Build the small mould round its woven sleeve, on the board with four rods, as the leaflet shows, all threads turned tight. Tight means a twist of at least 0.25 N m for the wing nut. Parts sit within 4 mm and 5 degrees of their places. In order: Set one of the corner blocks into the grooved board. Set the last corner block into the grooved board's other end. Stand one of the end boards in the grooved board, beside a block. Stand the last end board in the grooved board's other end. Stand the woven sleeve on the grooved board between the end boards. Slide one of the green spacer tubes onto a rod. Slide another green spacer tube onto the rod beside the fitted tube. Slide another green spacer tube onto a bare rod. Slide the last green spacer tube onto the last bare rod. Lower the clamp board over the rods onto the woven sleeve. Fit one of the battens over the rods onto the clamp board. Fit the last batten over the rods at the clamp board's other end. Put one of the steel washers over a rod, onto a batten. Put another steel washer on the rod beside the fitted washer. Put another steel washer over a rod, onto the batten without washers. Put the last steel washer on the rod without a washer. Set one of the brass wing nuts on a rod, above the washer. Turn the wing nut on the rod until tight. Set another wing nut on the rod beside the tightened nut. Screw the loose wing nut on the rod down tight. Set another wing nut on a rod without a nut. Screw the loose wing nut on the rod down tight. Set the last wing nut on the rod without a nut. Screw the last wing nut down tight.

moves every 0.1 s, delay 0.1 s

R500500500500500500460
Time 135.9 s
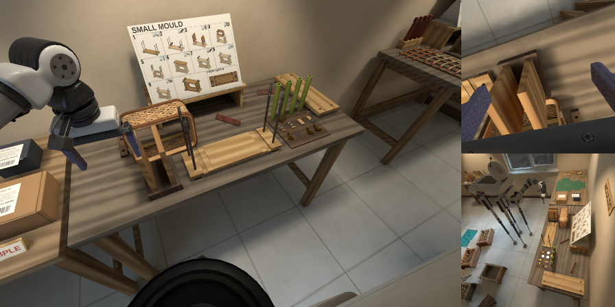C548 R430595330500600500405500468110e405555245

R498498508500497500460
R495495520500492500460
R492493527500487500460
R492493529500485500460
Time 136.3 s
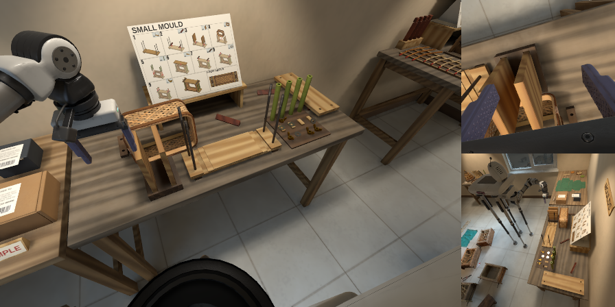C548 R429593335500600500408500461084e405554248

R493494526500487500463
R494495521500491500500
R496496514500494501500
R498498506
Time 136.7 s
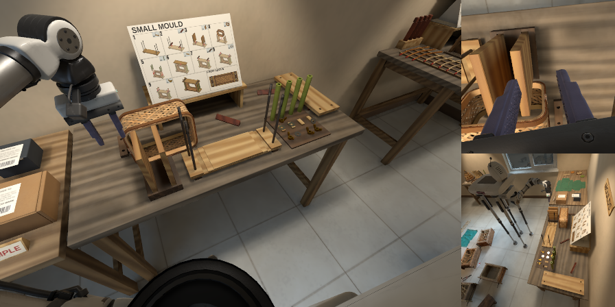C548 R426591345501600500416500446040e407551258

hold
hold
hold
B502498498
B506492491
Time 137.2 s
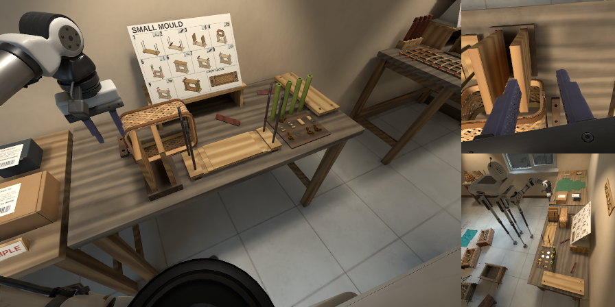C548 R426590346500600500417500444040e407550259

B513483483
R502501502500500500500 B519474474
B524468468
B527464463
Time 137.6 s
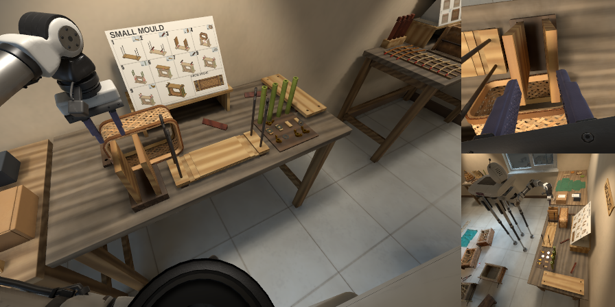C548 R426590346500600500417500444040e405550256

B528461461
B528460460
B528461461
B526465464
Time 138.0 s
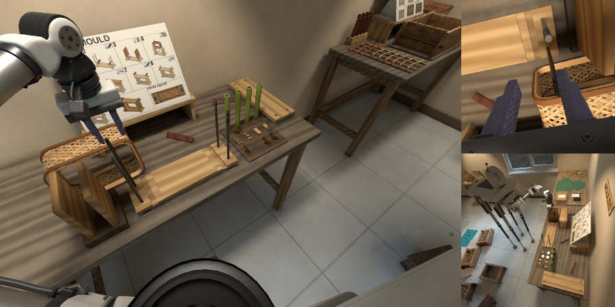C548 R426590346500600500417500444040e405550255

B521471470
B516478477
B510486485
hold
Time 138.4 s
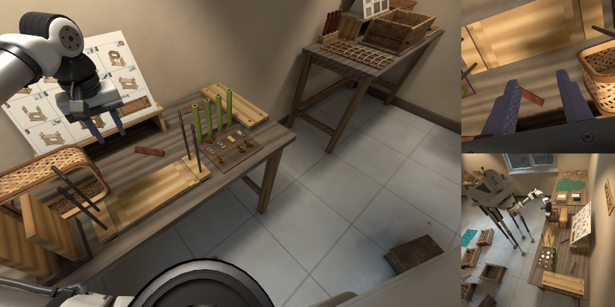C548 R426590346500600500417500444040e406550258

hold
hold
hold
hold
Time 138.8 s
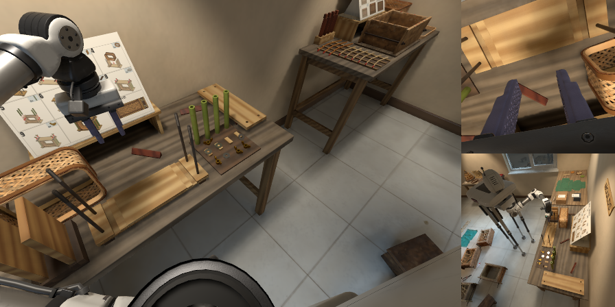C548 R426590346500600500417500444040e407550260

hold
hold
R497513510500497500500
R494528522500493500500
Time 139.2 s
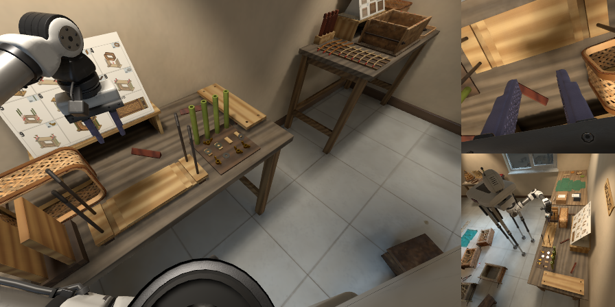C548 R425591347500600500417500444040e407550259

R492538529500489500500
R491540531500487500500
R491540532500485500500
R491541532501484501500
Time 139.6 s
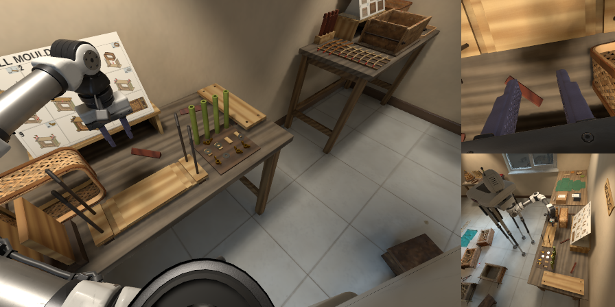C548 R422607359501600500427500431040e407556269

R490541532501483501500
R490541532500482500500
R491541533500482500500
R491541533501483501500
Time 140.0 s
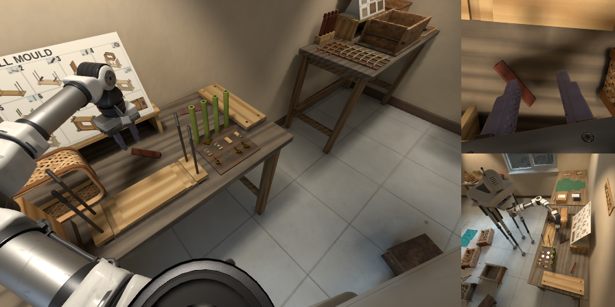C548 R418624373501600499447500415040e410565281

R491541532501484501500
R491541532501484500500
R491540531501485500500
R491537529501488501500
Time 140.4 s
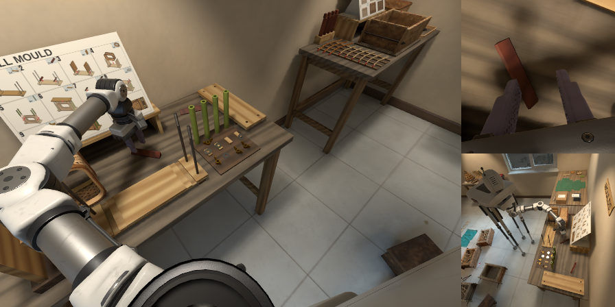C548 R415641386501600500469500405040e415574294

R493529523501491501500
R495520516500494501500
R497510509
hold
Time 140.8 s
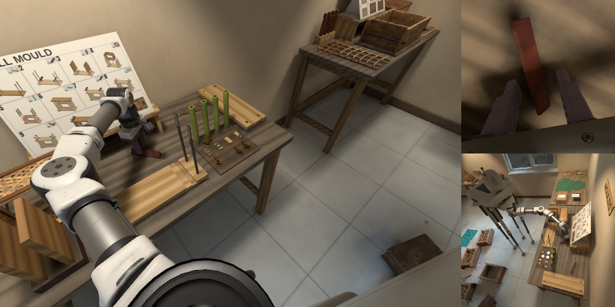C548 R412653395500600499480499402040e423582305

R500500500501500500500
hold
hold
R499511502
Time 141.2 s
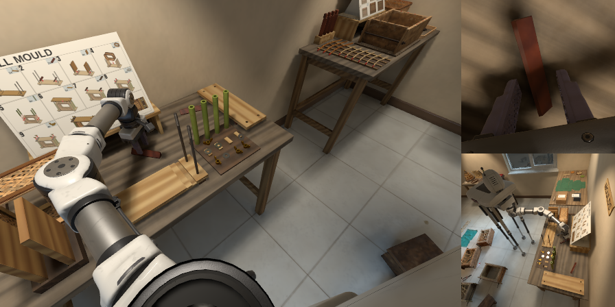C548 R412653395500600500480500402040e424582306

R499521503
R500524502
R500519501
R500512500
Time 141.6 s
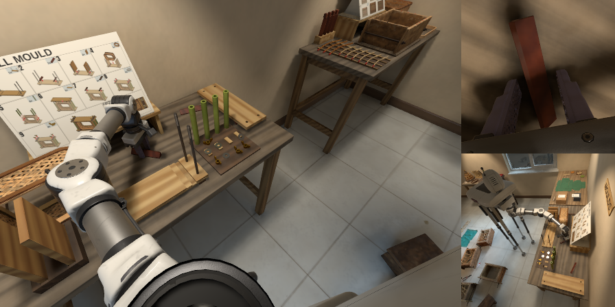C548 R412661396500600500480500402040e426586308

R500506500
R500502500
hold
R500501500500500500460
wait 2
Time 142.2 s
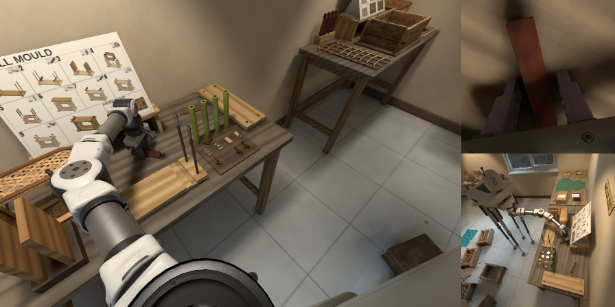C548 R412663396500600500480500402040e426588308

hold
hold
hold
R500497499500501500500
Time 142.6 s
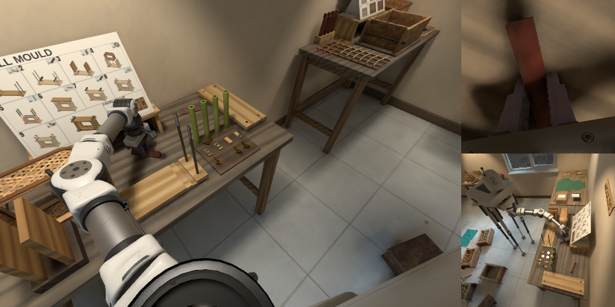C548 R412663396500600500480500402020e426588308

R501489498500502500500
R507481493500506500500
R518477482501511500500
R527477472500516500500
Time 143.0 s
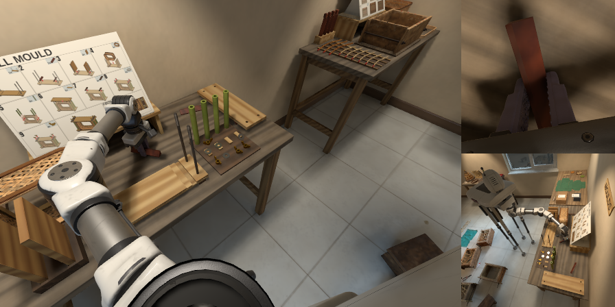C548 R414658394500600501474501403020e424585306

R533480466499518499500
R536484465499519499500
R536488464499519499500
R536491464499519499500
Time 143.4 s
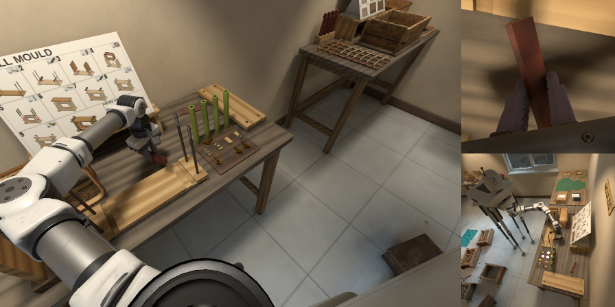C548 R428650379500600501450501414020e414579292

R537494463499519499500
R536495466500518500500
R533497470500516500500
R527499480499512499500
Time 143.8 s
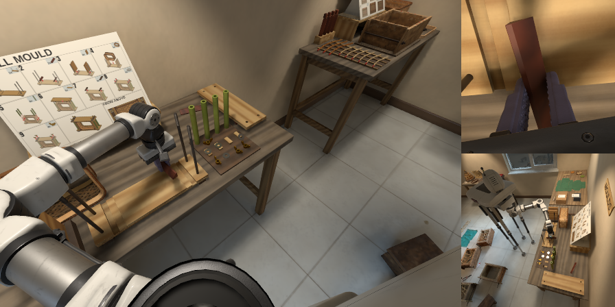C548 R443647364500600501429500430020e409575282

R520503494499507499500
R515507506499503500500
R515510512500501500500
R513508511
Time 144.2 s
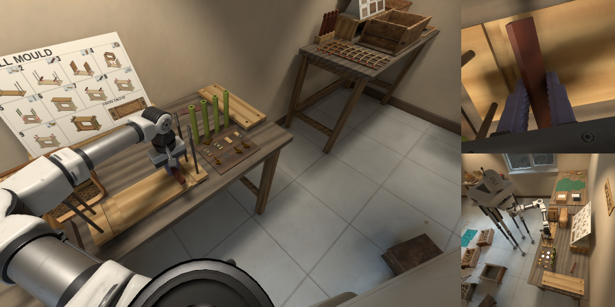C548 R451649362500600500422500437020e409575282

R507504505
hold
hold
hold
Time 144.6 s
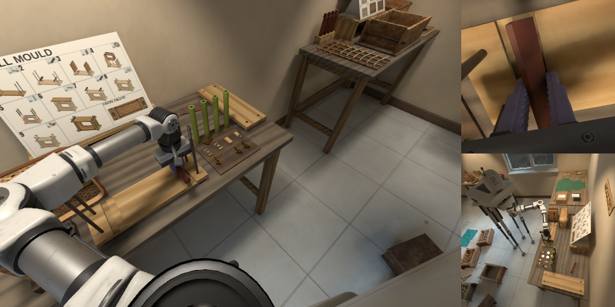C548 R454651364500600500422500437020e411576286

R501505500
R501510499500501500500
R500511499
R500509500
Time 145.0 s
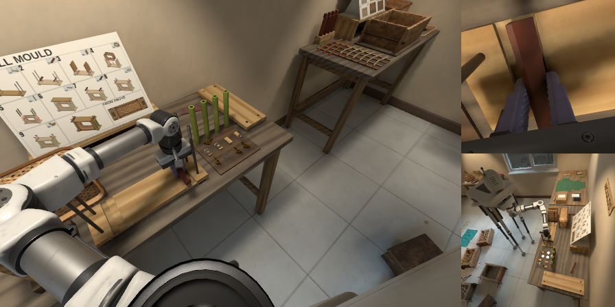C548 R454653364500600500422501438020e411577286

Re500506500
hold
hold
hold
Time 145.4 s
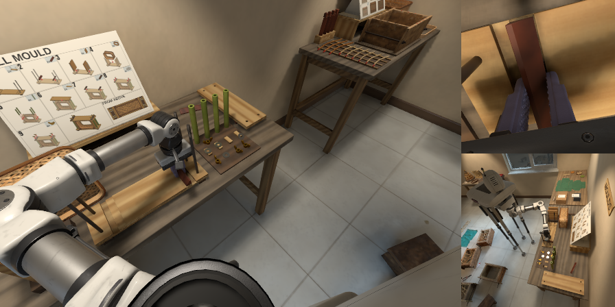C548 R454654364500600500422501438020e411579286

R500500500500500500510
hold
hold
hold
hold
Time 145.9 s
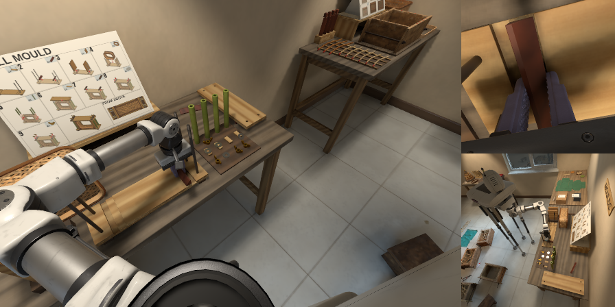C548 R454654364500600500422501438027e411579286

hold
R500498500
R500488500
R499478499
R491477493
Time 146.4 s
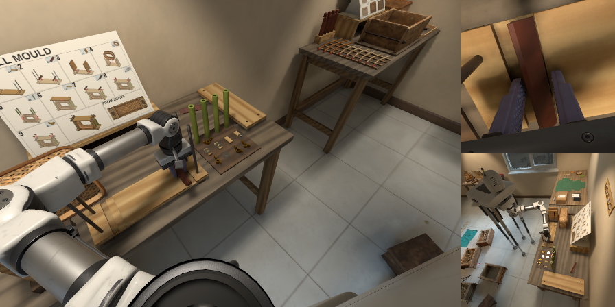C548 R454652364500600500422500438030e411578285

R482481486
R482480486
R488475490500500500510
R495464495
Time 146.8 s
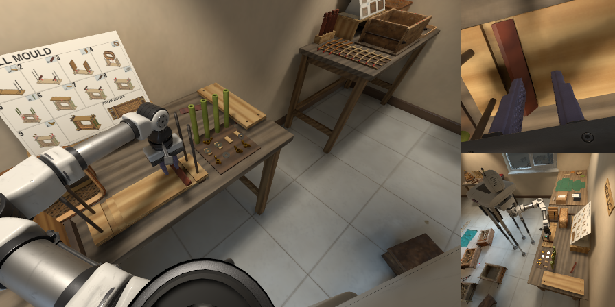C548 R448643360500600501422501438030e408572279

R499453500
R502449502
R503453502
R502463502
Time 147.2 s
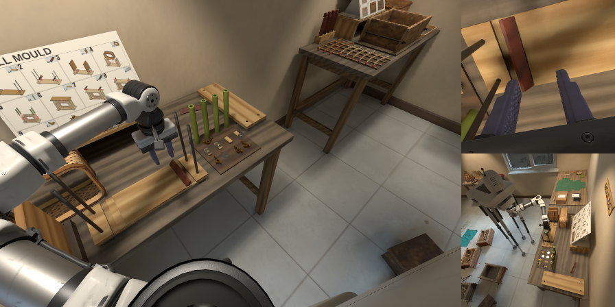C548 R447622359500600501422500438040e409560277

R501474502
R501487501
hold
R500500500
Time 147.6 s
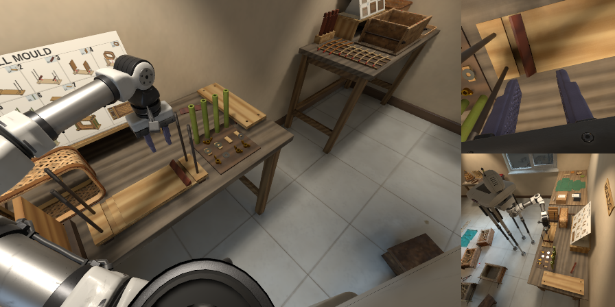C548 R448613359500600500422500438040e410557277

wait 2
B504497503
B512490509
B522482515
B530475521
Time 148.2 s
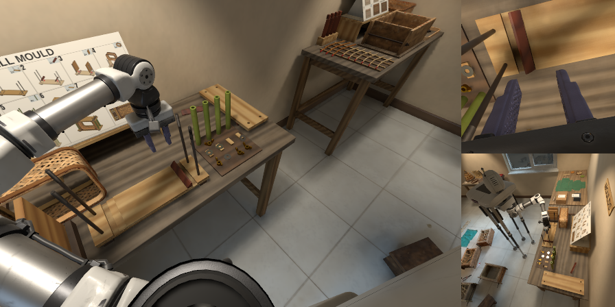C548 R448613360500600501422500438040e410557277

B537470525
B543466529
B547463532
B549461534
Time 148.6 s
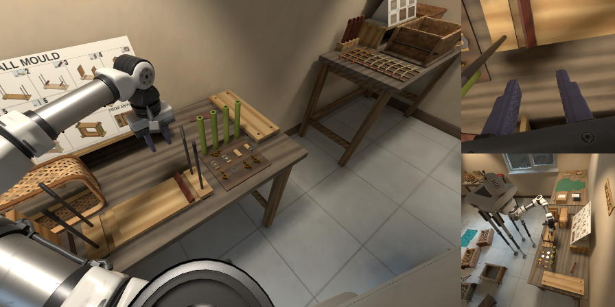C548 R448613360500600500422500438040e410557276

B549461534
B548462533
B545465531
B540469528
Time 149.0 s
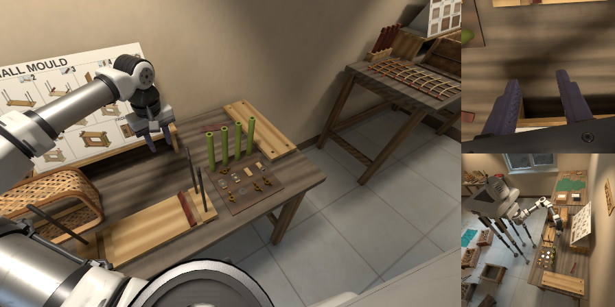C548 R448613359500600500422500438040e409557275

B533474524
B525479518
B517485512
B509493506
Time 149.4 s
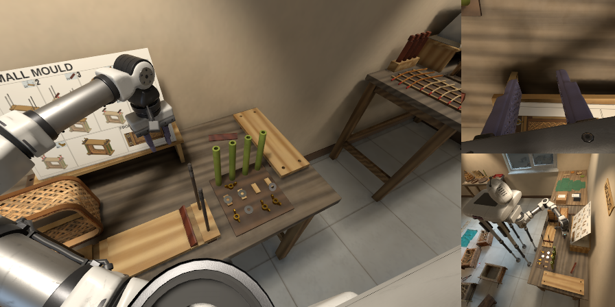C548 R448613359500600500422500438040e409557276

hold
hold
hold
hold
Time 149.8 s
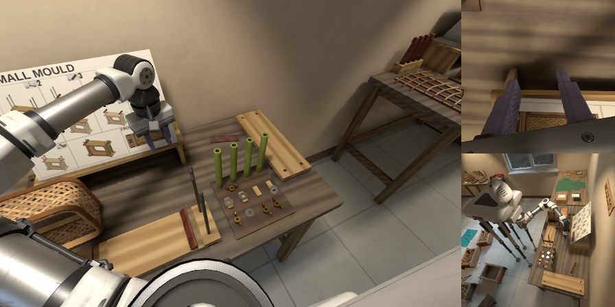C548 R448613359500600500422500438040e410557277

hold
hold
R510508511500495499500
R520517524499490498500
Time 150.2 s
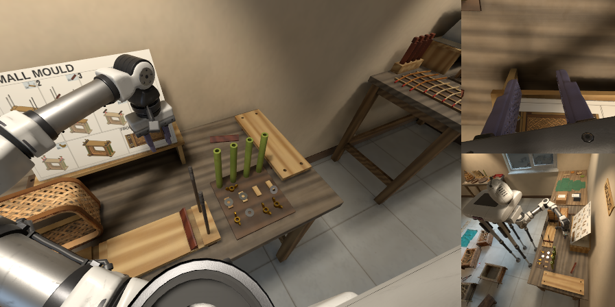C548 R448613360500600500422500437040e410557277

R527522531498487497500
R528523533498485497500
R527522531499483496500
R526521530499482496500
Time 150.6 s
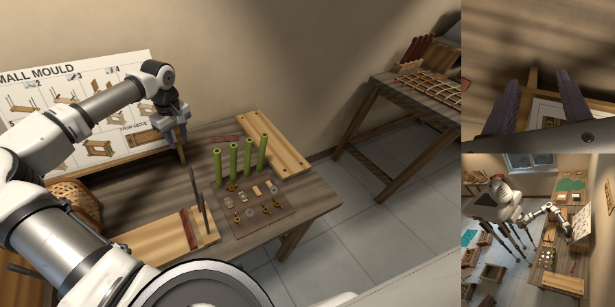C548 R460623373505600498436501423040e415561291

R524520529499482497500
R524520529499483497500
R523519528499483496500
R523519528499483496500
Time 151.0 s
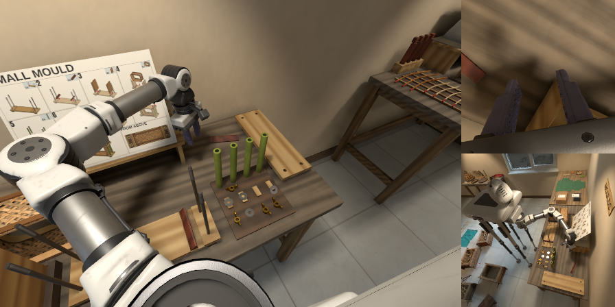C548 R470631385511599498459502409040e423567304

R522520529500483497500
R523520531500483497500
R524521532499483497500
R525522533499483497500
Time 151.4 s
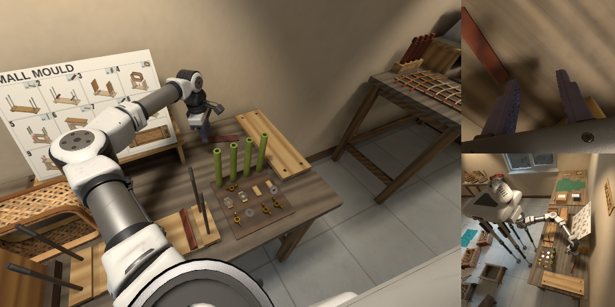C548 R480639398516599499483502401040e432573314

R525523534499484497500
R524522533500486497500
R520518527500489498500
R514512519501493499500
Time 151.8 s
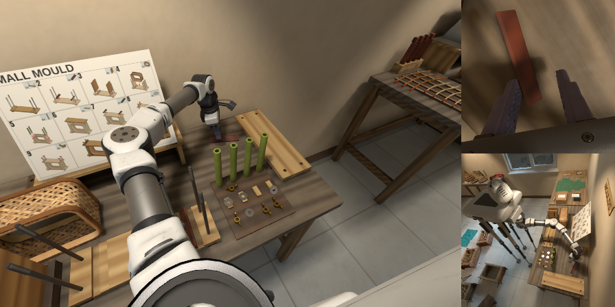C548 R490649411520598501505500400040e446580325

R507506510501497499500
hold
hold
hold
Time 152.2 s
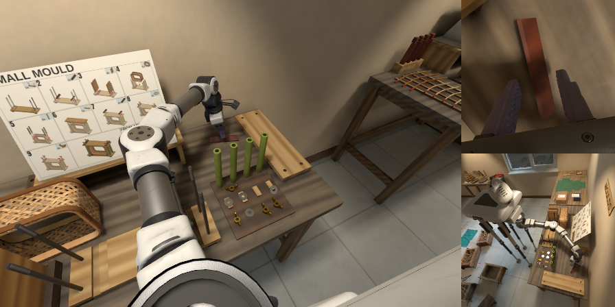C548 R493651415522598502510500400040e452583328

R503510500
R506520501
R507524501
R504519500
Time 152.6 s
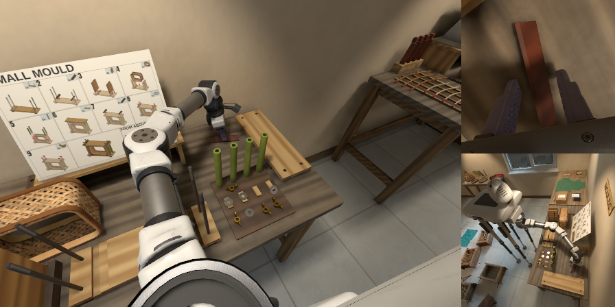C548 R495657415522598503510500400040e453585329

R502512500
R501506500
hold
R500501500
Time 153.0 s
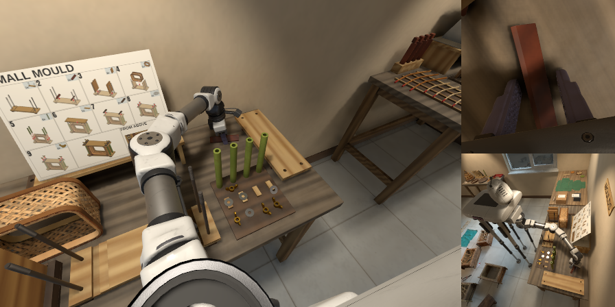C548 R496661415522598503510500400040e455588329

hold
R500500500500500500460
hold
hold
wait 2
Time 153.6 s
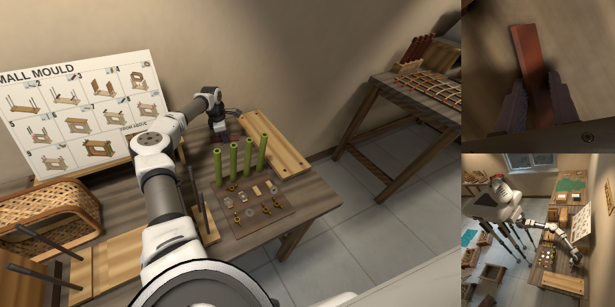C548 R496661415522598503510501400020e455588329

hold
R500497498
R500490496
R505487486
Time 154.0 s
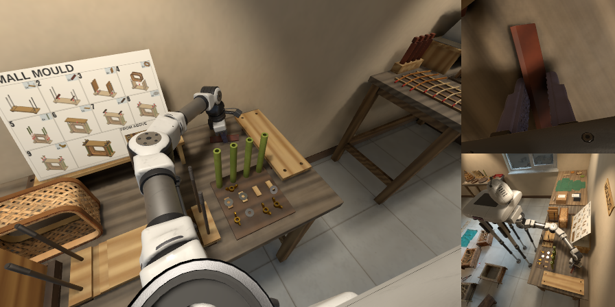C548 R496660415522598503510501400020e454588329

R513490472
R518494462
R519494460
R516497467
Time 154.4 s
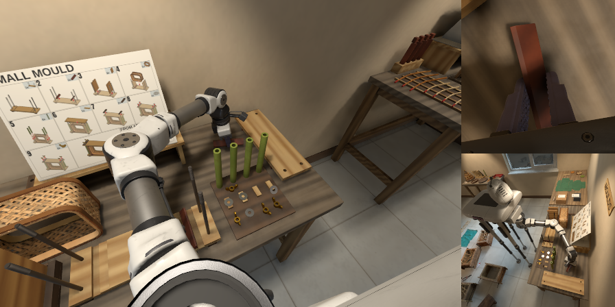C548 R501656402521598503510501400020e445584324

R511501479
R505503491
R502502497
hold
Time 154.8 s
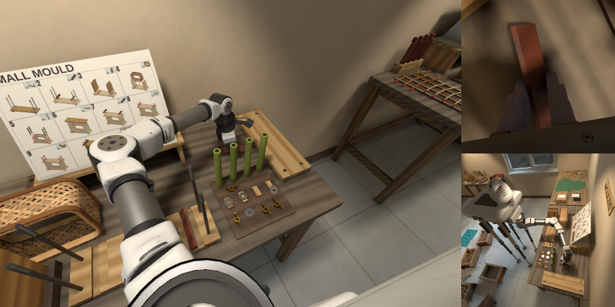C548 R505657394521598502510500400020e440583321

hold
hold
R500506501
R500511501
R500512500500499500500
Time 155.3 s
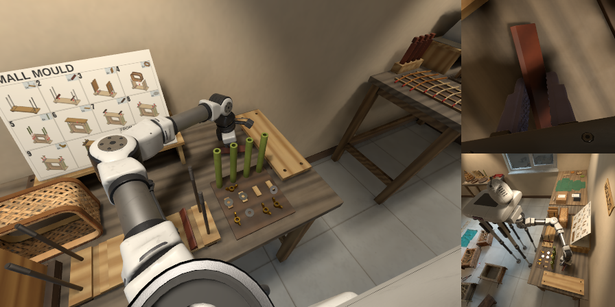C548 R505657395522598502510500400020e440583321

R500508500
R500504499
hold
hold
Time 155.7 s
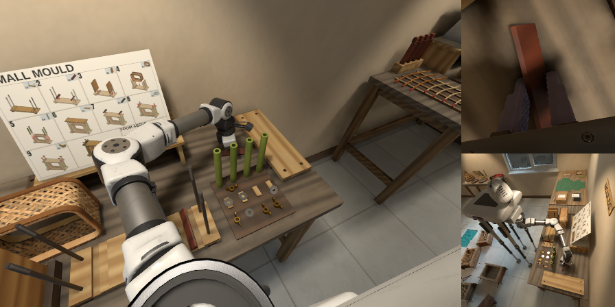C548 R505661395522598503511500401020e441585321

hold
R500500500500500500520
hold
hold
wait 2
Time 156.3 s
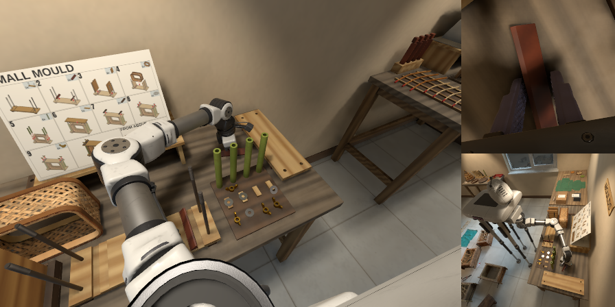C548 R505661395522598503511500401035e440585321

hold
R499495500
R497485500
R491479500500499498500
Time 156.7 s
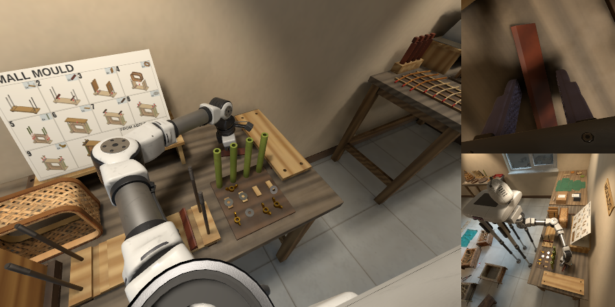C548 R505660394522598503511500401040e440585321

R484481499501500494500
R476487498502500490500
R469492496502500488500
R468494496501500489500
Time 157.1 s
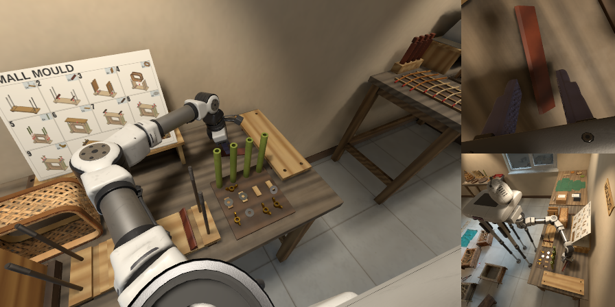C548 R497652394531595505511501401040e434583316

R474497496500500492500
R484499497500500495500
hold
hold
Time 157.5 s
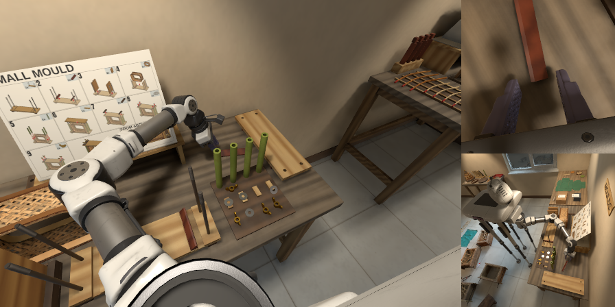C548 R487651393541591505511501401040e426588308

hold
hold
R504510501
R509520501499501501500
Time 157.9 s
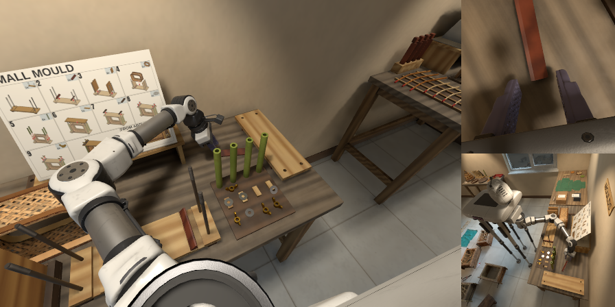C548 R487651393541591505511501401040e426588308

R510522501
R508518501500500500500
R505511501
R503506500500500500460
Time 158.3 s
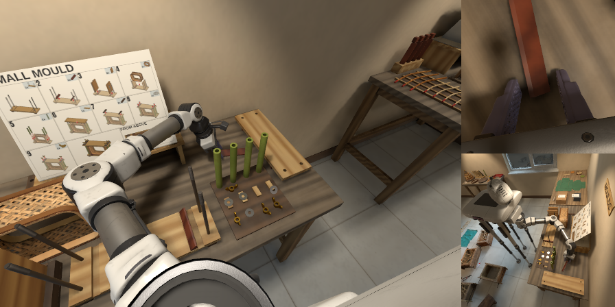C548 R491660393541591504511500401040e429592310

R501503500
hold
hold
hold
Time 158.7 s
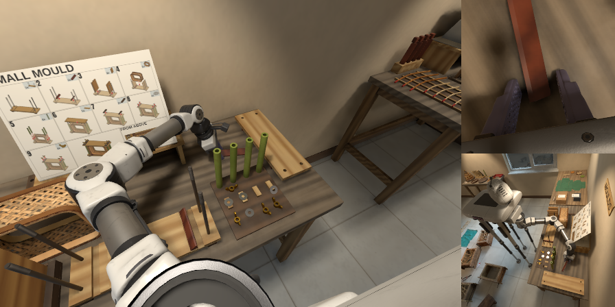C548 R492661393541591504510500401035e429592310

hold
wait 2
R499498500500499500500
R494486498500496500500
R487473495501491501500
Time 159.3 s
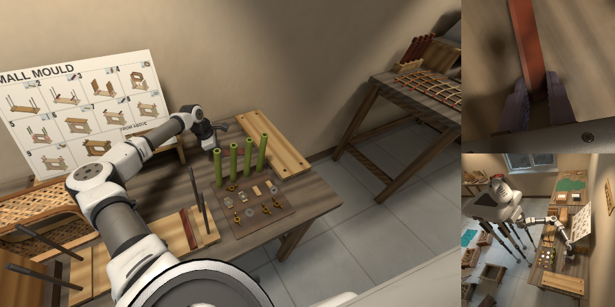C548 R492661393541591504511500401019e429592310

R482464490501483500500
R480462486500476499500
R479463484500472499500
R479466484500471500500
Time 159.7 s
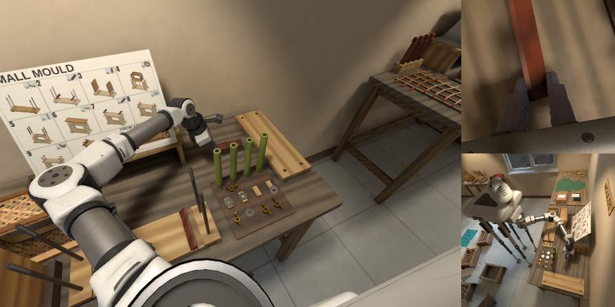C548 R485647389538591514534501406019e420584301

R478468483500471500500
R477468482500472499500
R477468482500474499500
R478469483499477500500
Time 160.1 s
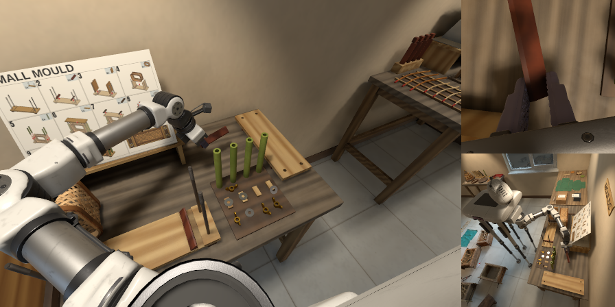C548 R475633382529591529569501428019e412571288

R482475486499483500500
R487482490500489500500
R493492494500494500500
R498498498
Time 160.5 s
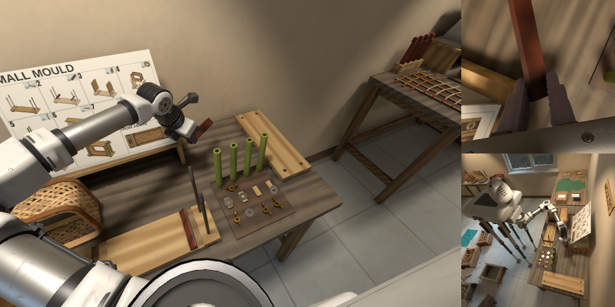C548 R467623376521591535586500448019e409562278

hold
hold
B499501500
B495504500
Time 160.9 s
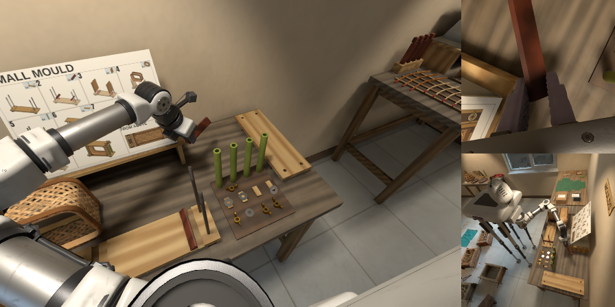C548 R467622376520591535587500450019e409561277

B488509500
B478516500
B469523500
B462528500
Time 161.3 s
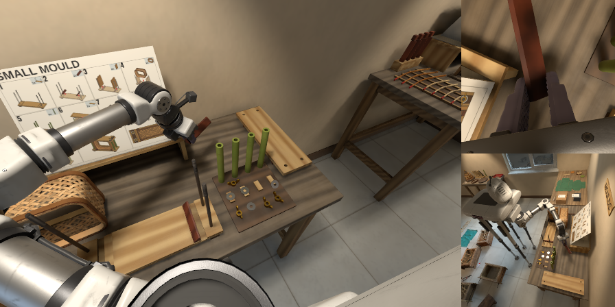C548 R467622375520592535587500450019e409561277

B456533500
B451536500
B447539499
B445540499
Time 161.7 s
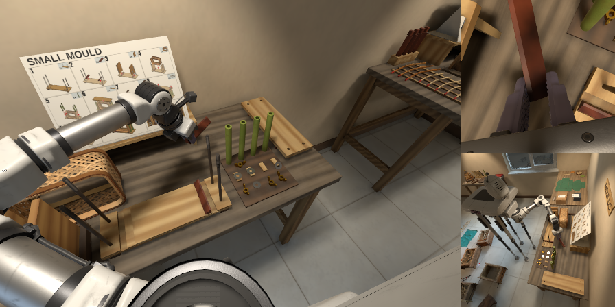C548 R467622376520591535587500450019e410561280

B445540500
B447539500
B451537500
B455534500
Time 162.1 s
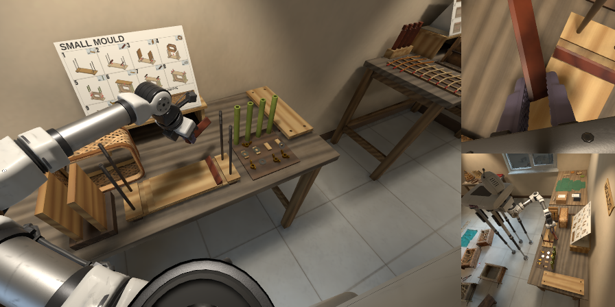C548 R467622376520591535587500450019e410561281

B461529500
B468523500
B476517500
B485511500
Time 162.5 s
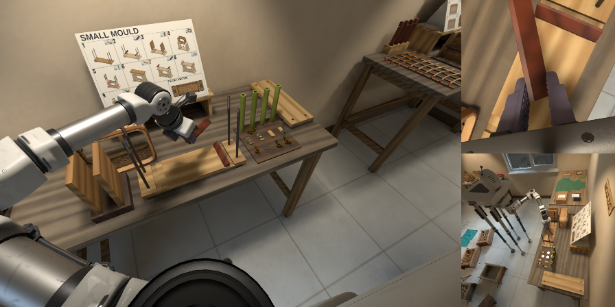C548 R467622376520591535587500450019e409561279

hold
hold
hold
hold
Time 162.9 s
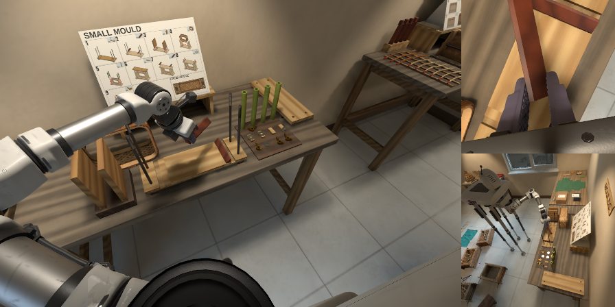C548 R467622375520591535587500450019e409561277

hold
hold
hold
R490510490500490500500
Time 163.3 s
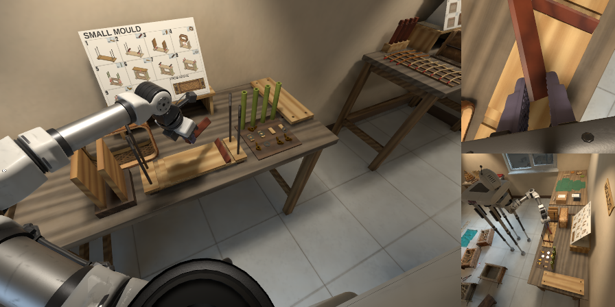C548 R467622376520591535587500450019e409561277

R480520480500479500500
R476525475500472500500
R476525475500470500500
R476525476501468500500
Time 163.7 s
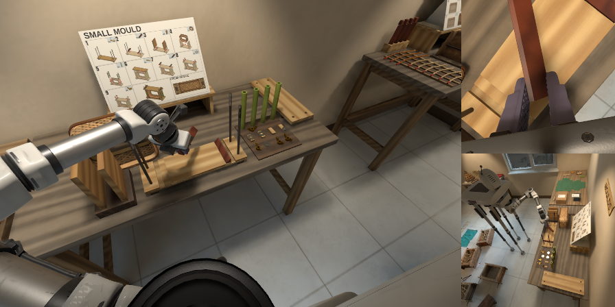C548 R459630368509591539598500479019e407560270

R475525477501468500500
R473526479500469500500
R473527481500471500500
R479525487500478500500
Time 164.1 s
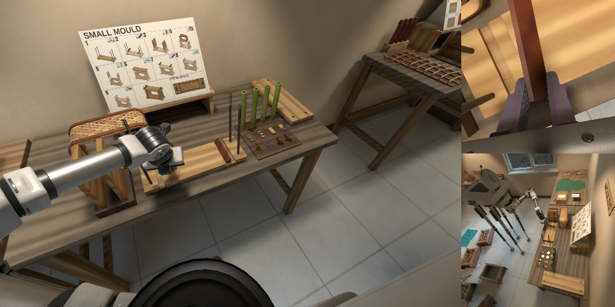C548 R448641359490591540597500524019e405561264

R488522493500487499500
R495513498
hold
hold
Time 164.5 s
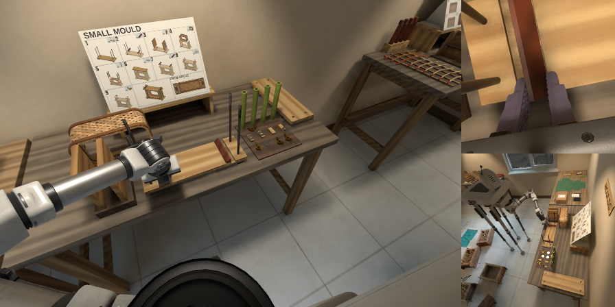C548 R443649356485591538592499540019e404567262

hold
hold
hold
R500500501
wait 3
R499502501498498498500
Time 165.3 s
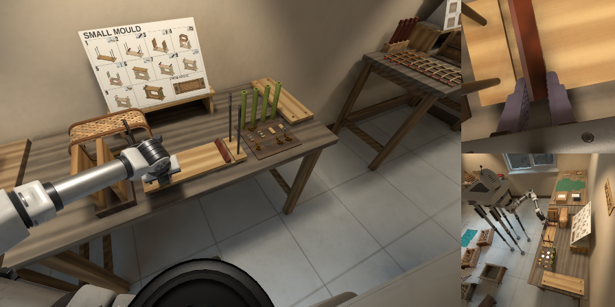C548 R443649356485591538592499540019e404567263

R499505502497498496500
R500507502498499496500
R500507500
R500504500
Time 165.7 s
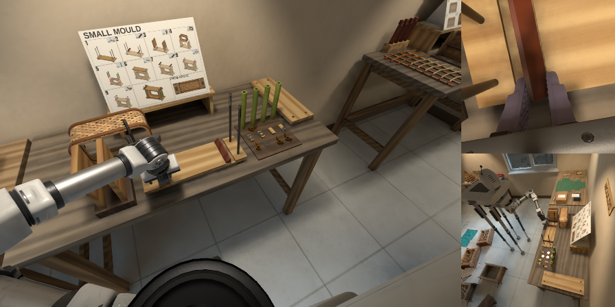C548 R443650357488593535591496541019e404568263

hold
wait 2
R500500500500500500510
hold
hold
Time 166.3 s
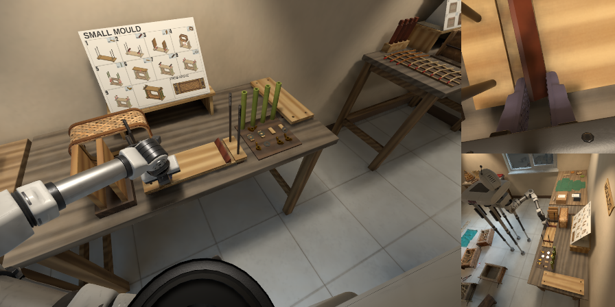C548 R443651357488593535591496541019e404569263

hold
hold
hold
R501491496499500500500
R502475490
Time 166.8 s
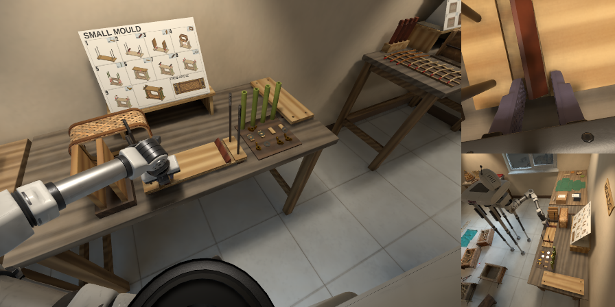C548 R443651357488593535591496541029e404569263

R498461485497500499508
R491454482494501498500
R483452482491502498500
R478453484490502498500
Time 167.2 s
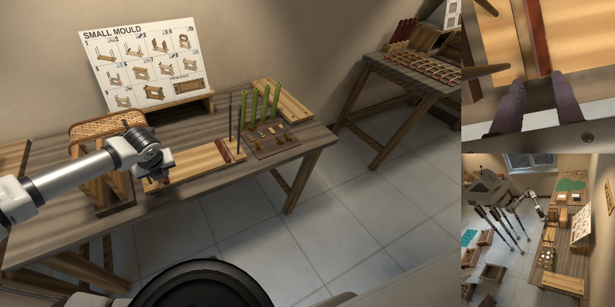C548 R442637351489595530591497541029e405559257

R475454485490502498500
R473454486490503498500
R469458490490502497500
R464463495490501497500e502494501
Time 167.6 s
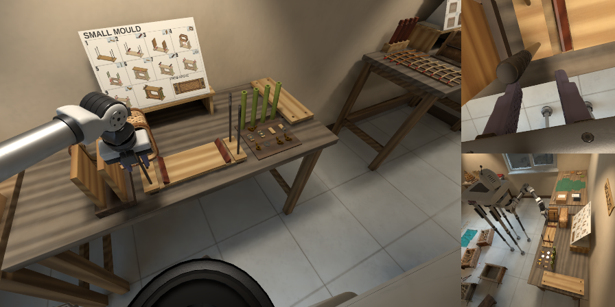C548 R432617345493598517593500538037e407548250

R459472504491499497500e497510513
R457484513492497496500e496515523
R461495516494496496500
R470500514496497498500
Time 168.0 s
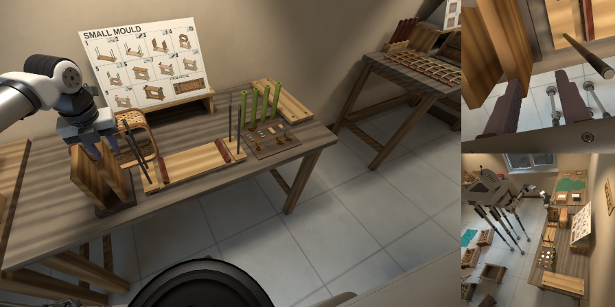C548 R415605346498600504592500539037e407550254

R481501510498498500500
R492501505
hold
R500500500500500500500
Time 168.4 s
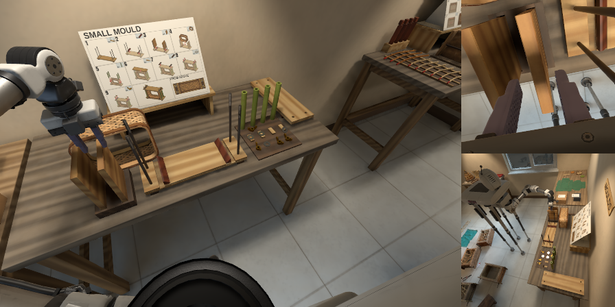C548 R406605351500600500591500541037e407551260

hold
hold
R499514501
R499528501
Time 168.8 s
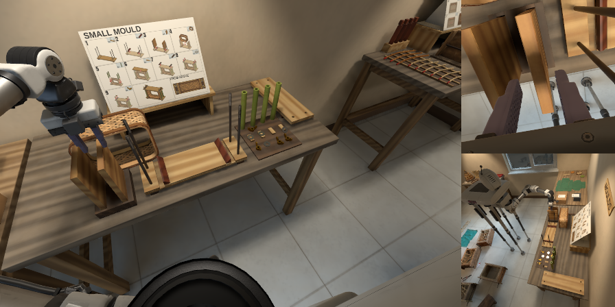C548 R406605351500600500591500541037e407551260

R500532500
R500527500
R500518500
R500509500
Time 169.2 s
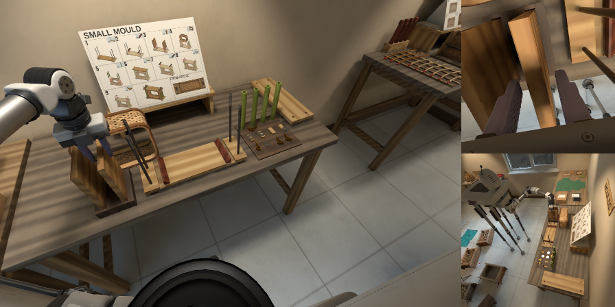C548 R406616351500600500591500541037e406557260

R500503500
hold
R500500500500500500462
hold
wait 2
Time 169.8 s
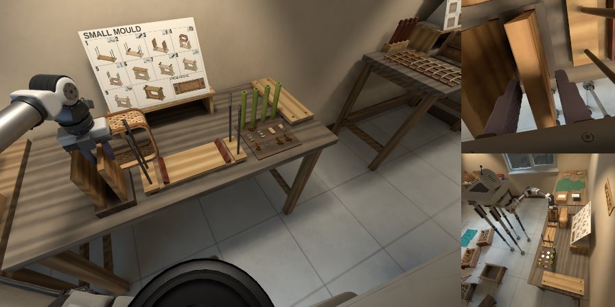C548 R406619351500600500591500541037e405558260

hold
hold
hold
hold
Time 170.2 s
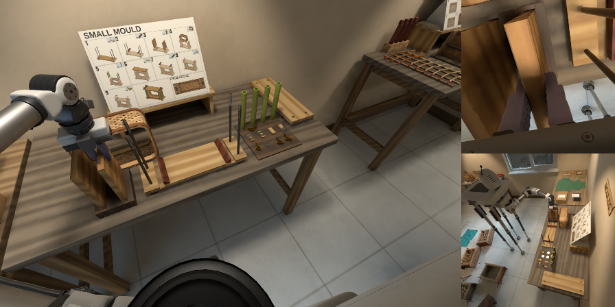C548 R406619351500600500591500541017e405558260

R500498500
R500486500
R501473499
R507472493
R516477486
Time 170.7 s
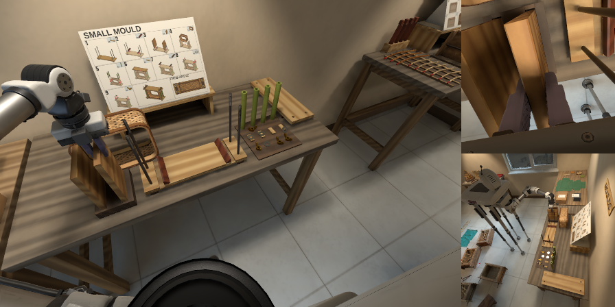C548 R407612351500600500591500541017e406555260

R528482477
R538484470499500499500
R545485468499501499500
R548486471499501499500
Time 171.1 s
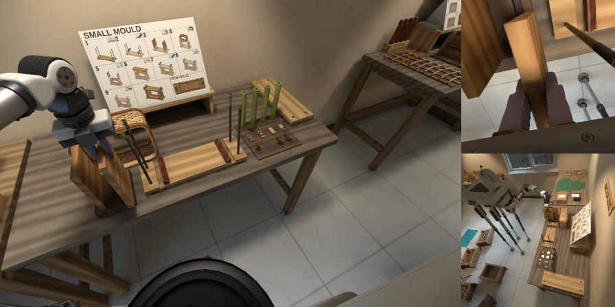C548 R419605340501600500591500541017e407549252

R548488482499501498500
R546489496499501498500
R536492518499501498500
R523495537e500507545
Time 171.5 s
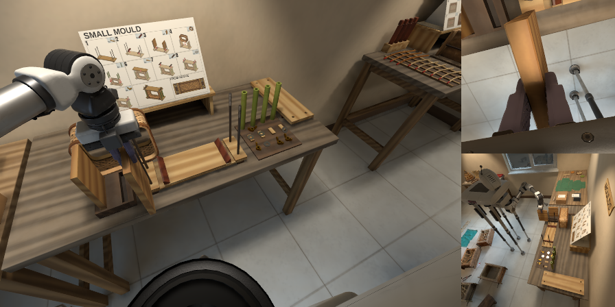C548 R439600334502600498592499540017e409544248

R507500550500500500500e499519553
R494505554501500501500e503517550
R483511550501500502500
R477516542502499502500
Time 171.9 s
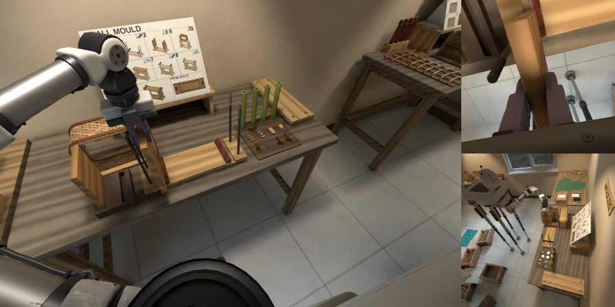C548 R440601355502600498592499539017e409549268

R480520528
R487521514
R494513505
R498504501
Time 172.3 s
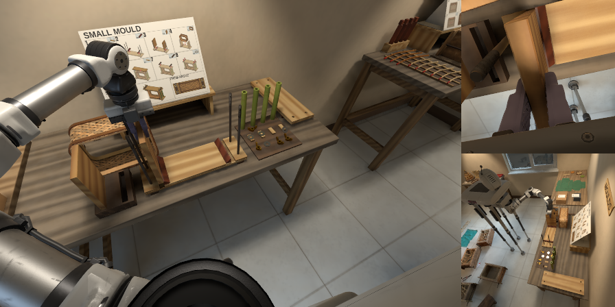C548 R434609365501600500592499540017e411553277

hold
hold
hold
R500507500
R500514500501500501500
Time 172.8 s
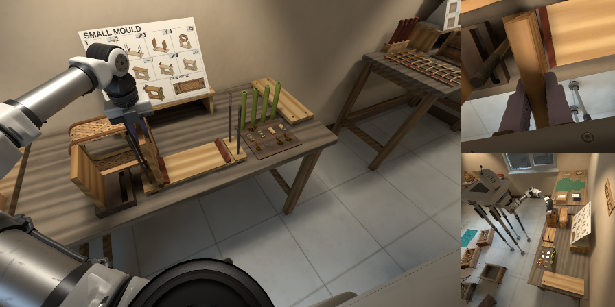C548 R433610365501600500592499540017e411554278

R500515499
R500510499
hold
hold
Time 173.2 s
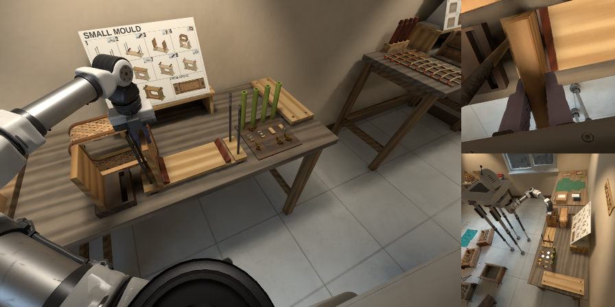C548 R433615365500600501592500540017e410556277

hold
R500500500500500500513
hold
hold
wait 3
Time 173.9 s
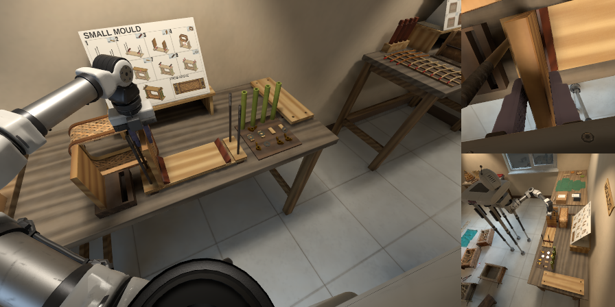C548 R433615365500600501592500540030e410557277

R500493500
R500479500
R498471499
R496474497
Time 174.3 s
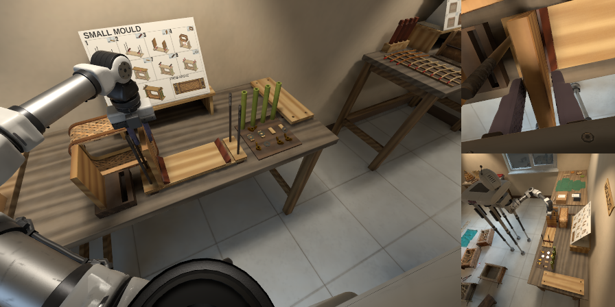C548 R433611365500600501592500540030e410555277

R486482492501500499508
R472489485
R460494479500499499500
R456499477
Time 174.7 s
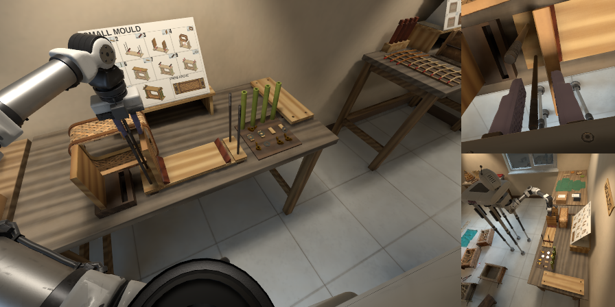C548 R427603362501600502592499540030e410551272

R455503477
R455504477
R456504477
R457504478499500501500
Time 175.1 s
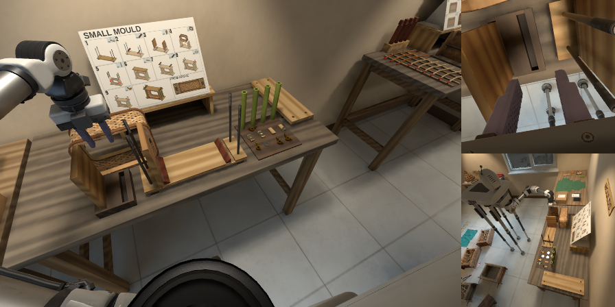C548 R408603353501600502591498541038e407553261

R464504481
R473503486
R483501492
R493500496
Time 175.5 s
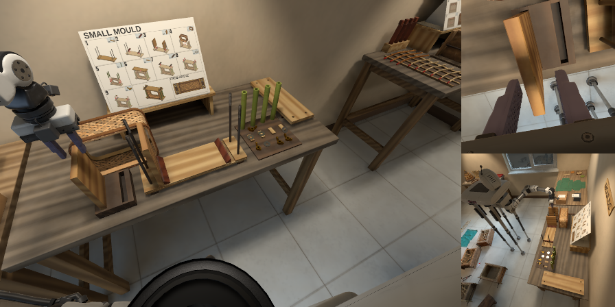C548 R393605345501600501591499541038e406555255

hold
R500500500
hold
R500508501
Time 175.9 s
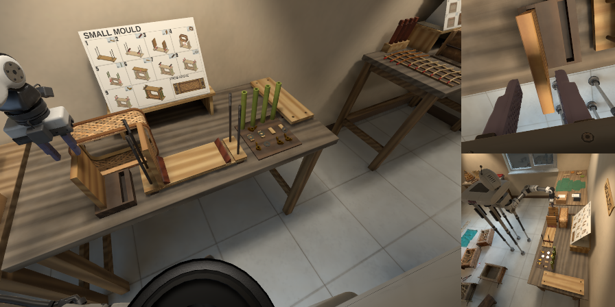C548 R391605344500600501591499541038e405555254

R500521501
R501530501
R500529501
R500522500
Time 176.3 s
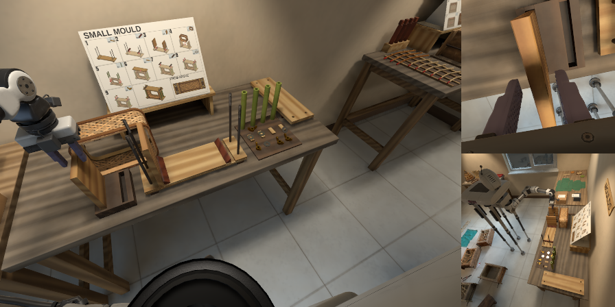C548 R391614344500600501591499541038e405558254

R500513500
R500506500
R500502500
hold
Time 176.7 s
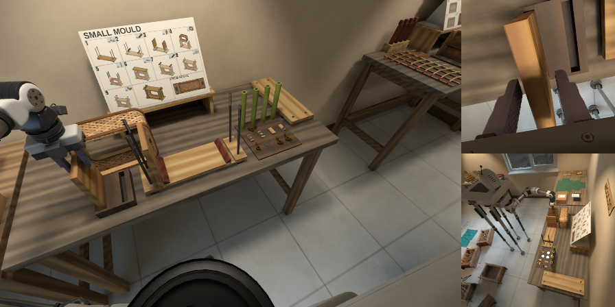C548 R391619344500600501591499541038e404561254

R500500500500500500462
hold
hold
hold
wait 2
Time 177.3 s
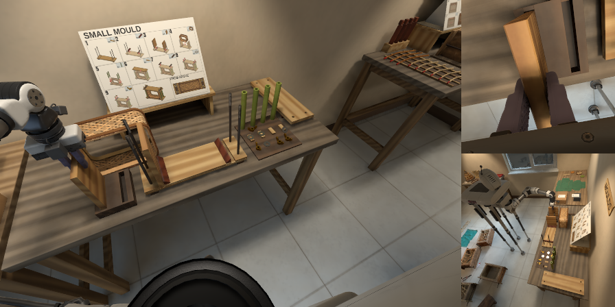C548 R391619344500600501591499541017e404561254

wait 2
R500492500
R500479500
R505473498e502489499
R513478495499499501500e502491495
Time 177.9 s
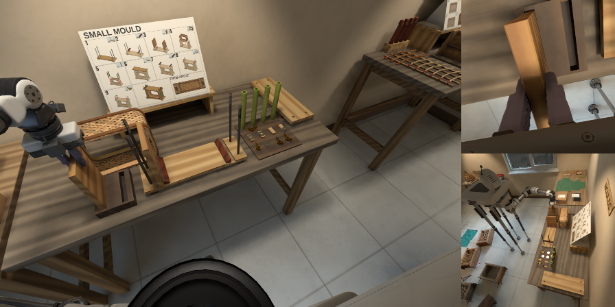C548 R391615344501600501591499541017e404559254

R526486490499499500500
R541490485
R550492481499500499500
R554492480
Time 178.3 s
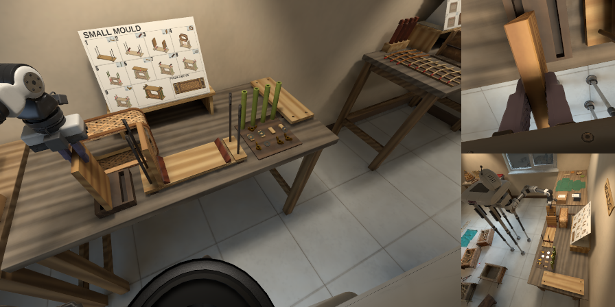C548 R402608340500600500591500542017e405555250

R555493482498499499500
R556494485498499499500
R556494489
R557494494499500499500
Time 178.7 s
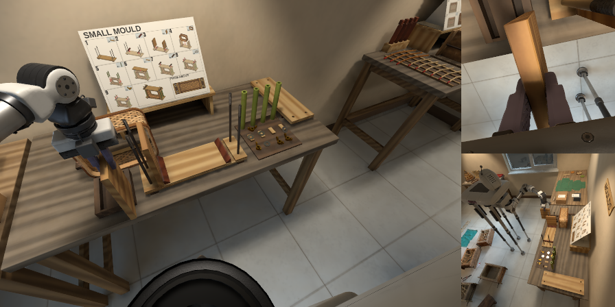C548 R424606332501600497591501542017e406551245

R557495503
R555495514
R551496524
R547497532e508496551
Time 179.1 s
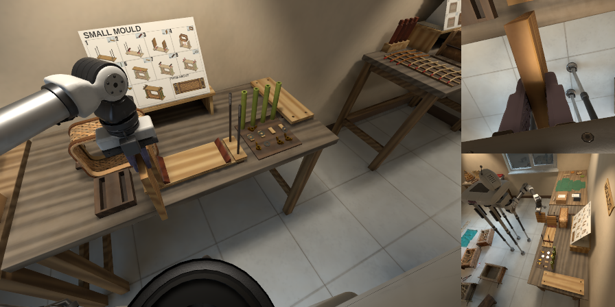C548 R448604333501600496590501543017e408546253

R543497539501501500500e507511557
R539497543502501500500e511513558
R536498545502501499500
R534499546502500499500
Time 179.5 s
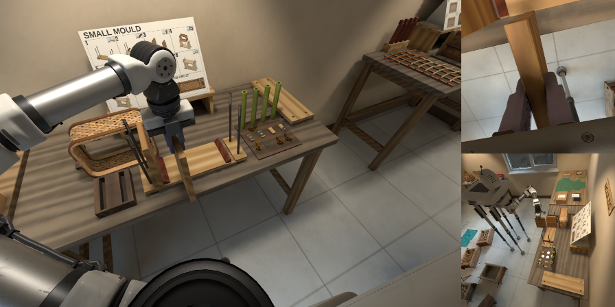C548 R467603348501600497591500542017e412548276

R532499548502500500500
R531499549502501500500
R531500549502501499500
R530501549
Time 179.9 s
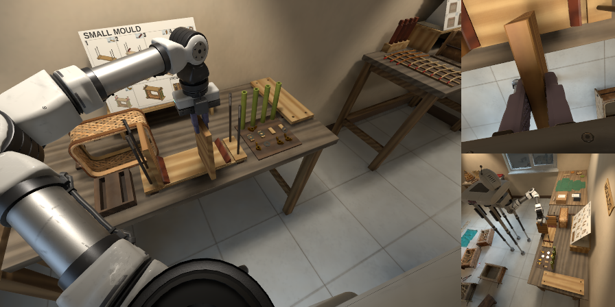C548 R481603368502600499591499541017e423548297

R529504547502500500500
R527508545
R520512537501501501500
R511516523500501502500
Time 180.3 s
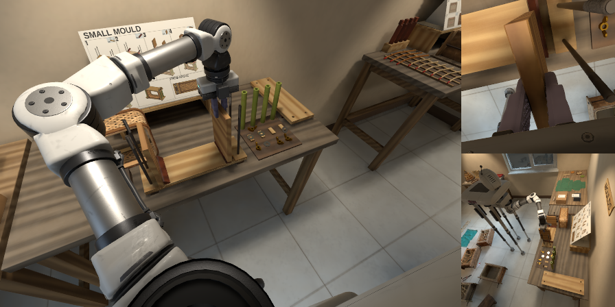C548 R494605387502600500591498541017e438551315

R504514510500500502500
R500506503
hold
hold
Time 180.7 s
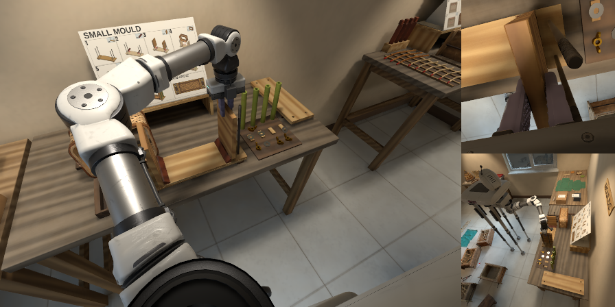C548 R497610394500600500592500540017e444553320

hold
R499506500
R499513499
R500514499
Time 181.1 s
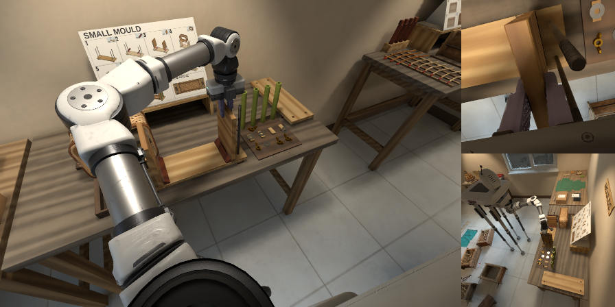C548 R497612394500600500592500540017e444554320

R500509500
R500504500
hold
hold
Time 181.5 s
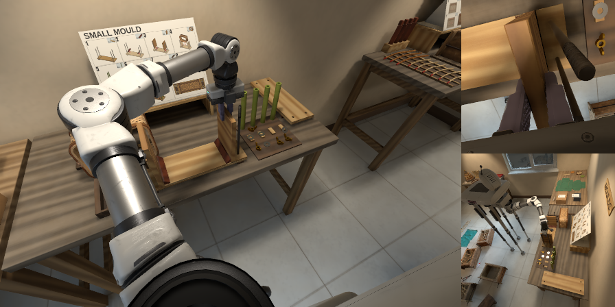C548 R497614394500600500591500540017e443555320

R500496500
R500489500
R499485500
R500487500
R500493500
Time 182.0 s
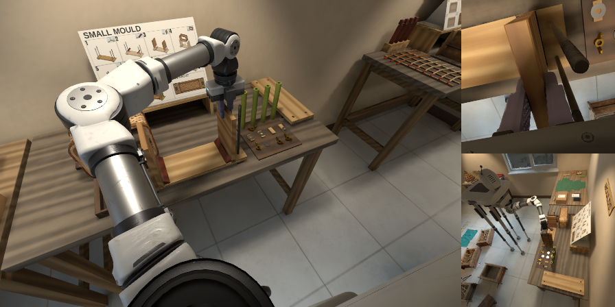C548 R497611393500600500592500540017e443554320

R500497500
hold
hold
R501508500
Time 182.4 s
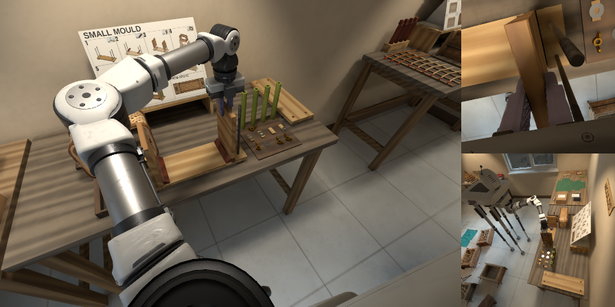C548 R497609393500600500592500540017e444553320

R501515499
R501516499
R500510500
hold
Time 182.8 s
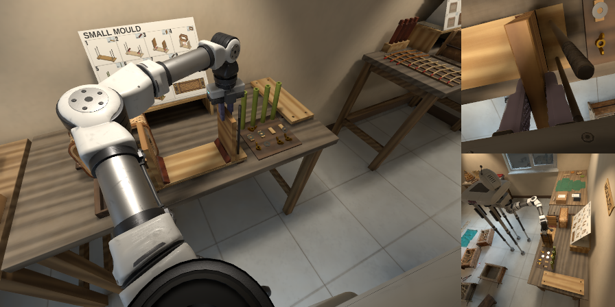C548 R497614393500600501592499540017e443555320

R500501500499500500500
hold
hold
R500500499500500500513
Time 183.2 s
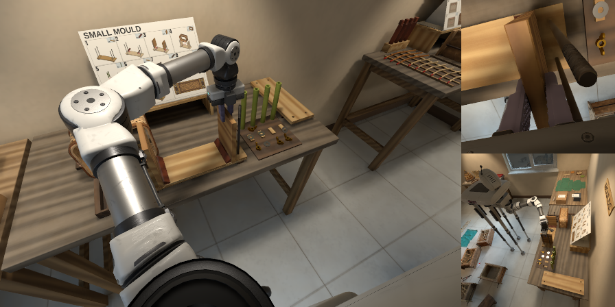C548 R497615393501600500592500540017e443556320

hold
hold
hold
hold
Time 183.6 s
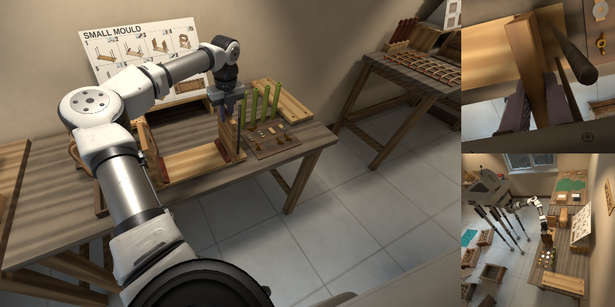C548 R497615393501600500592500540029e443556320

hold
R500497500
R500485501
R499472501
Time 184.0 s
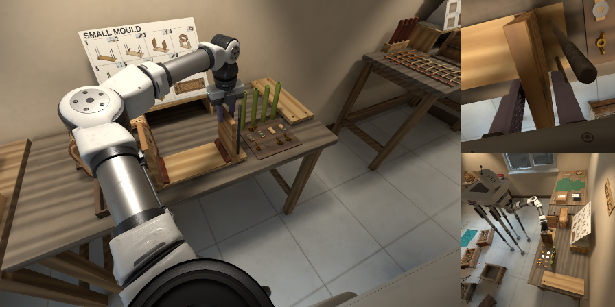C548 R497614393501600500592500540030e443556320

R495471501503499498500
R486478500506498495510
R469485500509497492500
R455489499511497491500
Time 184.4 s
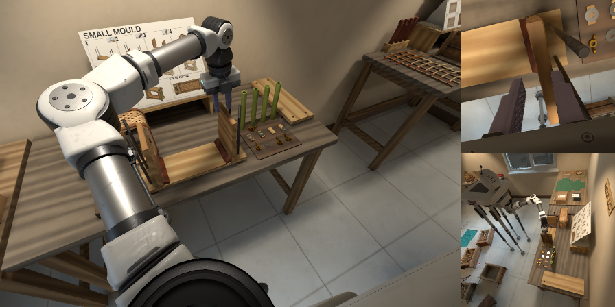C548 R493604394505600506591493542030e440551317

R447492498512496490500
R446494498512496490500e459516458
R446495498512496490500e463521458
R446496497512496490500e468524460
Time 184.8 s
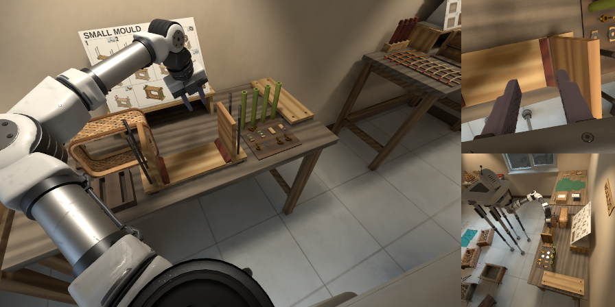C548 R471600393519595523586473544040e423555301

R445497497513496489500
R445498496513495488500
R446498495513494487500
R446499493514494487500
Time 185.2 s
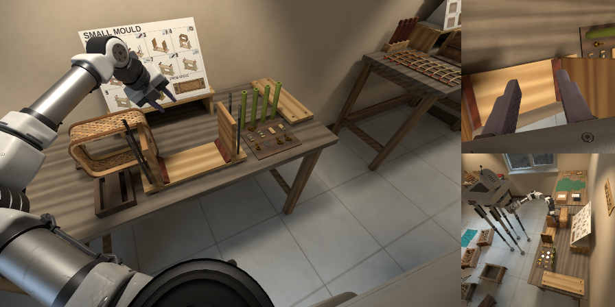C548 R445598392533583545574448542040e408570279

R448502489515493485500
R449505485516491483500
R452509480516489482500
R455512476516488482500
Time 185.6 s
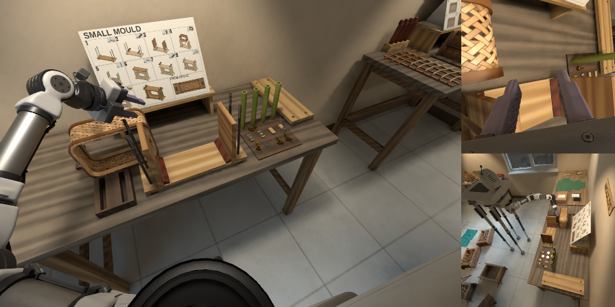C548 R423600386544561566553423535040e404589260

R459515472516487481500
R460518470516486481500
R460520470516486482500
R458521472516485484500
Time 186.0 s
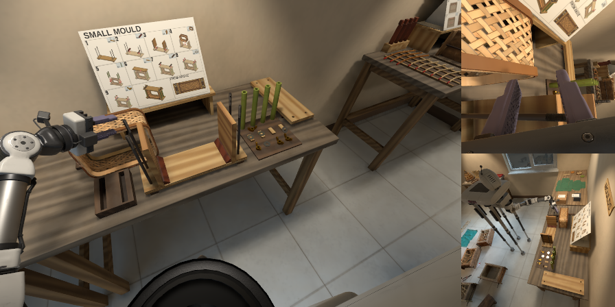C548 R407605375542534584527407525040e408608245

R457520477516485485500
R456519482515486487500
R462515489512489491500
R472510494509493495500
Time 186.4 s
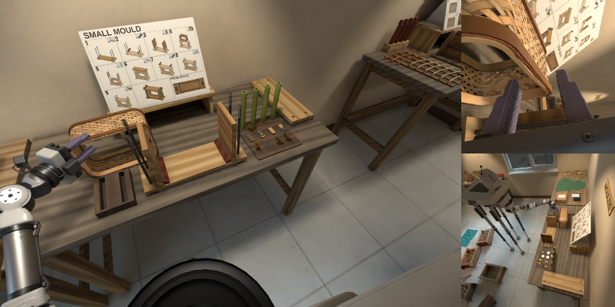C548 R389614366527506596503400506040e420630236

R485504498505496497500
hold
hold
hold
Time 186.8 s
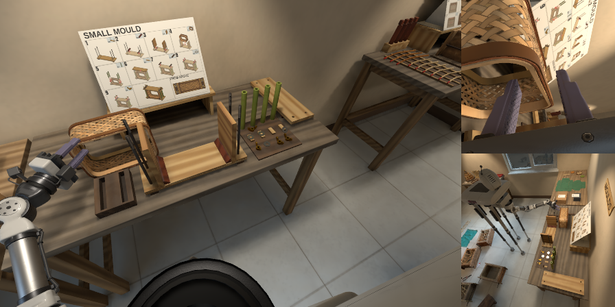C548 R383615365523499597500400500040e424635238

hold
R503500513500500501500
R506500526
R508500529
R505500524
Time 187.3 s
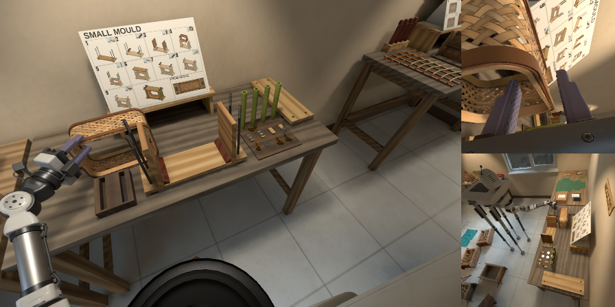C548 R384615371523500597501400500040e423634241

R503499515501500500500
R501500508
hold
R501500501
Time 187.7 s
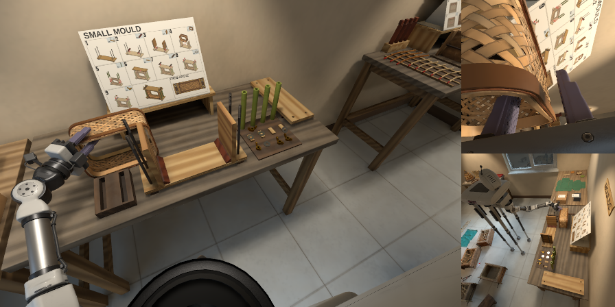C548 R386615378523499597500400499040e422633246

R501500500500500500494
hold
hold
hold
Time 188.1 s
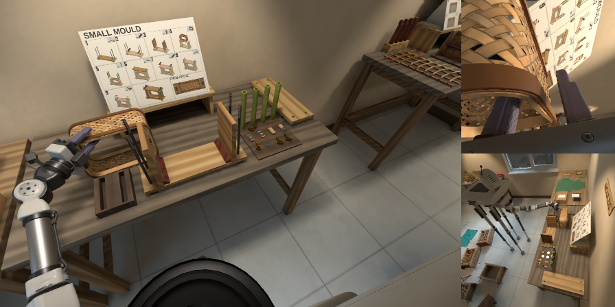C548 R386615378523499597500400499040e422633247

R500499500500500500494
R500499500500500500494
R500500500500500500494
R500500500500500500494
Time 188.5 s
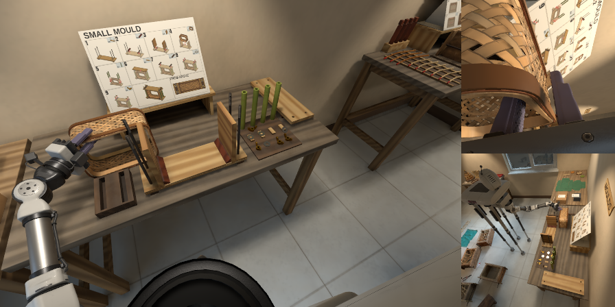C548 R386615378523499597500400499025e422633246

R500500500500500500494
R500500500500500500494
R500500500500500500494
R500500500500500500494
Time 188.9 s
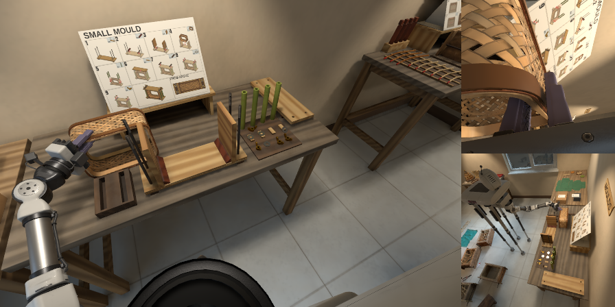C548 R386615378523499597500400499016e422633246

hold
R500500500500500500496
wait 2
R501497500
R503482501
R507465503500501500500
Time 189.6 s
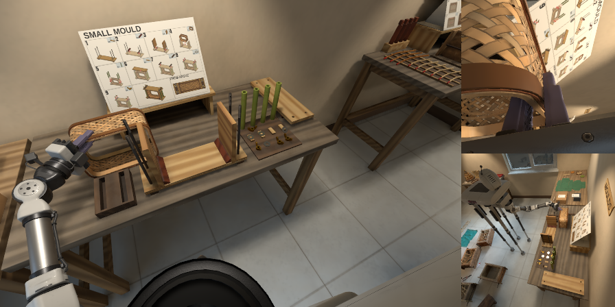C548 R386615378523499597500400499012e422633246

R515455507
R523454511501501500500
R529455514501502500500
R532456515
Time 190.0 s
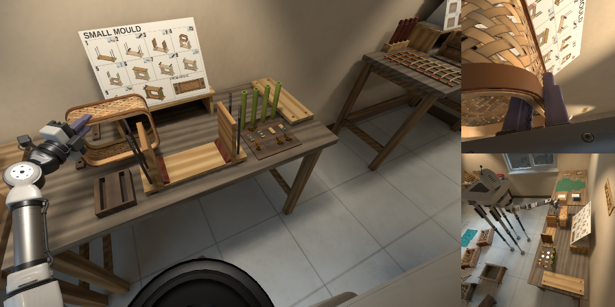C548 R392598381524500597500400500012e416625246

R534457515501501500500
R534459515501502500500
R534460515
R535460514501502500500e487466510
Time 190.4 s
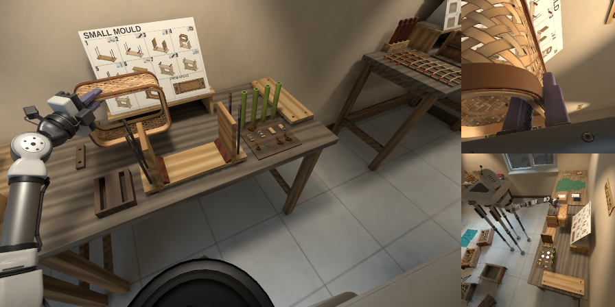C548 R407581387527499596500400499012e410613248

R538460513e489465509
R539461511501501500500e490461509
R542465505501502500500e490453501
R544471499e492448496
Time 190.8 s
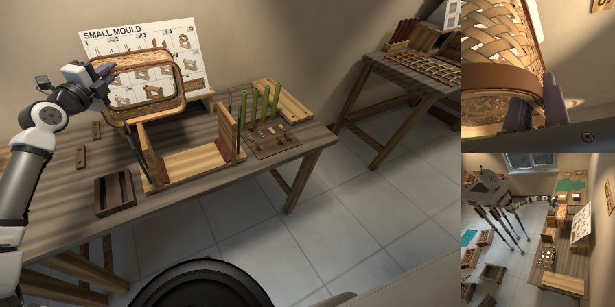C548 R423564392529499596501400499012e405597251

R541479491
R538488484e499452483
R536497477e500494485
R536503470
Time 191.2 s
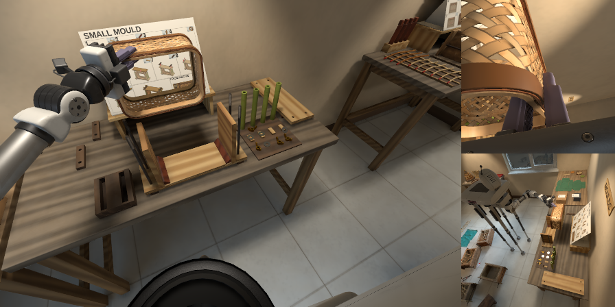C548 R440555389530499595501400498012e402574246

R533506464500500499500
R530511462500499499500e506544482
R523513467
R514515479
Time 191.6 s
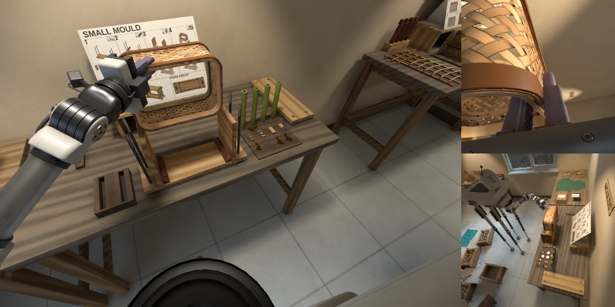C548 R454558374529500596501400500012e404590240

R506514491
R502508498
hold
hold
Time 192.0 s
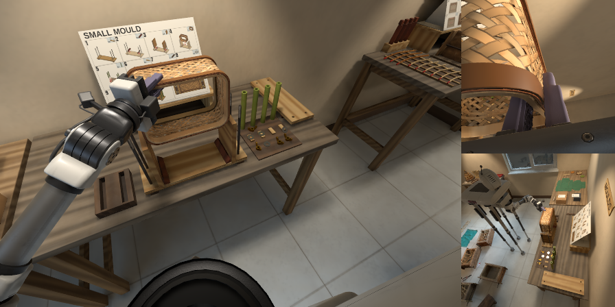C548 R458564369529500596501400499012e406598236

hold
R499515500501499499500
R499532500e510531495
R500541500500499499500e512533491
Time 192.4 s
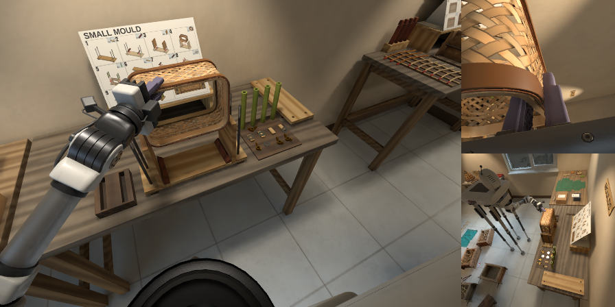C548 R458568369528499596500400499012e406601236

R500541499e512527489
R500542499e513526489
R500542500e513524488
R500542500e513521489
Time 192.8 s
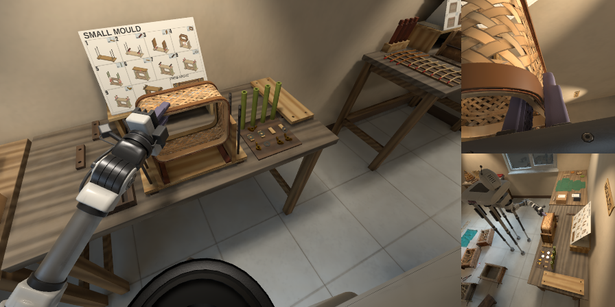C548 R458585369528499596500400499012e412614232

R500541500e512518489
R500538500e510514490
R500533500e508511492
R500524500e506507495
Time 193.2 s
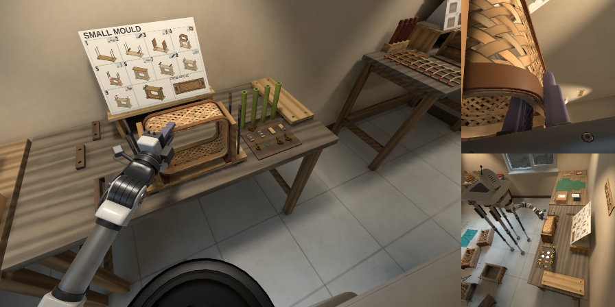C548 R458602369528499596499400499012e417622228

R500514500
R500506500
hold
R500500500
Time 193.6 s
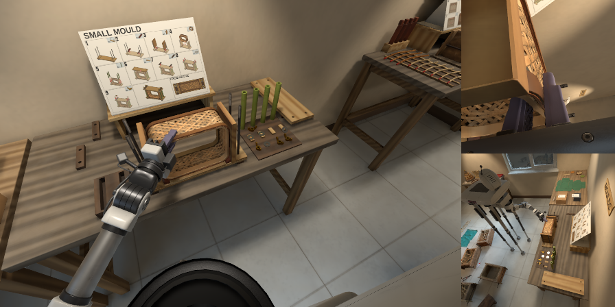C548 R458608369528499596499400499012e419624226

hold
R500500500500500500516
hold
hold
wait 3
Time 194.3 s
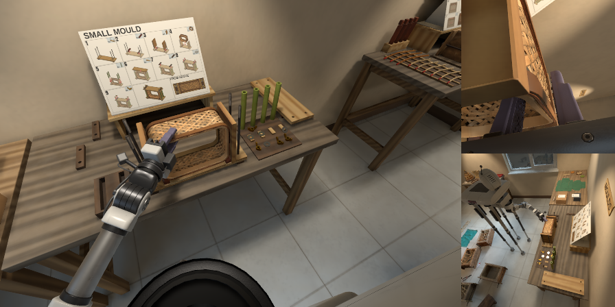C548 R458608369528499596499400499028e419624226

R499500497
R495500483
R492500470
R491500467
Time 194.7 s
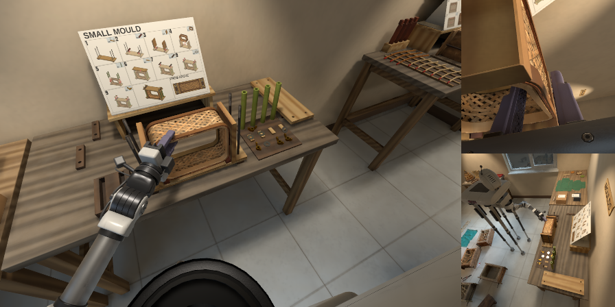C548 R456608364527499596499400499028e419622223

R495500473499501502512
R508497487495505508500
R523492500491509514500
R534487510489512520500e465428536
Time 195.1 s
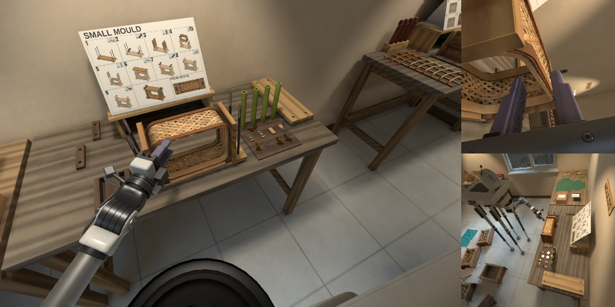C548 R457607355532506595507400504028e416609211

R540482514488514524500e467409550
R541479516488515526500e479399559
R541478516488515525500e495402561
R539478517489514524500e507415558
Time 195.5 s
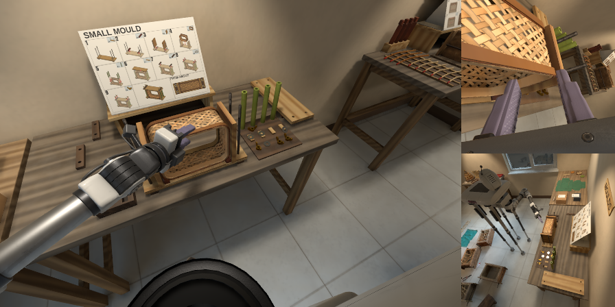C548 R474600361543535583543411515040e404573231

R537478516490512522500e511441553
R530481513493509516500e508473542
R522486509496506510500e504494530
R511493505e501501516
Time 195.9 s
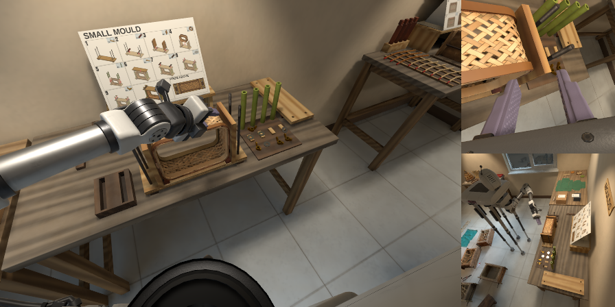C548 R488592367542556571568429516040e407548253

R503498502499500501500e500501505
hold
R499500500500500500500
hold
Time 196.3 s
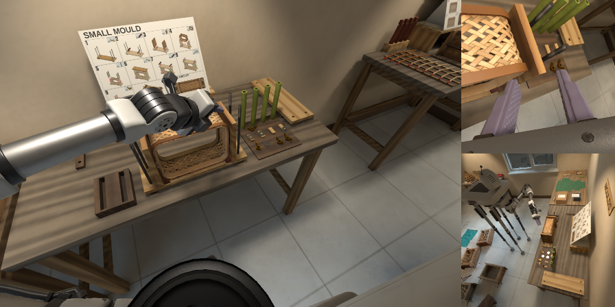C548 R490591368541559570570431516040e408547257

hold
B501500500
B508498500
B520496500
B534493500
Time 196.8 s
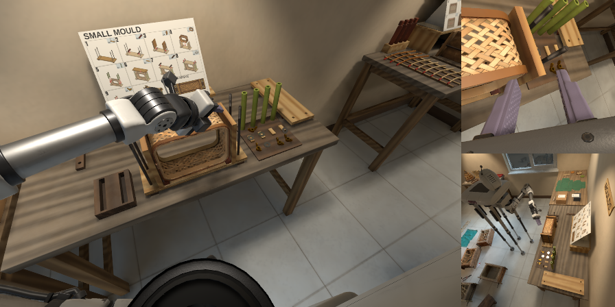C548 R490590368541558570570431516040e408548257

B547491500
B556489500
B560488500
B560488500
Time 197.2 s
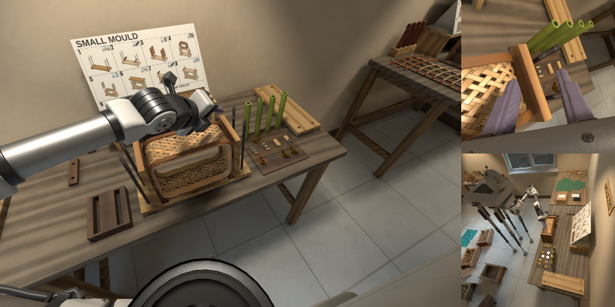C548 R490591368541558570570431516040e408547254

B556488500
B549490500
B538492500
B525495500
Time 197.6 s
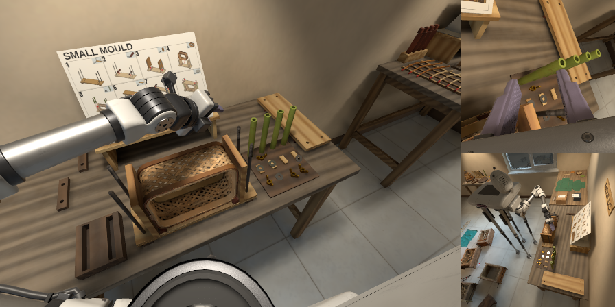C548 R490591367542559570570431516040e408547254

B511498500
hold
hold
hold
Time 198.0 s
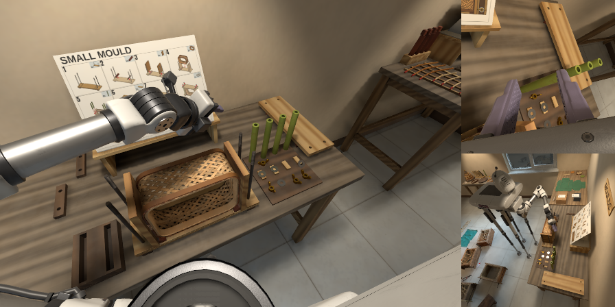C548 R490591368542558570570431516040e408547257

hold
hold
hold
R514507505496504507500e503502525
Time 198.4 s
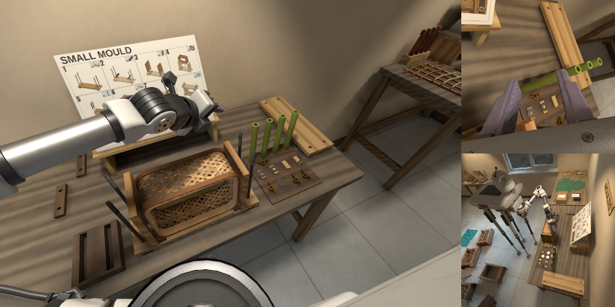C548 R490591368542558570570431516040e408547257

R528515511493509515500e510498550
R536520513490512521500e517496564
R534519512488513524500e524497568
R533518511488514525500e531498568
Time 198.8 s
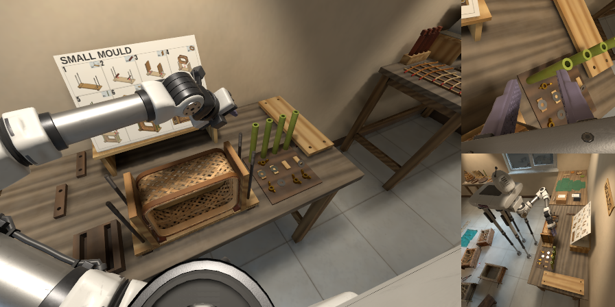C548 R501597371535574557586450512040e412547274

R531517511488515525500e537501566
R531517511488514524500e543499562
R531516511489513522500e547504558
R527513510492510518500e542505546
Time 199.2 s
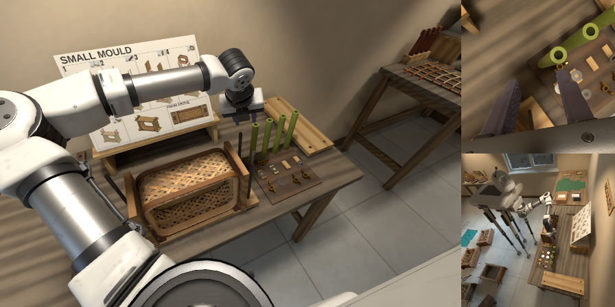C548 R514604376515591538599485498040e427547302

R520511508494506512500
R511505505497503506500
hold
hold
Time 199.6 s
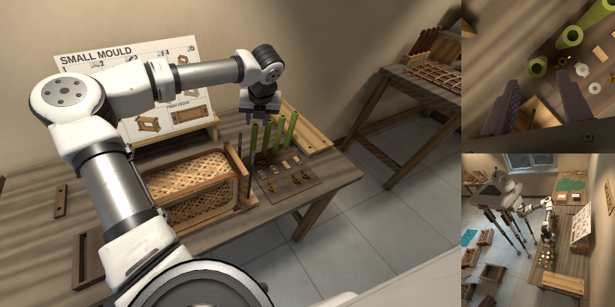C548 R521608379503595530599500490040e441548316

hold
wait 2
R500501499
hold
hold
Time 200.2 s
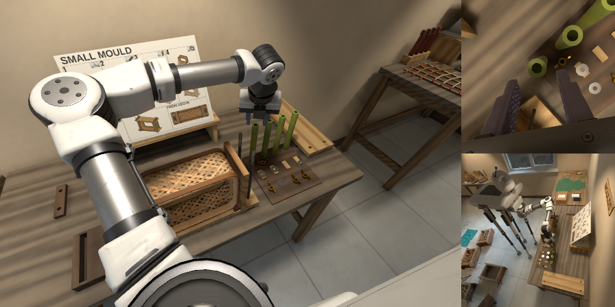C548 R521608379503595530599500490040e441548316

hold
R500513504
R501526509501500499500
R501531510
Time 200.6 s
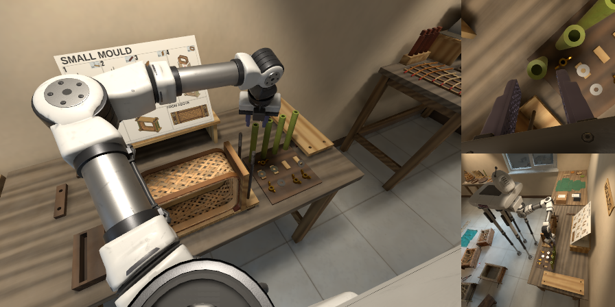C548 R521612380503595530599500490040e441549317

R501526509
R501517506
R500509503500500500460
hold
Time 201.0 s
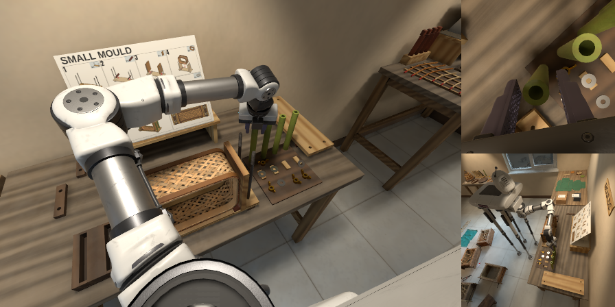C548 R522621383504595531599499490040e442555319

R500501500
hold
hold
hold
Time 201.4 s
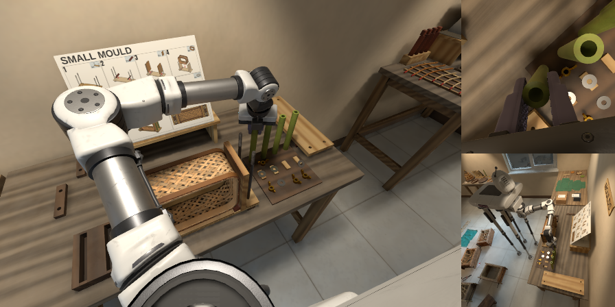C548 R522621383504595531599499490021e442555319

R500497500
R500482500
R500464500
R499451498500503500500
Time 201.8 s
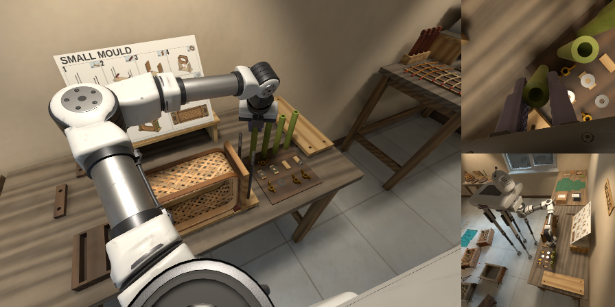C548 R522617383504595531599499490021e442554319

R499446495500508500500
R496446490500514501500e492485487
R493448484500519501500e487500489
R492450480500522500500e484505489
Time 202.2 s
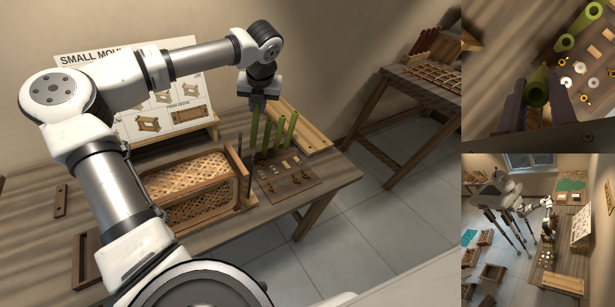C548 R521594380508595530597500475021e440545314

R491450479500525500500e485500487
R491450478500526500500
R490451476500527500500
R489452475501528499500
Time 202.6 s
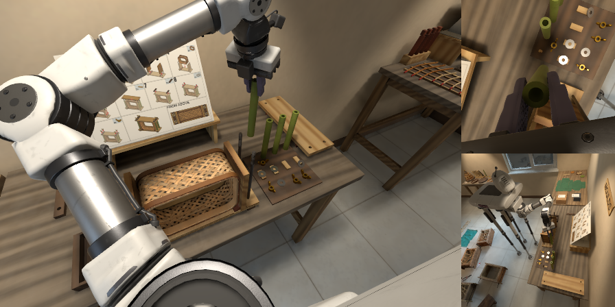C548 R517573371519595526582500442021e434545309

R487454473501528499500
R485463471500527500500e490497487
R483474471499525501500
R487489479499518501500
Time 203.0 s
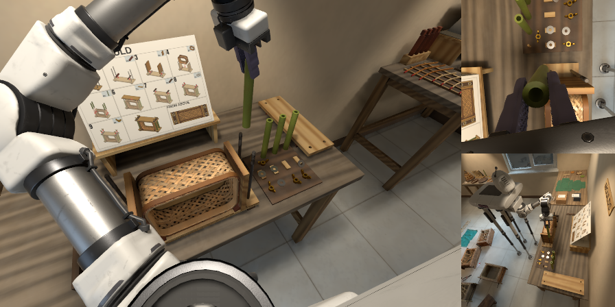C548 R511555359528594518552501415021e430544304

R493502489499510501500
R498506497499504501500
R500503500499501501500
R500500500
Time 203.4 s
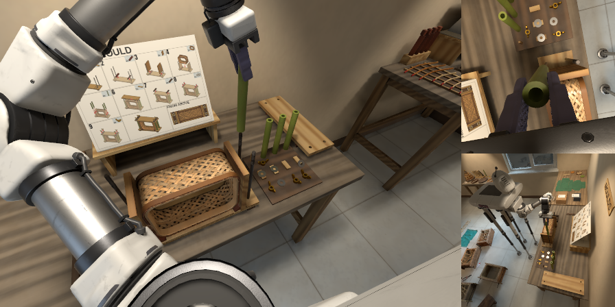C548 R508554355529595513540500408021e428546302

hold
R500503500
R500518500
R500534501
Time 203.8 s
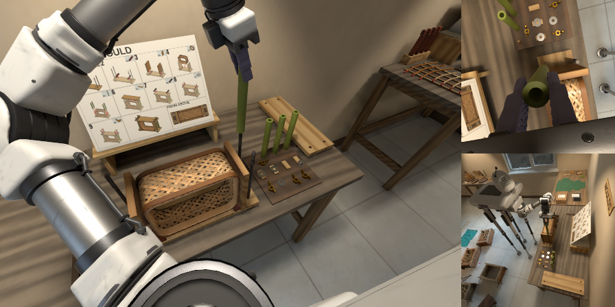C548 R508556355528595513540500408021e428546302

R499545501
R500550500
R500551499
R500551500
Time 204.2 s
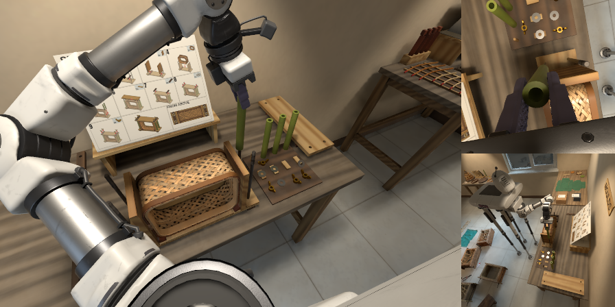C548 R508575355529595513540500408021e423555301

R500551500
R500551500
R500550500
R500548500
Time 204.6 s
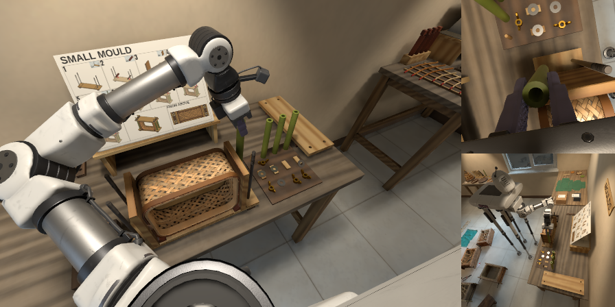C548 R508597355529595513540500408021e419567300

R499541499
R499533499
R500522500
R500513500
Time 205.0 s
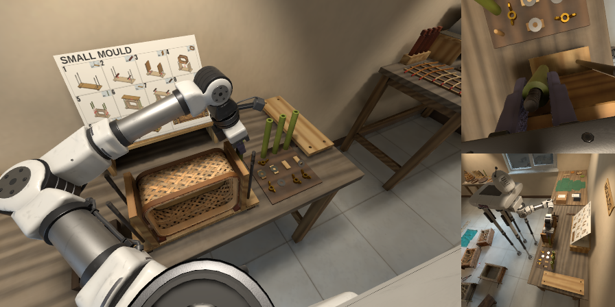C548 R508613355529595513540500408021e418576298

R500505500
hold
hold
R500500500499500500513
hold
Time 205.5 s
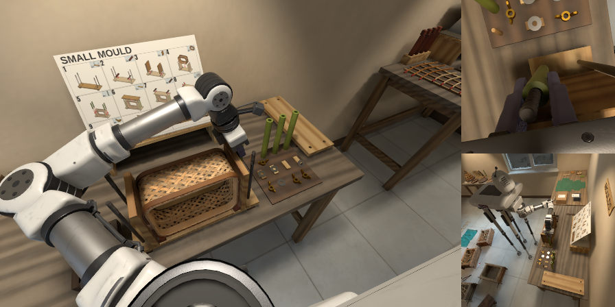C548 R508615355529595513540500409021e417578298

hold
hold
hold
hold
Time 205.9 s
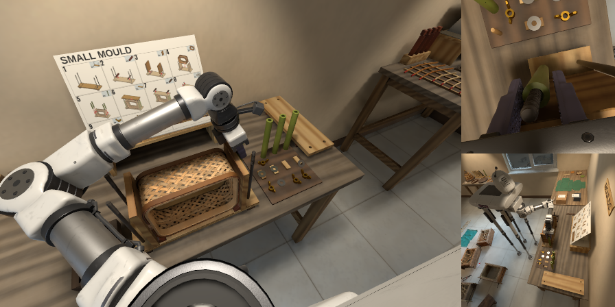C548 R508615355529595512540499409034e417578298

R497491499e498501498
R492474496501500500500
R489460495500500500500
R490455495497500500500
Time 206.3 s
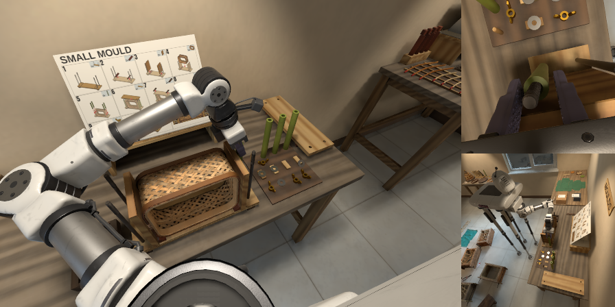C548 R506610354529595513540500409034e417577297

R498461501495500500506
R512473511495500500500
R524488523497500499500
R531502534
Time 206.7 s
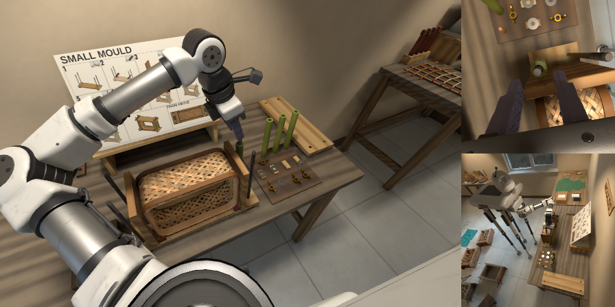C548 R506594355529595508540495409034e420567300

R533513540502499500500
R532519542503499500500
R530522541503500500500
R528523540504500501500
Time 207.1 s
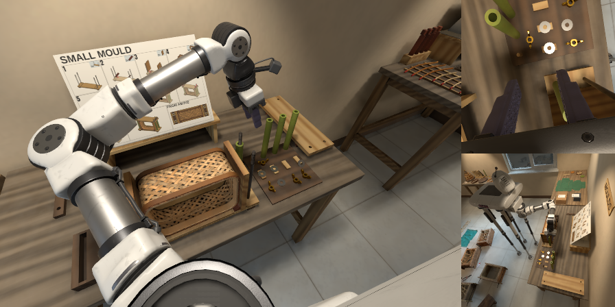C548 R519598370530595508541495409040e432566314

R524521535
R518516527503499501500
R510510517
R504504507502500500500
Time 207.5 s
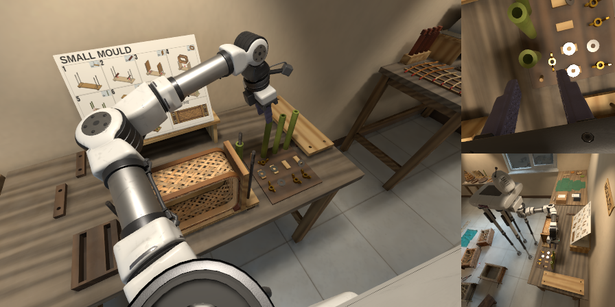C548 R530606385528595511541499409040e443568323

hold
hold
hold
R504514503
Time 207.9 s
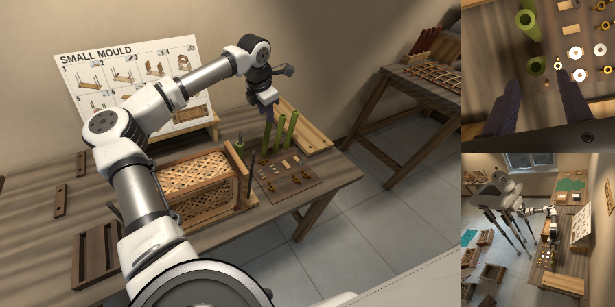C548 R531607387528595513541500409040e444569324

R508527505
R510531505
R508526504500500499500
R505518502
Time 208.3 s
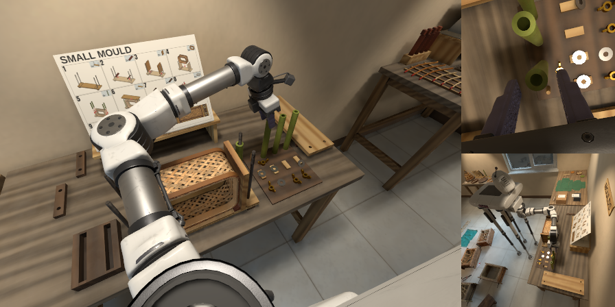C548 R534616388528595513541500409040e446573325

R503509501
R501503501
R500501500
hold
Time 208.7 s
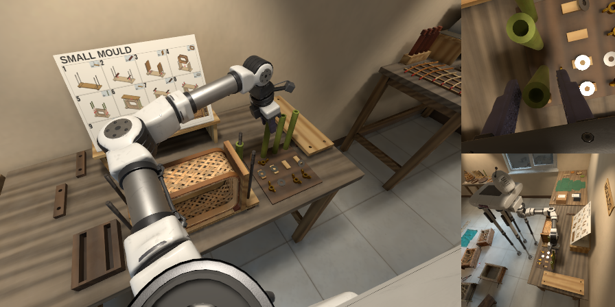C548 R535621389529595513541500409040e447575326

R500500500500500500460
hold
hold
hold
hold
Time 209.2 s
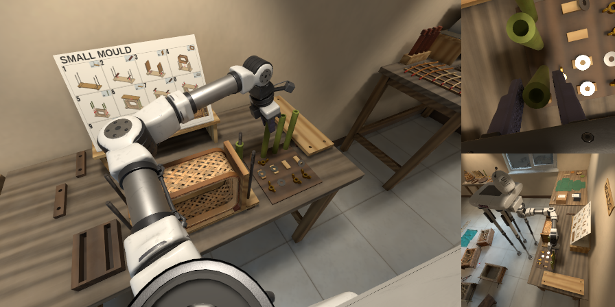C548 R535621389529595513541500409022e447575326

hold
R500497500
R500481500
R500463499
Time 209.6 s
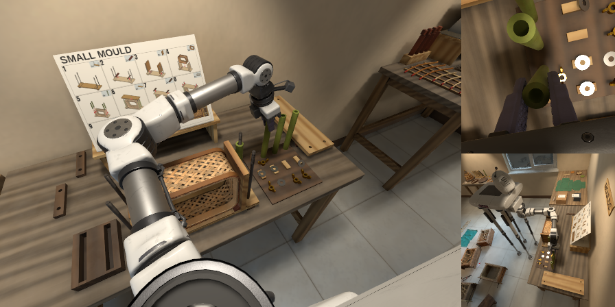C548 R535620389529595513541500409022e447575326

R499453497
R497451493e500478498
R494452483e493479493
R490454472e488478489
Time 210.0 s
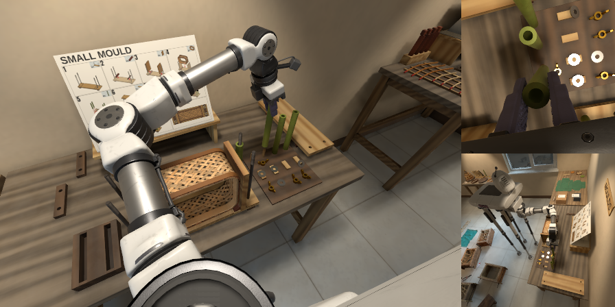C548 R534601387529595513541500409022e447567325

R488456466e483481485
R487458464e484479484
R486459463e484480483
R486459462
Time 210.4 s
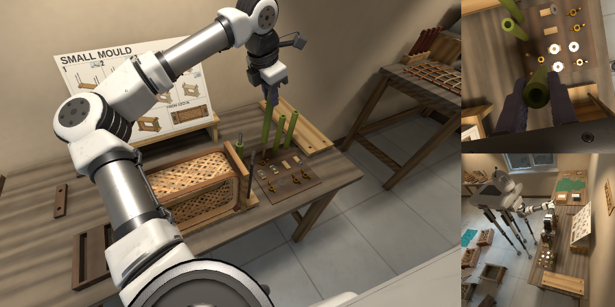C548 R529582372529595513541500409022e441558319

R486459462
R486460462500501500500
R486462461
R486464460
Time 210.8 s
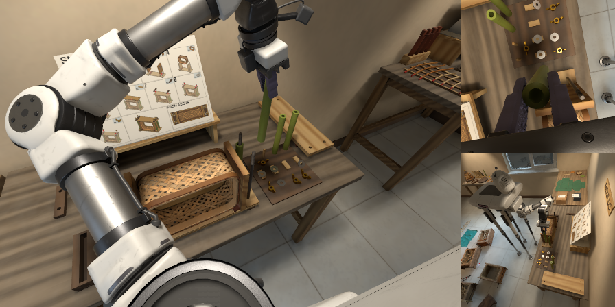C548 R523565356529595514540501409022e434550311

R485469461
R486477464
R489491473
R493501484498500500500
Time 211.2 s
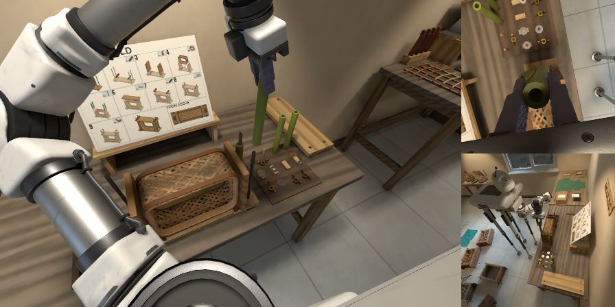C548 R517554340529595514540501409022e429545303

R497504494
hold
hold
hold
R501517500501500501500
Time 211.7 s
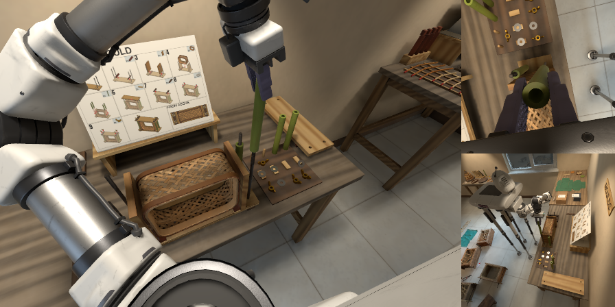C548 R515555338529595512540499409022e427545301

R501534500
R500546501
R499549501
R500551500
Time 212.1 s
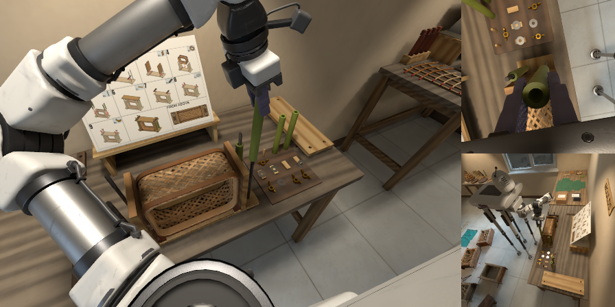C548 R516567338528595513540501409022e424551300

R500551499e491532499
R499551500
R499551500
R500551500
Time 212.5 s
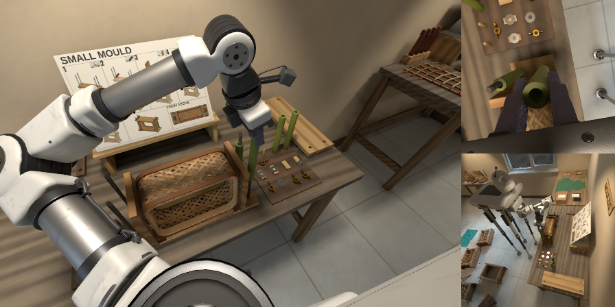C548 R516589338528595513541500409022e420564299

R500549500
R499542500
R499533500
R500521500
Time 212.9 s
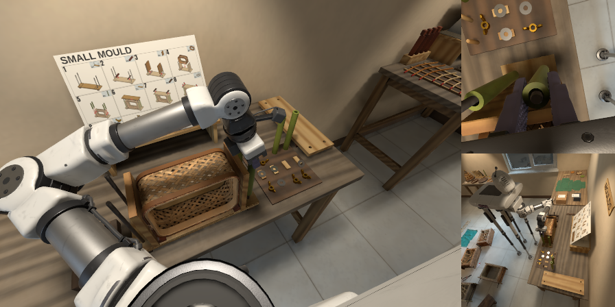C548 R516609338528595513540500409022e417575297

R500512500
R500506500
hold
hold
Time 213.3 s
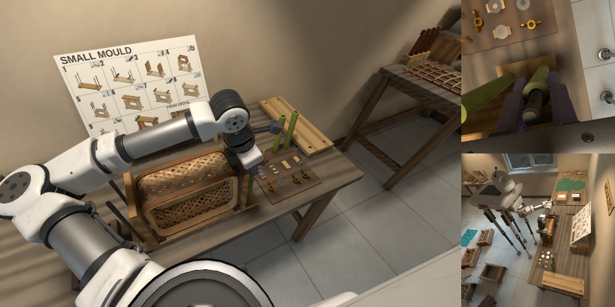C548 R516616338528595513540500409022e417578297

R500500500500500500512
hold
hold
hold
hold
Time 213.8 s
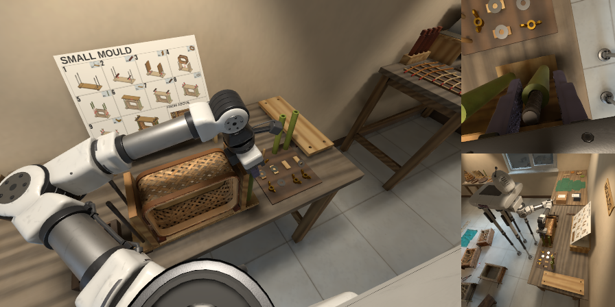C548 R516616338528595513540500409034e417578297

hold
R499497500
R495484498
R492469496500501500500
R494462497499502499500
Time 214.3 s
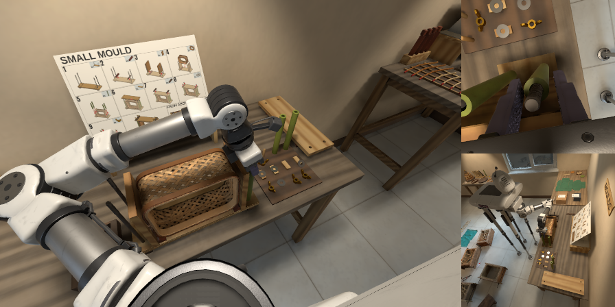C548 R514611337528595513540500409034e416577296

R500463500498503497506
R513467509497505495500
R524473520496508495500
R528485532497510497500e528497537
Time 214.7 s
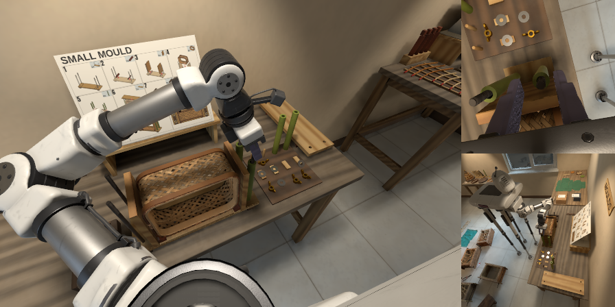C548 R517596339534594508535496406039e418571298

R527497540500511498500e531504537
R524507545502512499500e532505534
R522512547502512501500
R520515547503512502500
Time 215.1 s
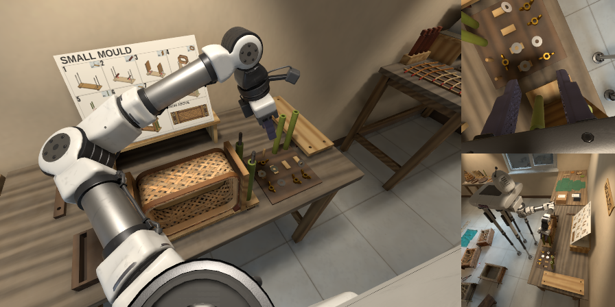C548 R528595356536593501518494402040e430571313

R519516547503512502500
R517516548503511502500
R517516548503510502500
R517516546503509502500
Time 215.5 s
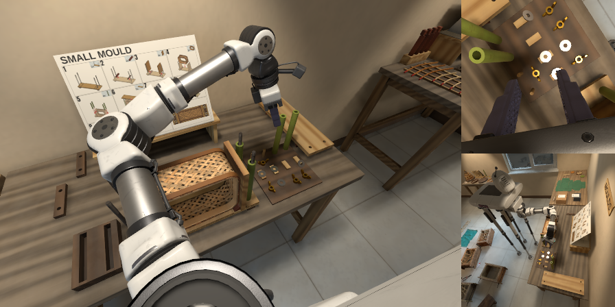C548 R536601376534594498501497400040e445572324

R516515543502508502500
R512512535502506502500
R509508525502504501500
R504505513
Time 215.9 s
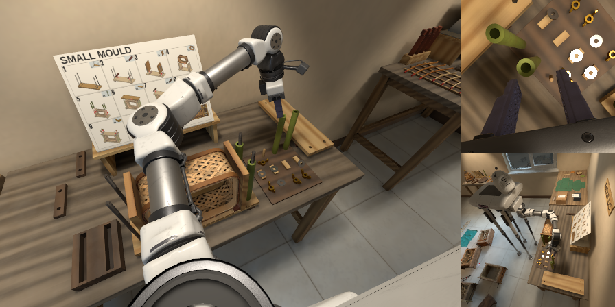C548 R543606392531595496490499400040e460572332

hold
hold
hold
R504514500
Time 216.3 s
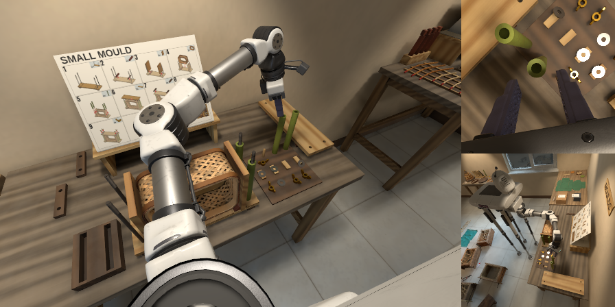C548 R543607394531595497490500401040e463572333

R508527500
R510531500
R508526500
R506517499
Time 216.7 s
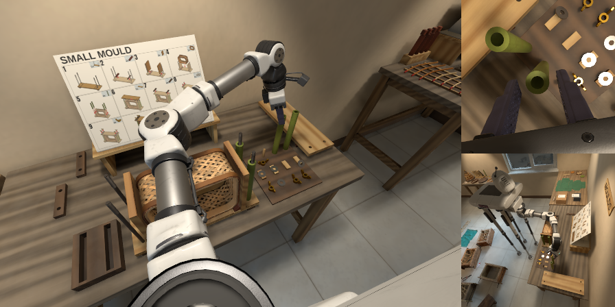C548 R546617394531595497490500401040e464576333

R503509499
R501504500
hold
hold
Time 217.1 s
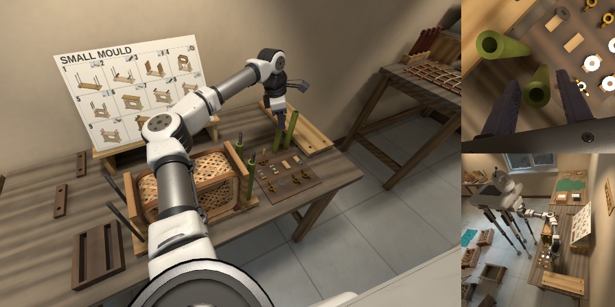C548 R548621394531595497490500401040e465579334

R500500500500500500460
hold
hold
hold
hold
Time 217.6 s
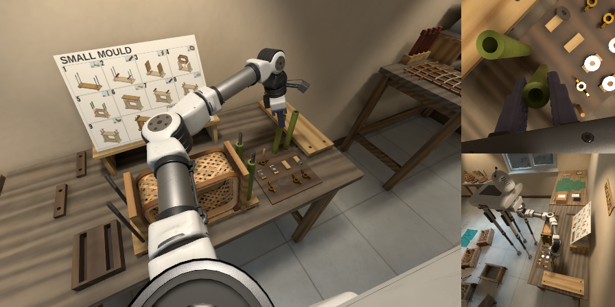C548 R548621394531595497490500401021e465579334

hold
R500497500
R500482500
R500466500
R500460499
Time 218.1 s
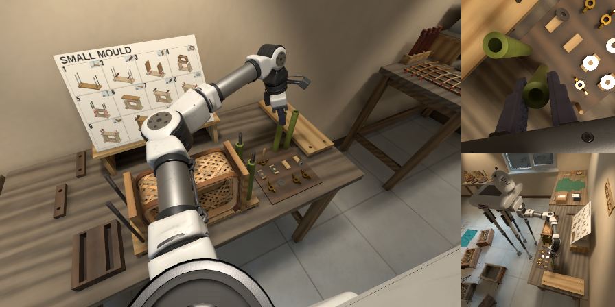C548 R547616394531595497490500401021e465577334

R497462497501499500500
R486467492501497500500
R472471485500496500500
R463475479499495500500
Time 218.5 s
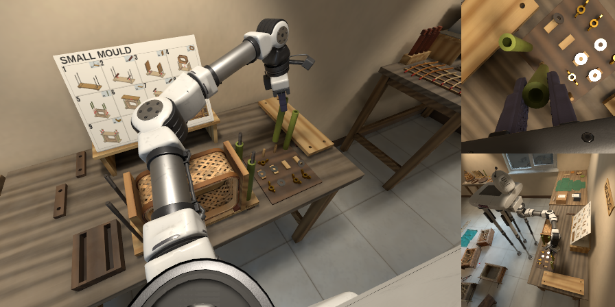C548 R543601392531595499492502400021e463569333

R458477476499495500500e462496482
R457478475500495500500
R456479474500496500500
R456479474500496500500
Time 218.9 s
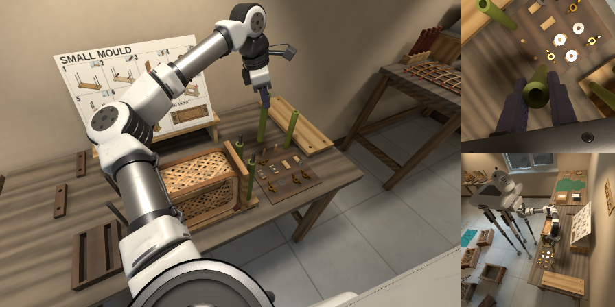C548 R526591382531595501500502400021e447567325

R456480475499495500500
R456480475499494500500
R455480474499495500500
R455480474500495500500e469488464
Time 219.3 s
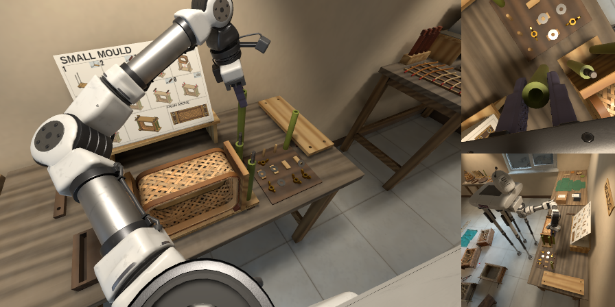C548 R507583371531595504508501400021e432564313

R456480475500495500500e471482460
R456480474500494501500
R456481474500494501500e477485458
R456480474500495500500e479482454
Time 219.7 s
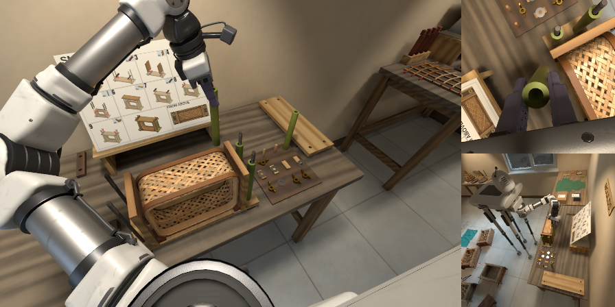C548 R488574360530595507516502401021e419559297

R456481473500495500500e482487456
R457481473500495500500e485487455
R457482473500494500500e488485453
R457482471500494500500e490490455
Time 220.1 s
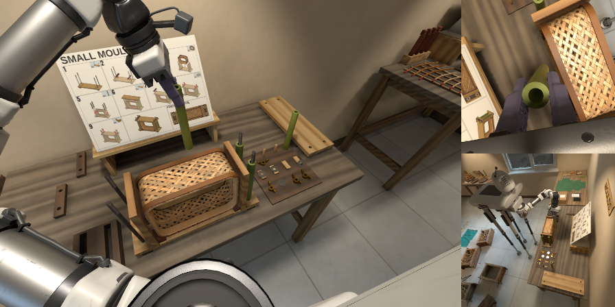C548 R470566349530595509523502403021e411553278

R458483469500495500500e494489455
R458484469499495500500e497487454
R458485469499495500500e498492458
R458485469499495500500e499497463
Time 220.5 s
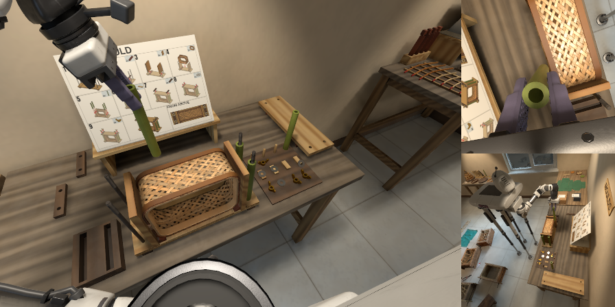C548 R451559337529595511531502405021e408548258

R458487469499496499500e504489460
R462489471499496500500e505490463
R468491474499496500500e503497473
R478497484500497500500
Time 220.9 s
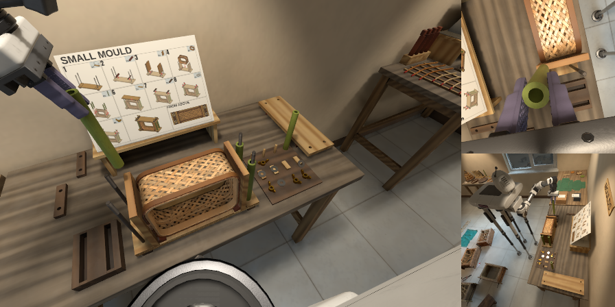C548 R435554324529595512537501407021e409545241

R488503492500498500500
R495504497
R499501499499499501500
hold
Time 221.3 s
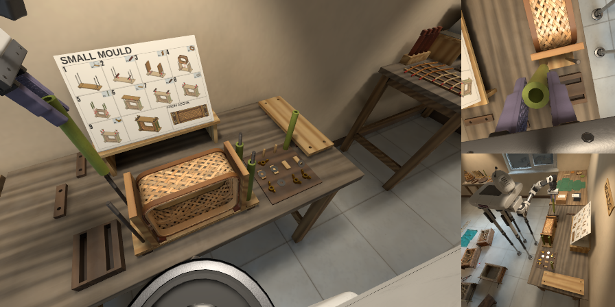C548 R430555321528595513540501408021e408546236

hold
R500517501e502499490
R500535501e502502484
R500546500
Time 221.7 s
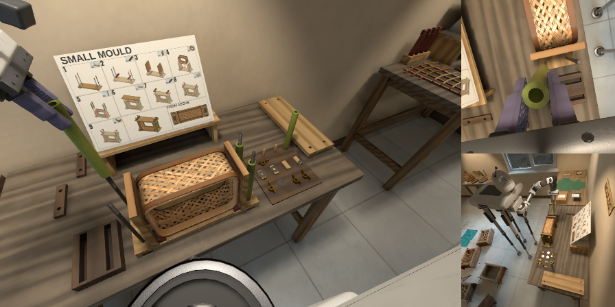C548 R430559321528595512540500408021e409546235

R500550500500500499500
R499552500
R500552500
R500551500
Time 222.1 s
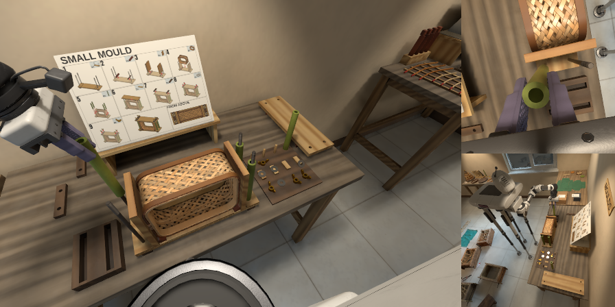C548 R430581321529595512540500408021e407555230

R500551500e498523490
R500551500e499522491
R500549499e499524492
R500542500e499522494
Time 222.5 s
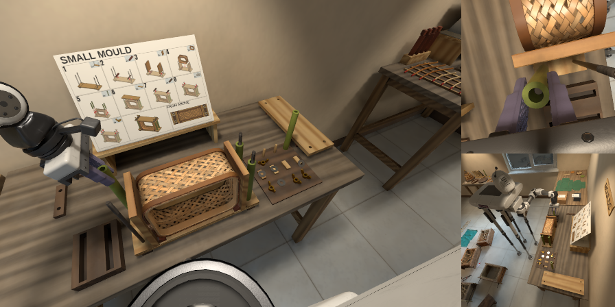C548 R430602321529595513540500408021e406565226

R500533500e499519498
R500522500e500513498
R500514500
hold
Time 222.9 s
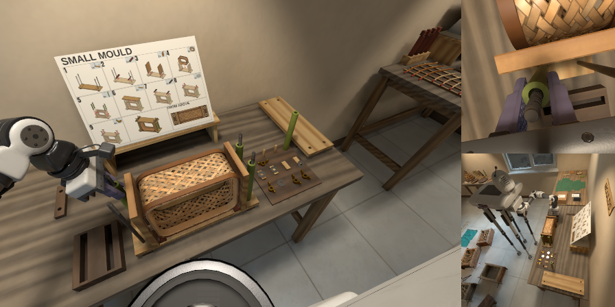C548 R430615321529595513540500408021e405573225

R500501500
hold
hold
R499501500500500500513
hold
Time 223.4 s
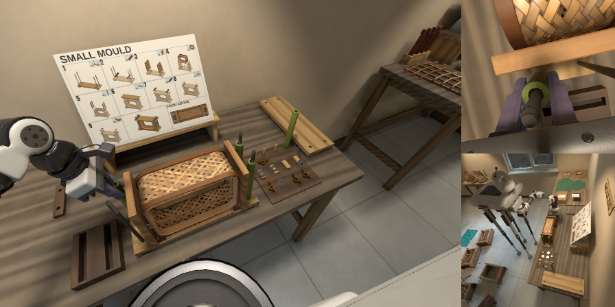C548 R430615321529595513540500408021e406574225

hold
R500501500
hold
hold
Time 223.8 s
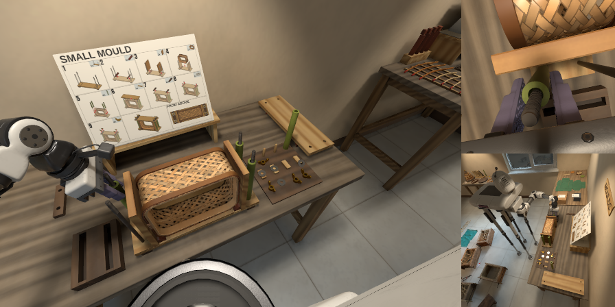C548 R430615321529595513540500408033e406574224

R498491499
R494476498
R493470498
R498474499500501499500
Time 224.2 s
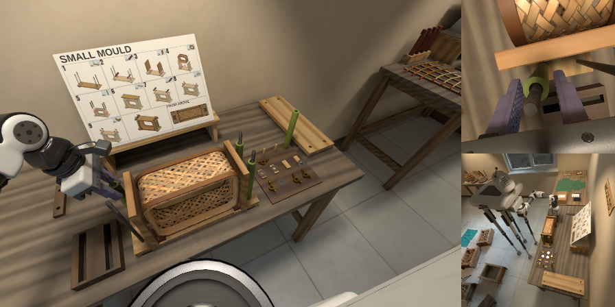C548 R429611321529595513540500408034e406572224

R511482505500502498506
R529486514500503497500
R543490522500504496500
R549492527500505496500
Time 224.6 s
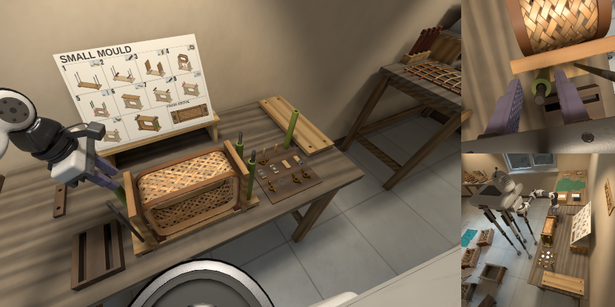C548 R434602323531594512538499407040e405568228

R549495530500505496500
R549497530501505496500
R548499531501506496500
R548500532501506497500
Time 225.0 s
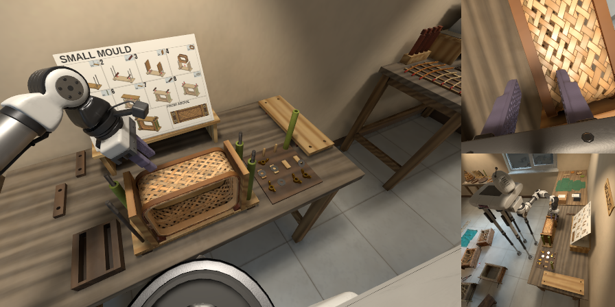C548 R454599334537592509531497405040e403565245

R547500533501506497500e505495550
R547501533501506496500e508497550
R546502533501506496500e511499550
R546502533501506496500
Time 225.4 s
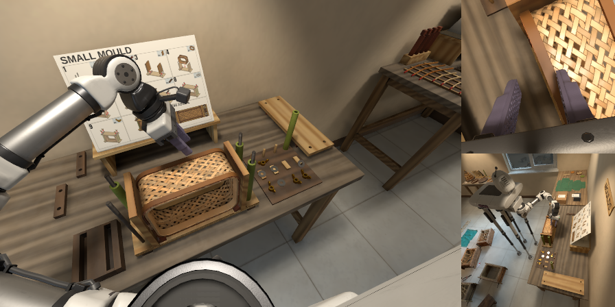C548 R475600348542590506522497402040e405565267

R547502533501506496500
R547503533501506496500
R547504533501506496500
R546504532501506496500
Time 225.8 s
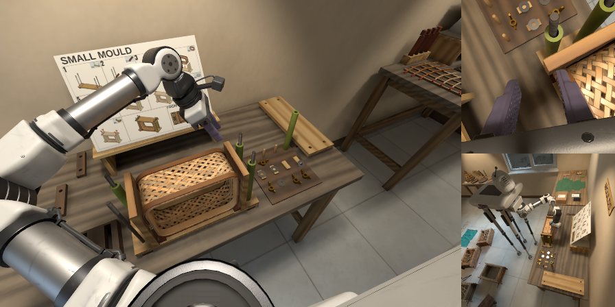C548 R495601362548588503512496401040e413566289

R546505532502506497500
R547505532502505497500
R547506532501505497500
R547506532501505497500
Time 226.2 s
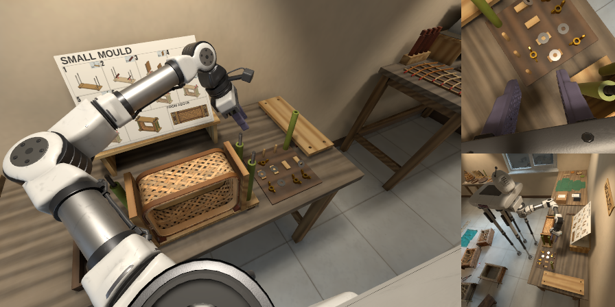C548 R515603375552585499504497400040e426568308

R547507532502505497500
R546507532502505497500
R545507531502504497500
R544507531501504498500
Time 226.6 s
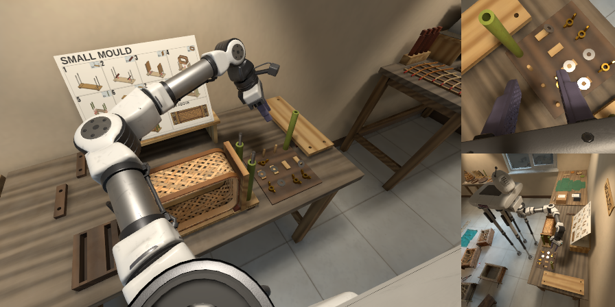C548 R535606388556583496495498400040e443571323

R538506527501503499500
R529504520501502499500
R516502512
R506501506501500499500
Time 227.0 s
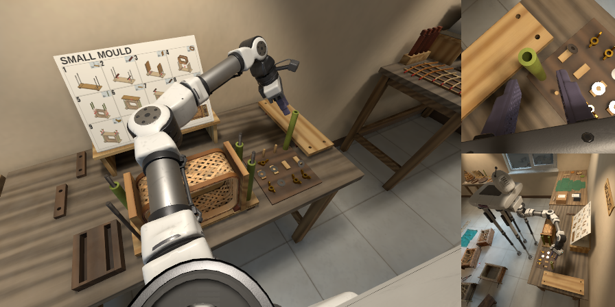C548 R551608399557582494490499400040e462573332

hold
hold
hold
R507512499
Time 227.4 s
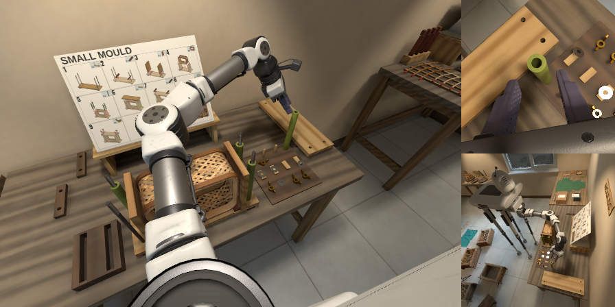C548 R553609401558581494490500400040e464573333

R515523498501500501500
R518527497
R516522498
R510515499
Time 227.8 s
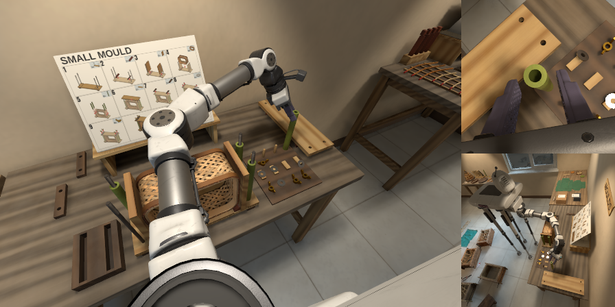C548 R559617400557582495490501400040e466576334

R505508500
R502503500
hold
hold
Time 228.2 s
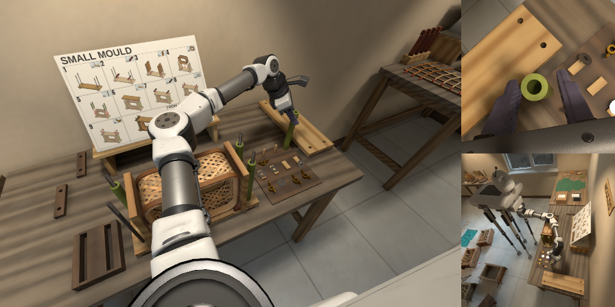C548 R561620400557582495490501400040e468578335

R500500500500500500460
hold
hold
hold
hold
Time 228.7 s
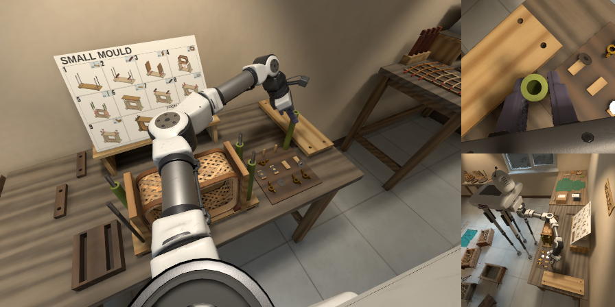C548 R561620400557582495490501400022e468578335

hold
R500490500
R500472500
R499460500
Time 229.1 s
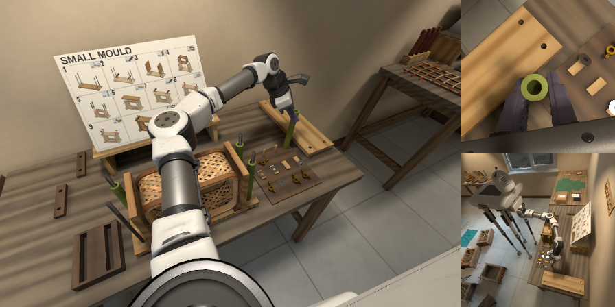C548 R561618400557582495490501400021e468578334

R498459499
R490464494500498500500
R477468487500496500500
R464471480500496500500
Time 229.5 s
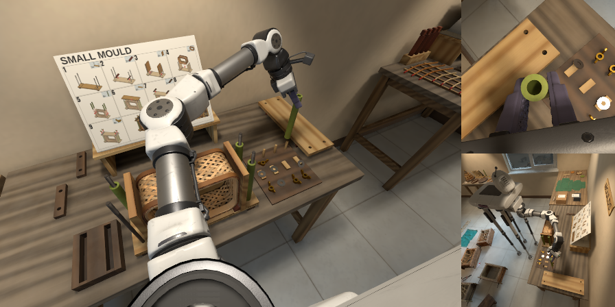C548 R558601398557582496492501400021e466569334

R457473476500496500500
R455476475500496500500e454486474
R455478475500495500500
R455478475500495500500
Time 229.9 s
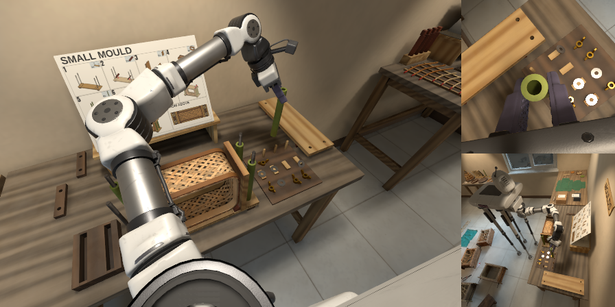C548 R540591388557582501499502400021e448563325

R454478475500495500500
R454478474500496500500
R454479474500495500500
R455479474500495501500
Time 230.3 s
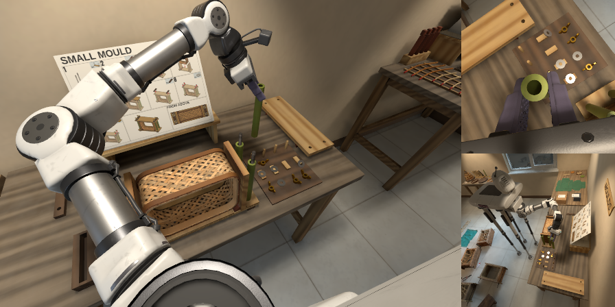C548 R521581378557582506506502400021e431559311

R455479474501495501500
R456479473501495500500
R456480471501495500500
R456481470501495500500
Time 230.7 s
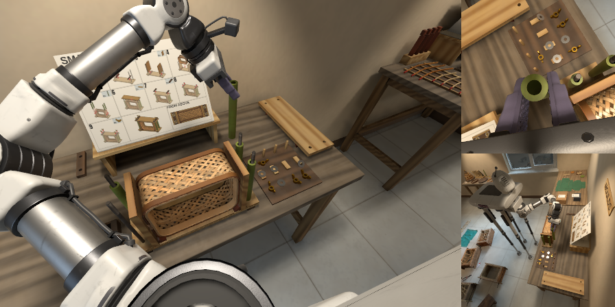C548 R502573366556582512515504401021e418557295

R457481468500495500500
R458482467500495500500
R459484465499495500500
R460486463499496499500
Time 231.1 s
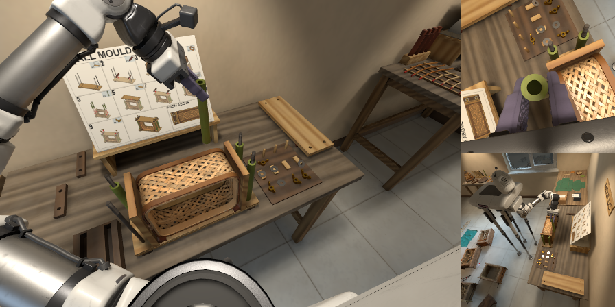C548 R483565353554582517522505403021e409557277

R461487462499496499500e490504455
R462488460499496499500
R463488459498496499500
R464489459498496499500
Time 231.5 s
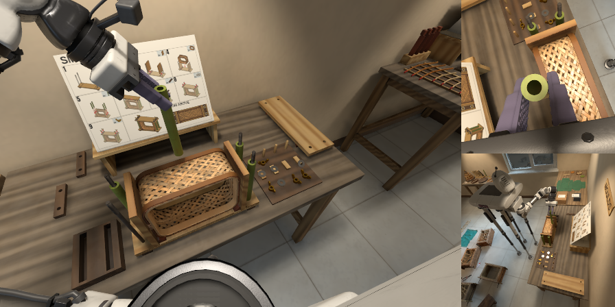C548 R467559337554582520529504404021e405559257

R464490459498496500500
R463491458499496500500
R463492457499496499500e504505457
R465493459499497499500e509495451
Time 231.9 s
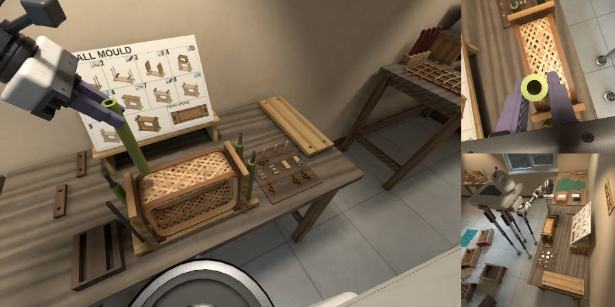C548 R452555319553582522535502406021e404563239

R468493462499497500500e514485451
R475496470499497500500e514486461
R484500482499497500500e509494476
R492503493
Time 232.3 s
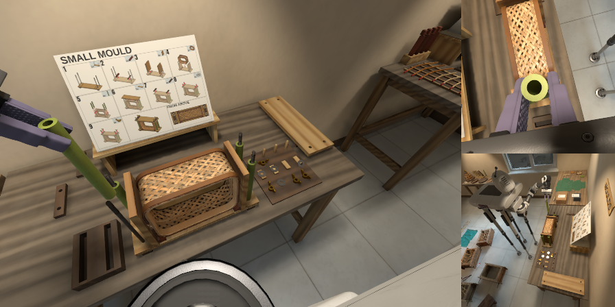C548 R439553305552582523539501408021e409559220

R498503498
hold
R500500500
hold
R500509500
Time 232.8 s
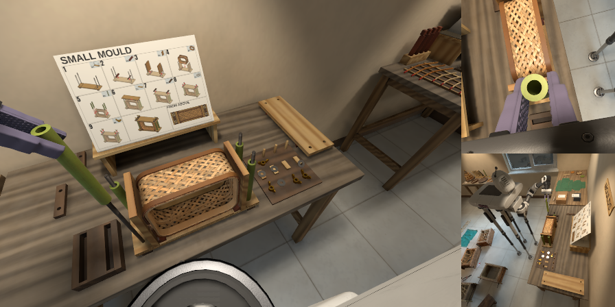C548 R438554304552582523540500408021e409560217

R500526500
R499540501
R499548501e501529489
R500551500e502532490
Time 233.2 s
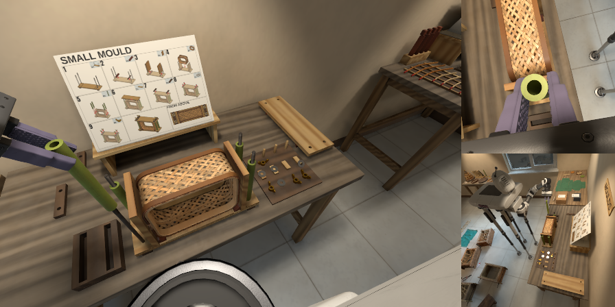C548 R438564304552582523540500408021e409567216

R500551499
R500551500
R500551500e506532491
R500551500e508529489
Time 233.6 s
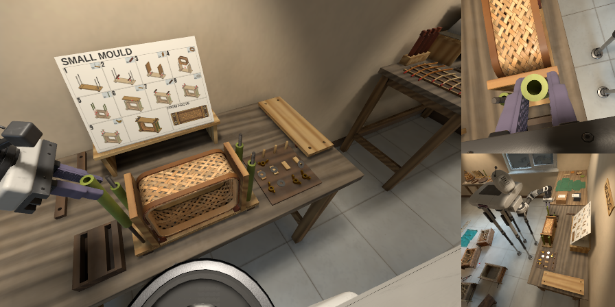C548 R438586304552582523540501408021e410583211

R499550500
R499545500
R500538499
R500527500
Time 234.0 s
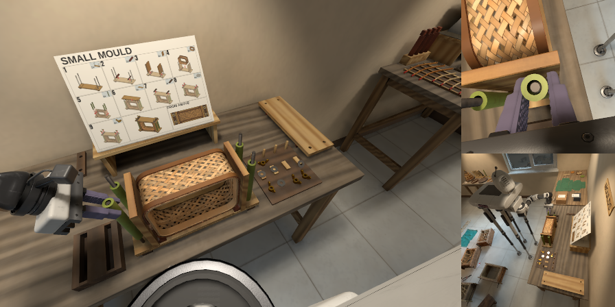C548 R438607304553582523540501408021e414595207

R500517500
R500509500
hold
hold
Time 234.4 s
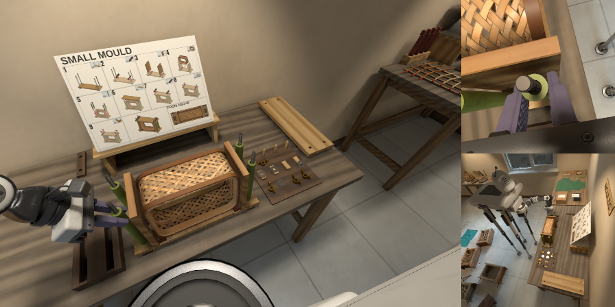C548 R438615304552582524540501408021e416600206

R500501500499500500513
hold
hold
hold
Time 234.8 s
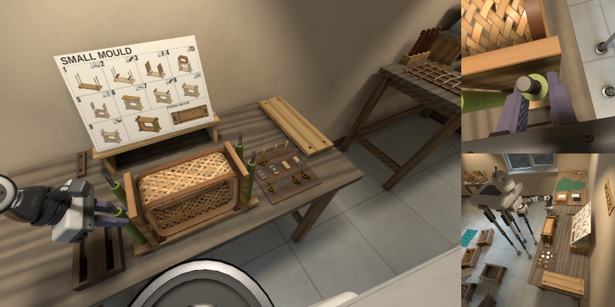C548 R438615304552582523540500408021e416600206

hold
hold
R498497499
R490484496
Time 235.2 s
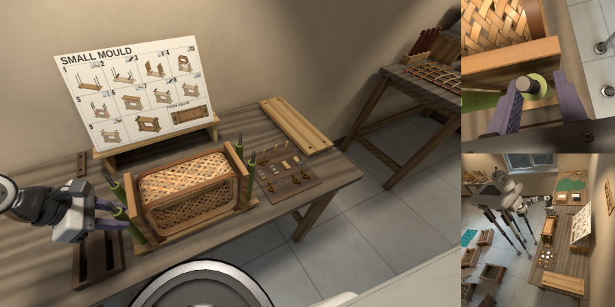C548 R438615304552582523540500408034e416600206

R483470493501499500500
R485462493499497498500
R494461496497494495540
R511460505494492493540
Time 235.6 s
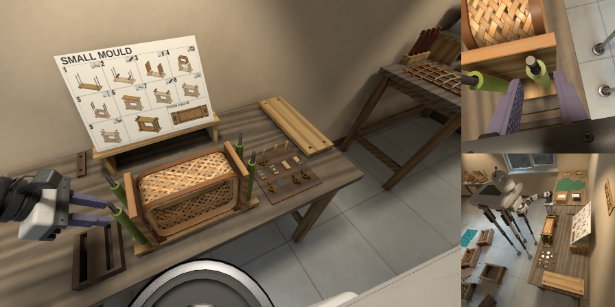C548 R433603302553581524543498410034e415594206

R527461513493491491540
R538466522492491489540e488471520
R542472527491492488540
R543477531490493487540
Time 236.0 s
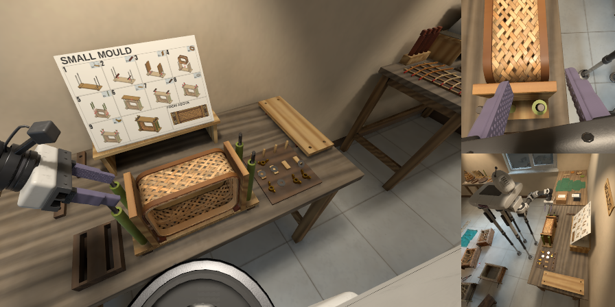C548 R444587308561576522553482417065e410582211

R543480534490494486531e488479534
R543483535490494486500e489483537
R543484535490494486500e491486540
R544485536490494486500
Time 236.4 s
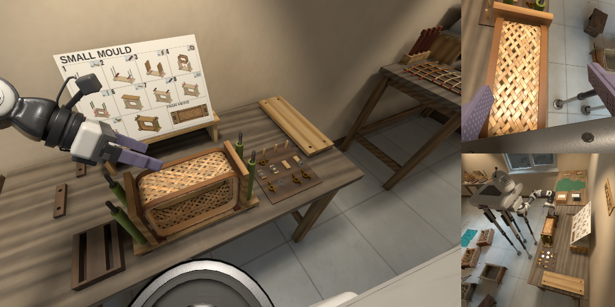C548 R463579322573566517554459427104e405573226

R543487537489494486500
R542486538489494486500
R542487537489494486500
R542487537489494486500
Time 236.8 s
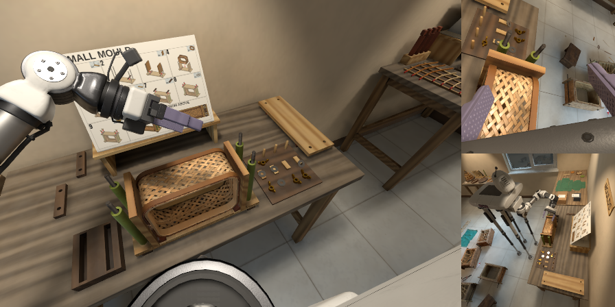C548 R481573337583554513550437440104e403568245

R542487538489494486500e504495544
R542487539489493486500e507494544
R542487539489493486500
R541487538489493487500
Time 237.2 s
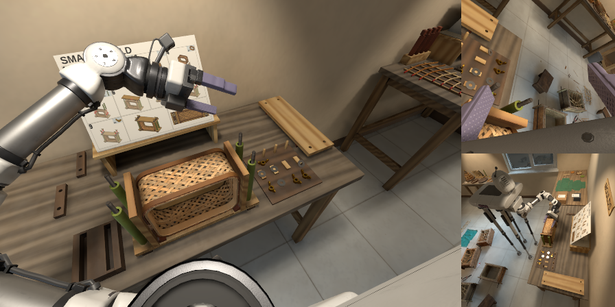C548 R499567352592538512540419457104e405565264

R541487538489493487500
R541487539490493487500
R541487539490493487500
R541487539490494488500
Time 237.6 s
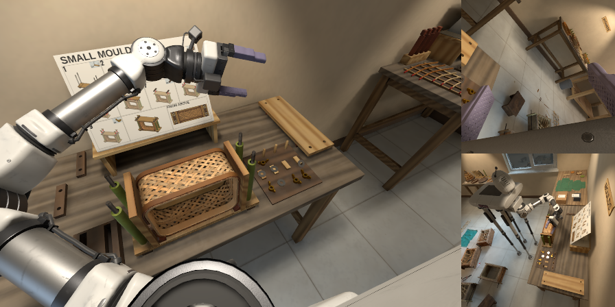C548 R517561368596523516527407474104e410565283

R540487539490494488500
R540488540491493489500
R540488540492493489500
R539488539493494490500
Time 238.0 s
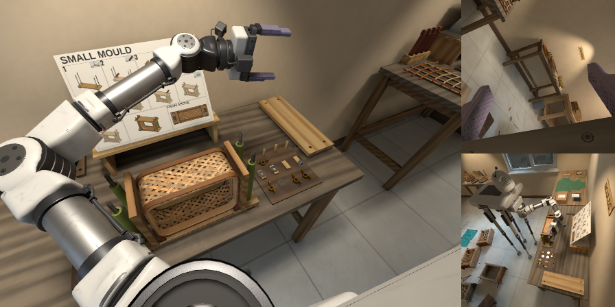C548 R535555384597510521512401490104e420566300

R536490536494495491500
R529492528495496493500
R520495520497497495500
R509498511
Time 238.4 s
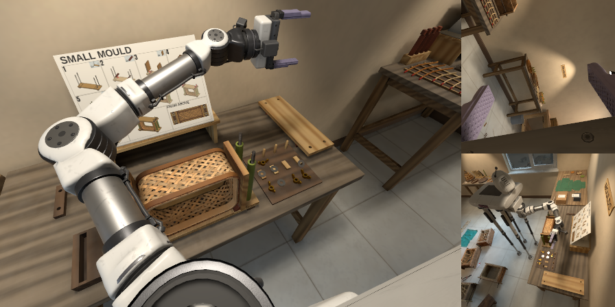C548 R549550397597501526501400500104e432567314

hold
R499501501500499500500
hold
hold
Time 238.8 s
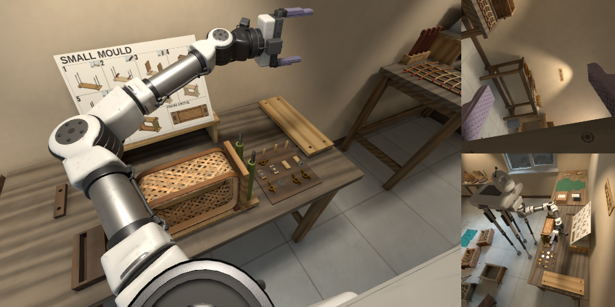C548 R550550399596500528499400501104e435567316

R495500513500493500500
R490500525501487501500
R487500531501483501500
R485500531500482500500
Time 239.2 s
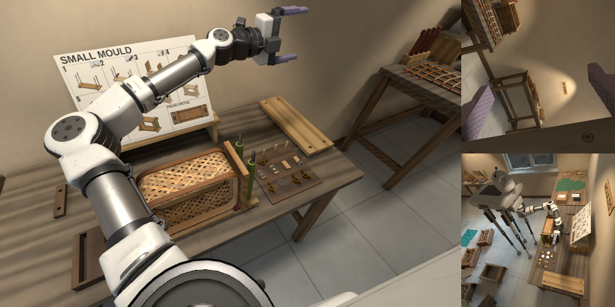C548 R548550406592500539500400500104e434565316

R482500530500482500500
R480500529500483500500
R478500528500483500500
R477500527500482500500
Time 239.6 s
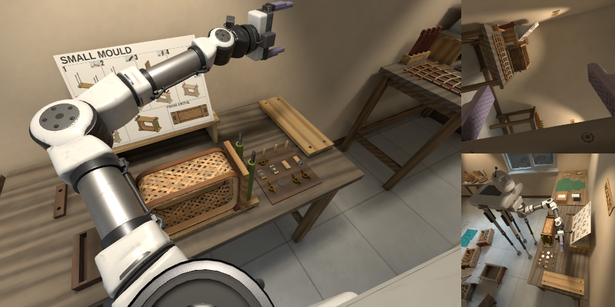C548 R540551419579500561500400500104e435558315

R475499525500482500500
R474500523500482500500
R472500521500482500500
R471500519500483500500
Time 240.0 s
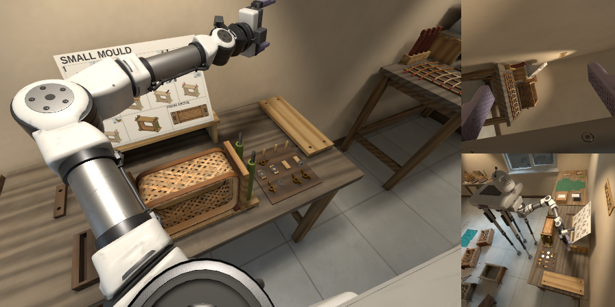C548 R529551429561500579500400500104e436549313

R470500517500483500500
R471500516500483500500e507483497
R476500512500486500500e505491499
R482501508500490500500e503495499
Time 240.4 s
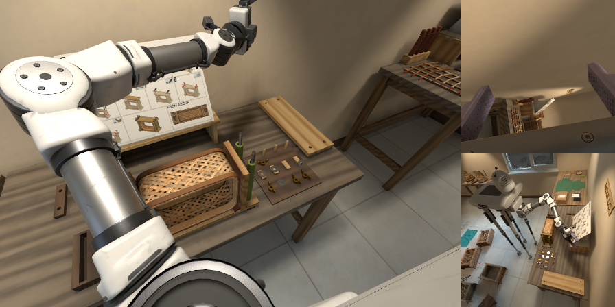C548 R517551437540500592500400500104e439540311

R490501504e501497499
Re500498499
hold
hold
R512510493498496500500e502504504
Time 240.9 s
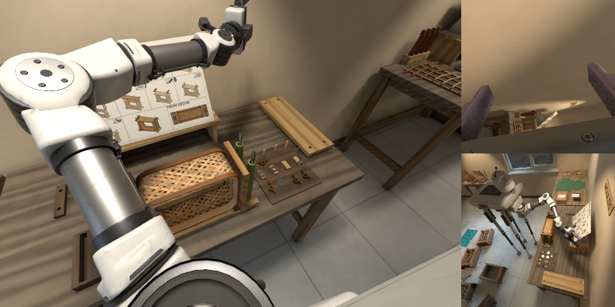C548 R514551438534500594500400500104e440539311

R524522487497493499500e505510510
R533531483496491499500e508520517
R535534482496489499500e511531523
R536535480495488499500e517533526
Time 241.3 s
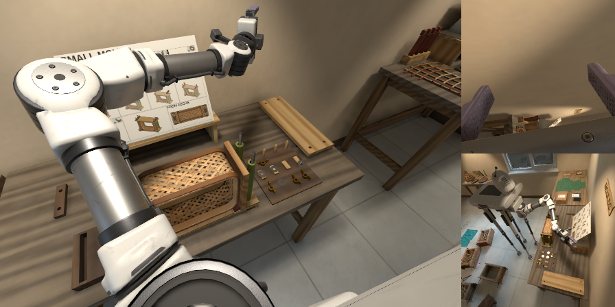C548 R522559434526503597499400504104e442543315

R536534480494487499500e527520525
R536533480495487499500
R535534480495487500500
R535535480494486500500
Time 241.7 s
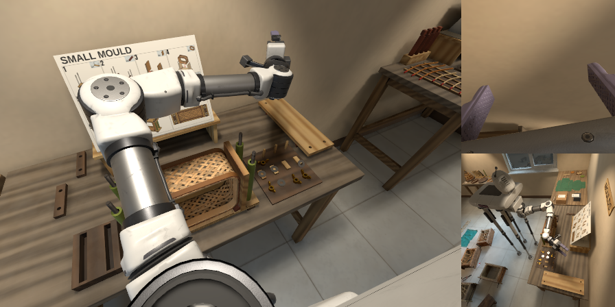C548 R537573425508510599496401511104e452553325

R535534479494485500500e551513522
R535534479494485500500e554514519
R534533479494485500500e557517516
R534534479494485500500e559517512
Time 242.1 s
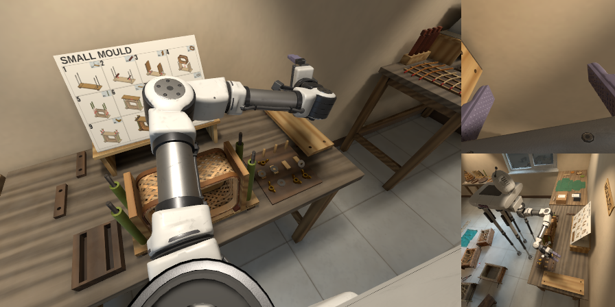C548 R551588416488519597494402518104e473559334

R535534478494486500500e559515507
R535535478494486500500e559521503
R535535478494487501500e557526499
R534536478494489501500e553524495
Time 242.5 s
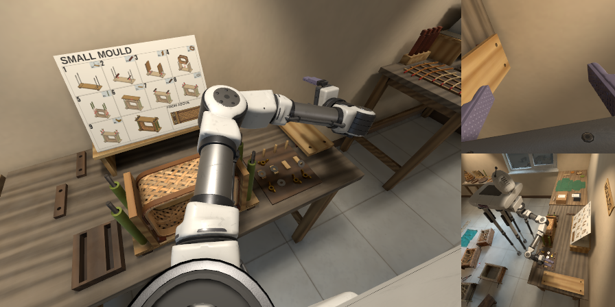C548 R566602407468527591489404525104e498567338

R533537479496491501500
R531538480499493502500
R530540481502496503500
R528541482506499504500
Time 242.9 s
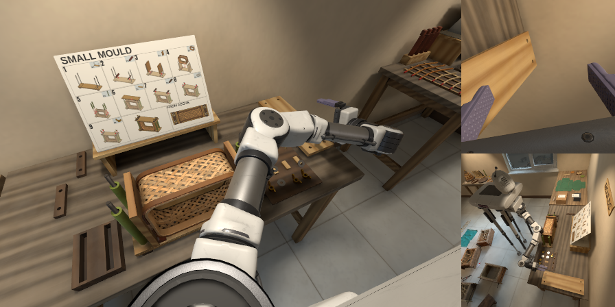C548 R580618397455531584487405528104e520578334

R526541484509502504500
R523541486511504505500e531529481
R521538488512505505500e529528479
R516529491511504504500e521524481
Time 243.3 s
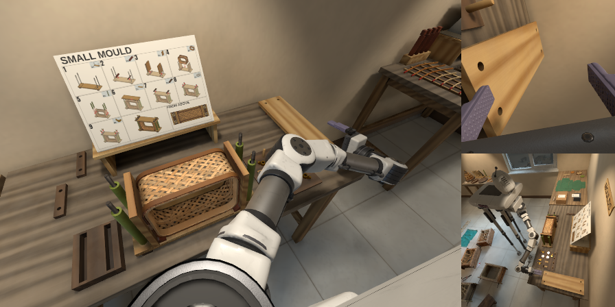C548 R591635390454518587494402517104e535592327

R510519494508503502500e515517486
R505509497504502501500e507508493
hold
R500500500
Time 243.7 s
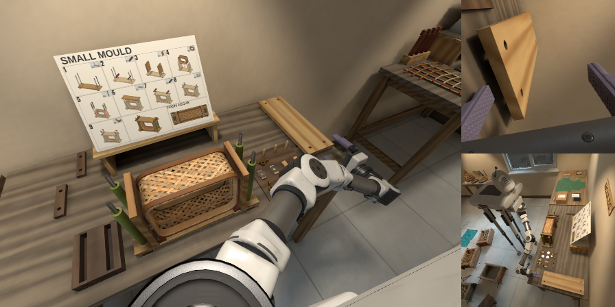C548 R596645387457505590498400505104e542600320

hold
R499500503
R493503516
R487506529
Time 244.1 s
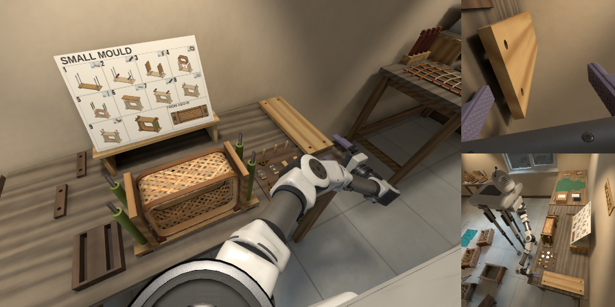C548 R596645388458505590498400505104e542600320

R484505534500501500500
R485502531
R489501523
R494501513
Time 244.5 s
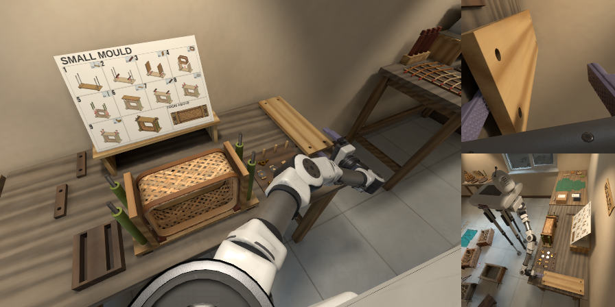C548 R590646401458505591498400505103e539601322

hold
hold
hold
R500501501501499500460
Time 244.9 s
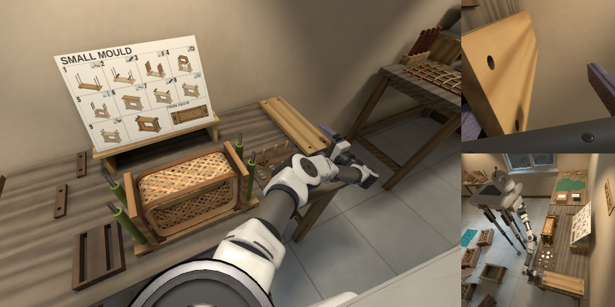C548 R589646404459506591498400505103e538601322

R500501501501499500460
R500501500500500500460
hold
R500500499500500501460
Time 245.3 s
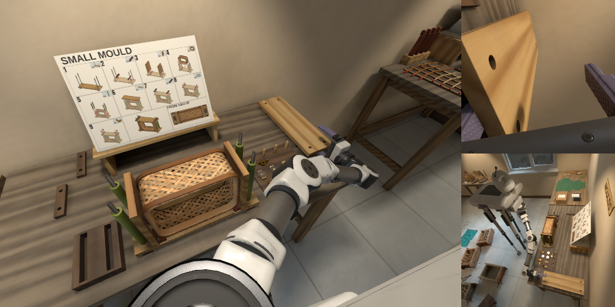C548 R589647404458505591498400505091e538602322

R500499499500500500460
R500499500500500500460
R500499500500500500460
R501499500500500500460
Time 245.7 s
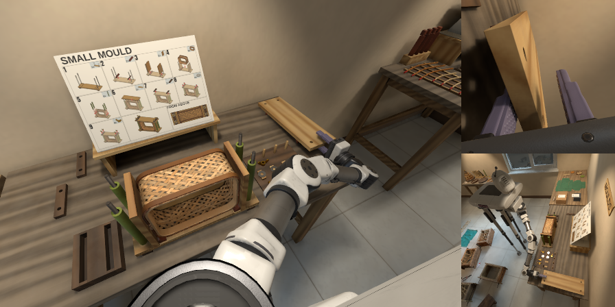C548 R589647404458505591498400505033e538602322

hold
R500497500
hold
R499494500503500501500
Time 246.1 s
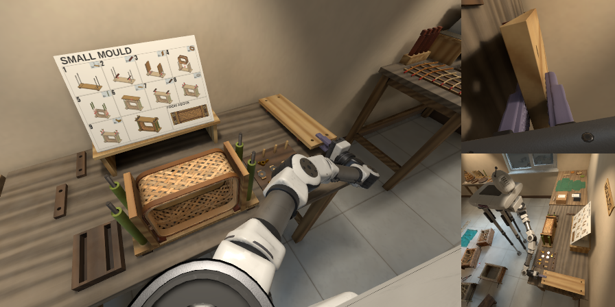C548 R589647404458508591497400507017e538601322

R499489500504500502500
R500483500505500503500
R500478500507500503500e501490502
R502471501507500503500e501486503
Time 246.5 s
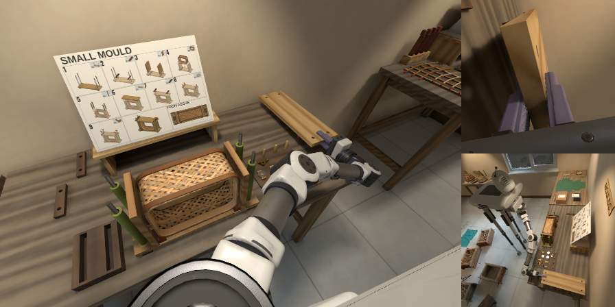C548 R589643404458505591498400505017e537600323

R505461502e500480505
R508453503504500502500e499475505
R509446504e500472504
R509443505e501470502
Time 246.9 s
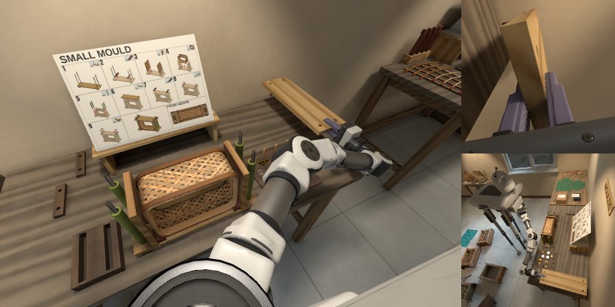C548 R591625405458502591500400502017e536590326

R510442505e502469500
R510443505
R510443505
R509444505503502501500
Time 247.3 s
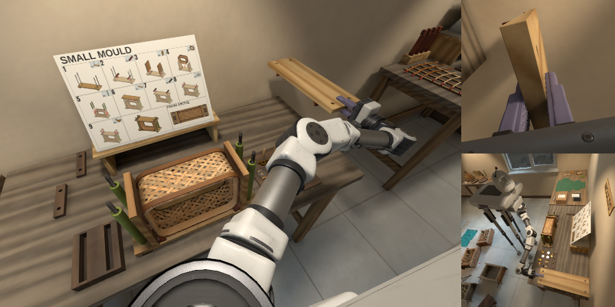C548 R595603407458502591500400502017e537578326

R508446506503506501500
R506452508503511501500e479467506
R502458509503515501500
R499463509503517501500
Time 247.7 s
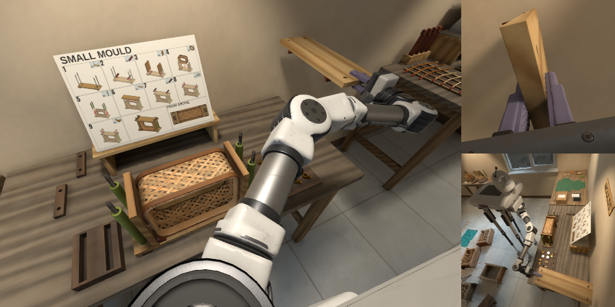C548 R599582410470502596500400502017e533565328

R499466509504518501500
R499468509504517501500
R499470508503517501500
R499470508503517501500
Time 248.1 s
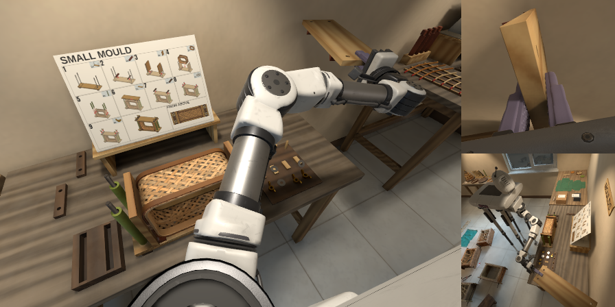C548 R599569414498502600501400502017e515553332

R498470507503517500500e463492503
R498470507503517500500e465497503
R498471507503517499500e467503503
R498469507503516499500e470504502
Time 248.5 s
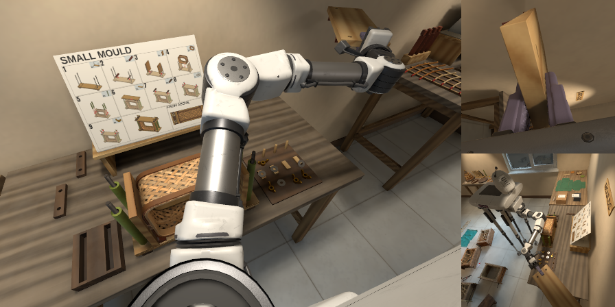C548 R599557417527503596502400502017e498548333

R498469507503516499500
R497466507503517499500
R497465507503516499500e481497497
R496466507503514498500e486500498
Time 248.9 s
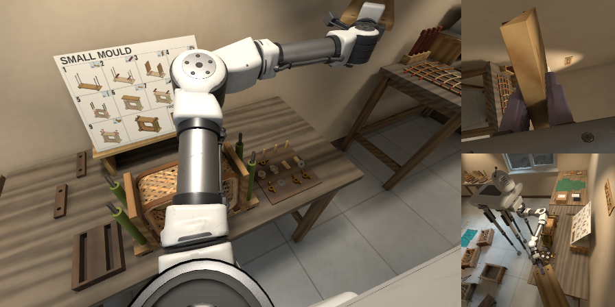C548 R598544419553503585503400502017e486547333

R497471507503510498500e493498498
R497479505503506498500
R499489502
R500496500
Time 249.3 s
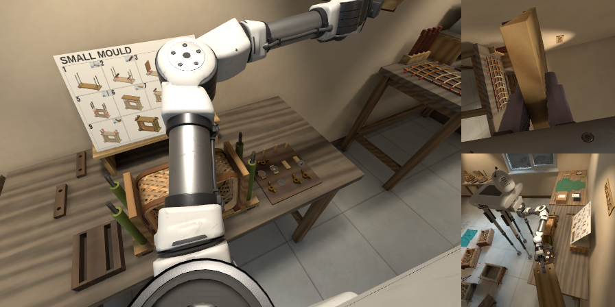C548 R597534422564503576503400501017e482542330

hold
R500498500503500497500
R500497500
hold
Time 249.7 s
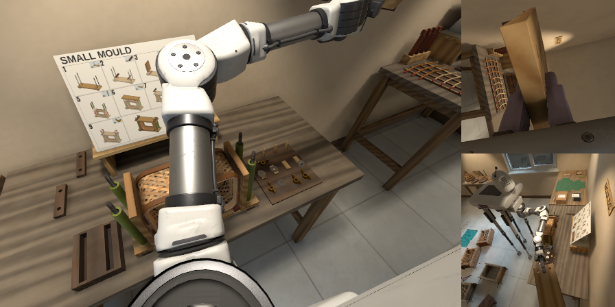C548 R597534422564501577501400501017e482543331

hold
hold
R500496499503500497500
R500496499
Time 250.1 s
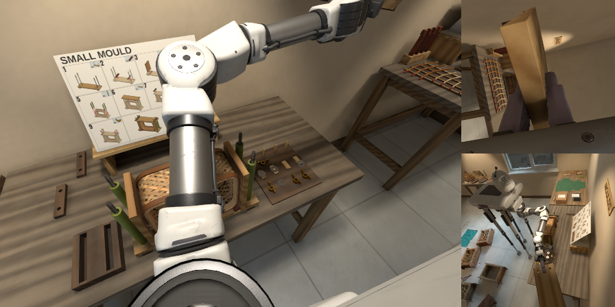C548 R597534422564502577502400501017e482543331

R500496499
hold
hold
hold
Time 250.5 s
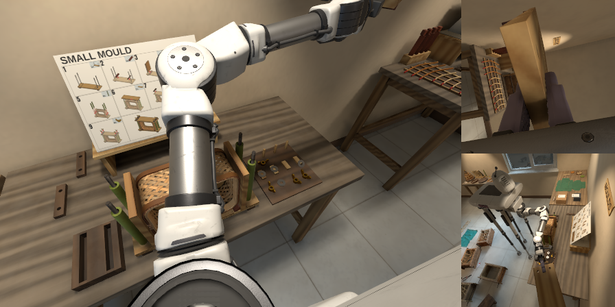C548 R597534422564501577501400501017e482543331

R507497493502505497500
R514497486502510497500
R518497482503512498500
R517497482503511498500
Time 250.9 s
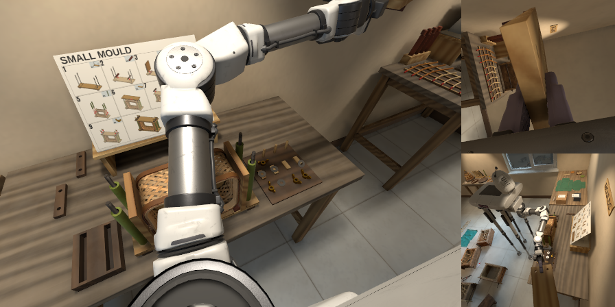C548 R601534418571501570500400501017e481543331

R517497481502511498500
R517497480502512498500
R516497479503511498500
R515497479502511498500
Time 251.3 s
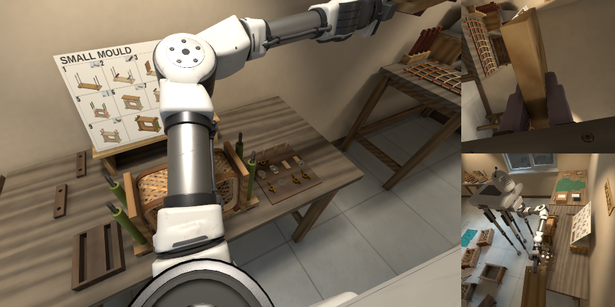C548 R607534410583500556500400501017e482540329

R513498479502512498500
R512497478502512498500
R512497477502511497500
R511498477501511497500
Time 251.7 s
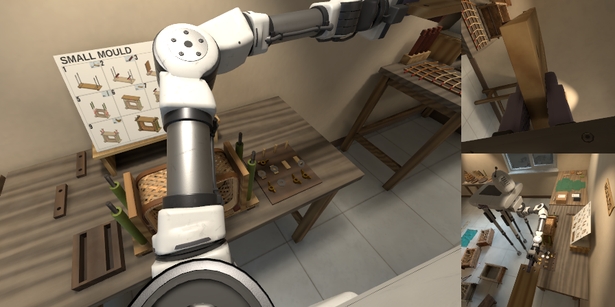C548 R613534400592501540501400500017e482536328

R509498476501512497500e503493497
R508497476501512497500e503494497
R507495476502511497500e499506503
R506498476501511498500e496515508
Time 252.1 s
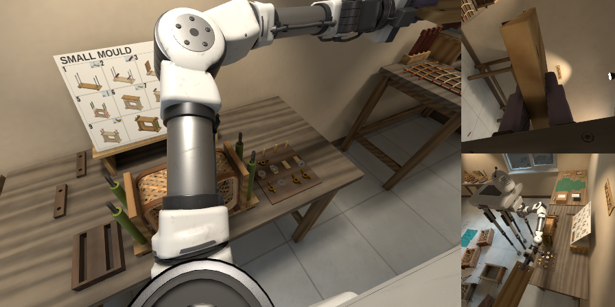C548 R616534390597501523501400500017e484531325

R504498477501511497500e495516509
R504497476501511496500e495518510
R503497475500512496500e495519510
R501498477500511497500e496518509
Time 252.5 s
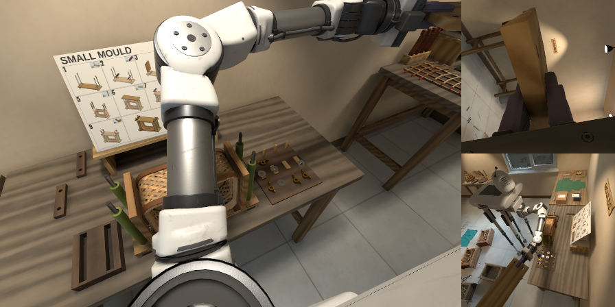C548 R618534379600501505501400499017e483534327

R500498483500508497500e495517507
R500497489500504496500e496515507
R500497495500502496500e497512505
Re498509504
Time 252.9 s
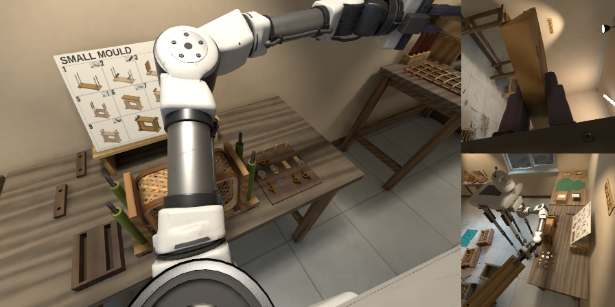C548 R618533373600501494501400499017e482537328

R500498500499500497500e499507503
R500498500e498507503
R499498500499500496500e497508503
R499498500e499507504
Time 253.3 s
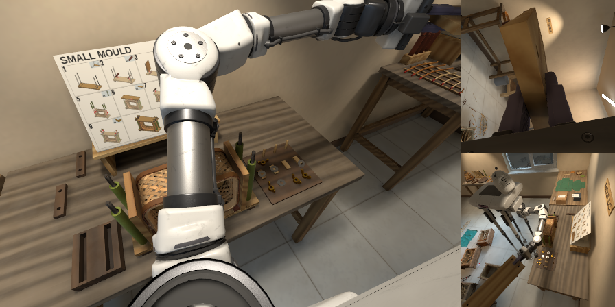C548 R618533373600500494500400500017e482537328

R500498500499500497500e499507504
Re499507503
Re498508503
R500498499e499508504
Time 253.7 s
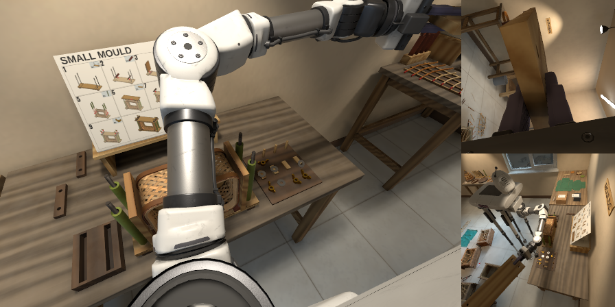C548 R618533373600500494500400501017e482537328

Re499508504
R497499499e496508503
R483502494e479508500
R467505488500499497500e461509497
R455508485500498497500e450511493
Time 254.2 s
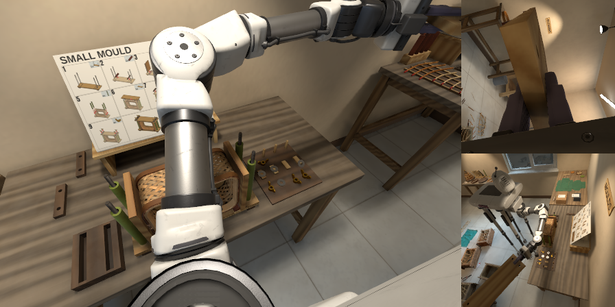C548 R615534372600500494500400501017e479537328

R450509483500498497500e446513488
R449511482500498497500e445516485
R449510482500498497500e446516481
R449510482500497496500e448517478
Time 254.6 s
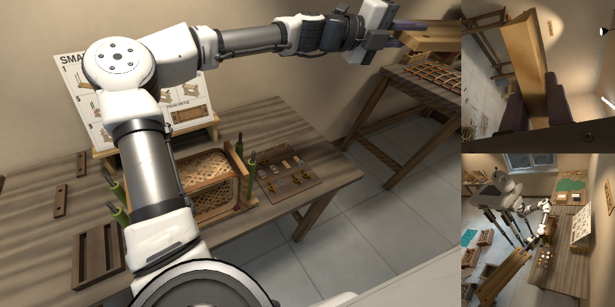C548 R595539365600500498500400501017e457539322

R448510482500497496500e450518474
R448511482500497497500e452519471
R449511483500497498500e455519468
R449511483500496497500e457520465
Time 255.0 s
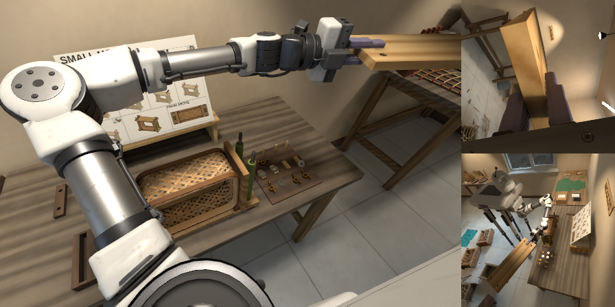C548 R573544358600500503500400501017e437542310

R448510483500496496500e459521461
R448510483500497496500e461520457
R448511483500497497500e466520455
R448511483500496497500e468521451
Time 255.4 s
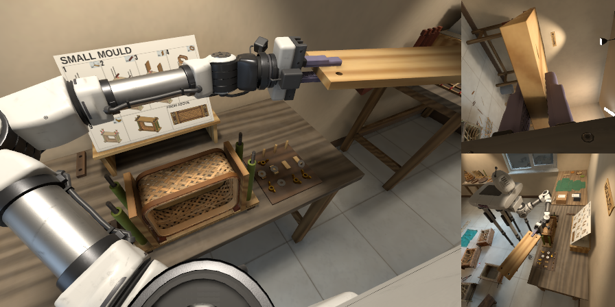C548 R552550351600500508500400501017e420546292

R448511483500495497500e472520448
R448510483501496497500e477519448
R448511483501496497500e481519446
R448511483500495496500e486519446
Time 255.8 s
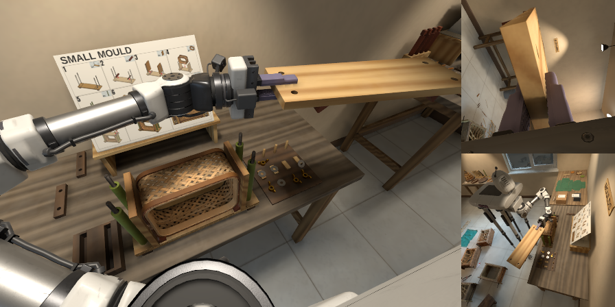C548 R530555344599501514501400501017e409550270

R448511483500495496500e489519445
R448511483500496496500e493518448
R448512484501496497500e496518449
R448512484501495497500e500517451
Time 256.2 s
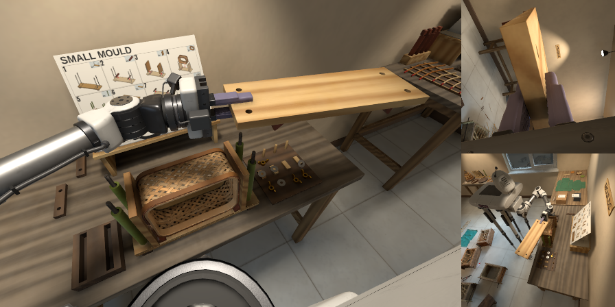C548 R508560337598500520500400502017e406553246

R448512484500495497500e503515455
R448511483500495496500e505515458
R448512483500495496500e506516461
R447513483501495497500e507517466
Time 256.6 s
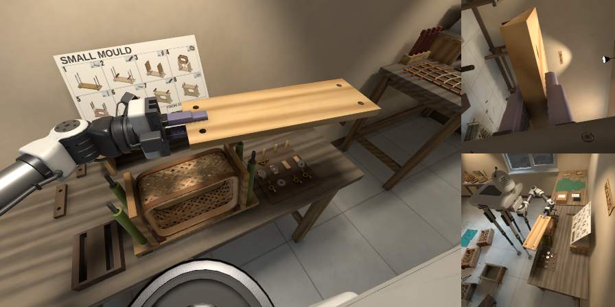C548 R486566330597501526500400502017e407557227

R448514483501496497500e507515469
R448515484501496496500e506516475
R449516484501496496500e505517479
R449518484501495497500e505518481
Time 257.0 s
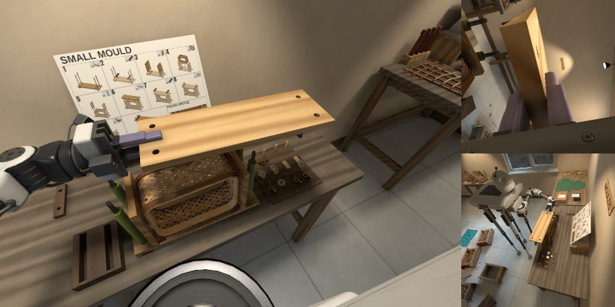C548 R464572323595500532500400501017e410560215

R451520483501495497500e504519485
R454524484501496497500e503520487
R459527487501496496500e501522492
R472526492e500521495
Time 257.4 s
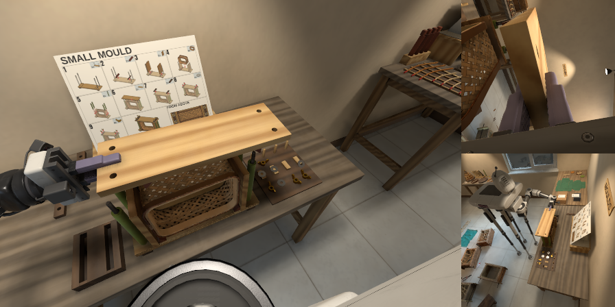C548 R444581316593500537500400501017e412566208

R486523496501498497500e500516497
R496513498e500511498
Re500509498
R500499500
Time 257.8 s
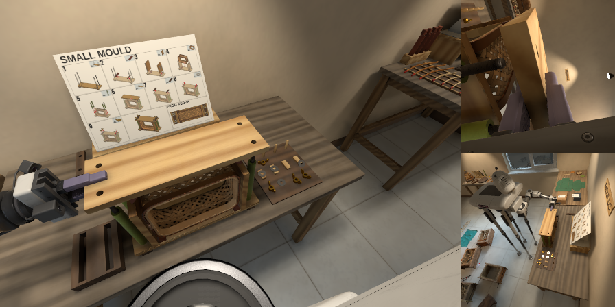C548 R436590314592500540500400501017e412570207

hold
R500500500502500497500
R501502499
R502506498503500497500
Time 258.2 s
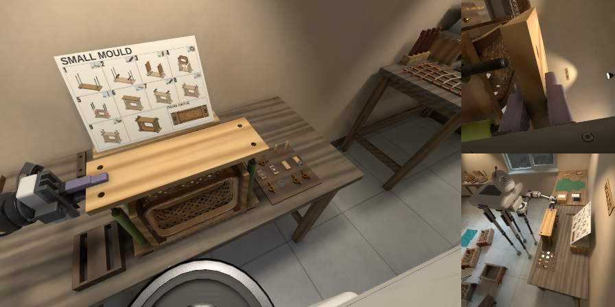C548 R436591314592500540499400501017e412572207

R502507498
R501506499
R500505500
R500504500
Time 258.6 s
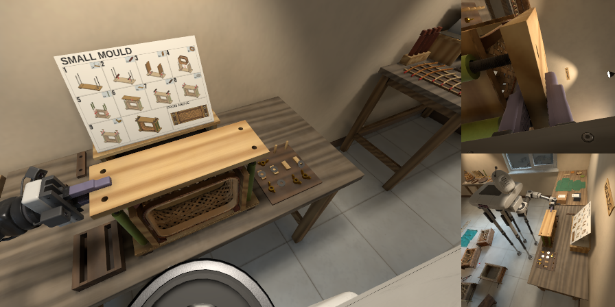C548 R436594314592499540499400499017e412574207

R500502500
hold
hold
hold
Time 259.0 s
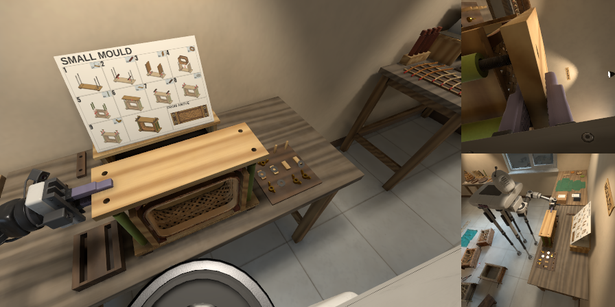C548 R436596314592499540499400499017e412575207

hold
hold
R500499500
hold
R500499500
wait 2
R500505500
R500512500
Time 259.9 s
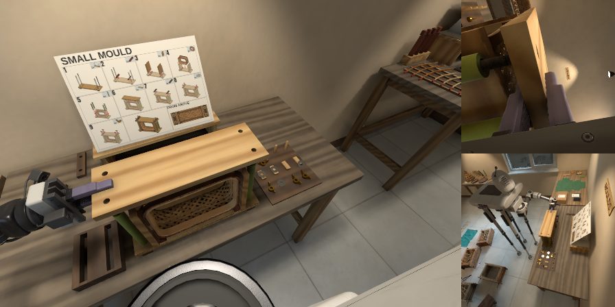C548 R436596314592499540499400499017e412576207

R500516500
R500515500
R501512500
R501508500
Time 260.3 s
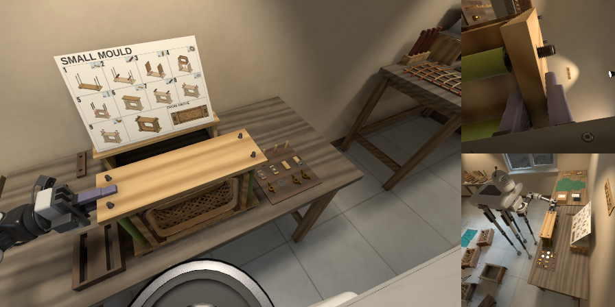C548 R436603314592499540499400499017e412579208

R500503500
hold
R500502500
hold
R500503500500500501515
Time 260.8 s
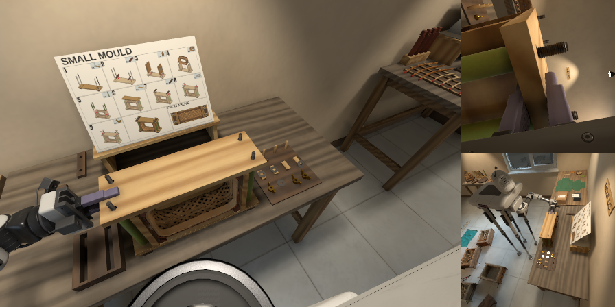C548 R436605314592499540499400500017e411581208

hold
hold
hold
hold
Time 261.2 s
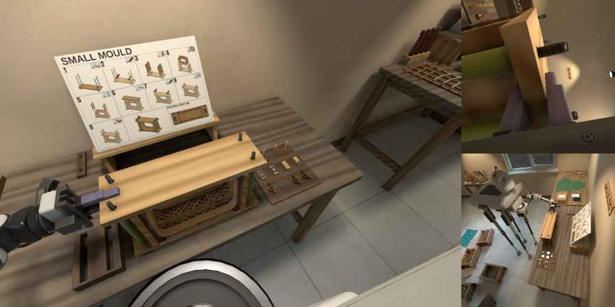C548 R436605314592500540499400500017e411580209

hold
R498499499
R484499494501500499500
R470500489
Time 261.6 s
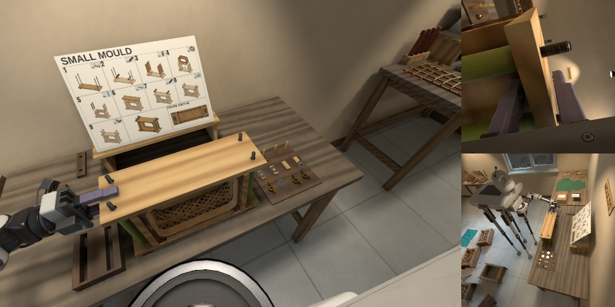C548 R436605314592499540499400500032e412581208

R465501487500500502500e499495502
R466504490497500506516e495487506
R464514500494500513500
R461525511490500521500
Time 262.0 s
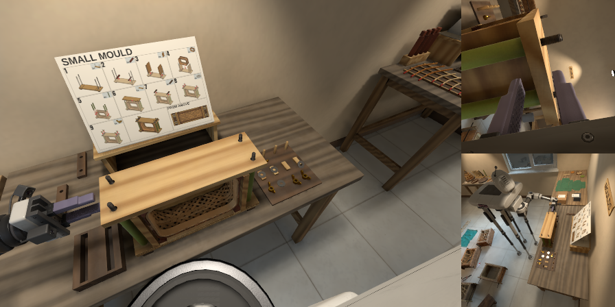C548 R422606309592503540503400500032e411579210

R458529518488500525500
R458532521488499527500
R457533522487499529500e491474539
R457533522487499529500e493475540
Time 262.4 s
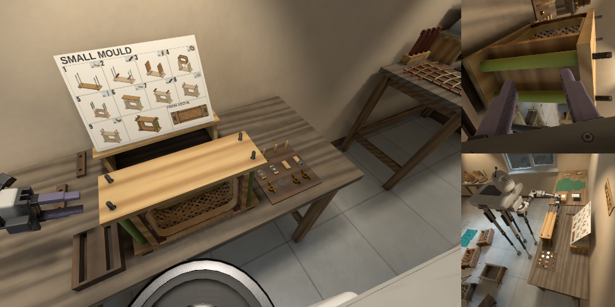C548 R405617316585538537535408515048e406570223

R457532522487499529500e496476540
R457532521487499530500
R456531521486499530500
R455531522486499529500
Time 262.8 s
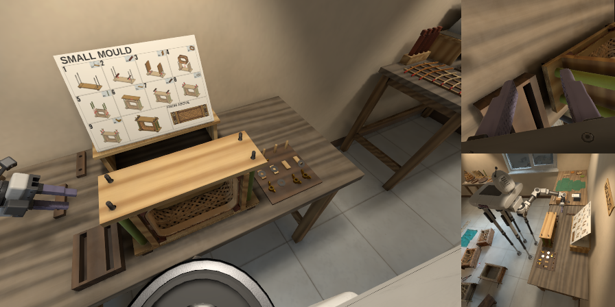C548 R387630325560575527569434530048e404561240

R454530522487499528500
R454529521488500527500
R455527521490500524500
R459525520491500521500e504517539
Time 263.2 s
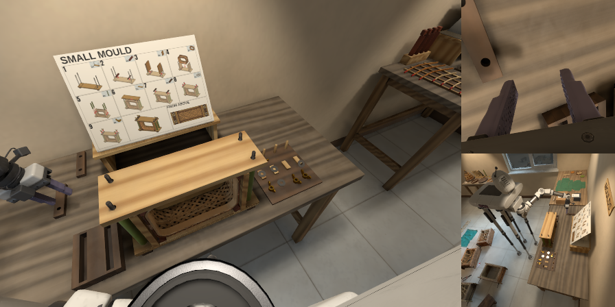C548 R368643334525596511587472540048e405558259

R468521516493499516500e504519530
R478516511496499511500
R488508506498500506500
hold
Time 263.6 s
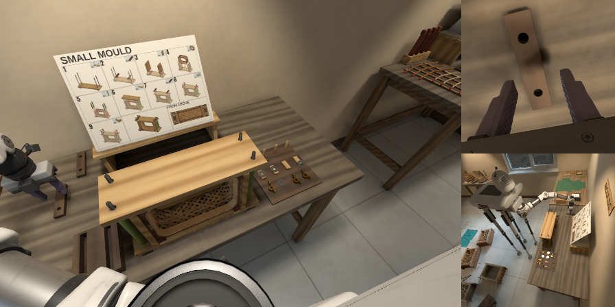C548 R354651341502600502591497542048e407565273

hold
R500501500
R500503500
R501512499
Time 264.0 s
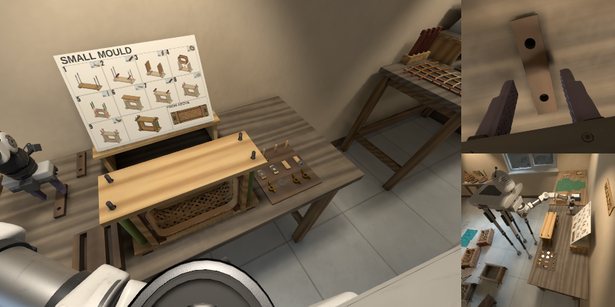C548 R353652342500600501591499542048e407566274

R501520498499501500500
R500522499
R500518500
R500512500e499512498
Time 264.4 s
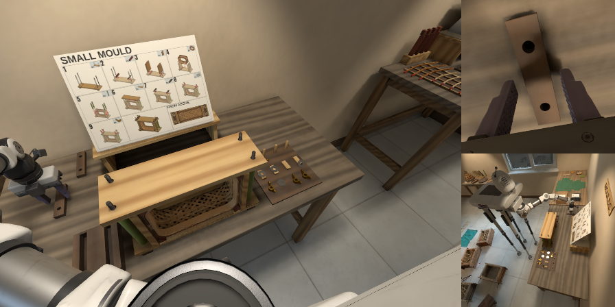C548 R353659341501600500591499541048e407570275

R500506500e498511497
R500503499
R500501500
R500500500
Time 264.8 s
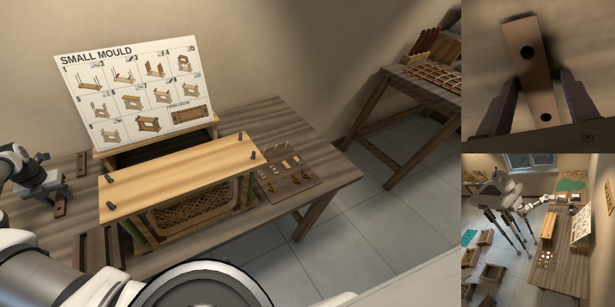C548 R353662341501600500591499541048e406574274

R500500500500500500460
R500500500500500500460
R500500500500500500460
R500500500500500500460
R500500500500500500468
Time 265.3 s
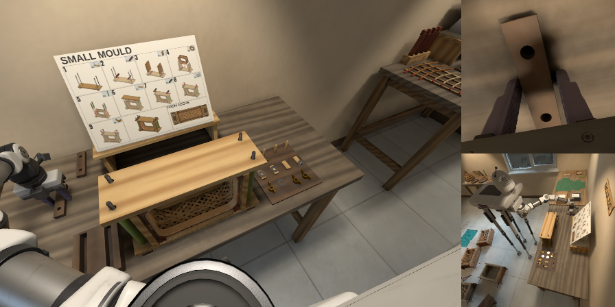C548 R353662341500600501591499541032e406574274

hold
R501497500
R504484498
R510469496
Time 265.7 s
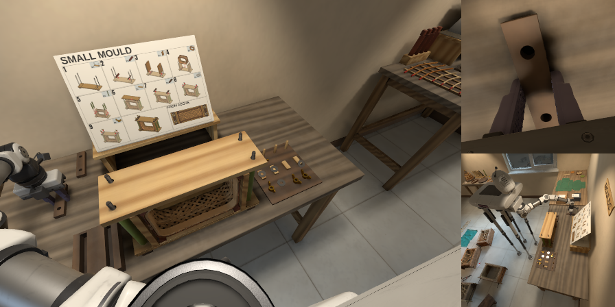C548 R354661341500600500591499541029e406574274

R520460490
R531459486
R537462483e502460465
R539463483e504468462
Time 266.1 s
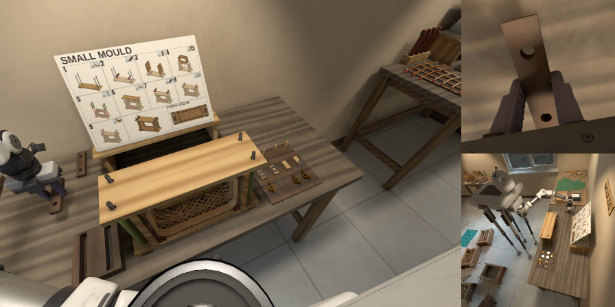C548 R363645337500600501591500541029e406559264

R540464482e503479460
R540464482e502489459
R540465482e501498460
R540464482e502502463
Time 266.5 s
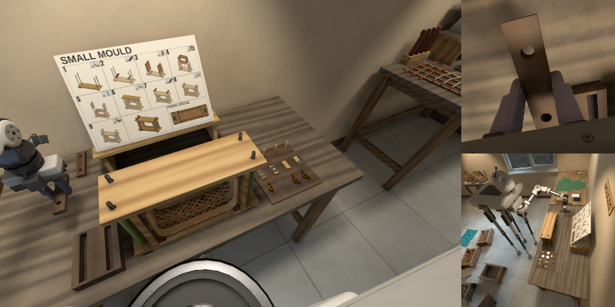C548 R380630329500600501591500541029e407548247

R540464483e503503467
R540464483e505499471
R540465483e505498474
R540465483e505499477
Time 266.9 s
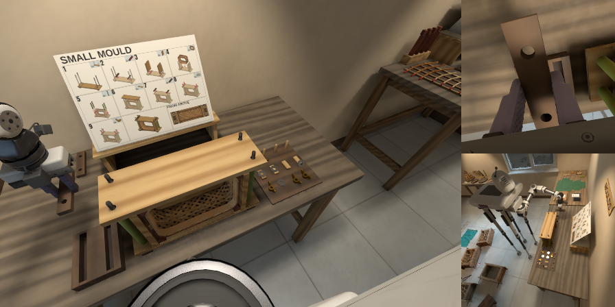C548 R397614321500600501591500541029e409548233

R541466483e507495480
R542467483e505499483
R542469485e505497486
R541473487e506493489
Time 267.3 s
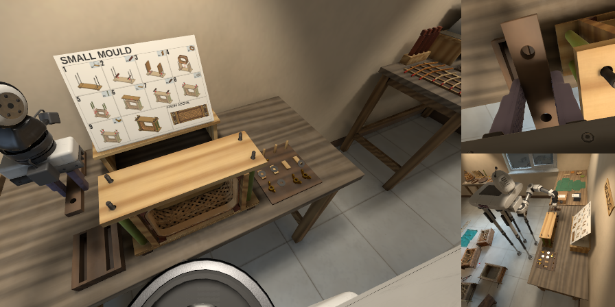C548 R414601314499600500591500541029e411546224

R534479489
R525486493
R513493497
hold
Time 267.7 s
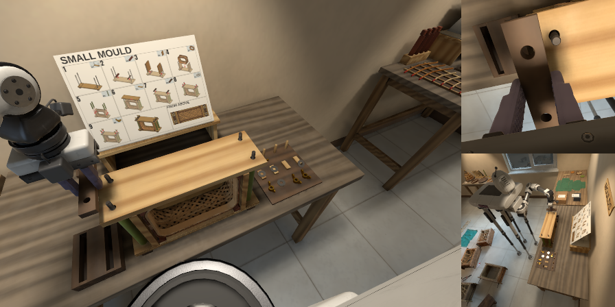C548 R427593309500600500591500541029e414543220

hold
hold
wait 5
R506503503501501500500
R513506506
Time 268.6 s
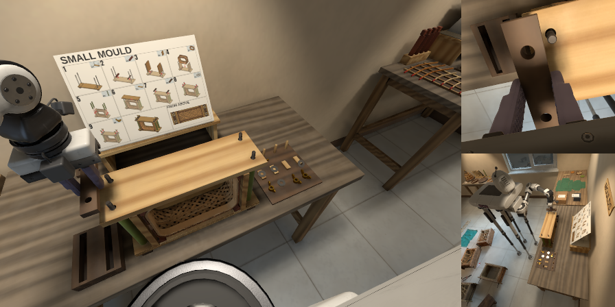C548 R427593309500600500591500541029e414543220

R514506507501501500500
R510505505
R505506502
R502508501
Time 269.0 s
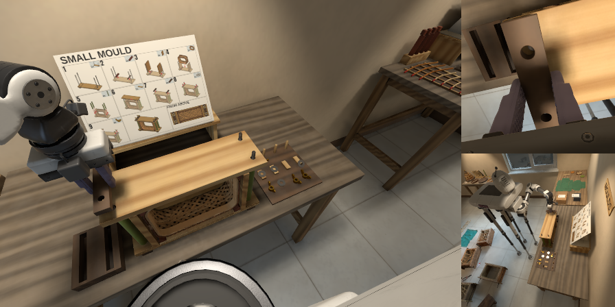C548 R432595312500600501592499540029e413543222

R501512500
R500515500
R500514500
R500510500
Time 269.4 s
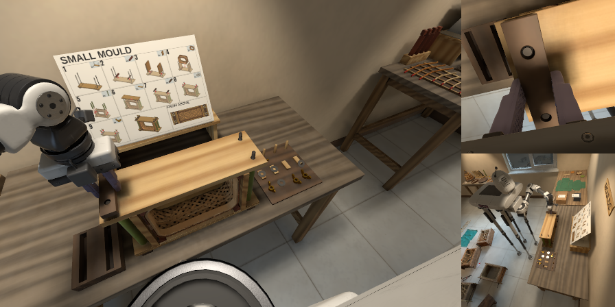C548 R433600312500600501592499540029e412544223

R500505500
R500501500500501500500
R500501500
hold
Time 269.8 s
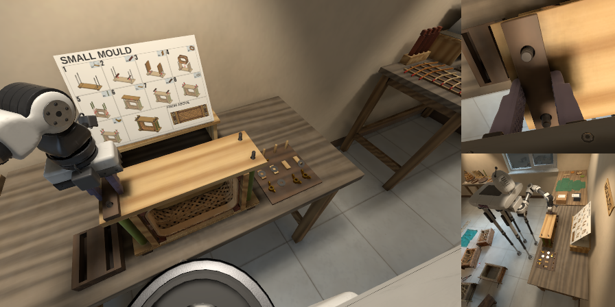C548 R433602312501600501592499539029e412545223

R500501500501500500513
hold
hold
hold
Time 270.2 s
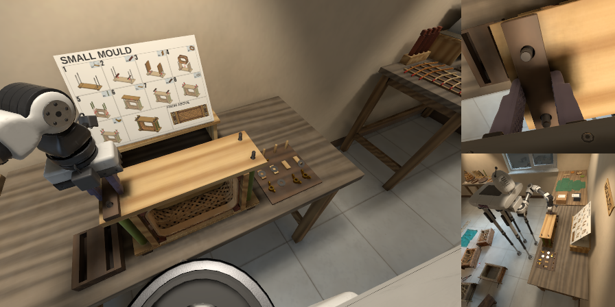C548 R433602312501600501592499539036e412545223

hold
hold
R499499500
R499489500
R498479502500500500506
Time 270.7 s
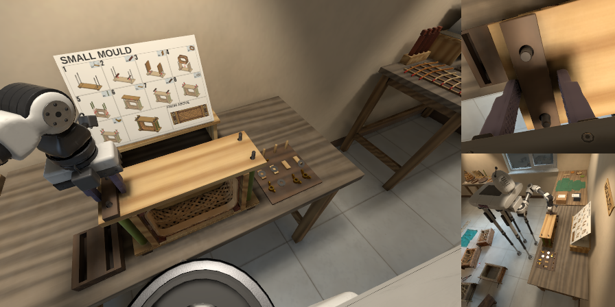C548 R433602312501600501592499539042e412546223

R494478510502499498500
R486485520505498496500
R475495530507498495500
R467503536507497497500
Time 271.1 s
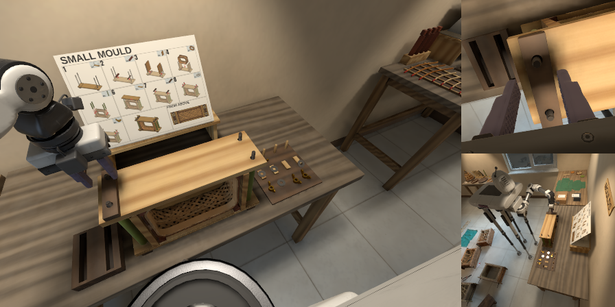C548 R429594318504600506591494540042e412544224

R463512536505497499500
R462519533504498500500
R461525528504499502500
R461529525504500503500
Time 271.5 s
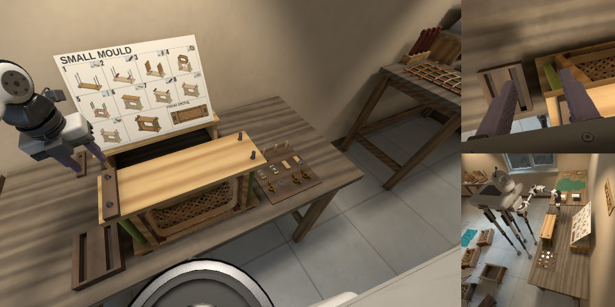C548 R413600332506599513590488543048e408550233

R461532523503500504500
R461534522502500505500
R462534521502500505500
R463534521502500504500
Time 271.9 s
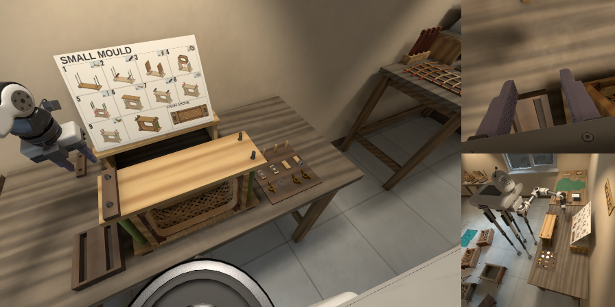C548 R397613342501599517590491542048e405558241

R463534521502500504500
R463534522502501505500
R464535523502501505500
R464534524502500504500
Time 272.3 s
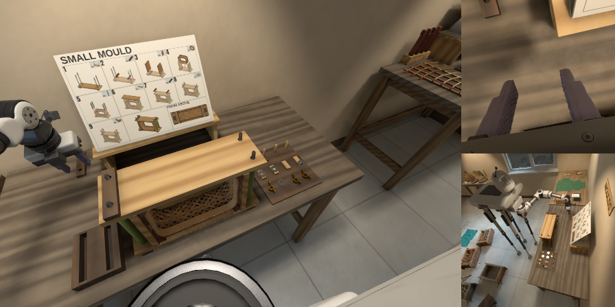C548 R382627352496598520591495541048e403566250

R465534525502500504500
R466534525502500503500
R467533525503500503500
R470531524502500503500
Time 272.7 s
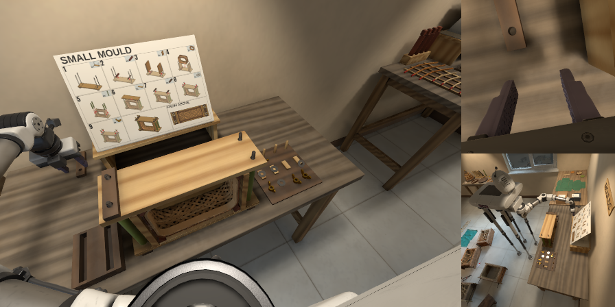C548 R367641363493597522591497541048e404575263

R476525520501500503500
R484517514501500502500
R491509507
hold
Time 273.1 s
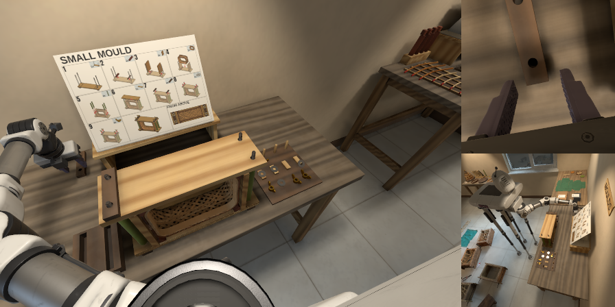C548 R358651370490597524591499541048e407583276

hold
hold
R498510502500500501500
R496520504
R497523505
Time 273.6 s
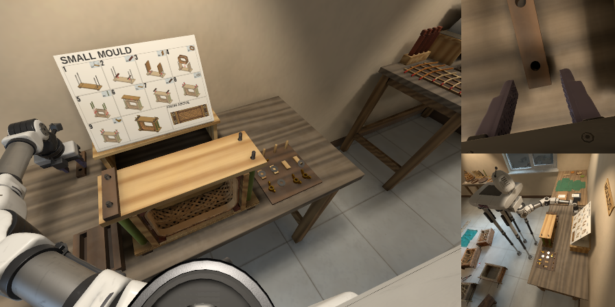C548 R357652370489596524591500541048e408584278

R498517505
R498511503
R499505502
hold
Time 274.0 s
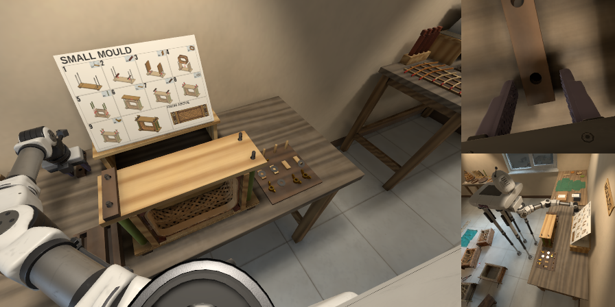C548 R356660372489596524591500541048e410588282

R500501500
R500500500500500500460
R500500500500500500460
R500500500500500500460
R500500500500500500460
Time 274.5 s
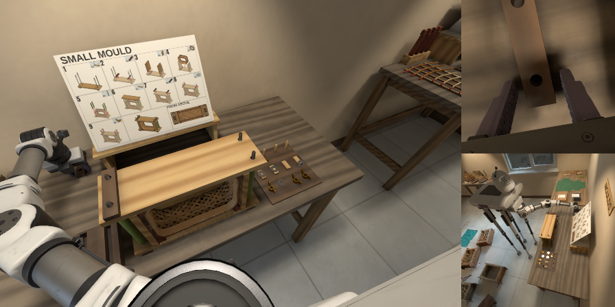C548 R356660372489596524591500541042e410589283

R500500500500500500470
hold
R503491497500499500500
R507474491500498500500
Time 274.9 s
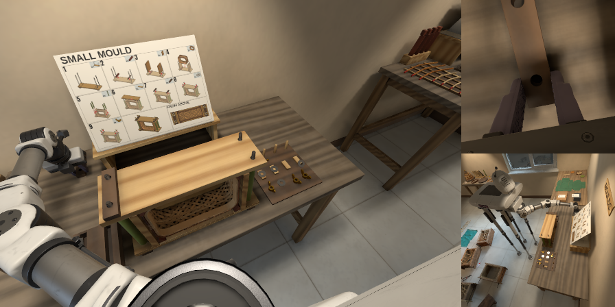C548 R356660372489596524591500541029e410589283

R514461484500495500500
R524458479500493500500
R532461476500491500500
R536463474500490500500
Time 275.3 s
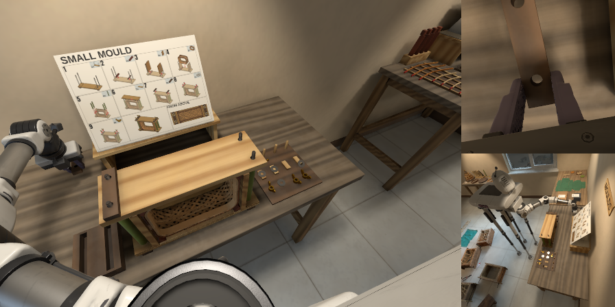C548 R362647367487596524588500547029e405579270

R539465475500490500500
R540466477500491500500
R542466479499491499500
R543467481499492499500e503476478
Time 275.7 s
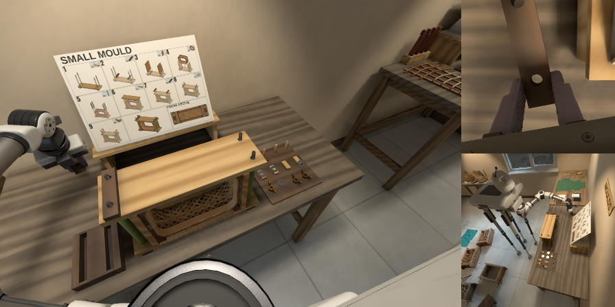C548 R378632356483596522581501559029e403567254

R545468483500493500500e504477482
R546469486500495500500e505477486
R548470490500497500500e505478492
R550471493500498499500
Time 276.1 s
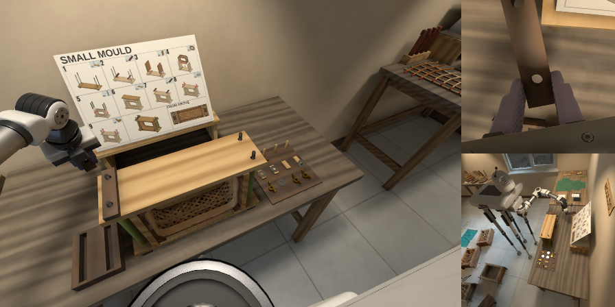C548 R397618348481596520574501567029e405556246

R551473496500500499500
R552475497500502499500
R553477498500504499500
R554478499500505499500e500500513
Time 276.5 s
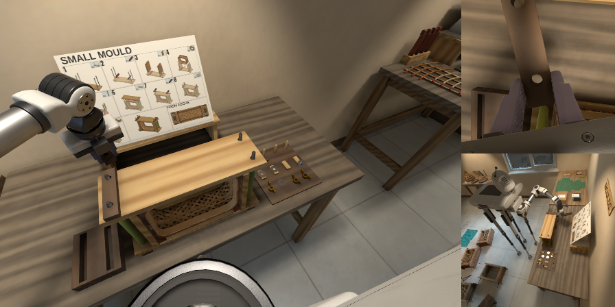C548 R418607345481596520574501567029e407548245

R555481499499505499500e499503518
R555484498499505499500e502495520
R556486497500506499500e505490521
R557488496500506499500e501502527
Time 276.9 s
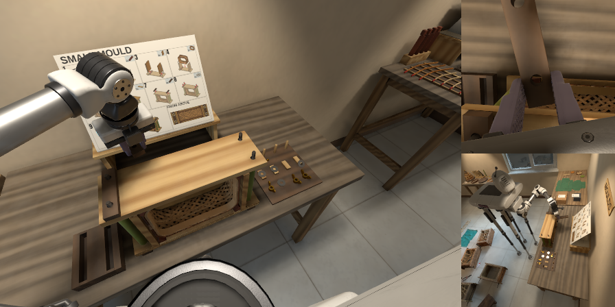C548 R441599343483596520579501562029e408546252

R556490495500506500500e502504531
R556493494500506500500
R557495493500506499500e511490533
R557496492500506499500e510501541
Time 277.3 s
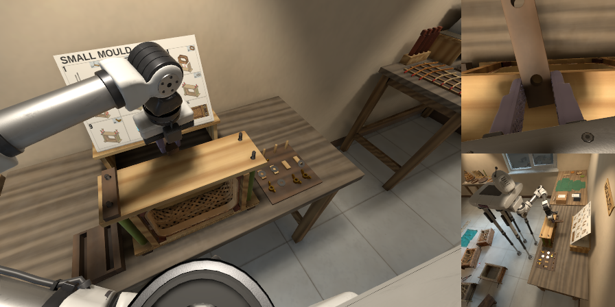C548 R465595341485596522584501554029e410545264

R556497492499506499500e513502544
R556498492499506500500e519492543
R556497491500506500500e524487541
R555497491500506500500e525498547
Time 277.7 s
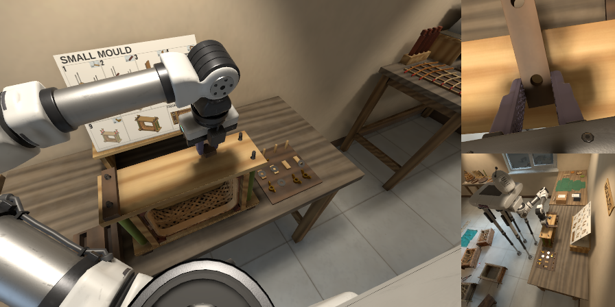C548 R489594337487597522588501547029e416542281

R546498492500505499500e524503542
R534499495500503499500e520498529
R520499497500502500500
R509500498500501500500
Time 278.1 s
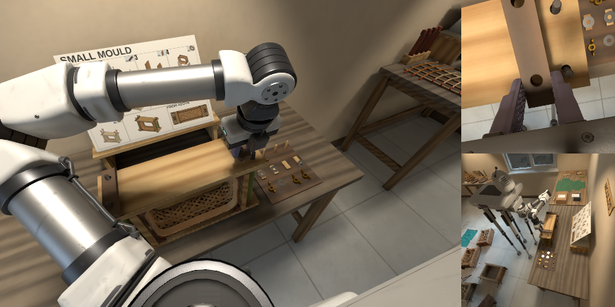C548 R508593333489597524591501541029e426541298

hold
hold
hold
R506501504
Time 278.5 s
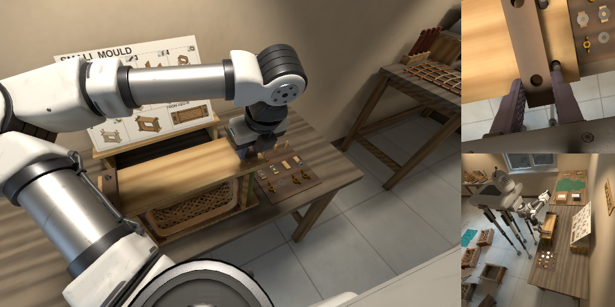C548 R510593333489597524592501540029e428540299

R512503508501500499500
R512503509
R509503506501500499500
R505505503
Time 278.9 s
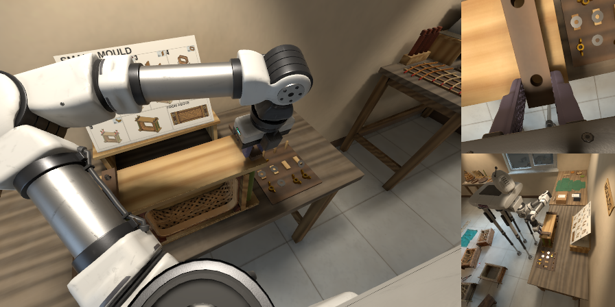C548 R514594335490596524592500540029e431540302

R502508501
R500512500
R500514500
R500513500
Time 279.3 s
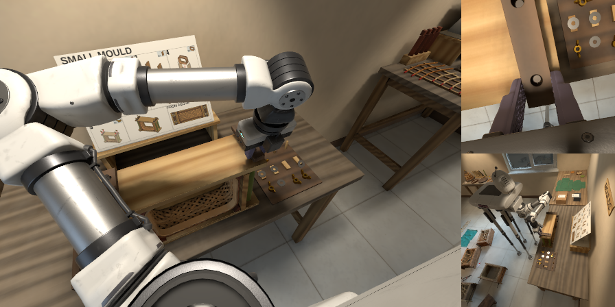C548 R515597336490596525592499540029e432541304

R500510500
R500506500
hold
hold
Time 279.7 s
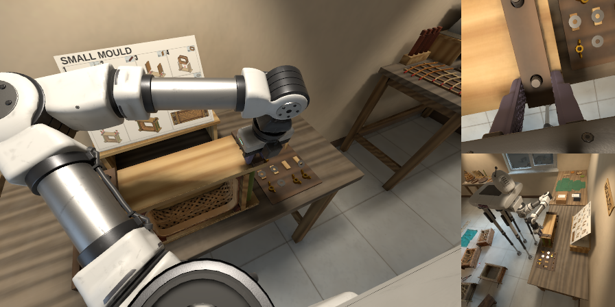C548 R515602336490596525592499540029e432542305

R500501500500500500513
hold
hold
hold
hold
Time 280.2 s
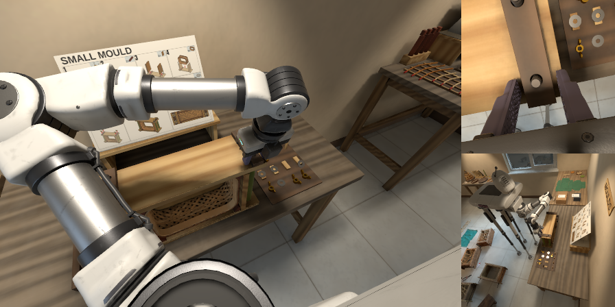C548 R515602336490597524592499540042e432542305

hold
R500493499
R502482496
R508478497500499501500e508498507
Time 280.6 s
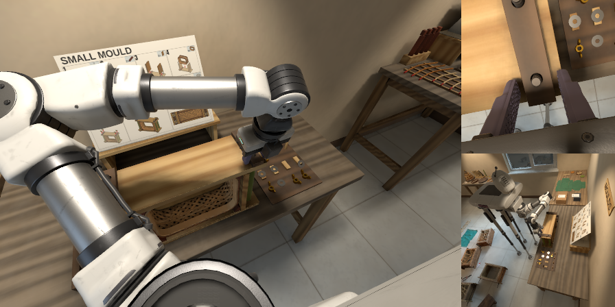C548 R515600336490596525592499540042e432542304

R517483501499499502503e520505522
R528494508498498503500e532503531
R537507516498498503500
R540518521498499502500
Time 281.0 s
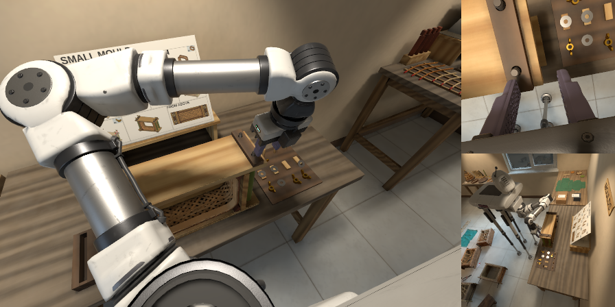C548 R524594337487597523591503542043e439542311

R537526523499499501500
R534532524500499499500
R532535524
R531536525500500498500
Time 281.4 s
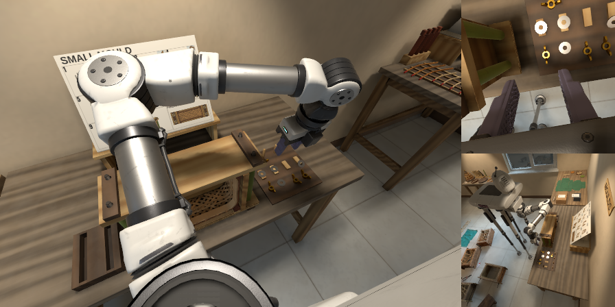C548 R539606347486597521590504543045e456544323

R530536525500500498500
R530537524500500498500
R530537524500500498500
R530537524
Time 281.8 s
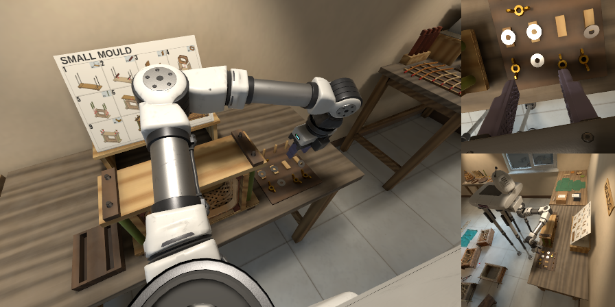C548 R552621357487597520590503544045e469552331

R530537524500500498500
R529536524
R527535524501500498500
R524530520501500498500
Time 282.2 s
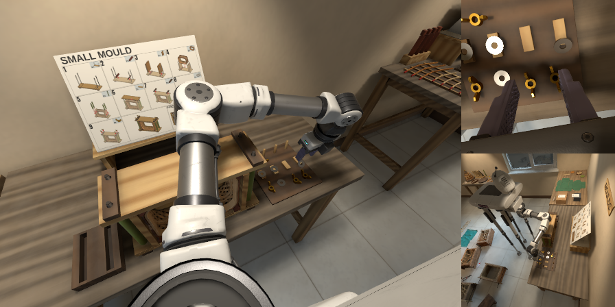C548 R565636367489598519590502544045e483562336

R518523515
R511514509
R504506504
hold
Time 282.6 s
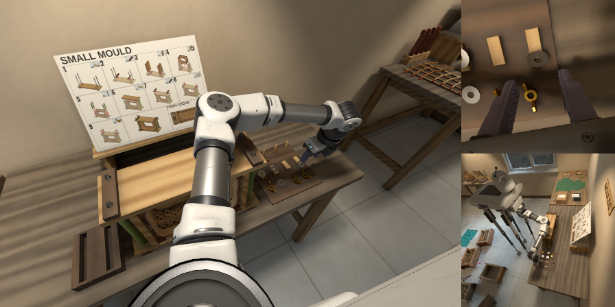C548 R572644372490598520590500544045e491569338

hold
R500500500
R500507502
R498520505
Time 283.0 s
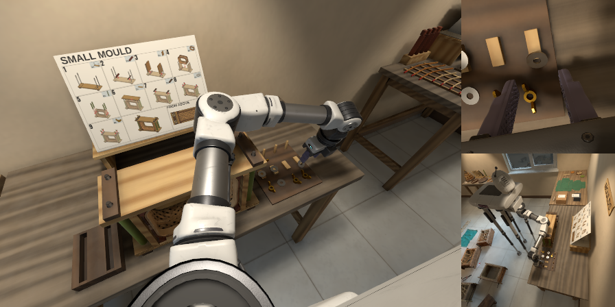C548 R572645373491598520590500544045e492569338

R497529506
R496530505
R498522504500500499500
R499513503
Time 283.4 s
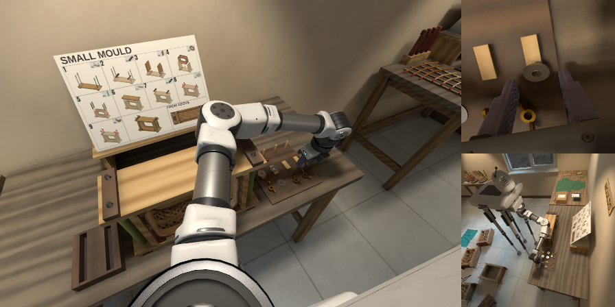C548 R571656375491598520590500544045e492575338

R500506502
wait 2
R500500500500500500460
R500500500500500500460
R500500500500500500460
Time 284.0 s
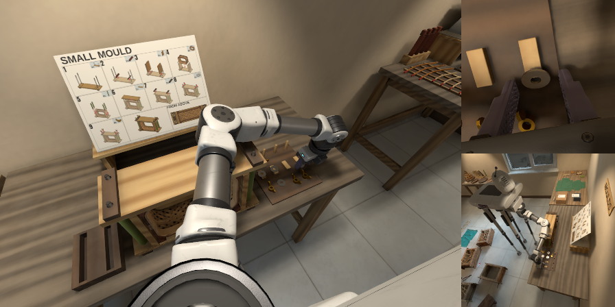C548 R571658376491598520590499544045e492577338

hold
R500500500500500500467
hold
R499497499
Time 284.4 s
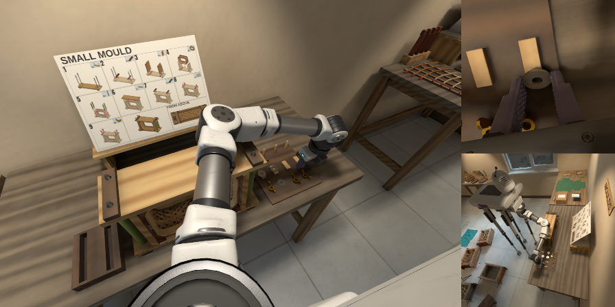C548 R571658376491598520590499544029e492577338

R497484495498501499500
R494468490496501498500
R486459486494501497500
R478458483492501497500
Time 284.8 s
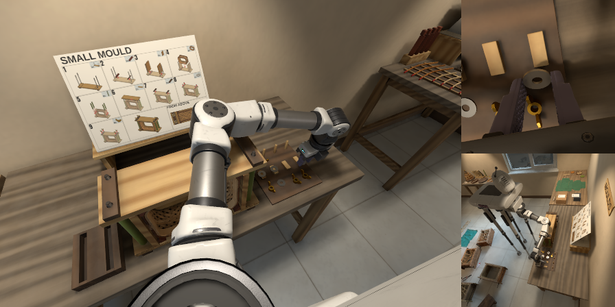C548 R569649373493598516590499543029e489574338

R472460482491501497500e464485494
R470461481490501496500e462489492
R469461481489500496500
R468461480489500496500
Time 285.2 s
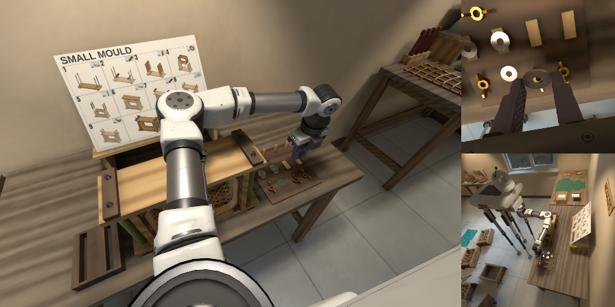C548 R555630364500600502591500542029e470565334

R468461480489501495500
R468461480489501495500
R468462480489501495500
R469462479489501495500
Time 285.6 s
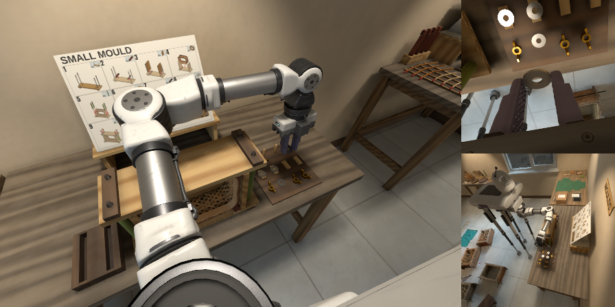C548 R544615357506599489591499541029e458562330

R468462479488501496500
R467463478488501496500
R466465477489501495500
R465468475489500495500e470488475
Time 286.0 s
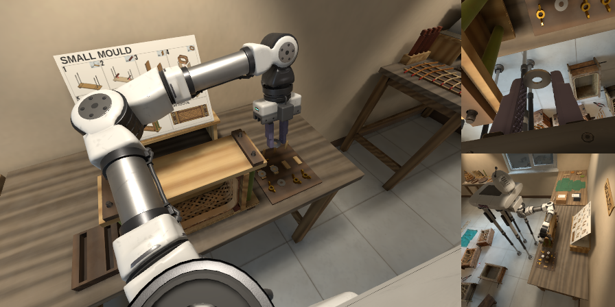C548 R530600348512596474592500540029e445559323

R466475474490500496500e471488474
R470483475491500496500
R480493483493500497500
R490501491495500498500
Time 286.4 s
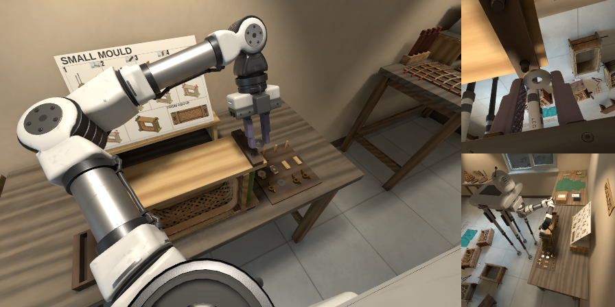C548 R516591338518591461592499540029e433556313

R497503497497500499500
hold
hold
R500505500503500503500
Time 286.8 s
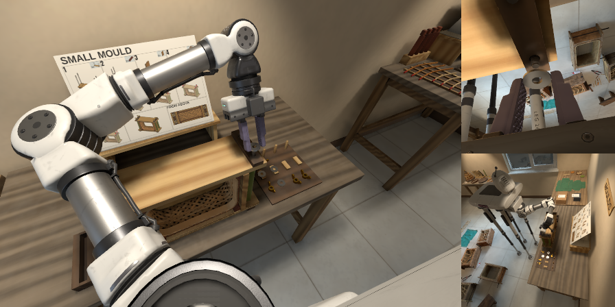C548 R515591336519589458592500540029e431558311

R500509501506500505500
R500511501506500504500
R500511500
R500511500
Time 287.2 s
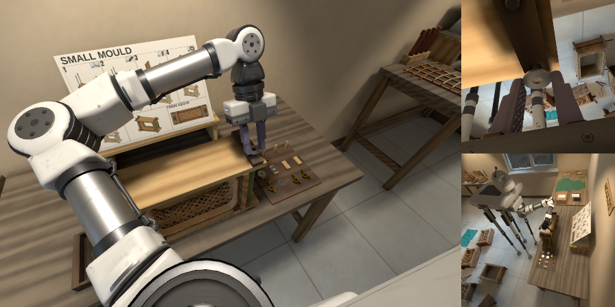C548 R515595336514592464592502540029e431557311

R500509500
R500505500
hold
hold
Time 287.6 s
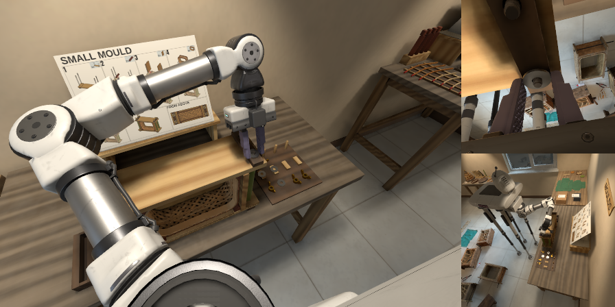C548 R515598336514592464592501540029e430558310

R500500500500500500511
hold
hold
hold
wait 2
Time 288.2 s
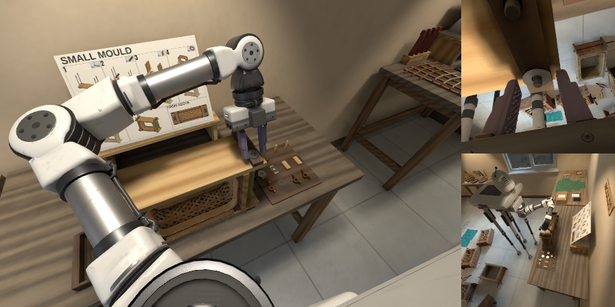C548 R515598336514592464592501540040e430558310

R500496502
R499488506499500500500
R505486514497499500504
R515491523495499500500
R523501531494499499500
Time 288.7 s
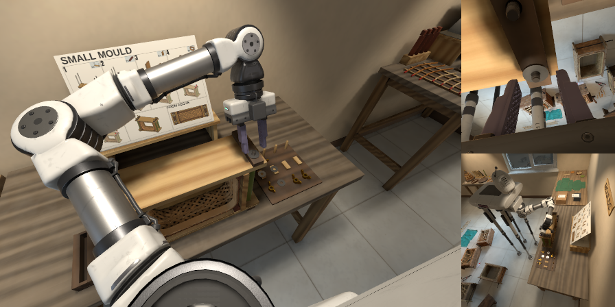C548 R516594339515592463591502541040e433556312

R527512536493499498500e535505528
R523524536493499498500e533505524
R516535533494499498500e527514520
R508542529496499497500
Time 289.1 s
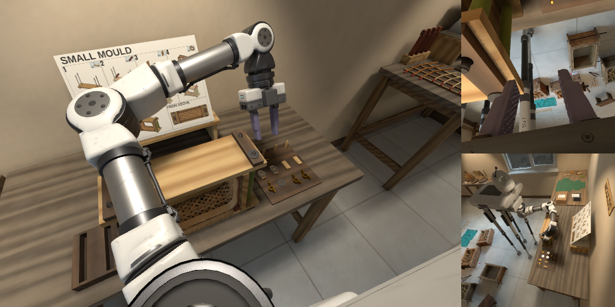C548 R526598353517587454591504541044e446558323

R503547525497500497500
R499549522497500497500
R497550520497500497500
R496549519498500497500
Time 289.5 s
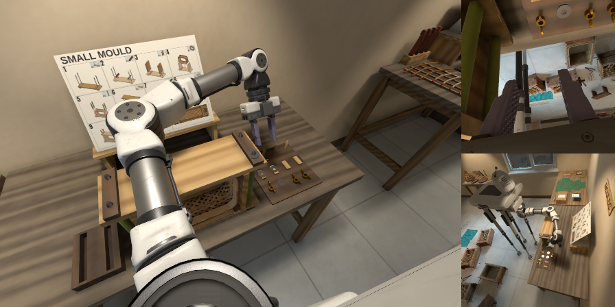C548 R528617364521583448591503541044e454569329

R496547518499500497500
R496540515500500498500
R496531510501500499500
R498518506501500499500
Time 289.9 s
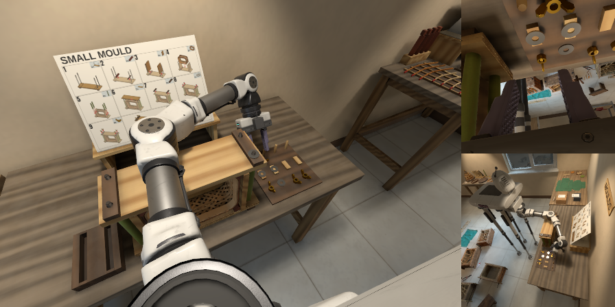C548 R526636372524581446591501541044e459580331

R499508503
hold
hold
hold
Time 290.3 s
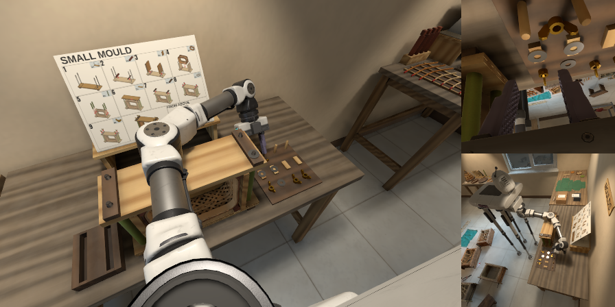C548 R526641374525581446591500541044e460583332

Re500494500
Re502483502
hold
R500499500
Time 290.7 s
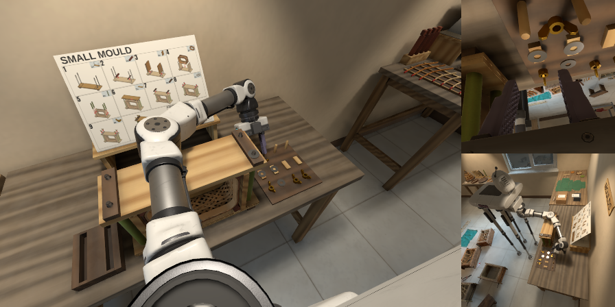C548 R526641374524581447591500541044e460579332

Re510463502
Re515452503
R499498502e515464502
Re510483501
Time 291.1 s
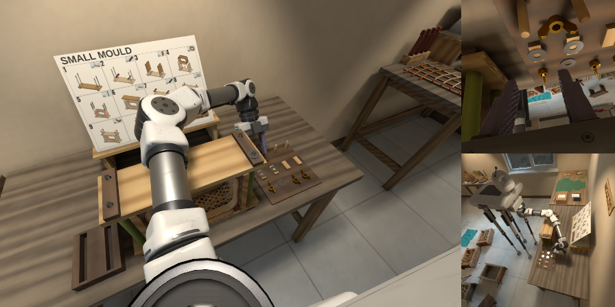C548 R526641374525581446591500541044e463568333

hold
hold
hold
hold
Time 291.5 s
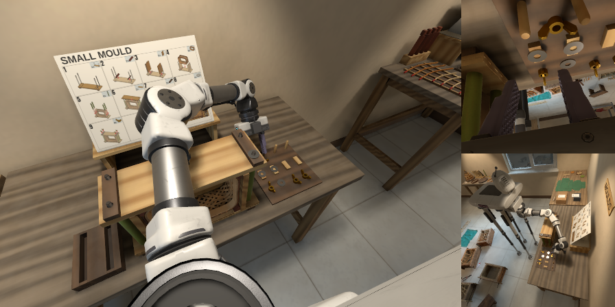C548 R526641374525581446591500542044e466563333

R500501499
R503509493
R506519487
R508526483
R508527482
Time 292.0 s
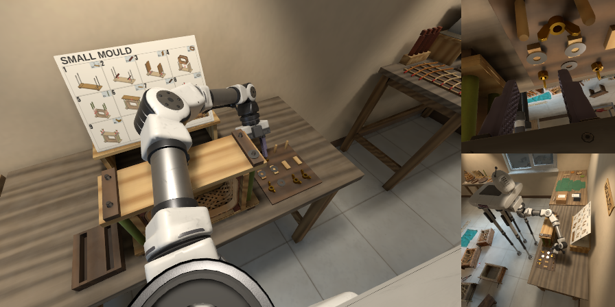C548 R527645371525581446591500541044e465565333

R507523484
R506518488
R504512493
R502506496e502500501
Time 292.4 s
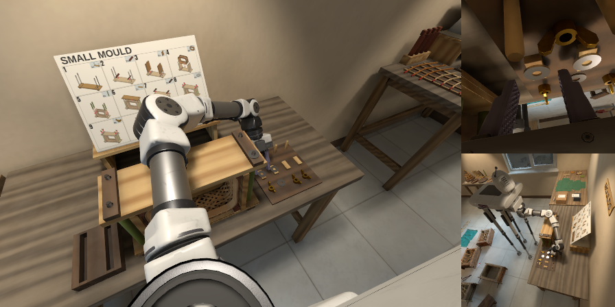C548 R530655364525581446591500542044e464568333

hold
R500500500
hold
R500501500500500500460
R500500500500500500460
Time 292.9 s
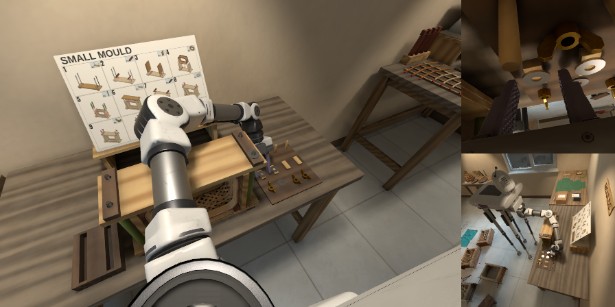C548 R531656363525581446591500542044e464568333

R500500500500500500460
hold
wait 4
R500500500500500500460
R500500500500500500471
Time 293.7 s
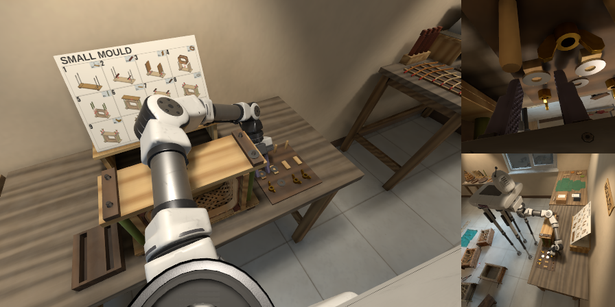C548 R531657363525581446591500542029e464568333

hold
hold
R498491504500499500500
R494475511500498500500
R492460514500497500500
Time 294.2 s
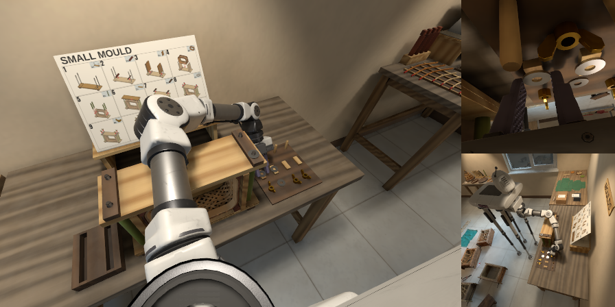C548 R530655364525581446591500542029e464567333

R492450512499496500500
R493445508499494500500
R494444504499492500500
R495444499499491500500
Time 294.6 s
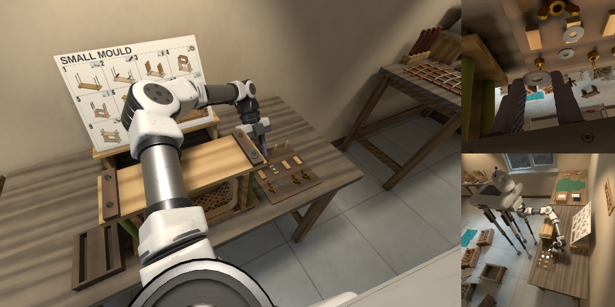C548 R527636369528581448588500548029e461557330

R495445495499490500500e479476482
R494446492500488499500e470485479
R491447488500486499500e464493477
R486450484499486499500e461498474
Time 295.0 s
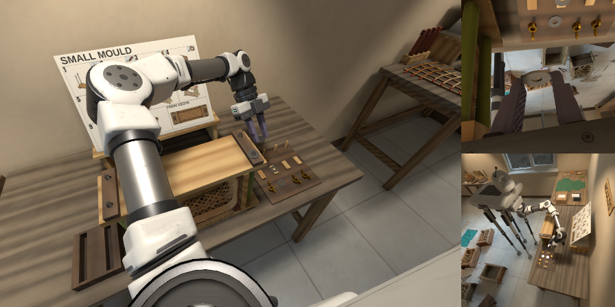C548 R525612367536581453580500561029e452547323

R479455480499486500500e459501470
R473465478499487500500e460503468
R469477477500489500500e462506467
R473491482500493500500
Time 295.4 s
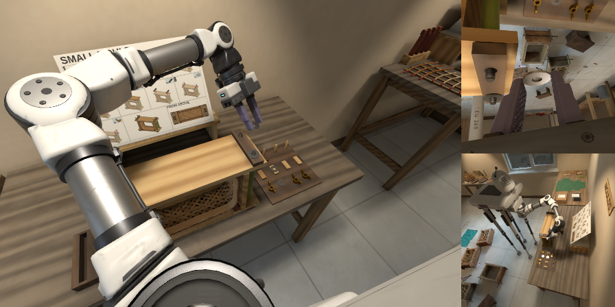C548 R516593359545581461565500576029e435546310

R483502490500496500500
R493506496500498500500
hold
hold
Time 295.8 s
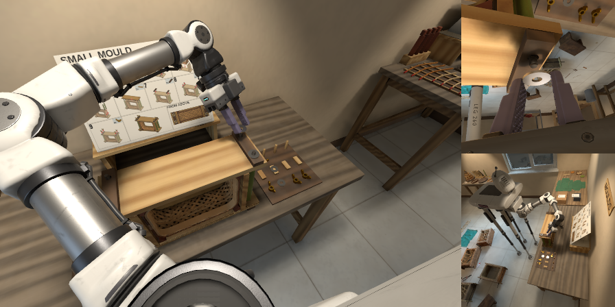C548 R508592354548581465559500581029e426548302

hold
R500506499500500501500
R500512499
R500513499
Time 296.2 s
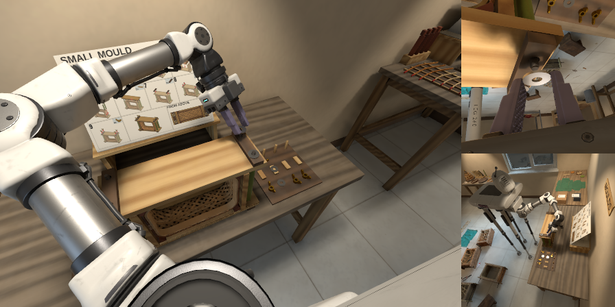C548 R508593354547581465559500581029e426548302

R500510500
R500506500
hold
hold
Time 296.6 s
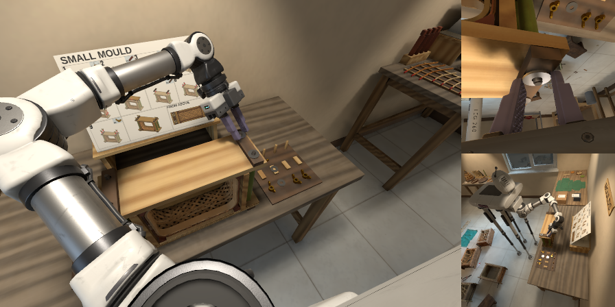C548 R508597354547581465559500581029e426549302

R500500500500500500511
hold
hold
hold
R499499500
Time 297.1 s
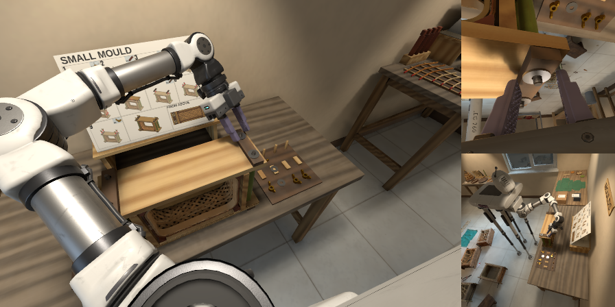C548 R508597354547581465559500581040e426549302

R497493503499500501500
R498487505499501502504
R513487507500504505500
R530493508501507508500e527496527
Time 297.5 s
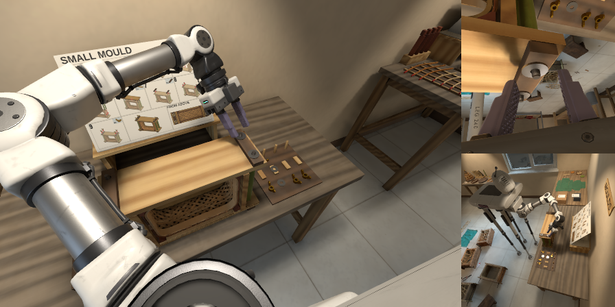C548 R508594355545582464560502580044e427548303

R539508510505510509500e532505534
R540523513508511509500e533507532
R533534514511512508500
R526540513513512508500
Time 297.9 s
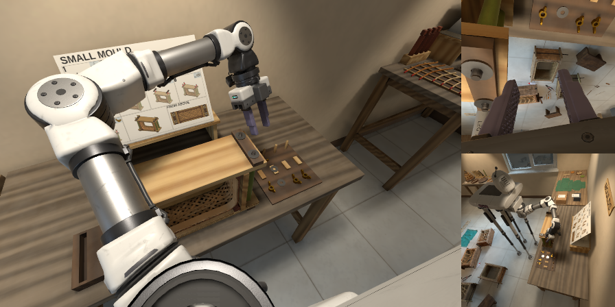C548 R524599360529589466571504571044e440548315

R521544511513512508500
R519546510513512508500
R518548511513512507500
R518550511514512507500
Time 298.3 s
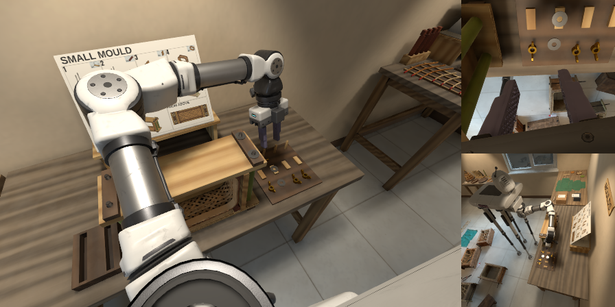C548 R533618364513597480582501557044e451550323

R518550510513511507500
R518547510511509506500
R515538508509507504500
R510527506506505503500
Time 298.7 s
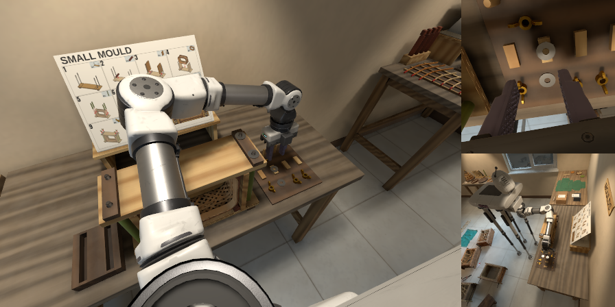C548 R540639369502600495590500544044e461555330

R505514503
R501505501501500500500
hold
R500499500
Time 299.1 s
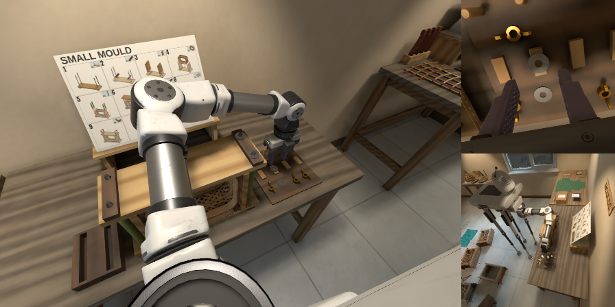C548 R542644370501600499591500541044e465558332

hold
hold
Re502493499
Re509480498
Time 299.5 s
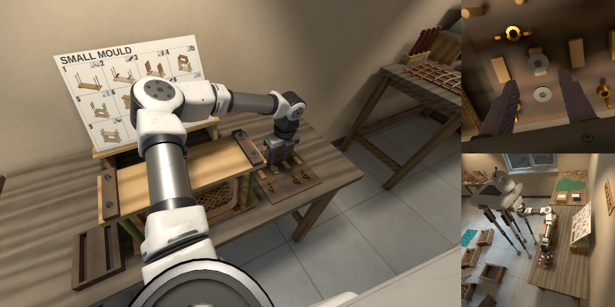C548 R542644370501600499591500542044e465558332

Re515470496
R501499500500501500500e518467495
R500499500e520469494
Re521470493
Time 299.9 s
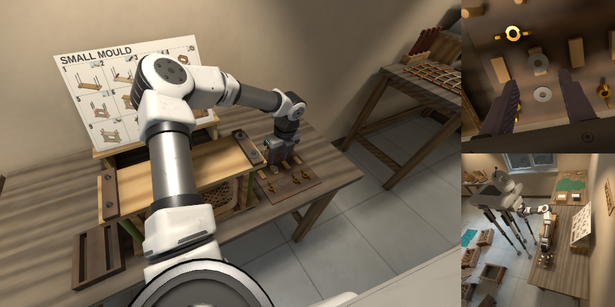C548 R542644370501600499591500541044e470548330

Re519476494
hold
hold
hold
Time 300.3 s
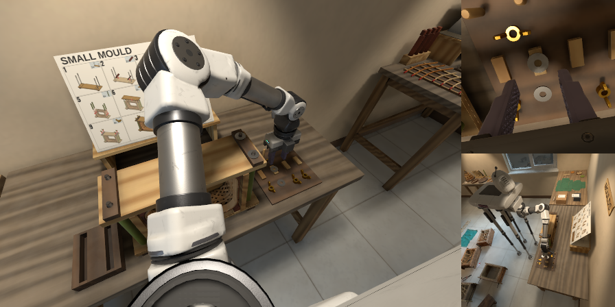C548 R542644370501600499591500541044e477538328

R500514501e496514505
R500527500e492528510
R500532500e490534511
R500527501501500500500e491531509
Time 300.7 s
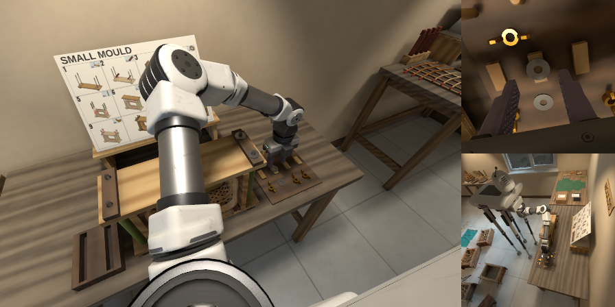C548 R542651370501600499591500541044e476544330

R500518500e493521505
R499510500e495514503
hold
R500501500
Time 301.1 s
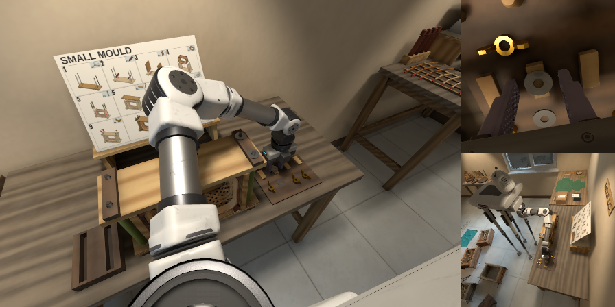C548 R542658370501600500591500541044e473554333

hold
R500500499500500500460
R500500500500500500460
R500500500500500500460
hold
R500500500500500500463
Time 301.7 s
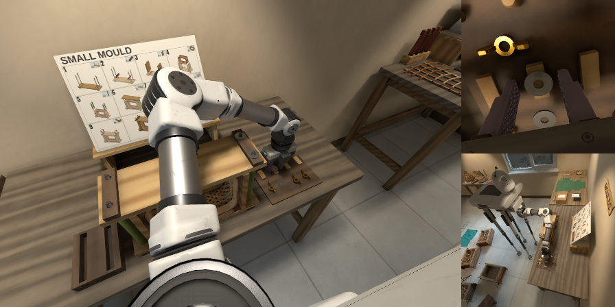C548 R542658370501600500591500541037e472554333

R500500500
R499490500
R497473501500502501500
R491459503499503501500e484489492
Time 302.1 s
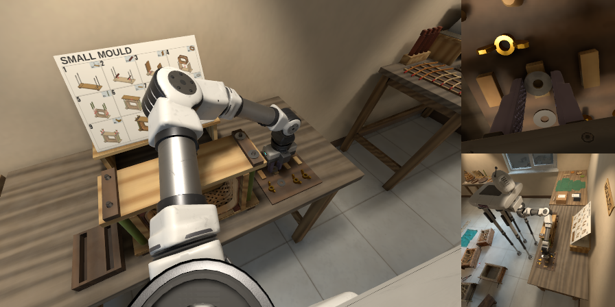C548 R542657370501600500591500541029e472553333

R484452505498504501500e477491490
R477452505498504502500e473495489
R473453506498505502500e472498489
R468456505498506502500e472499488
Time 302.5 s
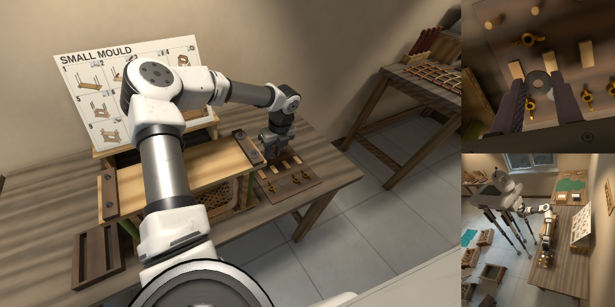C548 R536637372499600498593502536029e464548328

R465458504498506502500e471501487
R461461500499506501500e469500484
R458466497499507500500e467495479
R455470494500507499500e464498476
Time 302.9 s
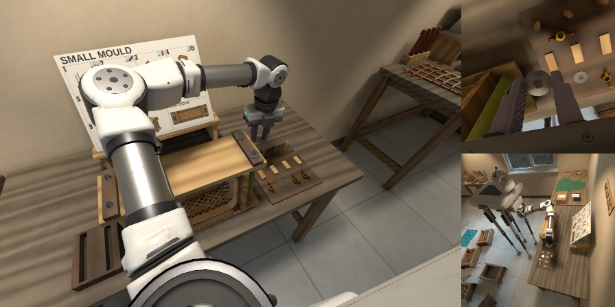C548 R522619373496600497596504527029e451548323

R454474490501507499500e461505473
R453478486501508498500e461504469
R453480483501508498500
R453481480501508499500
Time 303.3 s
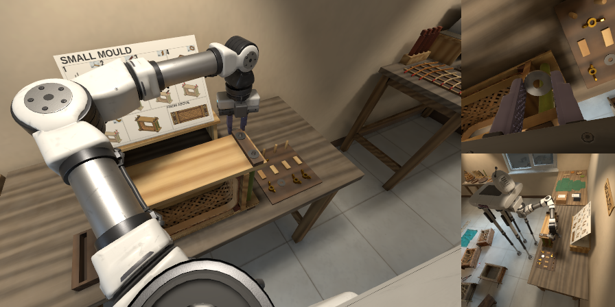C548 R502608369498600499599502516029e435549311

R454483477501508499500
R455485475500509499500
R455486473500509500500
R456487471500509500500
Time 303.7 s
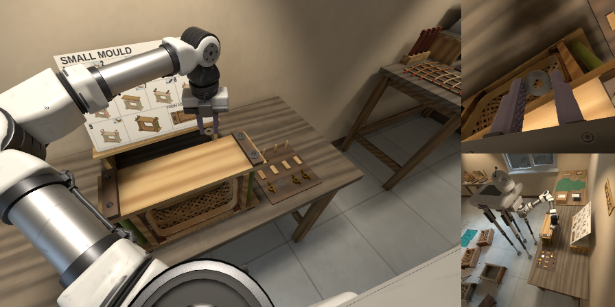C548 R483601360500600501600500504029e421547294

R457487469499509500500
R457488468499509500500
R457488468499509500500e486500453
R458488468499509500500
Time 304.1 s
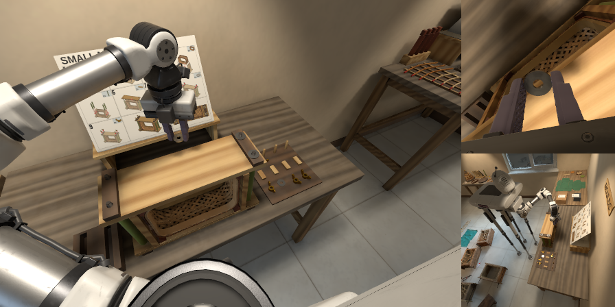C548 R464595348501600501600500490029e411548274

R459488467499509501500
R459488467500509501500
R458488467500509500500
R460488468499508500500e501496455
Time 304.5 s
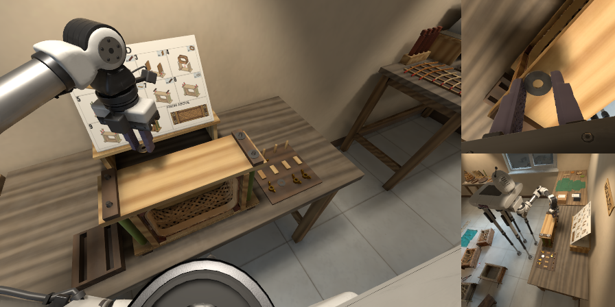C548 R446590334500600501597500477029e407550254

R464487471499508500500e505490459
R473490478500507501500
R484496487500505500500
R492500495499503500500
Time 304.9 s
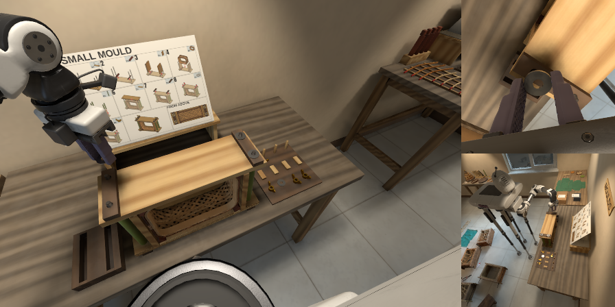C548 R431585322500600501594500466029e407549237

hold
R500500500
hold
hold
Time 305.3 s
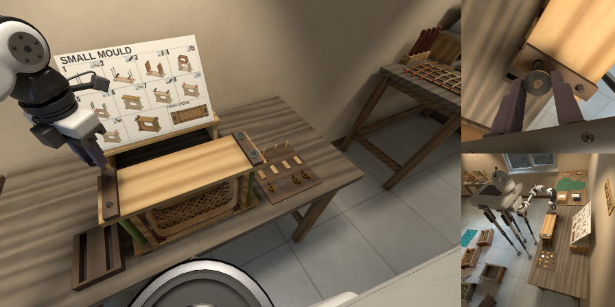C548 R429585321500600500593500463029e407550236

R500514500
R500527499e499506493
R500529499e502497491
R500523499e502497493
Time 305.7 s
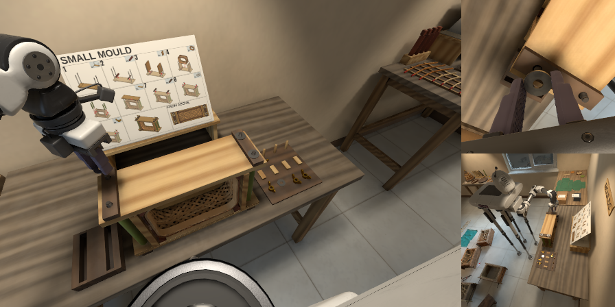C548 R429592320500600500593500463029e407551235

R500517499e500502497
R500513500
R500508500
hold
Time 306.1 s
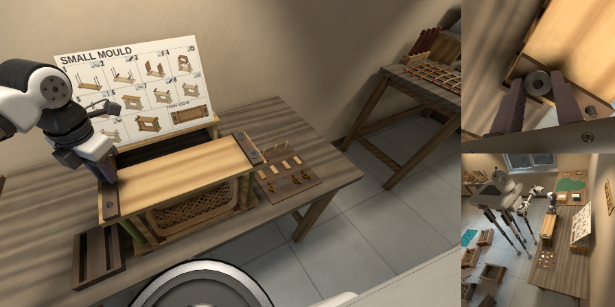C548 R429599320500600500593500463029e407551233

hold
R500500500500500500511
hold
hold
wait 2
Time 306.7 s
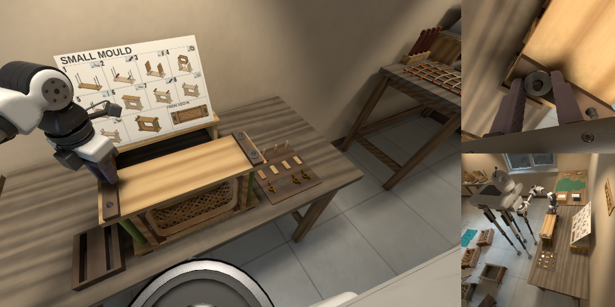C548 R429599320500600500593500463029e407552233

hold
R500498500
R501491501
R505484503500500500504
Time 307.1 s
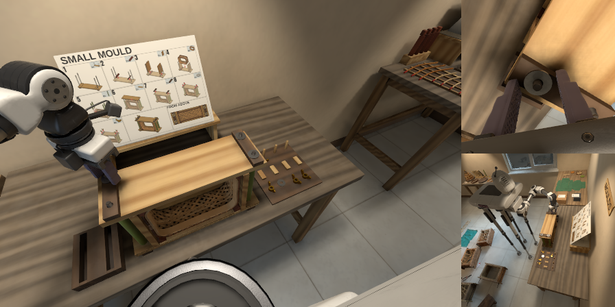C548 R429599320500600500593500463040e407552233

R518485512500501499500
R531489521500501497500
R541493528500501497500
R546495530500501496500
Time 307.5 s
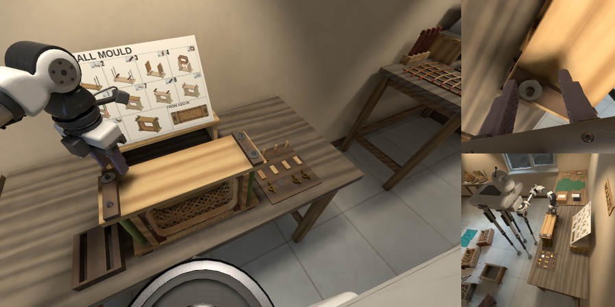C548 R436593325502600500593498463044e408548240

R548497530500501496500
R548498530500501496500
R548498530500502496500
R548499530499502496500
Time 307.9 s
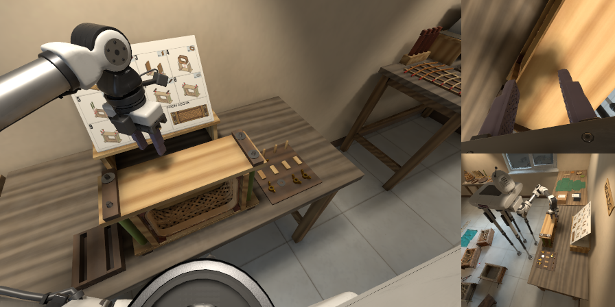C548 R456592337507600499592493461044e409544259

R548499530500501496500e510510552
R549500529500501496500e512514552
R549502529500502496500
R548503529500502497500
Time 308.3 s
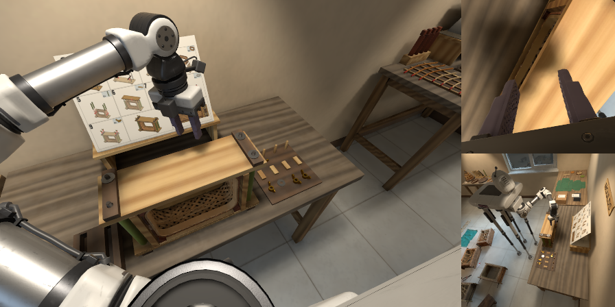C548 R477591350513599498591487459044e414546280

R548505528500503497500
R548509526500503498500
R548515523500503499500
R547521519501504501500
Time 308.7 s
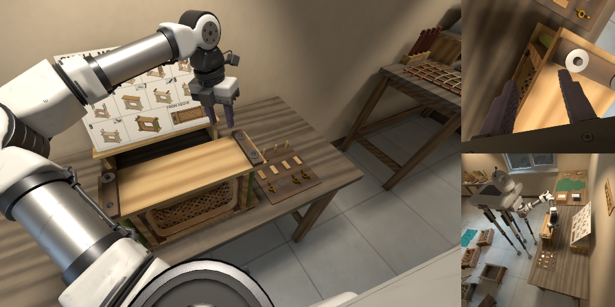C548 R497594361516599496588484456044e425547299

R545528514500505503500
R541534509500505504500
R538538503499505505500
R536541497499504505500
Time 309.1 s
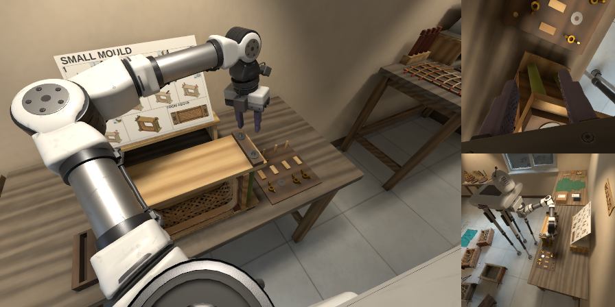C548 R517605367512599495586487450044e438549314

R534542493498504506500
R532543490498504507500
R532543488498503507500
R531542487497503506500
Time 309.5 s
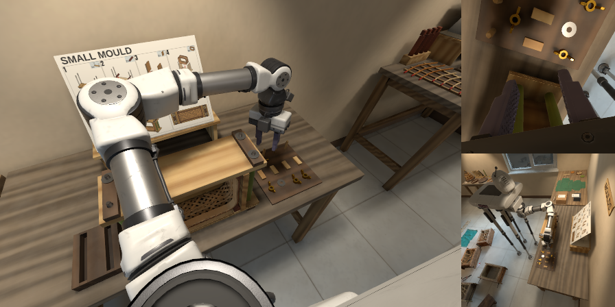C548 R531623365503600491583493445044e451555325

R529541487497502506500
R527539488497502506500
R522531490498502504500
R515521492499501503500
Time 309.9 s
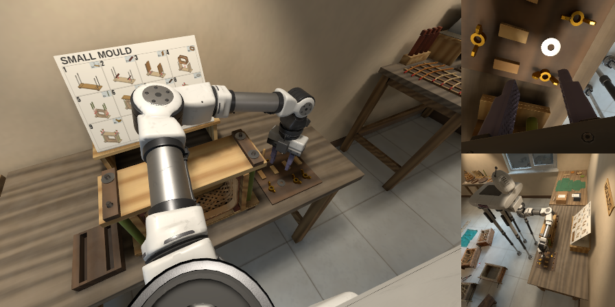C548 R544640359493599487582498443044e466562333

R507510496
R503503499
hold
R500500500
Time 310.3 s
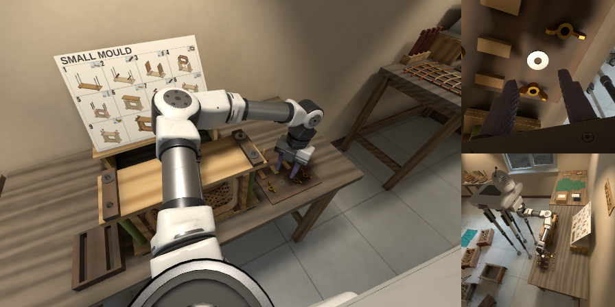C548 R548646357490599486581500442044e471565335

hold
Re504488499
Re510474498
Re514466496
Re515467495
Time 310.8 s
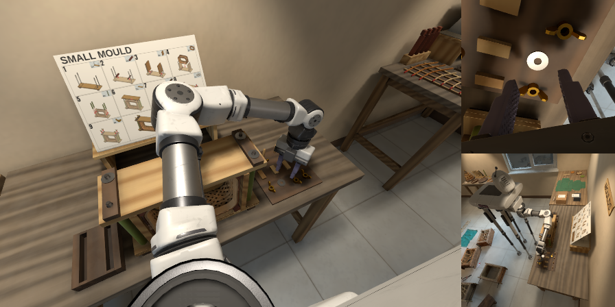C548 R548646357490598486581500442044e473560334

Re516471495
Re516475495
R500499501
hold
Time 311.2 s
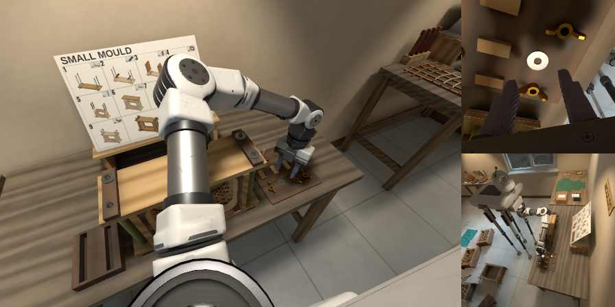C548 R548646357490598486582500442044e480547332

hold
hold
hold
R498514497e496514504
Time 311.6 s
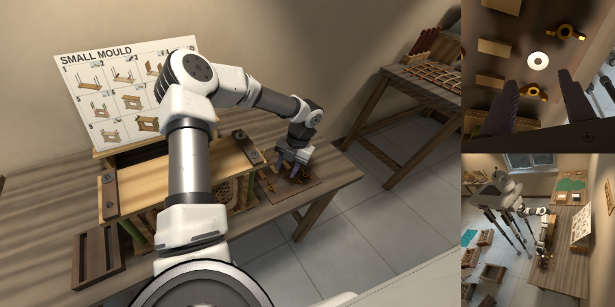C548 R548646357490598486582500442044e480546332

R497527495499501500500e494524507
R497532495
R498527496
R498518497
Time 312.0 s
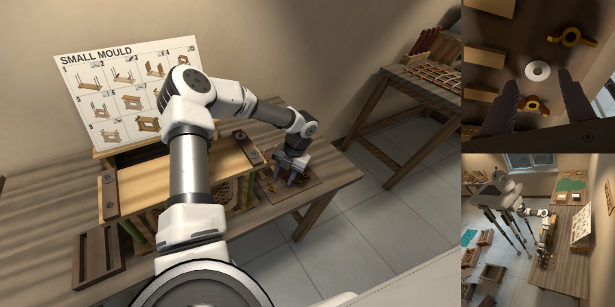C548 R547656355490598485581499442044e479554334

R499509499
R499504500
hold
R500501500500500500460
R500501500500500500460
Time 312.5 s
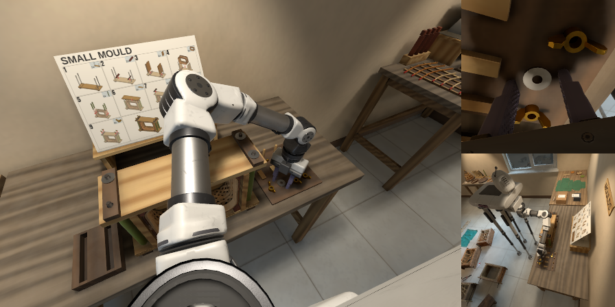C548 R546660355490598485581499442044e479557335

R500501500500500499460
hold
R501501499500500500464
hold
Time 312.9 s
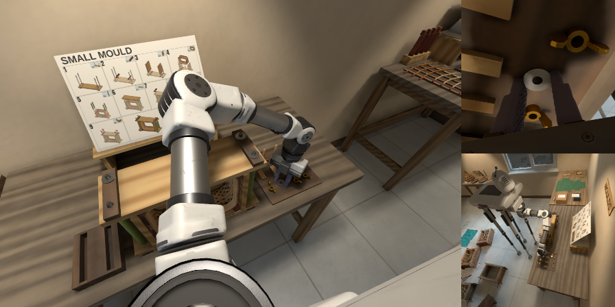C548 R546660355491598485581499442027e479556335

R500498499
R500483497499498500500
R500466494500495500500e489485494
R498455485500493501500e482482491
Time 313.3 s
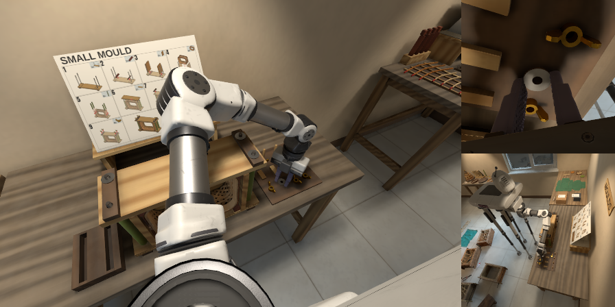C548 R546655354491598485582499443027e478555334

R495453476500492502500e475490491
R492454470500491503500e471496491
R490457467500490503500e472496490
R487459465500490503500e470501490
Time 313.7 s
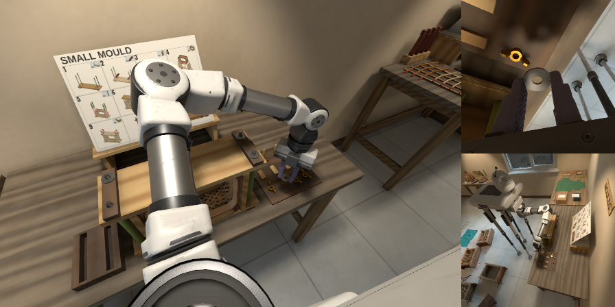C548 R544636344490598485589502454027e468549330

R483460465500489502500e470501488
R477463466500488501500e465500484
R472465467500488501500e462498480
R466469469500488500500e458494473
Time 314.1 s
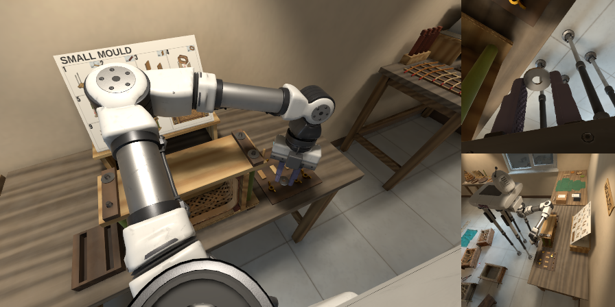C548 R535619329490598485595505469027e455548325

R461473472499488499500
R456477476499488498500
R454479479499488498500
R452482482499489498500
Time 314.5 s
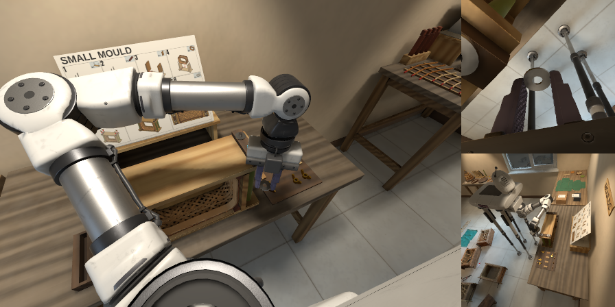C548 R518608319495599484599503486027e436545310

R450483484499489498500
R448485485499489499500e460509441
R448486487499490499500e466512441
R448487488499490499500e474505437
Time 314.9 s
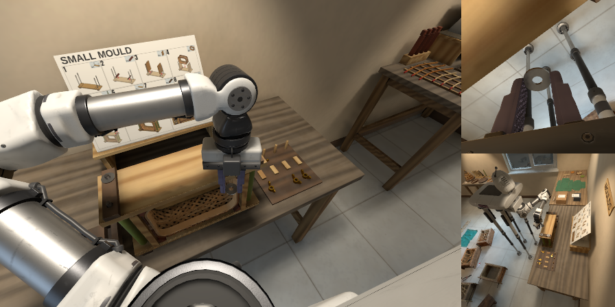C548 R497601312500599483600500502027e417546287

R447487489499490500500e480502436
R447487489499490500500
R447488490500490500500
R447489491500491501500e498496442
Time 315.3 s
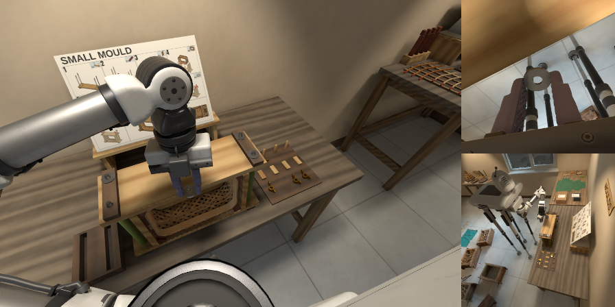C548 R475596308504598482599499516027e408549260

R446489492500491501500e503492446
R447488492500491501500e507490451
R447489492500491500500e509491456
R451489492499492500500e508494467
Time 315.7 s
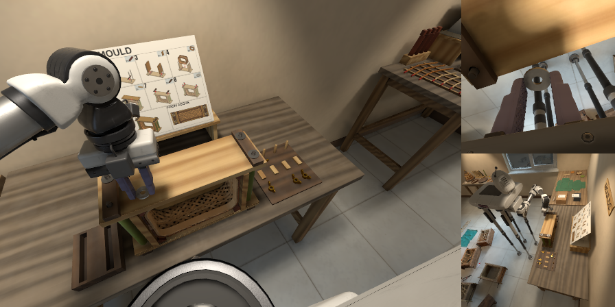C548 R453591305506598483596500530027e408548237

R458489493500493500500
R472494496500494501500
R485499499500496501500
R495501500
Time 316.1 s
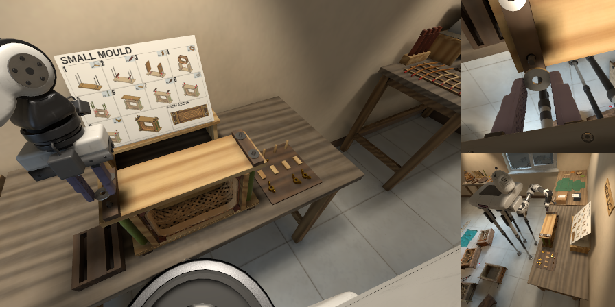C548 R438587302507598484592499539027e410547226

R499501500500499500500
hold
hold
R500511500499500501500
R500521499
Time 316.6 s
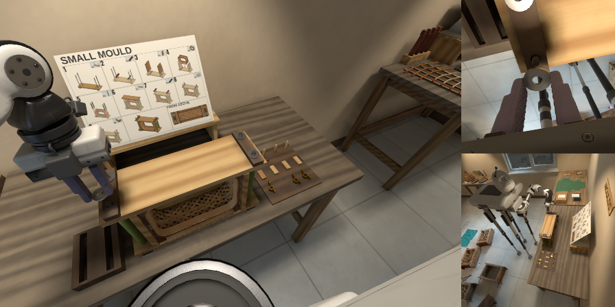C548 R437588302507598484592500540027e410547226

R501522499
R501517500500500500500
R500512500
R500510500
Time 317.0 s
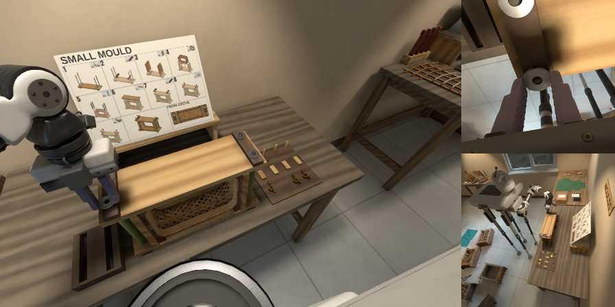C548 R437596302507598483592501540027e409550226

R500507500
hold
hold
R500500500500500500513
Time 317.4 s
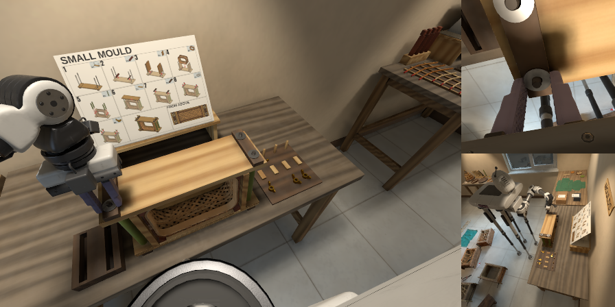C548 R437599302507598483592501540027e409552226

hold
hold
hold
hold
hold
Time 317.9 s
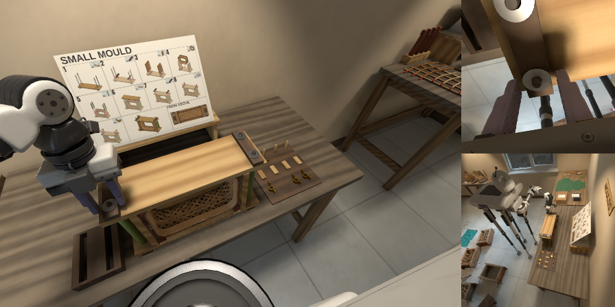C548 R437599302507598483592501540040e409552225

R500498501
R500492502500501500500
R501485506499502500484
R507486517499506501500
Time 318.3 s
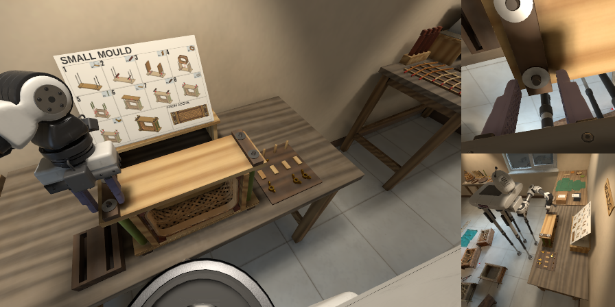C548 R437596303507598483592501539040e409551226

R514492529498510501500
R521498539498512500500
R525500545498513500500
R527502547499513500500
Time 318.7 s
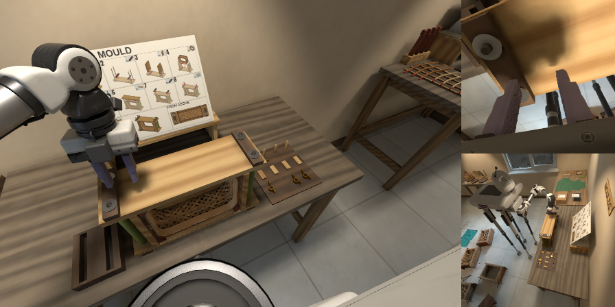C548 R444593316503598479597502526040e408547241

R527504548499513500500
R527506547499514500500
R528507547499515500500
R529508546499515500500
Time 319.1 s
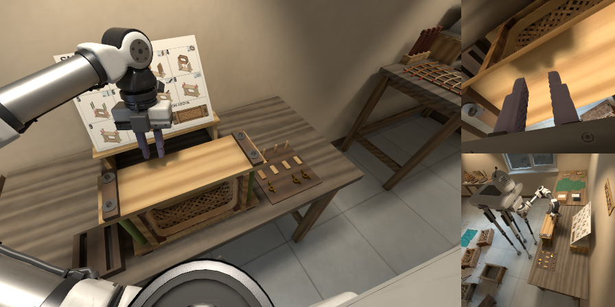C548 R456595336498597476600503505024e411545268

R530509545499516500500
R533512542498517500500
R534515539498518500500
R535518534498518501500
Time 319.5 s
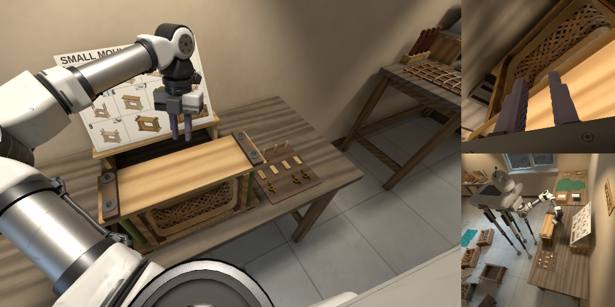C548 R469599354493596474598503481024e420547292

R535520529498519501500e532505541
R536522525497519500500e534500536
R537523522497518500500
R537525519497518500500
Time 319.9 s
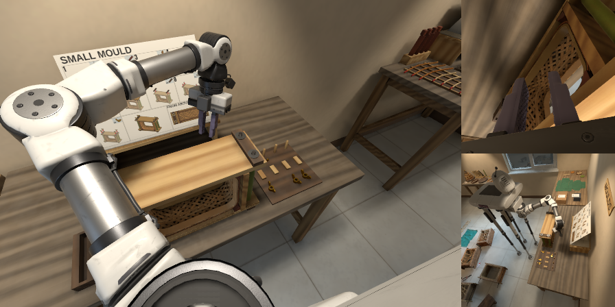C548 R484608366485595473589502455024e434550310

R537527516497518500500
R537527513498519501500e535504525
R537528512499519501500e536502522
R538529510499518500500
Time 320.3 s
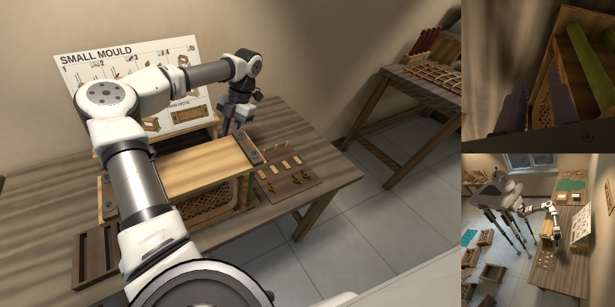C548 R500619372476594474574500433024e448554323

R538531509498518500500
R539532509499519500500
R540533508500519500500
R540534506500517501500
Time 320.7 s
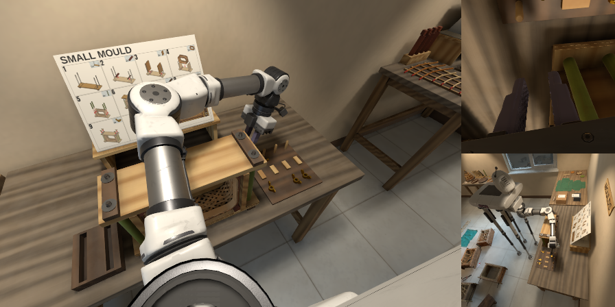C548 R517632376470593480553499415024e463560331

R538532506500515501500
R530525505501512500500
R521517503501508500500
R510509501501504500500
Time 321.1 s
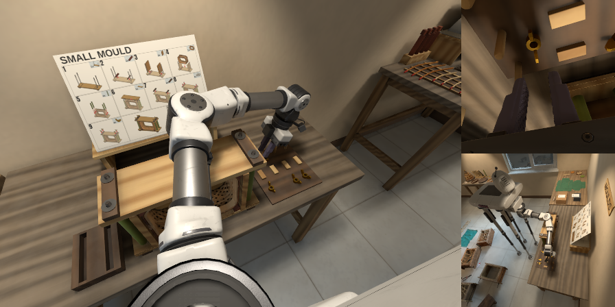C548 R531644378465593486535499406024e478568336

hold
hold
hold
hold
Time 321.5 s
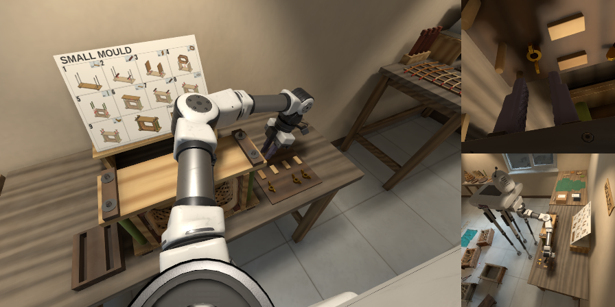C548 R533646378465593488533500405024e480569337

Re504486499
Re511475499
R501499500e514470497
Re517470496
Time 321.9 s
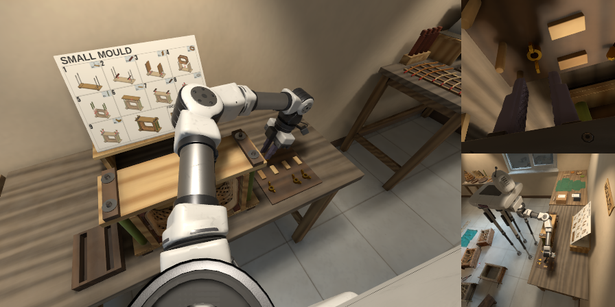C548 R533646378465593488533500405024e482564337

Re518471495
R500499501e519475495
Re517478494
hold
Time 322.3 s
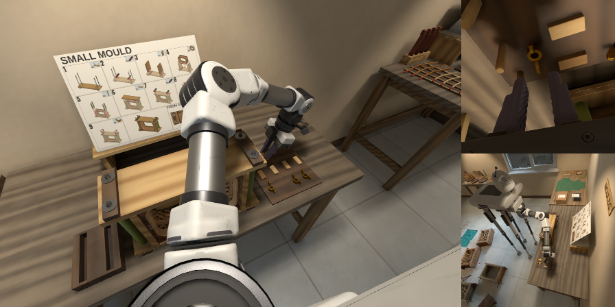C548 R533646378465593487533500406024e490552335

hold
hold
R495510499
R491520497499501499500e486516504
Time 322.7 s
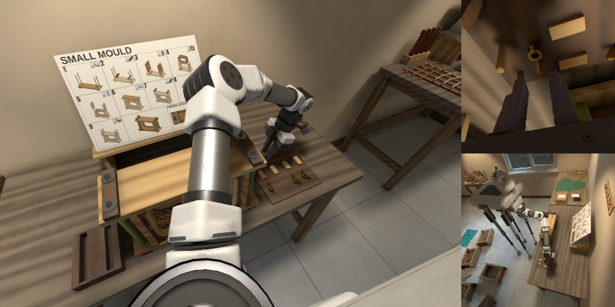C548 R533646378465593487533500406024e492549334

R490523497e483521505
R492519497500500500500e485520504
R496512498e490516503
R498507499500500500476e493511502
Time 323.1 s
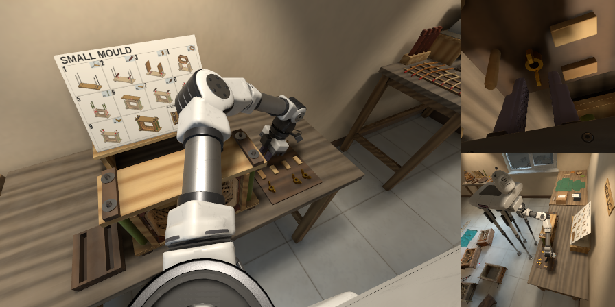C548 R529655377465593487532499405024e487557336

R499503500e497505501
hold
hold
hold
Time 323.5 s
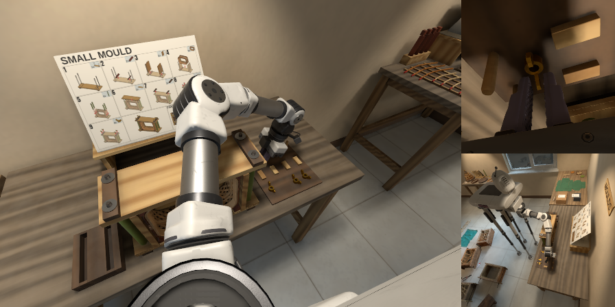C548 R529656377465593487532499405006e485560336

hold
R500497500500499500500
R503484498500494500500
R506468495500489500500
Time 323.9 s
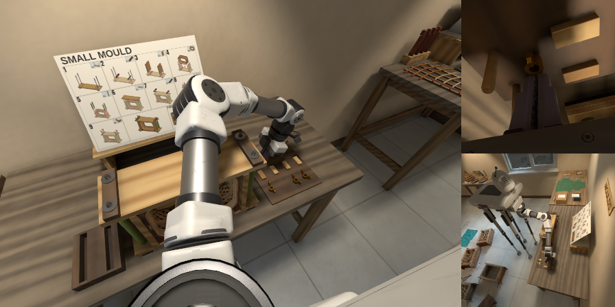C548 R529655377466593486534499406003e485560336

R504457488500482500500e487485495
R500452480500477500500e479483493
R495452475500474500500e476477490
R494452473499472500500e472479488
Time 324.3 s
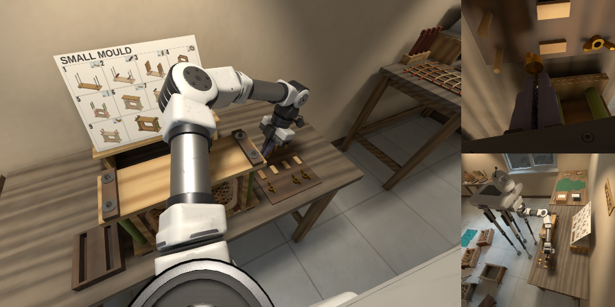C548 R530637371471593478558499419003e480553334

R495453472499470500500e468487488
R494454472499469501500e467489486
R494454472499469501500e467489484
R494454472499468500500e464494483
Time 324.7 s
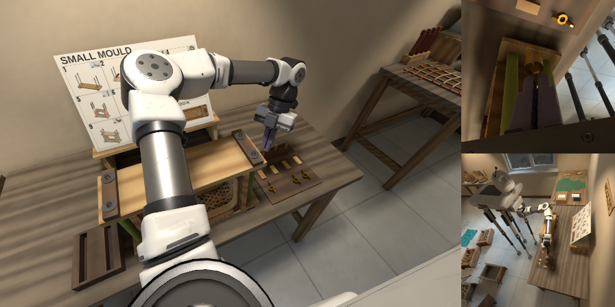C548 R527617359482593467587500451003e467545328

R493454472499468499500e463495481
R491456471499468499500e461497478
R489458469499468500500e460498475
R486463468499469500500e460499472
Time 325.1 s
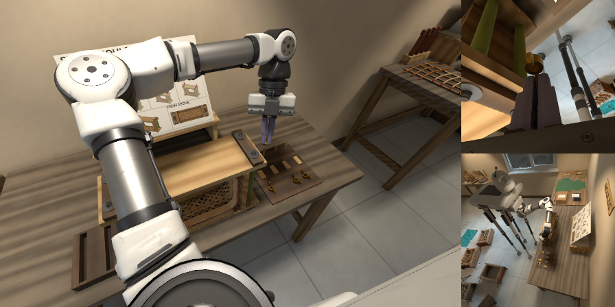C548 R524598347499593463600499495003e451542320

R483471469499471500500e461503471
R483479472499474500500e465503471
R489491482499482500500
R495500492499490500500
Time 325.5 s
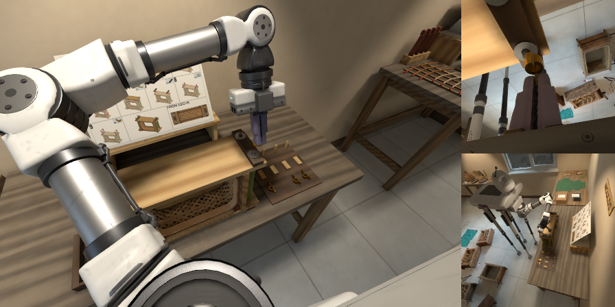C548 R517587335514593465594499535003e435542308

R499503498499495500500
hold
hold
hold
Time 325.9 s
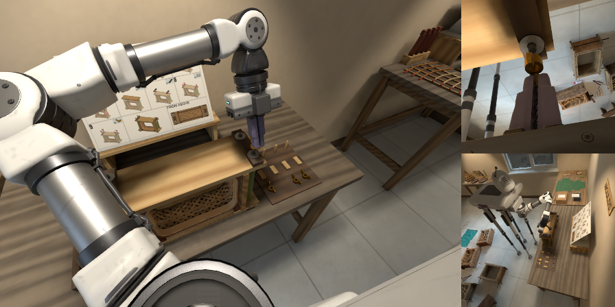C548 R516588334516592465591500541003e432542305

R500508500
R500515500500500501500
R500514500
R500509500501505500500
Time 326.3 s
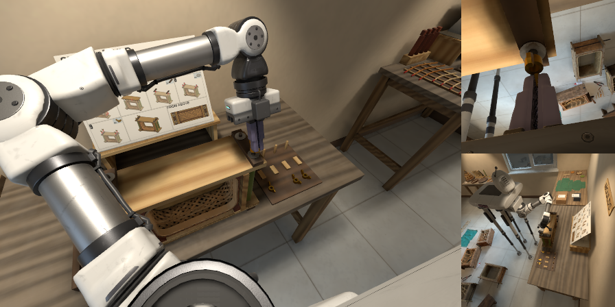C548 R516591334515592465591501541003e431543305

R497505499501525500500
R494503499500546500500
R492501501499557500500
R493500502500556500500e522499518
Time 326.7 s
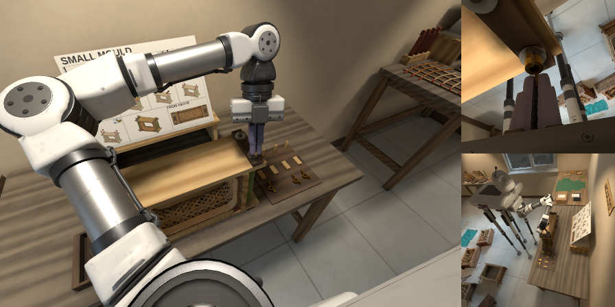C548 R514593333499593462600500497003e435546310

R495500502500536500500e515492508
R498500502500514500500
hold
hold
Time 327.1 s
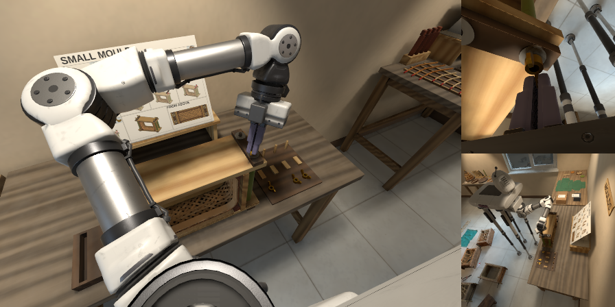C548 R513593334483593466590500456003e441546315

R500500501500500500540
R500500501500500500540
R500500501500500500540
R500500501500500500540
R500500501500500500540
R500500500500500500535
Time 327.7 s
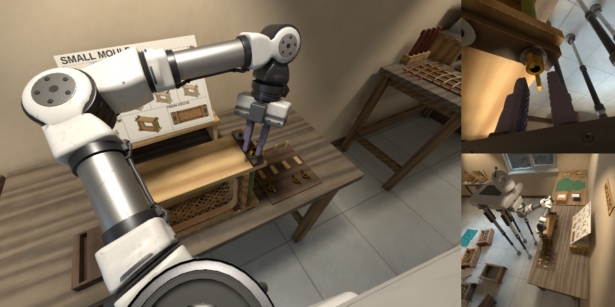C548 R513593334483593466590500456029e441546315

hold
hold
hold
hold
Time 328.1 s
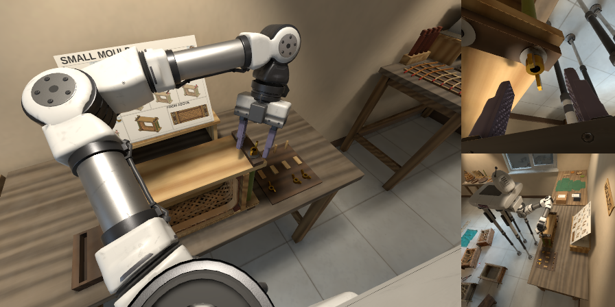C548 R513593334483593466590500456056e441546315

R501500500502500499500
R502500503510500495500
R502500506518500491500
R502500507523500489500
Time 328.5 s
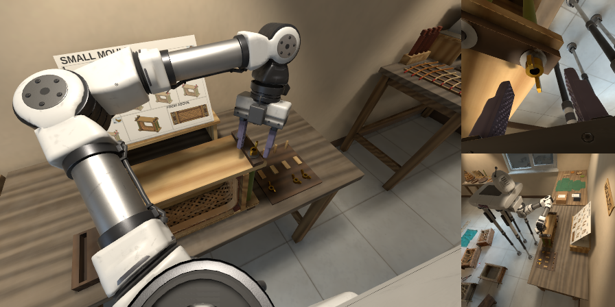C548 R513593335488596475590500456056e439546313

R504499508522500490500
R510500511514499494500
R516501512505497497500
R524501512501495499500
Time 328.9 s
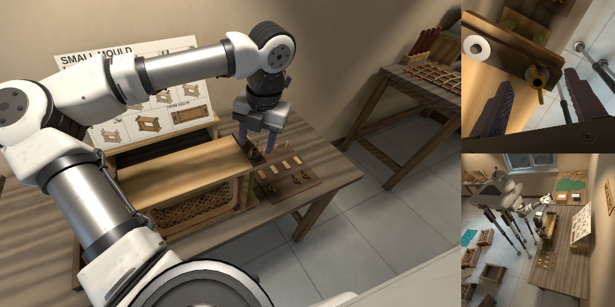C548 R516593339500600500590500457056e432546307

R529501508500495500500
R529501493500496500500
R523501478500496500500
R508500470500496500500
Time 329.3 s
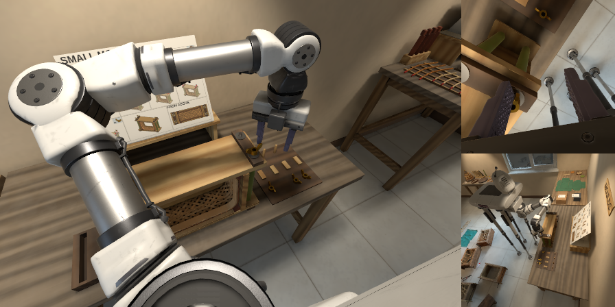C548 R527593338500600500593500463057e440543313

R492500470500495500500
R478501477500495499500
R471501487499495500500
R470501505499495500500e478510483
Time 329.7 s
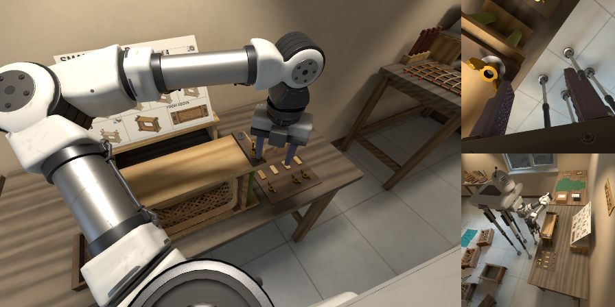C548 R523594328500600501595500469056e436541309

R475501521499496500500
R489501532500496500500
R505501534500495501500
R520501528500495501500
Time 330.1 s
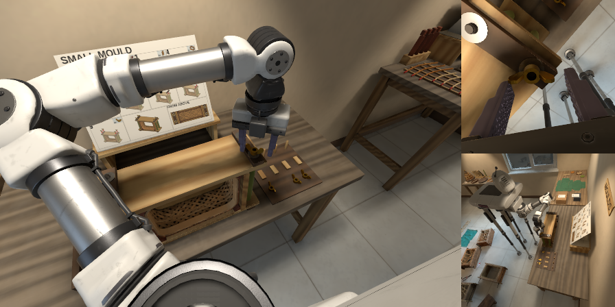C548 R516594337501600500597499475056e431544305

R528501518500496500500
R531501500501496500500e522499519
R528501483501496500500e516509518
R514501472501496500500e503509507
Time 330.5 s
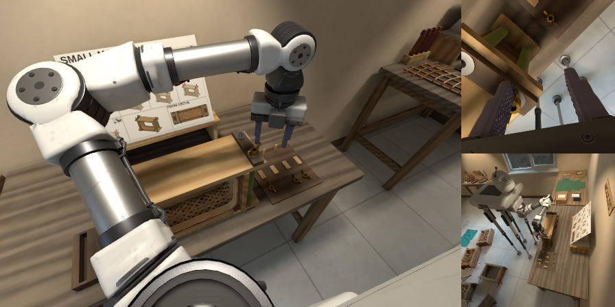C548 R527594341499600500598500482057e440543313

R498501468500495500500
R483501472500495499500
R475500482500496499500
R470501500499496500500
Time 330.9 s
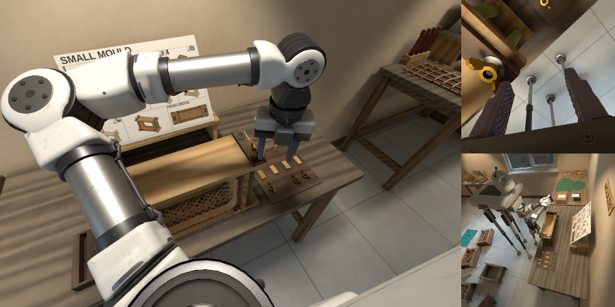C548 R524595330500600501599500488056e438545312

R471501516499495501500
R483501529499495501500
R499501534500495500500
R515501532500496500500
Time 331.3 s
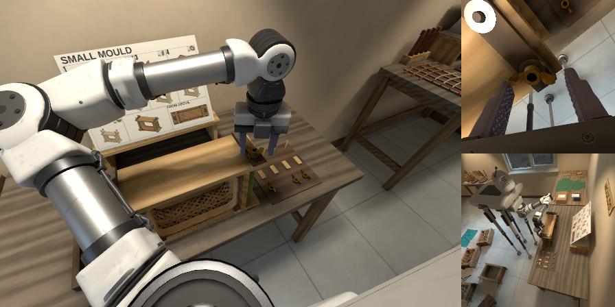C548 R516595338500600499600500495056e431547306

R524501523500496500500e524499522
R530501506501496500500
R530501489501496500500
R519501475501495500500
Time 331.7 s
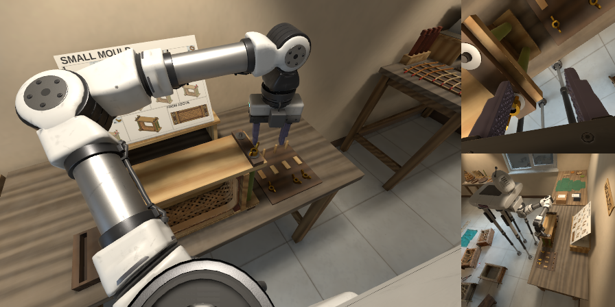C548 R526596344500600500600500501057e440546314

R504501469500495500500
R489500470500495499500
R479500477500496499500
R471501494500496500500
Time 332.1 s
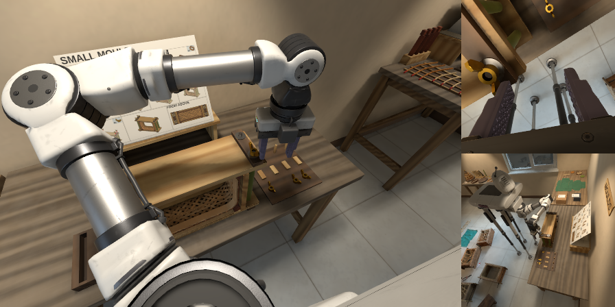C548 R526596332500600500600500508056e439543312

R469501510499495500500
R478501525499495500500
R492501533500496501500e504506507
R507501534500496501500
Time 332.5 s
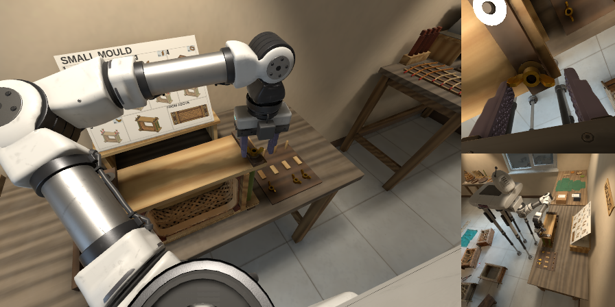C548 R516596338500600500599500515056e431545306

R519501527500495500500
R529501512501495500500
R532501495501496500500
R524501480500496500500
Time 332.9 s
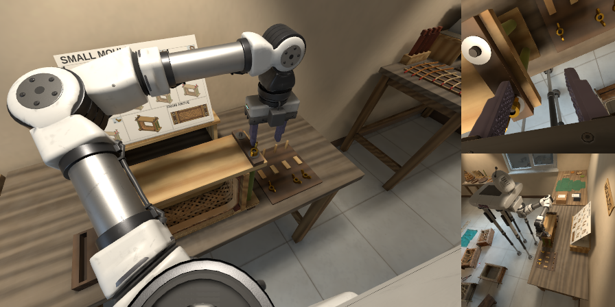C548 R524596346500600500598500522057e439545313

R510501470500496500500e500503502
R495501468500496500500e487514497
R483501473500495499500e479514489
R472501488500495500500
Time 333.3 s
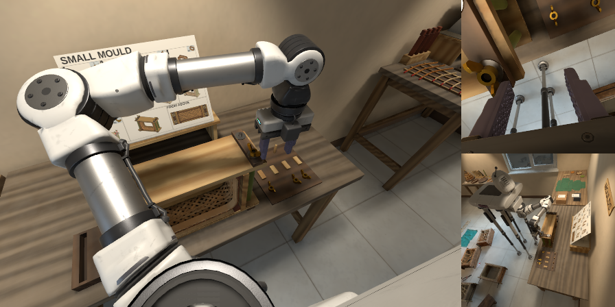C548 R527597334500600500596500527056e440546314

R468500504499495500500
R476501524499495500500
R488501534500496500500
R493501515500498501500
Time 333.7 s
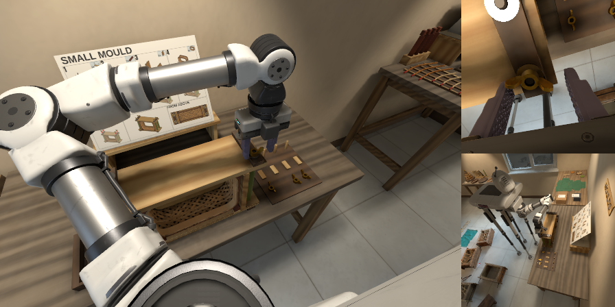C548 R517597339500600500594500534056e432549308

R494500489
R495499483
hold
hold
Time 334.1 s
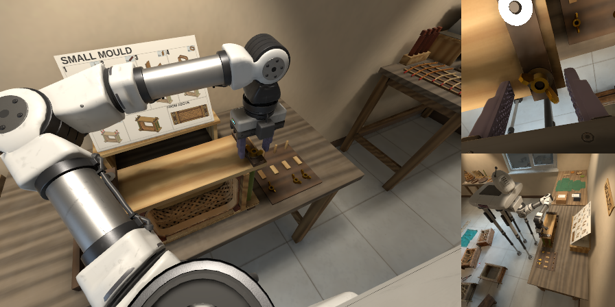C548 R514597337500600500594500535056e430549307

hold
R500500500500500500460
R500500500500500500460
R500500500500500500460
hold
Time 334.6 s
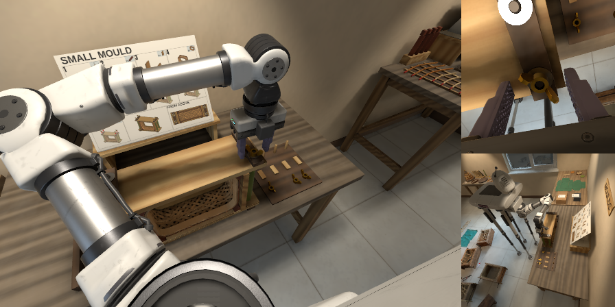C548 R514597337500600500594500535056e430548306

R500500500500500500460
R500500500500500500461
hold
hold
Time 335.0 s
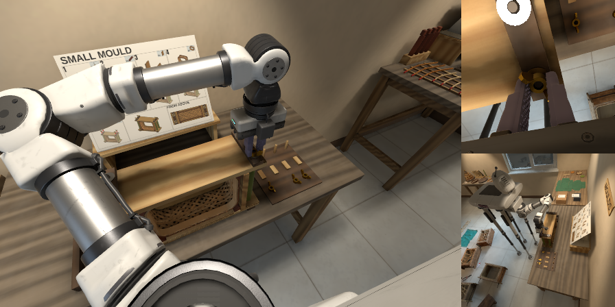C548 R514597337500600500594500535018e430548306

R499500500500503500500
R499500500500523500500
R499500500500544500500e499523509
R499500500500555500500e500515506
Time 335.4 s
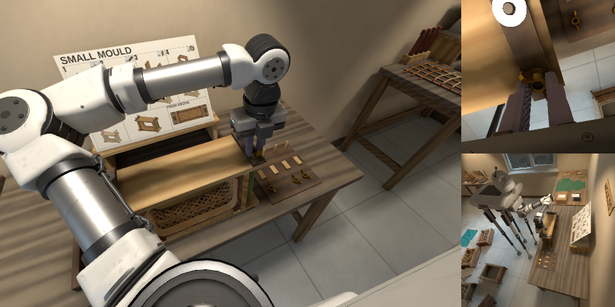C548 R514597337500600500597500523017e430550307

R499500500500557500500e500506502
R499500500500557500500e499500499
R499500500500553500500e500501500
R499500500500535500500
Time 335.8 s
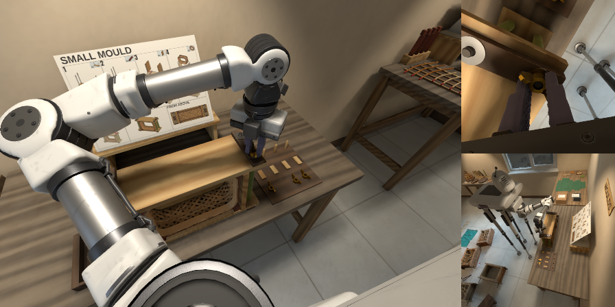C548 R514597337500600500584500446017e430554308

hold
R499500500500506501500
hold
R499500500500504500516
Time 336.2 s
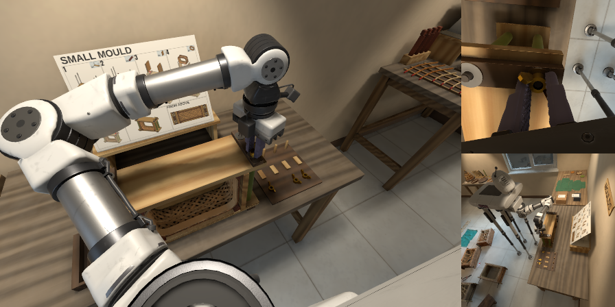C548 R515597337500600500566500425018e430554309

hold
hold
hold
hold
hold
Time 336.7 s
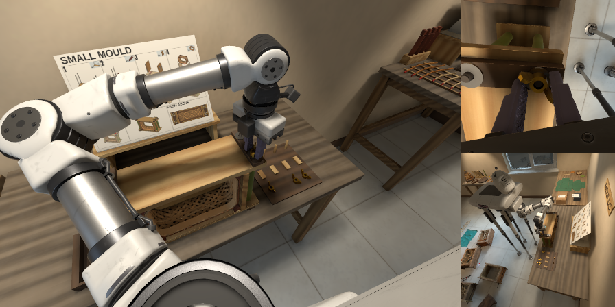C548 R514597337500600500565500424033e430555309

R500498500
R500489500500499500500
R500480501500496500500
R499481503501494500500
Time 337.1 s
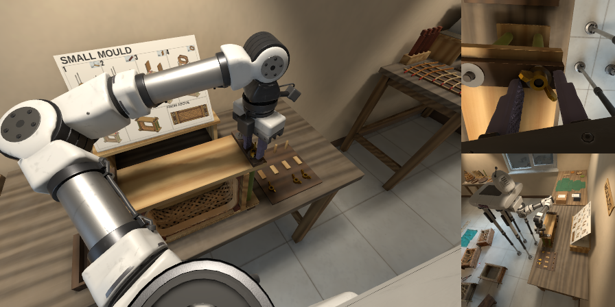C548 R514595337500600500564500423034e430554308

R497487506502491500490
R492491512504488499500
R489491517505485499500
R487493520505484500500
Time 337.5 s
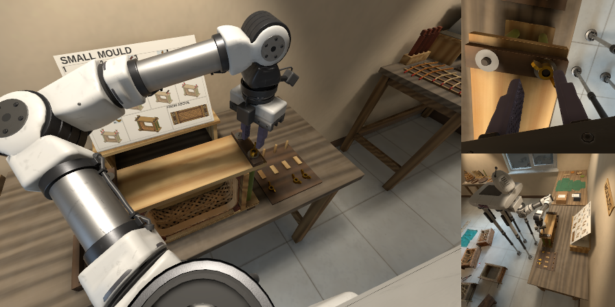C548 R513589340501600503574502432034e430550306

R487495521504484500500
R488497519503488500500
R490497515503492500500
R494499508502495500500
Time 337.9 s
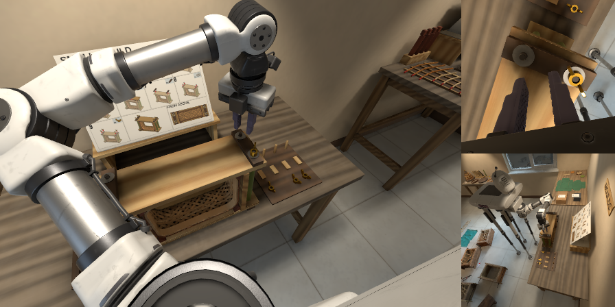C548 R508587349500600509586505450024e428547304

R498500503
hold
hold
B499500499
B492501494
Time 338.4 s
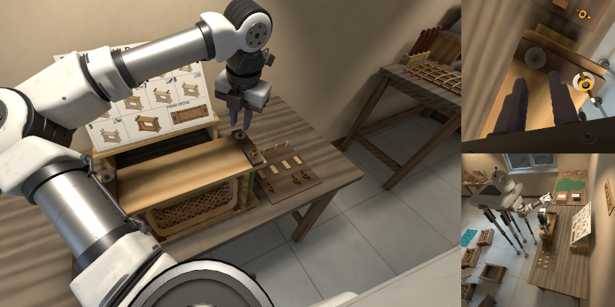C548 R506586351499599511589506454024e428546303

B479502485
B465503475
B453504466
B444505459
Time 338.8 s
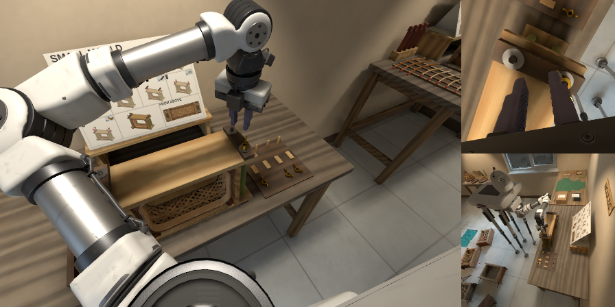C548 R506586351500599510589505454024e428546303

B440506455
B439506455
B443505458
B450504463
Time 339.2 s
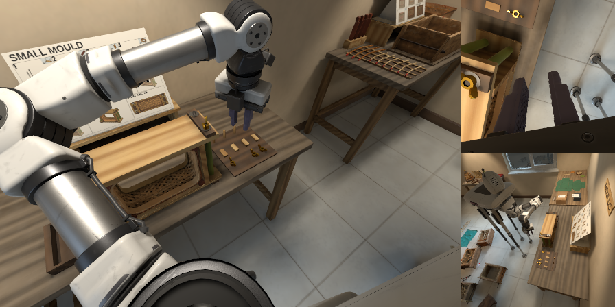C548 R506586351499599511589506454024e428546303

B461504471
B474503481
B489501491
hold
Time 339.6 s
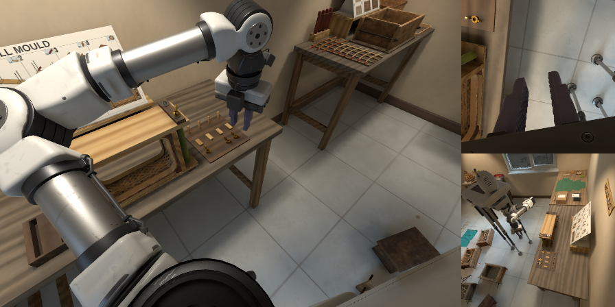C548 R506586351499599511589506454024e428546304

hold
hold
hold
hold
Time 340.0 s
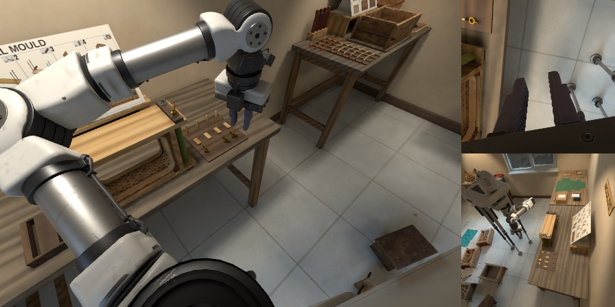C548 R506586351499599511589506454024e428546303

hold
R493515510502494500500
R487531520504488500500
R482541526505482499500
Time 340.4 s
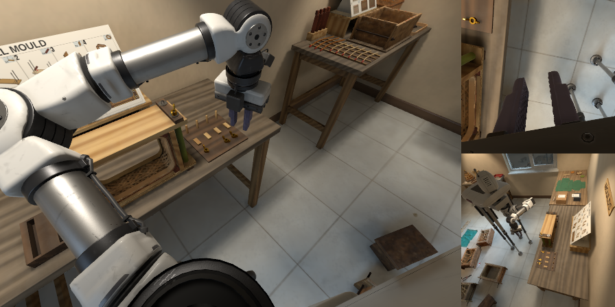C548 R505588352499599512590506457024e427547303

R481544529506478499500
R480544529507475499500
R480544529508473499500
R480545530509472499500
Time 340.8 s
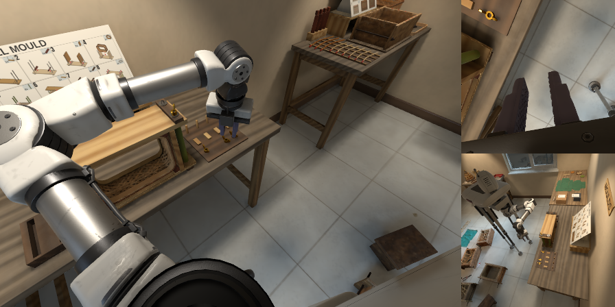C548 R498606364496598519599507486024e425553303

R480545530509472500500e500522508
R480545530508473500500e502524510
R480545529508474499500
R480543528508476499500
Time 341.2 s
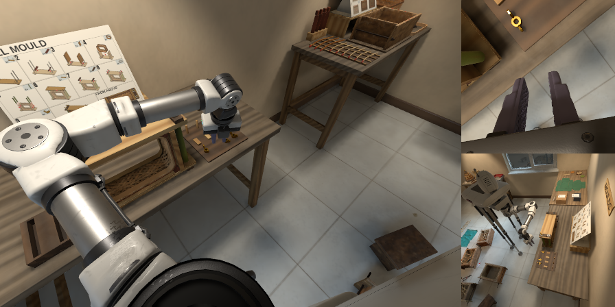C548 R489626377487596526596505527024e425562306

R481541526507479499500
R485533522505485500500
R489524516503490500500
R495512508
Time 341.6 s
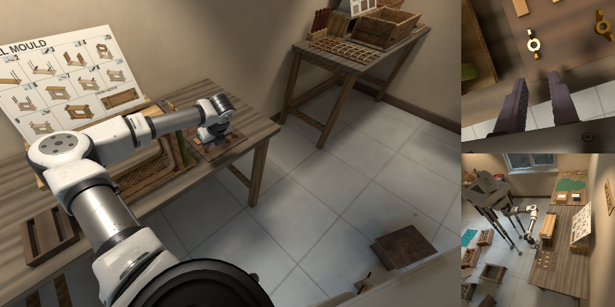C548 R482642388480593530584500555024e427572310

hold
hold
R497510504
R494521508501499500500
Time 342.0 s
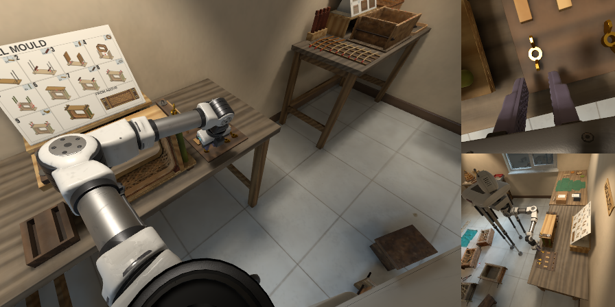C548 R481646390479593530582499558024e428574311

R494524509
R495518507
R497511504
R499506502
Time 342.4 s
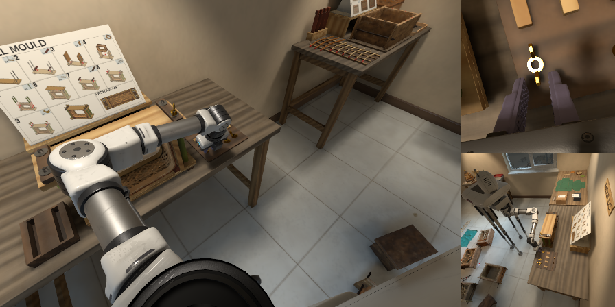C548 R478654393479593531581499559024e429578312

hold
R500501500
R500500500500500500476
hold
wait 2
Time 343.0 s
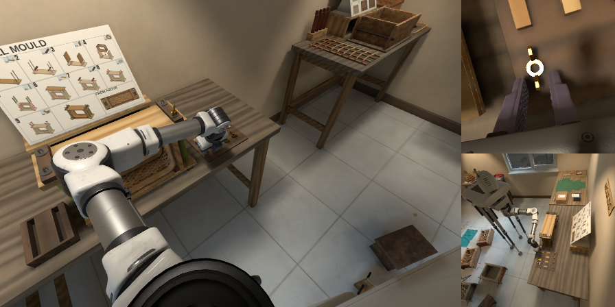C548 R478656394479593531581499559024e429579312

hold
hold
hold
hold
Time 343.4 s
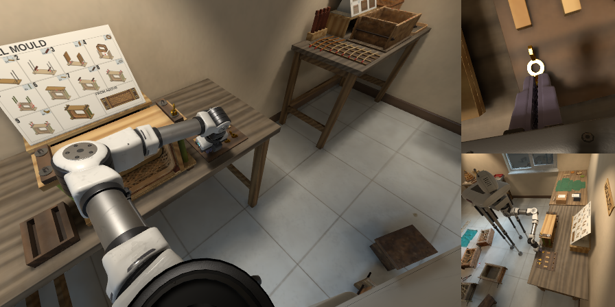C548 R478656394479593531581499559003e429579312

R500497499
R502482497
R504464496499499501500
R504451499499498501500
R501446504499498501500
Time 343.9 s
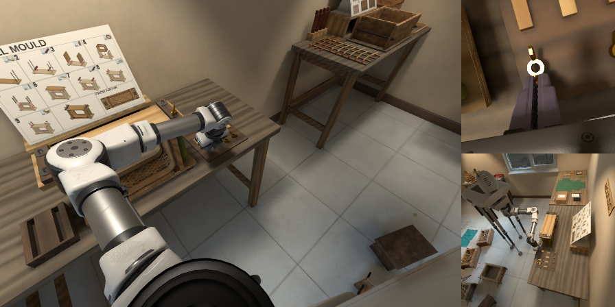C548 R479648392478593530581499559003e429575312

R495445507
R490445507500499501500
R484446505
R480447503500500500500
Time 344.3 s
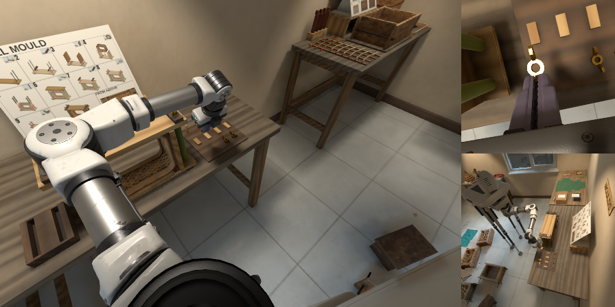C548 R477625395476593529579501561003e430563311

R475449501501500499500
R472451499501501499500
R468454497501501499500
R466458495
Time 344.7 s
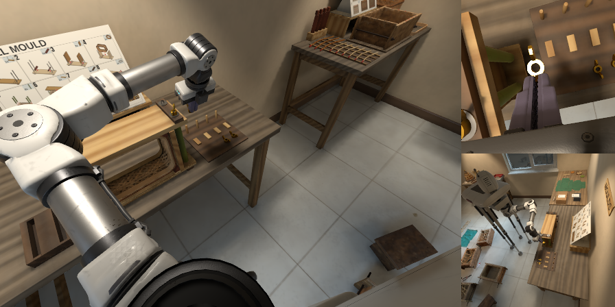C548 R467603395477593530580500560003e427553305

R463465493500499500500
R464473491500498500500
R474486493500498500500
R485497495499498501500
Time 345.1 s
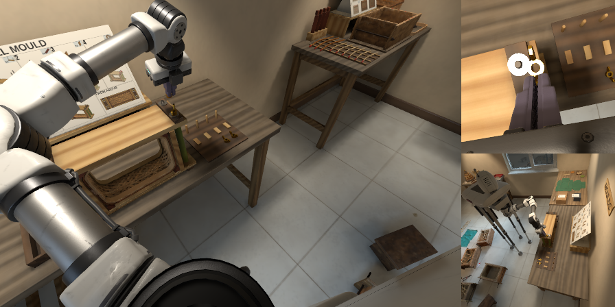C548 R452588393478593531579499561003e422548296

hold
R498501500
hold
hold
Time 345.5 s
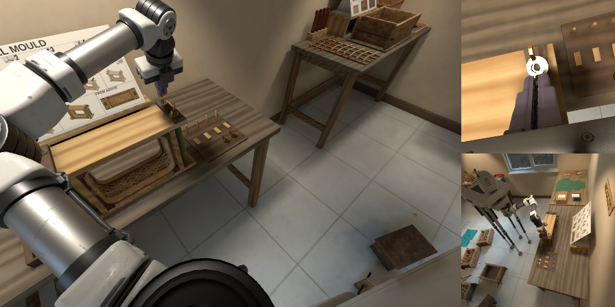C548 R448587392476593530578500562003e421547294

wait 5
R500508500501500500500
R500516500
R499516500501500500500
R499510500501504500500
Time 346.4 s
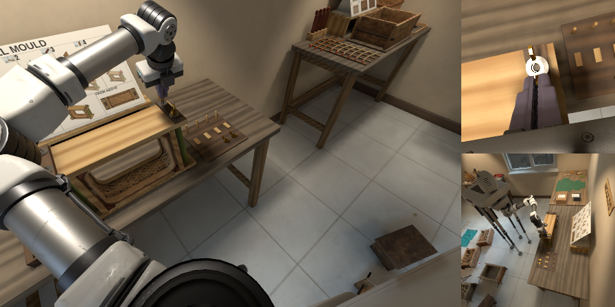C548 R448591392476592530578500562003e420549294

R497505499500524500500
R494503498500546500500
R492503498500557500500
R492502500500555500500e486530487
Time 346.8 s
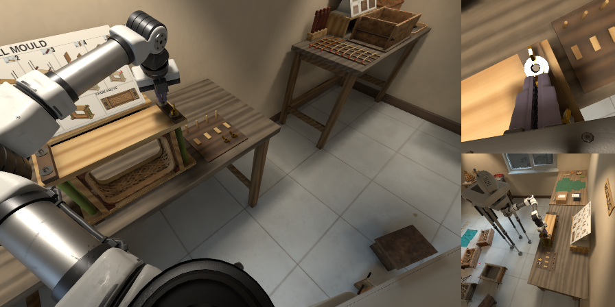C548 R447593391488592537594499533003e415554289

R495502500500536501500e493521495
R498502501500515501500
hold
hold
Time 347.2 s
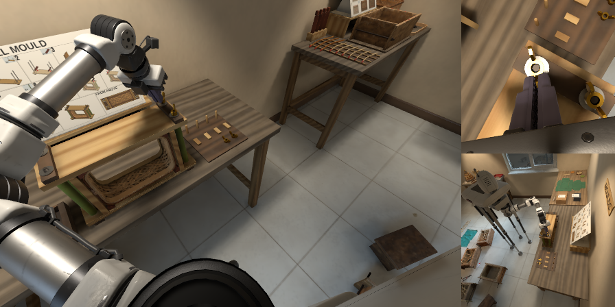C548 R445593391508592539598499481003e412562285

R500502500500500500540
R500502500500500500540
R500502500499500500540
R500502500499500500540
R500500501500500500540
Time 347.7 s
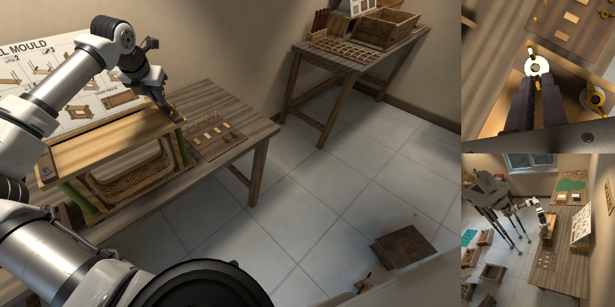C548 R445593391508592538598499481017e412562285

R500499500500500500532
hold
hold
hold
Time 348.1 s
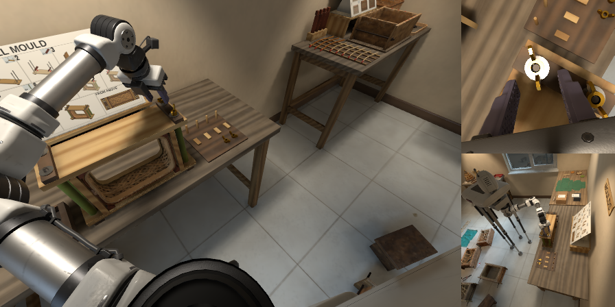C548 R445593391508592538598499481045e412562285

hold
R500500501499500500500
R501500504491500502500
R502500508480500504500
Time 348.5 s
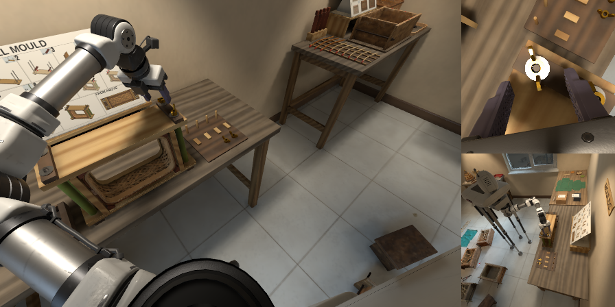C548 R445593391508593536598499481056e412562286

R502500510474500505500
R501499509474500505500
R496499499483499503500
R490499488494497502500
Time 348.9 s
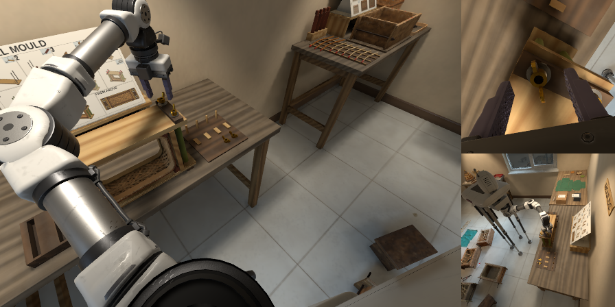C548 R445593395501600502598499480056e426554304

R480501482499495501500
R474501484500495500500
R471502498500496500500
R471502514500496500500
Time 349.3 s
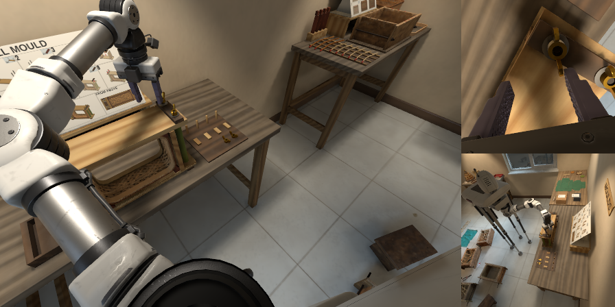C548 R437593389501600500599500487057e424553302

R483502526500495500500
R498501531500495500500
R514501529500496501500
R524501521501496501500
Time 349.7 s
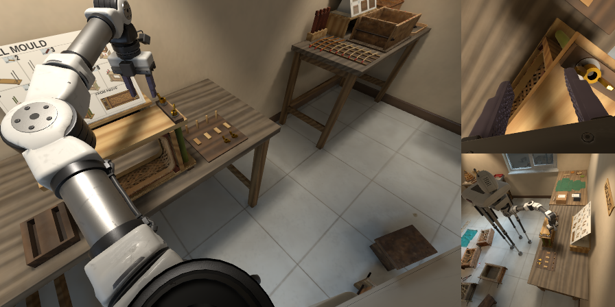C548 R432593399501600500600499493056e431554310

R530501504501495501500
R530500487501495500500
R520500474500496500500
R505501466500496499500
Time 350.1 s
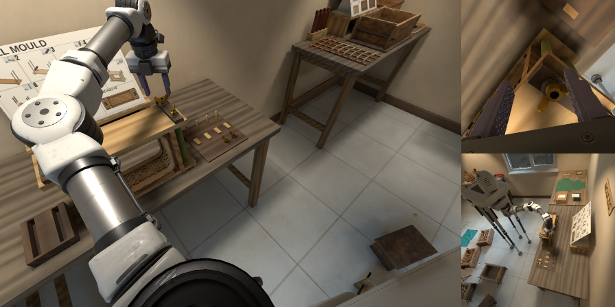C548 R443594399500600501600500500056e433554312

R490501467500495499500
R479501474500495499500
R471501491499496500500
R468501507499496500500
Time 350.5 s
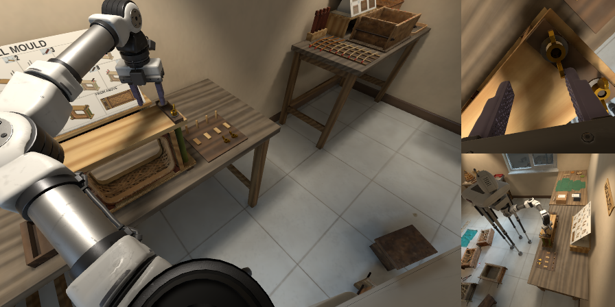C548 R438594387501600501600499506057e423553300

R478501522499496500500
R492501530500495500500
R508501531500495501500
R519502526500495501500
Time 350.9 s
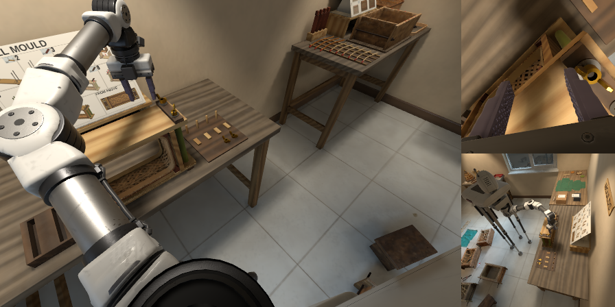C548 R431594397501600500599499513056e428554306

R529501510501496500500
R532501494501496500500
R524500478501496500500
R512500468500496500500
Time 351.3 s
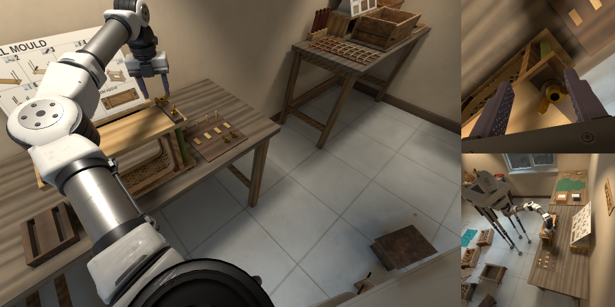C548 R443595398500600500598500519056e432554311

R497500466500495500500
R485501471500495499500
R473501485499496499500
R467501501499496500500
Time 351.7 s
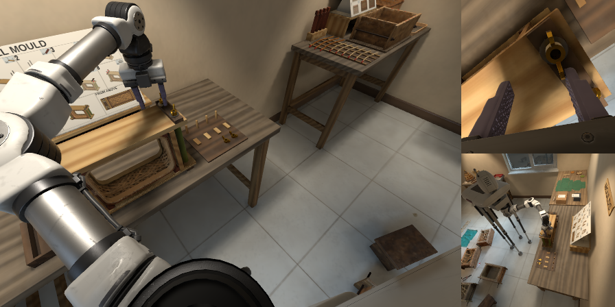C548 R440595386501600501597499526057e422553299

R473501517499495500500
R486501528500495500500
R501502532500496501500
R514502528500496501500
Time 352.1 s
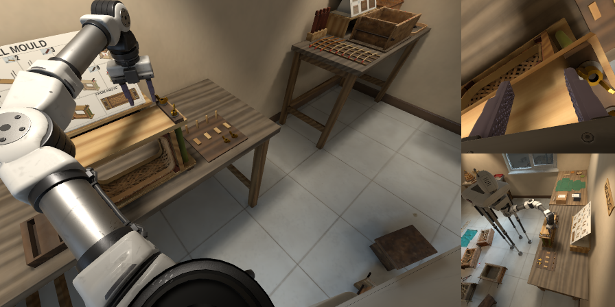C548 R431596394501600500595499532056e425554303

R526501515500495500500
R533500500501495500500
R529500484501496500500
R518500471500496500500e478501475
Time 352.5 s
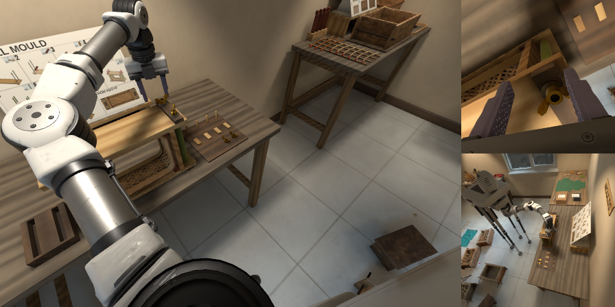C548 R442596398500600500592499538056e431554310

R503501466500496500500
R490501468500495500500
R476501480499495500500
R467501494499496499500
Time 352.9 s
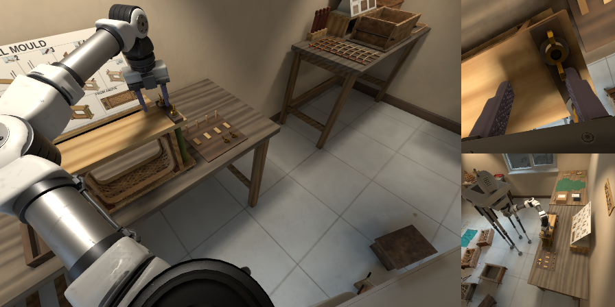C548 R442596385500600501590500544057e422554299

R470501512499496500500
R480501525500495500500
R496501532500495500500
R508502530500495501500
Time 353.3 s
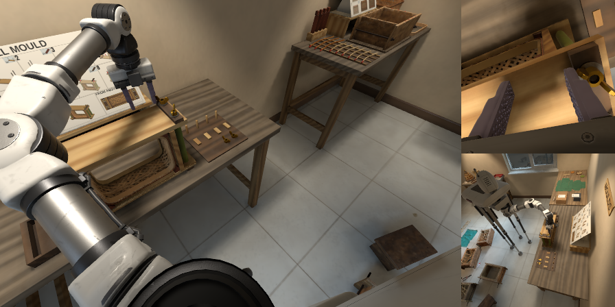C548 R432597391501600500587499550056e423555301

R523501520501496501500
R532500506501496501500
R530500486501496500500
R521501471500496500500
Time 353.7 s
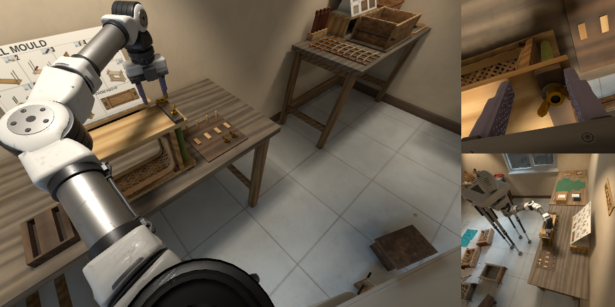C548 R441597397500600500583500555056e430555309

R511501485500497499500
R505500510
R501501518
hold
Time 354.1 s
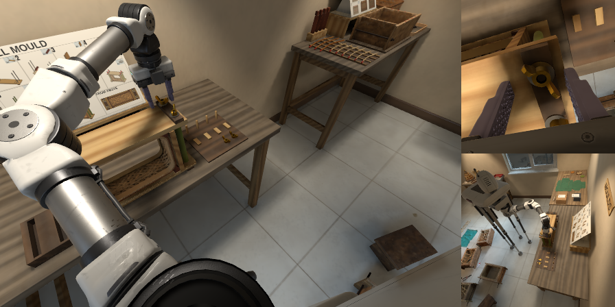C548 R446597394501600501581499558056e427554305

hold
hold
hold
hold
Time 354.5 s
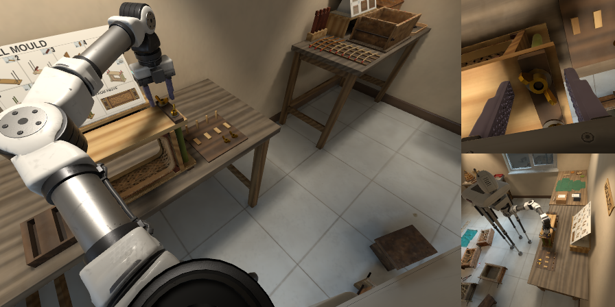C548 R445597395501600500581499558056e428554307

R500500500500500500460
R500500500500500500460
R500500500500500500460
R500500500500500500460
R500500500500500500460
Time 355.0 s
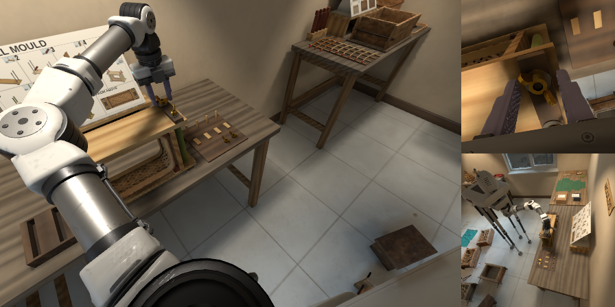C548 R445597395501600500581499558033e428554307

hold
hold
hold
R500500500500510500500
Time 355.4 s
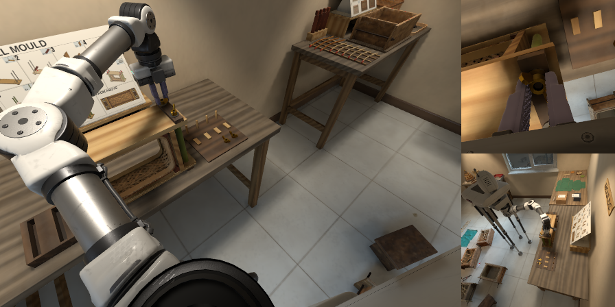C548 R445597395501600500581499558017e428554307

R500500500500532500500
R500500500500550500500
R500500500500556500500
R500500500500557500500
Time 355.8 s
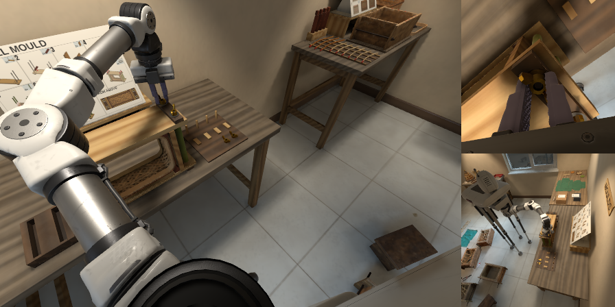C548 R445597395501600500599499511017e428555307

R500500500500557500500
R500500500500547500500
R500500500500527500500
hold
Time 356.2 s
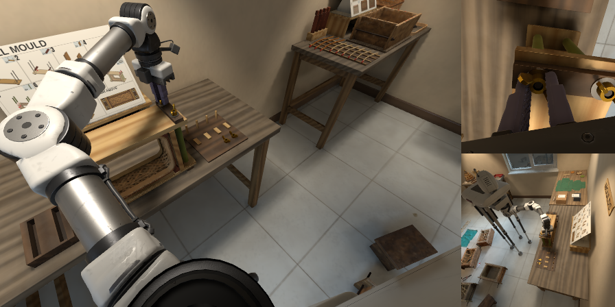C548 R445597395501600500584499446018e428557308

hold
R500500501500504500516
hold
hold
hold
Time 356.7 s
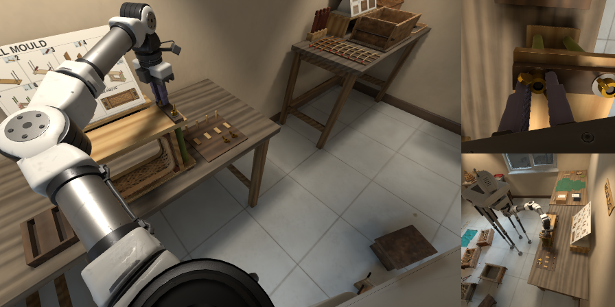C548 R445597395501600500583499444018e428557308

R500500500
hold
R500498500
R500488500500498500500
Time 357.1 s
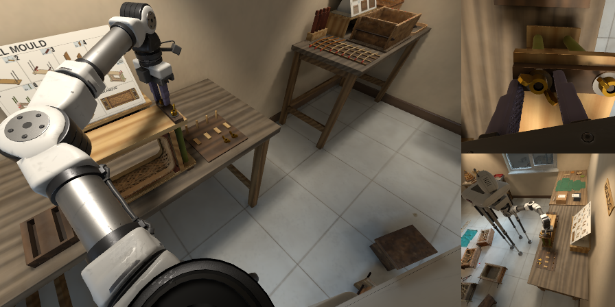C548 R445597395501600500581500442034e428557308

R502478500501494500490
R512478501502487502500
R525486504504481504500
R537504507505475504500
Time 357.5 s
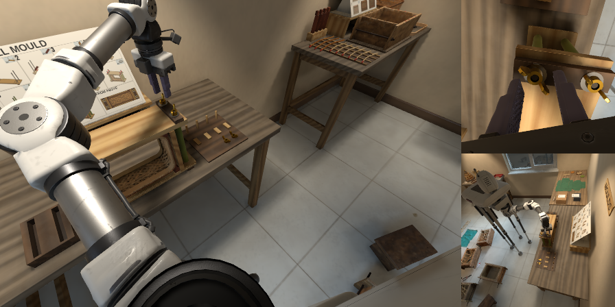C548 R449590395499600502588502453034e430553308

R542520508506471503500
R541533508505470501500
R539539509505470499500e507518513
R536543509506471499500
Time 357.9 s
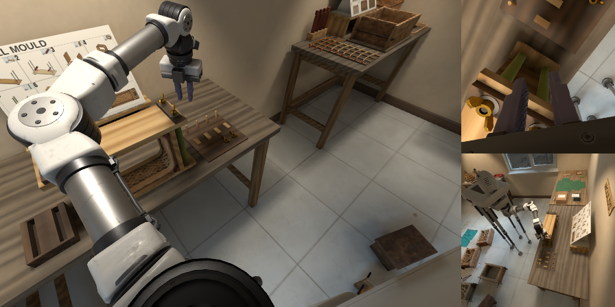C548 R466599398493599508599507493024e433553311

R535544509506472499500
R533544508505472499500
R533544508504472499500
R533545509504474499500
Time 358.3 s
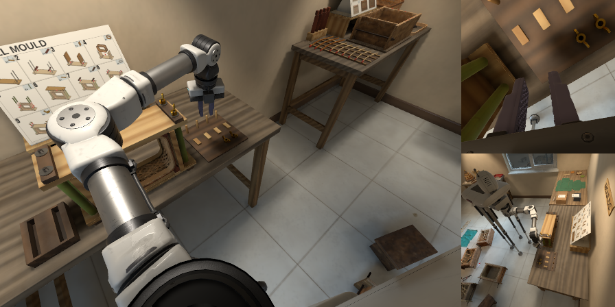C548 R480618402491599512594505534024e437561317

R534545509504475499500
R533543508504478499500
R531541507504481499500
R525534506503485499500
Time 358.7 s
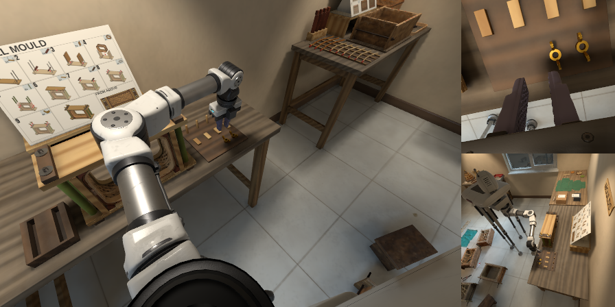C548 R495636405488598513577501564024e446570325

R518524505501490499500
R510513502
R503504501501499500500
R500500500
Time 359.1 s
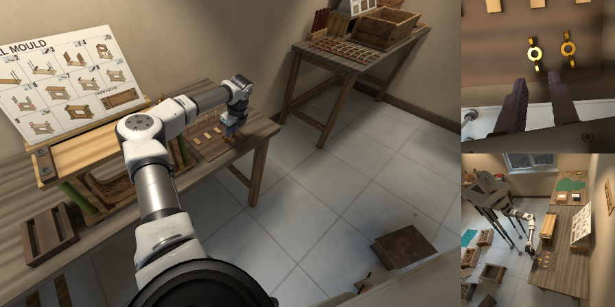C548 R501646407487598513568500573024e453576329

hold
R500501500
R497510501
R495520502499501500500
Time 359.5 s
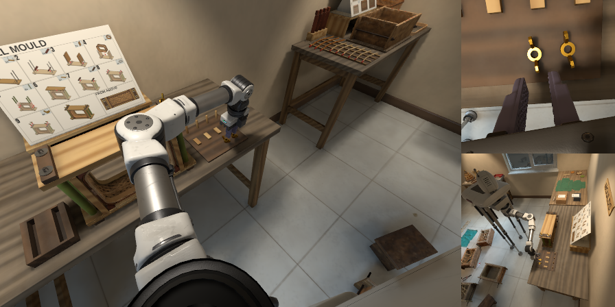C548 R501646407487598513568499573024e453576329

R495523503
R497520503
R499514502
R499507501
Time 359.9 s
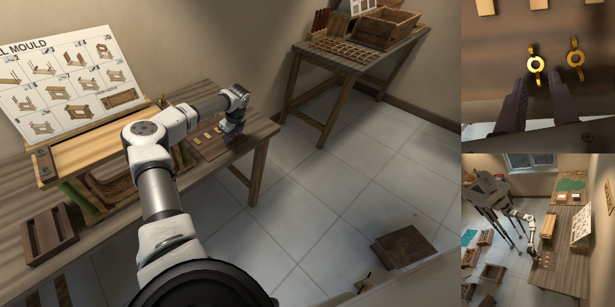C548 R500655408487598512569500573024e454580329

hold
hold
R500500500500500500476
hold
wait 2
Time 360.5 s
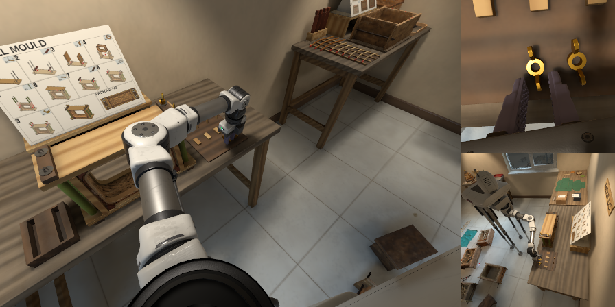C548 R499656408487598513569500573023e454581329

hold
hold
R500498499
R499485495500498500500
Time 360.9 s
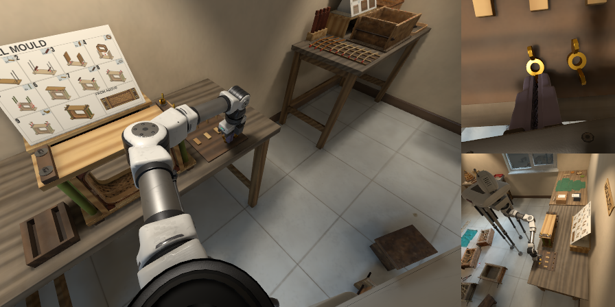C548 R499656408487598513569500573003e454581329

R497469488500495500500
R490460478500491500500
R484461468500489500500
R478463463500489500500
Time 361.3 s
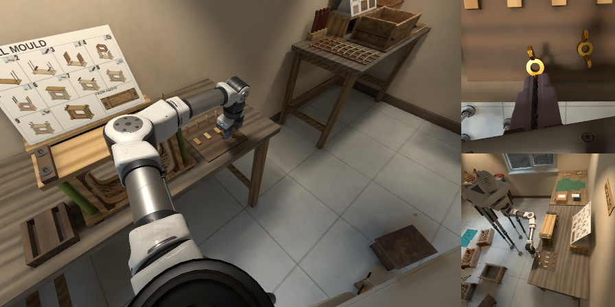C548 R496643401486598512562499579003e448575327

R476465461499489500500
R474466460499488500500
R473466460499487500500
R472467460499487500500e472483469
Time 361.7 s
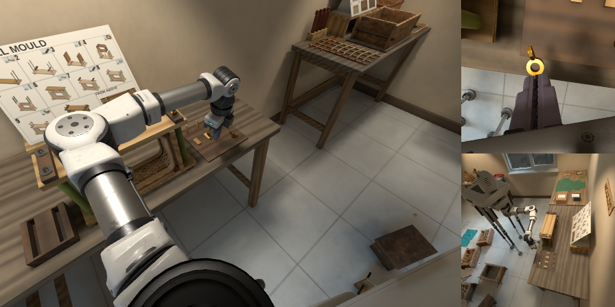C548 R486628385484598510548499588003e434565316

R472468461498488500500
R470468463498488500500
R468468464499488500500
R465468466499488500500
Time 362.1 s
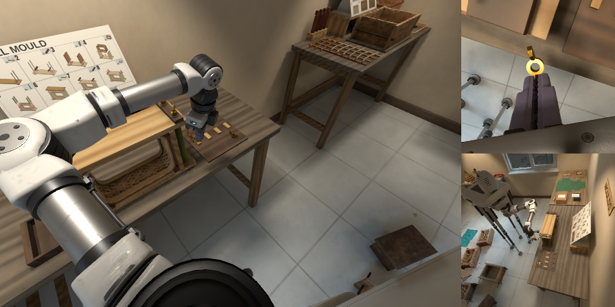C548 R474615369483598505532500595003e423557302

R463469468499488500500
R459471471499489500500
R456472474499490500500
R453475477499490501500e488493463
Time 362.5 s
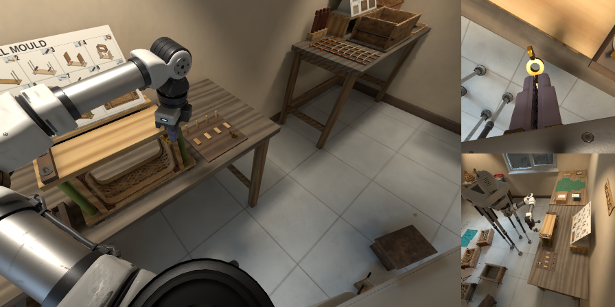C548 R457602356482598502516501599003e415550284

R451478481500491501500
R448482484500492501500
R446484487500493500500
R445488489500494500500
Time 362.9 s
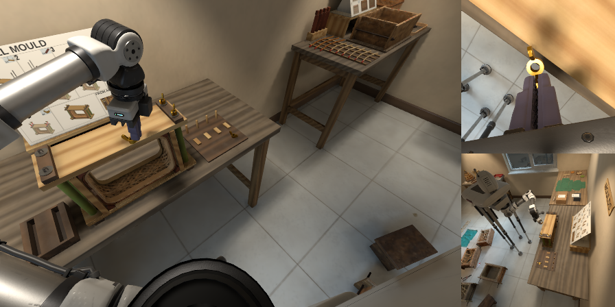C548 R436593349481598499503501600003e410548269

R445490491501494501500
R444492492501494501500
R444493492500495500500
R444495493500496500500
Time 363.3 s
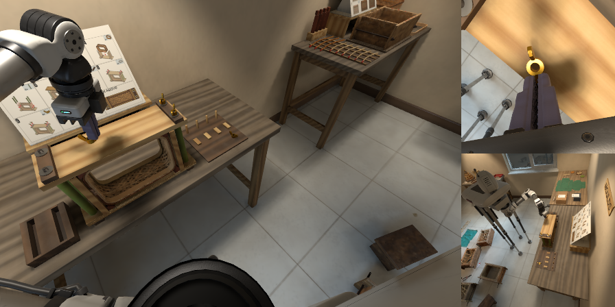C548 R412589345481598499494500600003e408547259

R444495494500496501500e498505495
R448495495500496501500
R454496495500496501500
R468499497500497501500
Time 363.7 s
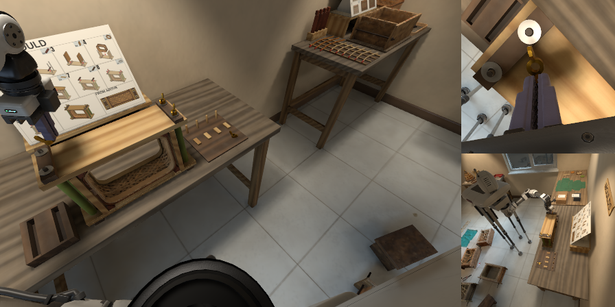C548 R389587343482598497488501599003e407549256

R483503499500498501500
R494503500
R499501500500499500500
hold
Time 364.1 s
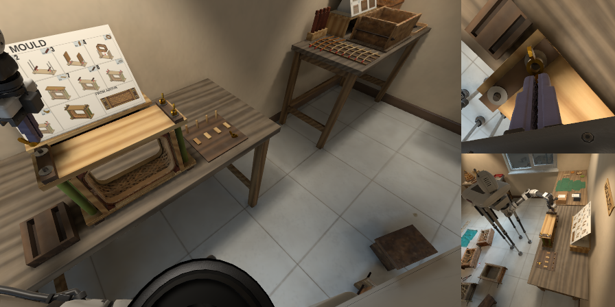C548 R382587342481598497486500599003e407549257

hold
R500508500
R500515499500500499500
R500516499
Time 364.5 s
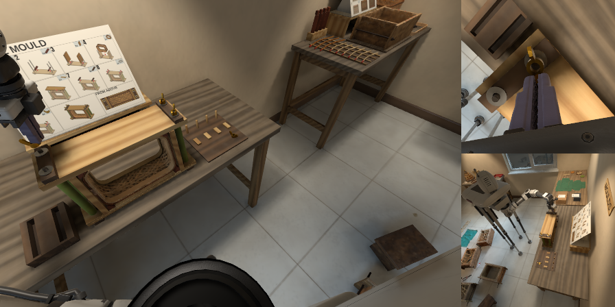C548 R382589342481598497485501599003e407550257

R500511499500504499500
R500505497500524500500
R500503494500547500500
R498502493500558500500
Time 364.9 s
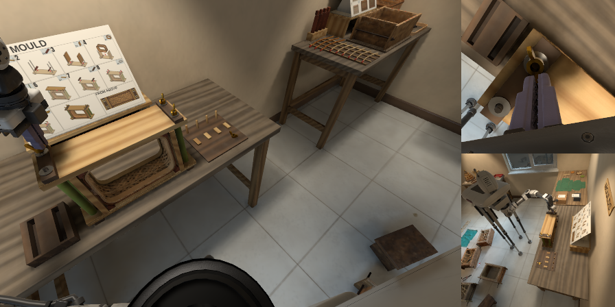C548 R382593341482598501508500600003e406553254

R497501493500556500500
R498501496500536500500
R499501499500514500500
hold
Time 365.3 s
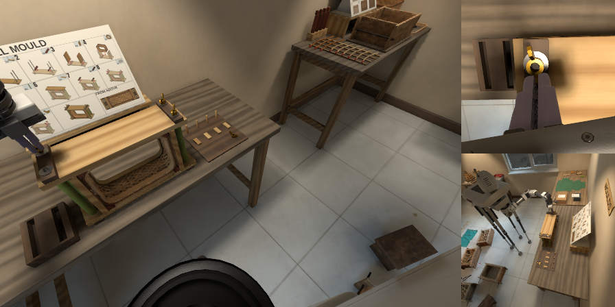C548 R382593339486598512566500575003e405557245

hold
R501501501499500500540
R501501501499500500540
R501501501500500500540
R500501500500500500540
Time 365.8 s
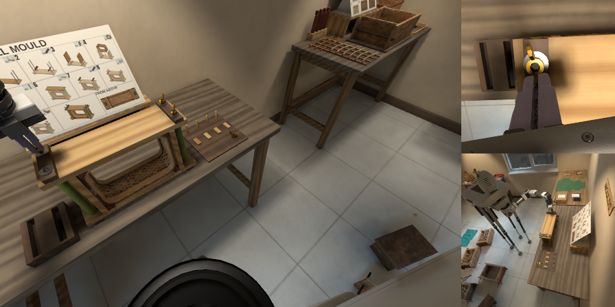C548 R382593339486598512566501575005e405557245

R499500500500500500536
hold
hold
hold
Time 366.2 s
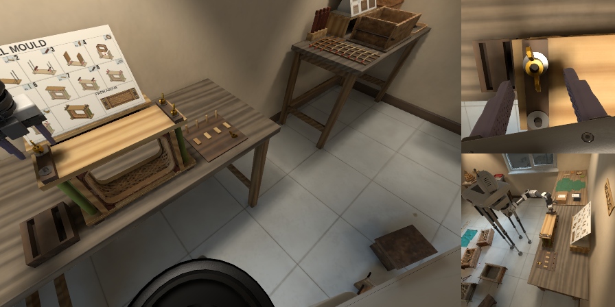C548 R381593339486598512566500575056e405557245

R499500500499500499500
R494500504494500492500
R490499510489500486500
R489500516491498489500e505490544
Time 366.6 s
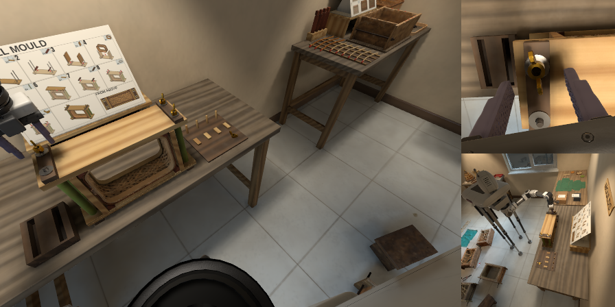C548 R380593340493600506566500575056e405557249

R492500520497496496500e506489532
R495500525500495500500
R500500530500496500500
R514502527500496500500
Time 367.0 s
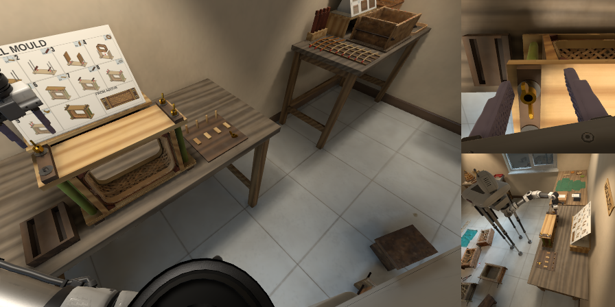C548 R377593350501600501562499578056e407554265

R527502517500496501500
R531500500501496501500
R527500484501495500500
R517500473500495499500
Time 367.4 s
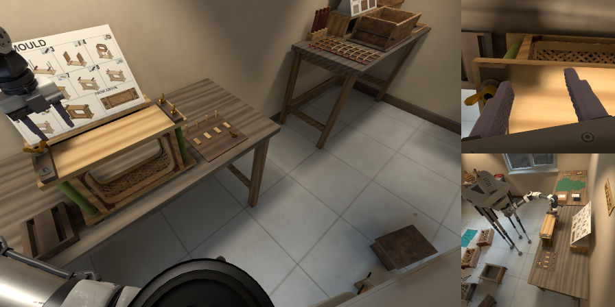C548 R387593354500600501557500582056e408553268

R505500469500495500500
R486501472500495500500
R472501481499495499500
R467501498499495499500
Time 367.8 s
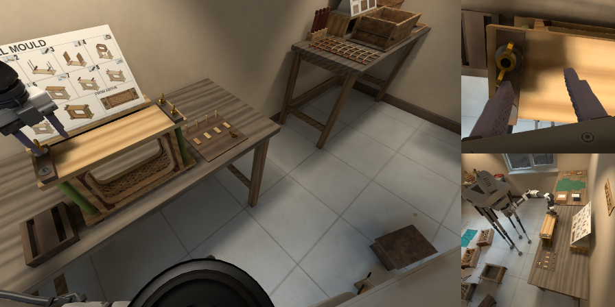C548 R386593342500600501551499586056e406553256

R469502514500496500500
R478502526500496501500
R490502531500496501500
R509501530500496500500
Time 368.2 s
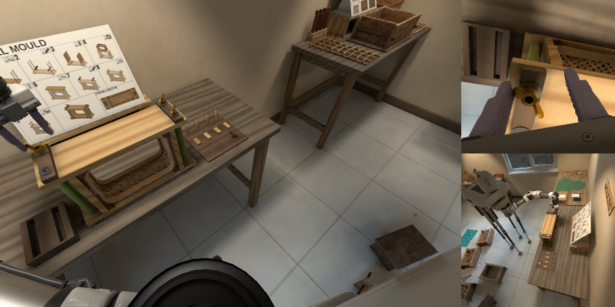C548 R375594349500600501545499589056e407554264

R523501523500496500500
R531500507500496500500
R530500490500495500500
R522500477501495500500
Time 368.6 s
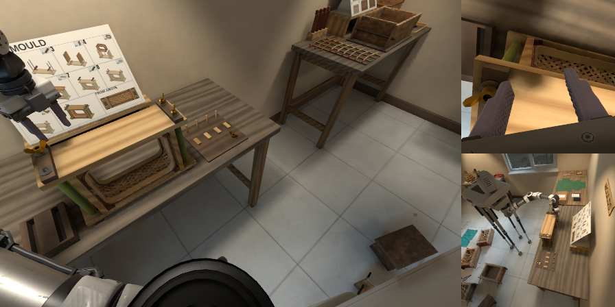C548 R385594355500600500540500592056e409553270

R510500471500495500500
R492500471500495500500
R477500476500495499500
R468501491500496499500
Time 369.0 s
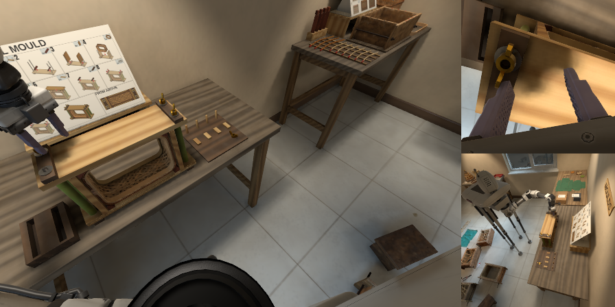C548 R386594344500600501533499594056e406552258

R467502507499496500500
R474502522499496500500
R484501529500495501500
R502501531500495501500
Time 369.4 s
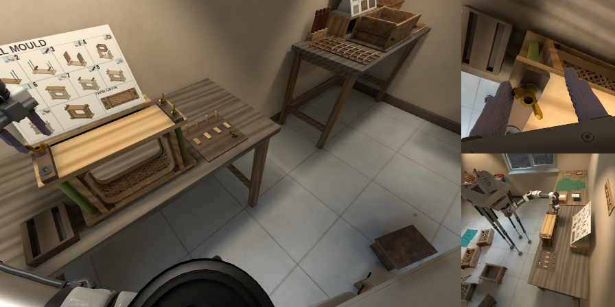C548 R374595348501600500527499596056e407553264

R518501527500496501500
R529501513501496500500
R532500496501496500500
R526500482500496500500
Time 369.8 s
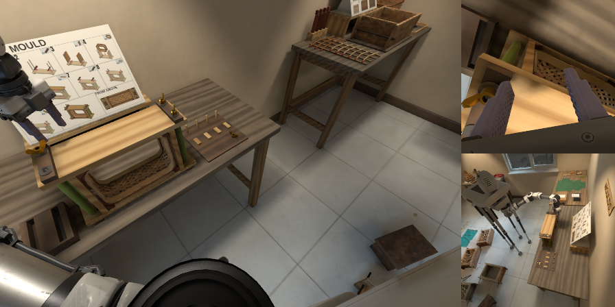C548 R382595356500600500521499598056e409553272

R516500474500495500500e493501468
R498501470500495500500
R482501472500495499500
R471501485500495499500
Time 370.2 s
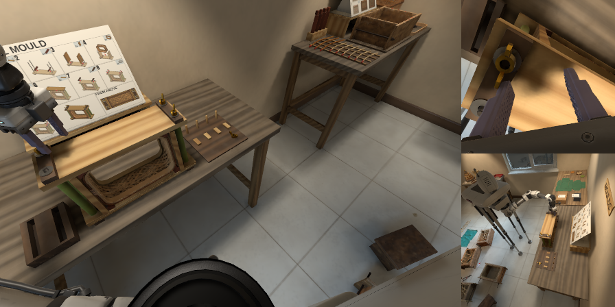C548 R385596345500600501514499599056e406553259

R466501501500496500500
R470502516499496500500
R479501525499496500500
R496501531500496501500
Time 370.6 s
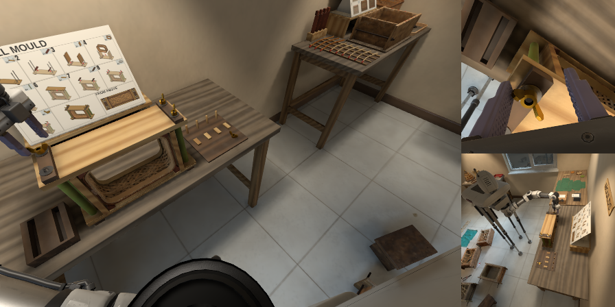C548 R373596347501600500507500600056e407554263

R512501530501496501500
R526501518501495501500
R532500503500495500500
R529500487500496500500
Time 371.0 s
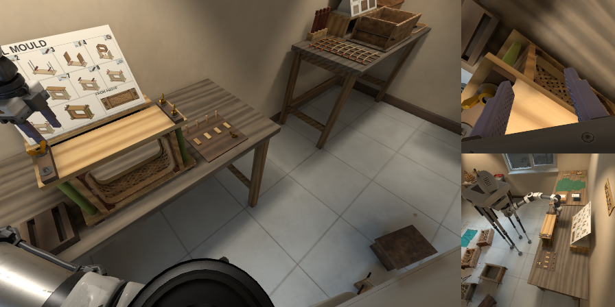C548 R379597356500600500501500600056e409554273

R521500477500496500500
R504501470500495499500
R488501470500495499500
R471501483500495499500
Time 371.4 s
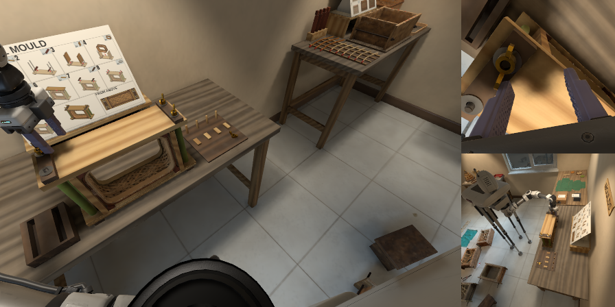C548 R384597346500600501494499600056e407553261

R465501497500496500500
R484501498
R509500491
R514498491
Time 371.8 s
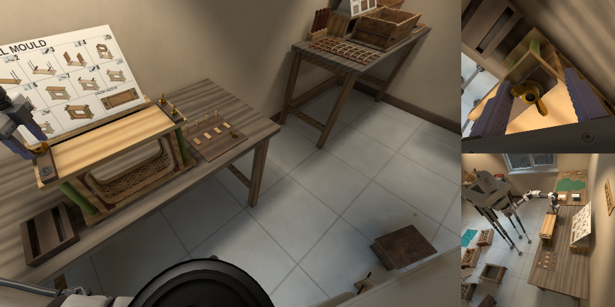C548 R376597343500600501490499599056e406554259

R506499496
hold
hold
R501500500500499500460
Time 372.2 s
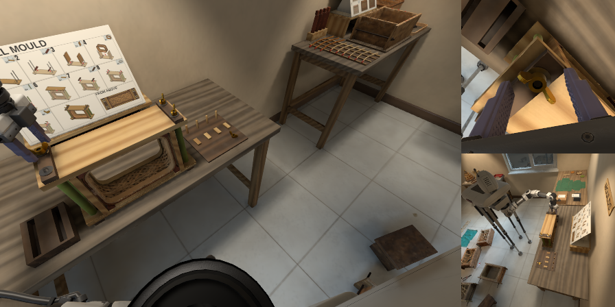C548 R379597341500600501490499599056e406553256

R501500500500499500460
R500500500500500500460
hold
R500500500500500500460
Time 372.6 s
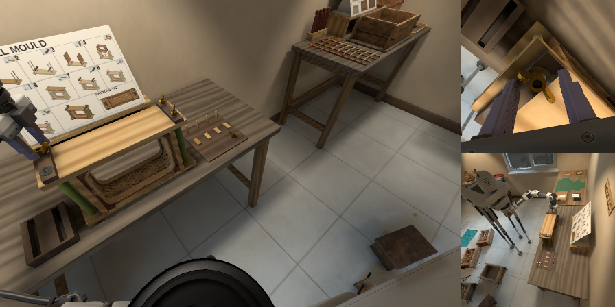C548 R379597341500600501489499599036e406553256

R500500500500500500471
hold
hold
R500500500500504500500
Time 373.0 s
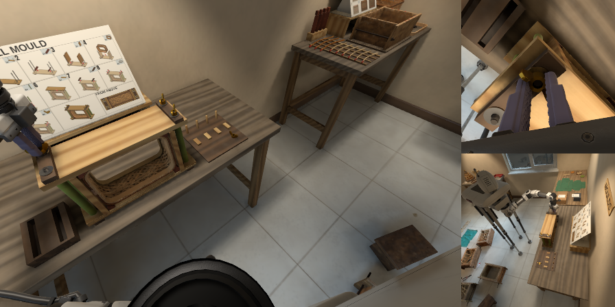C548 R379597341500600501489499599017e406553256

R500500500500524500500
R500499500500545500500
R500499500500556500500
R500499501500558500500
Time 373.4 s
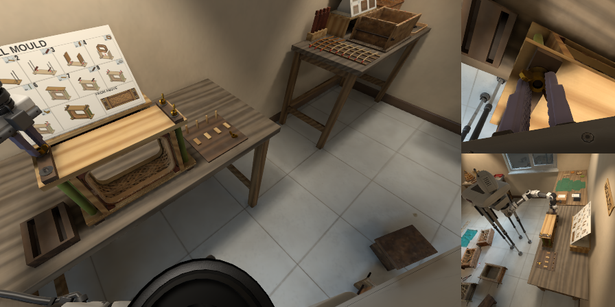C548 R379597341500600501532499595017e406554256

R500499501500558500500
R500499501500556500500
R501499501501537500500
R501499501501517500500
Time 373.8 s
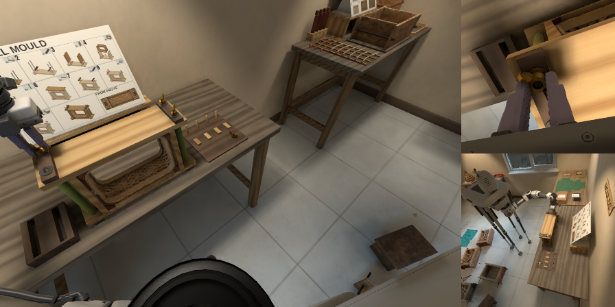C548 R378597341500600500588500547018e405556257

hold
hold
R501499500500505500516
hold
hold
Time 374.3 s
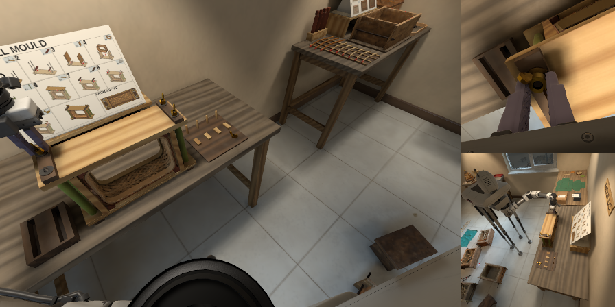C548 R378597341500600500590500544018e405556257

hold
R499499500
R499489500500499500500
R502478500500496500500
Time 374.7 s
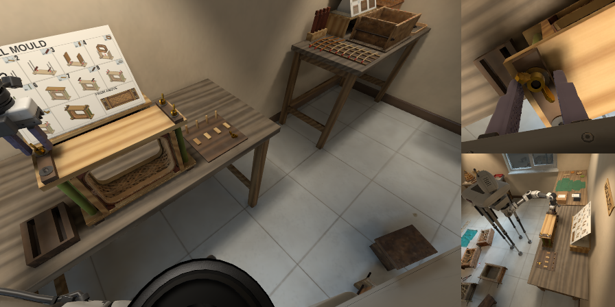C548 R379597342500600500592500540034e405556257

R515478503499495501500
R529485506498496502500e503491503
R543493510498497502500e502496504
R551499511498497501500
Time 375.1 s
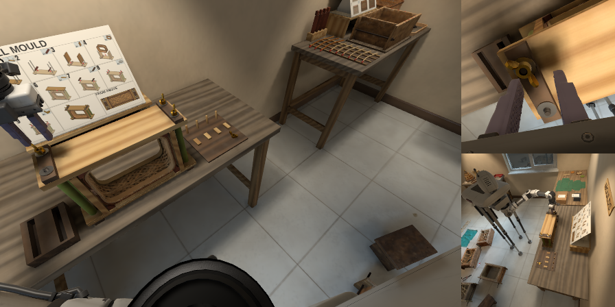C548 R385589343499600499589502545034e407552258

R555503512498497500500
R556505512498497500500
R556508513498496500500
R555510513498496500500
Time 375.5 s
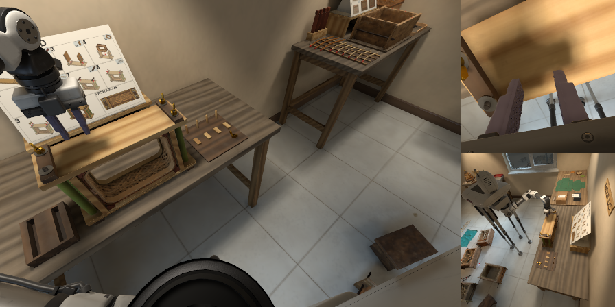C548 R407589347497600496587504549034e408550261

R555511513499497500500
R554512514499497500500
R553513515499496500500
R552515517500496500500
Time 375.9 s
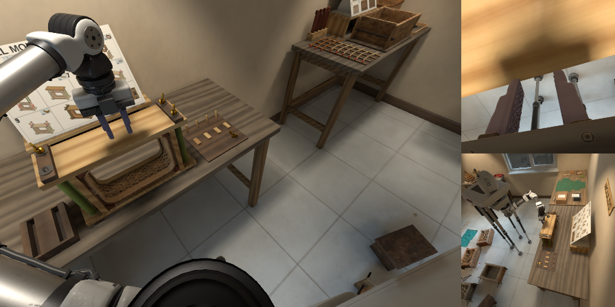C548 R431594352497600494584506554034e410549270

R551517519500496500500
R550518522500495501500
R548520524500495501500
R545522527501495501500
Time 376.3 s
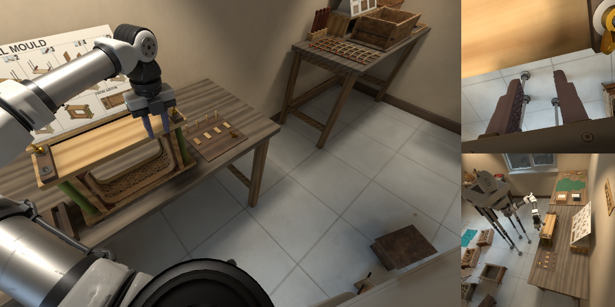C548 R453601360496600493580508559034e415549284

R541524530501495501500
R539525533501495502500
R537527535502496501500e525516540
R534529537502496501500
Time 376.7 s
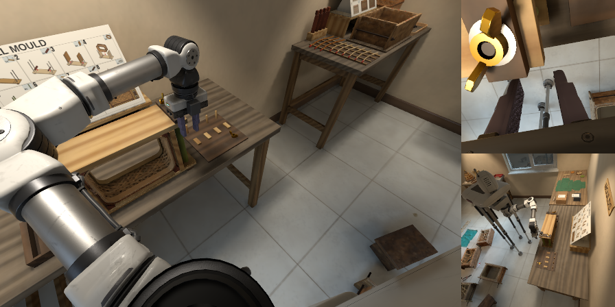C548 R471611372494600493575509565034e424552301

R531530538502496500500
R529530539503496499500
R527531540503496499500
R526532541503496499500
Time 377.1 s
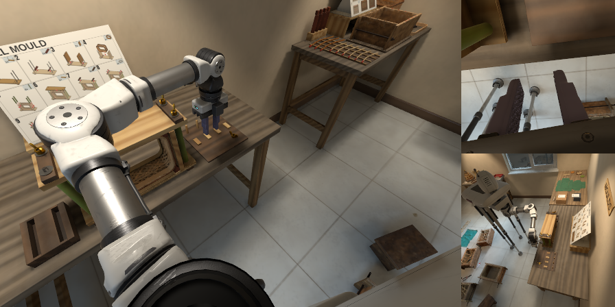C548 R485623388495600495571507570034e437560317

R526532541502497498500
R525532541503497497500
R524532540503497498500
R522530538503498498500
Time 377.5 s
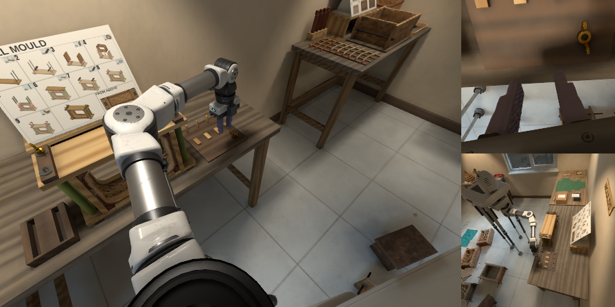C548 R496637405498600497568503574034e453570329

R517524530502499498500
R511517521502499499500
R505508511
R501502504
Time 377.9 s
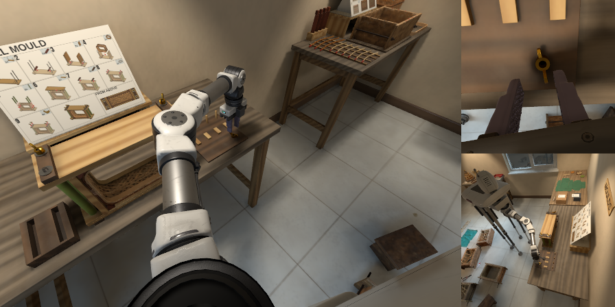C548 R505647418500600499566500575034e470578335

hold
hold
hold
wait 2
R500499501
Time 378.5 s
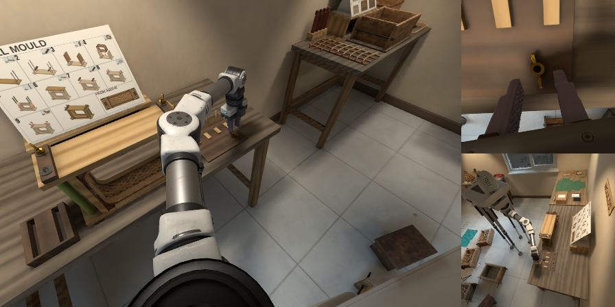C548 R505648419500600501566499575034e471579335

hold
R500500500
hold
R499502500
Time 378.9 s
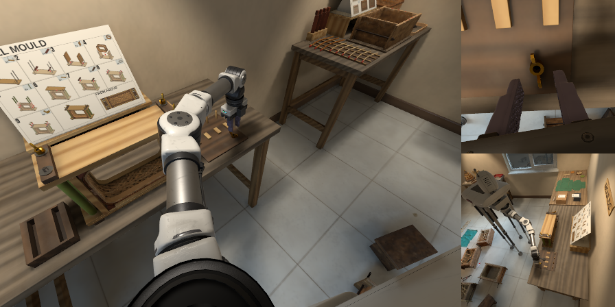C548 R505648419500600501566499575034e471579336

R500512499500500499500
R500523498
R500525498
R500521500
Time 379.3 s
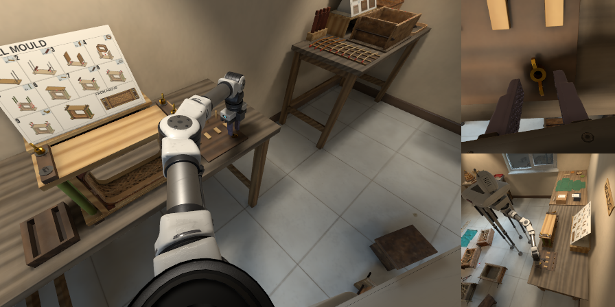C548 R505654419501600500566499575034e471581335

R500513500
R500507500
hold
hold
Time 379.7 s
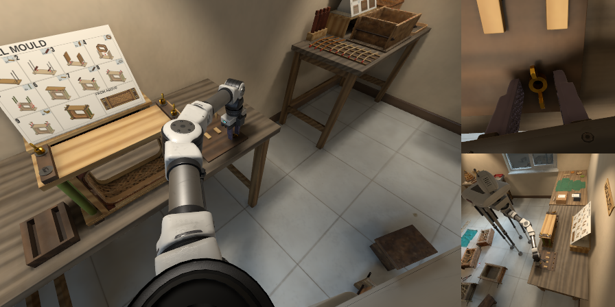C548 R505659419501600500566499575034e471584335

R500500500499500500466
hold
hold
hold
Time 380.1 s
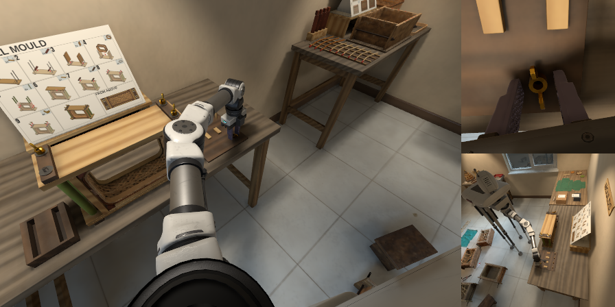C548 R505659419501600500566500575030e472585335

hold
hold
R499497500
R497485496500499500500
R495471491
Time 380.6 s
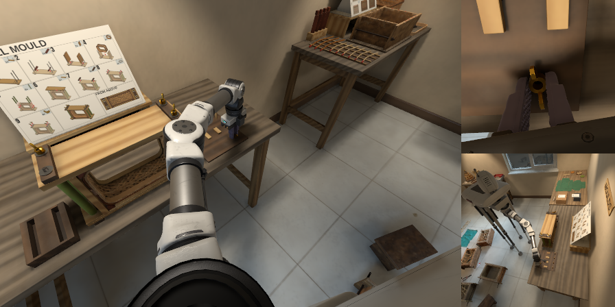C548 R505659419501600500566500575018e472585335

R488464480501498500500
R482464469500498500500
R478466462500498500500
R478468460499498500500
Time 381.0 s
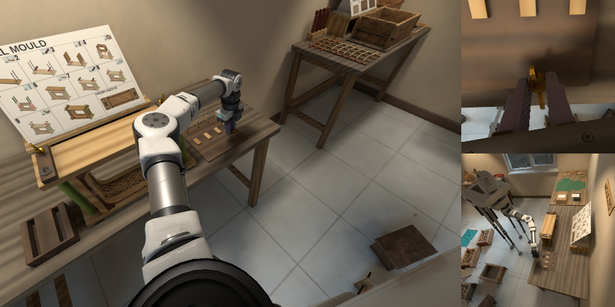C548 R500645411501600501564499577018e457575331

R476470459499497501500
R475470460
R474471460500498500500
R473472460
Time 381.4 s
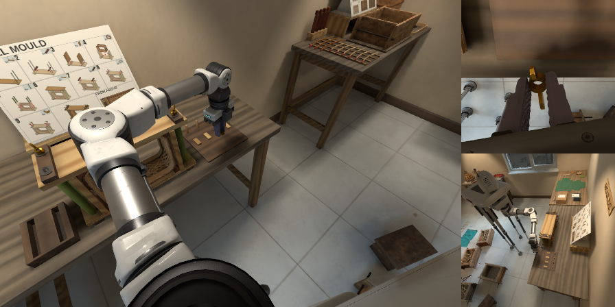C548 R490632394499600501561499579018e438565319

R471473461499499500500e468485464
R470474462
R469475462499499500500
R467475463
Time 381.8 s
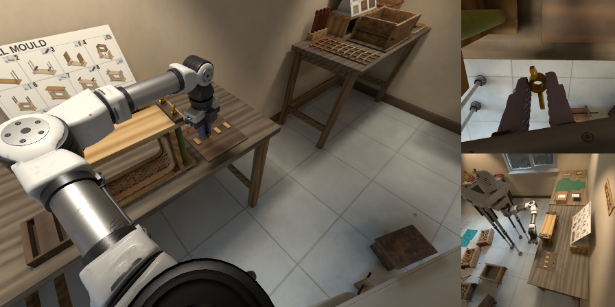C548 R478621377499600501560499580018e424558303

R465476464
R463478465499500499500
R461479466
R459480468499499499500
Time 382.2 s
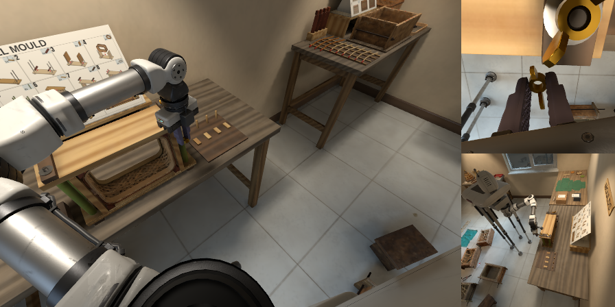C548 R463611362499600501559499580018e414552285

R458482470
R456483471499500499500e489501459
R454485473
R453486475499500500500
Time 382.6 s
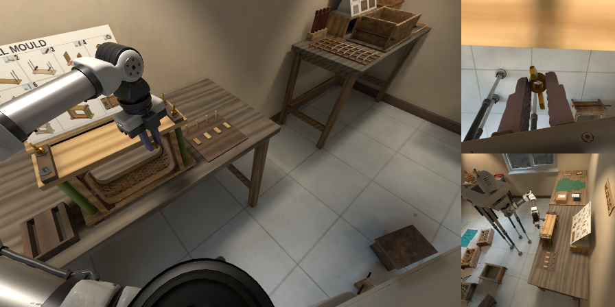C548 R445603349501600500559499581018e408550266

R452487477
R451488478
R450489478
R450490479
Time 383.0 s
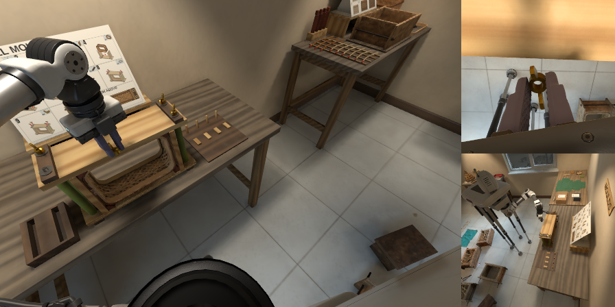C548 R424597339501600500559500581018e406551251

R450490480
R450490481
R454490482
R460491485
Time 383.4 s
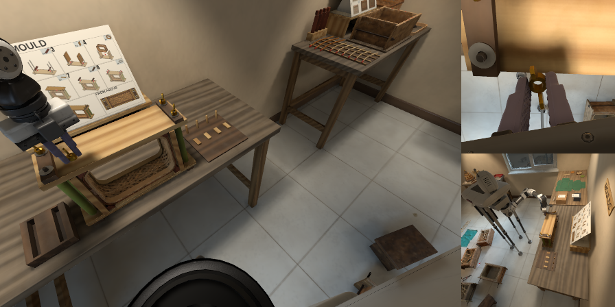C548 R403593331501600500559499581018e406551242

R473495490
R486499495
R495501498
hold
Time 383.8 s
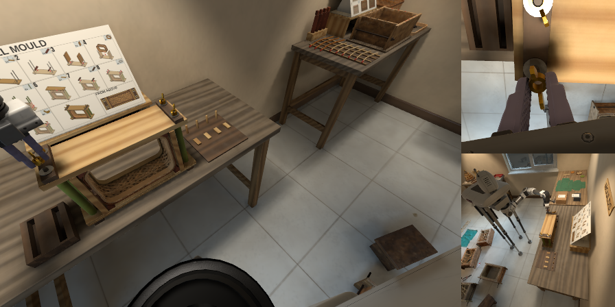C548 R391591327501600500559500581018e407551240

hold
hold
hold
R501508500
R501515500500500499500e497511500
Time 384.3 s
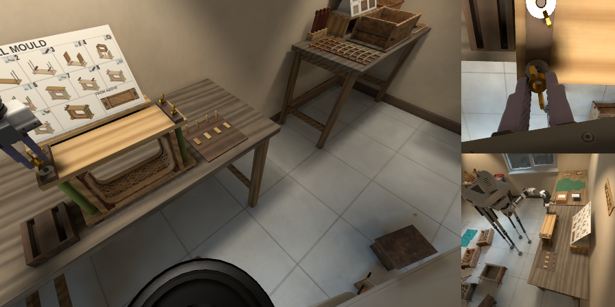C548 R390591326500600500559500581018e407551239

R500515500
R500510500500504499500
R501504500500524500500
R500502500500547500500e501496500
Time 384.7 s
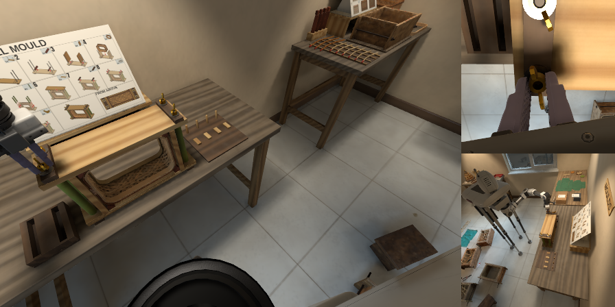C548 R390596326501600500564499577018e406555239

R500502500500558500500
R500501500500556500500
R500501500499536500500
R501501500500514500500
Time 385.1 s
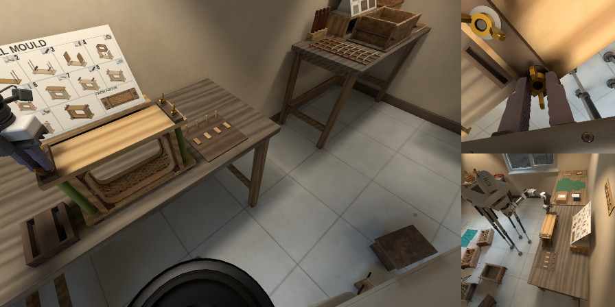C548 R390596326500600499599500512018e406555239

R501501500500503500500
hold
R501501500500500500538
hold
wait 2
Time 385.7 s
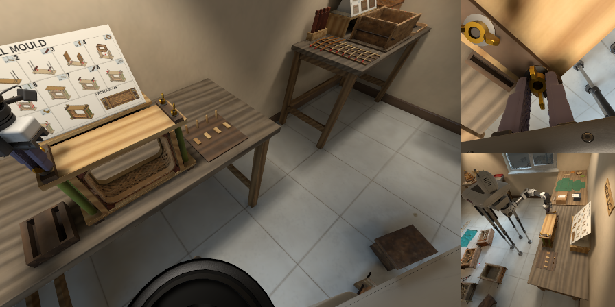C548 R390596326500600499600500507018e405555239

hold
hold
hold
hold
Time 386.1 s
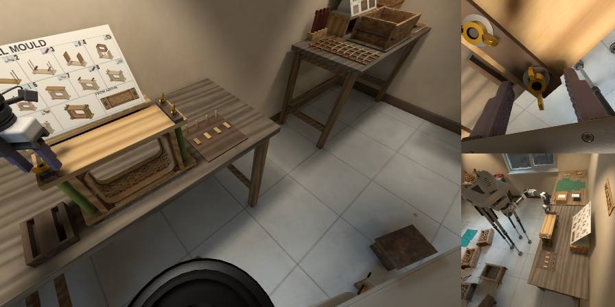C548 R390596326500600499600500507056e405556239

R499500499
R496500493500498500500
R492499485501496500500
R485499479501496500500
R479500479501496500500
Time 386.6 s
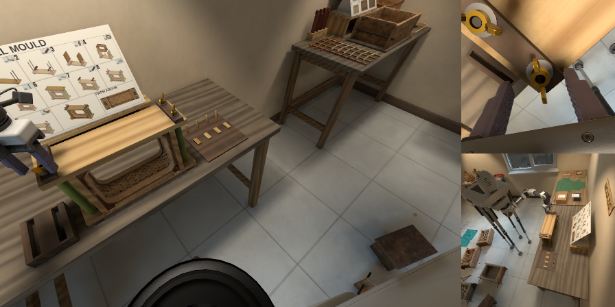C548 R389596323500600500600500509056e406556236

R472501491500495500500
R469501507500495500500
R477500522500495500500
R492500531500496500500
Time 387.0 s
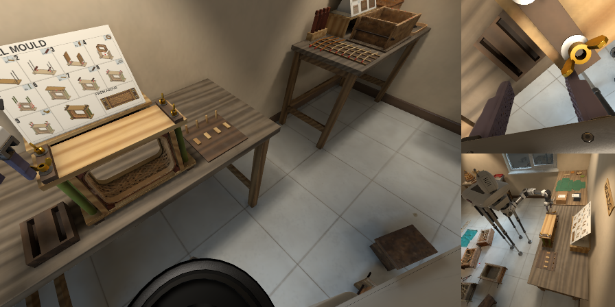C548 R378596320501600500599499516056e406556236

R507500531500496501500
R519501525500495501500
R529500510500495501500
R533500494500496500500
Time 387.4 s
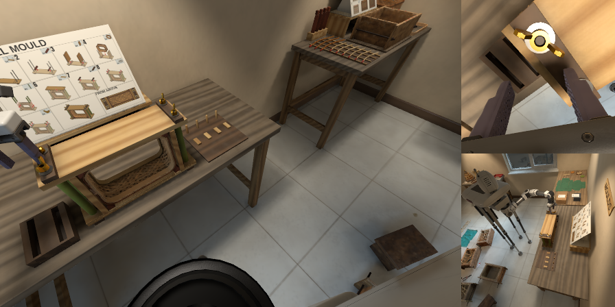C548 R379596331500600500597500522055e405555246

R525500478500496500500
R512500468500495500500
R497500466500495499500
R485500471500495499500
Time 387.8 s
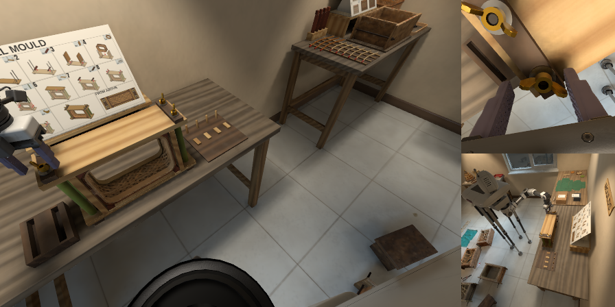C548 R389596324499600500596501529056e406555236

R473500485500496500500
R468500500500496500500
R474500517500496500500
R486501528500495500500
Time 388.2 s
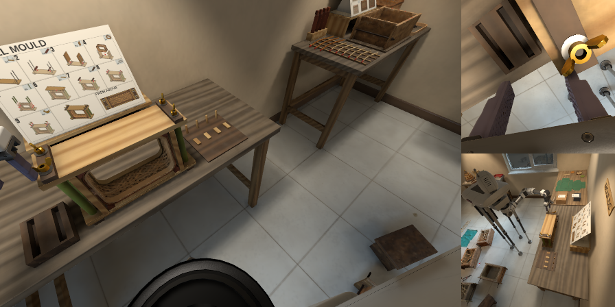C548 R380596318500600500594500535056e406555233

R500501532500495500500
R512500529500495501500
R526500516500496501500
R533500501500496500500
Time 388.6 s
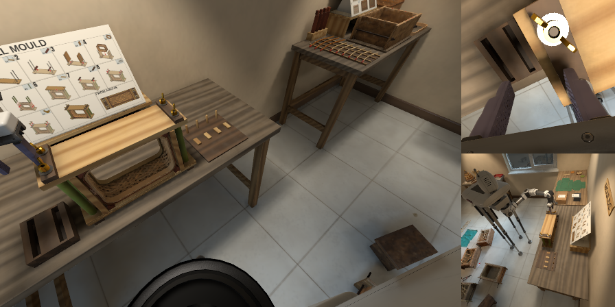C548 R379596329501600500591499542055e405555244

R529500483500495500500
R518500471500495500500
R504500466500496500500
R491500468500496499500
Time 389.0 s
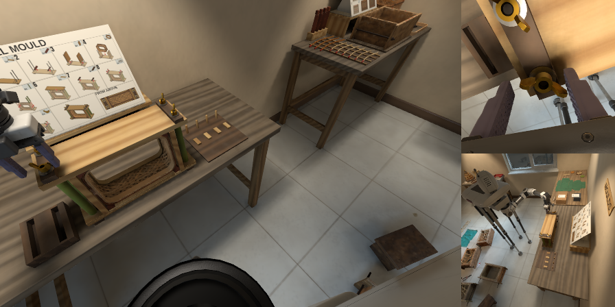C548 R390597324500600500588500547056e406553236

R477500479500495499500
R469500494500495499500
R471500512500496500500
R480501525499496500500
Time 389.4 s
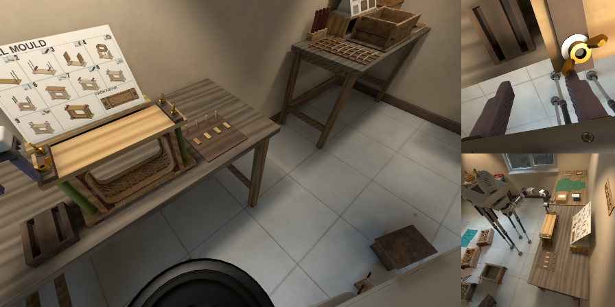C548 R382596316501600501585499553056e407554230

R494501531499495501500
R507501530500495501500
R522500520501496501500
R532500507501496500500
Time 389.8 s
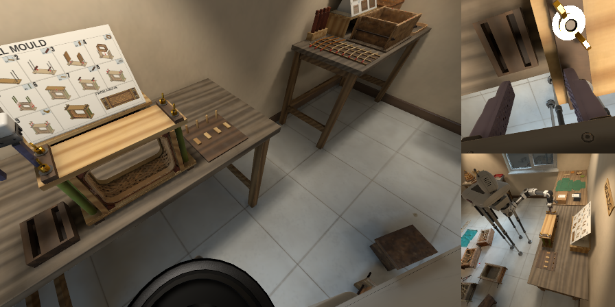C548 R378597327500600500581500559055e406554242

R532500490500496500500
R524500476500495500500
R511500468500495500500
R497499467500495499500e504505471
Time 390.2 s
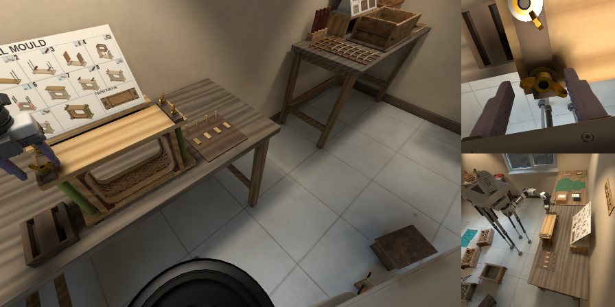C548 R390597324500600500577500564056e407552236

R481500475500496499500e502506482
R470501488500496499500
R469500505499495500500
R476500520499495500500
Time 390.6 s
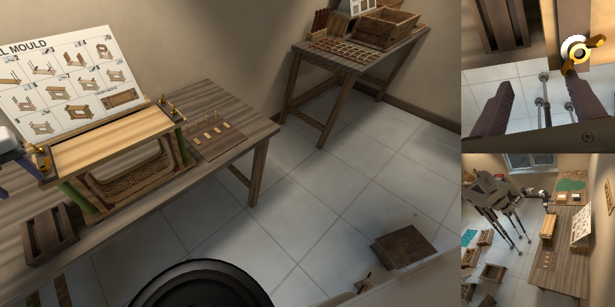C548 R384597314501600501573499569056e408554228

R488500529500496501500
R501501531500496501500
R518501524500495501500
R530500513500495500500
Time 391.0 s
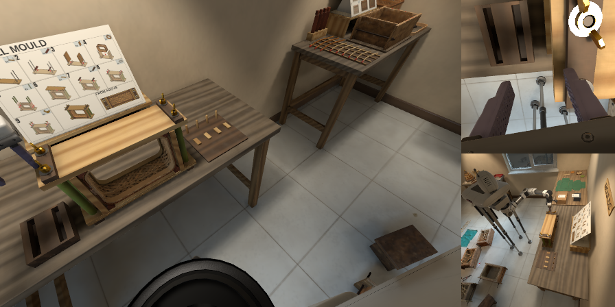C548 R379597324500600500568500573055e406554239

R533500493501496500500
R527500478501496500500
R514500490
R500499512
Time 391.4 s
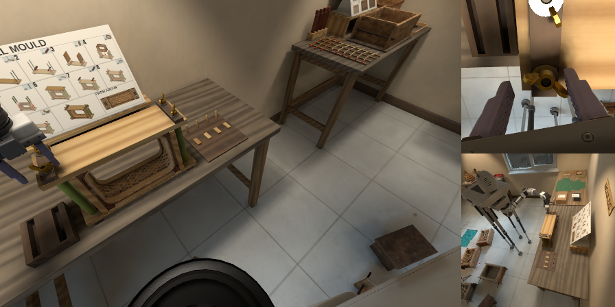C548 R391597323500600500563500578056e407552234

R496500517
hold
hold
hold
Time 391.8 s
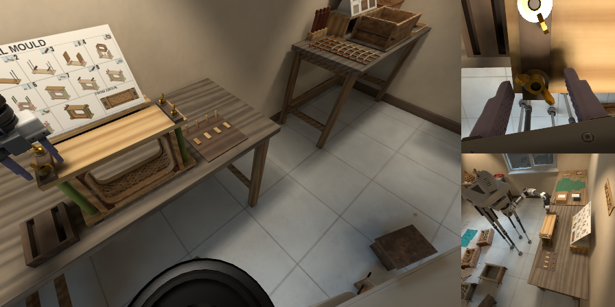C548 R391597327500600500563500578056e406552238

hold
hold
R500501500
hold
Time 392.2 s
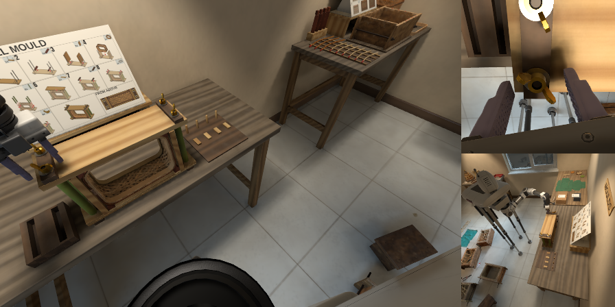C548 R391597327500600500563499578056e406552238

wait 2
R500500500500500500460
R500500500500500500460
R499500500500500500460
hold
R500500500
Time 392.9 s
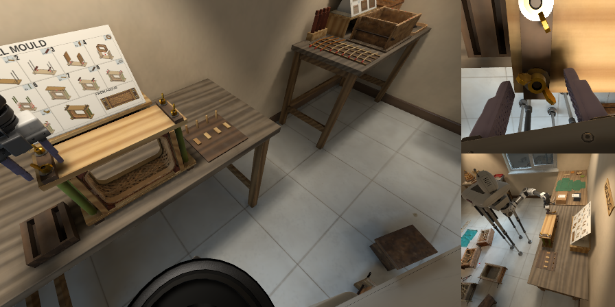C548 R390597327500600500563499578056e406552238

R501500500500500500460
R500500500500500500470
hold
hold
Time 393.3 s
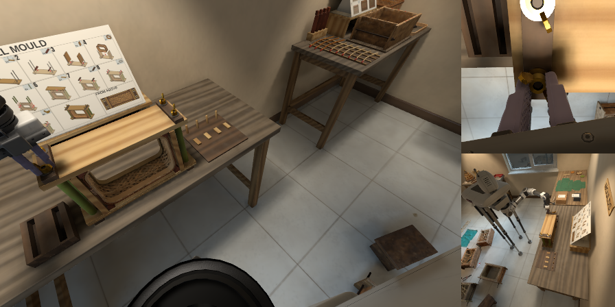C548 R390597327500600500563500578017e406552238

hold
R500500501500512500500
R500501501500534500500
R500501501500551500500
R501501501500557500500
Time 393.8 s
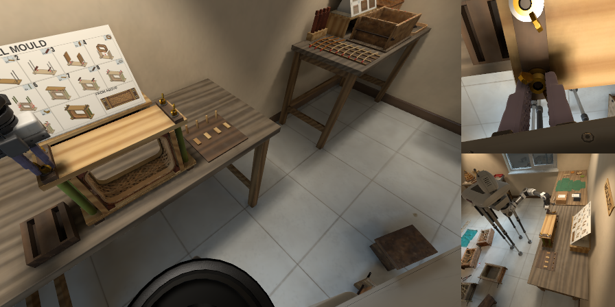C548 R390597327500600500578500563017e406553238

R501501501500557500500e499503501
R501501501500557500500e501497499
R501501501500546500500
R501501501500525500500
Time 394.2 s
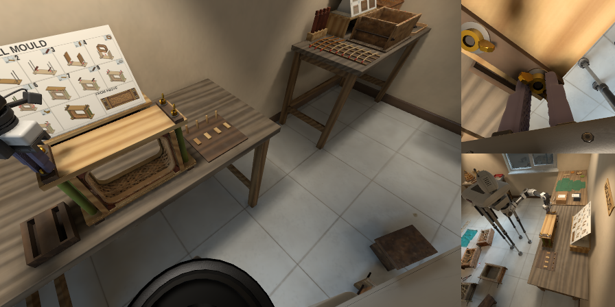C548 R390597327500600500599500488017e406555239

hold
hold
R501501501500505500516
hold
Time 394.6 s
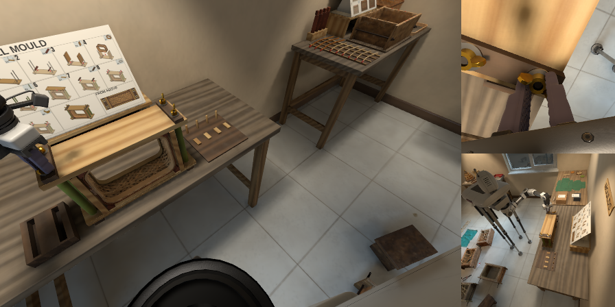C548 R390597327500600500595500470018e406555239

hold
hold
hold
hold
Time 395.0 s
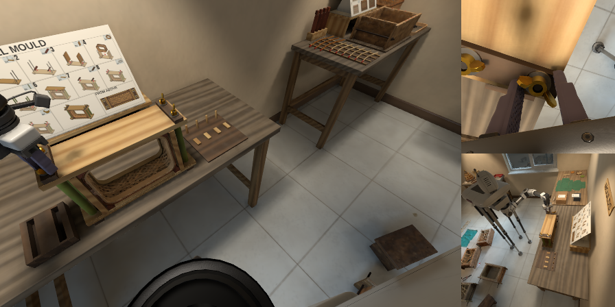C548 R391598327500600500594500466034e406555239

R500497499500500500526
R499484500500498500500
R499468500500496500500
R500458500500497500500
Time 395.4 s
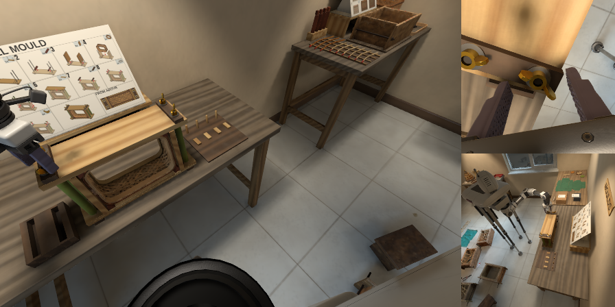C548 R390593327500600500595500468060e406554239

R500458500
R500466500
R500476500
R500487500
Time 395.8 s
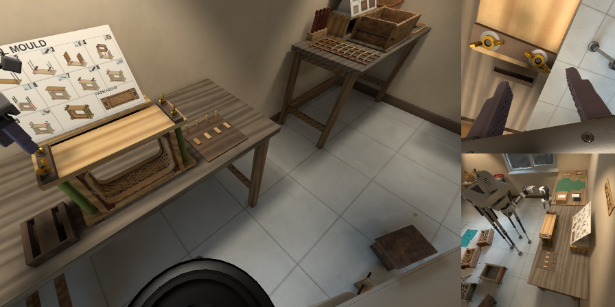C548 R390577327500600500595500470060e408546242

hold
hold
hold
hold
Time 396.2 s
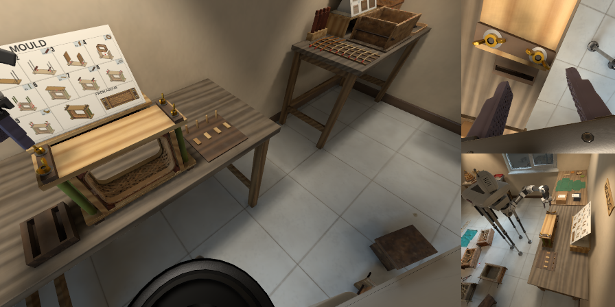C548 R390575327500600500595500470060e409544242

hold
hold
hold
hold
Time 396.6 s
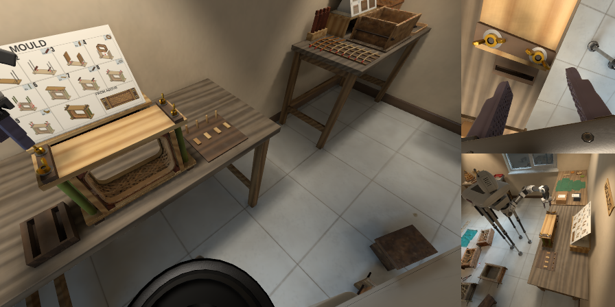C548 R390575327500600500595500470060e409544242

hold
hold
hold
hold
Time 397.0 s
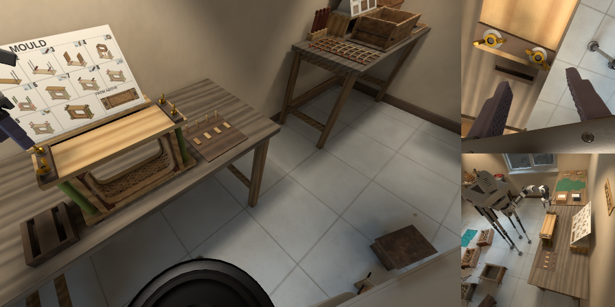C548 R390575327500600500595500470060e409544242

done
